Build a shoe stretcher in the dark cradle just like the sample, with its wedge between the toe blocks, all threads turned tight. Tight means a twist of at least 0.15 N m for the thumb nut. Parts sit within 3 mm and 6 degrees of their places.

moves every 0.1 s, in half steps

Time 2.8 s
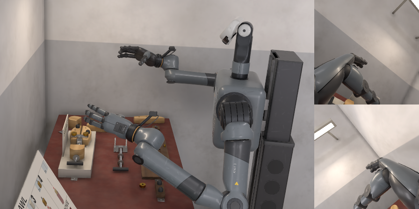C519 R478620758442504419423464553096t517487622i529606624m506607625r482607621e610651786 L460647640448504585580536547096t517513622i529394624m506393625r482393621e575698579

hold
L507490493493502500500
L519472481482506503500
L533456469474510505500
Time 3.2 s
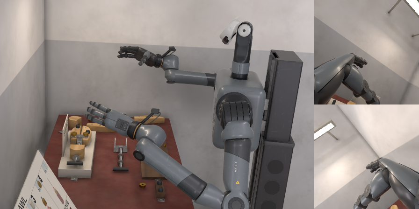C519 R478620758442504419423464553096t517487622i529606624m506607625r482607621e610651786 L463643637450511586581542541096t517513622i529394623m506393625r482393621e575695574

L540446461469512505500
L539446467469512505500
L533452473472512504500e500436434
L521468485482508503500e501460463
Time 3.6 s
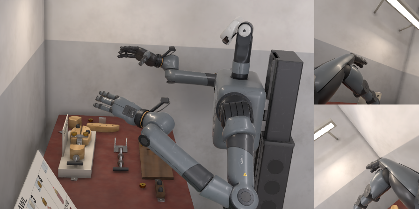C519 R478620758442504419423464553096t517487622i529606624m506607625r482607621e610651786 L471634630457529586583551524096t517513622i529394623m506393625r482393621e575681555

L509486494492504502500
hold
hold
hold
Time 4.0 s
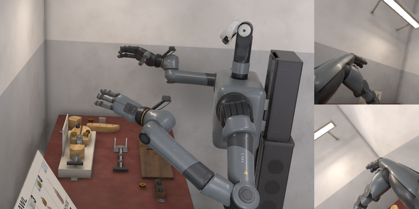C519 R478620758442504419423464553096t517487622i529606624m506607625r482607621e610651786 L472633630458530586583552522096t517513622i529394623m506393625r482393621e575678553

B500500506
B500500521
R499500497 B500500540
L500500496 B500500553
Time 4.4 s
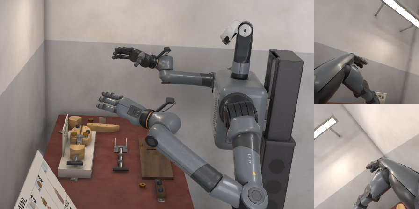C519 R471620748448504415419464547096t517487622i529606623m506607625r482607621e603651787 L475633621451530582581552529096t517513622i529394623m506393625r482393621e581678552

R499498494 B500500555
B500500547
B500500531
R500500504 B500500513
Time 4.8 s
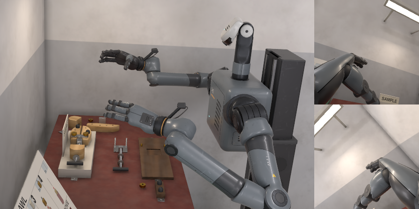C519 R461620731459504409414464537096t517487622i529606623m506607625r482607621e585651786 L481633605441530575576552539096t517513622i529394623m506393625r482393621e597678551

R501500506 L500500504 B497500510
B493500523
R503498499 L503498499 B489500544
R501498494 B486499559
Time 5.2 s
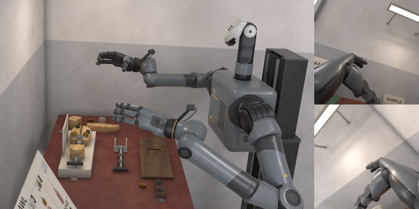C519 R459620720467504406411464529096t517487622i529606623m506607625r482607621e580651786 L490633596435530570573552545096t517513622i529394623m506393625r482393621e608678552

L503500495 B484499566
B483499565
B484499560
B487499552
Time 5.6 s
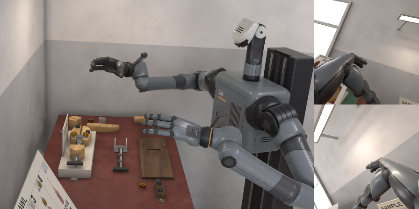C519 R458620694486504401407464512096t517487622i529606623m506607625r482607621e563651781 L512633578423530556563552558096t517513622i529394623m506393625r482393621e636678558

B490500538
L496502500 B494500520
R498500503
R499500506 L496500502
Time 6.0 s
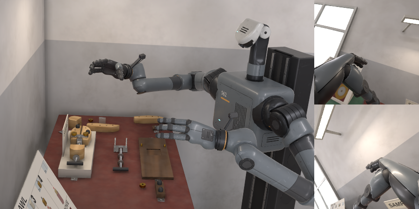C519 R458620687492504400407464506096t517487622i529606623m506607625r482607621e557651779 L519633574420530552559552562096t517513622i529394623m506393625r482393621e647678561

hold
L500500500
hold
hold
hold
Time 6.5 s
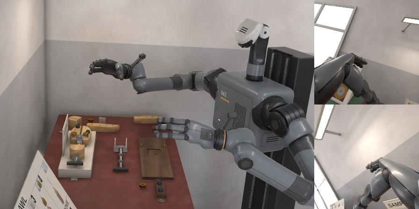C519 R458620687491504400407464507096t517487622i529606623m506607625r482607621e557651779 L519633574420530552560552561096t517513622i529394623m506393625r482393621e646678561

hold
Rr500499500
Rr502480501
Rr504449488
Rr505438458
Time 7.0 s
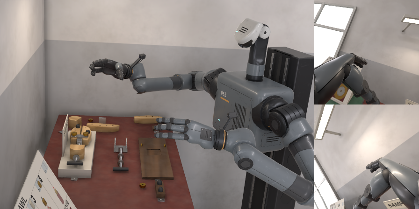C519 R458620687491504400407464507096t517487622i529606623m506607625r484582621e557651779 L519633574420530552560552561096t517513622i529394623m506393625r482393621e646678561

Rr503459448
Rr500486461
hold
Rr500500495
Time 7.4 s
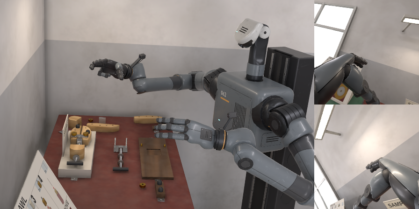C519 R458620687491504400407464507096t517487622i529606623m506607625r487540568e557651779 L519633574420530552559552561096t517513622i529394623m506393625r482393621e646678561

hold
L500498500
L500494500
Re503496499 L500490500e500488500
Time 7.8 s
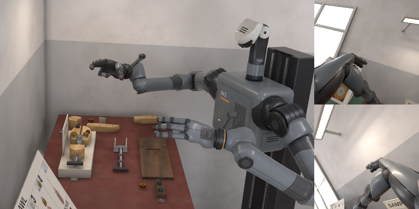C519 R458620687491504400407464507096t517487622i529606623m506607625r487540567e557651779 L519632574420530552560552561096t517513622i529394623m506393625r482393621e646678561

R500502500e504494498 L500484500e502482501
Re505494496 L500482500e501480503
Re505492496 L500480500e501478503
Re505490496 L500474500e502474501
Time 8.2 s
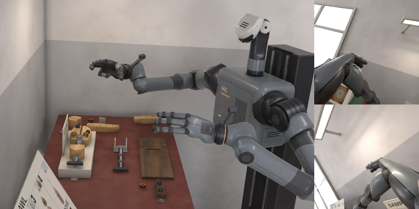C519 R458620687491504400407464507096t517487622i529606623m506607625r487540567e558649778 L518628574420530552559552562096t517513622i529394623m506393625r482393621e646674561

Re505488496 L500470500e500470500
Re508486495 L500468500e500468500
Re508484495 L500466500e502466501
Re509482494 L500464500e502462501
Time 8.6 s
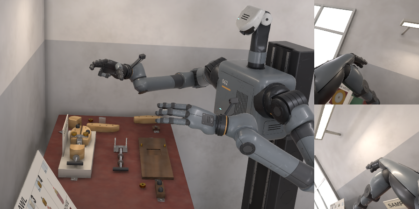C519 R458620687491504400407464507096t517487622i529606623m506607625r487540567e559646777 L518620574420530552559552562096t517513622i529394623m506393625r482393621e646667561

Re509480494 L500460500e502460501
Re507480493 L500458500e500460500
Re507480493 L500458500e500460500
R503500499e507478493 L500456500e500458500
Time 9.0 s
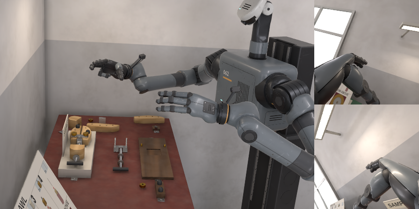C519 R458620687491504400407464507096t517487622i529606623m506607625r487540567e561642775 L518611574420530552560552562096t517513622i529394623m506393625r482393621e646658561

Re507476493 L502456501e500456500
Re507476493 L502456501e499458497
Re505476491 L500454500e498460496
Re505476491 L500454500e497460498
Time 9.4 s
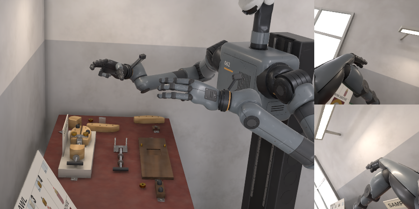C519 R458620687491504400407464507096t517487622i529606623m506607625r487540567e563637773 L519601574420530552560552561096t517513622i529394623m506393625r482393621e646648561

Re505476491 L500456500e498460499
Re504474490 L500458500e500460500
Re504474490 L500460500e502458501
Re504472490 L500464500e503460502
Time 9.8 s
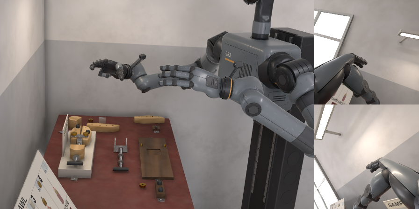C519 R458620687491504400407464507096t517487622i529606623m506607625r487540567e564631771 L519592574420530552560552561096t517513622i529394623m506393625r482393621e646639560

R500498500e502472492 L500466500e502460504
Re504474490 L500468500e504462505
Re502478492 L500472500e502468504
Re501482494 L500474500e502474501
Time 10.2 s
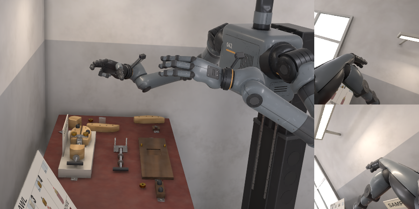C519 R458620687491504400407464507096t517487622i529606623m506607625r487540567e565626769 L519585574420530552559552562096t517513622i529394623m506393625r482393621e646631561

R500498500e500484496 L500478500e500478500
Re499486497 L500482500e500482500
L500486500e500486500
L500488500e500490500
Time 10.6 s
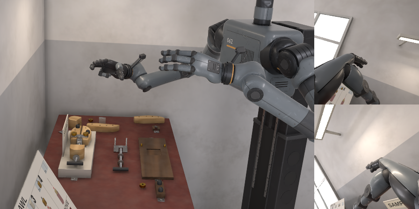C519 R458620687491504400407464507096t517487622i529606623m506607625r487540567e565623769 L519582574420530552559552562096t517513622i529394623m506393625r482393621e646627561

hold
hold
hold
hold
R504512498517502499500t500504501i500496501m500496500
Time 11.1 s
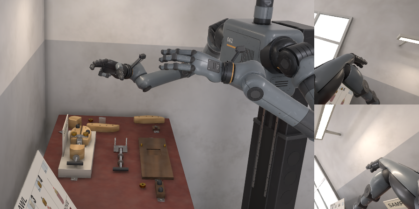C519 R458620687491506401407464506096t517487622i529606624m506607625r487540567e565623768 L518581574420530552559552562096t517513622i529394623m506393625r482393621e646626561

R510526495537502497500t500510502i499491501m500490500
R514536492545504495500t500510501i499489501m500488500
R515546491549504493500t500511501i499488500m500488500
R517558487550504491500t500512500i499489500m500488500
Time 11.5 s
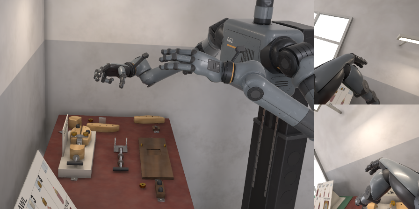C519 R461631685489540409405468497075t517500624i528591625m506593625r487540567e564612775 L519581574420530552559552561096t517513622i529394623m506393625r482393621e646626561

R518566485550504491500t500511500i499489500m500488500
R519572484550504491500t500511500i499488500m500488500
R522578483548506490500t500512500i499489500m500488500
R522580483550506491500t500511500i499488500m500488500
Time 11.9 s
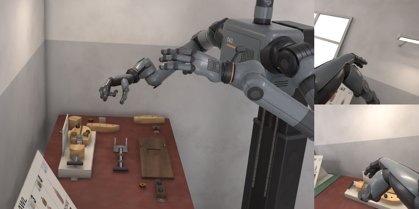C519 R465646683490568427403476492050t517513624i526578625m506579625r487540567e558603778 L518581574420530552559552562096t517513622i529394623m506393625r482393621e646626561

R522580483550506491500t500509500i499488500m500488500e435464495
R520582482548506490500t500509500i499494500m500495500
R519584484550508491500t500509500i500495500m500495500
R519586484550508491500t500505499i500496499m500496499r500500499
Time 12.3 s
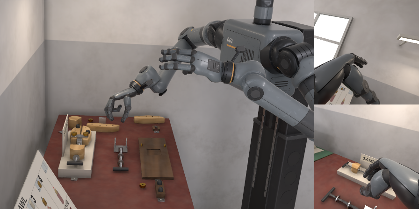C519 R470668679492592462401487490026t517526624i525567625m506568625r487540567e544599775 L518581574420530552559552562096t517513622i529394623m506393625r482393621e646626561

R522586483548508490500t500501500i500498500m500498500r500499500
R521584480550506488500t500502499i500498499m500499499r500499500
R519580481547504489500t501510498i500495499m500496499r500500498
R513564487530502493500t500501500i500499500m500499500r500501500
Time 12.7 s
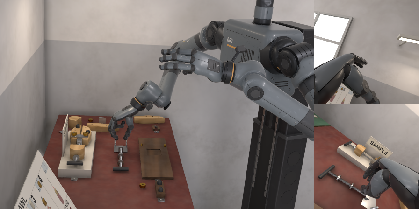C519 R474687676499600495400498492016t517531622i525563624m506564624r487540565e534614763 L518581574420530552559552562096t517513622i529394623m506393625r482393621e646626561

R506546494517502496500t500505499i500498500m500497500r500501499
R503524499t499496501i500503501m500502501r500500501 L502498501
hold
hold
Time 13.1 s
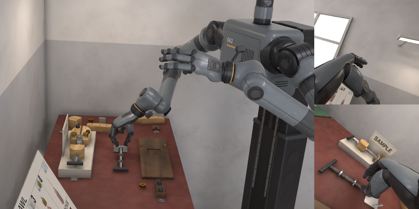C519 R475691676500600500400500493020t517529623i525565625m506565624r487540566e533619760 L519581574420530552559552561096t517513622i529394623m506393625r482393621e646626561

hold
R498514499i500501500e498500499
R498528499497500501500e500506496
R498534499
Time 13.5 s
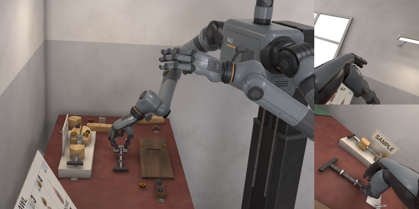C519 R474695676499600499400499493021t517528623i525566625m506566625r487540566e533619759 L519581574420530552559552562096t517513622i529394623m506393625r482393621e646626561

R500534500
R500528500
R500524500
R500520500
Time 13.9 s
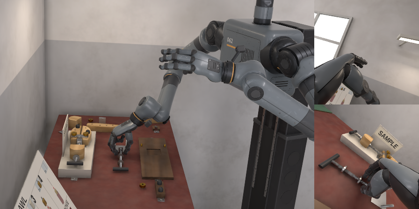C519 R474701676500600499400500493022t517528623i525566625m506566625r487540566e534622757 L519581574420530552559552562096t517513622i529394623m506393625r482393621e646626561

R502516501
R500508500
R500504500
hold
hold
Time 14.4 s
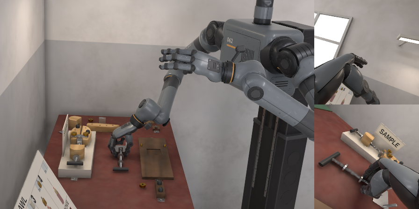C519 R474703676499600499400499493022t517528623i525566625m506566625r487540566e535624756 L519581574420530552559552562096t517513622i529394623m506393625r482393621e646626561

Rt500503500i500497500m500497500
Rt500505500i499494500m500495500
Rm500495500
Rt500504500i499494500m500495500
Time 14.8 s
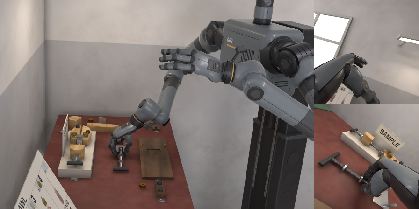C519 R474703676499600499400499493012t517532623i525561625m506561625r487540566e535624756 L519581574420530552559552562096t517513622i529394623m506393625r482393621e646626561

Rt500504500i499494500m500495500
Rt500504500i499494500m500495500
Rt500504500i500497500m500495500
Rt501502499i500496499m500498499
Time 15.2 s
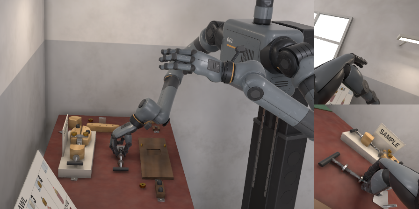C519 R474703676499600499400499493005t516535624i524557626m506557625r487540566e535624756 L519581574420530552559552562096t517513622i529394623m506393625r482393621e646626561

Rt501509497i499494497m500496497r500500498
Rt502516494i499491496m500493496r500500497
R500498500t502517494i499491496m500493496
R500492500500498500500t502517494i499490497r500500497
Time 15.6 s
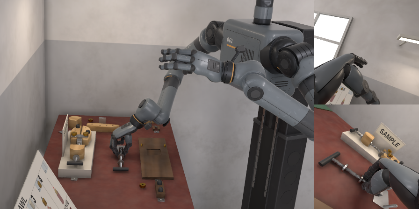C519 R474703676500600499400500493003t517536623i524556625m506556624r487540563e535624756 L518581574420530552560552562096t517513622i529394623m506393625r482393621e646626561

R499484502m500493497r500500497
R499476502
R500472500i499490496r500500497
R500468500
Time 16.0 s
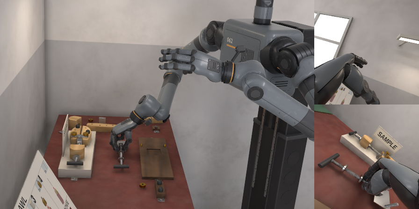C519 R474698676500600499400499492003t516536623i524555625m506556624r487540560e534622758 L518581574420530552560552561096t517513622i529394623m506393625r482393621e646626561

R500470500
R500482500r500501498
hold
hold
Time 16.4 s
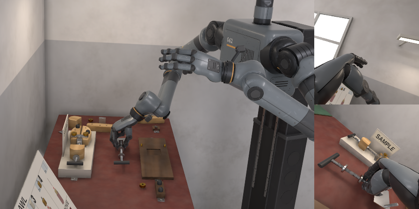C519 R474695676500600499400499492003t516536623i524555625m506556624r487541558e534620759 L518581574420530552560552562096t517513622i529394623m506393625r482393621e646626561

R517484499495500511500r500501499e513494513
R539472493489500522500e531496522
R567472487488500523500e545504523
R586478482490500517500e549512516
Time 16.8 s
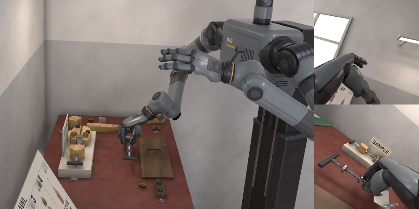C519 R484691675486599492401485493003t516536623i524555625m506556624r487542557e540620763 L518581574420530552560552561096t517513622i529394623m506393625r482393621e646626561

R594488480490502508500e548516510
R595498479494502499500e541520502
R590510480500500488500e529522494
R577520481503500480500e521522489
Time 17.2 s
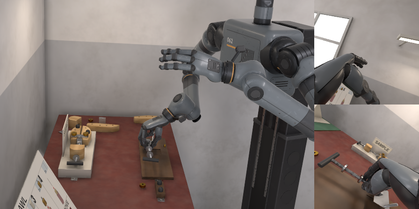C519 R502691671487599489401486494003t516536623i524555625m506556624r487542557e549624764 L519581574420530552560552562096t517513622i529394623m506393625r482393621e646626561

R552528487504500482500e510520487
R526530492503500488500e503514488
R509520496501500494500
hold
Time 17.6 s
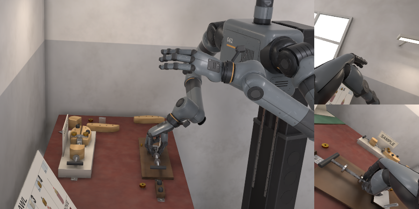C519 R510697669497600491400496494003t516536623i524555625m506556624r487542557e550627761 L518581574420530552560552561096t517513622i529394623m506393625r482393621e646626561

hold
hold
hold
R500498500501500498500
R499500502503502499500
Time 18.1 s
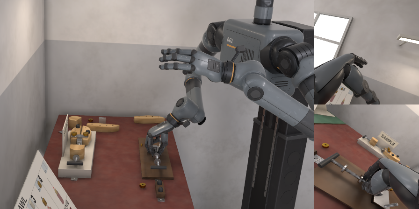C519 R510697669497600492400497494003t516536623i524555625m506556624r487542557e550627761 L519581574420530552559552562096t517513622i529394623m506393625r482393621e646626561

R499502502
R500502500
R501502498
R500502500
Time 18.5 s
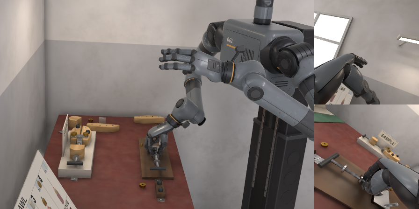C519 R510698669497600493400497495003t516536623i524555625m506556624r487542557e550628761 L519581574420530552559552562096t517513622i529394623m506393625r482393621e646626561

R500508500
R502514501
R502514501
R500508500
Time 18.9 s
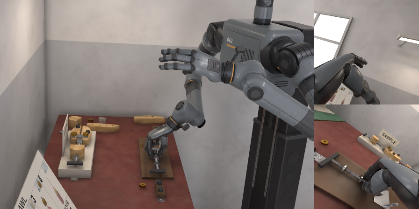C519 R510700669497600493400497495003t516536623i524555625m506556624r487542557e551629760 L518581574420530552560552562096t517513622i529394623m506393625r482393621e646626561

R500504500
hold
hold
R500502500t501508497i500495498m500497498
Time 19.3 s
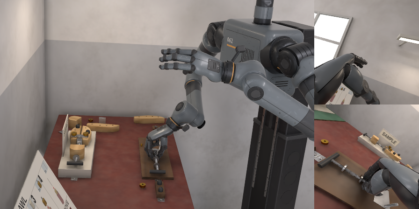C519 R510701669497600493400497495003t516536623i524555625m506556624r487542557e551629760 L519581574420530552559552561096t517513622i529394623m506393625r482393621e646626561

Rt500499500i500499500m500499500
Ri500501500m500501500
Rt500498500i500501500m500502500
Rt500498500i500502500m500503500
Rt500497500i500503500m500503500
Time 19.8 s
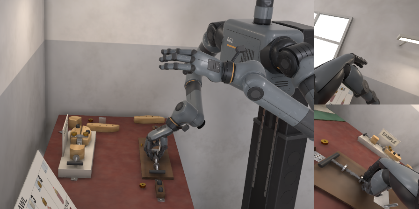C519 R510701669497600493400497495007t516534623i524557625m506558624r487542557e551629760 L519581574420530552559552562096t517513622i529394623m506393625r482393621e646626561

Rt500492500i501511500m500508500r500499504
Rt500491500i501509499m500509500r500498506
Rt501491501i500505500m500506501r500498506
Rt501493501m500501501r500500505
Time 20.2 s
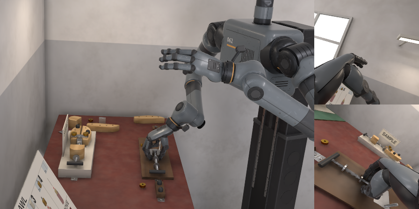C519 R510701669497600493400497495022t517528623i525566625m506566624r487540562e551629760 L519581574420530552559552562096t517513622i529394623m506393625r482393621e646626561

R502494501t500498501i500499500r500500504
R502484501501500498500t500505500i500497499m500499500
R498466499t500511498i500495498m500497498r500500499
R498448499t501513497i500495498m500496498r500500497e488484512
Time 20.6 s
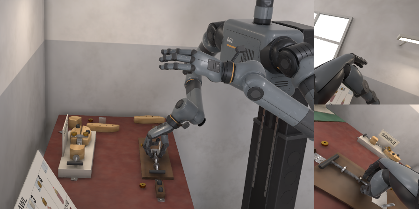C519 R510697669498600493400497495017t517530623i525563624m506564624r487540566e551628761 L519581574420530552559552562096t517513622i529394623m506393625r482393621e646626561

R499442502t500498501i500502501m500501501r500500501
R500444500
R500458500m500502501
R500480500i500501500
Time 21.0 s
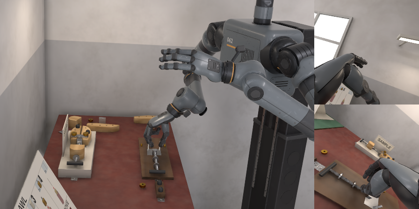C519 R510686669498600493400497495018t517530624i525565625m506565625r487540566e549625763 L519581574420530552559552562096t517513622i529394623m506393625r482393621e646626561

hold
hold
hold
Rt500496501i501506502m500497498
Rt500483502i502519503m500485486
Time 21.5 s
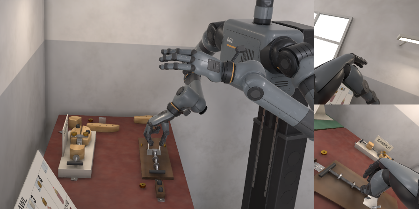C519 R510685669498600493400497495023t517526625i525569626m506562623r487540567e549625763 L519581574420530552559552562096t517513622i529394623m506393625r482393621e646626561

Rt500471500i503528501m500480469
Rt500468498i503532497m500486461
Rt500477497m500494467
Rt500485497i501511497m500500483
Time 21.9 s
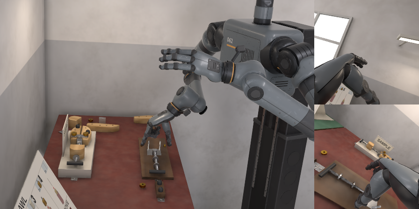C519 R510685669498600493400497495065t517492623i529604624m506544579r487540567e549625763 L519581574420530552559552562096t517513622i529394623m506393625r482393621e646626561

Rm500500493
hold
R498498503499500502500t500503501i500498501
R490492517496508507500t500510501i499493500
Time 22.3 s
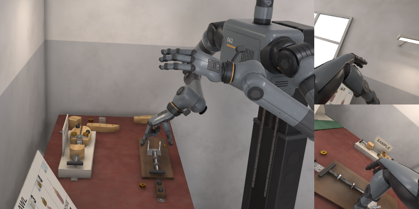C519 R509685670496600492400496496067t517489623i529601625m506544575r487540567e549625763 L519581574420530552559552562096t517513622i529394623m506393625r482393621e646626561

R478484536493518515500t500511501i499489500
R465484561493530519500t500511500i499490499e521472527
R455490578494540522500t500512500i499490500e524472526
R449494584494544522500t500514500i499488500e523480519
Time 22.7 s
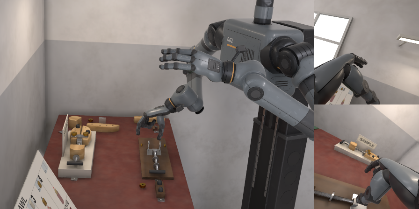C519 R502682682482598490403484517047t517503623i527588625m506544575r487540567e553619769 L519581574420530552559552561096t517513622i529394623m506393625r482393621e646626561

R446496584496544518500t500514500i499488500e520488513
R446500584499544513500t500512500i499489500e515494507
R446500584499546509500t500510500i499490500e510498504
R443500585497546505500t500507500i500495500e508500502
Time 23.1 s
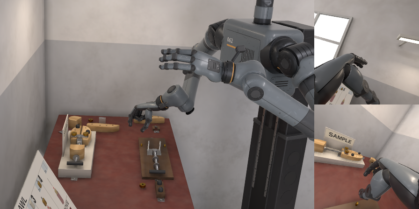C519 R488681703469595496418476552022t517519623i526572625m506544575r487540567e557617771 L519581574420530552559552562096t517513622i529394623m506393625r482393621e646626561

R443502585497544505500t500497500e507504500
R444502583496544502500t500503499i499492498m500500498r500500499e502508497
R446504584496544502500t500502500i500498500m500500499r500500501e500510493
R443504585495544504500t500505499i500496499r500500499e498512492
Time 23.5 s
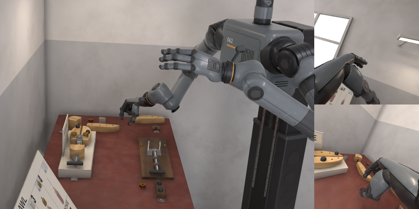C519 R475682721466594503440477577018t517522623i525568624m506544574r487540567e558618771 L519581574420530552559552561096t517513622i529394623m506393625r482393621e646626561

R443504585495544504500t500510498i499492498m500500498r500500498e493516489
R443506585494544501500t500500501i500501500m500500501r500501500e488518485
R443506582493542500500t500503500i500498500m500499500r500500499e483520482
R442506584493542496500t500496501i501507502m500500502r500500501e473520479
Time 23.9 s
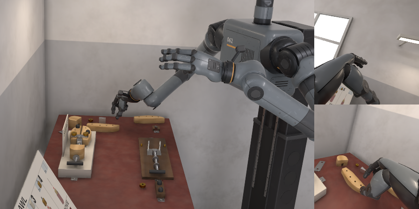C519 R463683740468594508468481593012t517526623i525565624m506544574r487540565e555621768 L519581574420530552559552562096t517513622i529394623m506393625r482393621e646626561

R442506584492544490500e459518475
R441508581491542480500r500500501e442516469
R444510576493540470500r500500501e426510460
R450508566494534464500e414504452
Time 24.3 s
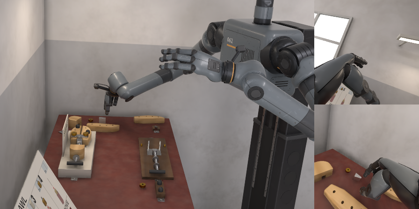C519 R451686758488599509497490599017t517523623i526570625m506544575r487540567e544624761 L519581574420530552559552562096t517513622i529394623m506393625r482393621e646626561

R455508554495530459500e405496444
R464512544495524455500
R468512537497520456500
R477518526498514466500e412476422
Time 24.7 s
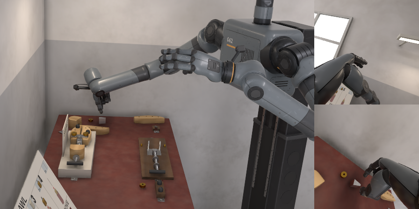C519 R445689767522597504512493599017t517523623i526570625m506544575r487540567e522622746 L519581574420530552559552562096t517513622i529394623m506393625r482393621e646626561

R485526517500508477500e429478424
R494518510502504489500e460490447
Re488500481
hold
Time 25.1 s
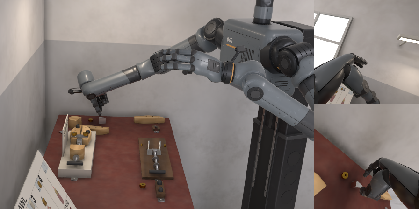C519 R444692768530595503514492599017t517523623i526570625m506544575r487540567e513619735 L518581574420530552559552562096t517513622i529394623m506393625r482393621e646626561

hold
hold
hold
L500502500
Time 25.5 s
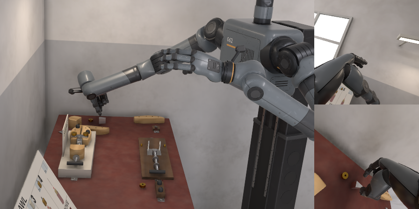C519 R444692768529596503514492599017t517523623i526570625m506544575r487540567e513620735 L518581574420530552559552562096t517513622i529394623m506393625r482393621e646626561

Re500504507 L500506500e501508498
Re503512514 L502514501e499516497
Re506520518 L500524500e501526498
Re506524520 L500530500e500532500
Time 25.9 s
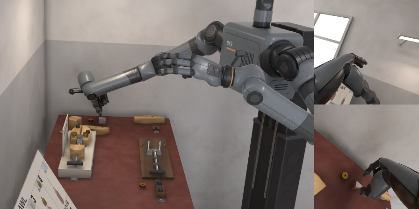C519 R444692768529596504514492599017t517523623i526570625m506544575r487540567e514622738 L519585574420530552559552561096t517513622i529394623m506393625r482393621e646629561

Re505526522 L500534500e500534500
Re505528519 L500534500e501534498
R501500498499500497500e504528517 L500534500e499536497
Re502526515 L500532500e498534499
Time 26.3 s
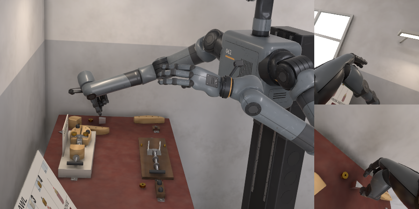C519 R444692768530595504514492599017t517523623i526570625m506544575r487540567e515628742 L519593574420530552559552562096t517513622i529394623m506393625r482393621e646637561

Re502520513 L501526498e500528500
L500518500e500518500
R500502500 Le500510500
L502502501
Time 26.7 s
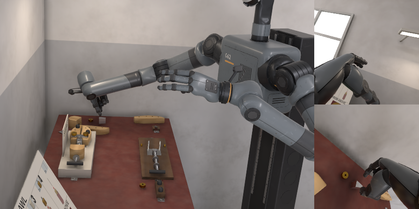C519 R444692768530595503514492599017t517523623i526570625m506544575r487540567e515631744 L519596574420530552559552561096t517513622i529394623m506393625r482393621e646641561

R500500500
hold
hold
R500504500
R501516498
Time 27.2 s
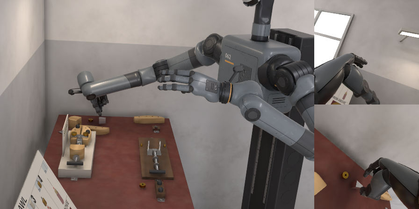C519 R444693768530595503514492599017t517523623i526570625m506544575r487540567e515631744 L519596574420530552559552562096t517513622i529394623m506393625r482393621e646641561

R502530497499500502500
R502534497
R503530499
R500524500
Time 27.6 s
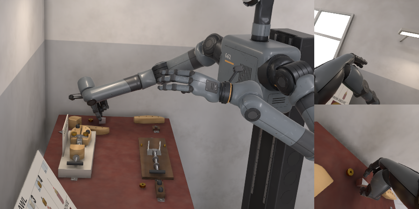C519 R444700768530595503514493599017t517523623i526570625m506544575r487540567e515633742 L519596574420530552559552562096t517513622i529394623m506393625r482393621e646641561

R500518500
R498510499
hold
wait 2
Rt500505500i500494500
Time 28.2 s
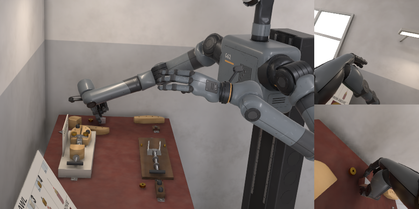C519 R444702767530595503514493599017t517523623i526570625m506544575r487540567e514634740 L519596574420530552559552562096t517513622i529394623m506393625r482393621e646641561

hold
Ri500494499
Rt500503500i500494499
Rt500503500i500495500
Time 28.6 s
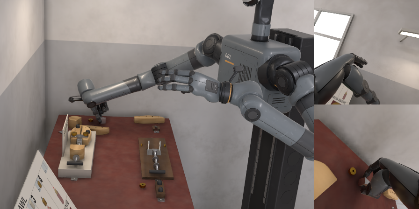C519 R444702768530595503514493599009t517528623i525563625m506544575r487540567e515634740 L519596574420530552559552562096t517513622i529394623m506393625r482393621e646641561

Rt500503500
Rt500499500i500501500
Rt501506498i500494497m500500498r500500499
Rt501512496i499488495m500500497r500500497
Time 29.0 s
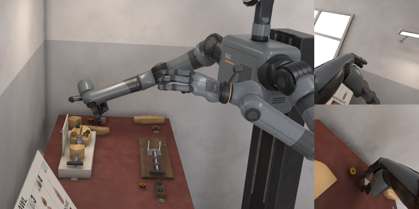C519 R444702768530595503514493599007t517529623i525561624m506544575r487540567e515634740 L519596574420530552559552562096t517513622i529394623m506393625r482393621e646641561

Rt502516495i499485494
R502496501i499485495m500500497r500500497
R502490501502500501500i499485494m500500497r500500497
R501484503t503515496i499485494m500500497r500500497
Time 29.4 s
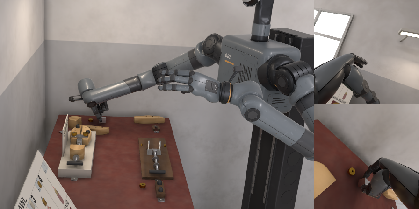C519 R444701768529596503514492599004t516531622i525559624m506544571r487540563e515634741 L519596574420530552560552562096t517513622i529394623m506393625r482393621e646641561

R500476500i499485494m500500497r500500497
R500472500t503516495i499484494m500500497r500500497
R502472501t504517495m500500497
R500480500i499484493m500500497r500501498
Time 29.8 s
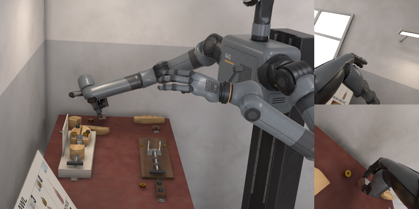C519 R444696768529596504514492599004t515531623i525559624m506544567r487540559e516633744 L519596574420530552559552562096t517513622i529394623m506393625r482393621e646641561

R500490500
Rm500500497r500501498
hold
hold
Rm500501500r500501499 L500498500
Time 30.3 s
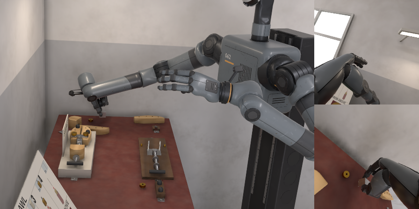C519 R444694768529596504514492599004t516531623i525559624m506544563r487542557e516632744 L519596574420530552559552562096t517513622i529394623m506393625r482393621e646641561

R500502500e499492497 L500492500e500492500
Re497486493 L500482500e500482500
Re496480488 L500474500e502474501
Re494476482 L500470500e502468501
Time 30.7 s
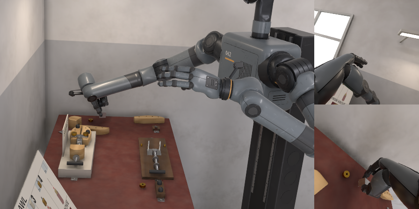C519 R444694768529596504514492599004t516531623i525559624m506545564r486543556e516630743 L518592574420530552559552561096t517513622i529394623m506393625r482393621e646638561

Re494472480 L501466498e502464501
Re494472480 L501464498e502464501
R500498500e494472480 L500466500e500466500
Re494474480 L500470500e500468500
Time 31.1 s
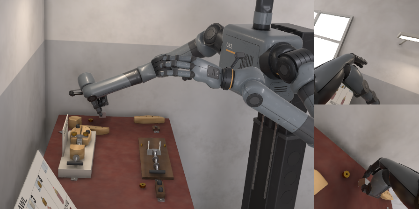C519 R444694768529596504514492599004t516531623i525559624m506545564r486543556e514623738 L519585574420530552559552562096t517513622i529394623m506393625r482393621e646630561

Re494480482 L500476500e500474500
R500498500e496486488 L500482500e500484500
Re499494494 Le500492500
hold
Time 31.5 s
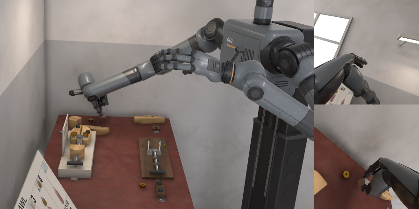C519 R444694768529596504514492599004t516531623i525559624m506545564r486543556e513620735 L518581574420530552559552562096t517513622i529394623m506393625r482393621e646626561

hold
R508494491502494513500
R515486483504490524500e573530573
R522480483505488531500e581528571
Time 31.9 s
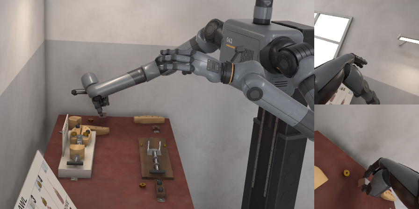C519 R445693766521598506511491599004t516531623i525559624m506545564r486543556e521623743 L518581574420530552560552562096t517513622i529394623m506393625r482393621e646626561

R529480476505484538500e591522570
R537480462507480546500e604514571
R548482448507474546500
R556482438507468542500t506517495
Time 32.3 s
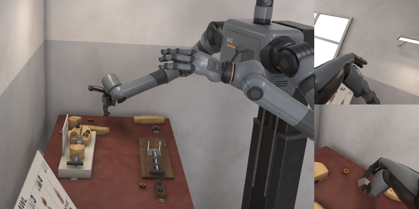C519 R452688759487598512499488599004t516531623i525559624m506545564r486543556e542627758 L518581574420530552560552561096t517513622i529394623m506393625r482393621e646626561

R564482426506464532500
R569482418506460520500e568480539
R568484415506458509500e549474535
R567486417506458501500e535476526
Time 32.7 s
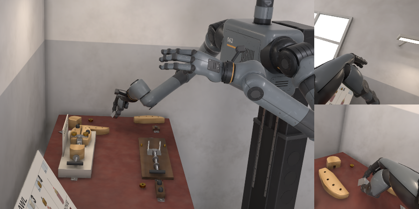C519 R465684742467594510473481594005t517531623i525559624m506545564r486543556e558623767 L519581574420530552559552562096t517513622i529394623m506393625r482393621e646626561

R567488417507460497500e527478521
R567490417507458497500e518478516
R566490416505458496500e512480515
R567492417506458494500e507484511
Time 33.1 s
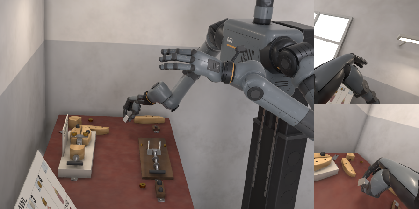C519 R480681724466594504445477580005t517531623i525559624m506545564r486543556e562618771 L519581574420530552559552561096t517513622i529394623m506393625r482393621e646626561

R567494417507458493500e501490506
R565496418506460490500e496496502
R564498415511460486500t503517494e488510493
R564500415517460480500e481524481
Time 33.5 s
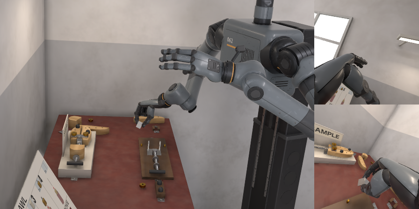C519 R493680708471596501425477561005t517531623i525559624m506545564r486543556e561618771 L519581574420530552559552561096t517513622i529394623m506393625r482393621e646626561

R556504420525464475500e471542466
R549510427534470471500e464560448
R540522438539476470500
R530532451538482472500
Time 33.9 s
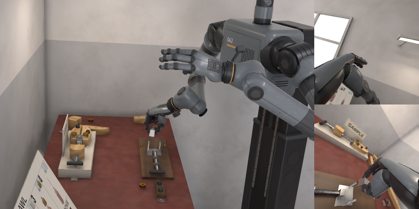C519 R507682690490597520407483534004t517531623i525559624m506545564r486543556e554630760 L519581574420530552559552562096t517513622i529394623m506393625r482393621e646626561

R515544472524490484500
R506550490
R502532501
R501510503498500499500
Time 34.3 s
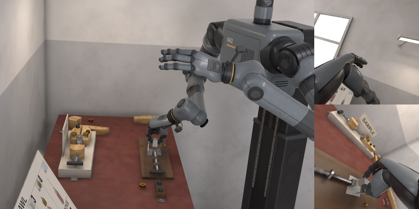C519 R509691687495595531405486528004t517531623i525559624m506545564r486543556e553636753 L519581574420530552559552562096t517513622i529394623m506393625r482393621e646626561

hold
hold
R497500501501496498500
R498500503502492497500
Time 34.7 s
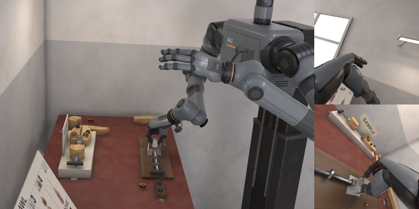C519 R509691687496595531405487527004t517531623i525559624m506545564r486543556e553635754 L518581574420530552559552562096t517513622i529394623m506393625r482393621e646626561

hold
R501502503
R500504500
R500504500
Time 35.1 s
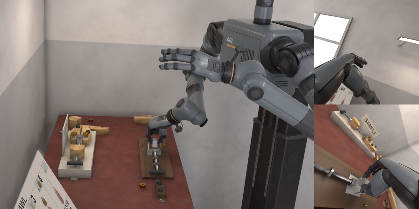C519 R509692688496595531404488524004t517531623i525559624m506545564r486543556e553635754 L519581574420530552559552561096t517513622i529394623m506393625r482393621e646626561

R500508500
R500514500e494500499
R501518498
R499518497
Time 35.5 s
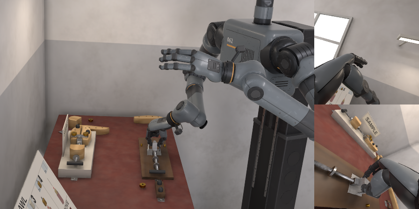C519 R509695687496595531404488524004t517531623i525559624m506545564r486543556e552635754 L519581574420530552559552562096t517513622i529394623m506393625r482393621e646626561

R499516497
R501512498
R501510498
R500508500
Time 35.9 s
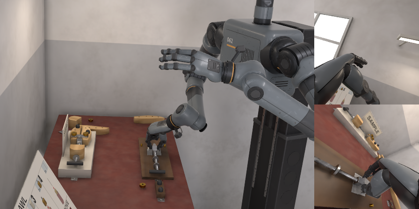C519 R509698687496595531404488524004t517531623i525559624m506545564r486543556e552636753 L519581574420530552559552562096t517513622i529394623m506393625r482393621e646626561

R500504500
hold
hold
hold
hold
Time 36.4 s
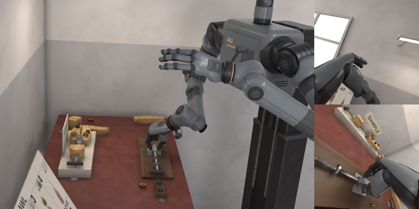C519 R509698687496595531404488524004t517532623i525559624m506545564r486543556e552636753 L519581574420530552559552562096t517513622i529394623m506393625r482393621e646626561

R502498501501498498500
hold
R502500501
R500502500
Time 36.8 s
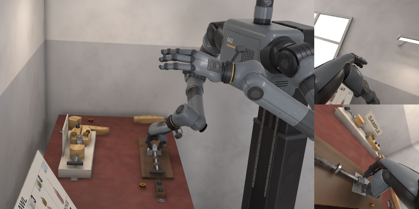C519 R509698687496595531403489523004t517532623i525559624m506545564r486543556e552636753 L519581574420530552559552562096t517513622i529394623m506393625r482393621e646626561

hold
hold
hold
Rt502508498i499491497
Rt499500500i500499500
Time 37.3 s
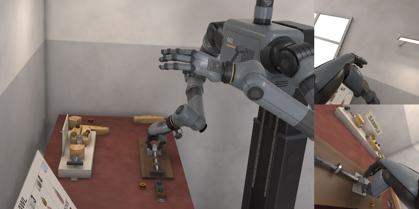C519 R509698687496595531403489524004t517531623i525559624m506545564r486543556e552636753 L519581574420530552559552562096t517513622i529394623m506393625r482393621e646626561

Rt500499500i500501500
Rt500499500i500502500
Rt501499500i500502500
Rt500498500i500502500
Rt500498500
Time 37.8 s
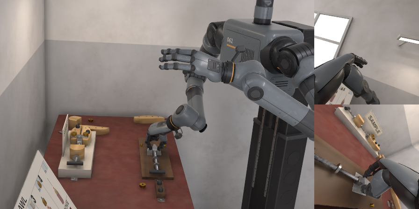C519 R509698687496595531403489524008t516529623i525562625m506545564r486543556e552636753 L519581574420530552559552562096t517513622i529394623m506393625r482393621e646626561

Ri500502500m500500501r500500501
Ri500503500m500499505r500499505
Rt500499500m500498507r500499506
R502494501i500502500m500499508r500499505
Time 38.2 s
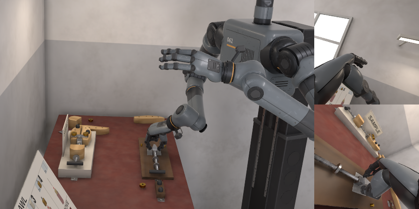C519 R509698687496595531403489524011t516527623i525565625m506544569r487541561e552636753 L519581574420530552559552562096t517513622i529394623m506393625r482393621e646626561

R502484501499500502500m500500506r500499505
R501470503t501499501r500499505
R499458502m500500502
R500454500
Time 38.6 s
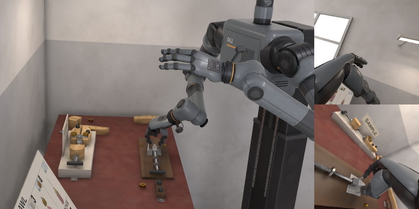C519 R509691687496595531404488524012t517526624i525566625m506544574r487540566e552635754 L519581574420530552559552561096t517513622i529394623m506393625r482393621e646626561

R500454500e491492506
R500466500
R500484500
R500496500
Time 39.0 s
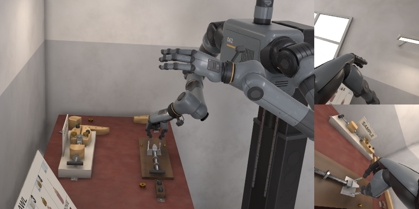C519 R509685687496595531404488524012t517526624i525566625m506544575r487540567e551633755 L519581574420530552559552562096t517513622i529394623m506393625r482393621e646626561

hold
hold
R500476500
R500452500
R500436500e512504500
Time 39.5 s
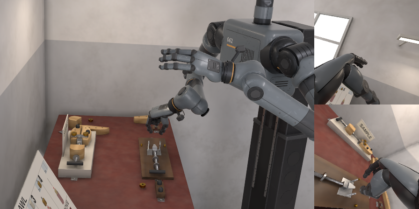C519 R509680687496595531404488524012t517526624i525566625m506544575r487540567e551633756 L518581574420530552559552562096t517513622i529394623m506393625r482393621e646626561

R500428500e526514492
R500434500e527518486
R498446499500500500500e540528477
R500470500e535522481
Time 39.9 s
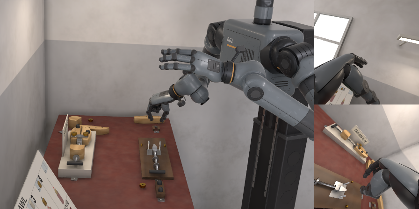C519 R509665687496595530404489524012t517526624i525566625m506544575r487540567e558637753 L519581574420530552559552562096t517513622i529394623m506393625r482393621e646626561

Re514508492
hold
hold
hold
hold
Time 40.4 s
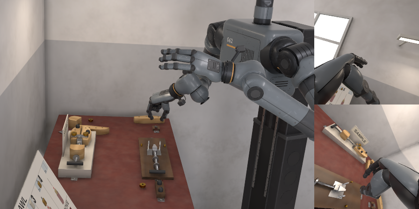C519 R509665688496595531404488524012t517526624i525566625m506544575r487540567e560638752 L518581574420530552559552561096t517513622i529394623m506393625r482393621e646626561

R497500501500502500500
R491500504497506501500
R482502510492510502500e520504498
R472504518489516503500e531506500
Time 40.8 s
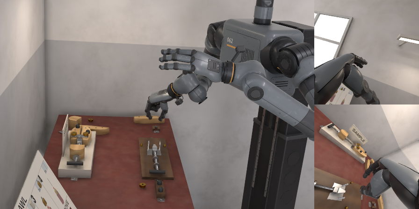C519 R507665689497596528405488528012t517526624i525566625m506544575r487540567e561639752 L518581574420530552559552562096t517513622i529394623m506393625r482393621e646626561

R465506530486520503500e537506497
R458508542483526504500e544504497
R455508559481532507500e550504495
R452508578483536508500e556502497
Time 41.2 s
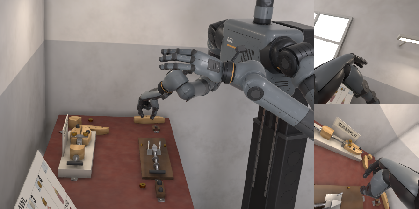C519 R498667697498599517412491547012t517526624i525566625m506544575r487540567e571640751 L519581574420530552559552562096t517513622i529394623m506393625r482393621e646626561

R456510599487540511500e561498495
R462512620487542513500e566494496
R475510637489544514500e569492495
R488506650493546515500e568490492
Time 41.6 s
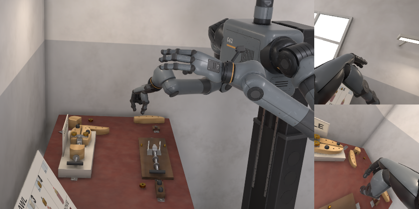C519 R490669718495600508429491570012t517526624i525566625m506544575r487540567e584639750 L518581574420530552560552562096t517513622i529394623m506393625r482393621e646626561

R503502659498544515500e566484491
R518498659501542514500e564482492
R531492653502538515500e559482492
R538488641505534515500e552482492
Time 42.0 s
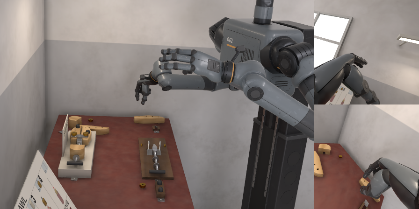C519 R493669757486599508459487590012t517526624i525566625m506544575r487540567e598636748 L518581574420530552560552562096t517513622i529394623m506393625r482393621e646626561

R541484621507530511500e543484491
R538484598506524509500
R532488571506516506500
R521492543505510503500
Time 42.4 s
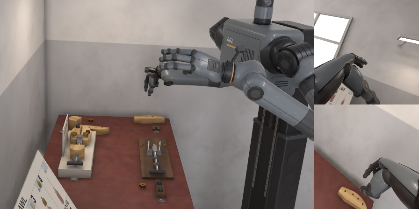C519 R500666778482597514476482595012t517526624i525566625m506544575r487540567e606632746 L519581574420530552560552561096t517513622i529394623m506393625r482393621e646626561

R508496517
L500500500
hold
hold
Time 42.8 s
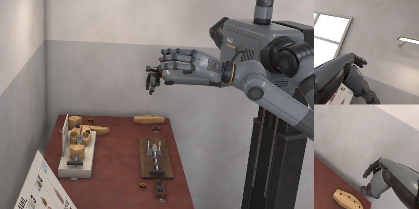C519 R502665781481597516479480596012t517526624i525566625m506544575r487540567e606632746 L519581574420530552559552562096t517513622i529394623m506393625r482393621e646626561

hold
Rt500497500i500505501m500500502
Rt499487502i501514503m500502517
Rt500475501i503529501m500521539
Rt500471499i503531498m500545545
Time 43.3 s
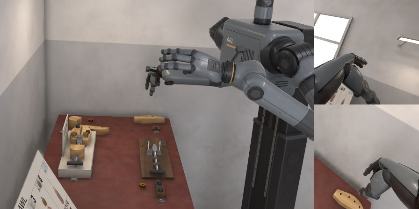C519 R502665781481597516479480596034t517513626i527582627m506547595r487540567e606632746 L519581574420530552559552562096t517513622i529394623m506393625r482393621e646626561

Rt501475497m500554531
Rt500484496i501511497m500543510
Rt500492498i501506499m500523500
hold
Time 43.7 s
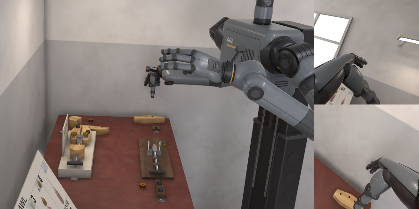C519 R502665781481597516479480596096t517488622i529604624m506601625r487540567e606632746 L519581574420530552559552562096t517513622i529394623m506393625r482393621e646626561

hold
hold
R500516500498500499500t500502501i500495502m500498500
R499538502495500497500t500507502i499488502m500493500
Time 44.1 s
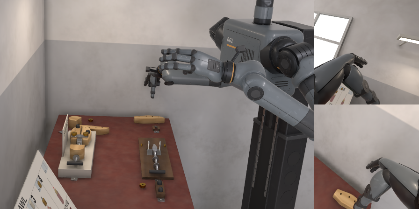C519 R502665781481597516479480596096t517488622i529606623m506607625r487540567e606632746 L519581574420530552559552562096t517513622i529394623m506393625r482393621e646626561

R499558502493500496500t500512501i498484501m500488500
R499572502493500496500t500513501m500488500e494508494
R499578502493500496500i499491499m500488500e490508496
R499574502493500496500i500496500m500488500e489510495
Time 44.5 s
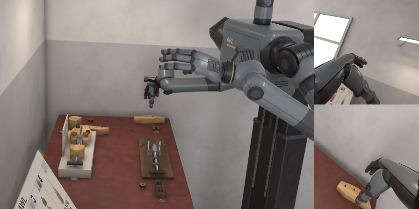C519 R502681781485598511478486597071t517503625i527588625m506592625r487540567e604634745 L519581574420530552560552562096t517513622i529394623m506393625r482393621e646626561

R500560500495500497500t500504498i499495500m500495500
R500542500t500507499m500495500
R500520500t500503500i500496500
R500506500t500501500i500499500m500498500
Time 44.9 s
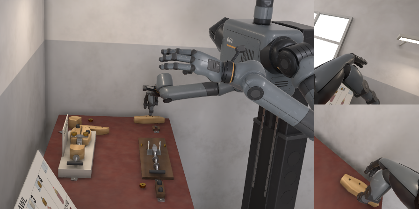C519 R501691782487599508478489597059t517508623i527583625m506584625r487540567e603636743 L519581574420530552560552561096t517513622i529394623m506393625r482393621e646626561

Rt500503500i500499500m500499500
Rt500510500i500496500m500496500r500500498
R500502500t500502500i500499500m500499500r500499500
R501514498i500501500m500501500r500500501
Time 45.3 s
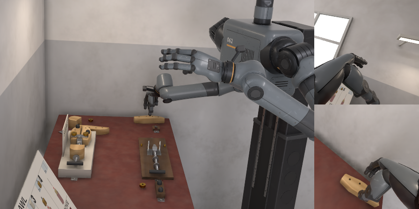C519 R501692782487599508478489597052t517513624i527581625m506581625r487540566e603636743 L519581574420530552559552561096t517513622i529394623m506393625r482393621e646626561

R501528498497500501500r500500501
R500532500
R500528500500500500500i500501500
R500524500
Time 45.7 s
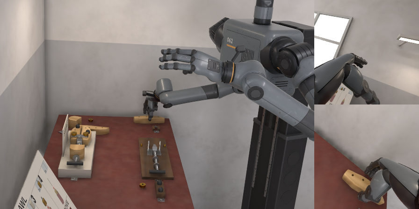C519 R501697781487599507478490597056t517511624i527583625m506583625r487540567e602637742 L519581574420530552559552562096t517513622i529394623m506393625r482393621e646626561

R500518500
R500510500
hold
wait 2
Rt500505500i500495500m500495500
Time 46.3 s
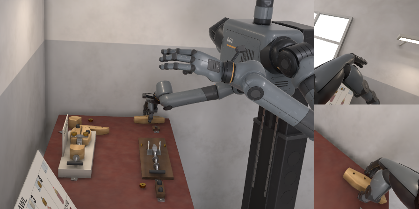C519 R501700781487599508478490597056t517511624i527583625m506583625r487540567e601638741 L519581574420530552559552562096t517513622i529394623m506393625r482393621e646626561

hold
Rt500505500i500495500m500495500
Rt500504500i500495500m500495500
Rt500504500i500495500m500495500
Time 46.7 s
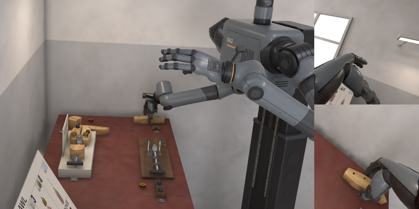C519 R502700781487599508478490597045t517516624i526577625m506577625r487540567e601638741 L519581574420530552559552562096t517513622i529394623m506393625r482393621e646626561

Rt500504500i500495500m500495500
Rt500504500i500495500m500495500
Ri500498499m500498499
Rt501513498i500495499m500495498r500500498
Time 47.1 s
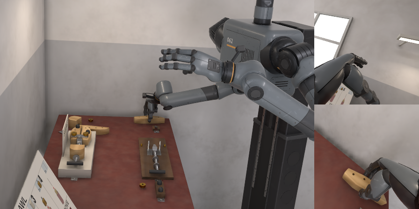C519 R502700781487599508478490597040t517517624i526573624m506573625r487540567e601638741 L519581574420530552559552562096t517513622i529394623m506393625r482393621e646626561

Rt501522495i499491498m500491497r500500497
R500496500t502524494i499489498m500490497r500500497
R500490500t502524494i499487498m500488497r500500497e502494508
R500484500r500500497
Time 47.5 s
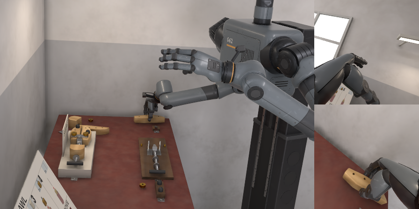C519 R501699781487599508478489597037t517520623i526573625m506573624r487540563e602637742 L519581574420530552559552561096t517513622i529394623m506393625r482393621e646626561

R500476500r500500497
R500472500r500500497
R502472501
R500478500r500501497
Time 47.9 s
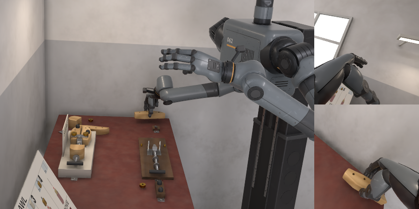C519 R502693781486599508478489597037t517519624i526573625m506573625r487540559e603636743 L519581574420530552559552562096t517513622i529394623m506393625r482393621e646626561

R500488500
hold
R500500500r500501499
hold
R499492490503496502500
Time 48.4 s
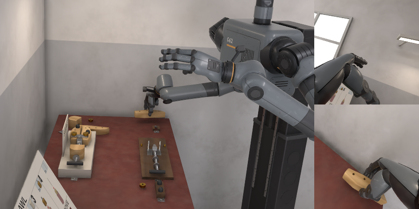C519 R501692781486599508478489597037t517519624i526573625m506573625r487542557e603636743 L519581574420530552559552562096t517513622i529394623m506393625r482393621e646626561

R501480472511488505500
R503472450516476508500
R504468425520464510500e547470496
R504468409518456509500e548464501
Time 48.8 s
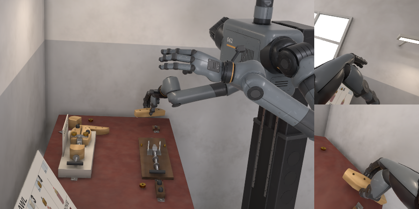C519 R502686769478596517459475588037t517519624i526573625m506573625r487542557e610632742 L519581574420530552559552561096t517513622i529394623m506393625r482393621e646626561

R504472406514454504500e542462507
R503478403509452501500e533462515
R501480402506450499500e523462524
R500482404504450498500e516464528
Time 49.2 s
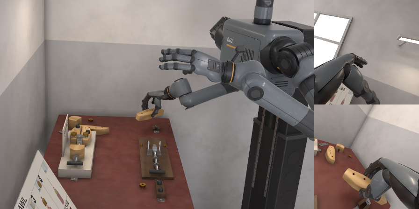C519 R502681747472595515431469565037t517519624i526573625m506573625r487542557e617624745 L519581574420530552559552562096t517513622i529394623m506393625r482393621e646626561

R500482404502450497500e506468532
R501486402502450497500e497472536
R501488402502448497500
R500492404500448493500
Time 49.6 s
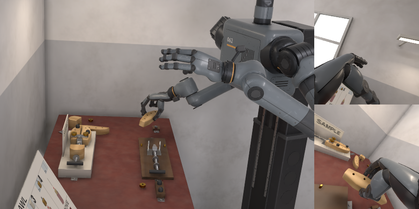C519 R502678726471595506411470534037t517519624i526573625m506573625r487542557e617619752 L519581574420530552559552562096t517513622i529394623m506393625r482393621e646626561

R498494403497448489500
R495500408495452485500e435492561
R495510417493454477500e413496566
R496520437495464478500e415500551
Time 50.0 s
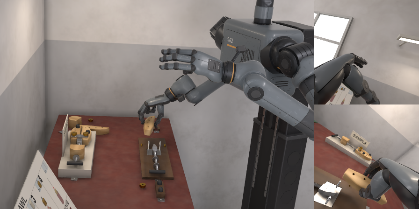C519 R502679706483598495401483501037t517519624i526573625m506573625r487542557e604617763 L519581574420530552559552562096t517513622i529394623m506393625r482393621e647626561

R498528461496478483500e441506527
R499526483496490491500e469506509
R499512494
hold
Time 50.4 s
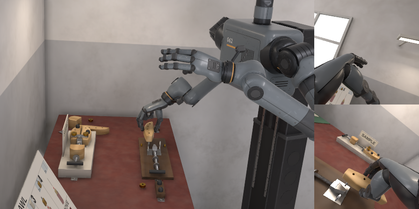C519 R502684702489599492401489495037t517519624i526573625m506573625r487542557e596618767 L518581574420530552559552561096t517513622i529394623m506393625r482393621e646626561

R500500500500500500500
hold
hold
R500500500501498498500
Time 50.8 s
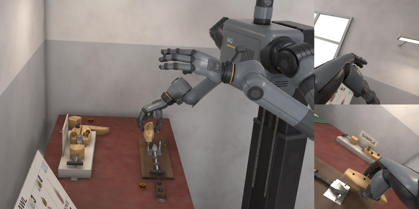C519 R502684702490599492401489495037t517519624i526573625m506573625r487542557e595618767 L518581574420530552560552562096t517513622i529394623m506393625r482393621e646626561

R502502501
hold
R500502500
R500502500
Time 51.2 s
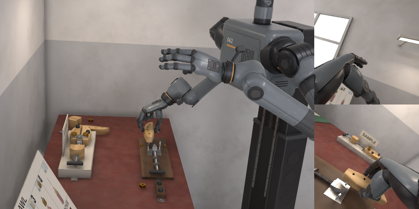C519 R502684702490599492401490494037t517519624i526573625m506573625r487542557e595618767 L519581574420530552559552562096t517513622i529394623m506393625r482393621e646626561

R500504500
R500508500
R500510500
R500508500
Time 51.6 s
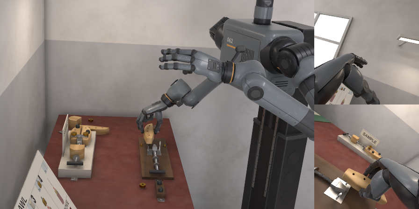C519 R502686702490599492401490494037t517519624i526573625m506573625r487542557e595619767 L519581574420530552559552562096t517513622i529394623m506393625r482393621e646626561

R500504500t504524494r500501499
R500502500
hold
hold
hold
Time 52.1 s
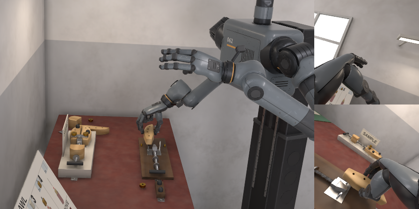C519 R502687702490599492401490494037t518519624i526573625m506572625r486543556e595619766 L519581574420530552559552562096t517513622i529394623m506393625r482393621e646626561

R497508501
R497518501502498501500
R498524499
R500528500
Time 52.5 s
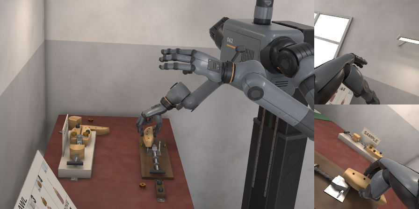C519 R501690702490599493401489493037t518519624i526573625m506572625r486543556e595621765 L519581574420530552559552562096t517513622i529394623m506393625r482393621e646626561

R500528500
R500528500
R500522500
R500514500t502524494
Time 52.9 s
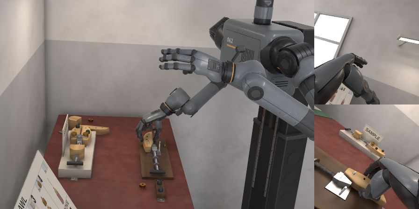C519 R501696702490599493401489493037t518519624i526573625m506572625r486543556e596623763 L519581574420530552559552562096t517513622i529394623m506393625r482393621e646626561

R500506500
hold
hold
R501502498t501518496i499491498m500491497
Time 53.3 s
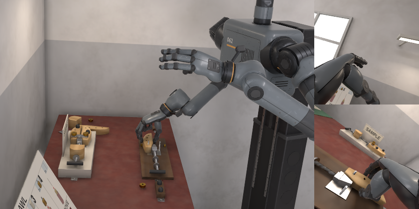C519 R501697702490599493401489493037t518519624i526573625m506572625r486543556e596624763 L519581574420530552559552561096t517513622i529394623m506393625r482393621e646626561

R503502499t500506499i500497499m500497499
Rt500499500i500501500m500501500
R504500500501500498500t500499500i500501500m500501500
Rt500498500i500502500m500502500
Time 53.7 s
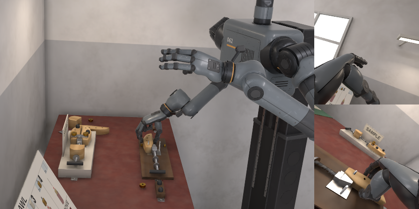C519 R502697702490599493401490493041t517517624i526575625m506574625r486543556e596624762 L519581574420530552559552562096t517513622i529394623m506393625r482393621e646626561

Rt500498500i500502500m500502500
Rt500495500i500505500m500506500r500499502
Rt500497500m500504500r500499505
Rr500499505
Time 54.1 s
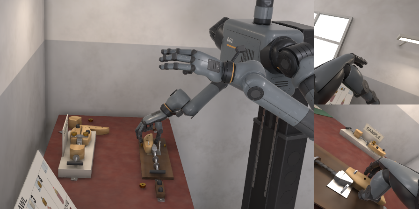C519 R502697702491599493401490493049t517514624i526579625m506579625r487542558e596624763 L519581574420530552559552562096t517513622i529394623m506393625r482393621e646626561

Rr500499505
R500496500t500498500i500502500m500502500r500499505
R497476501t500497500i500503500m500504500r500499505e494488513
R493454503501496506500e494476522
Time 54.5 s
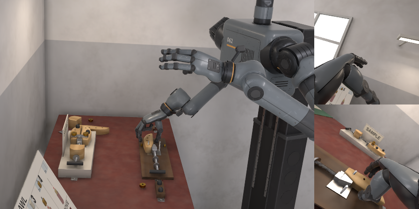C519 R502695702490599493401490493053t517512624i527581625m506581625r487541565e595623764 L519581574420530552559552562096t517513622i529394623m506393625r482393621e646626561

R476448513507484516500
R454450526512470526500
R437454534516462528500
R427462539519456523500
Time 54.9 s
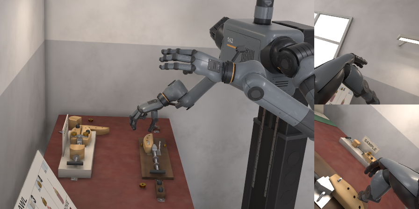C519 R492684707475597498407476472056t517511624i527583625m506583625r487541566e591615770 L519581574420530552559552562096t517513622i529394623m506393625r482393621e646626561

R420466542518454516500
R417468543520452510500
R416472545520452505500
R415476544520452503500
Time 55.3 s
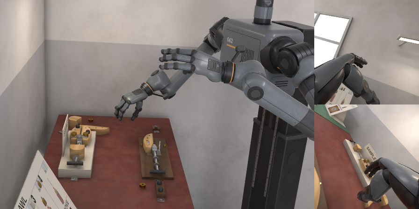C519 R474677716467594502426475437056t517511624i527583625m506583625r487541566e570599780 L519581574420530552559552562096t517513622i529394623m506393625r482393621e646626561

R415480544521452501500
R416486542521452501500
R423494537518458497500
R429498536518462494500e413466473 Le500500500
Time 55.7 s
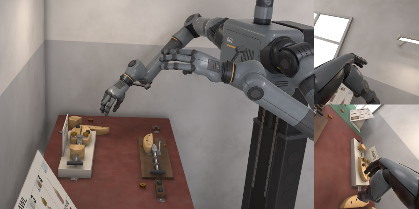C519 R456674724466594504454487412056t517511624i527583625m506583625r487541566e547583779 L519581574420530552559552562096t517513622i529394623m506393625r482393621e647626561

R438502532515466491500e426494471 Le500500500
R447512529512472484500e434518469
R453516523511476481500e438532467
R455524519511478478500e444554461
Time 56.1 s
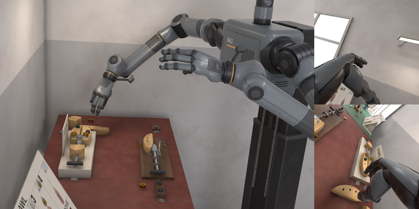C519 R444676731474596507474500403056t517511624i527583625m506583625r487541566e532586772 L519581574420530552559552562096t517513622i529394623m506393625r482393621e646626561

R458546519511480474500e437576445
R465562516511482471500
R478558505506488483500
R491544499501496494500
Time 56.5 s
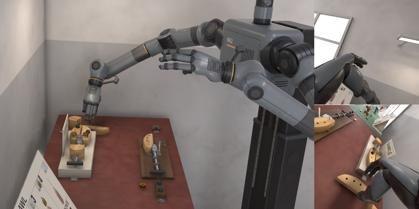C519 R437688734490599511488509401056t517511624i527583625m506583625r487541566e519601759 L518581574420530552560552562096t517513622i529394623m506393625r482393621e647626561

R502524501
hold
hold
hold
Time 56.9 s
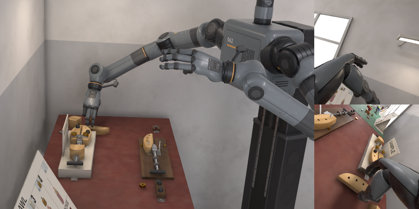C519 R438691734491599511488510401056t517511624i527583625m506583625r487541566e518604757 L519581574420530552559552561096t517513622i529394623m506393625r482393621e646626561

hold
hold
R499500502
hold
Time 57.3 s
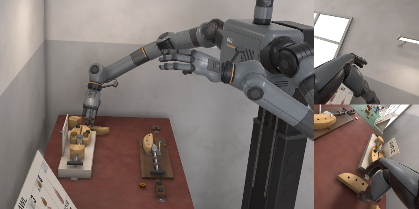C519 R437691734491599511488510401056t517511624i527583625m506583625r487541566e518604757 L518581574420530552560552562096t517513622i529394623m506393625r482393621e646626561

hold
hold
R500498500 L500502500
L500504500
Re501500506 L500508500e500510500
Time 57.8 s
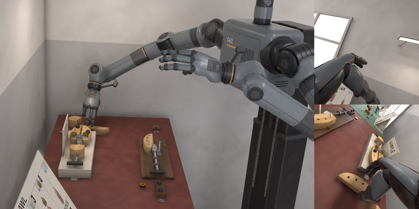C519 R437691734491599511488510401056t517511624i527583625m506583625r487541566e518604757 L519581574420530552559552561096t517513622i529394623m506393625r482393621e647626561

Re502504508 L500514500e498518499
Re504506509 L500518500e498522499
Re503506511 L500522500e500524500
Re503508511 L501526498e500526500
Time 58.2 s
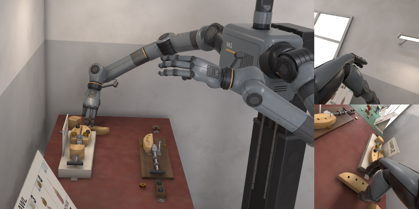C519 R437691734491599511488510401056t517511624i527583625m506583625r487541566e519605759 L518586574420530552559552562096t517513622i529394623m506393625r482393621e646631561

Re504510512 L501530498e500530500
Re504512512 L500534500e500534500
Re504514512 L500536500e500536500
Re504514512 L500538500e500538500
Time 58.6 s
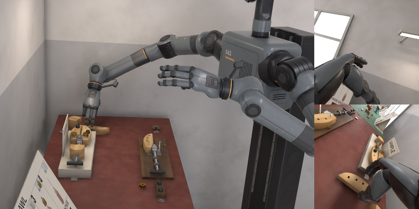C519 R437691734491599511488510401056t517511624i527583625m506583625r487541566e520607761 L518594574420530552559552562096t517513622i529394623m506393625r482393621e646638561

Re505514510 L500540500e500540500
Re504514509 L502542501e502540501
Re504514509 L502542501e502540501
Re505516508 L500544500e502540501
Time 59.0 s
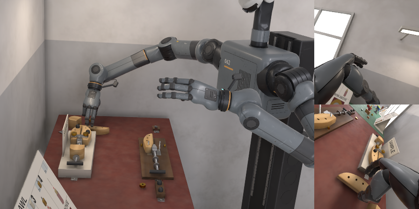C519 R437691734491599511488510401056t517511624i527583625m506583625r487541566e521610764 L519602574420530552559552562096t517513622i529394623m506393625r482393621e647647562

Re505518508 L500544500e502540501
Re505518508 L500542500e502540501
Re504518505 L500542500e502542501
Re504516505 L500540500e500540500
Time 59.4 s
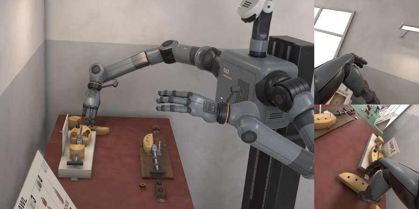C519 R437691734491599511488510401056t517511624i527583625m506583625r487541566e522614765 L519613574420530552559552562096t517513622i529394623m506393625r482393621e647656562

Re504518505 L501538498e500540500
Re504520505 L501536498e498540499
Re505520503 L500534500e496538495
R500500500e503518502 L500528500e496536495
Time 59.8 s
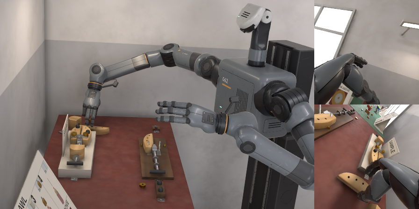C519 R437691734491599511488510401056t517511624i527583625m506583625r487541566e523618766 L519621574420530552559552562096t517513622i529394623m506393625r482393621e647665562

Re502516501 L500524500e497530498
Re502512501 L500522500e500522500
R500502500e500510500 L500518500e500518500
Re500508500 L500514500e500514500
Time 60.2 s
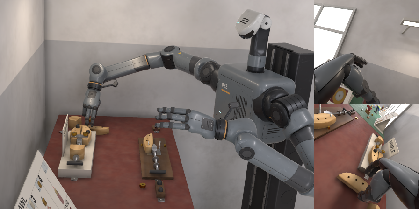C519 R437691734491599511488510401056t517511624i527583625m506583625r487541566e524621767 L519625574420530552559552562096t517513622i529394623m506393625r482393621e646670561

L500508500e500508500
L500504500
hold
hold
R499516502500502500500
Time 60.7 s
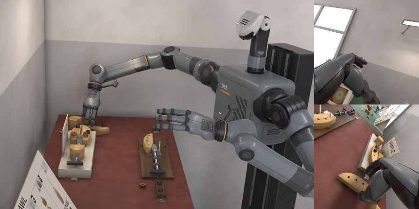C519 R437692734491599511488510401056t517511624i527583625m506583625r487541566e524621767 L519626574420530552559552561096t517513622i529394623m506393625r482393621e646671561

R499530502
R502534501500502500500
R499530502
R500524500
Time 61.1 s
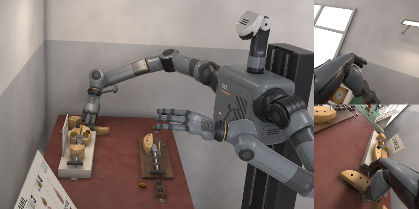C519 R437698735491599511487510401056t517511624i527583625m506583625r487541566e523624766 L518626574420530552560552561096t517513622i529394623m506393625r482393621e646671561

R501518498
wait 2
R500500500
hold
Rt500504500i500497500m500497500
Rt500506500i500495500m500495500
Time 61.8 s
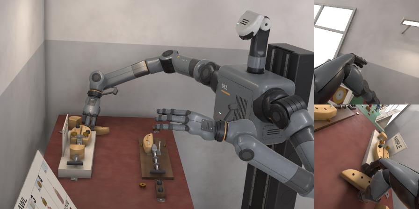C519 R437700734491599511487510401055t517511624i527582625m506583625r487541566e523626766 L518626574420530552559552562096t517513622i529394623m506393625r482393621e646671561

Rm500495500
Rt500504500i500495500m500494500
Rt500504500i500495500m500494500
Ri500495500m500494500
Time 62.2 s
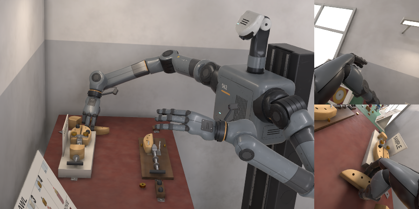C519 R437700734491599511487510401042t517517624i526576625m506576625r487541566e523626766 L518626574420530552559552562096t517513622i529394623m506393625r482393621e646671561

Rt500499500i499495500m500499500
Rt500501500i500499500m500498499
Rt500510498i500496499m500495498r500500499
Rt501520496i499493498m500491497r500500497
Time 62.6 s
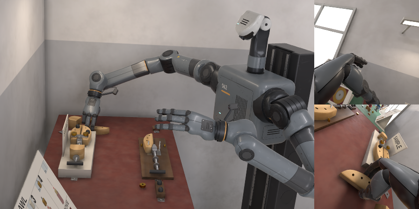C519 R437700734491599511487510401039t517518623i526573625m506573625r487541566e523626766 L518626574420530552559552562096t517513622i529394623m506393625r482393621e646671561

R500498500t502525494i499489497m500489496
R500494500501500503500t502523495i499489498m500488497r500500497
R500486500t502523495i499488498m500487497r500500497
R500478500
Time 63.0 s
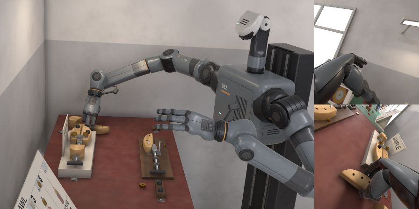C519 R437699735490599511487510401037t517519623i526573625m506573625r487541562e524625767 L518626574420530552560552561096t517513622i529394623m506393625r482393621e646671561

R500474500r500500497
R500472500
R500472500m500488496r500501497
R500482500
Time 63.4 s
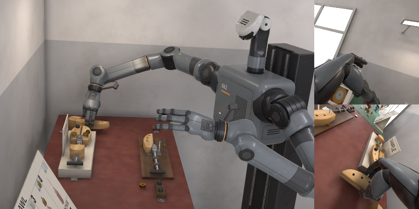C519 R437693735489599511487510401037t517519623i526573625m506573625r487541558e524622767 L518626574420530552559552561096t517513622i529394623m506393625r482393621e646671561

hold
Rr500501498
hold
R503496499499498502500
R509474496499494506500
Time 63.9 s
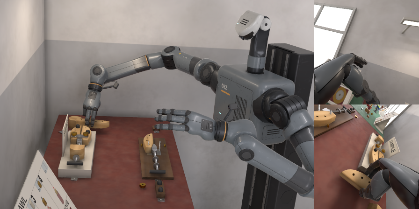C519 R437692734489599511488509401037t517519623i526573625m506573625r486542556e524621767 L518626574420530552560552562096t517513622i529394623m506393625r482393621e646671561

R519452495497488512500
R539440486499474521500
R560442478501462524500
R573450472506456520500 L503500499
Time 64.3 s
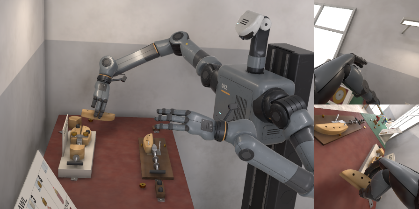C519 R447680731471596507508510401037t517519623i526573625m506573625r486542556e533604769 L518626574420530552560552561096t517513622i529394623m506393625r482393621e646671561

R578460468511452513500
R579470466510450506500
R579476466512450500500
R581480467514450497500
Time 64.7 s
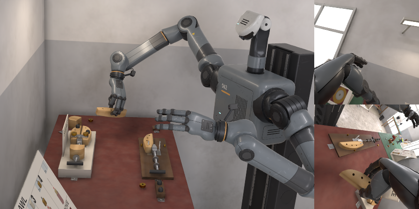C519 R464673723465594504543520412037t517519623i526573625m506573625r486542556e541586764 L518626574420530552559552562096t517513622i529394623m506393625r482393621e646671561

R581484467515450495500
R579488466516450493500
R579492466516450493500
R579496466515450495500
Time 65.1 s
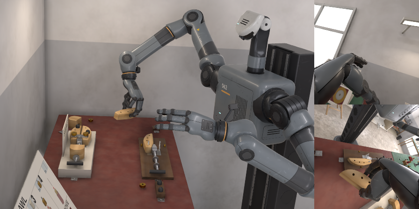C519 R480672717467594502570526434037t517519623i526573625m506573625r486542556e545578760 L519626574420530552559552562096t517513622i529394623m506393625r482393621e646671561

R578498468513448494500e512496500
R578502468512448491500e505510510
R578506468511450490500e496512507
R575512469508450486500e484514507
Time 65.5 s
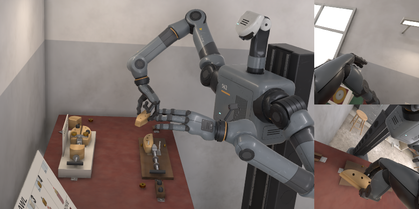C519 R500673709472596498592527473037t517519623i526573625m506573625r486542556e547577760 L519626574420530552559552561096t517513622i529394623m506393625r482393621e646671561

R570518470504450482500
R564530471500454477500
R557542476497460477500
R534544486498474485500
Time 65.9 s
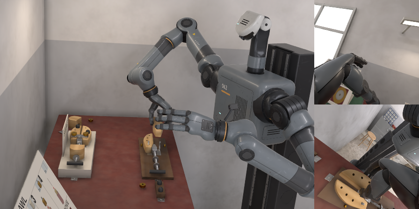C519 R512679703487599492599513502037t517519623i526573625m506573625r486542556e538588764 L519626574420530552559552562096t517513622i529394623m506393625r482393621e646671561

R516540493498488492500
R507524497
hold
hold
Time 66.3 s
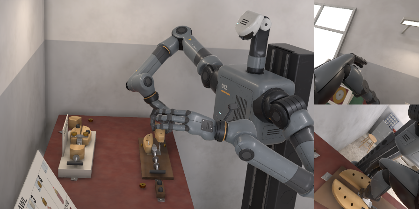C519 R515684703491599491599510507037t517519623i526573625m506573625r486542556e534598767 L519626574420530552560552561096t517513622i529394623m506393625r482393621e646671561

Rt503524494
R497500501
hold
R497500498500498500500
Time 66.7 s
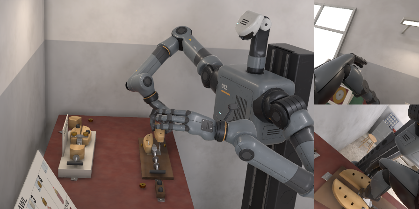C519 R514685703491599491599510507037t517519623i526573625m506573625r486542556e534598767 L518626574420530552560552561096t517513622i529394623m506393625r482393621e646671561

hold
R500502500
hold
R500502500
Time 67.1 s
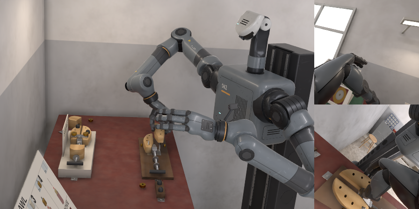C519 R514685702491599491599510508037t517519623i526573625m506573625r486542556e534600768 L519626574420530552559552562096t517513622i529394623m506393625r482393621e646671561

R500504500
R500508500
R501510498
R500508500
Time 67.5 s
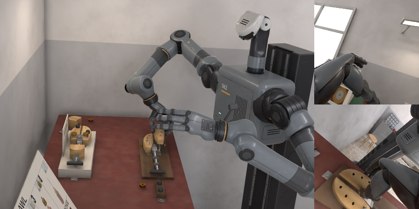C519 R514687702491599491599510508037t517519623i526573625m506573625r486542556e533602769 L519626574420530552559552562096t517513622i529394623m506393625r482393621e646671561

hold
hold
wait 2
R503506499501500498500
R504514498501498498500
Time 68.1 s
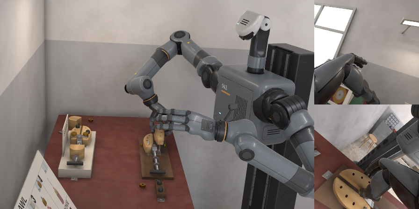C519 R514688702491599491599509508037t518519623i526573625m506573625r486542556e533604769 L519626574420530552559552562096t517513622i529394623m506393625r482393621e646671561

R501520498
R500522500
R501522498
R501520498
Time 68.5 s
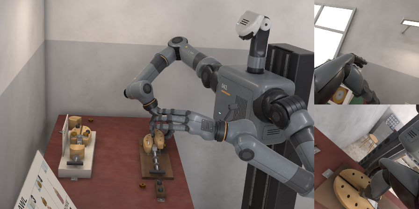C519 R514692702492599491599509509037t518519623i526573625m506573625r486542556e531611770 L519626574420530552560552561096t517513622i529394623m506393625r482393621e646671561

R500514500t500523494
R500510500
hold
hold
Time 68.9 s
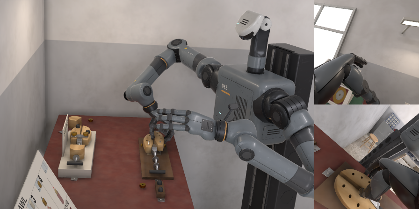C519 R514694702491599491599509509037t518519623i526573625m506573625r486542556e531613770 L519626574420530552559552561096t517513622i529394623m506393625r482393621e646671561

hold
R500506500t500518497i499491498m500491497
R498506499t500506499i500497499m500497499
R498506499501498498500t500499500i500501500m500501500
R496506500t500498500i500501500m500501500
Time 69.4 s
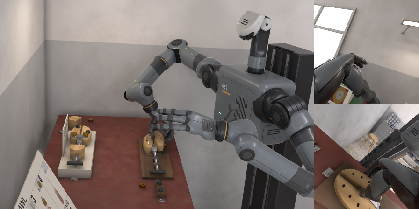C519 R514694702491599492599510509039t518519623i526574625m506574625r486542556e531614770 L519626574420530552559552561096t517513622i529394623m506393625r482393621e646671561

Rt500498500i500501500m500501500
R497502501t499496500i500501500m500502500
R497494501t499493501i500505500m500505500r500499502
R500484500t499493501r500499505
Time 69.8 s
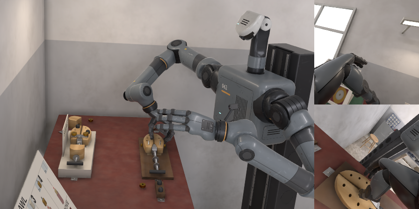C519 R514694702491599492599509510045t518516623i526577625m506577625r487542557e531614770 L519626574420530552559552562096t517513622i529394623m506393625r482393621e646671561

R500474500t499498501i500503500r500500506
R502468501t499501500r500499506
R500466500i500499500m500499500r500499505
R500470500r500499504
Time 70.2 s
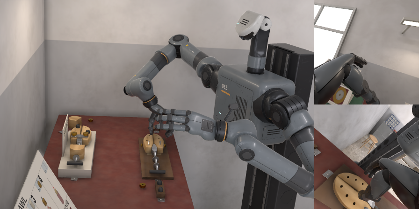C519 R514688702492599492599509510050t517514624i527580625m506580625r487541564e532607769 L519626574420530552559552562096t517513622i529394623m506393625r482393621e646671561

R500482500
hold
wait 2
Rt500499500i500501500m500500499
Rt500494501i501508501m500490495
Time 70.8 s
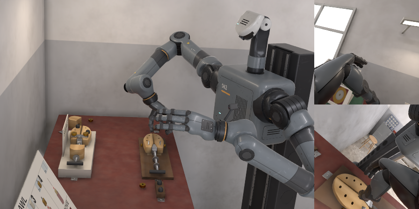C519 R514685702492599492599509510049t517514624i527579625m506579625r487540566e533604769 L519626574420530552559552562096t517513622i529394623m506393625r482393621e646671561

Rt500484501i501514501m500474480
Rt501480499i502521499m500468463
Rt501480497i502518498m500478459
Rm500491473
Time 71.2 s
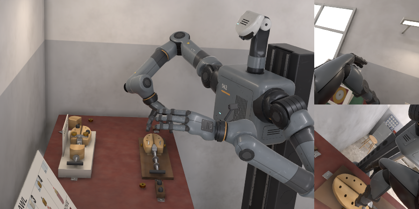C519 R514685702492599492599509510060t517497624i528598625m506548595r487540566e533604769 L519626574420530552559552562096t517513622i529394623m506393625r482393621e646671561

Rm500499489
Rm500499496
hold
hold
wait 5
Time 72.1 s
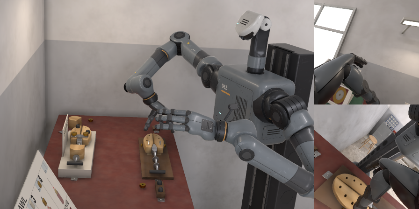C519 R514685702492599492599509510071t517487622i529605624m506544575r487540566e533604769 L519626574420530552559552562096t517513622i529394623m506393625r482393621e646671561

R481488505500516507500t499511502i499492501
R460476511501532514500t500516501i499486501
R444474515498542518500t500517497i499486499
R432478515496548518500t500512492i499488493
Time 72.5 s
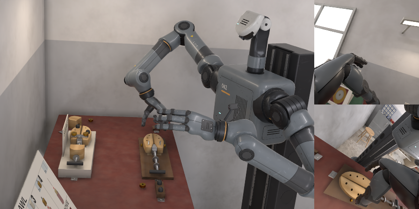C519 R506682704482598494598517490049t517502623i528591625m506544575r487540566e537589764 L519626574420530552559552562096t517513622i529394623m506393625r482393621e646671561

R423484519494552517500t500512485i499488486
R422486520492554514500t500511488i499489487
R419488521488554512500t500511492i499490491
R420490519488552509500t500501500i500499500
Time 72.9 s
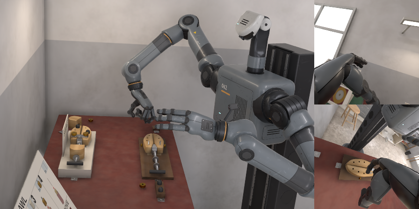C519 R489678708471596498583525451026t517517608i527576610m506544575r487540566e541584763 L519626574420530552559552562096t517513622i529394623m506393625r482393621e646671561

R423492519486552508500t500507498i499493497m500500498r500500499
R420492519486554508500t500502499i500499499m500500499r500500501
R419494521484554507500t500506498i499493497m500500499r500500499
R420496519482552506500t500499500i500499500m500500501r500500501
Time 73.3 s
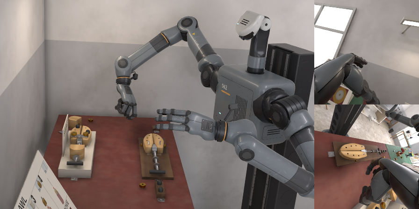C519 R471676712466594500555520419019t517522607i526572608m506544574r487540566e540587764 L519626574420530552559552562096t517513622i529394623m506393625r482393621e646671561

R420498519482552506500t500499500i500498500
R419500518482552506500t501504499i500495499m500500498r500500498
R419502518481552505500t500500501i500501501m500501500r500499500
R420504519481552505500t500499501m500500501r500500501
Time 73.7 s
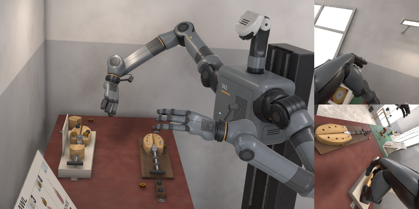C519 R453676717464593501518508402015t518524607i526567608m506544573r487540565e537594767 L519626574420530552559552562096t517513622i529394623m506393625r482393621e646671561

R420506519481552505500
R419508518481554505500t500499500
R418510515481552500500
R418514515480552497500
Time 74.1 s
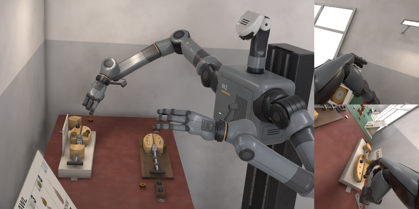C519 R435677721464593502478494403019t517522608i526571609m506544575r487540567e533605769 L519626574420530552559552561096t517513622i529394623m506393625r482393621e646671561

R419518518482552491500
R421522517483550485500
R425528515485548479500
R429536513488544474500
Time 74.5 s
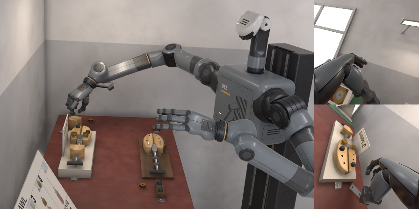C519 R418682726476597501442487419019t517522608i526571609m506544575r487540567e524620766 L519626574420530552559552561096t517513622i529394623m506393625r482393621e646671561

R437552511491540469500
R445564509495534466500
R467562503497520477500
R489552498501508491500
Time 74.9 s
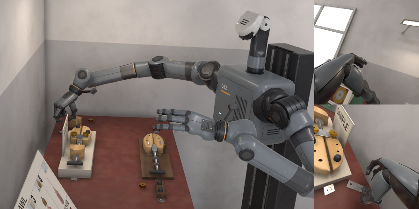C519 R407695727499600499423498436019t517522608i526571609m506544575r487540567e510631753 L518626574420530552560552562096t517513622i529394623m506393625r482393621e646671561

R500532500
hold
hold
R501500498
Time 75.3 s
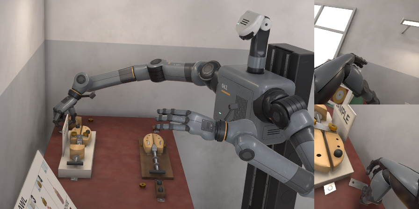C519 R407699728499600499422499437019t517522608i526571609m506544575r487540567e509634752 L519626574420530552559552562096t517513622i529394623m506393625r482393621e646671561

R501502498
R503514499
R503528502
R502532501
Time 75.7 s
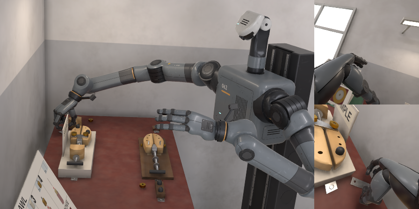C519 R408702728499600500423499437019t517522608i526571609m506544575r487540567e509635752 L519626574420530552559552562096t517513622i529394623m506393625r482393621e646671561

R500530500500502500500
R500524500
R501518498
R500510500
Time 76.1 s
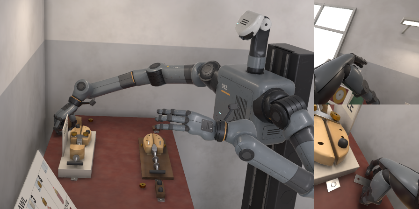C519 R408707728499600499422499437019t517522608i526571609m506544575r487540567e509638750 L519626574420530552559552562096t517513622i529394623m506393625r482393621e646671561

hold
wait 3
Rt500503500i500497500
Rt500505500i500495500
Ri500495500
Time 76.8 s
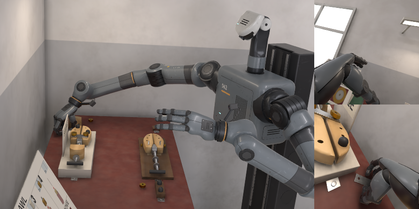C519 R407708728499600500422499438016t517524608i526568609m506544575r487540567e509638750 L519626574420530552559552562096t517513622i529394623m506393625r482393621e646671561

Ri500495500
Rt500502500i500495500
Ri500495500
Rt500502500i500495500
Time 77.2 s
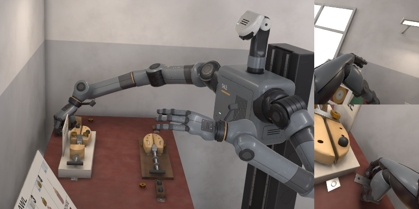C519 R407708728499600500422499438009t518527608i525562609m506544575r487540567e509638750 L519626574420530552559552562096t517513622i529394623m506393625r482393621e646671561

Rt500500499i500499500
Rt500501498i500498498m500500499r500500499
Rt501504498i500496497m500500497r500500497
R500498500
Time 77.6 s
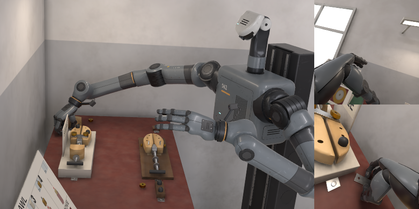C519 R407708728499600500422499438009t518527607i525562609m506544574r487541566e509638750 L519626574420530552559552562096t517513622i529394623m506393625r482393621e646671561

R503490499t500504499i499495498m500500497r500500497
R502484501m500500497r500500497
R501482503m500500497r500500497
R501482498m500500497r500500497
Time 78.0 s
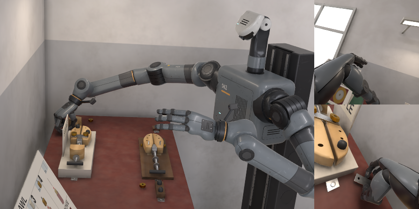C519 R408705728499600500422499438009t517528608i525562609m506544570r487541562e509637751 L519626574420530552559552561096t517513622i529394623m506393625r482393621e646671561

R501482498
R500482500m500500497r500500497
R500482500
R500482500m500500497r500501498
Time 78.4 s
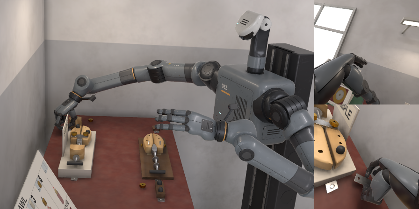C519 R408701728499600500422499438009t517528608i525562609m506544567r487541559e510634752 L519626574420530552559552562096t517513622i529394623m506393625r482393621e646671561

R500488500
hold
Rm500501498r500501499
hold
R500494500500498500500
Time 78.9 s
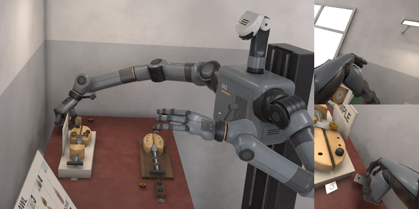C519 R408700728499600500422499437009t517528608i525562609m506544564r487542557e510634753 L519626574420530552559552562096t517513622i529394623m506393625r482393621e646671561

R503468499501496503500
R508440498501490506500
R523422493503478514500
R536420487504468524500
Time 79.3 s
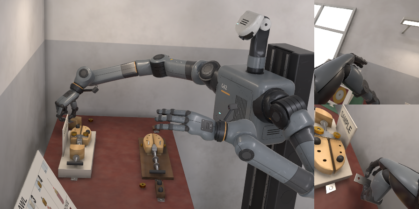C519 R410689727493600501428496431009t517528608i525562609m506545563r487542557e513627758 L518626574420530552560552562096t517513622i529394623m506393625r482393621e646671561

R543432484506460525500
R545448483509454524500
R545460483511452521500
R548468483513452517500
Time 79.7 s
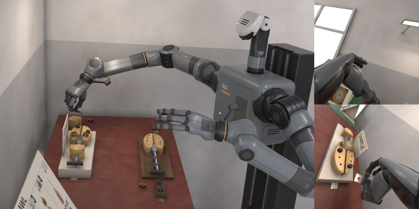C519 R418677724476597502452490413009t517528608i525562609m506545563r487542557e523619766 L519626574420530552560552561096t517513622i529394623m506393625r482393621e646671561

R548474483513450513500
R548480483515450509500
R548484483517450506500
R549486481517450503500
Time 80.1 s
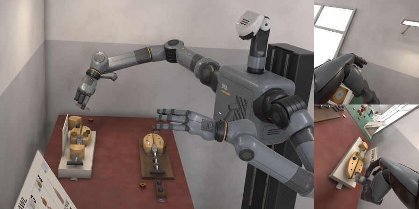C519 R429671720465594502492500400009t517528608i525562609m506545563r487542557e527613768 L519626574420530552559552561096t517513622i529394623m506393625r482393621e646671561

R549488481518450502500
R548490483519450500500
R548492483517450499500
R548496483517450499500
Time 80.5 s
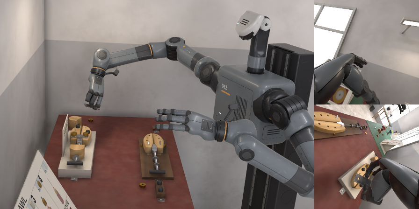C519 R440669716462593501529513405009t517528608i525562609m506545563r487542557e527610768 L519626574420530552559552562096t517513622i529394623m506393625r482393621e646671561

R548498483518450497500
R548498483519450495500
R549500481518450497500
R548502483518450497500
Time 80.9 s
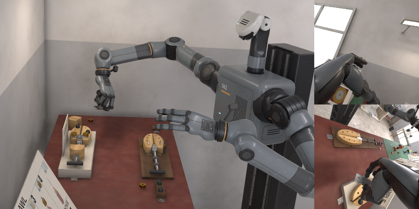C519 R450669712463593500562525426009t517528608i525562609m506545563r487542557e526610767 L518626574420530552559552562096t517513622i529394623m506393625r482393621e646671561

R548502483518450497500
R544502482517454496500
R528502489509472496500
R509500496504490498500
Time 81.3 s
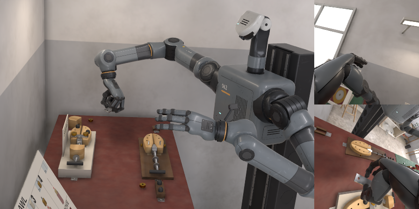C519 R459669709464593499582531452009t517528608i525562609m506545563r487542557e525611766 L519626574420530552559552562096t517513622i529394623m506393625r482393621e646671561

hold
hold
hold
R500502500 L500498500
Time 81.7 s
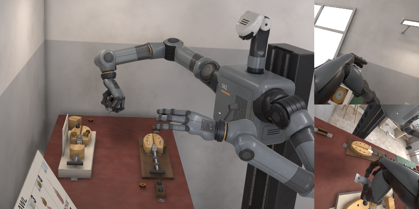C519 R459669709464593499582531452009t517528608i525562609m506545563r487542557e524611766 L519626574420530552559552562096t517513622i529394623m506393625r482393621e646671561

Re500490500 L500492500e500492500
L500488500e500486500
Re500484500 L500484500e502484501
Re500484500 L502480501e500480500
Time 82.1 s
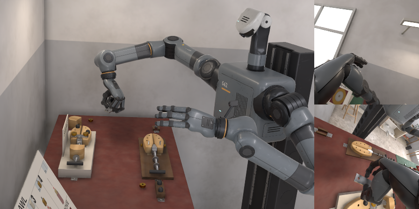C519 R459669709464593499582531452009t517528608i525562609m506545563r487542557e524609766 L518623574420530552559552562096t517513622i529394623m506393625r482393621e646669561

Re500482500 L500476500e500476500
Re499480502 L500472500e500472500
Re497478501 L500468500e502468501
R502502501e497476501 L500466500e502464501
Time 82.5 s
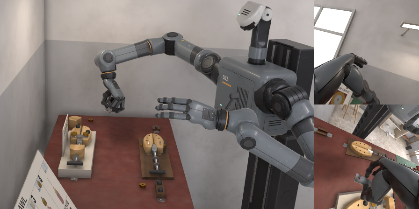C519 R459669709465594499582531452009t517528608i525562609m506545563r487542557e524605766 L518616574420530552559552561096t517513622i529394623m506393625r482393621e646663561

Re497474501 L500464500e502462501
Re496474500 L503460499e500460500
Re496476500 L503458499e500460500
Re496476500 L500458500e498460499
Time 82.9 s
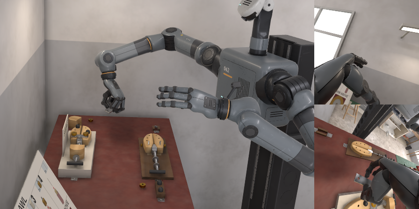C519 R459669709465594499582531452009t517528608i525562609m506545563r487542557e523599766 L519607574420530552560552562096t517513622i529394623m506393625r482393621e646654561

Re496474500 L500456500e497458498
Re497476498 L500456500e498458496
Re497478498 L500456500e497460498
Re497478498 L500456500e498460499
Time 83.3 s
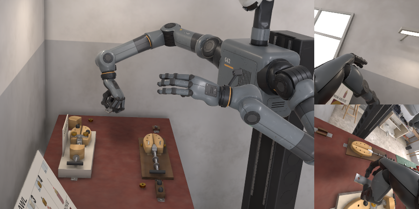C519 R459669709465594499582531452009t517528608i525562609m506545563r487542557e522594765 L519598574420530552560552561096t517513622i529394623m506393625r482393621e646645560

Re497478498 L500456500e500460500
Re497478498 L500460500e500460500
Re497478498 L500462500e502460501
R502498501e497478498 L500466500e502460504
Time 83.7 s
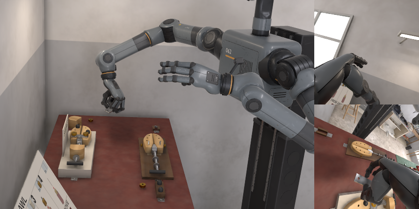C519 R459669709465594499582531452009t517528608i525562609m506545563r487542557e521590764 L518590574420530552560552561096t517513622i529394623m506393625r482393621e646636560

Re496478495 L502468501e504462505
Re496482495 L502472501e502468504
Re498486496 L500476500e502474501
Re498490499 L500480500e500480500
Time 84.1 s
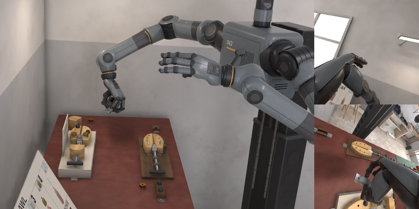C519 R459669709465594499582531452009t517528608i525562609m506545563r487542557e520586763 L519583574420530552559552562096t517513622i529394623m506393625r482393621e646629561

R500498500e498492499 L500484500e500486500
L501488498e500490500
L501492498e500494500
hold
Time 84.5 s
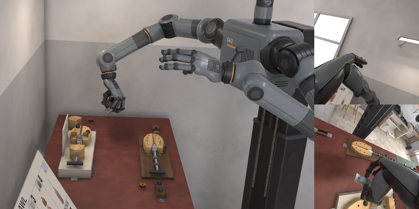C519 R459669709465594499582531452009t517528608i525562609m506545563r487542557e519585763 L519581574420530552560552562096t517513622i529394623m506393625r482393621e647626561

hold
R522500490507478500500
R544502482516454500500
R550504479519446500500
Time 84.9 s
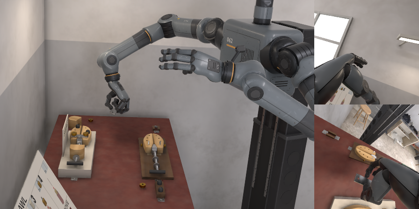C519 R465670707464593498590534474009t517528608i525562609m506545563r487542557e519584763 L519581574420530552559552562096t517513622i529394623m506393625r482393621e646626561

R552506480518448497500
R552508480518448497500
R551510482518446497500
R549510481517446496500
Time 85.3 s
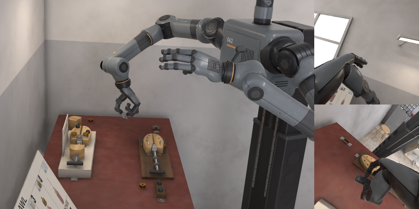C519 R477672702466594497593534517009t517528608i525562609m506545563r487542557e516585760 L519581574420530552559552562096t517513622i529394623m506393625r482393621e646626561

R551512482517446496500
R549512481517448496500
R550514479515448495500
R550516479516446493500
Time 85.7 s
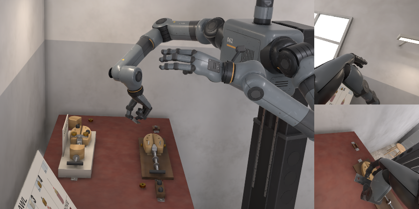C519 R488675698471595495578527556009t517528608i525562609m506545563r487542557e513588756 L519581574420530552559552562096t517513622i529394623m506393625r482393621e646626561

R549518481514446492500
R548518483513448489500
R548520483515448488500
R546522482513448487500
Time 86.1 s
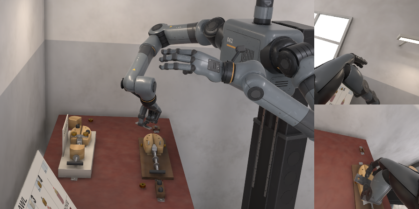C519 R499680694480598495550514585009t517528608i525562609m506545563r487542557e509594751 L519581574420530552559552562096t517513622i529394623m506393625r482393621e646626561

R546524482510448483500
R545528481510448480500
R541532483511452478500
R529540487508466484500
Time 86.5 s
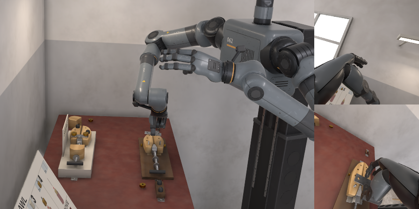C519 R509687691496600499516502599009t517528608i525562609m506545563r487542557e506600743 L519581574420530552559552562096t517513622i529394623m506393625r482393621e646626561

R517542492504482490500
R508526498502492497500
hold
hold
hold
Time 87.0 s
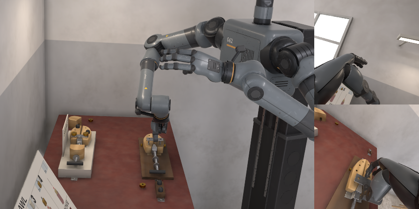C519 R510692690498600500511500599009t517528608i525562609m506545563r487542557e506604740 L519581574420530552559552561096t517513622i529394623m506393625r482393621e646626561

R500500500 L500500500
hold
R499500502501500498500
R497500501
R498502499501500498500
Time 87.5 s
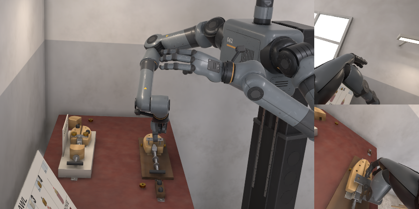C519 R510692690499600500511500599009t517528608i525562609m506545563r487542557e506604740 L519581574420530552559552562096t517513622i529394623m506393625r482393621e646626561

R498504499
hold
R500502500
R502504501
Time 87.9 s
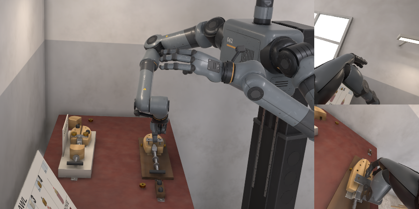C519 R510693690500600501511499599009t517528608i525562609m506545563r487542557e506605739 L519581574420530552559552562096t517513622i529394623m506393625r482393621e646626561

R502508501
R500510500
R500508500
R500506500
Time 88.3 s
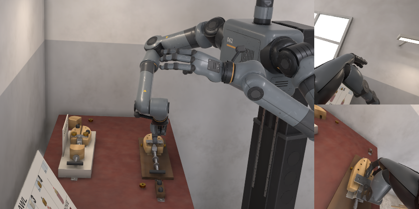C519 R510694690500600501511499599009t517528608i525562609m506545563r487542557e506606739 L519581574420530552559552562096t517513622i529394623m506393625r482393621e646626561

hold
hold
hold
R500504500502500501500
R500510500503500502500
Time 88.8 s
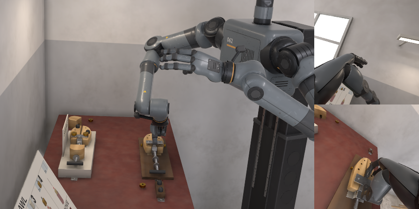C519 R510695690499600501511499599009t517528608i525562609m506545563r487542557e506606738 L519581574420530552559552562096t517513622i529394623m506393625r482393621e646626561

R500512500
R500510500
hold
hold
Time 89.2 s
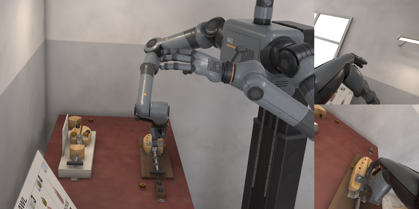C519 R510697690499600502511498599009t517528608i525562609m506545563r487542557e506607737 L519581574420530552559552562096t517513622i529394623m506393625r482393621e646626561

hold
Rt501502499i500497498
Rt500500501i500499500
Rt500499500i500501500
Rt500498500i500502500
Rt500497500i500503500
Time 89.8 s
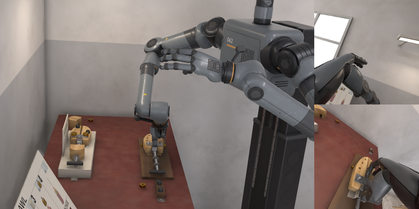C519 R510697690499600502511498599010t517527608i525563609m506545563r487542557e506607737 L519581574420530552559552562096t517513622i529394623m506393625r482393621e646626561

Rt500495501i501507500m500499505r500499504
Rt500497500m500498507r500499505
Rm500499509r500499505
Rr500499505
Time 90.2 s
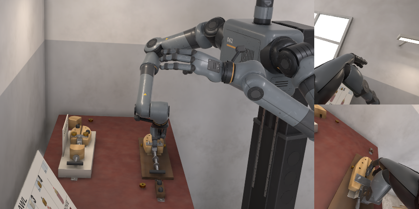C519 R510697690499600502511498599016t517523608i526569609m506543570r487541562e506607737 L519581574420530552559552562096t517513622i529394623m506393625r482393621e646626561

Rm500501504r500499505
R500496500
R500486500499500502500
R500474500m500500501
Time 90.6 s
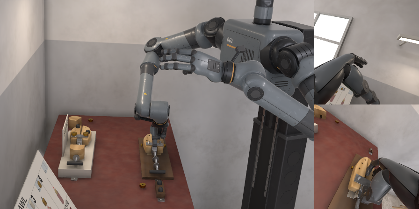C519 R510696690498600502511498599017t517523608i526569610m506544574r487540566e506607738 L519581574420530552559552562096t517513622i529394623m506393625r482393621e646626561

R500462500
R500458500
R500458500
R500470500
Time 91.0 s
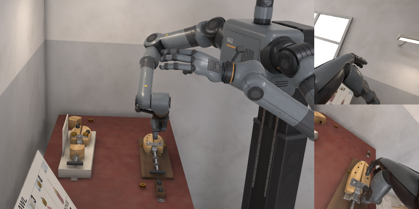C519 R510688690498600501511499599017t517523608i526569610m506544575r487540567e505602740 L519581574420530552559552562096t517513622i529394623m506393625r482393621e646626561

R500486500
hold
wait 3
Rt500500501i500501502m500500501
Rt500495507i501508509m500501511
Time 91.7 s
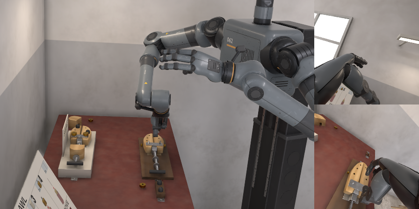C519 R510686690498600502511499599017t517523608i526570610m506544575r487540567e505601740 L519581574420530552559552562096t517513622i529394623m506393625r482393621e646626561

Rt500482514i502522515m500510531
Rt500472513i502529511m500538545
Rt500471506i502523504m500560536
Rm500544518
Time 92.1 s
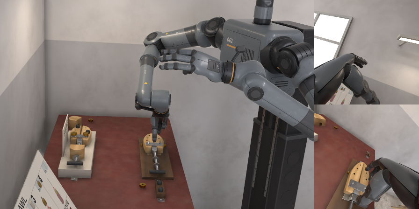C519 R510686690498600502511499599077t517496623i528600625m506578623r487540567e505601740 L519581574420530552559552562096t517513622i529394623m506393625r482393621e646626561

Ri500504499m500525501
Ri500503499m500511499
hold
hold
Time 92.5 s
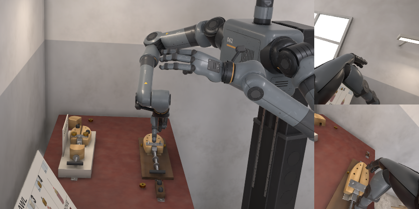C519 R510686690498600502511499599096t517488622i529605623m506606625r487540567e505601740 L519581574420530552559552562096t517513622i529394623m506393625r482393621e646626561

Ri500501500
hold
hold
hold
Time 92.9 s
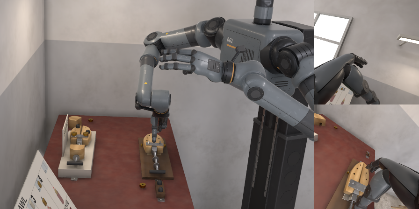C519 R510686690498600502511499599096t517488622i529606623m506607625r487540567e505601740 L519581574420530552559552562096t517513622i529394623m506393625r482393621e646626561

R485490517497496512500t500511502i499495502m500495500
R469482535494492522500t500517502i499489502m500489500
R452484555495490527500t500515501i499489501m500489500
R438492570500488531500t500510500i499489500m500489500
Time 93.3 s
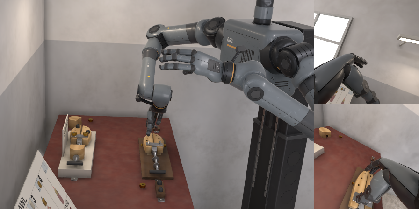C519 R501683699481598498504503600075t517504624i528594625m506596625r487540567e507595747 L519581574420530552559552561096t517513622i529394623m506393625r482393621e646626561

R432496576505486526500t500510500i499491500m500488500
R430500577507486519500t500513500i499490500m500488500
R426500574510488511500t500514500i499490500m500488500
R428502575512488507500i499491500m500488500
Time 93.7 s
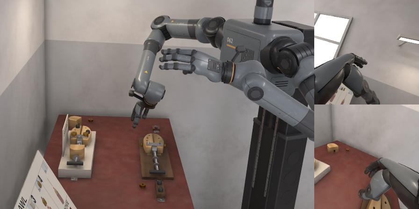C519 R484683715469595501494497600047t517518624i527582625m506581625r487540567e512586755 L519581574420530552559552562096t517513622i529394623m506393625r482393621e646626561

R426504574513488506500t500502500i499490500m500489500
R426504574511488505500t500501500i500495500m500494500
R428504575511488502500t500502500i499494500m500497500
R428506575511488502500t500504499i500497499m500498499
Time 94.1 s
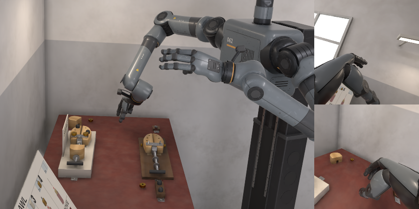C519 R468684732466594506485488598036t517521624i526574625m506572625r487540567e515581759 L519581574420530552559552562096t517513622i529394623m506393625r482393621e646626561

R428508575511488502500t500501500m500499500
R426508574512486500500i500499500
R426510574509486496500t500499500
R426510574506488494500
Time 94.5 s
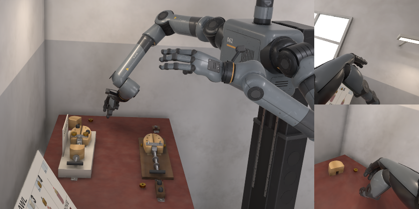C519 R451686749467594510475481595034t517522624i526572625m506572625r487540567e516580760 L519581574420530552559552562096t517513622i529394623m506393625r482393621e646626561

R426512574503488488500e493500493
R425514573499488478500
R426518572490488466500
R431520566486488458500
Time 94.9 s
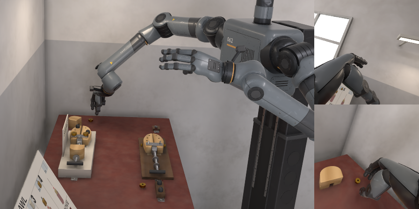C519 R436690765487599505463490593034t517522624i526572625m506572625r487540567e513583758 L519581574420530552559552562096t517513622i529394623m506393625r482393621e647626561

R450526544487490468500
R473530521490494482500
R491522506495498492500
hold
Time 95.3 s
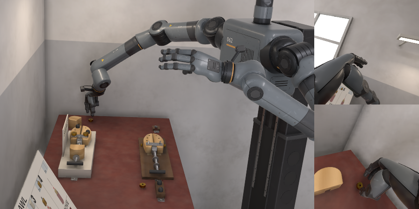C519 R431695769500600500459500591034t517522624i526572625m506572625r487540567e510591753 L518581574420530552560552562096t517513622i529394623m506393625r482393621e647626561

R499500497
hold
hold
hold
hold
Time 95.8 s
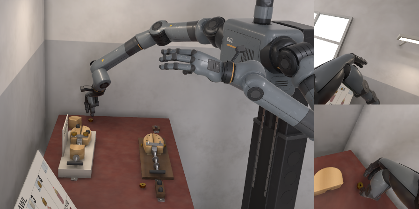C519 R431695769499600500459500591034t517522624i526572625m506572625r487540567e510591753 L519581574420530552559552562096t517513622i529394623m506393625r482393621e647626561

hold
R501500498
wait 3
R500514500
R501530503
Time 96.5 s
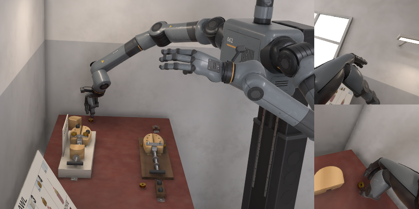C519 R431697769499600499459500591034t517522624i526572625m506572625r487540567e510592752 L519581574420530552559552562096t517513622i529394623m506393625r482393621e647626561

R501534503
R500530500
R500522500500500500500
R500516500
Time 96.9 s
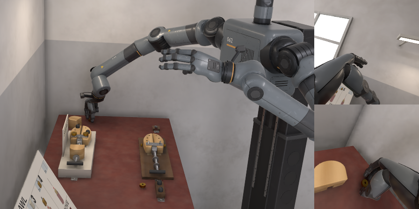C519 R431703769500600499459500591034t517522624i526572625m506572625r487540567e509597749 L518581574420530552560552562096t517513622i529394623m506393625r482393621e647626561

R500510500
hold
hold
Rt500503500i500496500m500497500
Rt500505500i499494500m500495500
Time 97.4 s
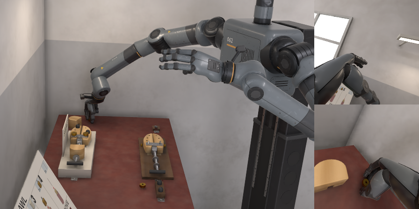C519 R431704769499600499459500591030t517523624i526570625m506570625r487540567e509599748 L519581574420530552559552562096t517513622i529394623m506393625r482393621e647626561

Rt500505500i499493500m500494500
Rt500504500i499493500m500494500
Rt500504500i499493500m500494500
Rt500504500i499493500m500494500
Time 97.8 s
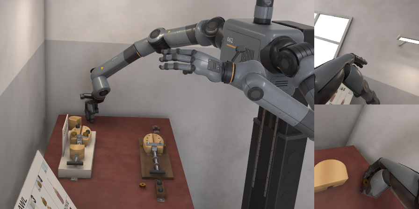C519 R431704769499600500459500591019t517528624i525562625m506563625r487540567e509599748 L519581574420530552559552562096t517513622i529394623m506393625r482393621e647626561

Rt500504500i499493499m500494500
Rt500499500i500497499m500494500
Rt500506498i500495498m500498498
Rt501513496i499494498m500496497r500500497
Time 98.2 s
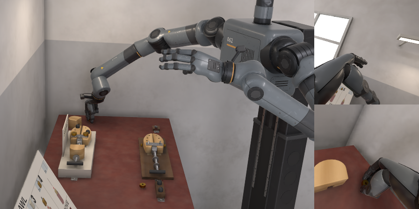C519 R431704769499600499459500591014t517528624i524558625m506559625r487540567e509599748 L519581574420530552559552562096t517513622i529394623m506393625r482393621e647626561

Rt501517495i499493498m500496497
R500494500t502515496r500500497
R499488502500498500500m500494497r500500497
R499480502i499491497r500500497
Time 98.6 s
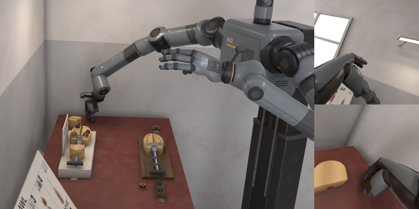C519 R431703769499600500459500591013t517530623i525559625m506560624r487540562e509597749 L519581574420530552559552562096t517513622i529394623m506393625r482393621e647626561

R502474501r500500497
R503470499t502514496r500500497
R500472500t502515496
R498484499r500501498
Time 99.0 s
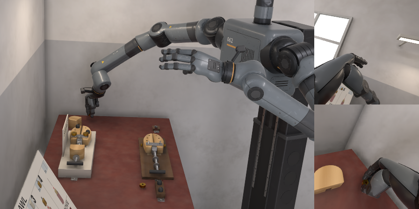C519 R431697769499600500458500591012t517530623i525559625m506560624r487540559e510592752 L519581574420530552559552562096t517513622i529394623m506393625r482393621e647626561

Rr500501498
R500500500
hold
Rr500501499
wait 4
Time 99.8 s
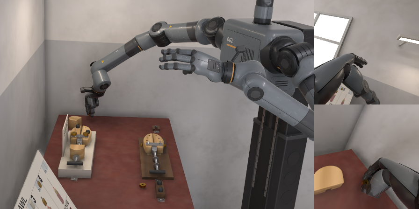C519 R431697769499600499459500591012t517530623i525559625m506560624r487542556e510592752 L519581574420530552559552562096t517513622i529394623m506393625r482393621e647626561

R502486501
R501472503
R499454502
R498438499
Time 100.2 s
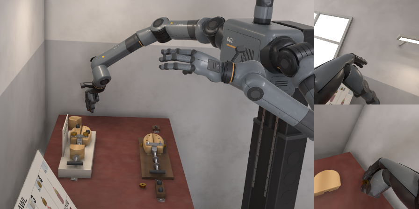C519 R430689770499600500458500591012t517530623i525559625m506560624r487542556e511588755 L519581574420530552560552561096t517513622i529394623m506393625r482393621e647626561

R501430498
R501428498
R500428500
R500428500
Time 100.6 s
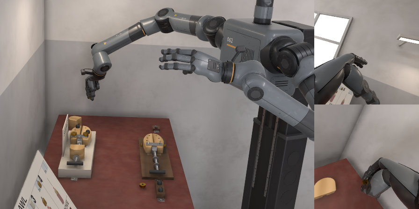C519 R431673770499600500458500591012t517530623i525559625m506560624r487542556e515578759 L519581574420530552559552562096t517513622i529394623m506393625r482393621e647626561

R500426500
R500428500
R500432500
R500440500
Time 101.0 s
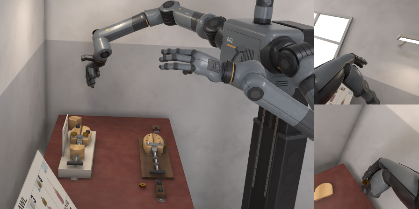C519 R430658770499600500458500591012t517530623i525559625m506560624r487542556e519570763 L519581574420530552559552562096t517513622i529394623m506393625r482393621e646626561

R500464500
R500488500
hold
hold
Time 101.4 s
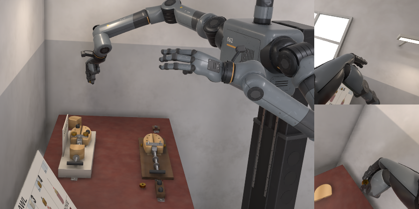C519 R430655770499600500458500591012t517530623i525559625m506560624r487542556e521568763 L519581574420530552559552562096t517513622i529394623m506393625r482393621e647626561

hold
R519502465501500503500
R539506428501502506500
R546506413505502508500
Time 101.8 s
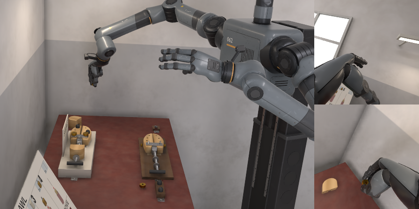C519 R436656760496600501459498591012t517530623i525559625m506560624r487542556e522566764 L519581574420530552560552561096t517513622i529394623m506393625r482393621e646626561

R547506412505500508500
R546508413502500508500
R545510415502500508500
R546510413503500507500
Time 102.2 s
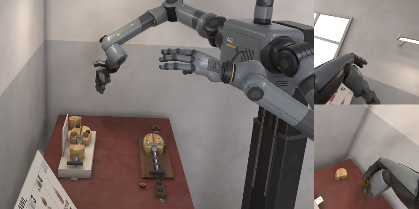C519 R446658741489599503459493591012t517530623i525559625m506560624r487542556e522566764 L519581574420530552559552561096t517513622i529394623m506393625r482393621e647626561

R547508412503500507500
R547508412503500507500
R546508413503500507500e470516477
R548510414502500508500t503516495i499490496m500494498r500501500
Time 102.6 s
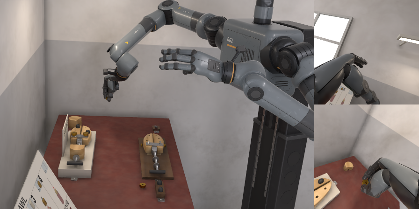C519 R456659722483598505460488591012t517530623i525559625m506560624r486542556e517569761 L519581574420530552559552562096t517513622i529394623m506393625r482393621e646626561

R546510413502500508500
R546510413503502507500
R546508413503502507500
R547508416503500507500
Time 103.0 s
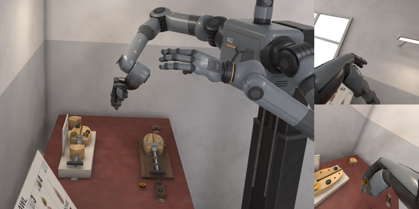C519 R467661703478597507461485591012t517530623i525559625m506560625r486543556e509576752 L519581574420530552559552562096t517513622i529394623m506393625r482393621e646626561

R542508425503500507500
R526506453501500506500
hold
R500500500
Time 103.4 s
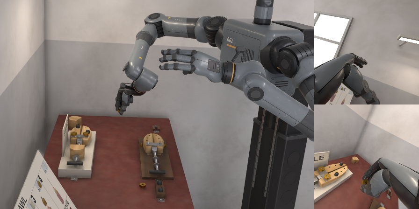C519 R471662695474596508462482591012t517530623i525559625m506560625r486543556e504582745 L519581574420530552559552562096t517513622i529394623m506393625r482393621e646626561

hold
hold
hold
hold
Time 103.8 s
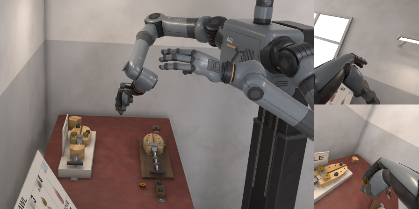C519 R471662695475596508462483591012t517530623i525559625m506560625r486543556e504582745 L519581574420530552560552562096t517513622i529394623m506393625r482393621e646626561

R498500499
hold
hold
hold
hold
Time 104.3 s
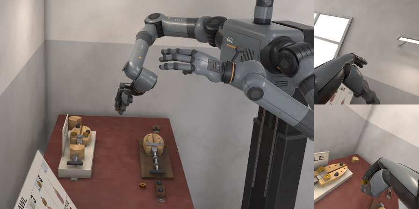C519 R471662695475596508462483591012t517530623i525559625m506560625r486543556e504582745 L519581574420530552560552562096t517513622i529394623m506393625r482393621e646626561

B500500495
B500500483
R501500503 L499500502 B500500465
B500500448
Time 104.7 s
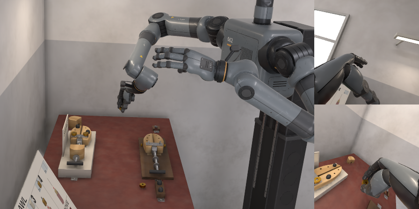C519 R474662704475596510468482593012t517530623i525559625m506560625r486543556e508582750 L513581580424530557564552557096t517513622i529394623m506393625r482393621e641626560

L497498505 B500500438
R500500504 L499498506 B500500435
L501500503 B500500438
B500500446
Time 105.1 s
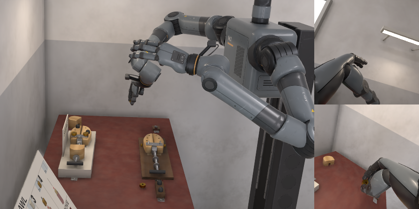C519 R483662730478596514487483598012t517530623i525559625m506560625r486543556e526582768 L498581601436530571573552544096t517513622i529394623m506393625r482393621e620626555

B500500460
B500500478
R499500497 L500500496
R499500494 L501500494
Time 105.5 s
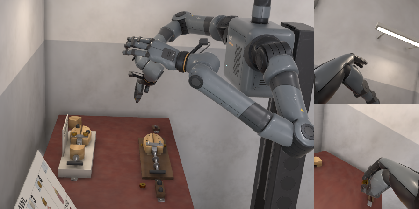C519 R487662737478596515492483598012t517530623i525559625m506560625r486543556e534582775 L494581608440530574576552540096t517513622i529394623m506393625r482393621e611626555

hold
hold
hold
hold
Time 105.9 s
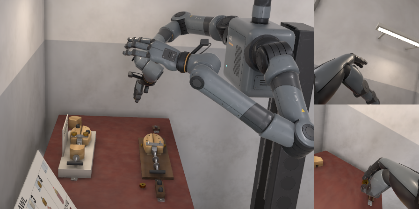C519 R487662736478596515492483598012t517530623i525559625m506560625r486543556e533582774 L494581607440530574576552540096t517513622i529394623m506393625r482393621e612626555

R507506485489516507500
R513512471479532515500
R517516461476540516500
R516516458476544513500
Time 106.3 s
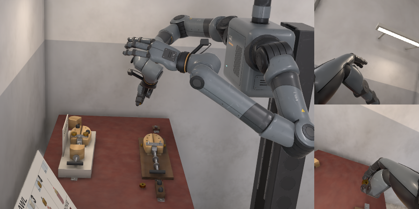C519 R489665729472596507517498598012t517530623i525559625m506560625r486543556e533586773 L494581607440530574576552540096t517513622i529394623m506393625r482393621e612626555

R515518456476546509500
R517520454476548504500
R517520454477550503500
R517520454478550501500
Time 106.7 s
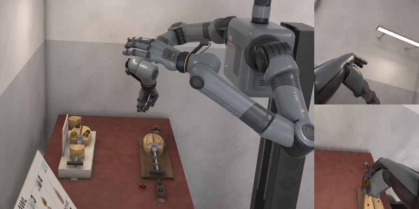C519 R493669719470595501552516584012t517530623i525559625m506560625r486543556e531593770 L494581607440530574576552540096t517513622i529394623m506393625r482393621e612626555

R517520454479548499500
R517522454479548499500
R517522454479550499500
R515522453479550496500
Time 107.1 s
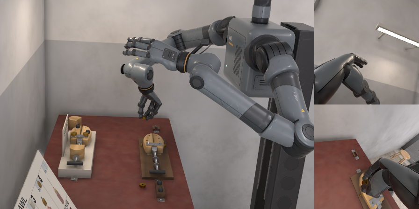C519 R496673710470596498576525560012t517530623i525559625m506560625r486543556e531601766 L494581607440530574576552540096t517513622i529394623m506393625r482393621e612626555

R515524453480550495500t501515496i499491497
R517524454482550491500
R515524453484548488500
R514526455489548484500
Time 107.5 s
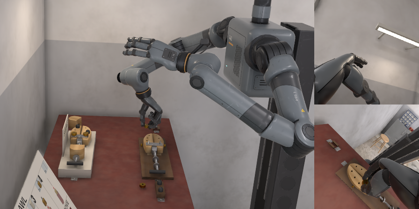C519 R500679699476597496594524523012t516530623i525559625m506560625r486543556e532609763 L494581607440530574576552540096t517513622i529394623m506393625r482393621e612626555

R512528458494546475500
R509530463499540471500
R505532473501530475500
R504534482503518480500
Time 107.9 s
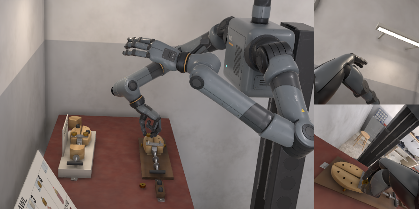C519 R502685691495600499600505493012t516530623i525559625m506560625r486543556e531617755 L494581607440530574576552540096t517513622i529394623m506393625r482393621e612626555

R502522492502508489500
hold
hold
R500500500499500502500
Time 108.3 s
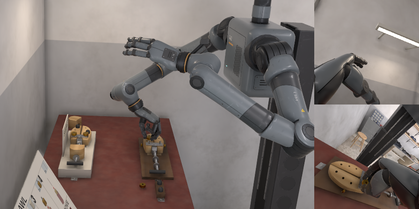C519 R503688690500600500599500489012t516530623i525559625m506560625r486543556e531619752 L494581607440530574576552540096t517513622i529394623m506393625r482393621e612626555

R499502497498500503500
Rt503515495
R500502500
hold
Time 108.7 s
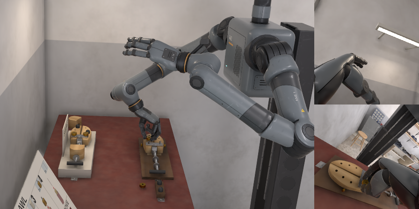C519 R503689690498600499599502489012t517531623i525559625m506560625r486543556e531619753 L494581607440530574576552540096t517513622i529394623m506393625r482393621e612626555

R500502500500496500500
R500502500500484500500
R497502501500470500500
R498502499501466498500
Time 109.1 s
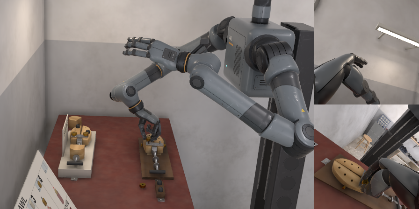C519 R503689690498600499600502501012t517531623i525559625m506560625r486543556e529618751 L494581607440530574576552540096t517513622i529394623m506393625r482393621e612626555

R500502500501464498500
R501502498500464500500
R500502500502464501500
R502502501502464501500
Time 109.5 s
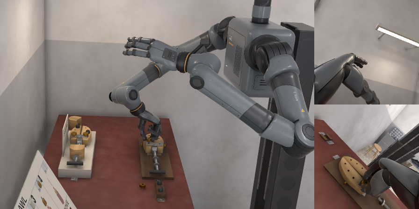C519 R503690690499600499595501531012t517531623i525559625m506560625r486543556e526617747 L494581607440530574576552540096t517513622i529394623m506393625r482393621e612626555

R499502502500462500500
R499502502500464500500e480478487
R498500499500464500500
R498500499500464500500
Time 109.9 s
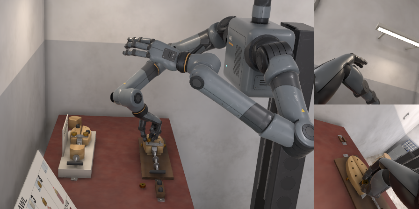C519 R502690690499600499582502557012t517531623i525559625m506560625r486543556e522613744 L494581607440530574576552540096t517513622i529394623m506393625r482393621e612626555

R498500499500466500500e484482488
R500500500502480501500
hold
R500500500500500500500
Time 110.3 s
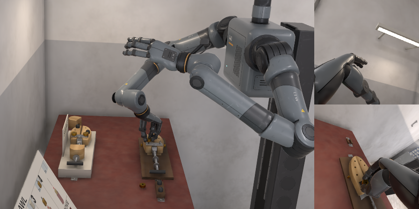C519 R502690690498600499574502567012t517531623i525559625m506560625r486543556e520611742 L494581607440530574576552540096t517513622i529394623m506393625r482393621e612626555

hold
R500500500500494500500
R500500500500458500500e484476488
R498502499500418500500e471458478
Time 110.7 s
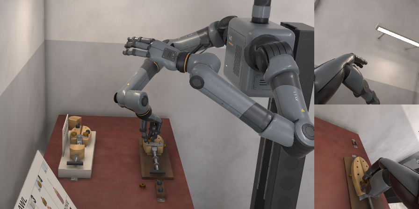C519 R502691690499600499558502582012t517531623i525559625m506560625r486543556e519609741 L494581607440530574576552540096t517513622i529394623m506393625r482393621e612626555

R498502499501400498500
R501502498501398498500
R501500498500400500500
R500500500502402501500
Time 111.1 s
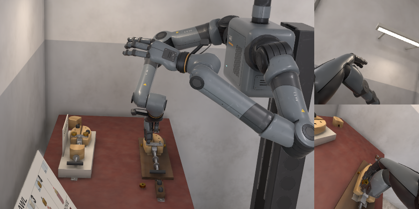C519 R502691689500600499484501599012t517531623i525559625m506560625r486543556e514600739 L494581607440530574576552540096t517513622i529394623m506393625r482393621e612626555

R501500498502406501500
R501500498500412500500
R501500498500418500500
R501500498500420500500
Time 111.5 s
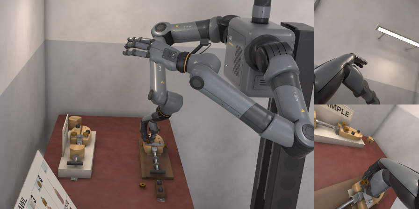C519 R502691689499600499426500567012t517531623i525559625m506560625r486543556e512591741 L494581607440530574576552540096t517513622i529394623m506393625r482393621e612626555

R501500498500422500500
R503498499500424500500
R503498499500426500500t499515496
R503498499500432500500
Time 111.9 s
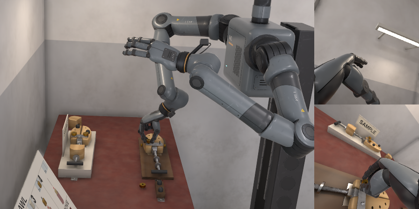C519 R503691688499600499401499516011t521531623i525559625m506559624r486543556e512581745 L494581607440530574576552540096t517513622i529394623m506393625r482393621e612626555

R502500501500458500500t496514496
R501502503500490500500
R499502502498530499500t493513495
R499500502498564499500
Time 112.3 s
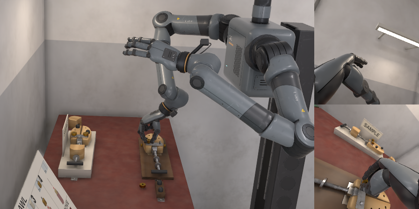C519 R503691688499600499402500520011t520532623i524558625m506560625r486543556e512580746 L494581607440530574576552540096t517513622i529394623m506393625r482393621e612626555

R498500503500576500500
R498502503500578500500
R501500503500580500500
R502500504500582500500t501515496i500495498m500492496
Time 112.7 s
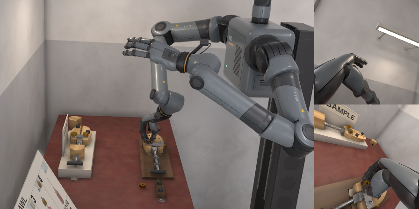C519 R502691688499600499431500572011t514531623i524556624m506561625r486543556e512590741 L494581607440530574576552540096t517513622i529394623m506393625r482393621e612626555

R502500504500586500500
R502500504500588500500
R503500502498594499500
R503500502498600499500t503514496m500491497
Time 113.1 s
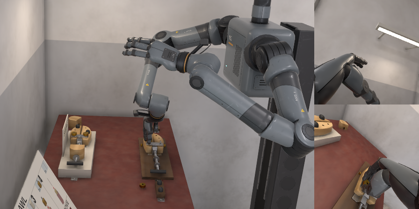C519 R502691689499600499494501600011t515531623i524557624m506562625r486543556e514599739 L494581607440530574576552540096t517513622i529394623m506393625r482393621e612626555

R503502502498604499500
R504502500500604500500
R504502498500606500500
R504502498497606501500
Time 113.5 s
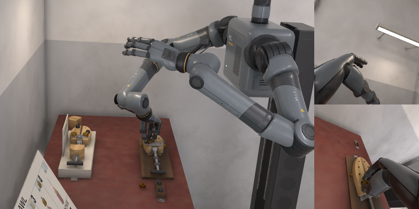C519 R502692690499600500568500573011t516531623i524557624m506561625r486543556e518608740 L494581607440530574576552540096t517513622i529394623m506393625r482393621e612626555

R503500499497606501500
R503500499499608502500
R502500497499606502500
R502500497497606501500
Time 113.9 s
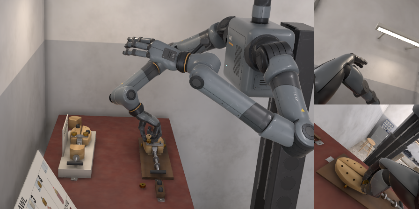C519 R503692690499600500600501500011t516531623i524557624m506561625r486543556e524613749 L494581607440530574576552540096t517513622i529394623m506393625r482393621e612626555

R500500496497606501500
R500500496499604502500e565524563
R499500494499602502500
R499502497499600502500
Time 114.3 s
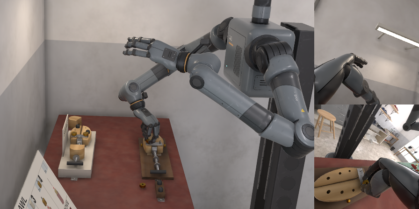C519 R503691690499600500570500429011t517531623i524557624m506561625r486543556e538617763 L494581607440530574576552540096t517513622i529394623m506393625r482393621e612626555

R499502497499594502500
R498502499500588500500
R498502499500580500500
R497502501499574502500
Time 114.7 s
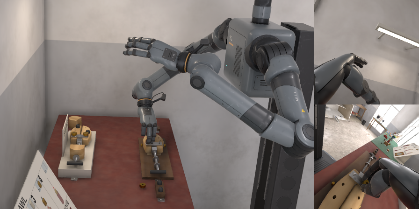C519 R503691690499600500513500401011t517531623i524557624m506561625r486543556e550616773 L495581607440530574576552540096t517513622i529394623m506393625r482393621e612626555

R497502501499570502500
R497502501500568500500
R497502501500566500500e526486518
R499502502499560502500
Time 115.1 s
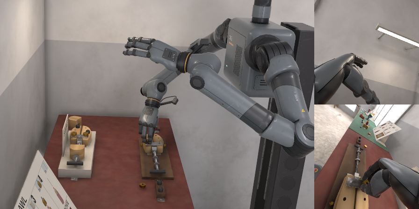C519 R503691689499600500468499405011t517531623i524557624m506561625r486543556e557612779 L495581607440530574576552540096t517513622i529394623m506393625r482393621e612626555

R498500503499536502500
R498500503500512500500
hold
Rm500490496
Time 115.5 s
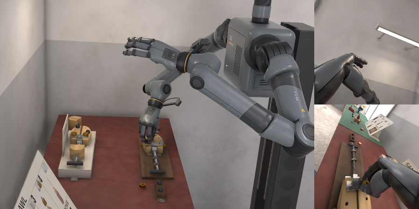C519 R503691689499600499452498412011t517531623i524557624m506561625r486543556e559612780 L494581607440530574576552540096t517513622i529394623m506393625r482393621e612626555

Rt501511497i500496499m500493497
R495500504503496499500t500504499i500499500m500498499
R493498503503494499500t500499500i500501500m500501500
R493496503502488501500t500499500m500501500
R496494502502478501500t500498500i500501500m500502500
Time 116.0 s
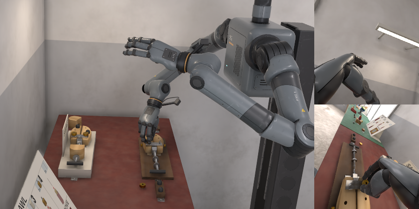C519 R503691689499600499456499410015t517529624i525560625m506562625r486543556e558612780 L494581607440530574576552540096t517513622i529394623m506393625r482393621e612626555

R498494503500458500500t499498500i500501500m500503500
R499496502501442498500t499495500i501506500m500506500r500499502
R500498500501436498500t499495500i501510499m500506500r500499505
R501498498500434500500t500497500m500504500r500499505
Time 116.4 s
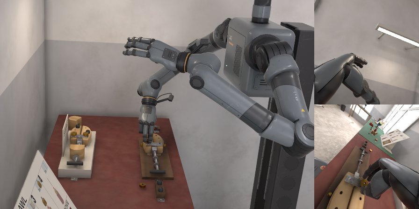C519 R502690690499600500493500400026t516525624i525566625m506568625r487542559e554613777 L494581607440530574576552540096t517513622i529394623m506393625r482393621e612626555

R501498498500432500500t501500500i500504500r500499505
R500498500500428500500t500501500i500499500r500499505
R500500500500420500500t500501500r500499504
R500500500501412498500i500499500r500499503
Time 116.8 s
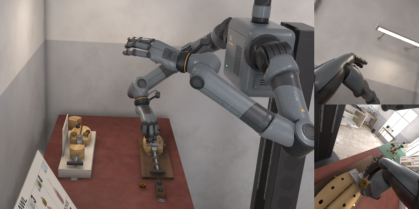C519 R503690690498600499547500412028t517524624i526569625m506569625r487541565e545616770 L494581607440530574576552540096t517513622i529394623m506393625r482393621e612626555

R500500500503408499500
R500500500503404499500
R500500500503400499500
R498498499502396501500
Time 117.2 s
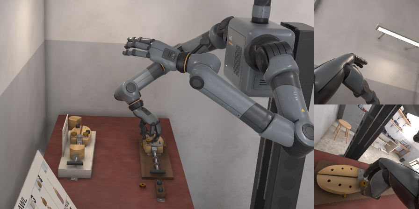C519 R503690690499600499594500466028t517525624i526569625m506569625r487540566e531615757 L494581607440530574576552540096t517513622i529394623m506393625r482393621e612626555

R498500499502396501500
R499500502503396499500
R499500502503396502500
R500500500503396502500
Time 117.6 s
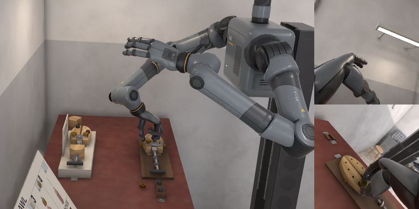C519 R503690689499600498590502543028t517525624i526569625m506569625r487540566e521611745 L494581607440530574576552540096t517513622i529394623m506393625r482393621e612626555

R500500500502396501500
R500500500502396501500
R500500500502398501500
R500500500502398501500
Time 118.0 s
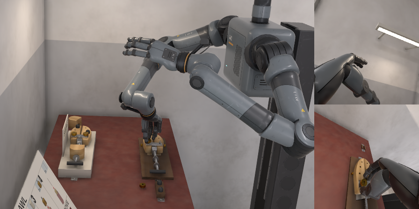C519 R503690689499600498533502594028t517525624i526569625m506569625r487540567e516604739 L494581607440530574576552540096t517513622i529394623m506393625r482393621e612626555

R500498500502398501500
R500500500502400501500
R500502500500406500500
R502502501500410500500
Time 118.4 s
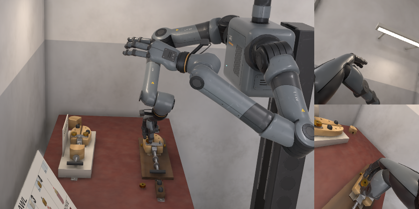C519 R503690689499600499459501591028t517525624i526569625m506569625r487540567e513595740 L494581607440530574576552540096t517513622i529394623m506393625r482393621e612626555

R503502499500416500500e497464520
R501502498500420500500
R500502500500422500500
R502502501500424500500
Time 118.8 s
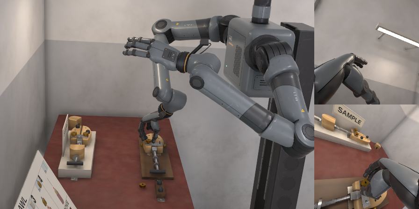C519 R503691689499600499413500549028t517525624i526569625m506569625r487540567e513587744 L494581607440530574576552540096t517513622i529394623m506393625r482393621e612626555

R502502501500426500500
R500502500500432500500
R500502500500458500500
hold
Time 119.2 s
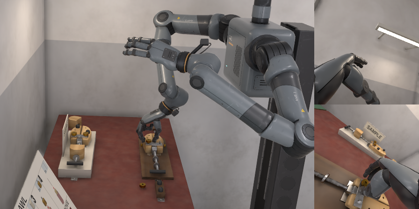C519 R503691689499600499400499504028t517525624i526569625m506569625r487540567e514579748 L494581607440530574576552540096t517513622i529394623m506393625r482393621e612626555

hold
hold
Rt500505500i500495500m500494499
R499500502498504499500
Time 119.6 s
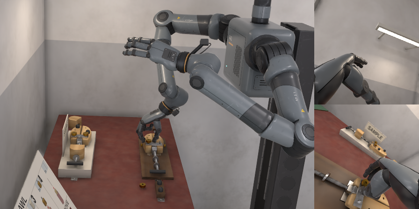C519 R503691689500600499400500503026t517526624i525568625m506568625r487540567e514579748 L494581607440530574576552540096t517513622i529394623m506393625r482393621e612626555

R499500502498508499500i499495500m500494500
R499500502500512500500t500504500i499494500m500495500
R500500500500520500500t500504500m500495500
R500502500500532500500t500499500m500495500
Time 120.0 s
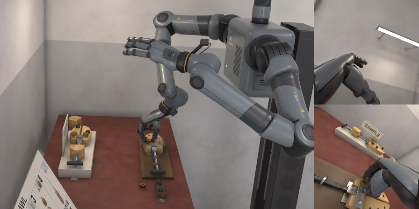C519 R503691689500600499401500513015t516530624i525562625m506561625r487540567e513580748 L494581607440530574576552540096t517513622i529394623m506393625r482393621e612626555

R500502500500552500500t501504499i500496499m500498499
R502502501500568500500t502513496i499493497m500495497r500500498
R502502501500574500500t503522493i499490496m500492495r500500497
R500502500500576500500t503523492i499488496m500491496
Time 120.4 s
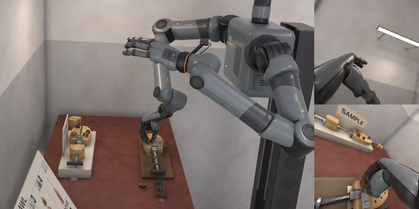C519 R503691689500600498418501557012t517531623i525561625m506559624r487540565e513589744 L494581607440530574576552540096t517513622i529394623m506393625r482393621e612626555

R500500500501578498500r500500497
R500500500501582498500t503521493r500500497
R499500502500588500500m500491496r500500497
R499500502500592500500r500500497
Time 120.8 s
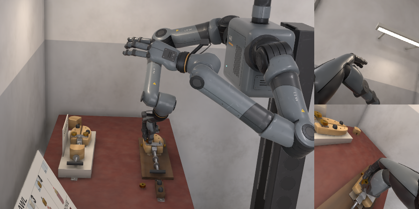C519 R503691689500600498460501592012t517532623i525561625m506560624r487540562e514598740 L494581607440530574576552540096t517513622i529394623m506393625r482393621e612626555

R500502500500596500500
R500500500500598500500r500501497
R502500501500598500500
R501500503500602500500
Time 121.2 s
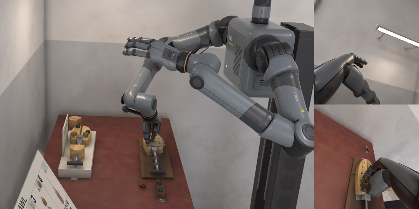C519 R502692689499600499532501595012t517532623i525561625m506559624r487541558e517607739 L494581607440530574576552540096t517513622i529394623m506393625r482393621e612626555

R500500500498602499500r500501499
R500502500497600501500
R502500501499600502500
R501500503500602500500
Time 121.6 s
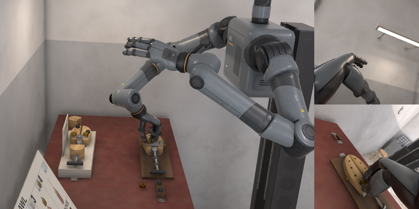C519 R503691690499600499594501535012t517532623i525561625m506559624r487542557e522613745 L494581607440530574576552540096t517513622i529394623m506393625r482393621e612626555

R499502502500600500500
R500502500499600502500
R500500500499600502500
R500500500499600502500
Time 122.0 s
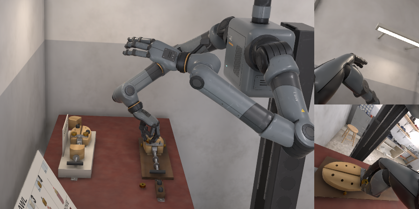C519 R503691690499600500592500460012t517532623i525561625m506559624r487542557e532616757 L494581607440530574576552540096t517513622i529394623m506393625r482393621e612626555

R500502500499598502500e568512561
R500500500497594501500
R500500500497588501500
R500500500499580502500
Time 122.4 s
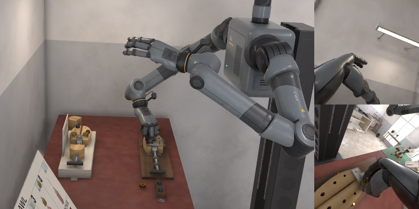C519 R502691690500600499542499409012t517532623i525561625m506559624r487542557e546618769 L494581607440530574576552540096t517513622i529394623m506393625r482393621e612626555

R500500500500574500500
R500500500500570500500
R500500500501564503500
R500500500501562503500
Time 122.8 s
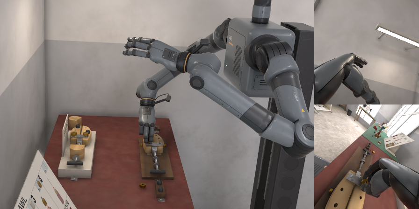C519 R502691690499600500490500401012t517532623i525561625m506559624r487542557e555614777 L494581607440530574576552540096t517513622i529394623m506393625r482393621e612626555

R500500500499562502500
R500500500497556501500
R498500499498534499500
R498500499500512500500
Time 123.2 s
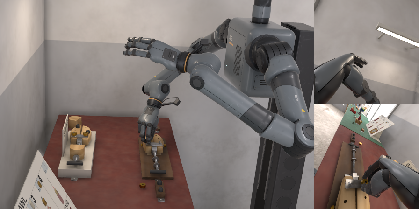C519 R502691690499600499453498412012t517532623i525561625m506559624r487542557e558611780 L494581607440530574576552540096t517513622i529394623m506393625r482393621e612626555

hold
hold
R498500499501498498500t501515495i499490497m500494497r500501500
R500500500501494498500t500505499i500497499m500498499r500501500
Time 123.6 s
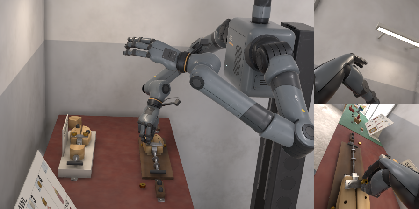C519 R502691690499600499453499412012t517532623i525561625m506559624r487542557e558612780 L494581607440530574576552540096t517513622i529394623m506393625r482393621e612626555

R500498500500486500500t500499500i500501500m500501500r500499500
R500494500500478500500t500499500i500501500m500501500r500499500
R500494500500460500500t500499500i500502500m500502500
R501496498500444500500t500498500i500502500m500502500
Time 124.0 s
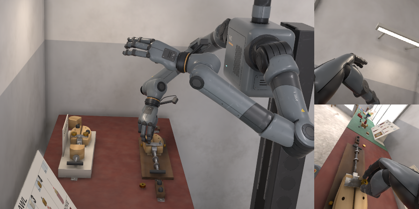C519 R502691690499600499470499405016t517530624i525563625m506561624r487542557e556612779 L494581607440530574576552540096t517513622i529394623m506393625r482393621e612626555

R501496498500438500500t500495500i501506500m500506500r500500502
R500496500500436500500t500493500m500507500r500499505
R499498502500432500500t500496500r500498506
R500500500500428500500t500499500i500501499r500499506
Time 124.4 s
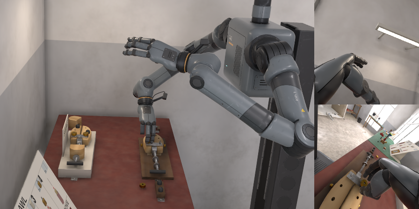C519 R502690690499600499519499402028t517524624i526569625m506568624r487541561e550615774 L494581607440530574576552540096t517513622i529394623m506393625r482393621e612626555

R500500500500420500500r500500505
R500500500502412501500
R498500499502408501500
R498500499502402501500r500500501
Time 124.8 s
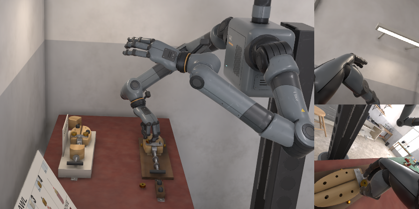C519 R503690690499600498575500433028t517524624i526569624m506569624r487540566e538616764 L494581607440530574576552540096t517513622i529394623m506393625r482393621e612626555

R499500502502398501500
R499500502502398501500
R500500500502398501500
R500500500503396502500
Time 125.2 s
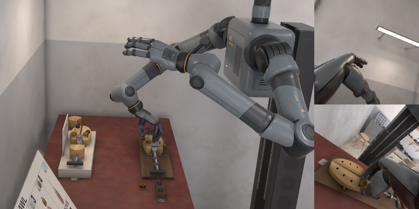C519 R503690690499600498600501495028t517524624i526569624m506569624r487540567e526613751 L494581607440530574576552540096t517513622i529394623m506393625r482393621e612626555

R500500500503396502500
R498500499502396501500
R498500499502396501500
R499500502502396501500
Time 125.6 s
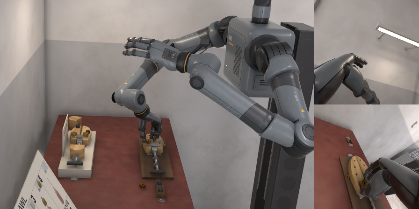C519 R503690689500600498567502574028t517524624i526569624m506569624r487540567e518608741 L494581607440530574576552540096t517513622i529394623m506393625r482393621e612626555

R500500500501396503500
R500500500501398503500
R500500500502398501500
R500500500502400501500
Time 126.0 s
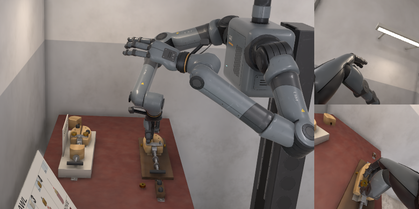C519 R502690689499600498504502600028t517524624i526569624m506569624r487540567e514600739 L494581607440530574576552540096t517513622i529394623m506393625r482393621e612626555

R501502498500406500500e493464512
R503502499500412500500
R503502499500416500500
R500502500500420500500
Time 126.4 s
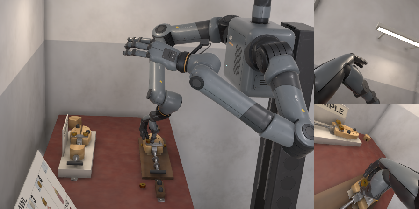C519 R503691689500600499432501573028t517524624i526569624m506569624r487540567e513591742 L494581607440530574576552540096t517513622i529394623m506393625r482393621e612626555

R500502500500422500500
R502502501500424500500
R502504501499426502500
R500504500499430502500
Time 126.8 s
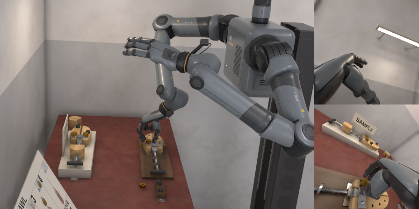C519 R503691689499600499402500522028t517524624i526569624m506569624r487540567e513582747 L494581607440530574576552540096t517513622i529394623m506393625r482393621e612626555

R500500500500458500500
hold
hold
R500500500500500500500
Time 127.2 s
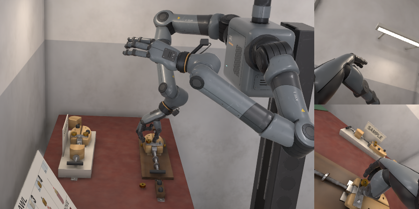C519 R503691689499600499400499503028t517524624i526569624m506569624r487540567e514579749 L494581607440530574576552540096t517513622i529394623m506393625r482393621e612626555

hold
Rt500503500i500498500m500497500
R500500500498502499500t500505500i500496500m500495500
R500502500498506499500t500505500
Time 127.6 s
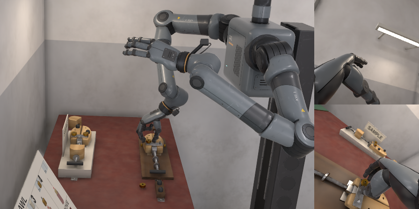C519 R503691689500600499400500503024t517527624i525567624m506567625r487540567e514579749 L494581607440530574576552540096t517513622i529394623m506393625r482393621e612626555

R500502500500508500500t500504500i500496500m500495500
R500500500500510500500t500504500i500496500m500495500
R500500500500520500500t500499500i500496500m500495500
R500500500500534500500i500496500m500499500
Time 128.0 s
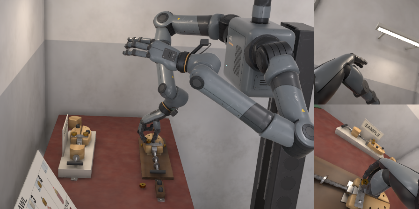C519 R503692689500600498401500513016t517529624i525563624m506562625r487540567e514581748 L494581607440530574576552540096t517513622i529394623m506393625r482393621e612626555

R498500499500552500500t500505499i500499500m500498499
R500502500501566498500t501514496i500496498m500494497r500500498
R500502500501574498500t502521493i499493497m500490495r500500497
R500500500502576501500t503522493i499491497m500490496
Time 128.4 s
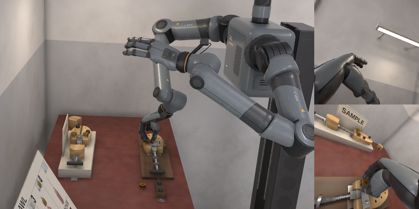C519 R503692689500600498418501557012t516532623i525561624m506560624r487540565e513589744 L494581607440530574576552540096t517513622i529394623m506393625r482393621e612626555

R499500502502578501500m500490496r500500497
R497500501500582500500i499491497r500500497
R497500501500588500500r500500497
R499500502500592500500r500500497
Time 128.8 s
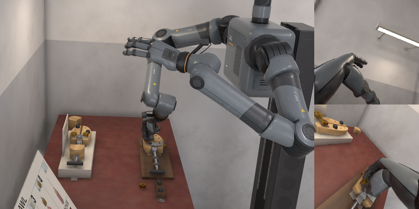C519 R503692689500600499468501595012t517532623i525561624m506560624r487540561e514599740 L494581607440530574576552540096t517513622i529394623m506393625r482393621e612626555

R499500502500596500500
R499500502500598500500r500501497
R500500500500600500500
R502500501500600500500
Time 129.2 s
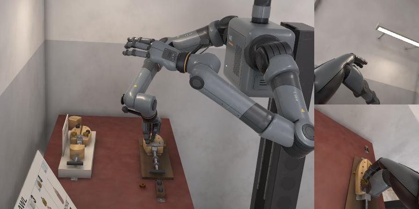C519 R502692689500600499542501591012t517533623i525561624m506560624r487541558e517607739 L494581607440530574576552540096t517513622i529394623m506393625r482393621e612626555

R502500501498600499500r500501499
R500500500499600502500
R502500501499600502500
R502500501500602500500
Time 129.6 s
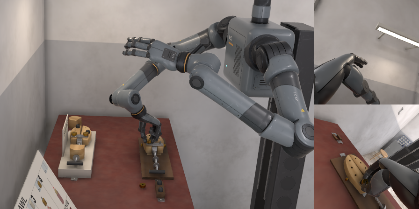C519 R503692689499600499589501545011t517533623i525561624m506560624r487542557e522613745 L494581607440530574576552540096t517513622i529394623m506393625r482393621e612626555

R502500501500602500500
R502500501500600500500
R502500501500600500500
R501500498499600502500e563518562
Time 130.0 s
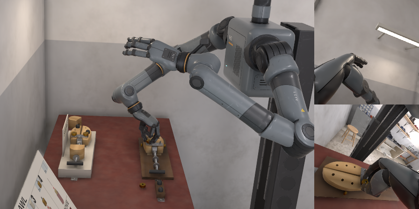C519 R503692690500600500592500460012t517533623i525561624m506560624r487542557e532617757 L494581607440530574576552540096t517513622i529394623m506393625r482393621e612626555

R501500498499596502500
R501500498497594501500
R501500498498588499500
R501500498500582500500
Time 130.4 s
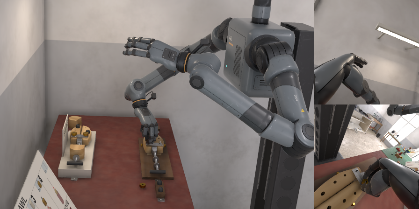C519 R502692690500600499550500413011t517533623i525561624m506560624r487542557e546618769 L494581607440530574576552540096t517513622i529394623m506393625r482393621e612626555

R501500498500576500500
R500500500499568502500
R500500500499564502500
R500500500500564500500
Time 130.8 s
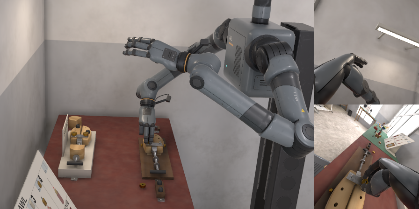C519 R502692690499600499496499400011t517533623i525561624m506560624r487542557e555615777 L494581607440530574576552540096t517513622i529394623m506393625r482393621e612626555

R500500500500562500500
R498500499500558500500
R498500499498536499500
hold
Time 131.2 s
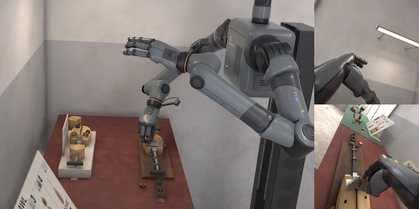C519 R502692690499600499453499412011t517533623i525561624m506560624r487542557e558612780 L495581607440530574576552540096t517513622i529394623m506393625r482393621e612626555

hold
hold
R498498499502498501500t501510497i500495499m500495498
R498498499503494499500t499500500i500499500m500500501
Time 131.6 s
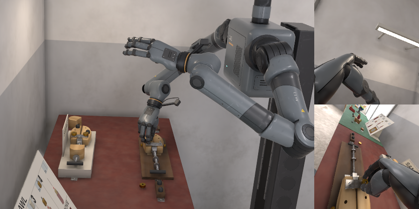C519 R502691690499600499453499411012t517532623i525562624m506560625r487542557e559612780 L494581607440530574576552540096t517513622i529394623m506393625r482393621e612626555

R498496499501488498500t500499500i500501500m500501500
R500494500500478500500t500499500i500502500m500502500
R500494500500460500500t500499499m500502499
R502496501500444500500t500499500i500503500m500503500
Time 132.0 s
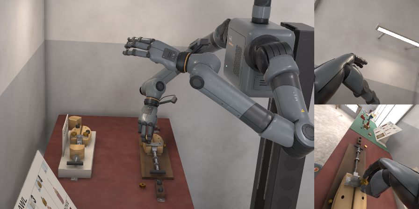C519 R502690690499600500475500403017t517529623i525564624m506563625r487542557e556612779 L494581607440530574576552540096t517513622i529394623m506393625r482393621e612626555

R501496498498436499500t500495500i501506500m500507500r500499504
R500498500498434499500i500504500m500506500r500498506
R500500500500432500500r500498506
R500500500500428500500m500501500r500499505
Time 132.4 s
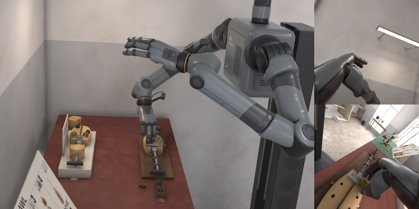C519 R503690690499600499526499403027t517525624i525568624m506569625r487540563e550615774 L494581607440530574576552540096t517513622i529394623m506393625r482393621e612626555

R500500500500420500500i500501500r500500504
R499500502500412500500
R497500501502408501500
R498500499502402501500
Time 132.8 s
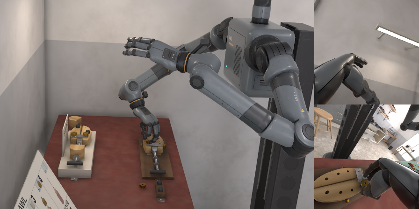C519 R502690690499600498581500441028t517525624i526569624m506569625r487540566e538617763 L494581607440530574576552540096t517513622i529394623m506393625r482393621e612626555

R500500500502398501500
R500500500502398501500
R500500500502398501500
R499500502502398501500
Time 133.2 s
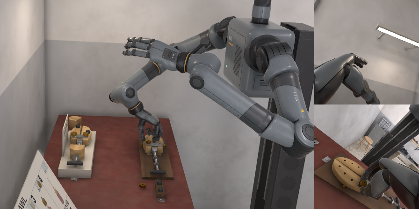C519 R503690689500600498600500505028t517525624i526569624m506569625r487540566e526614750 L494581607440530574576552540096t517513622i529394623m506393625r482393621e612626555

R499500502502396501500
R500500500503396502500
R498500499501396503500
R498500499501396503500
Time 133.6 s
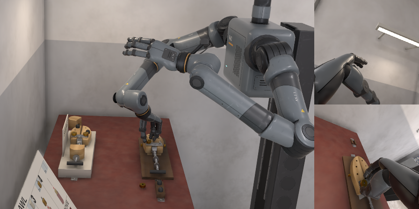C519 R502690689500600498559502581028t517525624i526569624m506569625r487540566e518608741 L494581607440530574576552540096t517513622i529394623m506393625r482393621e612626555

R500500500502396501500
R500500500502398501500
R500500500499398502500e489468503
R500500500499400502500
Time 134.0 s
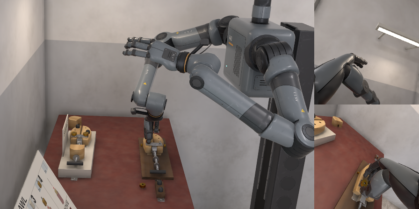C519 R502690689500600498485502599028t517525624i526569624m506569625r487540566e515601740 L494581607440530574576552540096t517513622i529394623m506393625r482393621e612626555

R502502501500406500500
R502502501500412500500
R501502498500416500500
R501502498500420500500
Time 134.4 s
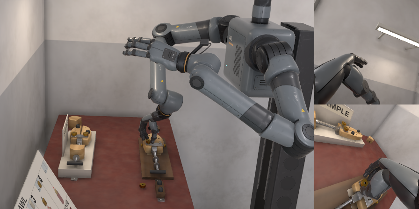C519 R503691689500600499426501567028t517525624i526569624m506569625r487540566e513592743 L494581607440530574576552540096t517513622i529394623m506393625r482393621e612626555

R500502500499422502500
R502502501499424502500
R502504501500426500500
R500504500500432500500
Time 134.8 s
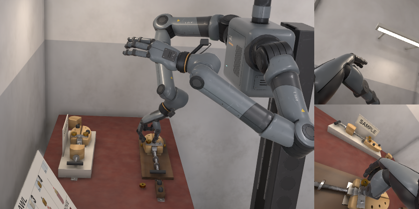C519 R503692689500600499401500516028t517525624i526569624m506569625r487540566e513583747 L494581607440530574576552540096t517513622i529394623m506393625r482393621e612626555

R500500500500458500500
hold
R500500500
hold
Rt500503500i500498500m500497500
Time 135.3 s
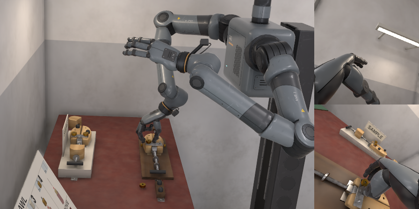C519 R503692689500600499400500504028t517525624i526569624m506569625r487540566e514580749 L494581607440530574576552540096t517513622i529394623m506393625r482393621e612626555

Rt500505500i500496500m500495500
R500500500500504500500i500496500m500495500
R500500500500506500500t500504500i500496500m500495500
R500500500500510500500t500504500i500496500m500495500
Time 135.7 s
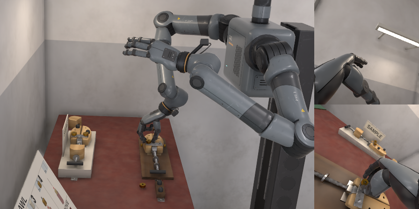C519 R503692689500600499400500506019t517529624i525565624m506563625r487540566e514580749 L494581607440530574576552540096t517513622i529394623m506393625r482393621e612626555

R500500500500520500500t500499500i500496500m500495500
R500502500500534500500i500495500m500497500
R500502500500552500500t501506499i500499500m500498499
R501502498500568500500t502516496i500496498m500495497r500500498
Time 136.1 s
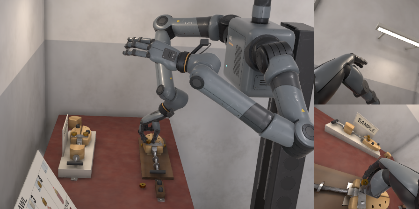C519 R503692689500600499405500532016t517528624i525561625m506560625r487540566e513585747 L494581607440530574576552540096t517513622i529394623m506393625r482393621e612626555

R501502498500574500500t502523492i499493497m500491495r500500497
R500500500500576500500t503523492i499491497m500490495
R497500501500578500500i499490497m500489496r500500497
R497500501501580498500t503520493m500489495r500500497
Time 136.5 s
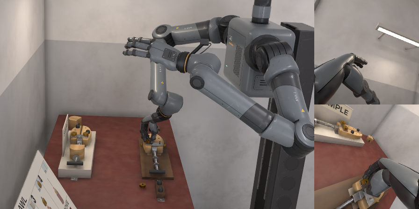C519 R503692689500600498439501579012t516533623i525561624m506560624r487540563e513595742 L494581607440530574576552540096t517513622i529394623m506393625r482393621e612626555

R499500502501586498500
R499500502500592500500r500500497
R500500500500596500500
R500500500500598500500
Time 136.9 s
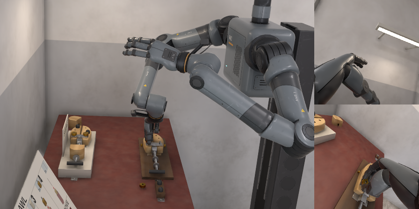C519 R503692689500600499504501600012t516532623i525561624m506560624r487540559e516604739 L494581607440530574576552540096t517513622i529394623m506393625r482393621e612626555

R500500500500600500500r500501498
R500500500500600500500
R502500501500600500500
R502500501500602500500r500501499
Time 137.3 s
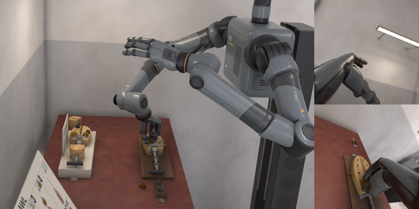C519 R503692689500600499572501569012t516532623i525561624m506560624r487541558e520611741 L494581607440530574576552540096t517513622i529394623m506393625r482393621e612626555

R502500501500602500500
R502500501500600500500
R502500501500600500500
R503500499500600500500
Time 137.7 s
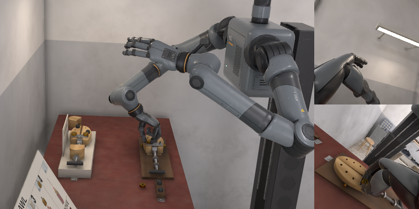C519 R503692690500600500600500498012t516532623i525561624m506560624r487542557e527616750 L494581607440530574576552540096t517513622i529394623m506393625r482393621e612626555

R503500499499600502500
R501500498499598502500
R501500498500596500500e567512560
R501500498498594499500
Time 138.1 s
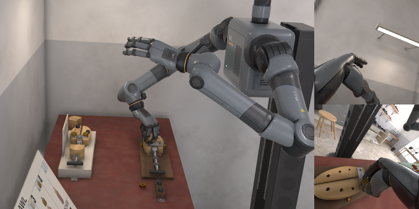C519 R502692690500600500577500437012t516532623i525561624m506560624r487542557e539619763 L494581607440530574576552540096t517513622i529394623m506393625r482393621e612626555

R503500499500588500500
R501500498500582500500
R501500498499574502500
R501500498499570502500
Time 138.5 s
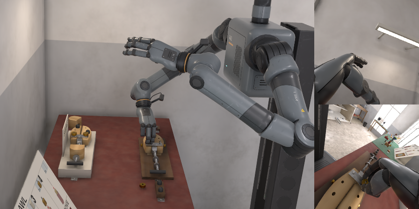C519 R502692690500600499516499401012t516532623i525561624m506560624r487542557e552618773 L494581607440530574576552540096t517513622i529394623m506393625r482393621e612626555

R501500498500566500500
R501500498500564500500
R501500498500562500500e526488518
R501500498500558500500
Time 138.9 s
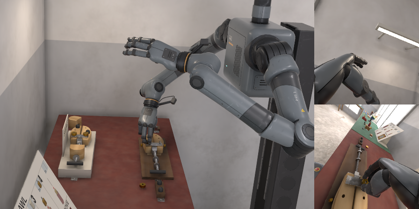C519 R502692690500600499467499406012t516532623i525561624m506560624r487542557e558615778 L494581607440530574576552540096t517513622i529394623m506393625r482393621e612626555

R501498498500536500500
Rt504521493m500490496r500501499
R498500499t504518494i499492497m500492496
Rt504515496i500494498m500493498
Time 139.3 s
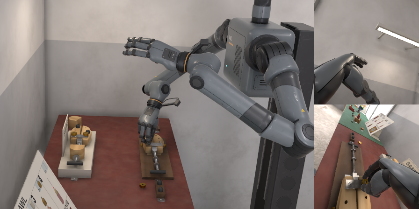C519 R502692690500600499452499412012t517532623i525561624m506560624r486543556e560614779 L494581607440530574576552540096t517513622i529394623m506393625r482393621e612626555

Rt502512497i500495499m500495498
R501498498500498500500t500504499i500498499m500498499
R501498498500494500500t499500500i500501500m500501500
R501496498500488500500t499499500m500501500
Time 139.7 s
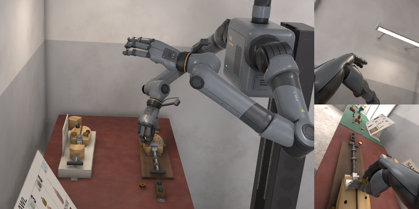C519 R502692690499600499454499411014t517530624i525562624m506561625r486543556e560614779 L494581607440530574576552540096t517513622i529394623m506393625r482393621e612626555

R501494498500478500500t500499500i500502500m500502500
R500494500500460500500t500499499i500502500m500502499
R500496500500444500500t500496499i501506500m500507499r500499502
R500496500500436500500t500495499r500498506
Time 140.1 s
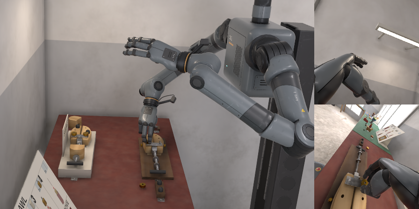C519 R503691690499600499481499402020t516528623i525565624m506564624r486543556e557614777 L494581607440530574576552540096t517513622i529394623m506393625r482393621e612626555

R499498502500434500500t500496500r500497506
R499500502500430500500t500499500r500498506
R500500500500426500500r500499505
R500500500500420500500r500500504
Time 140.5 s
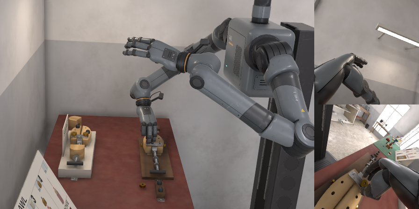C519 R503690690499600499534499406028t516524623i525569624m506569624r487540564e548617771 L494581607440530574576552540096t517513622i529394623m506393625r482393621e612626555

R500500500500414500500
R498500499500408500500
R497500501502402501500
R499500502502398501500
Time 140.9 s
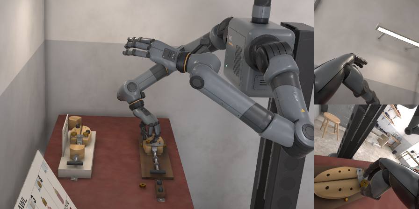C519 R503691689499600498586499449028t516525623i525569624m506569624r487540566e535617759 L494581607440530574576552540096t517513622i529394623m506393625r482393621e612626555

R499500502502398501500
R500500500502398501500
R500500500502398501500
R497500501502396501500
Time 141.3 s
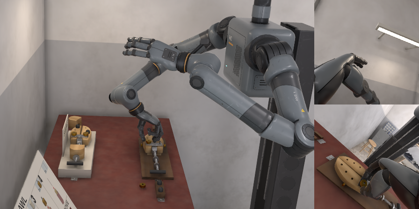C519 R503691689500600498597500525028t516525623i525569624m506569624r487540566e524614747 L494581607440530574576552540096t517513622i529394623m506393625r482393621e612626555

R497500501502396501500
R500500500501396503500
R500500500501396503500
R500500500501398503500
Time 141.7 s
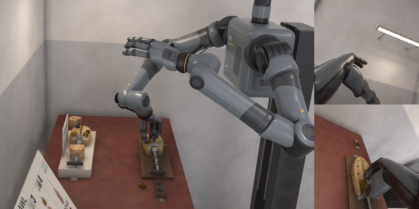C519 R503691689500600498551501586028t516525623i525569624m506569624r487540566e517607740 L494581607440530574576552540096t517513622i529394623m506393625r482393621e612626555

R500500500501398503500
R500500500502398501500
R500500500500400500500
R501500498500406500500
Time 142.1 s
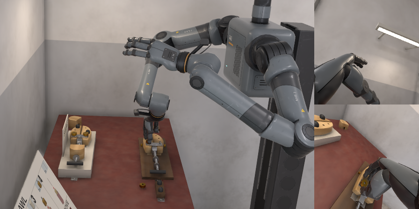C519 R503691689500600498475501597028t516525623i525569624m506569624r487540566e514599740 L494581607440530574576552540096t517513622i529394623m506393625r482393621e612626555

R503502499500412500500e496464518
R502504501500418500500
R500502500499420502500
R500502500499422502500
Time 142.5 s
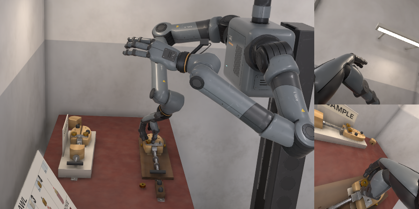C519 R503691689500600499421501561028t516525623i525569624m506569624r487540566e513590744 L494581607440530574576552540096t517513622i529394623m506393625r482393621e612626555

R502502501500426500500
R502502501500426500500
R500502500498432499500
R500502500498458499500
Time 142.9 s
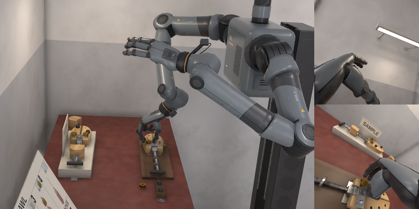C519 R503692689500600499401500515028t516525623i525569624m506569624r487540566e514581749 L494581607440530574576552540096t517513622i529394623m506393625r482393621e612626555

hold
R500500500
hold
Rt500502500i500498500m500498500
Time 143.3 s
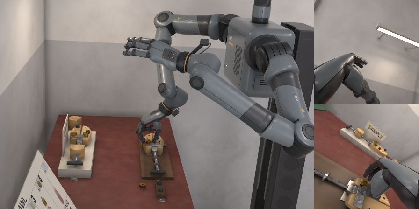C519 R503692689500600498400500503028t516525623i525569624m506569624r487540566e514580750 L494581607440530574576552540096t517513622i529394623m506393625r482393621e612626555

R500500500500502500500t500504500i500496500m500496500
R500500500502504501500
R500498500502506501500t500503500i500496500m500496500
R500500500500510500500t500503500i500496500m500496500
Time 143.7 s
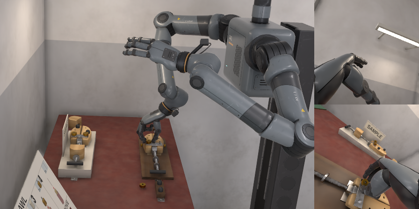C519 R503692689500600499400500506020t516528623i525565624m506565624r487540566e514581749 L494581607440530574576552540096t517513622i529394623m506393625r482393621e612626555

R500500500500522500500i500496500m500496500
R500500500500534500500t500498500i500498500m500496500
R500502500500552500500i500501500m500496500
R500502500500566500500t501503500i500498500m500499500
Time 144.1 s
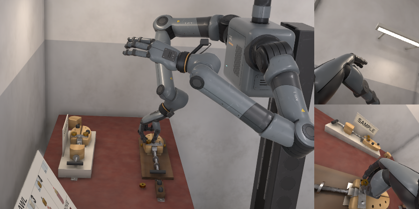C519 R503692689500600499405500532018t516528623i525562625m506561625r487540566e513585747 L494581607440530574576552540096t517513622i529394623m506393625r482393621e612626555

R500502500500574500500t502513497i500494498m500496498r500500498
R501500498500576500500t502520494i499490497m500493496r500500497
R500500500500578500500t503521493i499490496m500491496
R500500500500580500500i499489496m500491496r500500497
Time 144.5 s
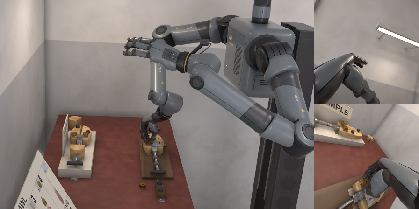C519 R503692689500600498438501579012t516532623i525561624m506560624r487540564e514595742 L494581607440530574576552540096t517513622i529394623m506393625r482393621e612626555

R499500502501586498500r500500497
R499500502501592498500r500500497
R500500500500596500500r500500497
R500500500500598500500
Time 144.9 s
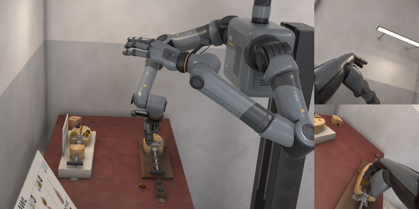C519 R503692689500600499495501600012t516532623i525561624m506559624r487540561e516604739 L494581607440530574576552540096t517513622i529394623m506393625r482393621e612626555

R499500502500598500500r500501497e508522498
R500500500500600500500
R500500500500600500500
R500500500500600500500r500501499
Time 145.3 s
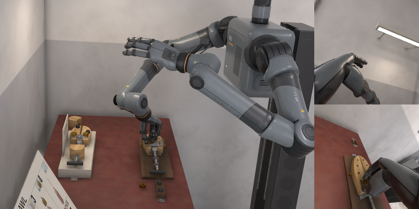C519 R503692689500600499572501569012t516532623i525561624m506559624r487541557e519610741 L494581607440530574576552540096t517513622i529394623m506393625r482393621e612626555

R502500501500600500500
R502500501499600502500
R500500500499602502500
R500500500500602500500
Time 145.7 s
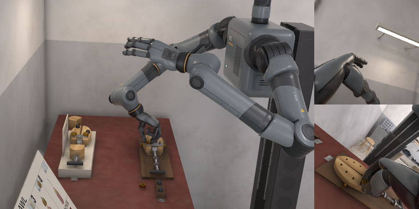C519 R503692689499600499600501499012t517532623i525561624m506559624r487542557e526615750 L494581607440530574576552540096t517513622i529394623m506393625r482393621e612626555

R503500499500600500500
R503500499500598500500e563516562
R501500498498596499500
R501500498499592502500
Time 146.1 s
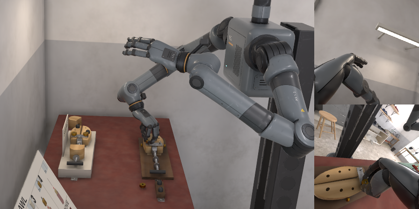C519 R502692690500600500572500430012t517532623i525561624m506559624r487542557e538618763 L494581607440530574576552540096t517513622i529394623m506393625r482393621e612626555

R503500499499588502500
R500500500500582500500
R500500500500576500500
R501500498499570502500
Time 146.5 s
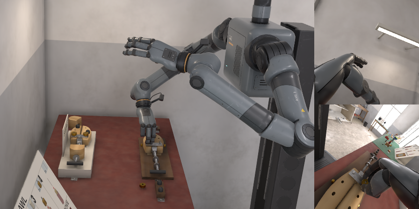C519 R502692690500600500516500401012t517532623i525561624m506559624r487542557e550616773 L494581607440530574576552540096t517513622i529394623m506393625r482393621e612626555

R501500498499566502500
R500500500500564500500
R500500500498564499500
R500500500498558499500
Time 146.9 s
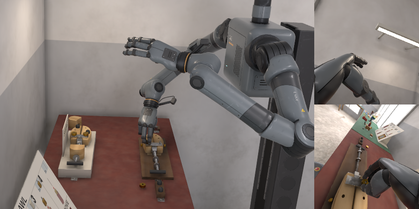C519 R502692690499600499467499406012t517532623i525561624m506559624r487542557e556612779 L494581607440530574576552540096t517513622i529394623m506393625r482393621e612626555

R500498500500536500500
hold
R500500500500502500500
hold
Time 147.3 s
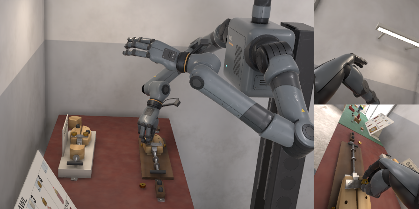C519 R502692690499600499452499412012t517532623i525561624m506559624r487542557e557611780 L494581607440530574576552540096t517513622i529394623m506393625r482393621e612626555

Rt502515496i499492498m500494498r500501500
R501498498500498500500t501505499i500497499m500498499
R499498497500494500500t500499500i500501500m500501500r500499500
R501496498500488500500t500499500i500501500r500499500
R501494498500478500500t500499500i500502500m500502500
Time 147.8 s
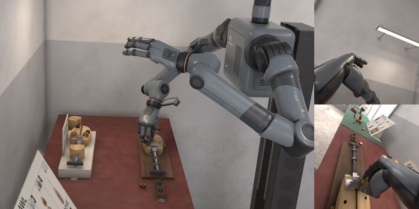C519 R502692689499600499455499411015t517530623i525562624m506560624r487542557e557611780 L494581607440530574576552540096t517513622i529394623m506393625r482393621e612626555

R500494500500460500500t500499500i500502500m500502500
R500496500500446500500t500496500i500505500m500506500r500500502
R500496500500438500500t500495500i500505500m500507500r500499505
R500498500500434500500m500505500r500498506
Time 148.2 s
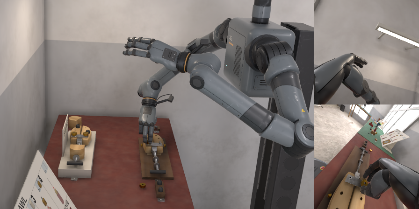C519 R503691689499600499492499400024t516526623i525567624m506566624r487541559e553613777 L494581607440530574576552540096t517513622i529394623m506393625r482393621e612626555

R499498502500432500500t500499500i500502500r500499506
R500500500500430500500r500500505
R500500500500422500500
R500500500500414500500
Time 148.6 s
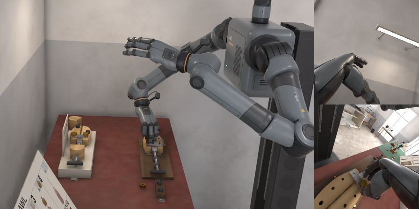C519 R503691689499600499539499408027t516525623i525568624m506568624r487540565e544616770 L494581607440530574576552540096t517513622i529394623m506393625r482393621e612626555

R497500501502406501500r500500501
R497500501502402501500
R500500500502400501500
R500500500502398501500
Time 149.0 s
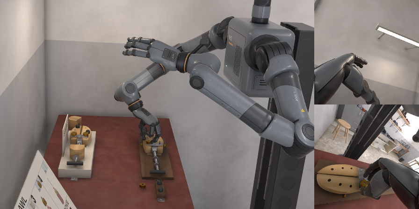C519 R503691689499600498590500456027t517525623i525569624m506568624r487540567e531615757 L494581607440530574576552540096t517513622i529394623m506393625r482393621e612626555

R499500502502396501500
R499500502503396502500
R500500500503396502500
R498500499502396501500
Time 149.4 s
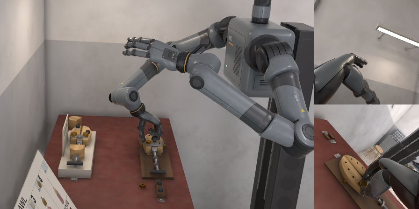C519 R503690689500600498591501542027t517525623i525569624m506568624r487540567e521611745 L494581607440530574576552540096t517513622i529394623m506393625r482393621e612626555

R497502501502396501500
R500500500501396503500
R500500500501396503500
R500500500502396501500
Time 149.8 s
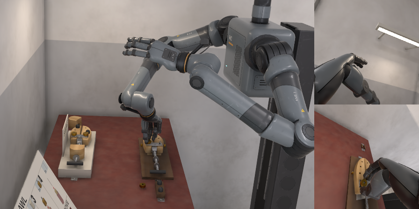C519 R503691689500600498533502594027t517525623i525569624m506568624r487540567e516604739 L494581607440530574576552540096t517513622i529394623m506393625r482393621e612626555

R500500500502398501500e488470500
R500500500500400500500
R500502500500406500500
R500502500499410502500
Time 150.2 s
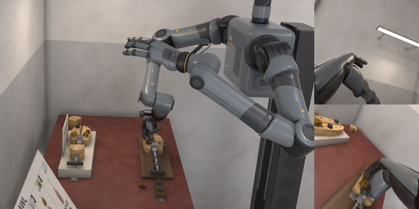C519 R503691689500600499459501591027t517525623i525569624m506568624r487540567e513596740 L494581607440530574576552540096t517513622i529394623m506393625r482393621e612626555

R503502499500416500500
R503502499500420500500
R500502500500424500500
R500502500500424500500
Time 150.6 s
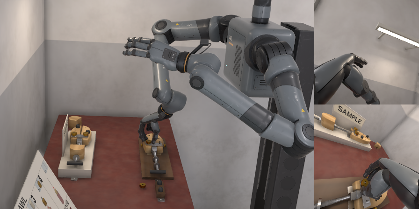C519 R503692688500600499413500549027t517525623i525569624m506568624r487540567e512587744 L494581607440530574576552540096t517513622i529394623m506393625r482393621e612626555

R502502501498426499500
R502502501497432501500
R500502500499458502500
R500500500500486500500
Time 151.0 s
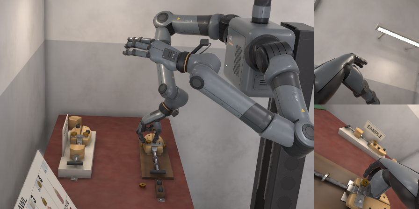C519 R503692688500600499400500504027t517525623i525569624m506568624r487540567e513580748 L494581607440530574576552540096t517513622i529394623m506393625r482393621e612626555

R500500500
hold
hold
hold
R499500502500502500500t500505500i500496500m500496500
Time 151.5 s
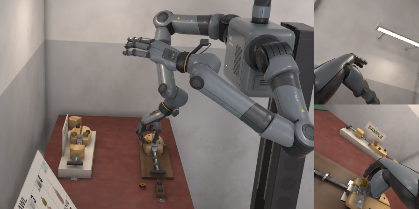C519 R503692688500600499400500503027t517525623i525569624m506568624r487540567e513580748 L494581607440530574576552540096t517513622i529394623m506393625r482393621e612626555

R499500502500504500500
R500500500500508500500i500496500m500496500
R500500500500510500500t500504500i500495500m500496500
R500500500500520500500t500504500m500496500
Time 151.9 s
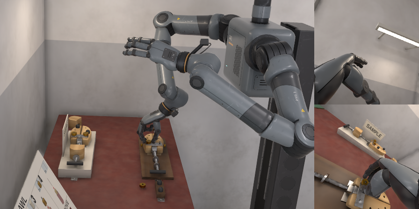C519 R503692689500600499400500509018t516529624i525564625m506564624r487540567e513580748 L494581607440530574576552540096t517513622i529394623m506393625r482393621e612626555

R500500500500534500500t500499500i500495500m500496500
R500500500500554500500i500501500m500496500
R500502500500570500500t502509498i500496499m500497499r500500499
R500502500500578500500t502519495i499493498m500494497r500500497
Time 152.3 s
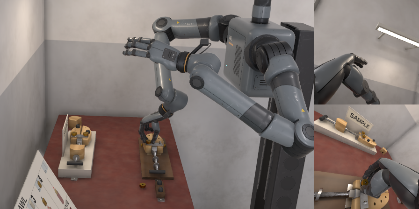C519 R503692689500600498411501546015t516529624i525562625m506561625r487540566e513587745 L494581607440530574576552540096t517513622i529394623m506393625r482393621e612626555

R500500500501580498500t503524492i499489496m500491495
R499500502501584498500t503521493r500500497
R499500502500588500500t503521493i499488496m500490496r500500497
R500500500500594500500r500500497
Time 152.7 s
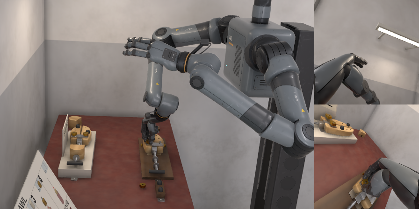C519 R503692689500600498457502590012t516532623i525560624m506560624r487540563e514597740 L494581607440530574576552540096t517513622i529394623m506393625r482393621e612626555

R500500500500598500500r500500497
R500500500500602500500
R500500500501596498500r500501497
R500500500501560498500
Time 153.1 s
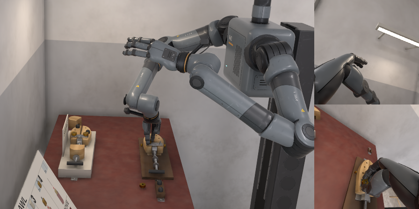C519 R503692689500600499531501595012t515532623i525561625m506560624r487541559e516606739 L494581607440530574576552540096t517513622i529394623m506393625r482393621e612626555

hold
R501500498499502502500t504521493m500490495r500501499
hold
hold
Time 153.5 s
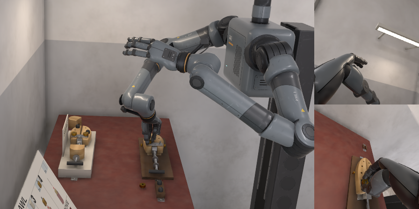C519 R503692689500600499540501592011t515533623i525561625m506560624r487542557e517607739 L494581607440530574576552540096t517513622i529394623m506393625r482393621e612626555

R500500500500496500500t503516495i499491497m500492497r500501499
R502498501500494500500t501505499i500497499m500497499r500500499
R500496500500488500500t500499500i500501500m500501500r500499500
R500494500500476500500i500501500m500501500r500499501
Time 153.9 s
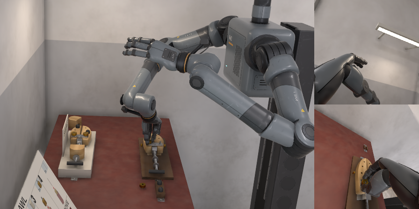C519 R503692689500600499535501594014t516531624i525562625m506561625r487542557e517606739 L494581607440530574576552540096t517513622i529394623m506393625r482393621e612626555

R500494500500448500500t499499500i500502500m500502500
R500494500500420500500t500498500i500502500m500502500
R500498500500412500500t500495500i501505500m500505500r500500502
R500500500500414500500t501494500i501505500m500506500r500499505
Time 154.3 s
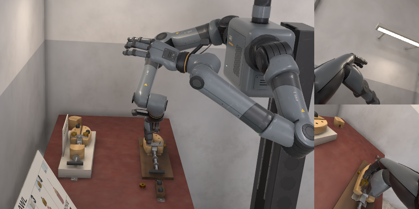C519 R503691689500600499491501600019t516529624i525564625m506564625r487542557e514600739 L494581607440530574576552540096t517513622i529394623m506393625r482393621e612626555

R500502500500416500500t501496500r500499505
R500502500500420500500t501499500r500499506
R503504499500422500500
R502502501499428502500r500500503
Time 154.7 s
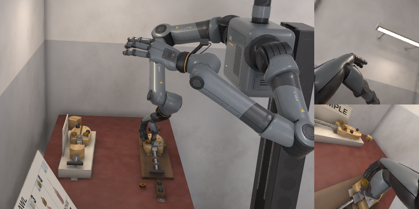C519 R503692689500600499434501575028t517524624i525569625m506569625r487540564e513592742 L494581607440530574576552540096t517513622i529394623m506393625r482393621e612626555

R502500501499456502500r500500502
R500500500500486500500
hold
hold
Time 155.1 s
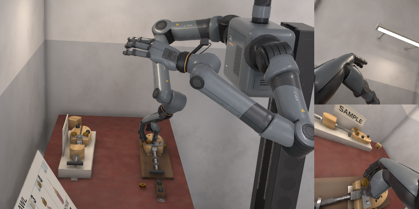C519 R503692689500600499416501554028t517525624i525569625m506569625r487540567e513588743 L494581607440530574576552540096t517513622i529394623m506393625r482393621e612626555

R500500500500504500500t500503500i500496500m500497500
R500500500500506500500t500506500i499494500m500494500
R500500500500508500500i499494500
R500500500500510500500t500505500i499494500m500494500
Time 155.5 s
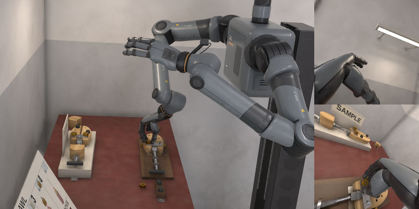C519 R503692689500600499418501557020t517528624i525564625m506565625r487540567e513589743 L494581607440530574576552540096t517513622i529394623m506393625r482393621e612626555

R501502503500520500500t500499500i499494500m500494500
R499502502500534500500i500497500m500494500
R500502500500558500500t500503499i500497499m500499499
R500502500500578500500t502515497i500494498m500496498r500500499
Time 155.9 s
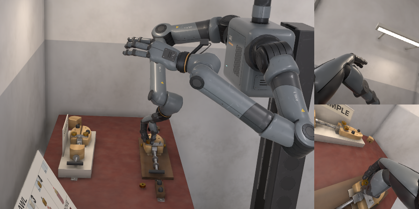C519 R502692689500600499437501578016t516528624i525560625m506560626r487540567e513593741 L494581607440530574576552540096t517513622i529394623m506393625r482393621e612626555

R502502501500590500500t503524493i499490496m500491495r500500497
R502500501500596500500t504528489i499487495m500486493
R502500501500600500500t504526490r500500497
R502500501500594500500r500500497
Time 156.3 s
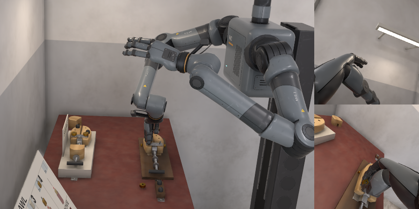C519 R502693689499600499505501600011t516532623i525559625m506561625r487540564e515603739 L494581607440530574576552540096t517513622i529394623m506393625r482393621e612626555

R502500501500558500500r500500497
R503500499500520500500r500500497
R503500499
Rr500501497
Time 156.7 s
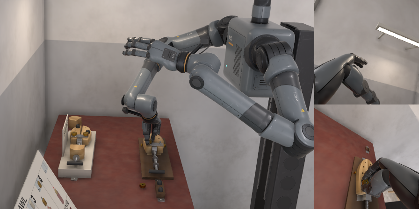C519 R502693689499600500531501595011t515532623i525559625m506561625r487540560e516606739 L494581607440530574576552540096t517513622i529394623m506393625r482393621e612626555

R503500499498502499500
R503500499498520499500
R503500499500536500500r500501499
R501500498500526500500
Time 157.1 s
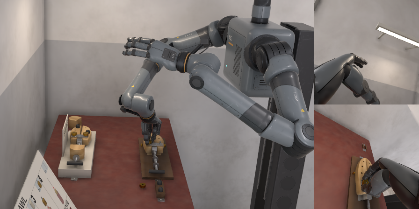C519 R502693690499600499545501589011t515532623i525558625m506561625r487541558e517607739 L494581607440530574576552540096t517513622i529394623m506393625r482393621e612626555

hold
hold
R503500499500544500500
R503500499500582500500t507525490r500501499
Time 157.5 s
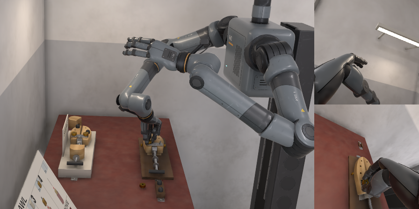C519 R502693690500600500560501580011t514532623i525558625m506561625r487542557e518609740 L494581607440530574576552540096t517513622i529394623m506393625r482393621e612626555

R503500499500560500500
hold
R502500497499504502500
hold
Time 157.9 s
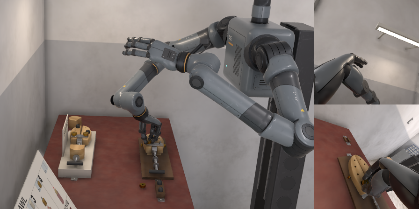C519 R502693690500600500579500561011t514532623i525558625m506561625r486543556e520611741 L494581607440530574576552540096t517513622i529394623m506393625r482393621e612626555

hold
R502500497498520499500t509525490e509512508
R502500497498538499500
R502500497499528502500
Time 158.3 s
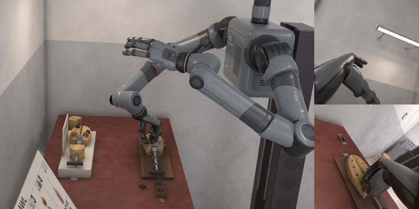C519 R502693690500600500587500549011t515532623i525558625m506561625r486543556e521613743 L494581607440530574576552540096t517513622i529394623m506393625r482393621e612626555

R502500497499510502500
hold
hold
R502500497499522502500
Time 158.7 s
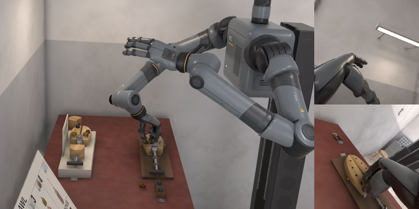C519 R502693690500600500589500546011t515532623i525558625m506561625r486543556e522613743 L494581607440530574576552540096t517513622i529394623m506393625r482393621e612626555

R502500497499540502500
R500500496498528499500
R500500496498510499500
hold
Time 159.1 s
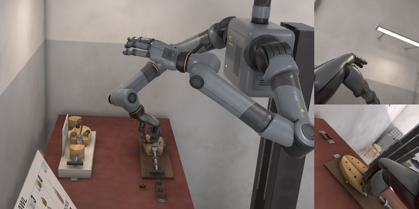C519 R503693690500600500596500528011t515532623i524558624m506561625r486543556e523614745 L494581607440530574576552540096t517513622i529394623m506393625r482393621e612626555

hold
R500500496499522502500
R500500496499540502500
R500500496499530502500
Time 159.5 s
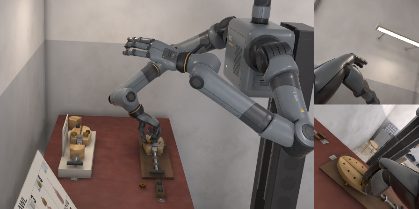C519 R503693690500600500599500514011t515532623i524558624m506561625r486543556e525615748 L494581607440530574576552540096t517513622i529394623m506393625r482393621e612626555

hold
Rt510526490m500486493
hold
R500500496499504502500
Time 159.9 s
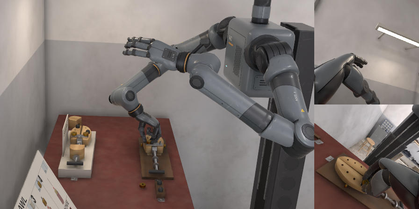C519 R503693690500600500600500509011t514532623i524558624m506561625r486543556e525615748 L494581607440530574576552540096t517513622i529394623m506393625r482393621e612626555

R500500496499522502500
R499500494499538502500
R499498494499530502500
hold
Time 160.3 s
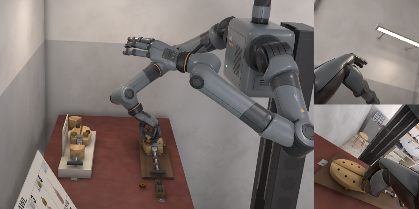C519 R503693691500600500600500490007t521534623i524555623m506561624r486543556e528616751 L494581607440530574576552540096t517513622i529394623m506393625r482393621e612626555

Rt502522491i499492497m500484492
hold
Rt501517494i500494498m500488495
R499498490497498501500t500506498i500498499m500496498
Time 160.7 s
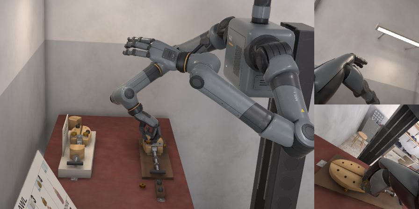C519 R503693691500600500599500489007t521534623i524555624m506561624r486543556e528616752 L494581607440530574576552540096t517513622i529394623m506393625r482393621e612626555

R498498487497494501500t500499500i500501500m500501500
R497496489499492502500t500499500i500501500
R499496490499490502500t500499500i500501500m500502500
R499496490499482502500t500498500i500502500m500502500
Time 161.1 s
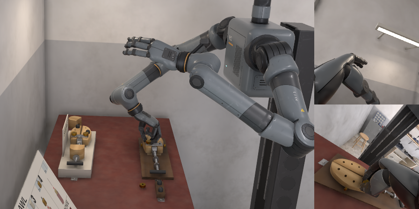C519 R503693690500600500600500494012t522532623i524557624m506563625r486543556e527616751 L494581607440530574576552540096t517513622i529394623m506393625r482393621e612626555

R498492492499472502500t499495500i501508500m500505500r500499502
R499494494499454502500t497492500i501512500m500505500r500499505
R499500497500436500500t496493500i501511500r500499505
R500502500500430500500t497497500i501506500r500499505
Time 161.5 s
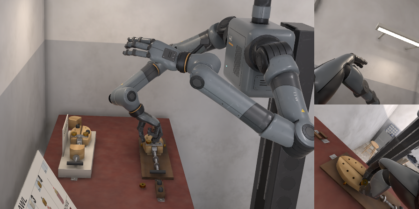C519 R503692689499600499598501520025t520526623i525567624m506568625r487542560e523614746 L494581607440530574576552540096t517513622i529394623m506393625r482393621e612626555

R499502502500434500500t498500500i500501500r500499505
R499502502502458501500i500498500r500499504
Rr500499503
hold
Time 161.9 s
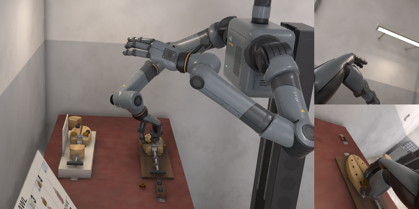C519 R503692689499600499583501556028t517524623i526569624m506569625r487540566e520612742 L494581607440530574576552540096t517513622i529394623m506393625r482393621e612626555

hold
Rt500501500i500499500m500497500
Rt500504500i500496500m500495500
Rm500495500
Rt500503500i500496500m500495500
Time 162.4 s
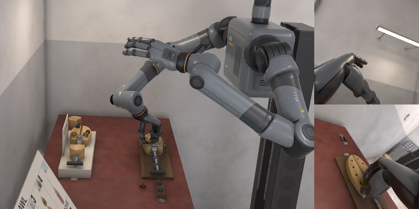C519 R503692690499600500583501556023t517527623i525566624m506565625r487540566e520612742 L494581607440530574576552540096t517513622i529394623m506393625r482393621e612626555

Rt500503500i500496500m500495500
Ri500496500m500495500
Rt499498500i500496500m500499499
Ri500496500m500500499
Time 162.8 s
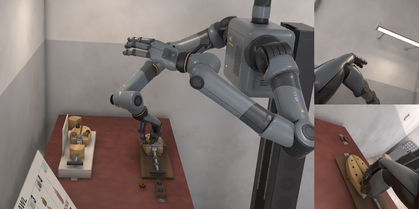C519 R503692690499600500583501556017t517527623i525561624m506561625r487540566e520612742 L494581607440530574576552540096t517513622i529394623m506393625r482393621e612626555

Ri500496500
Rt500506499i500499499m500497499
Rt501514497i500495498m500493498r500500498
Rt502516496i500494497m500492497r500500497
R501500498500502500500t502517495i499492497m500491496
R501500498500520500500r500500497
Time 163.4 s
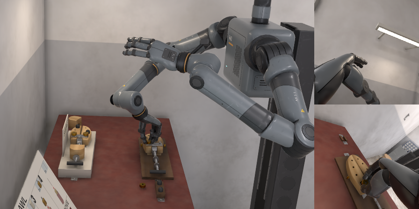C519 R503692690499600500583501555013t517530623i525560624m506560624r487540564e520612742 L494581607440530574576552540096t517513622i529394623m506393625r482393621e612626555

R502500497498538499500r500500497
R500498496498528499500
R502498497500510500500t502517495i499491497m500490496r500500497
Rt503519494i499490497m500489496
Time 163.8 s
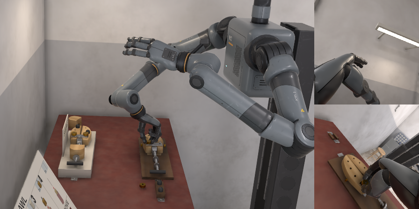C519 R503692690500600499592500539012t516531623i525559624m506559624r487540560e522613744 L494581607440530574576552540096t517513622i529394623m506393625r482393621e612626555

Rt504522493i499489497m500488495r500501497
R500500496499502502500t504523492i499489496
R500500496499520502500m500488494
R502500497500536500500r500501499
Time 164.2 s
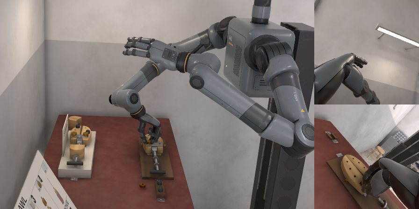C519 R503692690499600500595501533011t515531623i525559624m506559624r487541558e523613745 L494581607440530574576552540096t517513622i529394623m506393625r482393621e612626555

R500500496498528499500
hold
hold
R501498494500522500500t507523492r500501499
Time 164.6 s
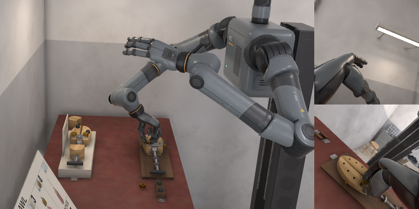C519 R503692690500600499598500521011t513531623i525558624m506559624r487542557e524614747 L494581607440530574576552540096t517513622i529394623m506393625r482393621e612626555

R500498496500540500500
R500500496499530502500
Rt509523492
hold
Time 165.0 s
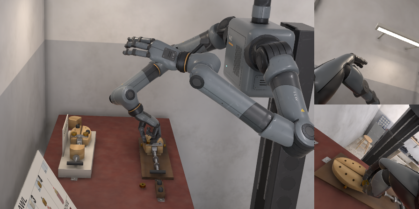C519 R503692690499600500600501502011t512531623i524558624m506560624r486543556e526615749 L494581607440530574576552540096t517513622i529394623m506393625r482393621e612626555

R500498493t511523492m500487494
Rt508518494i499493497m500490495
Rt502506499i500498500m500496499
Rt499500500i500501500m500501500
Rt499499500i500501500m500501500
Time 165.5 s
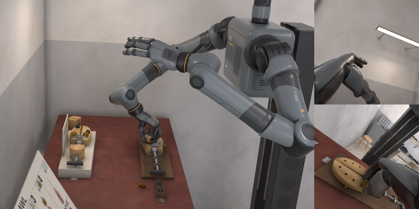C519 R503692690499600500600501502013t512530623i525559624m506561625r486543556e526615750 L494581607440530574576552540096t517513622i529394623m506393625r482393621e612626555

Rt500499500i500502500m500501500
Rt500498500i500501500m500502500
Rt501495500i500505500m500507500r500499502
Rt503495500i501507500m500507500r500499505
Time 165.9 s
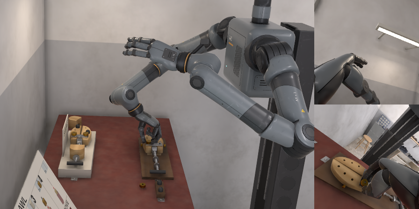C519 R503692689499600499600501502020t512527623i525563624m506564625r486543556e526615749 L494581607440530574576552540096t517513622i529394623m506393625r482393621e612626555

Ri501508500r500499505
Rt503499500i500504500r500499505
Rr500499505
Rr500499505
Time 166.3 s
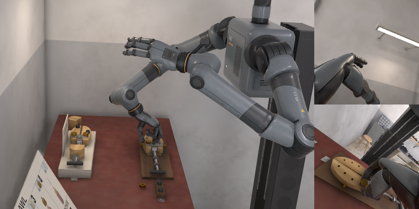C519 R503692689499600499600501502029t516524623i526570624m506569625r487541563e526615749 L494581607440530574576552540096t517513622i529394623m506393625r482393621e612626555

hold
hold
R501476498t501498500i500502500m500503499
R501454494497502505500e505490519
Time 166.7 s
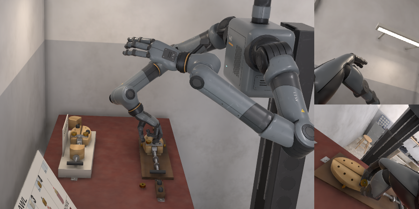C519 R503690689499600499600501501030t516524623i526570624m506570625r487540566e526615750 L494581607440530574576552540096t517513622i529394623m506393625r482393621e612626555

R502458473490514520500m500502500
R504476451482526533500
R502486428474534531500
R498494412470540522500
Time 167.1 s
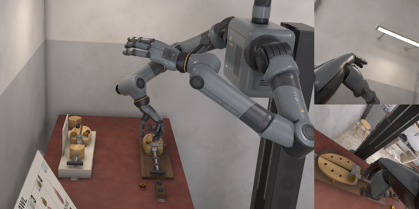C519 R502683679479597489597519483033t517522623i526572624m506572624r487540566e530614756 L494581607440530574576552540096t517513622i529394623m506393625r482393621e612626555

R495498401471544508500
R495502394473546498500
R493506393476546493500
R495508394478546489500
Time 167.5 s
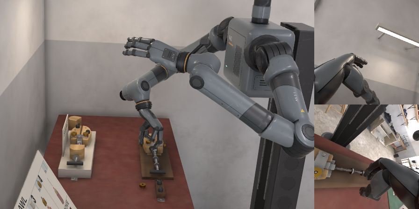C519 R501684656472594479585514448033t517522623i526572624m506572625r487540566e532622750 L494581607440530574576552540096t517513622i529394623m506393625r482393621e612626555

R495510394478546486500
R493512393482546484500
R492516394492546479500
R493518397503544472500
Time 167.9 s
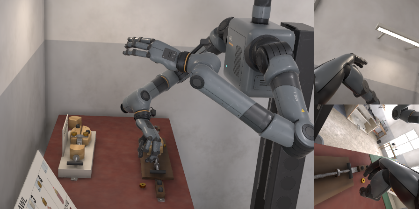C519 R500686633478595478562496422033t517522623i526572624m506572625r487540566e532630736 L494581607440530574576552540096t517513622i529394623m506393625r482393621e612626555

R492520410515538467500
R493522428524530468500
R496528453522520476500
R498532473516512486500
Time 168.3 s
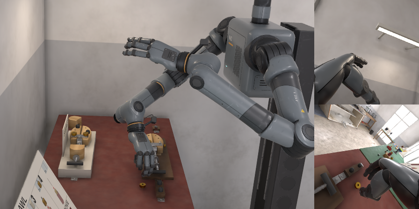C519 R499691617497600495542497409033t517522623i526572624m506572625r487540566e527628715 L494581606440530574576552540096t517513622i529394623m506393625r482393621e612626555

R499522490509504494500
hold
hold
hold
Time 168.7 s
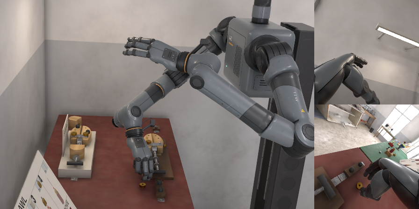C519 R499694616500600499540499408033t517522623i526572624m506572625r487540566e527627711 L494581607440530574576552540096t517513622i529394623m506393625r482393621e612626555

R502518501
R503534502
R502536501
R500530500
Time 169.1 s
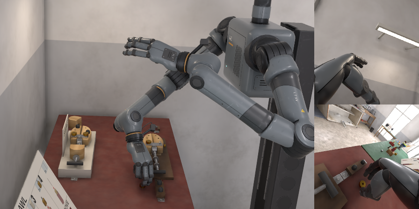C519 R500700617500600499540499408033t517522623i526572624m506572625r487540566e529628709 L494581607440530574576552540096t517513622i529394623m506393625r482393621e612626555

R502524501
R501520503
R500510500
hold
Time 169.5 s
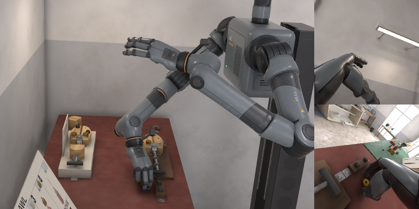C519 R500704617500600499540499408033t517522623i526572624m506571624r487540566e530629708 L494581607440530574576552540096t517513622i529394623m506393625r482393621e612626555

R500502500
hold
Rt500502500i500498500m500497500
Rt500504500i500496500m500495500
hold
Rt500504500i500496500m500495500
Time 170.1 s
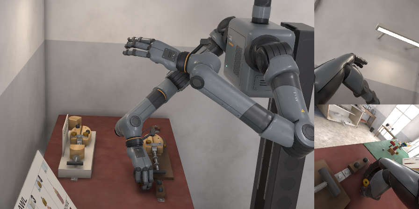C519 R500704617500600499540499408027t517524623i525569624m506567624r487540566e530629707 L494581607440530574576552540096t517513622i529394623m506393625r482393621e612626555

Ri500496500m500495500
Rt500503500i500496500m500495500
Rt500504500i500496500m500495500
Rt500504500i500496500m500495500
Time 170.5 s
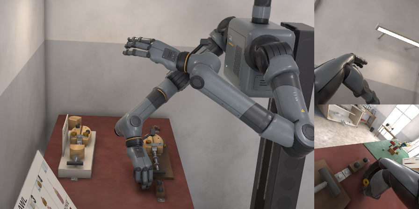C519 R500704617500600499540499408021t517526623i525565624m506562625r487540566e530629708 L494581607440530574576552540096t517513622i529394623m506393625r482393621e612626555

Rt500505500i500496500m500495500
Rt500505500i500496500m500495500
Rt500501500i500495500m500500499
Rt500504499i500499500m500498499
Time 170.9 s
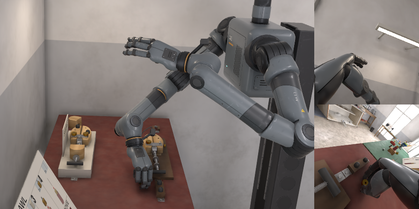C519 R500704617500600499540500408015t517527624i525560625m506558625r487540566e530629708 L494581607440530574576552540096t517513622i529394623m506393625r482393621e612626555

Rt501510498i500497499m500495498r500500499
Rt501516495i500495497m500493497r500500497
Rt502518495i499493497m500492497
R500498500t501517495r500500497
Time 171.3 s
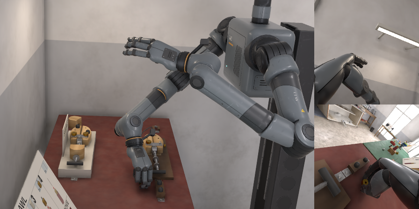C519 R500704617500600499540500408012t517530623i525560624m506557624r487540564e530629708 L494581607440530574576552540096t517513622i529394623m506393625r482393621e612626555

R500490500i499492498r500500497
R500480500m500492496r500500497
R500474500r500500497
R500472500
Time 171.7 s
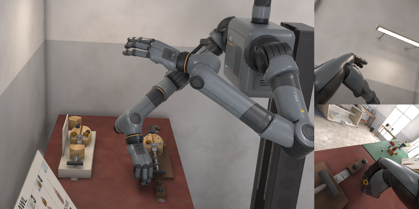C519 R500700617500600499540499408012t517530623i525560625m506557625r487540560e529629709 L494581607440530574576552540096t517513622i529394623m506393625r482393621e612626555

R500474500r500501497
R500484500
hold
Rr500501499
hold
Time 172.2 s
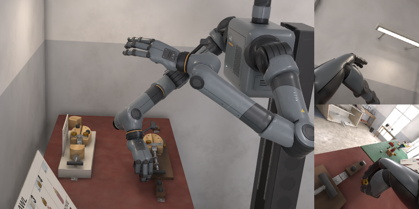C519 R500697617500600499540499408012t517530623i525560625m506557625r487542557e528628711 L494581607440530574576552540096t517513622i529394623m506393625r482393621e612626555

R501496503499498502500
R505486515489488510500e509512531
R510478530481476519500
R514478546478466524500
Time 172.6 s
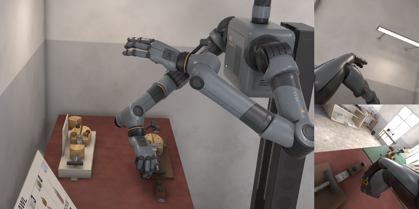C519 R500694619493599492548496413012t517530623i525560625m506557625r487542557e529630718 L494581606440530574576552540096t517513622i529394623m506393625r482393621e612626555

R516480554481460528500
R516484559488456528500
R515486561494454525500
R513488562504452521500
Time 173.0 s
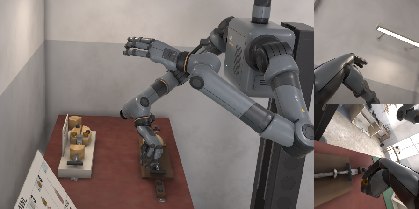C519 R503690632477594476574501433012t517530623i525560625m506557625r487542557e531630733 L494581607440530574576552540096t517513622i529394623m506393625r482393621e612626555

R514488565510452518500
R513488567514450516500
R513490567518450513500
R514490565519450511500
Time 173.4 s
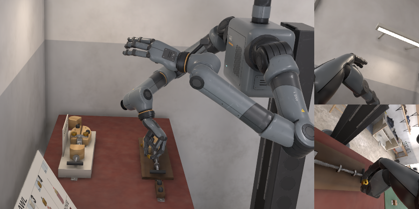C519 R506687646473593475592517466012t517530623i525560625m506557625r487542557e528624741 L494581607440530574576552540096t517513622i529394623m506393625r482393621e612626555

R515490563520450513500
R514490565520450513500
R511492566522452511500
R512492564523452509500
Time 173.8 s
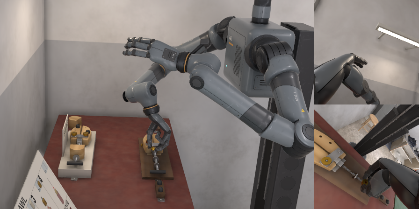C519 R509685660473594478596529505012t517530623i525560625m506557625r487542557e525616746 L494581607440530574576552540096t517513622i529394623m506393625r482393621e612626555

R514494565523450509500
R512494564523450505500
R511496563525452501500
R509498562525452497500
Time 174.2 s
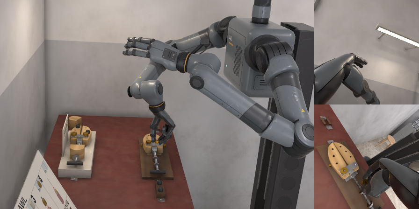C519 R512684673475595483587530540012t517530623i525560625m506557625r487542557e522610749 L494581607440530574576552540096t517513622i529394623m506393625r482393621e612626555

R508500559525452490500
R506502555523454481500
R506506548522460476500
R504516535518470478500
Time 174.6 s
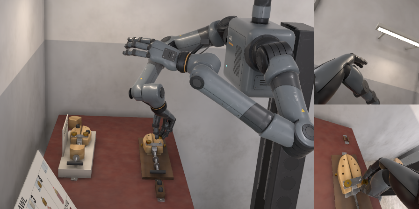C519 R514685687491599494566511574012t517530623i525560625m506557625r487542557e520606747 L494581607440530574576552540096t517513622i529394623m506393625r482393621e612626555

R500524523512480484500
R500516512506490490500
hold
hold
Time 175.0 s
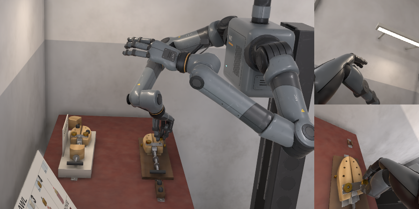C519 R515688690500600499559501581012t517530623i525560625m506557625r487542557e519607745 L494581607440530574576552540096t517513622i529394623m506393625r482393621e612626555

hold
R500500500501500503500
R497502501
hold
R500502500
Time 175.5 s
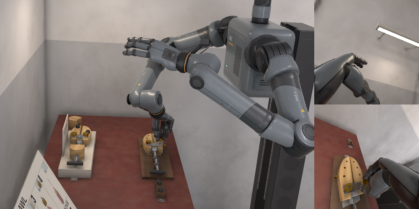C519 R515689690499600499559501581012t517530623i525560625m506557625r487542557e519607745 L494581607440530574576552540096t517513622i529394623m506393625r482393621e612626555

hold
R500502500500498500500
R500502500502484501500
R498502499502470501500
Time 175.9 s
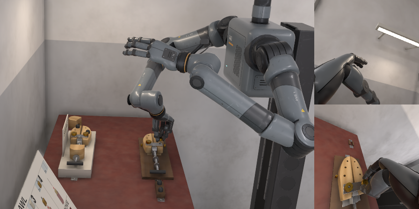C519 R515689690499600499557501582012t517530623i525560625m506557625r487542557e519607744 L494581607440530574576552540096t517513622i529394623m506393625r482393621e612626555

R498502499500464500500e484480483
R500502500500464500500
R502502501500464500500
R503502499500464500500
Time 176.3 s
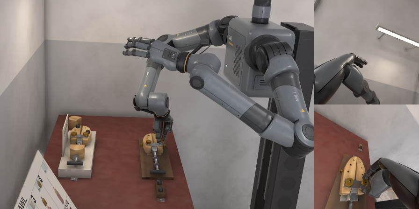C519 R514690690498600499533501594012t517530623i525560625m506557625r487542557e516603741 L494581607440530574576552540096t517513622i529394623m506393625r482393621e612626555

R502502501500464500500
R500502500501464498500
R499502502501464498500
R497502501500464500500
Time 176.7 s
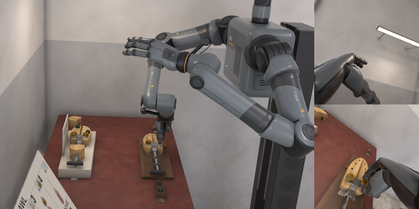C519 R515690690499600499502501600012t517530623i525560625m506557625r487542557e515601740 L494581607440530574576552540096t517513622i529394623m506393625r482393621e612626555

R500502500500464500500
R501500498502466501500t500515496i499491497r500501499
R501500498502480501500
R500500500500494500500
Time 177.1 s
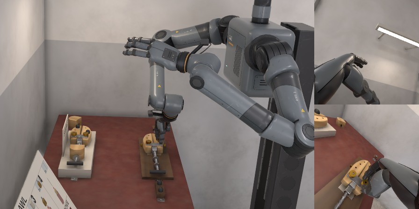C519 R515691690499600500480500598012t517530623i525560625m506557625r486543556e513598739 L494581607440530574576552540096t517513622i529394623m506393625r482393621e612626555

hold
hold
R500500500500460500500
R499502497498420499500
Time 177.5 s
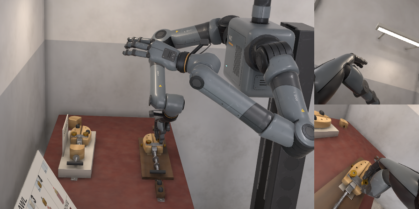C519 R514691690499600499476500597012t516529623i525559625m506557625r486543556e513597738 L494581607440530574576552540096t517513622i529394623m506393625r482393621e612626555

R501502498500410500500
R501500498500416500500
R501500498500420500500
R500502500500424500500
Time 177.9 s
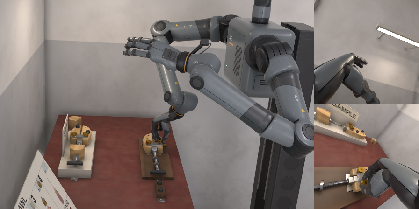C519 R514691690499600499421500561012t516529623i525559625m506557625r486543556e511587739 L494581607440530574576552540096t517513622i529394623m506393625r482393621e612626555

R500502500500426500500
R501500498502430501500
R501500498500458500500
R501502498500492500500
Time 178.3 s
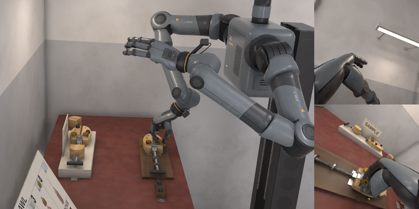C519 R515692690499600499401499511011t519530624i525560625m506556624r486543556e510579740 L494581607440530574576552540096t517513622i529394623m506393625r482393621e612626555

R500502500500530500500
R498500499500562500500m500494498
R500500500500576500500
R500502500499578502500
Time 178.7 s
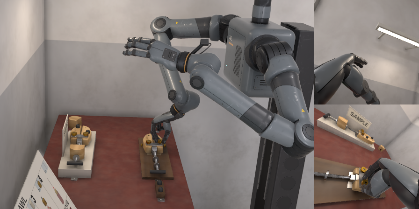C519 R514692690499600499411500546012t516530624i525559624m506557625r486543556e511586739 L494581607440530574576552540096t517513622i529394623m506393625r482393621e612626555

R499502502499582502500
R499502502498586499500
R502502501498590499500
R502500501500594500500
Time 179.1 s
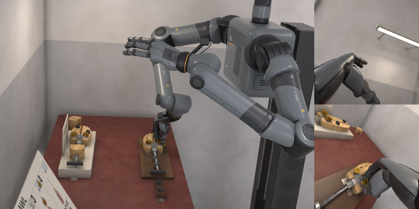C519 R514692690499600499449500586012t516530624i525559624m506557625r486543556e513596739 L494581607440530574576552540096t517513622i529394623m506393625r482393621e612626555

R502502501500596500500t503515496m500492496
R502502501500598500500
R502500501499602502500
R500500500499604502500
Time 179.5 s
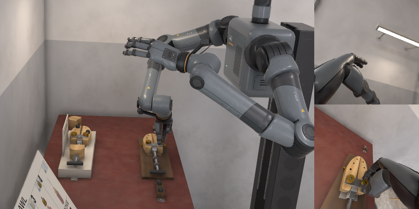C519 R515692690499600500530501595012t517530624i525559624m506557625r486543556e517605741 L494581607440530574576552540096t517513622i529394623m506393625r482393621e612626555

R500502500497604501500
R500502500497604501500
R500500500498604499500
R500500500498604499500
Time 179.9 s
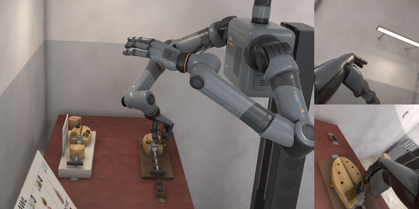C519 R515692690499600500589501545012t517530624i525559624m506557625r486543556e523611749 L494581607440530574576552540096t517513622i529394623m506393625r482393621e612626555

R500502500499604502500
R500502500499606502500
R500500500499604502500
R500500500499604502500
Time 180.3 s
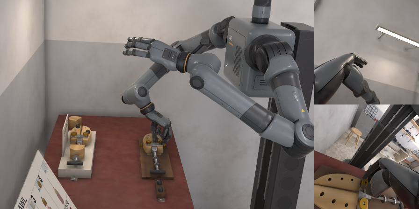C519 R515692690499600501595501468012t517530624i525559624m506557625r486543556e533613762 L494581607440530574576552540096t517513622i529394623m506393625r482393621e612626555

R500502500497604501500
R500502500497600501500
R502500501499592502500
R501500503499584502500
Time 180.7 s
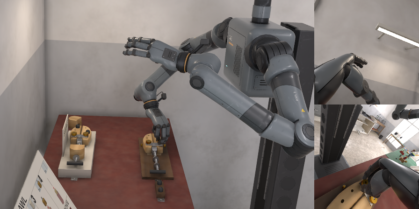C519 R515692690499600500546501411012t517530624i525559624m506557625r486543556e547611775 L494581607440530574576552540096t517513622i529394623m506393625r482393621e612626555

R502502501499574502500
R500502500499566502500
R500500500499562502500
R500500500499560502500
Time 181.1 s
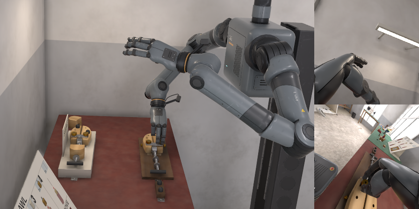C519 R514692690500600500501500400012t517530624i525559624m506557625r486543556e555607781 L494581607440530574576552540096t517513622i529394623m506393625r482393621e612626555

R500500500499558502500
R503500499501554503500
R503500499499534502500
R500500500
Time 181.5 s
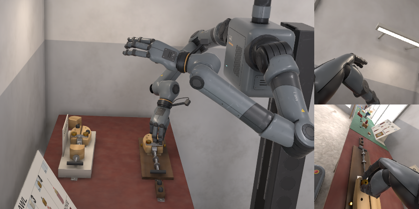C519 R514692690498600500461499408012t517530624i525559624m506557625r486543556e557603783 L494581607440530574576552540096t517513622i529394623m506393625r482393621e612626555

hold
hold
R502500501501498498500t500508498i500496499m500496499
R502498501501494498500t500501500i500499500m500499500
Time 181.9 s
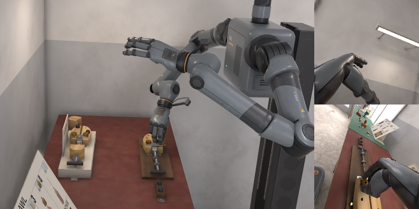C519 R514691690499600500459499409012t517530624i525559625m506557625r486543556e557603783 L494581607440530574576552540096t517513622i529394623m506393625r482393621e612626555

R502496501501488498500t500499500i500501500m500501500
R502494501500478500500t500498500i500501500m500501500
R503494499500462500500t500498499i500502499m500502499
R502494501500448500500t500497500i500502500m500502499
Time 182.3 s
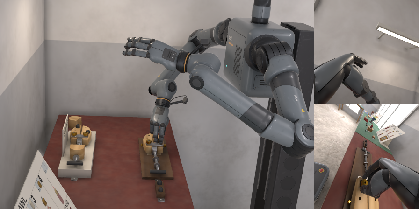C519 R514691690499600500476500403017t517527624i525562625m506560625r486543556e555603783 L494581607440530574576552540096t517513622i529394623m506393625r482393621e612626555

R500496500500440500500t500494500i501507500m500511499r500498504
R500498500500436500500t500496500m500511499r500497506
R498498499500432500500t500499500m500508500r500498507
R498498499500428500500m500501500r500499506
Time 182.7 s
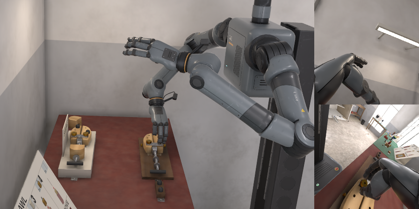C519 R515690691499600500524500403030t517523624i525569625m506571624r487540562e551607779 L494581607440530574576552540096t517513622i529394623m506393625r482393621e612626555

R500500500500420500500t500502500r500500504
R499500502500410500500r500500503
R497500501502400501500
R498500499502396501500
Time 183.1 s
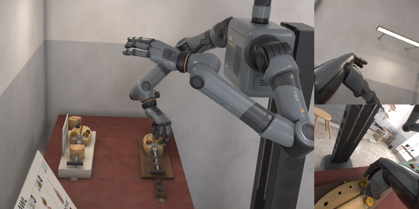C519 R515690691499600499580500439028t517525624i526569625m506569624r487540566e539611769 L494581607440530574576552540096t517513622i529394623m506393625r482393621e612626555

R498500499503394499500
R497500501504394500500
R497500501503394502500
R499500502503394502500
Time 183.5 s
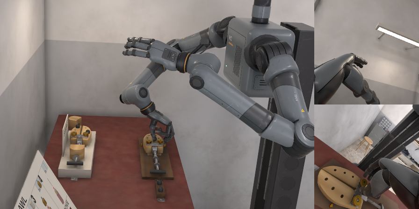C519 R515690690499600499599501515028t517525624i526569625m506569624r487540567e526610754 L494581607440530574576552540096t517513622i529394623m506393625r482393621e612626555

R500500500502392501500
R500500500502392501500
R498500499503394502500
R498500499503394502500
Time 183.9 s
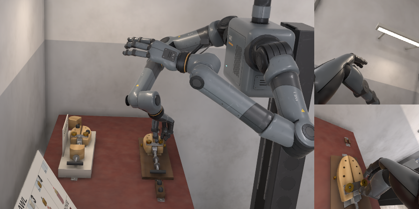C519 R515690690499600499557501582028t517525624i526569625m506569624r487540567e518606744 L494581607440530574576552540096t517513622i529394623m506393625r482393621e612626555

R498500499502392501500
R500500500500392500500
R500502500500396500500
R500504500502398501500
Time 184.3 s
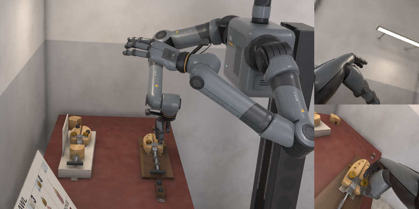C519 R515690690500600499479501598028t517525624i526569625m506569624r487540567e513598739 L494581607440530574576552540096t517513622i529394623m506393625r482393621e612626555

R500502500502400501500
R500502500500406500500
R500502500500412500500
R503502499500416500500
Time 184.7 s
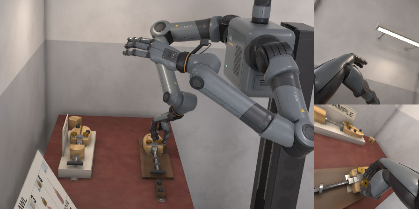C519 R515691690499600499419500559028t517525624i526569625m506569624r487540567e511588738 L494581607440530574576552540096t517513622i529394623m506393625r482393621e612626555

R503502499500418500500
R500502500500426500500
R500502500500454500500
R502500501
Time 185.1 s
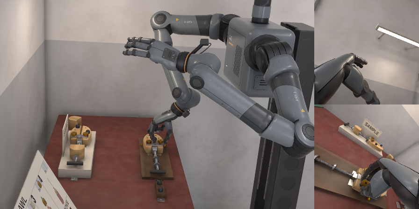C519 R515692690499600499401499511028t517525624i526569625m506569624r487540567e510579739 L494581607440530574576552540096t517513622i529394623m506393625r482393621e612626555

hold
hold
R500500500499504497500t500503500i500496500m500498500
R501500503499506497500t500505500i499494500m500496500
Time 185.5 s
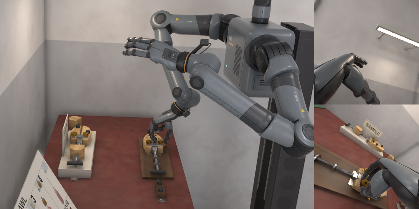C519 R515691690500600499401500511027t517525624i525568625m506569624r487540567e510579740 L494581607440530574576552540096t517513622i529394623m506393625r482393621e612626555

R501500503498506499500m500496500
R500500500500510500500t500504500i499494500m500496500
R500500500500520500500t500499500i499494500m500496500
R500500500500534500500i499494500m500496501
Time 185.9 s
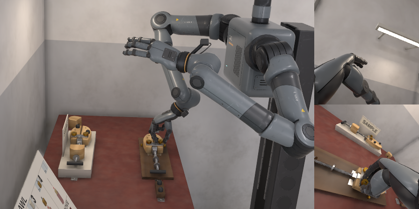C519 R515691690500600499402500520017t517529624i525561625m506564624r487540567e510580740 L494581607440530574576552540096t517513622i529394623m506393625r482393621e612626555

R500500500500554500500i500499499m500495500
R500502500500572500500m500495500
R502502501500580500500t500501499i500499499m500499499
R502500501500584500500t501509498i499493499m500496498r500500499
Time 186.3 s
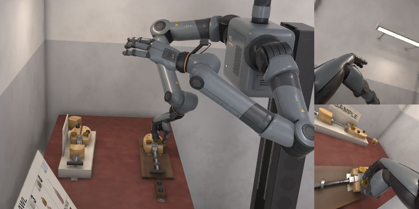C519 R515692690500600498424501565017t517527624i525561625m506560625r487540567e511589739 L494581607440530574576552540096t517513622i529394623m506393625r482393621e612626555

R502500501500592500500t501518495i499488497m500492496r500500497
R500502500500596500500t502523493i499486495m500489495
R500502500501600498500i499487495r500500497
R502500501501602498500r500500497
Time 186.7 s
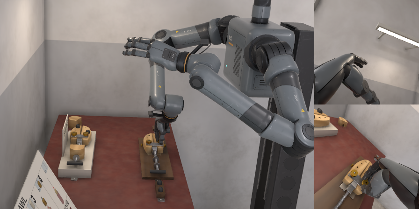C519 R514692690499600499488501599012t515530623i524558625m506560624r487540564e514599739 L494581607440530574576552540096t517513622i529394623m506393625r482393621e612626555

R503500499500604500500t504520493r500500497
R503500499499604502500r500500497
R501500498497604501500
R500500500498604499500r500501497
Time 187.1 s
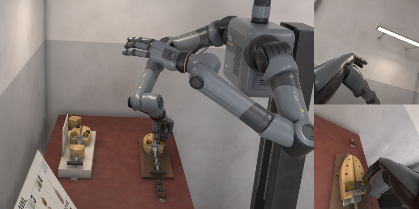C519 R515692691499600499555501584012t516530623i524558625m506560624r487540560e519607744 L494581607440530574576552540096t517513622i529394623m506393625r482393621e612626555

R500500500500604500500
R500500500500604500500
R500500500499604502500r500501499
R500500500499604502500
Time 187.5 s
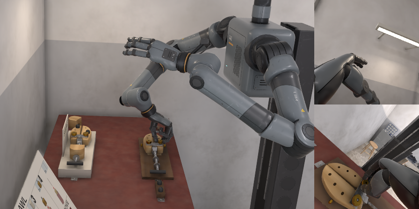C519 R515692691499600500600501509012t516531623i525558625m506560624r487542558e527611755 L494581607440530574576552540096t517513622i529394623m506393625r482393621e612626555

R500500500499604502500
R498500499500604500500
R498502499500604500500
R500502500499600502500
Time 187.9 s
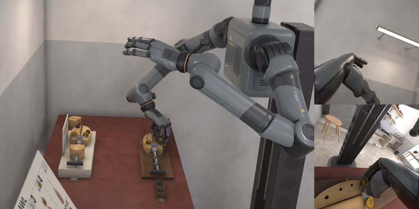C519 R515692691500600500576500435012t516530623i525558625m506560624r487542557e539612769 L494581607440530574576552540096t517513622i529394623m506393625r482393621e612626555

R499500502499592502500
R499500502499586502500
R499502502499576502500e552484537
R499500502499568502500
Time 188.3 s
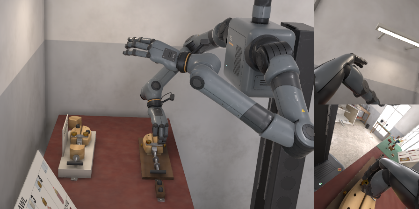C519 R515691691500600500520500402012t516531623i525558625m506560624r487542557e552608779 L494581607440530574576552540096t517513622i529394623m506393625r482393621e612626555

R499500502501564503500
R499500502501560503500
R499500502499558502500
R500500500500554500500t505520494i499487495r500501499e515492509
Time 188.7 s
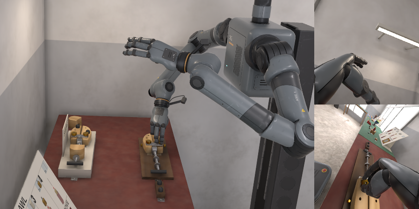C519 R515691691500600499473499404012t516531623i525558625m506560624r487542557e556603783 L494581607440530574576552540096t517513622i529394623m506393625r482393621e612626555

R499500502502532501500
R499500502502510501500
hold
hold
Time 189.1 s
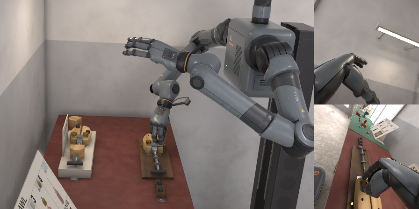C519 R514691690500600499459499409012t518530623i525558625m506559624r486543556e558604783 L494581607440530574576552540096t517513622i529394623m506393625r482393621e612626555

Rt502515495i499490496m500493497
R501500503499494502500t500505499i500496499m500498499
R501498503499486502500t500499500i500501500m500501500
R502494501502476501500t500499500i500501500m500501500
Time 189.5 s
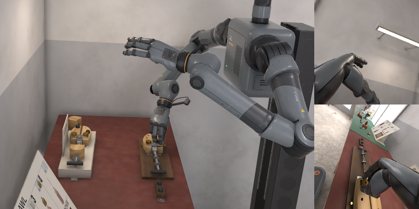C519 R514691691499600499463498407015t518529624i525560625m506561625r486543556e558603783 L494581607440530574576552540096t517513622i529394623m506393625r482393621e612626555

R502494501502460501500t500498500i500501500m500501500
R500496500500444500500t500498500i500501500m500502500
R500498500500438500500t500495500i501505499m500506499r500499502
R500496500500436500500t499496500i501509499m500507500r500499505
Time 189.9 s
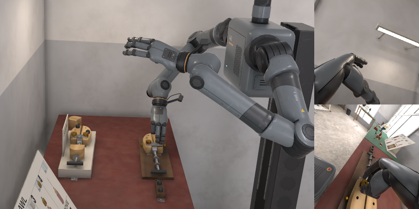C519 R515690691499600499499499400021t518527623i525563625m506564625r486543557e554605781 L494581607440530574576552540096t517513622i529394623m506393625r482393621e612626555

R500498500500432500500t499498500i501507499r500499505
R500500500500426500500i500503500r500499505
R498500499500416500500r500499505
R498500499501408498500i500499500r500499504
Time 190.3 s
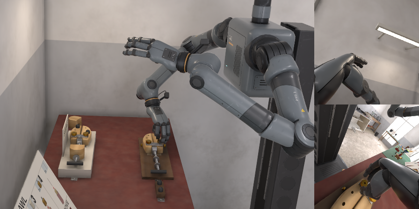C519 R515690691499600498553499415028t517524623i526570625m506569625r487541563e546610774 L494581607440530574576552540096t517513622i529394623m506393625r482393621e612626555

R500500500503402499500r500499503
R500500500502396501500
R500500500502394501500
R500500500502394501500
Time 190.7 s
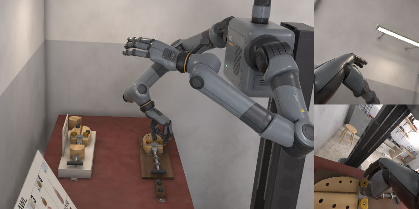C519 R515690691499600498597500477028t517524623i526569624m506569625r487540566e532612761 L494581607440530574576552540096t517513622i529394623m506393625r482393621e612626555

R500500500502392501500
R497500501503392502500
R497500501503394502500
R500500500502394501500
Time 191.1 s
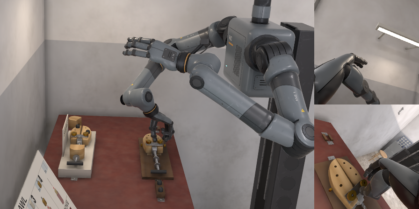C519 R515690690500600498584501554028t517524623i526569624m506569625r487540566e522609748 L494581607440530574576552540096t517513622i529394623m506393625r482393621e612626555

R500500500502394501500
R500500500501394503500
R500500500501394503500
R500500500502392501500
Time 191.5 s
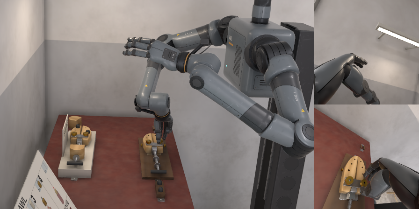C519 R515690690500600498519502598028t517524623i526569624m506569625r487540566e516602741 L494581607440530574576552540096t517513622i529394623m506393625r482393621e612626555

R500502500502394501500
R501502498500398500500
R500502500500402500500
R500502500500408500500
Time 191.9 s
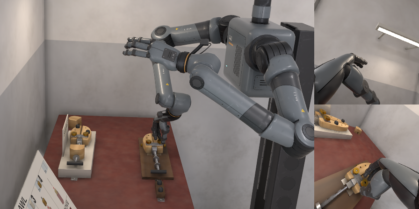C519 R515691690500600499443501582028t517524623i526569624m506569625r487540566e512593739 L494581607440530574576552540096t517513622i529394623m506393625r482393621e612626555

R501502498500412500500
R500502500500416500500
R502502501500420500500
R502502501500428500500
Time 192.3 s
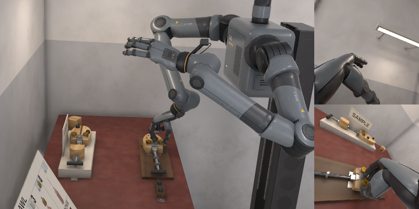C519 R515691690500600499405500530028t517524623i526569624m506569625r487540566e511583740 L494581607440530574576552540096t517513622i529394623m506393625r482393621e612626555

R502502501500456500500
R502500501498484499500
hold
R500500500500502500500
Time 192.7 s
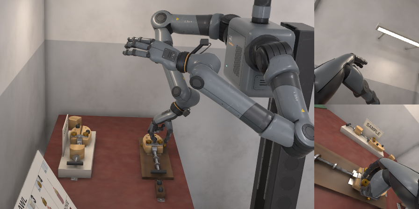C519 R515691690500600499400500509028t517524623i526569624m506569625r487540566e511579741 L494581607440530574576552540096t517513622i529394623m506393625r482393621e612626555

hold
R500500500
Rt500503500i500498500m500497500
R498500499500502500500t500505500i500496500m500495500
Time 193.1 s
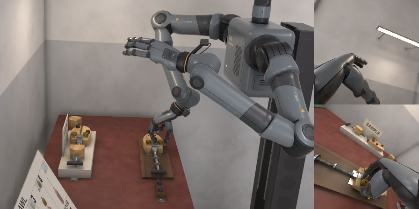C519 R515692690500600499401500510025t517526623i525568624m506567625r487540566e511579741 L494581607440530574576552540096t517513622i529394623m506393625r482393621e612626555

R497500501500504500500i500496500m500495500
R497500501499506502500t500504500i500496500m500495500
R500500500499510502500t500504500i500496500m500495500
R500500500500522500500t500499500i500496500m500494500
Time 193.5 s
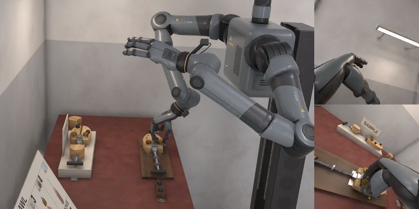C519 R515692690500600499402500517016t517529624i525563625m506561625r487540566e511580741 L494581607440530574576552540096t517513622i529394623m506393625r482393621e612626555

R497502501500534500500i500495500m500494500
R498502499500554500500i500495500m500500499
R500502500500572500500i500495500
R503502499500582500500t500503500i500499500m500497499
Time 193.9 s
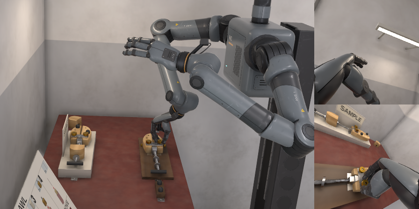C519 R514692690499600498415500553016t517527624i525559625m506561625r487540566e511587740 L494581607440530574576552540096t517513622i529394623m506393625r482393621e612626555

R503502499501584498500t501510498i500497498m500492498r500500499
R502502501501590498500t502518495i499493497m500489496r500500497
R500500500500596500500t503523492i499490496m500487494
R500500500500600500500r500500497
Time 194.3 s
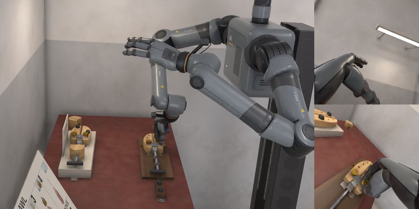C519 R514692690500600499468501595012t517530623i525558624m506559625r487540564e513598739 L494581607440530574576552540096t517513622i529394623m506393625r482393621e612626555

R500500500500602500500t502521493r500500497
R500500500499602502500t502520493
R500500500497602501500m500487494r500500497
R499500502498604499500
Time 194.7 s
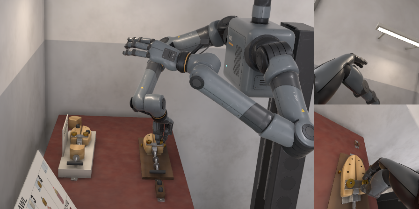C519 R515692690499600499545501589011t517531623i525558624m506559625r487540561e518606742 L494581607440530574576552540096t517513622i529394623m506393625r482393621e612626555

R497500501500604500500r500501497
R498500499500604500500
R500500500499604502500
R500500500499604502500r500501499
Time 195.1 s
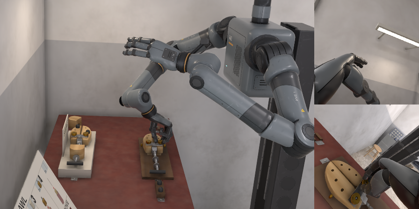C519 R515692691500600499598500520011t517531623i525558624m506559625r487541558e525612751 L494581607440530574576552540096t517513622i529394623m506393625r482393621e612626555

R500500500499604502500
R498500499499604502500
R498500499499604502500
R497500501499604502500
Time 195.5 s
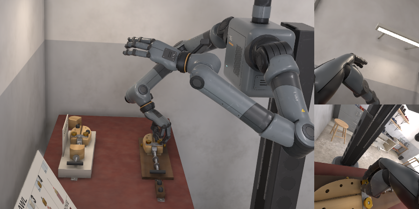C519 R515692691500600500583500443011t517531623i525559624m506559625r487542557e537613765 L494581607440530574576552540096t517513622i529394623m506393625r482393621e612626555

R497500501499600502500e573496561
R497500501499594502500
R497500501499586502500
R497500501499576502500
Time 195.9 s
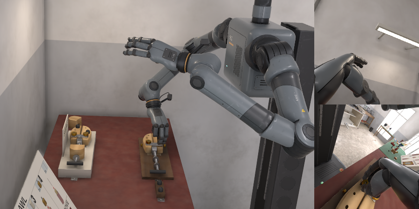C519 R515692691500600499527499404011t517531623i525559624m506559625r487542557e551611776 L495581607440530574576552540096t517513622i529394623m506393625r482393621e612626555

R497500501501570503500
R497502501501564503500
R496500502501560503500
R498500503501560503500
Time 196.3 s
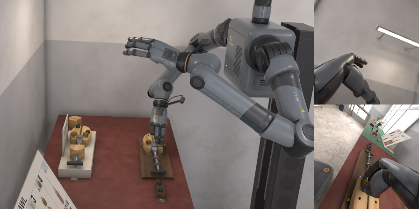C519 R514692691500600500478500402011t518531623i525559624m506559625r487542557e557606782 L495581607440530574576552540096t517513622i529394623m506393625r482393621e612626555

R497500501499554502500
R497500501499532502500
hold
hold
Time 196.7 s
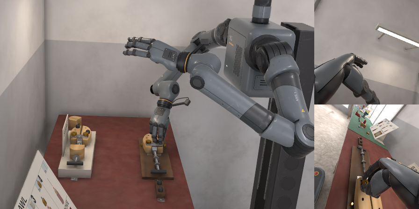C519 R514692691500600498458499409011t518531623i525559624m506558625r487542557e559605783 L494581607440530574576552540096t517513622i529394623m506393625r482393621e612626555

R499500502502498501500
hold
Rt500519493m500487493r500501499
Rt500515495i499492497m500490495
R499500502502496504500t500505499i500497499m500496499r500499500
R499500502502492504500t500499500i500501500m500501500r500499501
R499498502502484501500t500499500i500501500m500501500
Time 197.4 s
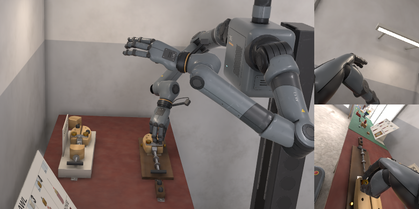C519 R514692690499600499460499408014t518529623i525560624m506559625r487542557e559605783 L494581607440530574576552540096t517513622i529394623m506393625r482393621e612626555

R499494502502474501500t500499500i500502500m500502500
R499494502502458501500t500498500i500502500m500502500
R500496500500444500500t500495500i501506500m500507500r500500501
R501496498498438499500t499495500i501507499m500508499r500499505
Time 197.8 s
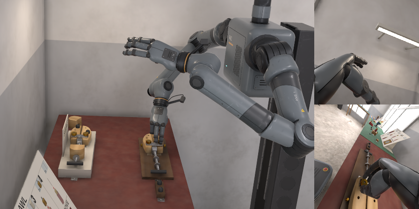C519 R514691691499600500488500401020t518527623i525564625m506563625r487542558e556605782 L494581607440530574576552540096t517513622i529394623m506393625r482393621e612626555

R501496498498436499500t499498500r500498506
R500498500500430500500i500502500r500499506
R500500500502424501500r500500504
R500500500502416501500r500500503
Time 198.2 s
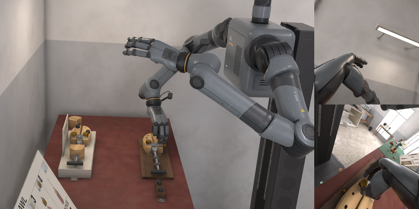C519 R514690691499600499540500408028t517524623i526569624m506569624r487540565e549610776 L494581607440530574576552540096t517513622i529394623m506393625r482393621e612626555

R500500500500408500500
R500500500500400500500
R500500500502396501500
R500500500502394501500
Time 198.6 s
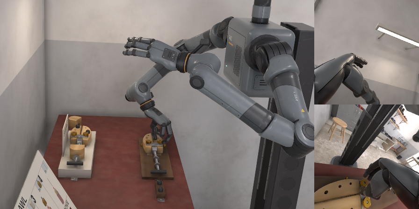C519 R514690691499600498591500459028t517525623i526569624m506569624r487540566e535612764 L494581607440530574576552540096t517513622i529394623m506393625r482393621e612626555

R498500499502394501500
R498500499503394502500
R500500500503394502500
R499502502503392502500
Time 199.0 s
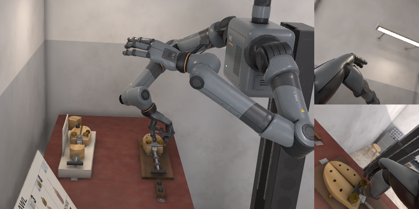C519 R514690690500600498593501537028t517525623i526569624m506569624r487540566e524610751 L494581607440530574576552540096t517513622i529394623m506393625r482393621e612626555

R499502502502394501500
R500500500502394501500
R500500500501392503500
R500500500501394503500
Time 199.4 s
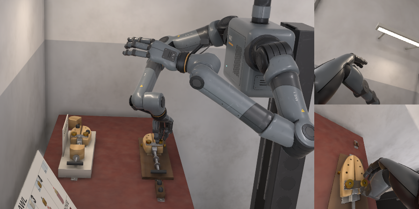C519 R514690690500600498537502593028t517525623i526569624m506569624r487540566e517605742 L494581607440530574576552540096t517513622i529394623m506393625r482393621e612626555

R500500500501394503500
R500502500502394501500
R500502500500398500500
R500502500500402500500
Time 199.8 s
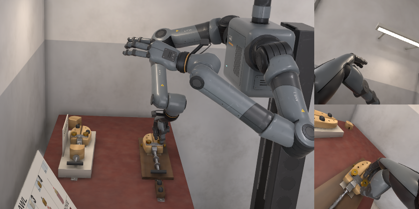C519 R514691690500600498459501591028t517525623i526569624m506569624r487540566e513596740 L494581607440530574576552540096t517513622i529394623m506393625r482393621e612626555

R500502500500408500500
R501502498500414500500
R501502498500418500500
R502502501499420502500
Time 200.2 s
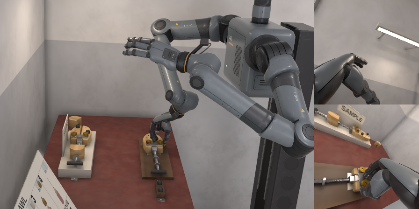C519 R514691690500600499410501545028t517525623i526569624m506569624r487540566e511586740 L494581607440530574576552540096t517513622i529394623m506393625r482393621e612626555

R502502501499426502500
R502502501500454500500
hold
hold
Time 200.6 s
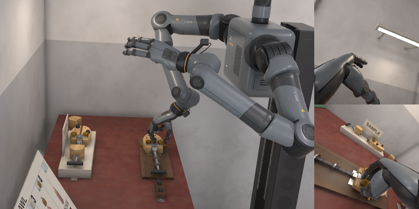C519 R515692690500600499400500510028t517525623i526569624m506569624r487540566e511579742 L494581607440530574576552540096t517513622i529394623m506393625r482393621e612626555

hold
R501498498500502500500t500504500i500496500m500495500
R501498498500504500500
R501500498500508500500t500504500i500495500m500495500
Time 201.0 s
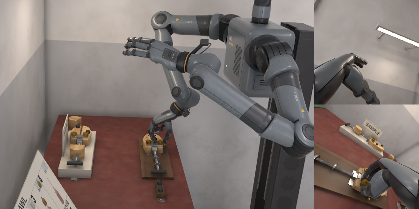C519 R515692690500600499401500511024t517526623i525567625m506567624r487540566e511580741 L494581607440530574576552540096t517513622i529394623m506393625r482393621e612626555

R500500500500512500500t500504500i500495500m500495500
R499500502500520500500i500495500m500495500
R499502502500534500500t500499500i500495500m500495500
R500502500500554500500i500495500m500500499
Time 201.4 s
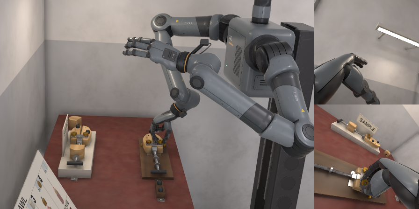C519 R515692690500600499403500524016t517529624i525561625m506562625r487540566e511583741 L494581607440530574576552540096t517513622i529394623m506393625r482393621e612626555

R500502500500572500500t501505499i500499499m500498499
R500502500500580500500t501514497i500495498m500494498r500500498
R502502501500584500500t502521494i499492497m500490496r500500497
R500500500500590500500t502522492i499490496m500489495
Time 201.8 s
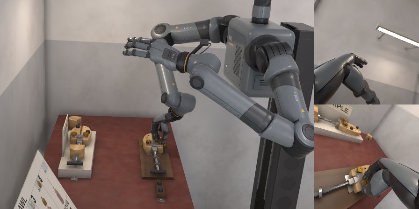C519 R514692690499600499430501571013t517531623i525559624m506561625r487540565e512593739 L494581607440530574576552540096t517513622i529394623m506393625r482393621e612626555

R499500502501594498500i499489496m500488495r500500497
R499502502500598500500t502520493r500500497
R500500500500602500500
R502500501500604500500t503521493r500500497
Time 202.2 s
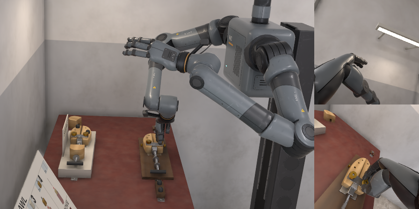C519 R514692690500600499506501600012t516531623i525559624m506560625r487540561e516603740 L494581607440530574576552540096t517513622i529394623m506393625r482393621e612626555

R502500501500604500500
R500500500497602501500
R500502500497604501500r500501498
R500500500500604500500
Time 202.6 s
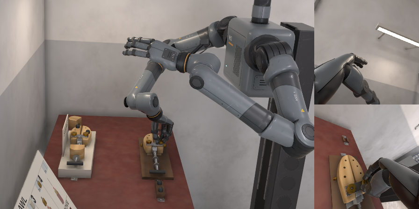C519 R514692691500600499576501565011t516532623i525559624m506560625r487541558e521610746 L494581607440530574576552540096t517513622i529394623m506393625r482393621e612626555

R500500500500602500500
R500502500499604502500r500501499
R498500499499604502500
R498500499500602500500
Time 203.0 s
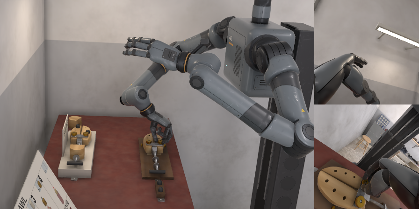C519 R514692691499600500600500491011t516532623i525559624m506560625r487542557e530613758 L494581607440530574576552540096t517513622i529394623m506393625r482393621e612626555

R499502497500602500500
R499502497499604502500
R498500499499602502500
R498500499499594502500
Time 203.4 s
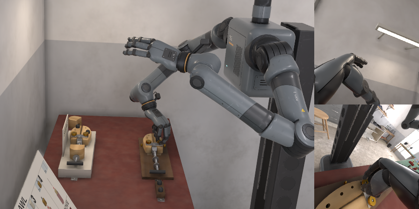C519 R515692691500600500570500429011t517532623i525559624m506560625r487542557e544613771 L494581607440530574576552540096t517513622i529394623m506393625r482393621e612626555

R498502499499586502500
R498502499499576502500e554488535
R497500501500568500500
R497500501500564500500
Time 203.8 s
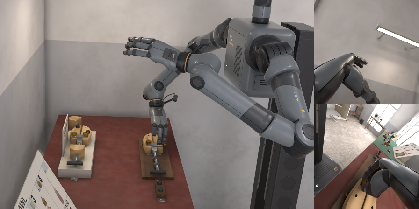C519 R515692691500600500509500400011t517532623i525559624m506560625r487542557e555610780 L495581607440530574576552540096t517513622i529394623m506393625r482393621e612626555

R497502501499562502500
R497502501501560503500
R497502501502556501500
R497500501500534500500
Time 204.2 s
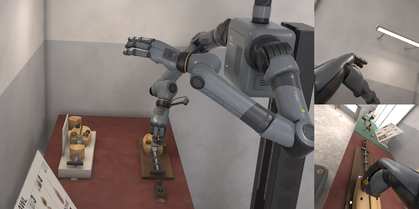C519 R515692690499600499463499407011t517532623i525559624m506560625r487542557e559605783 L495581607440530574576552540096t517513622i529394623m506393625r482393621e612626555

hold
hold
hold
R496502502502496501500t501511497i500495498m500494497
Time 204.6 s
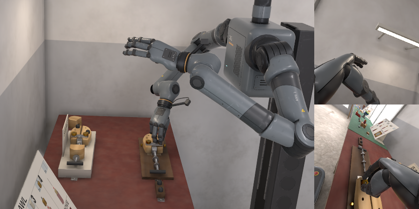C519 R514692690500600498459498409011t517532623i525559624m506560625r487542557e560605783 L494581607440530574576552540096t517513622i529394623m506393625r482393621e612626555

R496502502503492502500t500499500i500499500m500499500
R496498502503486502500i500501500m500501500
R498496503503476499500t499499500i500501500m500502500
R499496502501458498500t499499500i500502500m500502500
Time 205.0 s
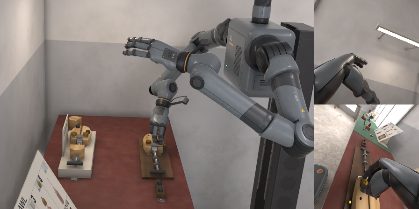C519 R514691691499600500471500404016t517529623i525563625m506562625r487542557e558605783 L494581607440530574576552540096t517513622i529394623m506393625r482393621e612626555

R500496500500442500500t500498500i500502500m500503500
R500498500500436500500t500494500i501506500m500507500r500499504
R502498501500434500500i501506500r500498506
R503498499500430500500t500498500r500498506
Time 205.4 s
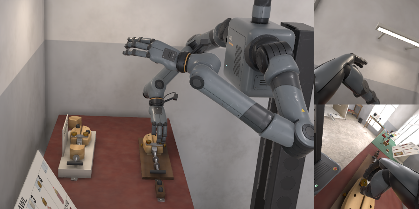C519 R514690691499600500519500402028t517524624i525568625m506568625r487540561e554608780 L494581607440530574576552540096t517513622i529394623m506393625r482393621e612626555

R501500498500426500500i500501500r500500505
R500500500500416500500r500500504
R499500502501406498500
R500500500503400499500
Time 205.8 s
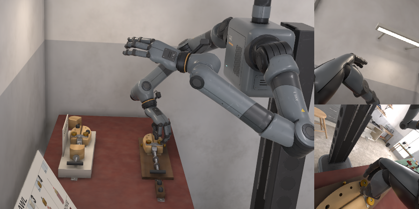C519 R514690691499600499575500434027t517525624i525569625m506569625r487540566e543612771 L494581607440530574576552540096t517513622i529394623m506393625r482393621e612626555

R498500499502396501500r500500501
R498500499502394501500
R500500500503394499500
R499500502503394499500
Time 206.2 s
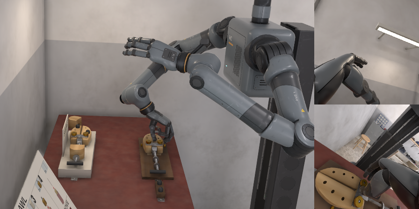C519 R514690690500600498600500509027t517525624i525569625m506569625r487540567e529612757 L494581607440530574576552540096t517513622i529394623m506393625r482393621e612626555

R499500502502392501500
R499500502503394502500
R500500500503394502500
R500500500501392503500
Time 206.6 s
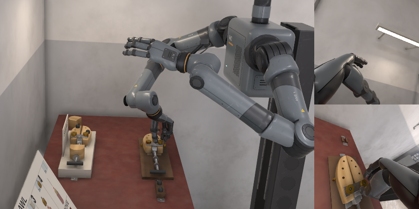C519 R514690690500600498563501578027t517525624i525569625m506569625r487540567e520608746 L494581607440530574576552540096t517513622i529394623m506393625r482393621e612626555

R500500500501392503500
R500500500502394501500
R498500499502396501500
R498500499502398501500
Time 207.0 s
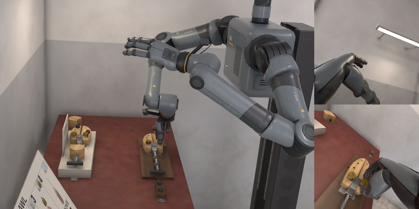C519 R514691690500600499487501599027t517525624i525569625m506569625r487540567e515601740 L494581607440530574576552540096t517513622i529394623m506393625r482393621e612626555

R500502500500398500500
R502502501500402500500
R502502501499408502500
R500502500500414500500
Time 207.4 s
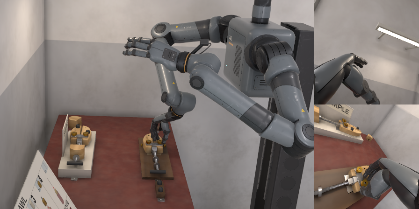C519 R515691690500600499423501564027t517525624i525569625m506569625r487540567e512591740 L494581607440530574576552540096t517513622i529394623m506393625r482393621e612626555

R500502500500418500500
R500502500500420500500
R502502501500428500500
R502502501500456500500
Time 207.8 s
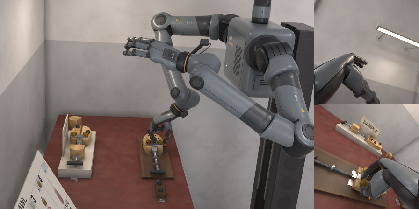C519 R515692690500600499401500513027t517525624i525569625m506569625r487540567e511581741 L494581607440530574576552540096t517513622i529394623m506393625r482393621e612626555

R502500501
R500500500500498500500
hold
Rt500503500i500496500m500497500
R501500498498504499500t500505500i499494500m500494500
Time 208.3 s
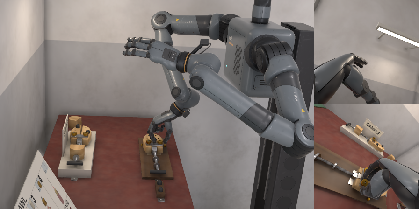C519 R515692690500600499400500510026t517525624i525568625m506568625r487540567e511580742 L494581607440530574576552540096t517513622i529394623m506393625r482393621e612626555

R501500498498506499500i499494500
R500500500500506500500t500504500i499494500m500494500
R498500499500510500500t500499500i499494500m500494500
R498500499500520500500i500498500m500494500
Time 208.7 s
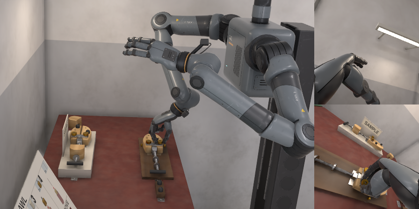C519 R515692689500600499401500516016t517529624i525561625m506561625r487540567e511581741 L494581607440530574576552540096t517513622i529394623m506393625r482393621e612626555

R500500500500534500500t500505499i500497499m500498499
R503502499500554500500t501515496i500494498m500496497r500500498
R503502499500572500500t502522494i499490496m500491495r500500497
R500500500500580500500i499490496m500490495
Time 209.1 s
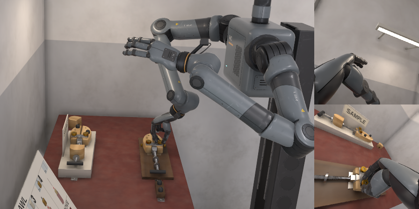C519 R515692689500600498415501552012t516531623i525559625m506561625r487540565e511588740 L494581607440530574576552540096t517513622i529394623m506393625r482393621e612626555

R500500500500584500500t503520493i499488495m500489494r500500497
R500500500501590498500m500489495r500500497
R500500500501594498500i499489496r500500497
R500500500500598500500r500500497
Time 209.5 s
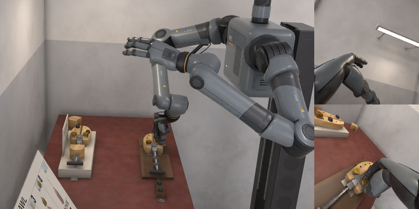C519 R514692690500600499468501595012t516531623i525559624m506560624r487540561e514599739 L494581607440530574576552540096t517513622i529394623m506393625r482393621e612626555

R500500500500602500500
R500500500500602500500r500501497
R500500500500602500500
R500500500500604500500
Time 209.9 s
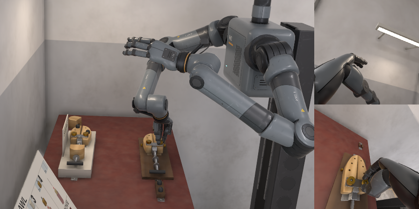C519 R514692690500600499544501590012t516532623i525559625m506561625r487541558e518607742 L494581607440530574576552540096t517513622i529394623m506393625r482393621e612626555

R501500498500604500500t504519494r500501499
R501500498499602502500
R501500498499604502500
R501500498500604500500e546522554
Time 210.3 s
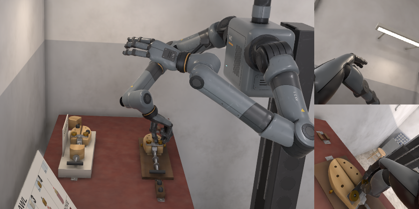C519 R514692690499600500595501530012t517532623i525560625m506560624r487542557e525612751 L494581607440530574576552540096t517513622i529394623m506393625r482393621e612626555

R498500499500604500500
R498500499499604502500
R499500497499604502500
R499500497498602499500
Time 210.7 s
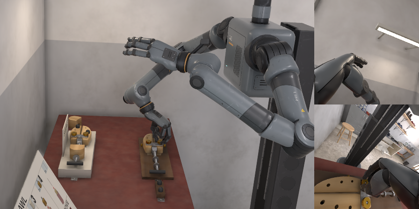C519 R514692691499600500588501453012t518532623i525560625m506560624r487542557e537615764 L494581607440530574576552540096t517513622i529394623m506393625r482393621e612626555

R498500499498600499500
R498500499499594502500
R498500499499586502500
R498500499499576502500
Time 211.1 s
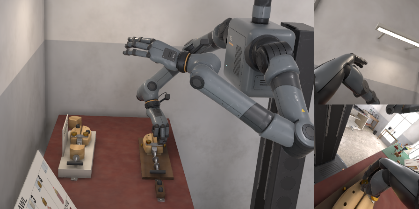C519 R514692691500600500535500406012t518531623i525560625m506560624r487542557e551612776 L495581607440530574576552540096t517513622i529394623m506393625r482393621e612626555

R498500499500570500500
R498500499500566500500
R498500499500564500500
R498500499499562502500e521484515
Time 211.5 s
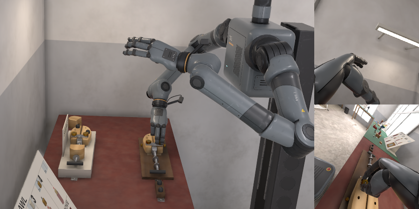C519 R514692690500600500484500401012t518531623i525560625m506559624r487542557e557607782 L495581607440530574576552540096t517513622i529394623m506393625r482393621e612626555

R498500499499556502500t501520493i499487495m500491496r500501499
R498500499500534500500
hold
hold
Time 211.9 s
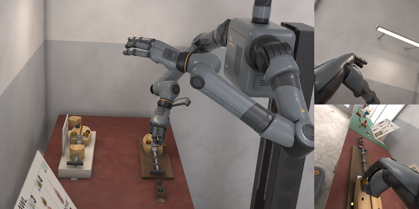C519 R514692690499600499459499409012t517531623i525559624m506560624r486543556e560607783 L495581607440530574576552540096t517513622i529394623m506393625r482393621e612626555

hold
R497500501498498499500t501511497i500494498m500496498
R497500501499494497500t500501500i500500501m500499500
R497496501501486498500t500499500i500501500m500501500
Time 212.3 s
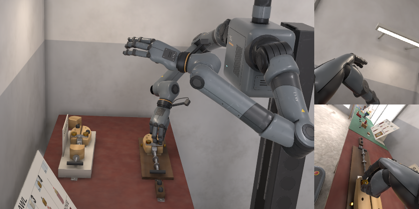C519 R514692690500600499460499408013t517530624i525560625m506560625r486543556e560606783 L495581607440530574576552540096t517513622i529394623m506393625r482393621e612626555

R497494501500478500500t500499500i500501500m500501500
R499496502500460500500t500499499i500502499m500502499
R500496500500442500500t500498500i500502500m500503500
R500496500500436500500t500494500i501508499m500507500r500499504
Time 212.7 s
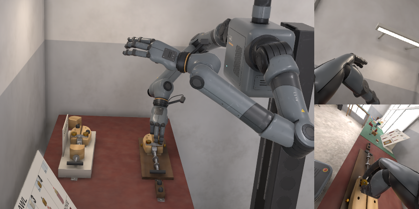C519 R514691690499600499488499401018t517528623i525563625m506562624r486543556e557607782 L494581607440530574576552540096t517513622i529394623m506393625r482393621e612626555

R501498498500434500500t500495500r500497506
R501498498500430500500t500498500i500505500r500498507
R502500501500424500500m500502500r500499506
R500500500500416500500t500501500r500500504
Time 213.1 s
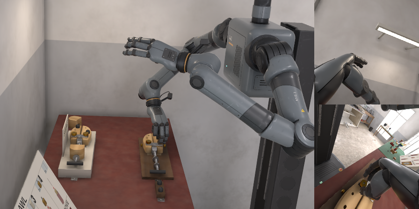C519 R514690690499600499541499409029t517524624i526569625m506568624r487540564e550611776 L494581607440530574576552540096t517513622i529394623m506393625r482393621e612626555

R500500500501408498500r500500503
R500500500503400499500
R498500499502396501500
R498500499502394501500
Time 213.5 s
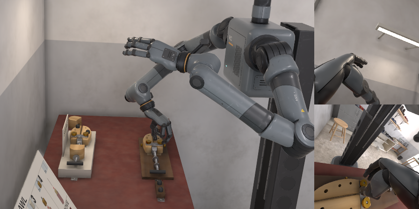C519 R514691690499600498592500460028t517524623i526569625m506569624r487540567e536614764 L494581607440530574576552540096t517513622i529394623m506393625r482393621e612626555

R499500502502394501500
R499500502502396501500
R500500500502394501500
R500500500502394501500
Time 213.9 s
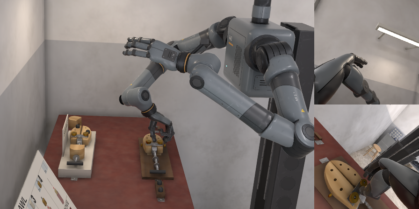C519 R514691690500600498592501539028t517524623i526569625m506569624r487540567e524611751 L494581607440530574576552540096t517513622i529394623m506393625r482393621e612626555

R498500499503394502500
R500500500503394502500
R500500500502394501500
R500500500499394502500
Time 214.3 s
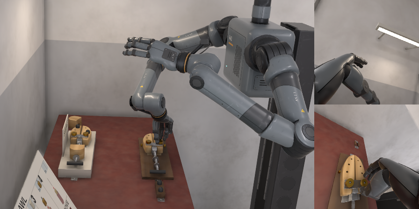C519 R514691690500600499536501593028t517524623i526569625m506569624r487540567e517606742 L494581607440530574576552540096t517513622i529394623m506393625r482393621e612626555

R500500500499394502500
R500500500502396501500
R500500500502400501500
R500502500500404500500
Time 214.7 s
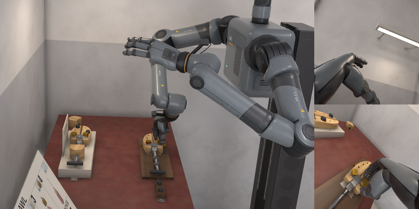C519 R514691690500600499458501591028t517524623i526569625m506569624r487540567e513597739 L494581607440530574576552540096t517513622i529394623m506393625r482393621e612626555

R502504501500408500500
R502502501500414500500
R500502500500418500500
R501502498500420500500
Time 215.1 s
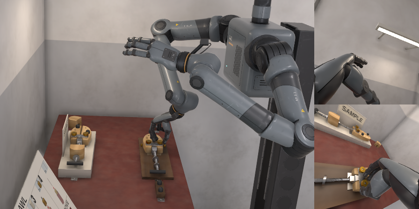C519 R514692689500600499410501544028t517524623i526569625m506569624r487540567e511586741 L494581607440530574576552540096t517513622i529394623m506393625r482393621e612626555

R502502501500428500500
R502502501498456499500
hold
hold
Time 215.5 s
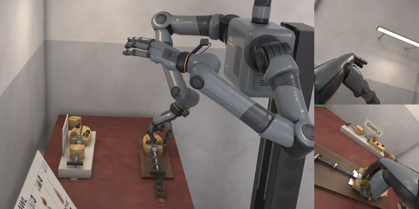C519 R515692689501600499400501510028t517524623i526569625m506569624r487540567e511580742 L494581607440530574576552540096t517513622i529394623m506393625r482393621e612626555

Rt500503500i500497500m500497500
R500500500499506502500t500505500i499495500m500495500
R500500500499508502500i499495500m500495500
R501500498500510500500t500504500i499494500m500495500
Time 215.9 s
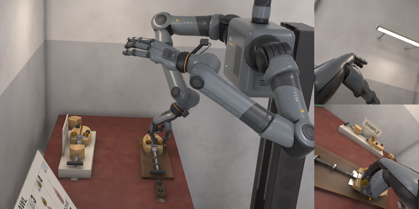C519 R515692689500600498401500513020t517528624i525565625m506565625r487540567e511581742 L494581607440530574576552540096t517513622i529394623m506393625r482393621e612626555

R500500500500520500500t500499500i499494500m500495500
R498500499500534500500i499494500m500495500
R500502500500552500500i499494500m500499500
R500502500501568498500t500508498i500496498m500497498r500500499
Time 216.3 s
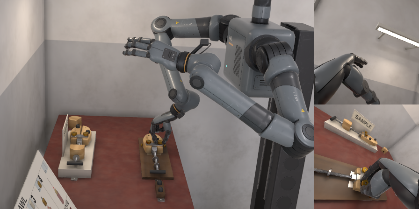C519 R514692689500600498408500539016t517527624i525559625m506561625r487540567e511586741 L494581607440530574576552540096t517513622i529394623m506393625r482393621e612626555

R503502499501576498500t501517496i500494497m500493497r500500497
R502500501500578500500t502523493i499491496m500489495
R500500500500582500500r500500497
R500500500500588500500i499489496m500488495r500500497
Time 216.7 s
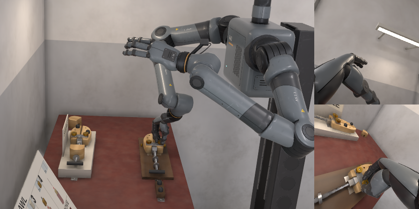C519 R514692689500600498446501584012t516531623i524558624m506561625r487540564e513596740 L494581607440530574576552540096t517513622i529394623m506393625r482393621e612626555

R500500500500592500500t503520493r500500497
R500500500500596500500r500500497
R501500498500598500500r500500497
R501500498498598499500
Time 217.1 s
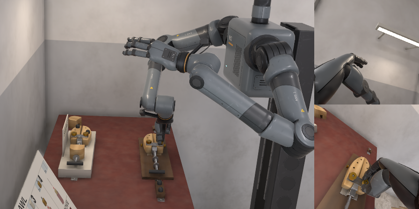C519 R514692690499600499517501599011t516532623i525558624m506561625r487540560e517605741 L494581607440530574576552540096t517513622i529394623m506393625r482393621e612626555

R501500498498598499500r500501498
R501500498500596500500
R502500497500598500500
R500500496497592501500r500501499
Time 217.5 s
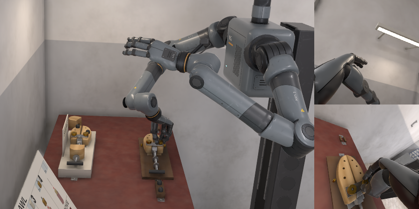C519 R514692691500600500574500568011t517532623i525559624m506561625r487541558e522611746 L494581607440530574576552540096t517513622i529394623m506393625r482393621e612626555

R500500496497556501500
R500500496499518502500
hold
R499500494
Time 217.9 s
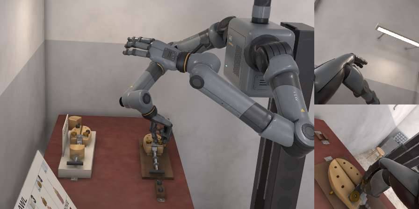C519 R514692691500600500593500538011t517532623i525559625m506561625r487542557e525613750 L494581607440530574576552540096t517513622i529394623m506393625r482393621e612626555

hold
Rt502514496i499491497m500491496
R500500493497494501500t501505499i500497499m500497499
R500498493497490501500t500499500i500501500m500501500
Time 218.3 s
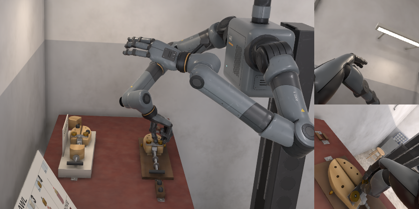C519 R514692691500600499592500539012t518531623i525559625m506561625r487542557e524613750 L494581607440530574576552540096t517513622i529394623m506393625r482393621e612626555

R500496493497484501500t499499500i500501500
R499494494499474502500t499498500i500501500m500502500
R500494496499444502500t499498500i500501500m500502500
R499494497499416502500t500495500i501505499m500506499r500499501
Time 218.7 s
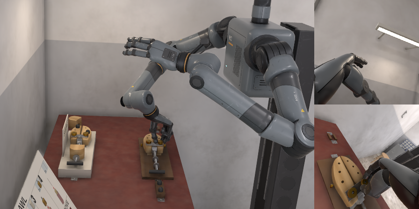C519 R514691690500600498581501558018t517529623i525563625m506564625r487542557e522611747 L494581607440530574576552540096t517513622i529394623m506393625r482393621e612626555

R498496499501402503500i501507499r500499505
R497496501501400503500t500497500i501507499r500499505
R499498502500400500500i500503500r500499506
R499502502500402500500i500499500r500499505
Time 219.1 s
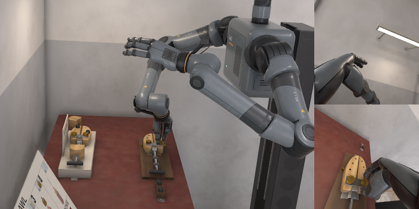C519 R514691689500600498530502595028t517525623i526570624m506569624r487541562e517605741 L494581607440530574576552540096t517513622i529394623m506393625r482393621e612626555

R500504500501402503500
R500502500501404503500i500499500r500500502e486464496
R500502500500410500500
R500502500500412500500r500500501
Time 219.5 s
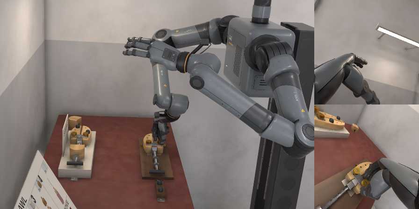C519 R514692689500600498450501587027t517525623i526569624m506569624r487540566e513597740 L494581607440530574576552540096t517513622i529394623m506393625r482393621e612626555

R501502498500414500500
R502502501500422500500
R502500501500454500500
hold
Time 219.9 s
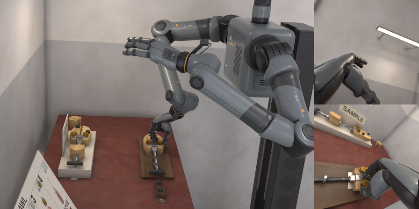C519 R514692689500600498413501549027t517525623i526569624m506569624r487540567e512588741 L494581607440530574576552540096t517513622i529394623m506393625r482393621e612626555

R500500500500498500500
hold
hold
R502500501500504500500t500502500i500498500m500498500
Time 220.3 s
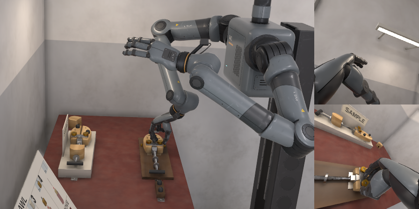C519 R514692689500600499412501548027t517525623i526569624m506569624r487540567e512588741 L494581607440530574576552540096t517513622i529394623m506393625r482393621e612626555

R503502502502506501500t500504500i500496500m500496500
R502502501502508501500i500496500
R500500500500510500500t500503500i500496500m500496500
R500500500500520500500t500503500i500496500m500496500
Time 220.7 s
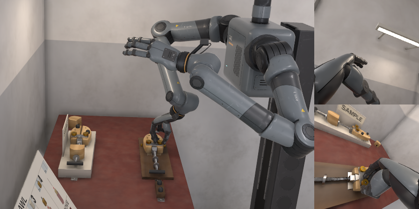C519 R515692690500600499415500553020t517529623i525565624m506565624r487540567e512589741 L494581607440530574576552540096t517513622i529394623m506393625r482393621e612626555

R500500500500534500500i500496500m500496500
R500500500500558500500t500498500i500496500m500496500
R497502501500580500500i500501500m500496500
R499502502500592500500t500501500i500499500m500501500
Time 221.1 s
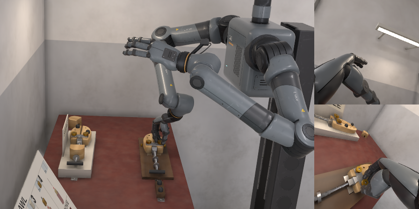C519 R514692690500600499445501583017t517528623i525561625m506561625r487540567e513596740 L494581607440530574576552540096t517513622i529394623m506393625r482393621e612626555

R501502498500596500500t501511498i500495499m500496498r500500499
R500500500500598500500t502521494i499490497m500492496r500500497
R500500500500594500500t503525491i499487495m500488495
R502500501500558500500r500500497
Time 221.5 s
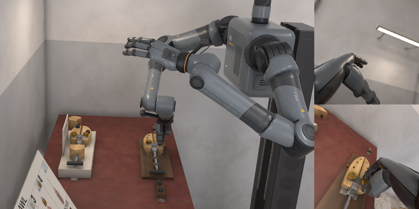C519 R514692690499600499507501600012t517532623i525561625m506561624r487540565e517606741 L494581607440530574576552540096t517513622i529394623m506393625r482393621e612626555

R502500501500520500500t503524491i499487495m500488495r500500497
Rr500500497
Rr500500497
R500498500500502500500r500500497
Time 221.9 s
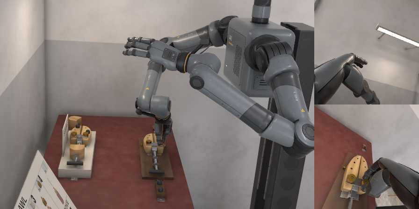C519 R514693690499600499524501597011t516532623i525560624m506560624r487540561e517606741 L494581607440530574576552540096t517513622i529394623m506393625r482393621e612626555

R500500500500520500500
R500500500500536500500r500501498
R500498500500528500500
hold
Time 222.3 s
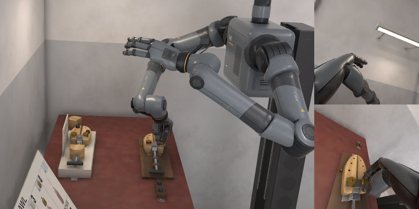C519 R514693690500600500540500592011t516532623i525560624m506560624r487541558e518608742 L494581607440530574576552540096t517513622i529394623m506393625r482393621e612626555

Rt504524491r500501499
hold
R500500500499508502500
R500500500499544502500
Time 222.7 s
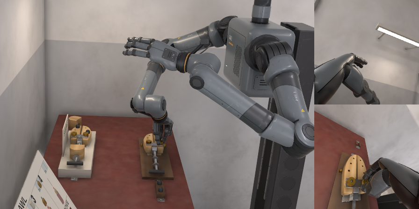C519 R514692690500600500543501591011t516532623i525560624m506560624r487542557e519608742 L494581607440530574576552540096t517513622i529394623m506393625r482393621e612626555

R502500501500576500500
R500500500498558499500e521522520
R501498498498522499500
R501498498
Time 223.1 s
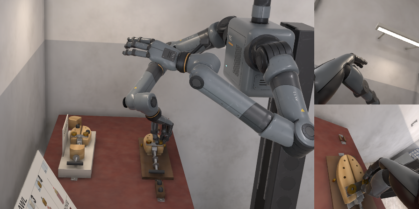C519 R514693690500600499574501567012t515532623i525560624m506560624r487542557e522612746 L494581607440530574576552540096t517513622i529394623m506393625r482393621e612626555

hold
R501500498500506500500
R501500498500544500500t506524491m500488494r500501499
R501500498500578500500
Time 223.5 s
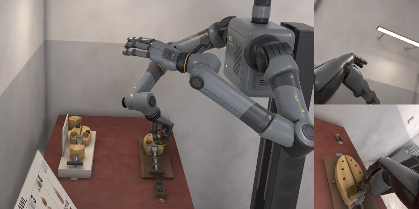C519 R514693690500600500583501556012t516532623i525560624m506560624r487542557e523613747 L494581607440530574576552540096t517513622i529394623m506393625r482393621e612626555

R501498498500558500500
hold
R499500497500504500500
hold
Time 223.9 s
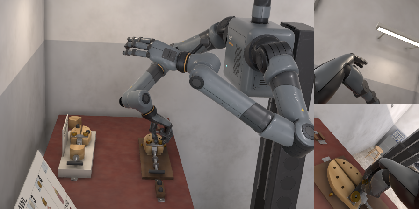C519 R514693691500600500594500533012t516532623i525560624m506560624r486543556e526614750 L494581607440530574576552540096t517513622i529394623m506393625r482393621e612626555

R501498498499504502500
R501498498499522502500
R501500498500536500500
R499500497500528500500
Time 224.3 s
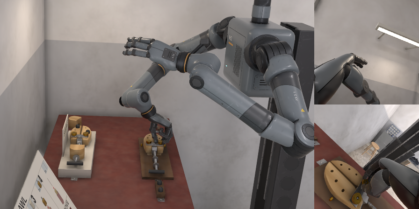C519 R514693691499600500598501519012t516532623i525560624m506560624r486543556e528615753 L494581607440530574576552540096t517513622i529394623m506393625r482393621e612626555

hold
hold
hold
R499498497500522500500
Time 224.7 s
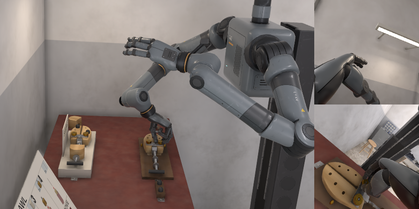C519 R514692691499600500599501514012t515532623i525560624m506561624r486543556e528615753 L494581607440530574576552540096t517513622i529394623m506393625r482393621e612626555

R499498497500540500500
R499498497497530501500
hold
R500500496500502500500t508524491
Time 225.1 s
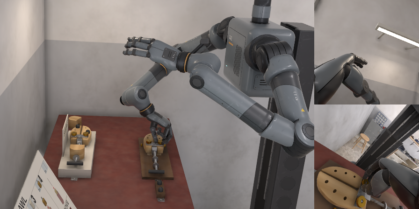C519 R514692691500600499600500495012t515532623i525560624m506561624r486543556e531616757 L494581607440530574576552540096t517513622i529394623m506393625r482393621e612626555

hold
R499498497500504500500
R499498497499522502500
R500500496499538502500
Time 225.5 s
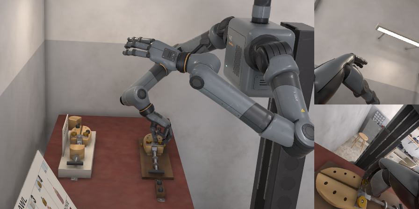C519 R514692691500600500600500492012t515532623i525560624m506561624r486543556e532616758 L494581607440530574576552540096t517513622i529394623m506393625r482393621e612626555

R500500496500528500500
hold
R498498496
hold
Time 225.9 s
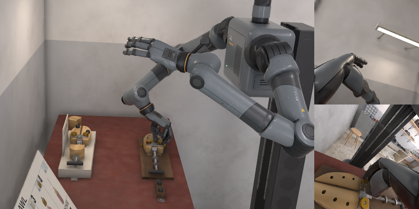C519 R515692691500600500597500476011t519532623i525559624m506561624r486543556e534616760 L494581607440530574576552540096t517513622i529394623m506393625r482393621e612626555

R498498496499504502500
R498498496499522502500
R498498496500538500500
R498500496500528500500
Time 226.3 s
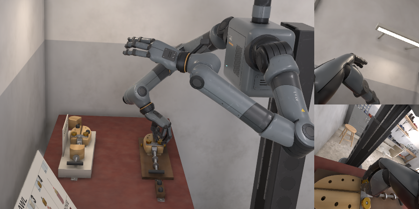C519 R515692691500600500592500462011t518532623i525559624m506561624r486543556e537616762 L494581607440530574576552540096t517513622i529394623m506393625r482393621e612626555

hold
Rt504523491i499490497m500486494
hold
Rt503518494i499493498m500489496
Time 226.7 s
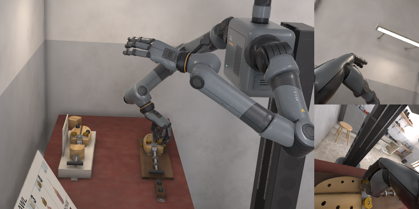C519 R515692691500600500591500458011t518532623i525558624m506562624r486543556e537616763 L494581607440530574576552540096t517513622i529394623m506393625r482393621e612626555

R497498493499498502500t501506499i500497499m500496499
R496498491497496501500t500499500i500500499m500500499
R495498492497494501500t500499500i500501500m500501500
R496498495499492502500t500499500i500501500m500502500
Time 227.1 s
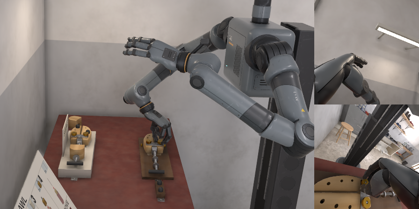C519 R514692691500600499592500461016t518530623i525562625m506563625r486543556e537616763 L494581607440530574576552540096t517513622i529394623m506393625r482393621e612626555

R499496497502484501500t500498499i500501499m500503500
R499494497500472500500t500495500i500505499m500506500r500499502
R500498500500452500500t499494500i501506500r500499505
R501502503502436501500t499496500i501507500m500503500r500499505
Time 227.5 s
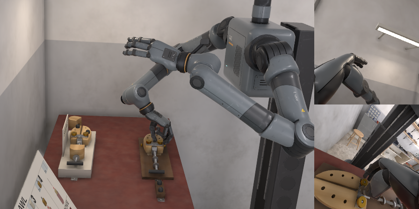C519 R515692690499600499599500488026t517525623i525567624m506568625r487542560e533616759 L494581607440530574576552540096t517513622i529394623m506393625r482393621e612626555

R499504502500430500500t499499500i500503500r500499505
R500502500500434500500r500499505
R500500500502460501500r500499505
R500500500503486499500
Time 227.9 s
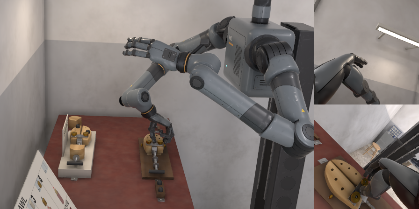C519 R514692690499600499597501526028t517525623i526569624m506569625r487540566e527614752 L494581607440530574576552540096t517513622i529394623m506393625r482393621e612626555

hold
hold
Rt500502500m500497500
Rt500504500i500497500m500495500
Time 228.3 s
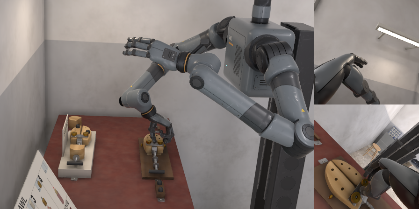C519 R514692690500600500596500526026t517526623i526569624m506567625r487540567e527614751 L494581607440530574576552540096t517513622i529394623m506393625r482393621e612626555

Rt500504500m500495500
Rt500504500m500495500
Rt500503500i500497500m500495500
Rt500503500m500495500
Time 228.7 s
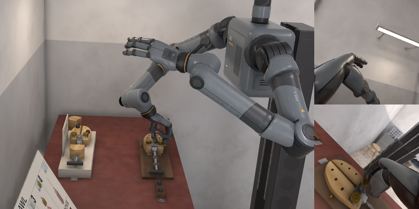C519 R514692690500600500597500526017t517530623i525565624m506561625r487540567e527614751 L494581607440530574576552540096t517513622i529394623m506393625r482393621e612626555

Rt500503501i500497501m500499500
Rt500499500i500497500
Ri500496500m500501499
Rt500506499i500498500m500497499
Rt501516496i500494498m500492497r500500498
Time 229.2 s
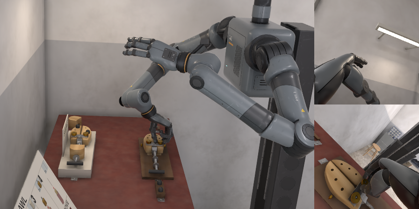C519 R514692690500600500597500526016t517530624i525563625m506562625r487540567e527614751 L494581607440530574576552540096t517513622i529394623m506393625r482393621e612626555

Rt502521494i499491497m500490496r500500497
R500500500500504500500t502519494
R502500501499522502500i499491497m500490496r500500497
R504502500497536501500r500500497
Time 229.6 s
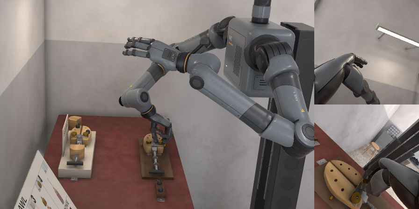C519 R514692690499600500598501519012t516533624i525562624m506560625r487540563e528614753 L494581607440530574576552540096t517513622i529394623m506393625r482393621e612626555

R504502500498526499500t503519493r500500497
Rt505522492i499490497m500489495r500500497
R501500498500502500500t506525490i499490496m500488494
Rt507527489i499489496m500487494r500501497
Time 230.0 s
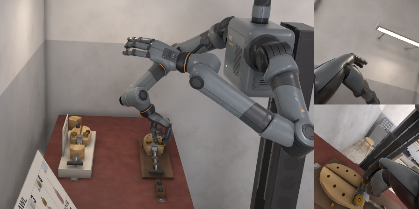C519 R514692691499600499600501507012t514532623i525561624m506560624r487541560e529615755 L494581607440530574576552540096t517513622i529394623m506393625r482393621e612626555

R503502499500504500500t507526490
R503502499500522500500
R504500498500538500500r500501499
R503500499500528500500
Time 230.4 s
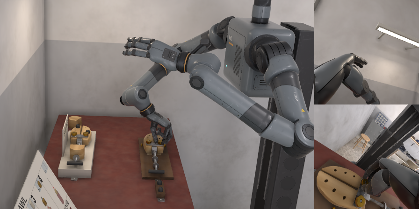C519 R515692690499600499600501492012t514532623i525561624m506560624r487542557e531615757 L494581607440530574576552540096t517513622i529394623m506393625r482393621e612626555

hold
Rt509527490r500501499
hold
R503502499500506500500
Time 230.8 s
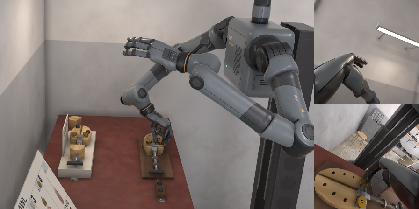C519 R515692690499600499599501489012t513533623i525561624m506560624r486543556e532615758 L494581607440530574576552540096t517513622i529394623m506393625r482393621e612626555

R503502499500522500500
R502500501500538500500t510527489
R503500502500528500500
Rm500491496
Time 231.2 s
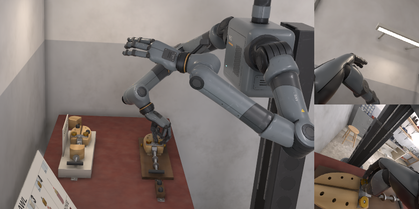C519 R514692690499600499596501470010t514533623i525562624m506557623r486543556e535616761 L494581607440530574576552540096t517513622i529394623m506393625r482393621e612626555

hold
R503502502501502498500
hold
Rt511526489i499487496m500492496
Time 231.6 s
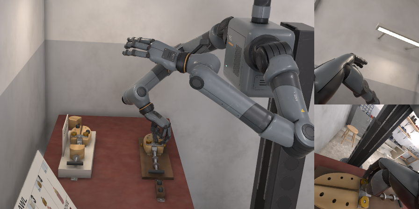C519 R514692690499600500595500469010t514533623i525562624m506556623r486543556e535616761 L494581607440530574576552540096t517513622i529394623m506393625r482393621e612626555

Rt509520493i499490497m500494497
Rt503507498i500497499m500498499
Rt500499500i500501500m500501500
Rt500499500m500501500
R502500504t501499500i500502500m500502500
Rt501499500i500503500m500503500
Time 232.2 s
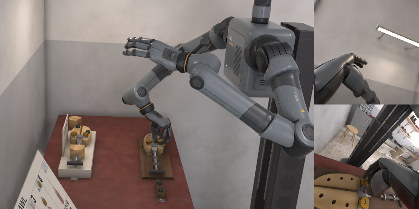C519 R515692690499600500595500469014t513530623i525564624m506558624r486543556e535616761 L494581607440530574576552540096t517513622i529394623m506393625r482393621e612626555

Rt502495500i501506500m500508500r500499502
Rt503493500i501506500m500512501r500499505
Rt503494500i500504500m500511501r500499505
Rt502498500i500501500m500504501r500499505
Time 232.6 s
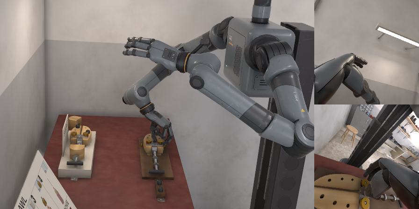C519 R515692691500600500595500469030t516524623i526570624m506570624r487542560e535616761 L494581607440530574576552540096t517513622i529394623m506393625r482393621e612626555

Rr500499505
Rr500499505
Rt500501500
hold
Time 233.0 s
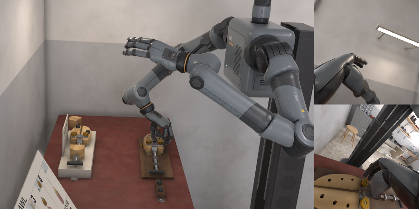C519 R515692690500600500595500469029t517524623i526570624m506570625r487541566e535616761 L494581607440530574576552540096t517513622i529394623m506393625r482393621e612626555

hold
R500490500
R500478500
R500474500
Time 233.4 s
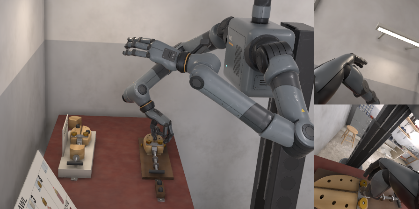C519 R515689690499600500595500469029t517524623i526570624m506570625r487541566e535615762 L494581607440530574576552540096t517513622i529394623m506393625r482393621e612626555

R502478501
R500486500
hold
hold
hold
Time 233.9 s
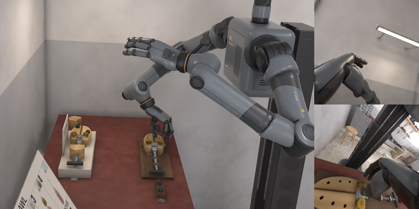C519 R515687690500600500595500469029t517524623i526570624m506570625r487541566e535614763 L494581607440530574576552540096t517513622i529394623m506393625r482393621e612626555

hold
Re505508503 L500502500
L500508500
Re502508504 L500512500e500512500
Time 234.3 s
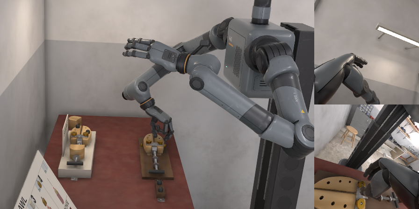C519 R515687690499600500595500469029t517524623i526570624m506570625r487541566e535615763 L494582607440530574576552540096t517513622i529394623m506393625r482393621e612627555

R500498500e500508504 L500514500e500516500
Re500512507 L500516500e498520499
Re499512506 L500520500e500522500
Re499516506 L500524500e500524500
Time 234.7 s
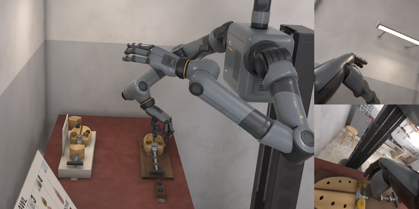C519 R515687691499600500595500469029t517524623i526570624m506570625r487541566e535617764 L494586607440530574576552540096t517513622i529394623m506393625r482393621e612631555

R500498500e499518506 L500528500e500528500
Re498518508 L500530500e500530500
Re498520508 L500532500e500534500
Re498524508 L502536501e500536500
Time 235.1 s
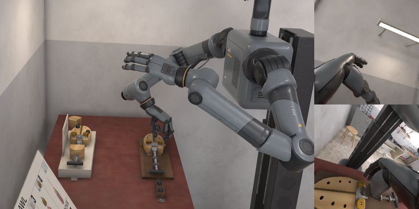C519 R515687691499600500595501469029t517524623i526570624m506570625r487541566e535621765 L494593607440530574576552540096t517513622i529394623m506393625r482393621e612638555

Re498526508 L502538501e501538498
Re498524508 L500538500e500540500
R498498499e497524505 L500540500e500540500
Re497526505 L500544500e502540501
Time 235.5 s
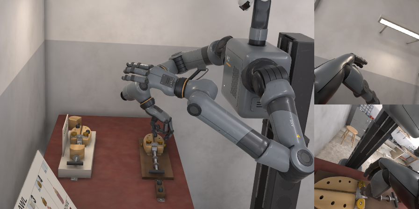C519 R515686690499600500595501469029t517524623i526570624m506570625r487541566e534627767 L494602607440530574576552540096t517513622i529394623m506393625r482393621e612646555

Re497526505 L500544500e502540501
Re497524505 L500544500e503540502
Re497524505 L500546500e503540502
Re497526505 L500544500e502540501
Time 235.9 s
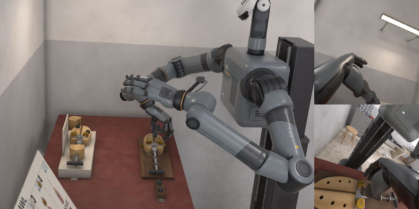C519 R515686691499600500595501469029t517524623i526570624m506570625r487541566e533632768 L494613607440530574576552540096t517513622i529394623m506393625r482393621e613655555

Re497526505 L501540498e500540500
Re496526502 L501538498e500540500
Re496526502 L500538500e500540500
Re496526502 L500538500e498538499
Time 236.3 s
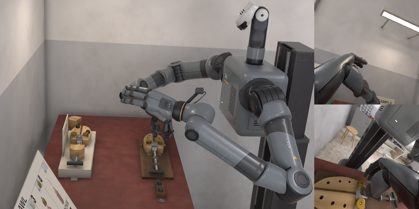C519 R515686691499600500595500469029t517524623i526570624m506570625r487541566e533638769 L494621607440530574576552540096t517513622i529394623m506393625r482393621e613664555

R498502499e496526502 L500540500e500540500
Re496526502 L500540500e500540500
Re496526502 L500538500e498540499
Re496528502 L500536500e497540498
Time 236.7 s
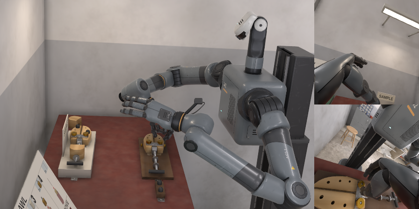C519 R515687690499600500595500469029t517524623i526570624m506570625r487541566e532644769 L494630607440530574576552540096t517513622i529394623m506393625r482393621e613673555

Re496528502 L502534501e495540497
Re496526500 L502530501e495538497
Re497522501 L500528500e497532498
Re497518501 L500526500e498526499
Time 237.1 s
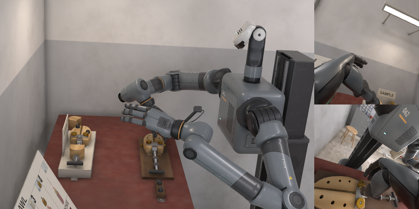C519 R515687690499600500595501469029t517524623i526570624m506570625r487541566e531649769 L494637607440530574576552540096t517513622i529394623m506393625r482393621e612681555

Re497516501 L500522500e500522500
R500502500e500514500 L500518500e500518500
Re500510500 L500516500e500514500
L500512500e502512501
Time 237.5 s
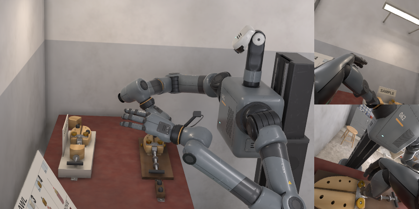C519 R515687691499600500595500469029t517524623i526570624m506570625r487541566e530652769 L494640607440530574576552540096t517513622i529394623m506393625r482393621e612685555

L500508500e500508500
R500502500
hold
hold
R499498502499502502500t500499500i500501500m500501500
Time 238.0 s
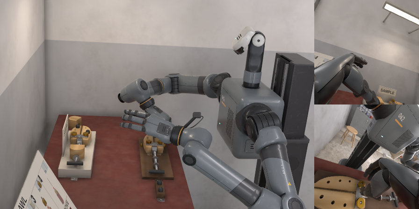C519 R515687691499600500595500469029t517524623i526570624m506570625r487541566e530653769 L494641607440530574576552540096t517513622i529394623m506393625r482393621e612686555

R489486510496506510500t500493500i501506500m500507500
R476474520493514519500t500488500i501512500m500512500
R455472536489524529500t500484500i501516500m500516500
R436478547487532532500t500485500i501514500m500514500
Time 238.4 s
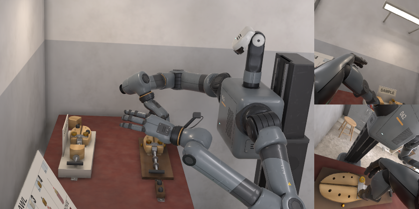C519 R509682695486599496590511459052t517513624i527581625m506581625r487541566e535648775 L494641607440530574576552540096t517513622i529394623m506393625r482393621e612686555

R424484552488536528500
R418488553490538520500
R417492552492538514500
R417494552492538509500
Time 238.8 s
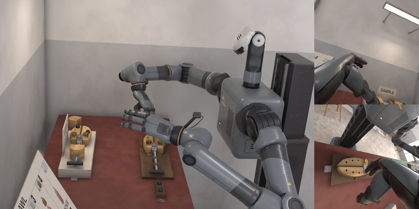C519 R490679706469595494573520434070t516503623i527590624m506590625r487541566e545642782 L494641607440530574576552540096t517513622i529394623m506393625r482393621e612686555

R415496554493538507500
R414498553491538506500
R414500553492538505500
R414500553492540505500
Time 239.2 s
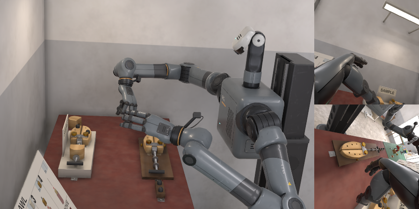C519 R471678718464593498550517415070t516503623i527590624m506590625r487541566e545642782 L494641607440530574576552540096t517513622i529394623m506393625r482393621e612686555

R415500551490538505500
R417502552490538505500
R414504553491538504500
R415506551491538504500
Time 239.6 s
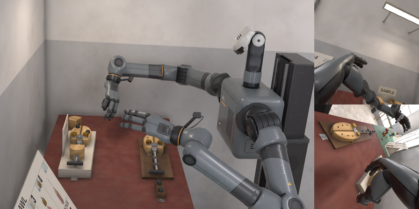C519 R452679730462592501522511403070t516503623i527590624m506590625r487541566e541645779 L494641607440530574576552540096t517513622i529394623m506393625r482393621e612686555

R415506551491538504500
R413506550492538502500
R413510550493538500500
R414512548494538499500
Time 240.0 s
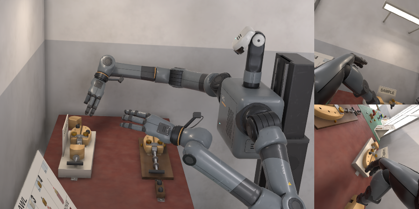C519 R433680741463593506494503400070t516503623i527590624m506590625r487541566e533647773 L494641607440530574576552540096t517513622i529394623m506393625r482393621e612686555

R418514546497536498500
R427518539499534497500
R449528525502524497500
R473532509503512499500
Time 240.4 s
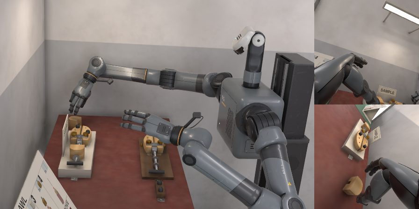C519 R418685750468594512470502405070t516503623i527590624m506590625r487541566e522646762 L494641607440530574576552540096t517513622i529394623m506393625r482393621e612686555

R489520503 L502500501
hold
R500500500500500500500
hold
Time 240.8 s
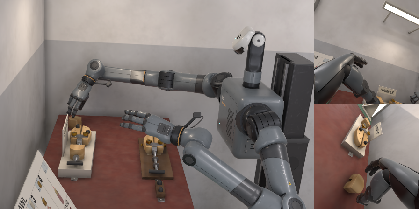C519 R417688751468594513468502405070t516503623i527590624m506590625r487541566e521647760 L494641607440530574576552540096t517513622i529394623m506393625r482393621e612686555

hold
R499514497
R499528497501502498500
R499534497
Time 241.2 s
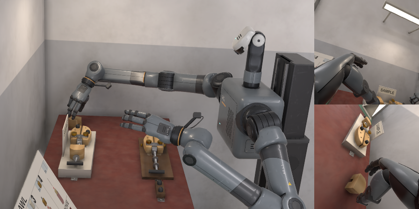C519 R417691751469594513468503405070t516503623i527590624m506590625r487541566e521648760 L494641607440530574576552540096t517513622i529394623m506393625r482393621e612686555

R498534499
R500532500
R502526501
R500520500
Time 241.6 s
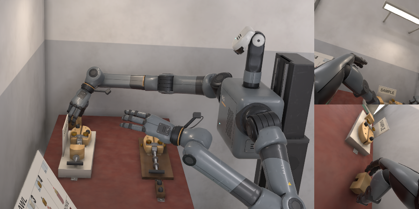C519 R416697751469594514468503405070t516503623i527590624m506590625r487541566e521651759 L494641607440530574576552540096t517513622i529394623m506393625r482393621e612686555

R500516500
R501510498
hold
R500500500
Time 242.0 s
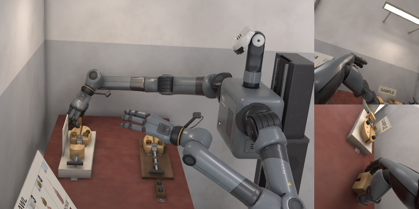C519 R416700750469594514468503405070t516503623i527590624m506590625r487541566e521652758 L494641607440530574576552540096t517513622i529394623m506393625r482393621e612686555

hold
hold
Rt500504500i500496500m500497500
Rt500506500i499494500m500495500
Rt500506500i499494500
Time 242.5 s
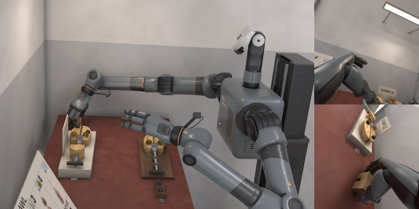C519 R416700750469594514468503405064t517506623i527586624m506587625r487541566e521652758 L494641607440530574576552540096t517513622i529394623m506393625r482393621e612686555

Rt500505500i499494500m500495500
Rt500505500i499495500m500495500
Rt500504500i500495500m500495500
Rt500499500i500499500m500495500
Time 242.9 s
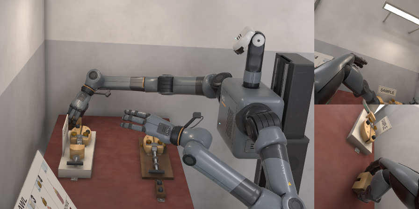C519 R416700750469594514468503405054t516511624i527581625m506581625r487541566e521652758 L494641607440530574576552540096t517513622i529394623m506393625r482393621e612686555

Rm500494500
Rt501505500i500498500m500498499
Rt501515499i500494500m500496499r500500498
Rt501523497i499491499m500493498r500500497
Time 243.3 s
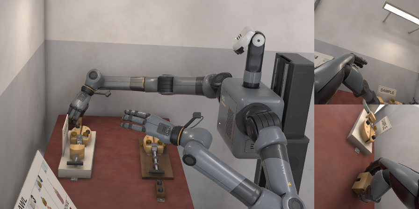C519 R416700750469594514468503405052t517512624i527580625m506580625r487541565e521652758 L494641607440530574576552540096t517513622i529394623m506393625r482393621e612686555

Rt501522497i499490499m500491498
R500498500t502522496i499488498m500489497r500500497
R500494500502502501500t502522497r500500497
R500486500
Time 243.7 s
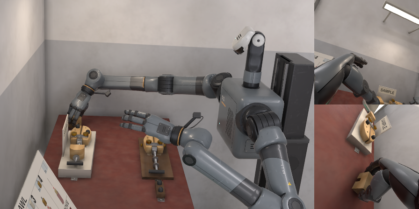C519 R416699750469594515467504406050t516512623i527579624m506579624r487541562e521652759 L494641607440530574576552540096t517513622i529394623m506393625r482393621e612686555

R502480501i499488499r500500497
R500474500
R500470500
R500472500m500489498r500501498
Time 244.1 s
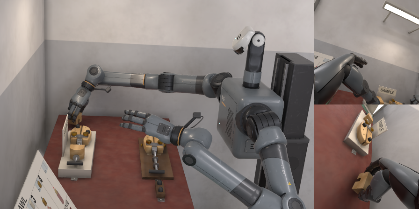C519 R416693751469594515467504406050t516512623i526579625m506579624r487541559e522649760 L494641607440530574576552540096t517513622i529394623m506393625r482393621e612686555

R500482500
hold
Rr500501499
hold
R503496499499500502500
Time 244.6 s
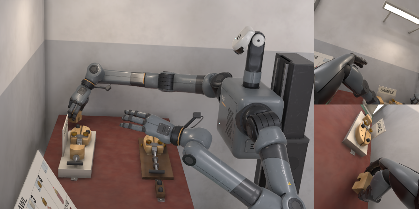C519 R416692751469594515467504406050t516512623i526579625m506579625r486542557e521649760 L494641607440530574576552540096t517513622i529394623m506393625r482393621e612686555

R508474495499496502500
R515450488499492502500
R533438469498480503500
R553442452500470504500
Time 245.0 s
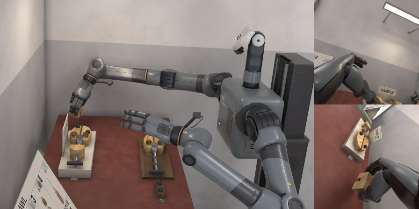C519 R420683747466593511474502403050t516512623i526579625m506579625r486543557e525646765 L494641607440530574576552540096t517513622i529394623m506393625r482393621e612686555

R563454443502464504500
R567466436503462502500
R571476431504460500500
R572480429507458500500
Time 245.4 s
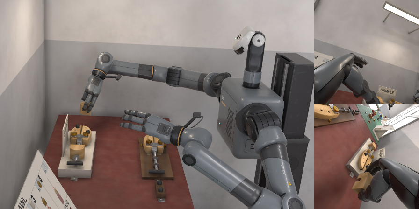C519 R435675733461592504502505400050t516512623i526579625m506579625r486543557e532645772 L494641607440530574576552540096t517513622i529394623m506393625r482393621e612686555

R572486429510458499500
R573490430511458497500
R573494430509458496500
R572496429509458496500
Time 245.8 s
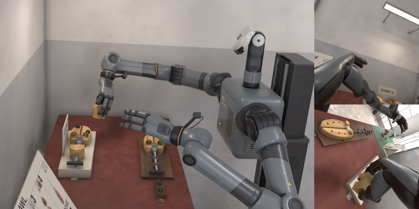C519 R451672718461592499533513406050t516512623i526579625m506579625r486543557e534643774 L494641607440530574576552540096t517513622i529394623m506393625r482393621e612686555

R572500429509460496500
R572502429509460496500
R573502427508458498500
R573504427508458498500
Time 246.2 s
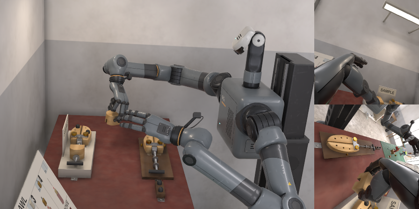C519 R467673702463593494560519422050t516512623i526579625m506579625r486543557e532643773 L494641607440530574576552540096t517513622i529394623m506393625r482393621e612686555

R572506429507458497500
R572508429507458497500e473518472
R571510431507458497500
R569512430505458496500
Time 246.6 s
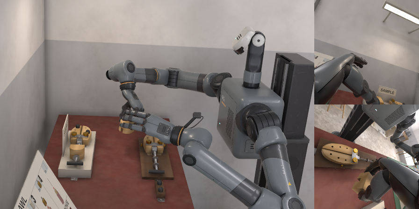C519 R483675687466593488581522446050t516512623i526579625m506579625r486543557e527646767 L494641607440530574576552540096t517513622i529394623m506393625r482393621e612686555

R569514430503458495500
R570516432500458493500
R569520434497458489500
R566524435492458486500
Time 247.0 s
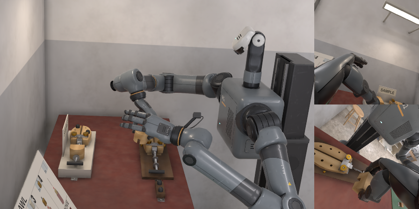C519 R496678673475595481594519471050t516512623i526579625m506579625r486543557e520650758 L494641607440530574576552540096t517513622i529394623m506393625r482393621e612686555

R561528439487458483500
R554532446486462480500
R536536464489474484500
R519536481492486490500
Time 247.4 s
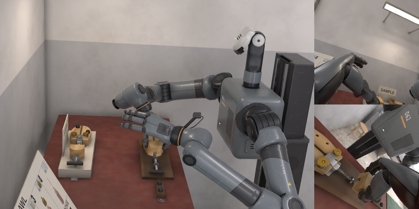C519 R510686660496595468600505501050t516512623i526579625m506579625r486543557e517658748 L494641607440530574576552540096t517513622i529394623m506393625r482393621e612686555

R507522493
hold
hold
Rt503523497
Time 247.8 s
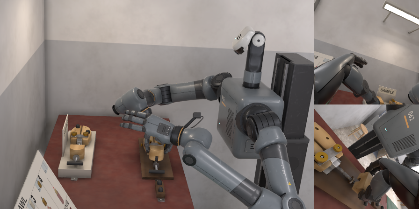C519 R511688659498594466600503503050t516512623i526579625m506579625r486543557e517660748 L494641607440530574576552540096t517513622i529394623m506393625r482393621e612686555

hold
L500496500
R500500500e503496502 L500490500e500492500
R500502500e505492503 L500484500e502484501
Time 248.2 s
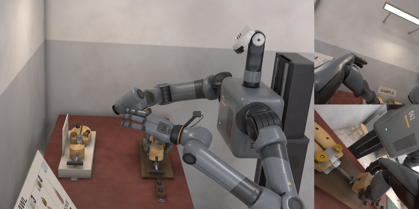C519 R511688658498594466600503503050t517512624i526579625m506579625r486543557e518660748 L494640607440530574576552540096t517513622i529394623m506393625r482393621e612686555

Re505488503 L500480500e502478501
Re505484503 L500476500e502474501
R502500501e507480504 L500470500e500468500
Re507478504 L502466501e500466500
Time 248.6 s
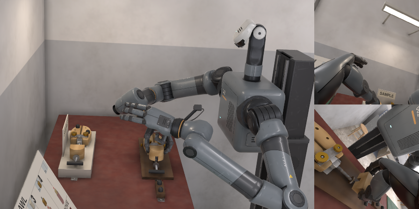C519 R511689659498594466600503503050t517512624i526579625m506579625r486543557e519656748 L494634607440530574576552540096t517513622i529394623m506393625r482393621e612680555

Re508478502 L502462501e500464500
Re508476502 L500460500e500460500
Re508474502 L500458500e500458500
Re508472502 L500458500e500458500
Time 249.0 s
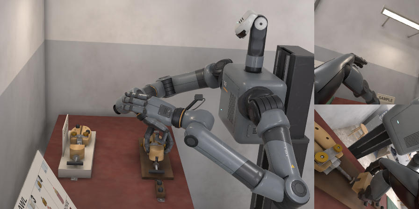C519 R511689658498594466600503503050t517512624i526579625m506579625r486543557e520651748 L494625607440530574576552540096t517513622i529394623m506393625r482393621e612671555

Re508472502 L500458500e500458500
Re509474501 L500462500e502460501
R500498500e507474500 L500464500e502462501
Re506476501 L500466500e502466501
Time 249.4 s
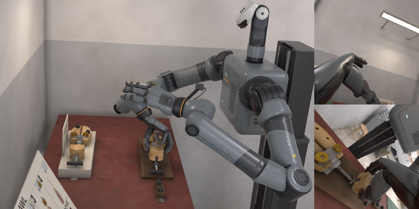C519 R511689659498594466600503503050t517512624i526579625m506579625r486543557e522645748 L494616607440530574576552540096t517513622i529394623m506393625r482393621e612662555

Re504480500 L502472501e500472500
Re504484500 L502476501e500478500
R500498500e504488500 L500482500e500482500
Re503492502 L500486500e500488500
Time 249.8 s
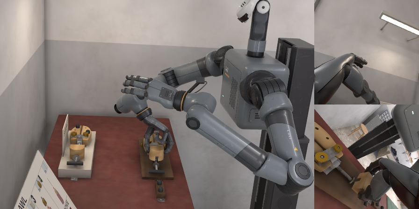C519 R511689658498594466600503503050t517512624i526579625m506579625r486543557e523641748 L494611607440530574576552540096t517513622i529394623m506393625r482393621e612657555

hold
hold
R499498502499500502500
R498500503499498502500
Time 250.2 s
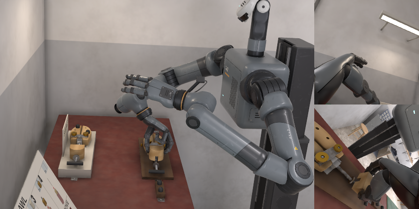C519 R511689659497594466600504503050t517512624i526579625m506579625r486543557e523641748 L494611607440530574576552540096t517513622i529394623m506393625r482393621e612656555

R500502504
R501502503
R500502500
R501504498
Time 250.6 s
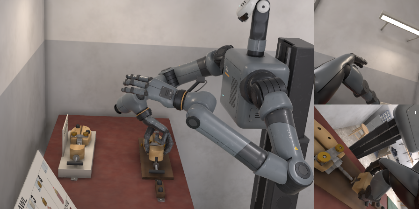C519 R511689659498594466600504504050t517512624i526579625m506579625r486543557e523641748 L494611607440530574576552540096t517513622i529394623m506393625r482393621e612656555

R501506498
R500508500
R499508502
R500508500
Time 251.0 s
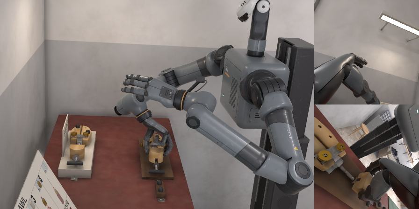C519 R511691659498594466600504504050t517512624i526579625m506579625r486543557e523642748 L494611607440530574576552540096t517513622i529394623m506393625r482393621e612656555

R500504500
hold
hold
R500502500t501523496i499488498m500490498
R500508500499502502500
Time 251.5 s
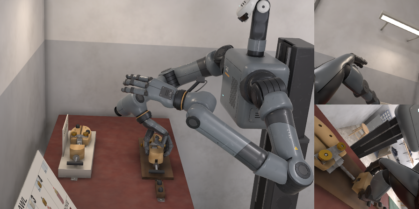C519 R511692659497594466600504504050t516512624i526579625m506579625r486543557e523642748 L494611607440530574576552540096t517513622i529394623m506393625r482393621e612656555

R500512500
R500512500
R502514501
R502514501
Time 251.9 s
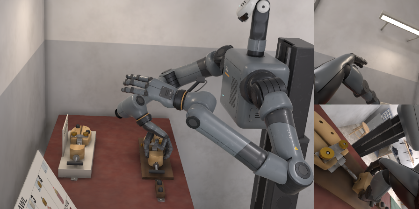C519 R511695659497594465600505503050t516513624i526579625m506579625r486543557e524643748 L494611607440530574576552540096t517513622i529394623m506393625r482393621e612656555

R500508500
hold
hold
R506500499
R508502498
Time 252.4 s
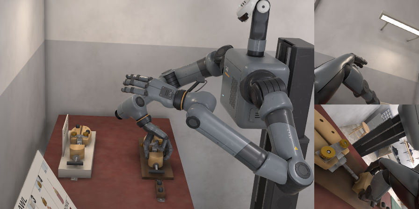C519 R511696659497594465600505503050t516513624i526579625m506579625r486543557e524643748 L494611607440530574576552540096t517513622i529394623m506393625r482393621e612656555

R507502500
R507500500t504523497
R504500500
R500502500
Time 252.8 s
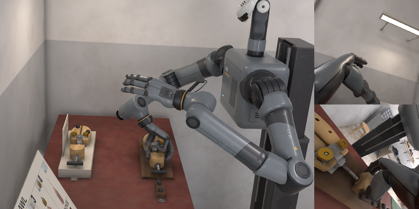C519 R512696659497594465600505503050t516512624i526579625m506579625r486543557e524644748 L494611607440530574576552540096t517513622i529394623m506393625r482393621e612656555

R500504500
R500504500501500503500
R500504500
R500504500500500500500
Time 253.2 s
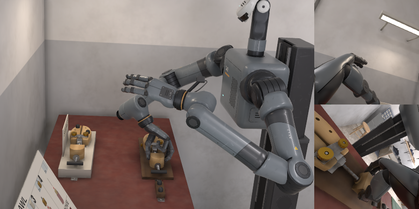C519 R512697659496594465600506503050t517512624i526579625m506579625r486543557e524644748 L494611607440530574576552540096t517513622i529394623m506393625r482393621e612656555

hold
hold
R497506498
R494510499
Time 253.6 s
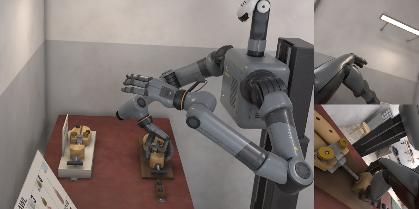C519 R512697659497594465600505503050t517512624i526579624m506579625r486543557e524644748 L494611607440530574576552540096t517513622i529394623m506393625r482393621e612656555

R494510499
R494508499502500501500
R494510499
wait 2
R498512499
hold
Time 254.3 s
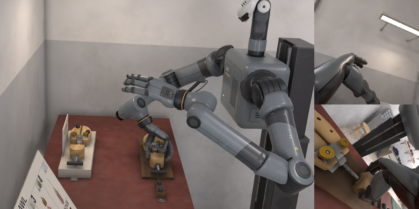C519 R512697659497594465600505504050t517513624i527580624m506579625r486543557e524644748 L495611607440530574576552540096t517513622i529394623m506393625r482393621e612656555

hold
hold
R494518499
R490524496502502501500
R488522497
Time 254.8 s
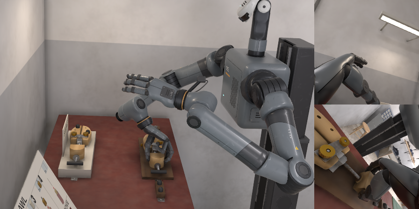C519 R512698658497594466600505503050t517513624i527580624m506580625r486543557e524644747 L495611607440530574576552540096t517513622i529394623m506393625r482393621e612656555

Rt502521496m500489498
hold
R493514500
R493516500
R496516500
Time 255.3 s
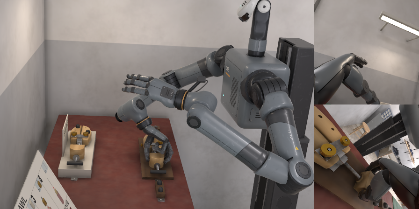C519 R511698658497594466600505503050t516514623i527580624m506580625r486543557e524644747 L495611607440530574576552540096t517513622i529394623m506393625r482393621e612656555

hold
hold
Rt502516498i499490499m500491499
Rt501505500i500497500m500497500
Rt500499500i500501500m500501500
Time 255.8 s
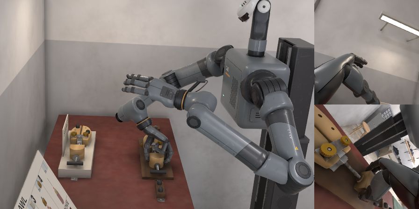C519 R511699658496594466600505503052t516513623i527581624m506581625r486543557e524644747 L495611607440530574576552540096t517513622i529394623m506393625r482393621e612656555

Rt500499500i500501500m500501500
Rt500498500i500502500m500501500
Rt500498500i500502500m500502500
R497506501t500494500i501505500m500505500r500499501
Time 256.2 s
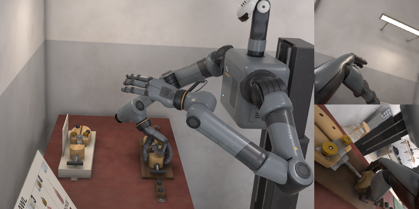C519 R511700658497594466600505503056t516510623i527583624m506583625r486542557e524645747 L495611607440530574576552540096t517513622i529394623m506393625r482393621e612656555

Rt501494500i501508500m500506499r500499505
Ri501508501m500504500r500498506
Rt501499501i501509501r500499506
Rr500499505
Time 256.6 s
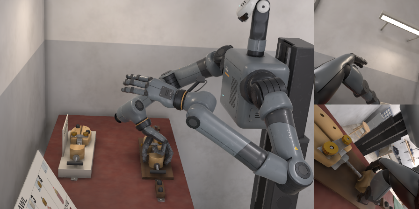C519 R510699658497594466600505503065t517505623i527586625m506588625r487540563e524644747 L494611607440530574576552540096t517513622i529394623m506393625r482393621e612656555

Rt500501500i501508500
R502506501501500503500i501507499
R498500499i501507499r500500501
R496490500501502506500
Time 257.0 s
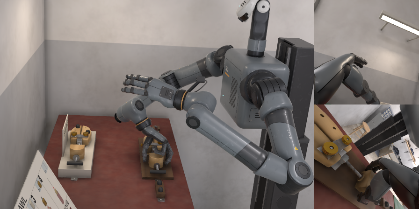C519 R510699658496594467600505503068t517506623i528593625m506588625r487540566e524644746 L494611607440530574576552540096t517513622i529394623m506393625r482393621e612656555

R496466500i500501500
R497444501i500495500
R500438500i499494500
R500446500
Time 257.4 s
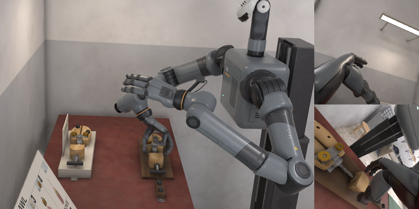C519 R510688658494594467600507502066t517506623i527589624m506588625r487540567e522640748 L494611607440530574576552540096t517513622i529394623m506393625r482393621e612656555

R500466500
hold
R500500500
hold
hold
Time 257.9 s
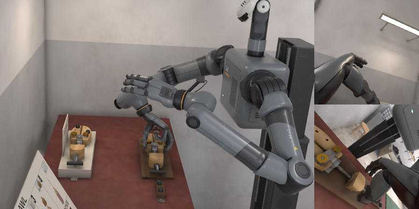C519 R510685658494594467600507502065t517506623i527588624m506588625r487540567e522639748 L494611607440530574576552540096t517513622i529394623m506393625r482393621e612656555

Rt500497501i500502501m500494499
Rt500492500i501508501m500478490
Rt500486499i501513500m500464473
Rt500485498i501513499m500465461
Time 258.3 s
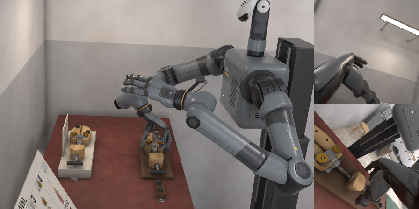C519 R510685658494594467600507502066t517496623i528599625m506557606r487540567e521639748 L494611607440530574576552540096t517513622i529394623m506393625r482393621e612656555

Rt500489498i501509498m500479463
Rt500494499
Rm500499491
Rm500500497
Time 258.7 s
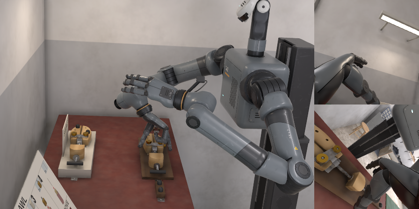C519 R510685658494594467600507502072t516487622i529606623m506544576r487540567e521639748 L494611607440530574576552540096t517513622i529394623m506393625r482393621e612656555

hold
R501498498502500501500t500503501i499492502
R503488483506502509500t500508502i498486502
R507480462512506515500t500511502i498484499
R509484435512508515500t500510501i499489495
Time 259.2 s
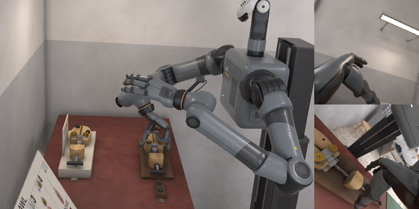C519 R510683656489595470599511501061t517492623i528595625m506544575r487540567e519637745 L494611607440530574576552540096t517513622i529394623m506393625r482393621e612656555

R510494415507510511500t500510498i499490489
R511502406502510504500t500510493i499489486
R511508406502510497500t500511487i499489489
R509516405502508492500t500511486i499490495
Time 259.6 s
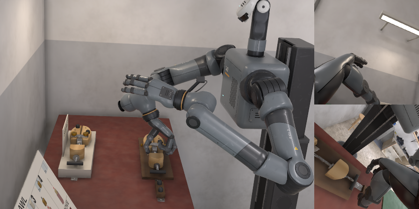C519 R513683635483596477599516494035t517509617i527576610m506544575r487540567e514637727 L494611607440530574576552540096t517513622i529394623m506393625r482393621e612656555

R510522407507508488500t500510490i499492499
R505526419520508482500t500511496
R503528434531506477500t500501500i500498499
R502534459525504482500t501504499i500494498m500500498r500500498
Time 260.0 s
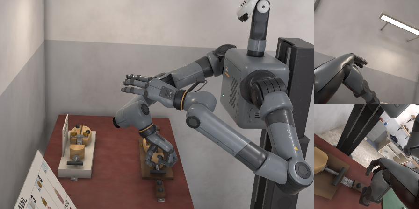C519 R515688619494599489599505490020t517520608i526569609m506544575r487540567e515636702 L494611607440530574576552540096t517513622i529394623m506393625r482393621e612656555

R502536482514502492500t500502499i500501500m500500499r500501500
R499522497507500497500t500504499i500501501r500500501
R500506500i500499500r500500501
Ri500501500m500500501
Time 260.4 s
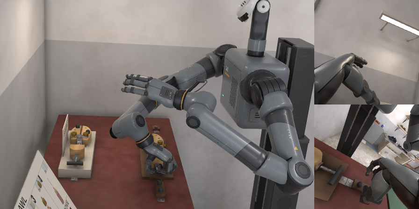C519 R515694615501600500599499489017t517523607i526568609m506544574r487540567e518637694 L494611607440530574576552540096t517513622i529394623m506393625r482393621e612656555

Rt500501500
R500502500
R500516500
R502530501497500501500
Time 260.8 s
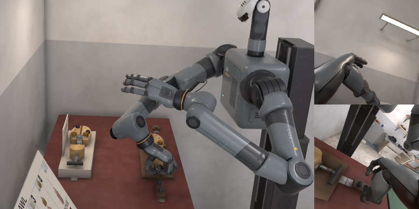C519 R515694615500600500599500489016t517524607i526569609m506544575r487540567e518637694 L494611607440530574576552540096t517513622i529394623m506393625r482393621e612656555

R502532501
R499530502
R500524500
R500518500
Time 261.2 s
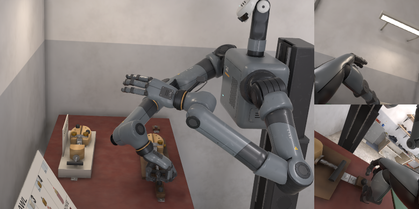C519 R515702615500600499599500489016t517524607i526569609m506544575r487540567e520639693 L494611607440530574576552540096t517513622i529394623m506393625r482393621e612656555

R500510500
hold
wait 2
Rt500505500i500495500
hold
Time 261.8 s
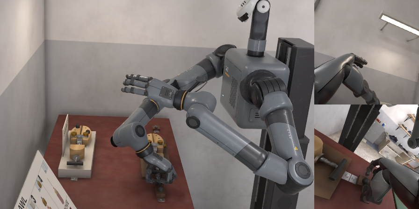C519 R515703615500600498599500489014t517525607i526568609m506544575r487540567e520640693 L494611607440530574576552540096t517513622i529394623m506393625r482393621e612656555

Ri500495500
Ri500495500
Rt500501500i500495500
Rt500501500i500495500
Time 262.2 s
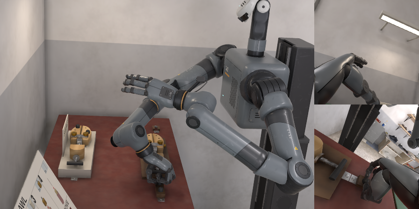C519 R515703615500600498599500489007t517529608i525561609m506544575r487540567e520640693 L494611607440530574576552540096t517513622i529394623m506393625r482393621e612656555

Rt500503500i500495500
Rt500500499i500499500
Rt501503498i500497498m500500498r500500498
Rt501506497i500495496m500500497r500500497
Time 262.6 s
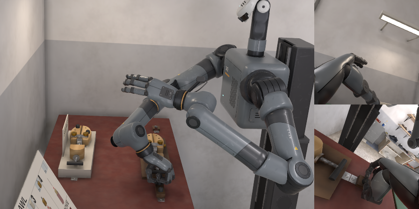C519 R516703615500600498599500489005t517530607i525559609m506544574r487540566e520640693 L494611607440530574576552540096t517513622i529394623m506393625r482393621e612656555

R502498501502502501500i500494496m500500497r500500497
R502492501t501507498i500493497m500500497r500500497
R502486501m500500497r500500497
R502482501i499493497m500500497r500500497
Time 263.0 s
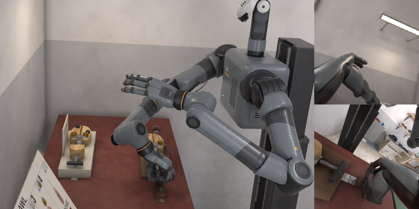C519 R516701615499600499599500489004t517530607i525558609m506544570r487540562e519639694 L494611607440530574576552540096t517513622i529394623m506393625r482393621e612656555

R500482500t501508497i499492496m500500497r500500497
R500482500
R500482500t502508497m500500497r500501497
R500482500
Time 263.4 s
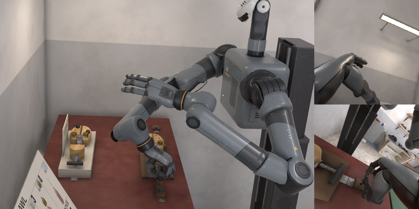C519 R516697615499600499599500489004t516530607i525558609m506544567r487541559e518638695 L494611607440530574576552540096t517513622i529394623m506393625r482393621e612656555

R500486500m500500497
Rr500501499
hold
hold
R504486521488498509500
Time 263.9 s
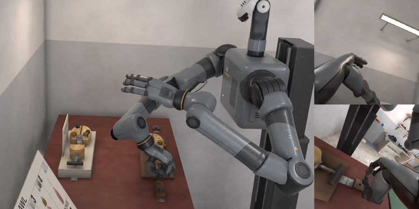C519 R516696615500600499599500489004t516530607i525558609m506544564r487542557e518637695 L494611607440530574576552540096t517513622i529394623m506393625r482393621e612656555

R504472547475498518500e480514605
R504468578469500523500e487516640
R506468597471500524500e499510654
R507470603479500520500
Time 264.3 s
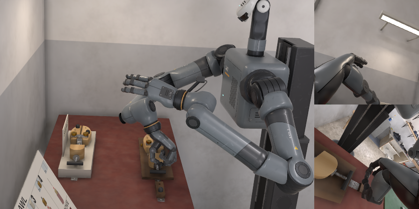C519 R516689630483596478598515487004t516530607i525558609m506544564r487542557e515640723 L494611607440530574576552540096t517513622i529394623m506393625r482393621e612656555

R506474602490500513500
R504480601500500507500
R503482603505502503500
R502484604508502502500
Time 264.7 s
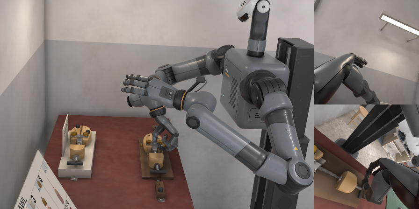C519 R516684652475593475596522486004t517530607i525558609m506544564r487542557e520636748 L494611607440530574576552540096t517513622i529394623m506393625r482393621e612656555

R501488606509500501500
R502492604512500500500
R500494603514502497500
R500500603515502491500
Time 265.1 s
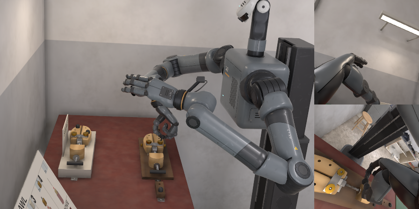C519 R516682675474595482596524487004t517530607i525558609m506544564r487542557e529629765 L494611607440530574576552540096t517513622i529394623m506393625r482393621e612656555

R498508602518500483500
R495522596521500470500
R495538581521500461500
R495546551515500472500
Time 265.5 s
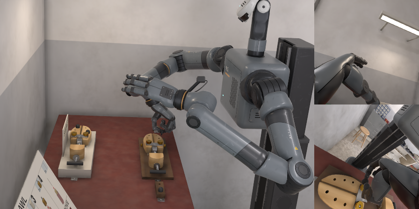C519 R517687696492600496599507489004t517530607i525558609m506544564r487542557e534626772 L495611607440530574576552540096t517513622i529394623m506393625r482393621e612656555

R496546521507500485500
R499530506
hold
hold
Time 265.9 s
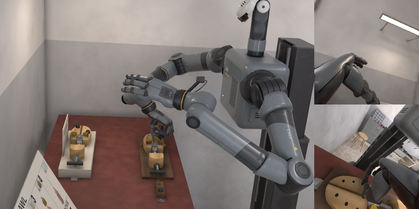C519 R516693699499600499599501489004t517530607i525558609m506544564r487542557e534629771 L494611607440530574576552540096t517513622i529394623m506393625r482393621e612656555

hold
R499500497503500499500
R498500496
hold
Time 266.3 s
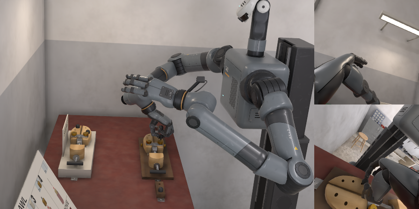C519 R516693699499600500599501489004t517530607i525558609m506544564r487542557e533629770 L494611607440530574576552540096t517513622i529394623m506393625r482393621e612656555

R500500500
hold
R500502500
R500506500
R500510500
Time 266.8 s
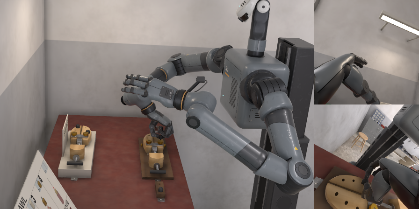C519 R516694699499600500599501489004t517530607i525558609m506544564r487542557e533629770 L494611607440530574576552540096t517513622i529394623m506393625r482393621e612656555

R500510500
R500508500
hold
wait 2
R500502500
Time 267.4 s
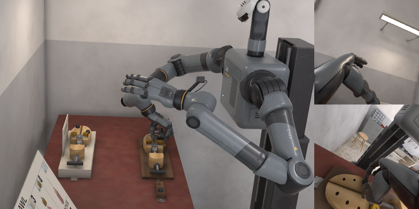C519 R516696699499600500599501489004t517530607i525558609m506544564r487542557e533630769 L494611607440530574576552540096t517513622i529394623m506393625r482393621e612656555

R500506500
R500508500
R500506500
hold
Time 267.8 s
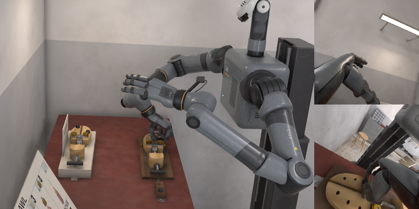C519 R516697699499600500599501489004t517530607i525558609m506544564r487542557e533631769 L494611607440530574576552540096t517513622i529394623m506393625r482393621e612656555

hold
Rt502506498i499494497m500501499
Rt501502499i500498499m500501500
Rt500499500i500501500m500499500
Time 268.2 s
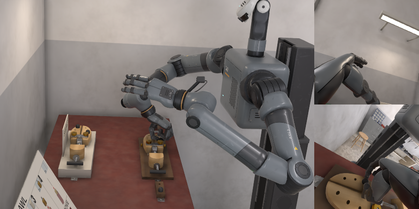C519 R516697699499600500599501489005t517530607i525558609m506545564r487542557e533631769 L494611607440530574576552540096t517513622i529394623m506393625r482393621e612656555

Rt500498500m500499501
Rt500498500i500502500
Rt500497500i500503500
Rt500495500i501507500m500500501r500499502
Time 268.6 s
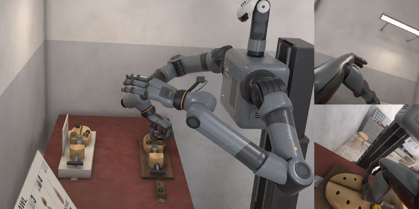C519 R516697699499600500599501489008t517528607i525560609m506544565r487542557e533631769 L494611607440530574576552540096t517513622i529394623m506393625r482393621e612656555

Rt501495500i501508500m500500505r500499505
Rt501498500m500500506r500499505
Rm500500506r500499506
Rm500500505r500499505
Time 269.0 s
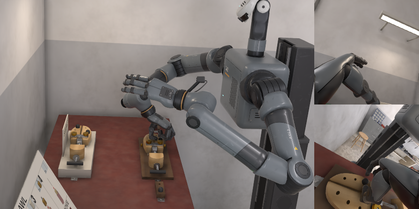C519 R516697699499600500599501489016t517524607i526568609m506544571r487541563e533631769 L494611607440530574576552540096t517513622i529394623m506393625r482393621e612656555

Rm500500504
Rr500500502
hold
hold
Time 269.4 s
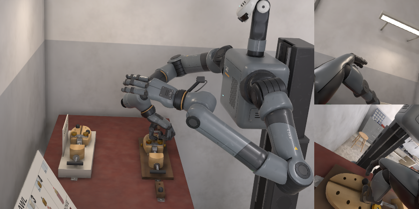C519 R516697699499600500599501489015t517524607i526568609m506544574r487540566e533631769 L494611607440530574576552540096t517513622i529394623m506393625r482393621e612656555

R502476497498500503500
R503452488496502507500
R502454454489508522500
R504470420482512533500
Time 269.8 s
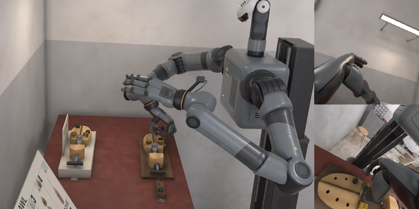C519 R516689692487599494598512485015t517524607i526568609m506544574r487540566e534628771 L494611607440530574576552540096t517513622i529394623m506393625r482393621e612656555

R504482402479514530500
R501488395477516519500
R499494394479516508500
R498496393481516500500
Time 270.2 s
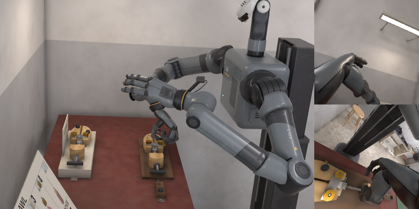C519 R516686668475595482594519471015t517524607i526568609m506544574r487540566e529633764 L494611607440530574576552540096t517513622i529394623m506393625r482393621e612656555

R498496393485516498500
R499498391486514496500
R499502391487514494500
R497502390488516493500
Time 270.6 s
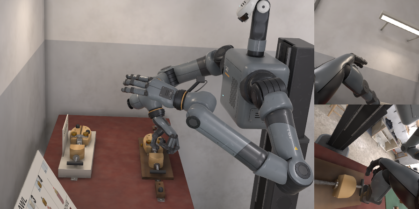C519 R516686644476594476590512459015t517524607i526568609m506544574r487540566e522640749 L494611607440530574576552540096t517513622i529394623m506393625r482393621e612656555

R497504390489516491500
R499506391492514490500
R497508390499514486500
R495510389509516482500
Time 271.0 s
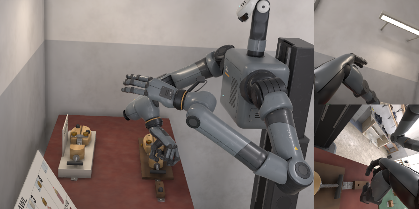C519 R515687621483596476586502449015t517524607i526568609m506544574r487540566e518644729 L494611607440530574576552540096t517513622i529394623m506393625r482393621e612656555

R495514394522516479500
R494518403532514475500
R498526431530510478500
R500534462520506486500
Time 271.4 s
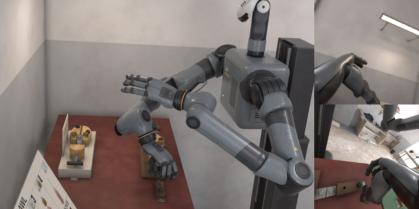C519 R516692603499600498581499442015t517524607i526568609m506544574r487540566e518640700 L494611606440530574576552540096t517513622i529394623m506393625r482393621e612656555

R498524487
R500508500
hold
hold
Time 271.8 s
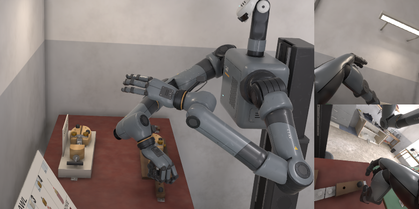C519 R516694603500600499581500441015t517524607i526568609m506544574r487540566e519640696 L494611607440530574576552540096t517513622i529394623m506393625r482393621e612656555

R500516500
R502530501501502498500
R502532501
R502528501500500500500
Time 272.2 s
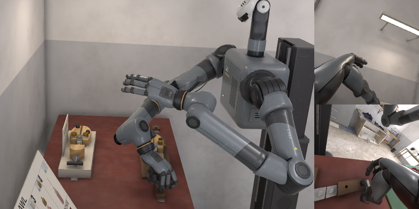C519 R516699603501600500580499441015t517524607i526568609m506544574r487540566e520642696 L494611607440530574576552540096t517513622i529394623m506393625r482393621e612656555

R500524500
R500518500
R500510500
hold
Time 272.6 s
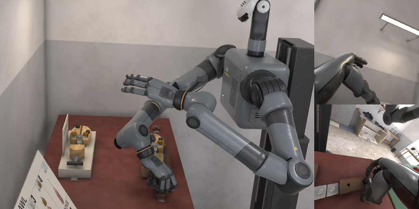C519 R516703603501600500581499441015t517524607i526568609m506544574r487540566e521643695 L494611607440530574576552540096t517513622i529394623m506393625r482393621e612656555

hold
Rt500503500i500497500
Rt500505500i500495500
Ri500495500
Ri500495500
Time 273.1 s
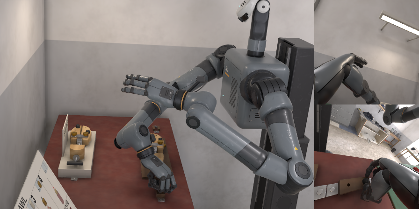C519 R516703603500600500581499441009t517528607i525563609m506544574r487540566e521643695 L494611607440530574576552540096t517513622i529394623m506393625r482393621e612656555

Ri500495500
Rt500502500i500495500
Rt500502500i500495500
Rt500499500i500499499
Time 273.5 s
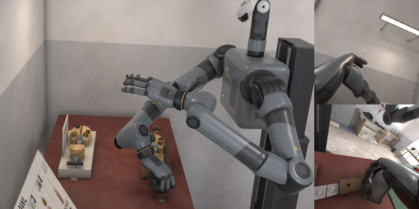C519 R516703603500600500581499441005t517529608i525559610m506544574r487540566e521643695 L494611607440530574576552540096t517513622i529394623m506393625r482393621e612656555

Rt501502498i500497497m500500499r500500499
Rt501506497i500494496m500500497r500500497
Rt501507497
R501492503t501507498i500493497m500500497r500500497
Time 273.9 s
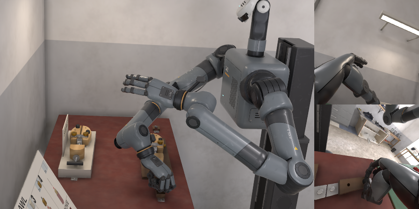C519 R516703603500600500581499441005t517530607i525559608m506544572r487540564e521643695 L494611607440530574576552540096t517513622i529394623m506393625r482393621e612656555

R501484503t501507498m500500497r500500497
R502482501i499492497m500500497r500500497
R502484501m500500497r500500497
R500482500
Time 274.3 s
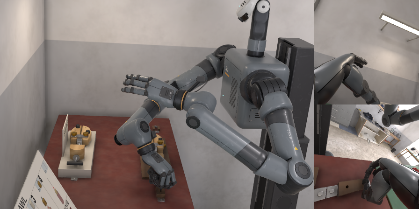C519 R516699603500600500581500441004t517530607i525558609m506544568r487540560e520642696 L494611607440530574576552540096t517513622i529394623m506393625r482393621e612656555

R500482500t502508497m500500497r500501497
R500482500
R500482500m500500497
Rm500501498r500501499
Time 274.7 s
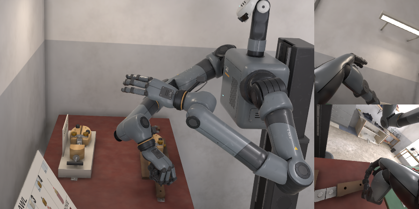C519 R516696603500600500581500441004t517530607i525558609m506544565r487541558e519641696 L494611607440530574576552540096t517513622i529394623m506393625r482393621e612656555

hold
hold
R499482521489500507500e493512545
R496466545476500516500
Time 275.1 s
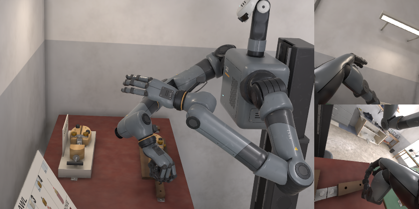C519 R516694604498600496581499441005t517530607i525558609m506545564r487542557e518642700 L494611606440530574576552540096t517513622i529394623m506393625r482393621e612656555

R493464576470500522500
R494470597470498522500
R495476607479500520500
R494482606488500516500
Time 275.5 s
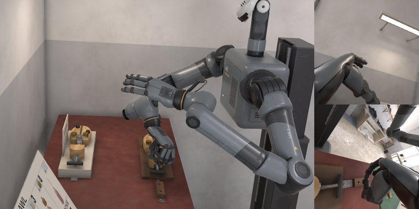C519 R513686626480595475580502440005t517530607i525558609m506545564r487542557e518644730 L494611607440530574576552540096t517513622i529394623m506393625r482393621e612656555

R493486604496500510500
R490488604501500506500
R489490606505500503500
R489494606508502502500e538478580
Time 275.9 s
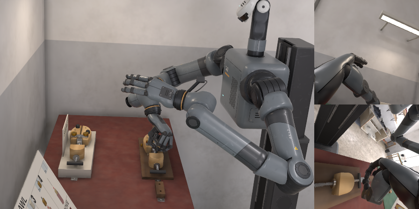C519 R511684649474594476580506440005t517530607i525558609m506545564r487542557e525641753 L494611607440530574576552540096t517513622i529394623m506393625r482393621e612656555

R488494603511502502500e541478572
R488496603511500502500e542468570
R488498603511500502500
R487498605511502502500
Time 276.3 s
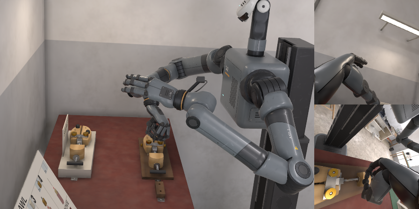C519 R508683673472594483579513440005t517530607i525558609m506545564r487542557e535634769 L494611607440530574576552540096t517513622i529394623m506393625r482393621e612656555

R487500605513502498500
R487504605513502494500
R486506604515502488500
R487510602516500482500
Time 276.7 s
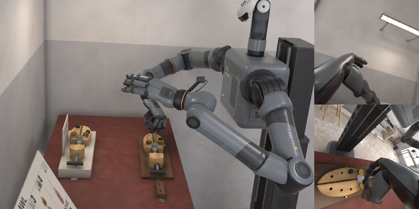C519 R505684696477597493579514440005t517530607i525558609m506545564r487542557e544625779 L494611607440530574576552540096t517513622i529394623m506393625r482393621e612656555

R484518598515500472500
R484526587512500465500
R488536558508500472500
R494540529503500483500
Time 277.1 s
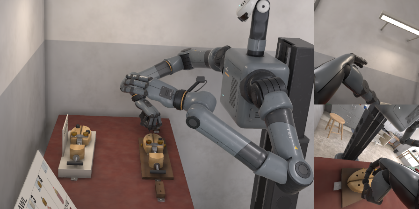C519 R503690712497600499581502441005t517530607i525558609m506545564r487542557e545624780 L494611607440530574576552540096t517513622i529394623m506393625r482393621e612656555

R499526509502500492500
R500508500
hold
hold
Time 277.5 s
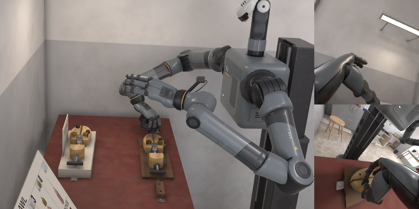C519 R503693713500600500581500441005t517530607i525558609m506545564r487542557e544626779 L494611607440530574576552540096t517513622i529394623m506393625r482393621e612656555

R499502497
R498504496
R499504497
R500504500
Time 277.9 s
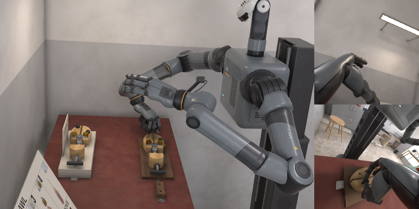C519 R503693712500600500581500441005t517530607i525558609m506545564r487542557e543627778 L494611607440530574576552540096t517513622i529394623m506393625r482393621e612656555

hold
R500504500
R500506500
R500510500
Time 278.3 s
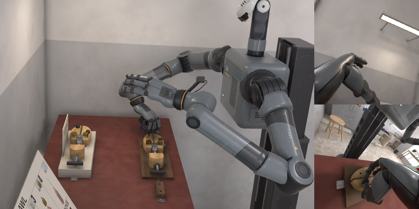C519 R503694712500600500581500441005t517530607i525558609m506545564r487542557e543627778 L494611607440530574576552540096t517513622i529394623m506393625r482393621e612656555

R500510500
R500508500
R500504500499500502500
hold
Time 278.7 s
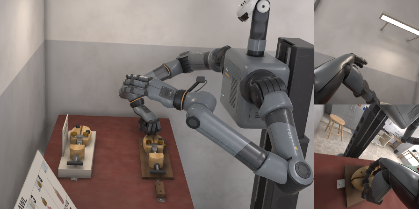C519 R503696712499600500581501441005t517530607i525558609m506545564r487542557e543628778 L494611607440530574576552540096t517513622i529394623m506393625r482393621e612656555

hold
R500502500
R500504500
R500506500
R500506500
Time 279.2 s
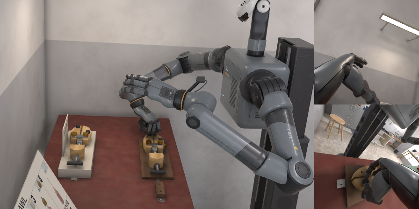C519 R503697712499600500581501441005t517530607i525558609m506545564r487542557e544628778 L494611607440530574576552540096t517513622i529394623m506393625r482393621e612656555

hold
hold
Rt502506498i499494496r500501500
Rt501502500i500498499r500501500
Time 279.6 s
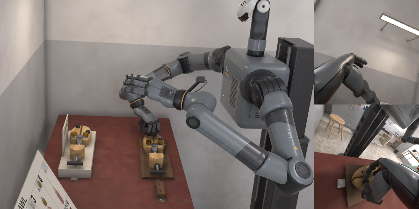C519 R503697712499600500581501441005t517530607i525558609m506545564r487542557e544628778 L494611607440530574576552540096t517513622i529394623m506393625r482393621e612656555

Rt500499500i500501500r500499500
Rt500498500r500499500
Rt500498500i500502500
Rt500497500i500503500
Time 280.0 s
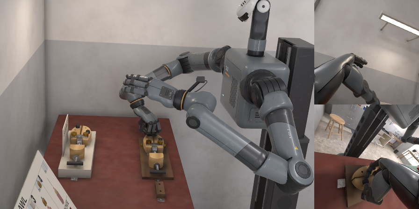C519 R503697712499600500581501441007t517528607i525559609m506545564r487542557e544628778 L494611607440530574576552540096t517513622i529394623m506393625r482393621e612656555

Rt500494500i501508500m500500502r500500501
Ri501509500m500499505r500499505
Rt501498500m500500506r500499505
Rm500500506r500499506
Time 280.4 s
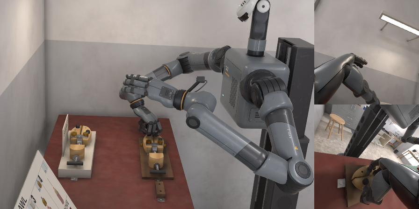C519 R503697712499600500581501441017t517523607i526568609m506544568r487541561e544629778 L494611607440530574576552540096t517513622i529394623m506393625r482393621e612656555

R500498500i500500499m500500506r500499505
R500490500501500498500t500501500
R500478500r500500502
R500466500m500500501
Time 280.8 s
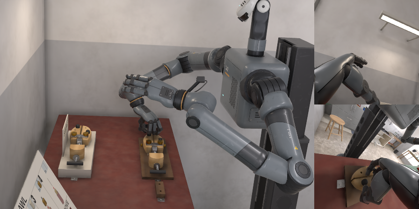C519 R503695712499600500581500441016t517524607i526569609m506544574r487540566e543628778 L494611607440530574576552540096t517513622i529394623m506393625r482393621e612656555

R500460500
R501458498
R500462500
R500478500
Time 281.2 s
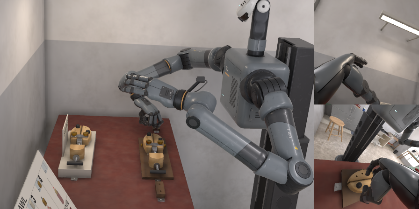C519 R503686712499600500581501441016t517524607i526569609m506544575r487540566e544624779 L494611607440530574576552540096t517513622i529394623m506393625r482393621e612656555

hold
R500500500
hold
R502496501
R509478501499500506500
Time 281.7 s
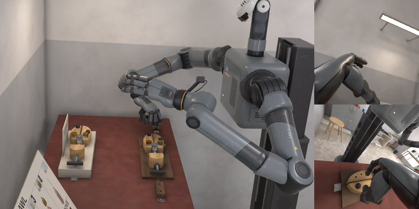C519 R503685712500600500581500441016t517524607i526569609m506544575r487540566e544623779 L494611607440530574576552540096t517513622i529394623m506393625r482393621e612656555

R515458502498500515500
R520444503497500520500
R522436502497500524500
R523434500497500524500
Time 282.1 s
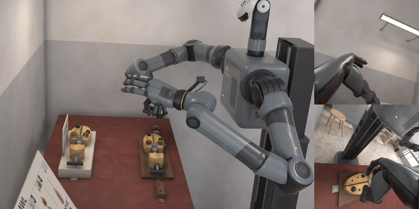C519 R506674713485599498580511441016t517524607i526569609m506544575r487540566e551613785 L494611607440530574576552540096t517513622i529394623m506393625r482393621e612656555

R523436500498500522500
R520444503498500522500
R518454502498500518500
R512474500499500509500
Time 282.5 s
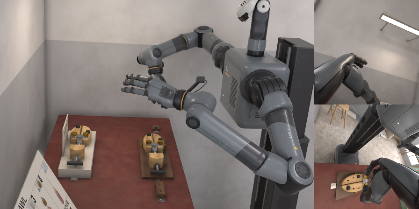C519 R510661713469595497577524441016t517524607i526569609m506544575r487540566e562597788 L494611607440530574576552540096t517513622i529394623m506393625r482393621e612656555

R503492499
R497500501
hold
hold
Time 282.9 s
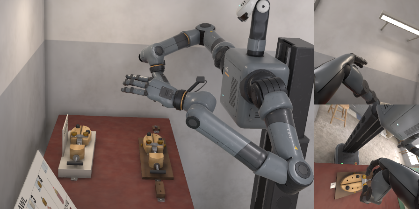C519 R510660713468595497577524441016t517524607i526569609m506544575r487540566e562595788 L494611607440530574576552540096t517513622i529394623m506393625r482393621e612656555

hold
hold
hold
hold
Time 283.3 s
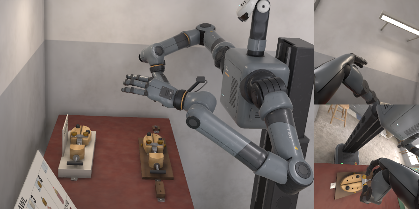C519 R511660713468595497577524441016t517524607i526569609m506544575r487540566e562595788 L494611607440530574576552540096t517513622i529394623m506393625r482393621e612656555

hold
hold
hold
hold
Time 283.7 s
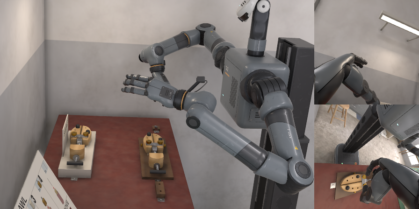C519 R511660713468595497577524441016t517524607i526569609m506544575r487540566e562595788 L494611607440530574576552540096t517513622i529394623m506393625r482393621e612656555

hold
hold
hold
hold
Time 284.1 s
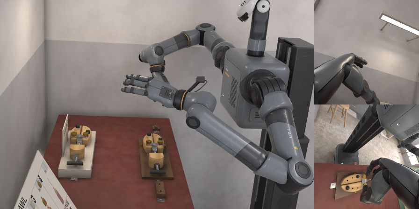C519 R511660713468595497577524441016t517524607i526569609m506544575r487540566e562595788 L494611607440530574576552540096t517513622i529394623m506393625r482393621e612656555

done
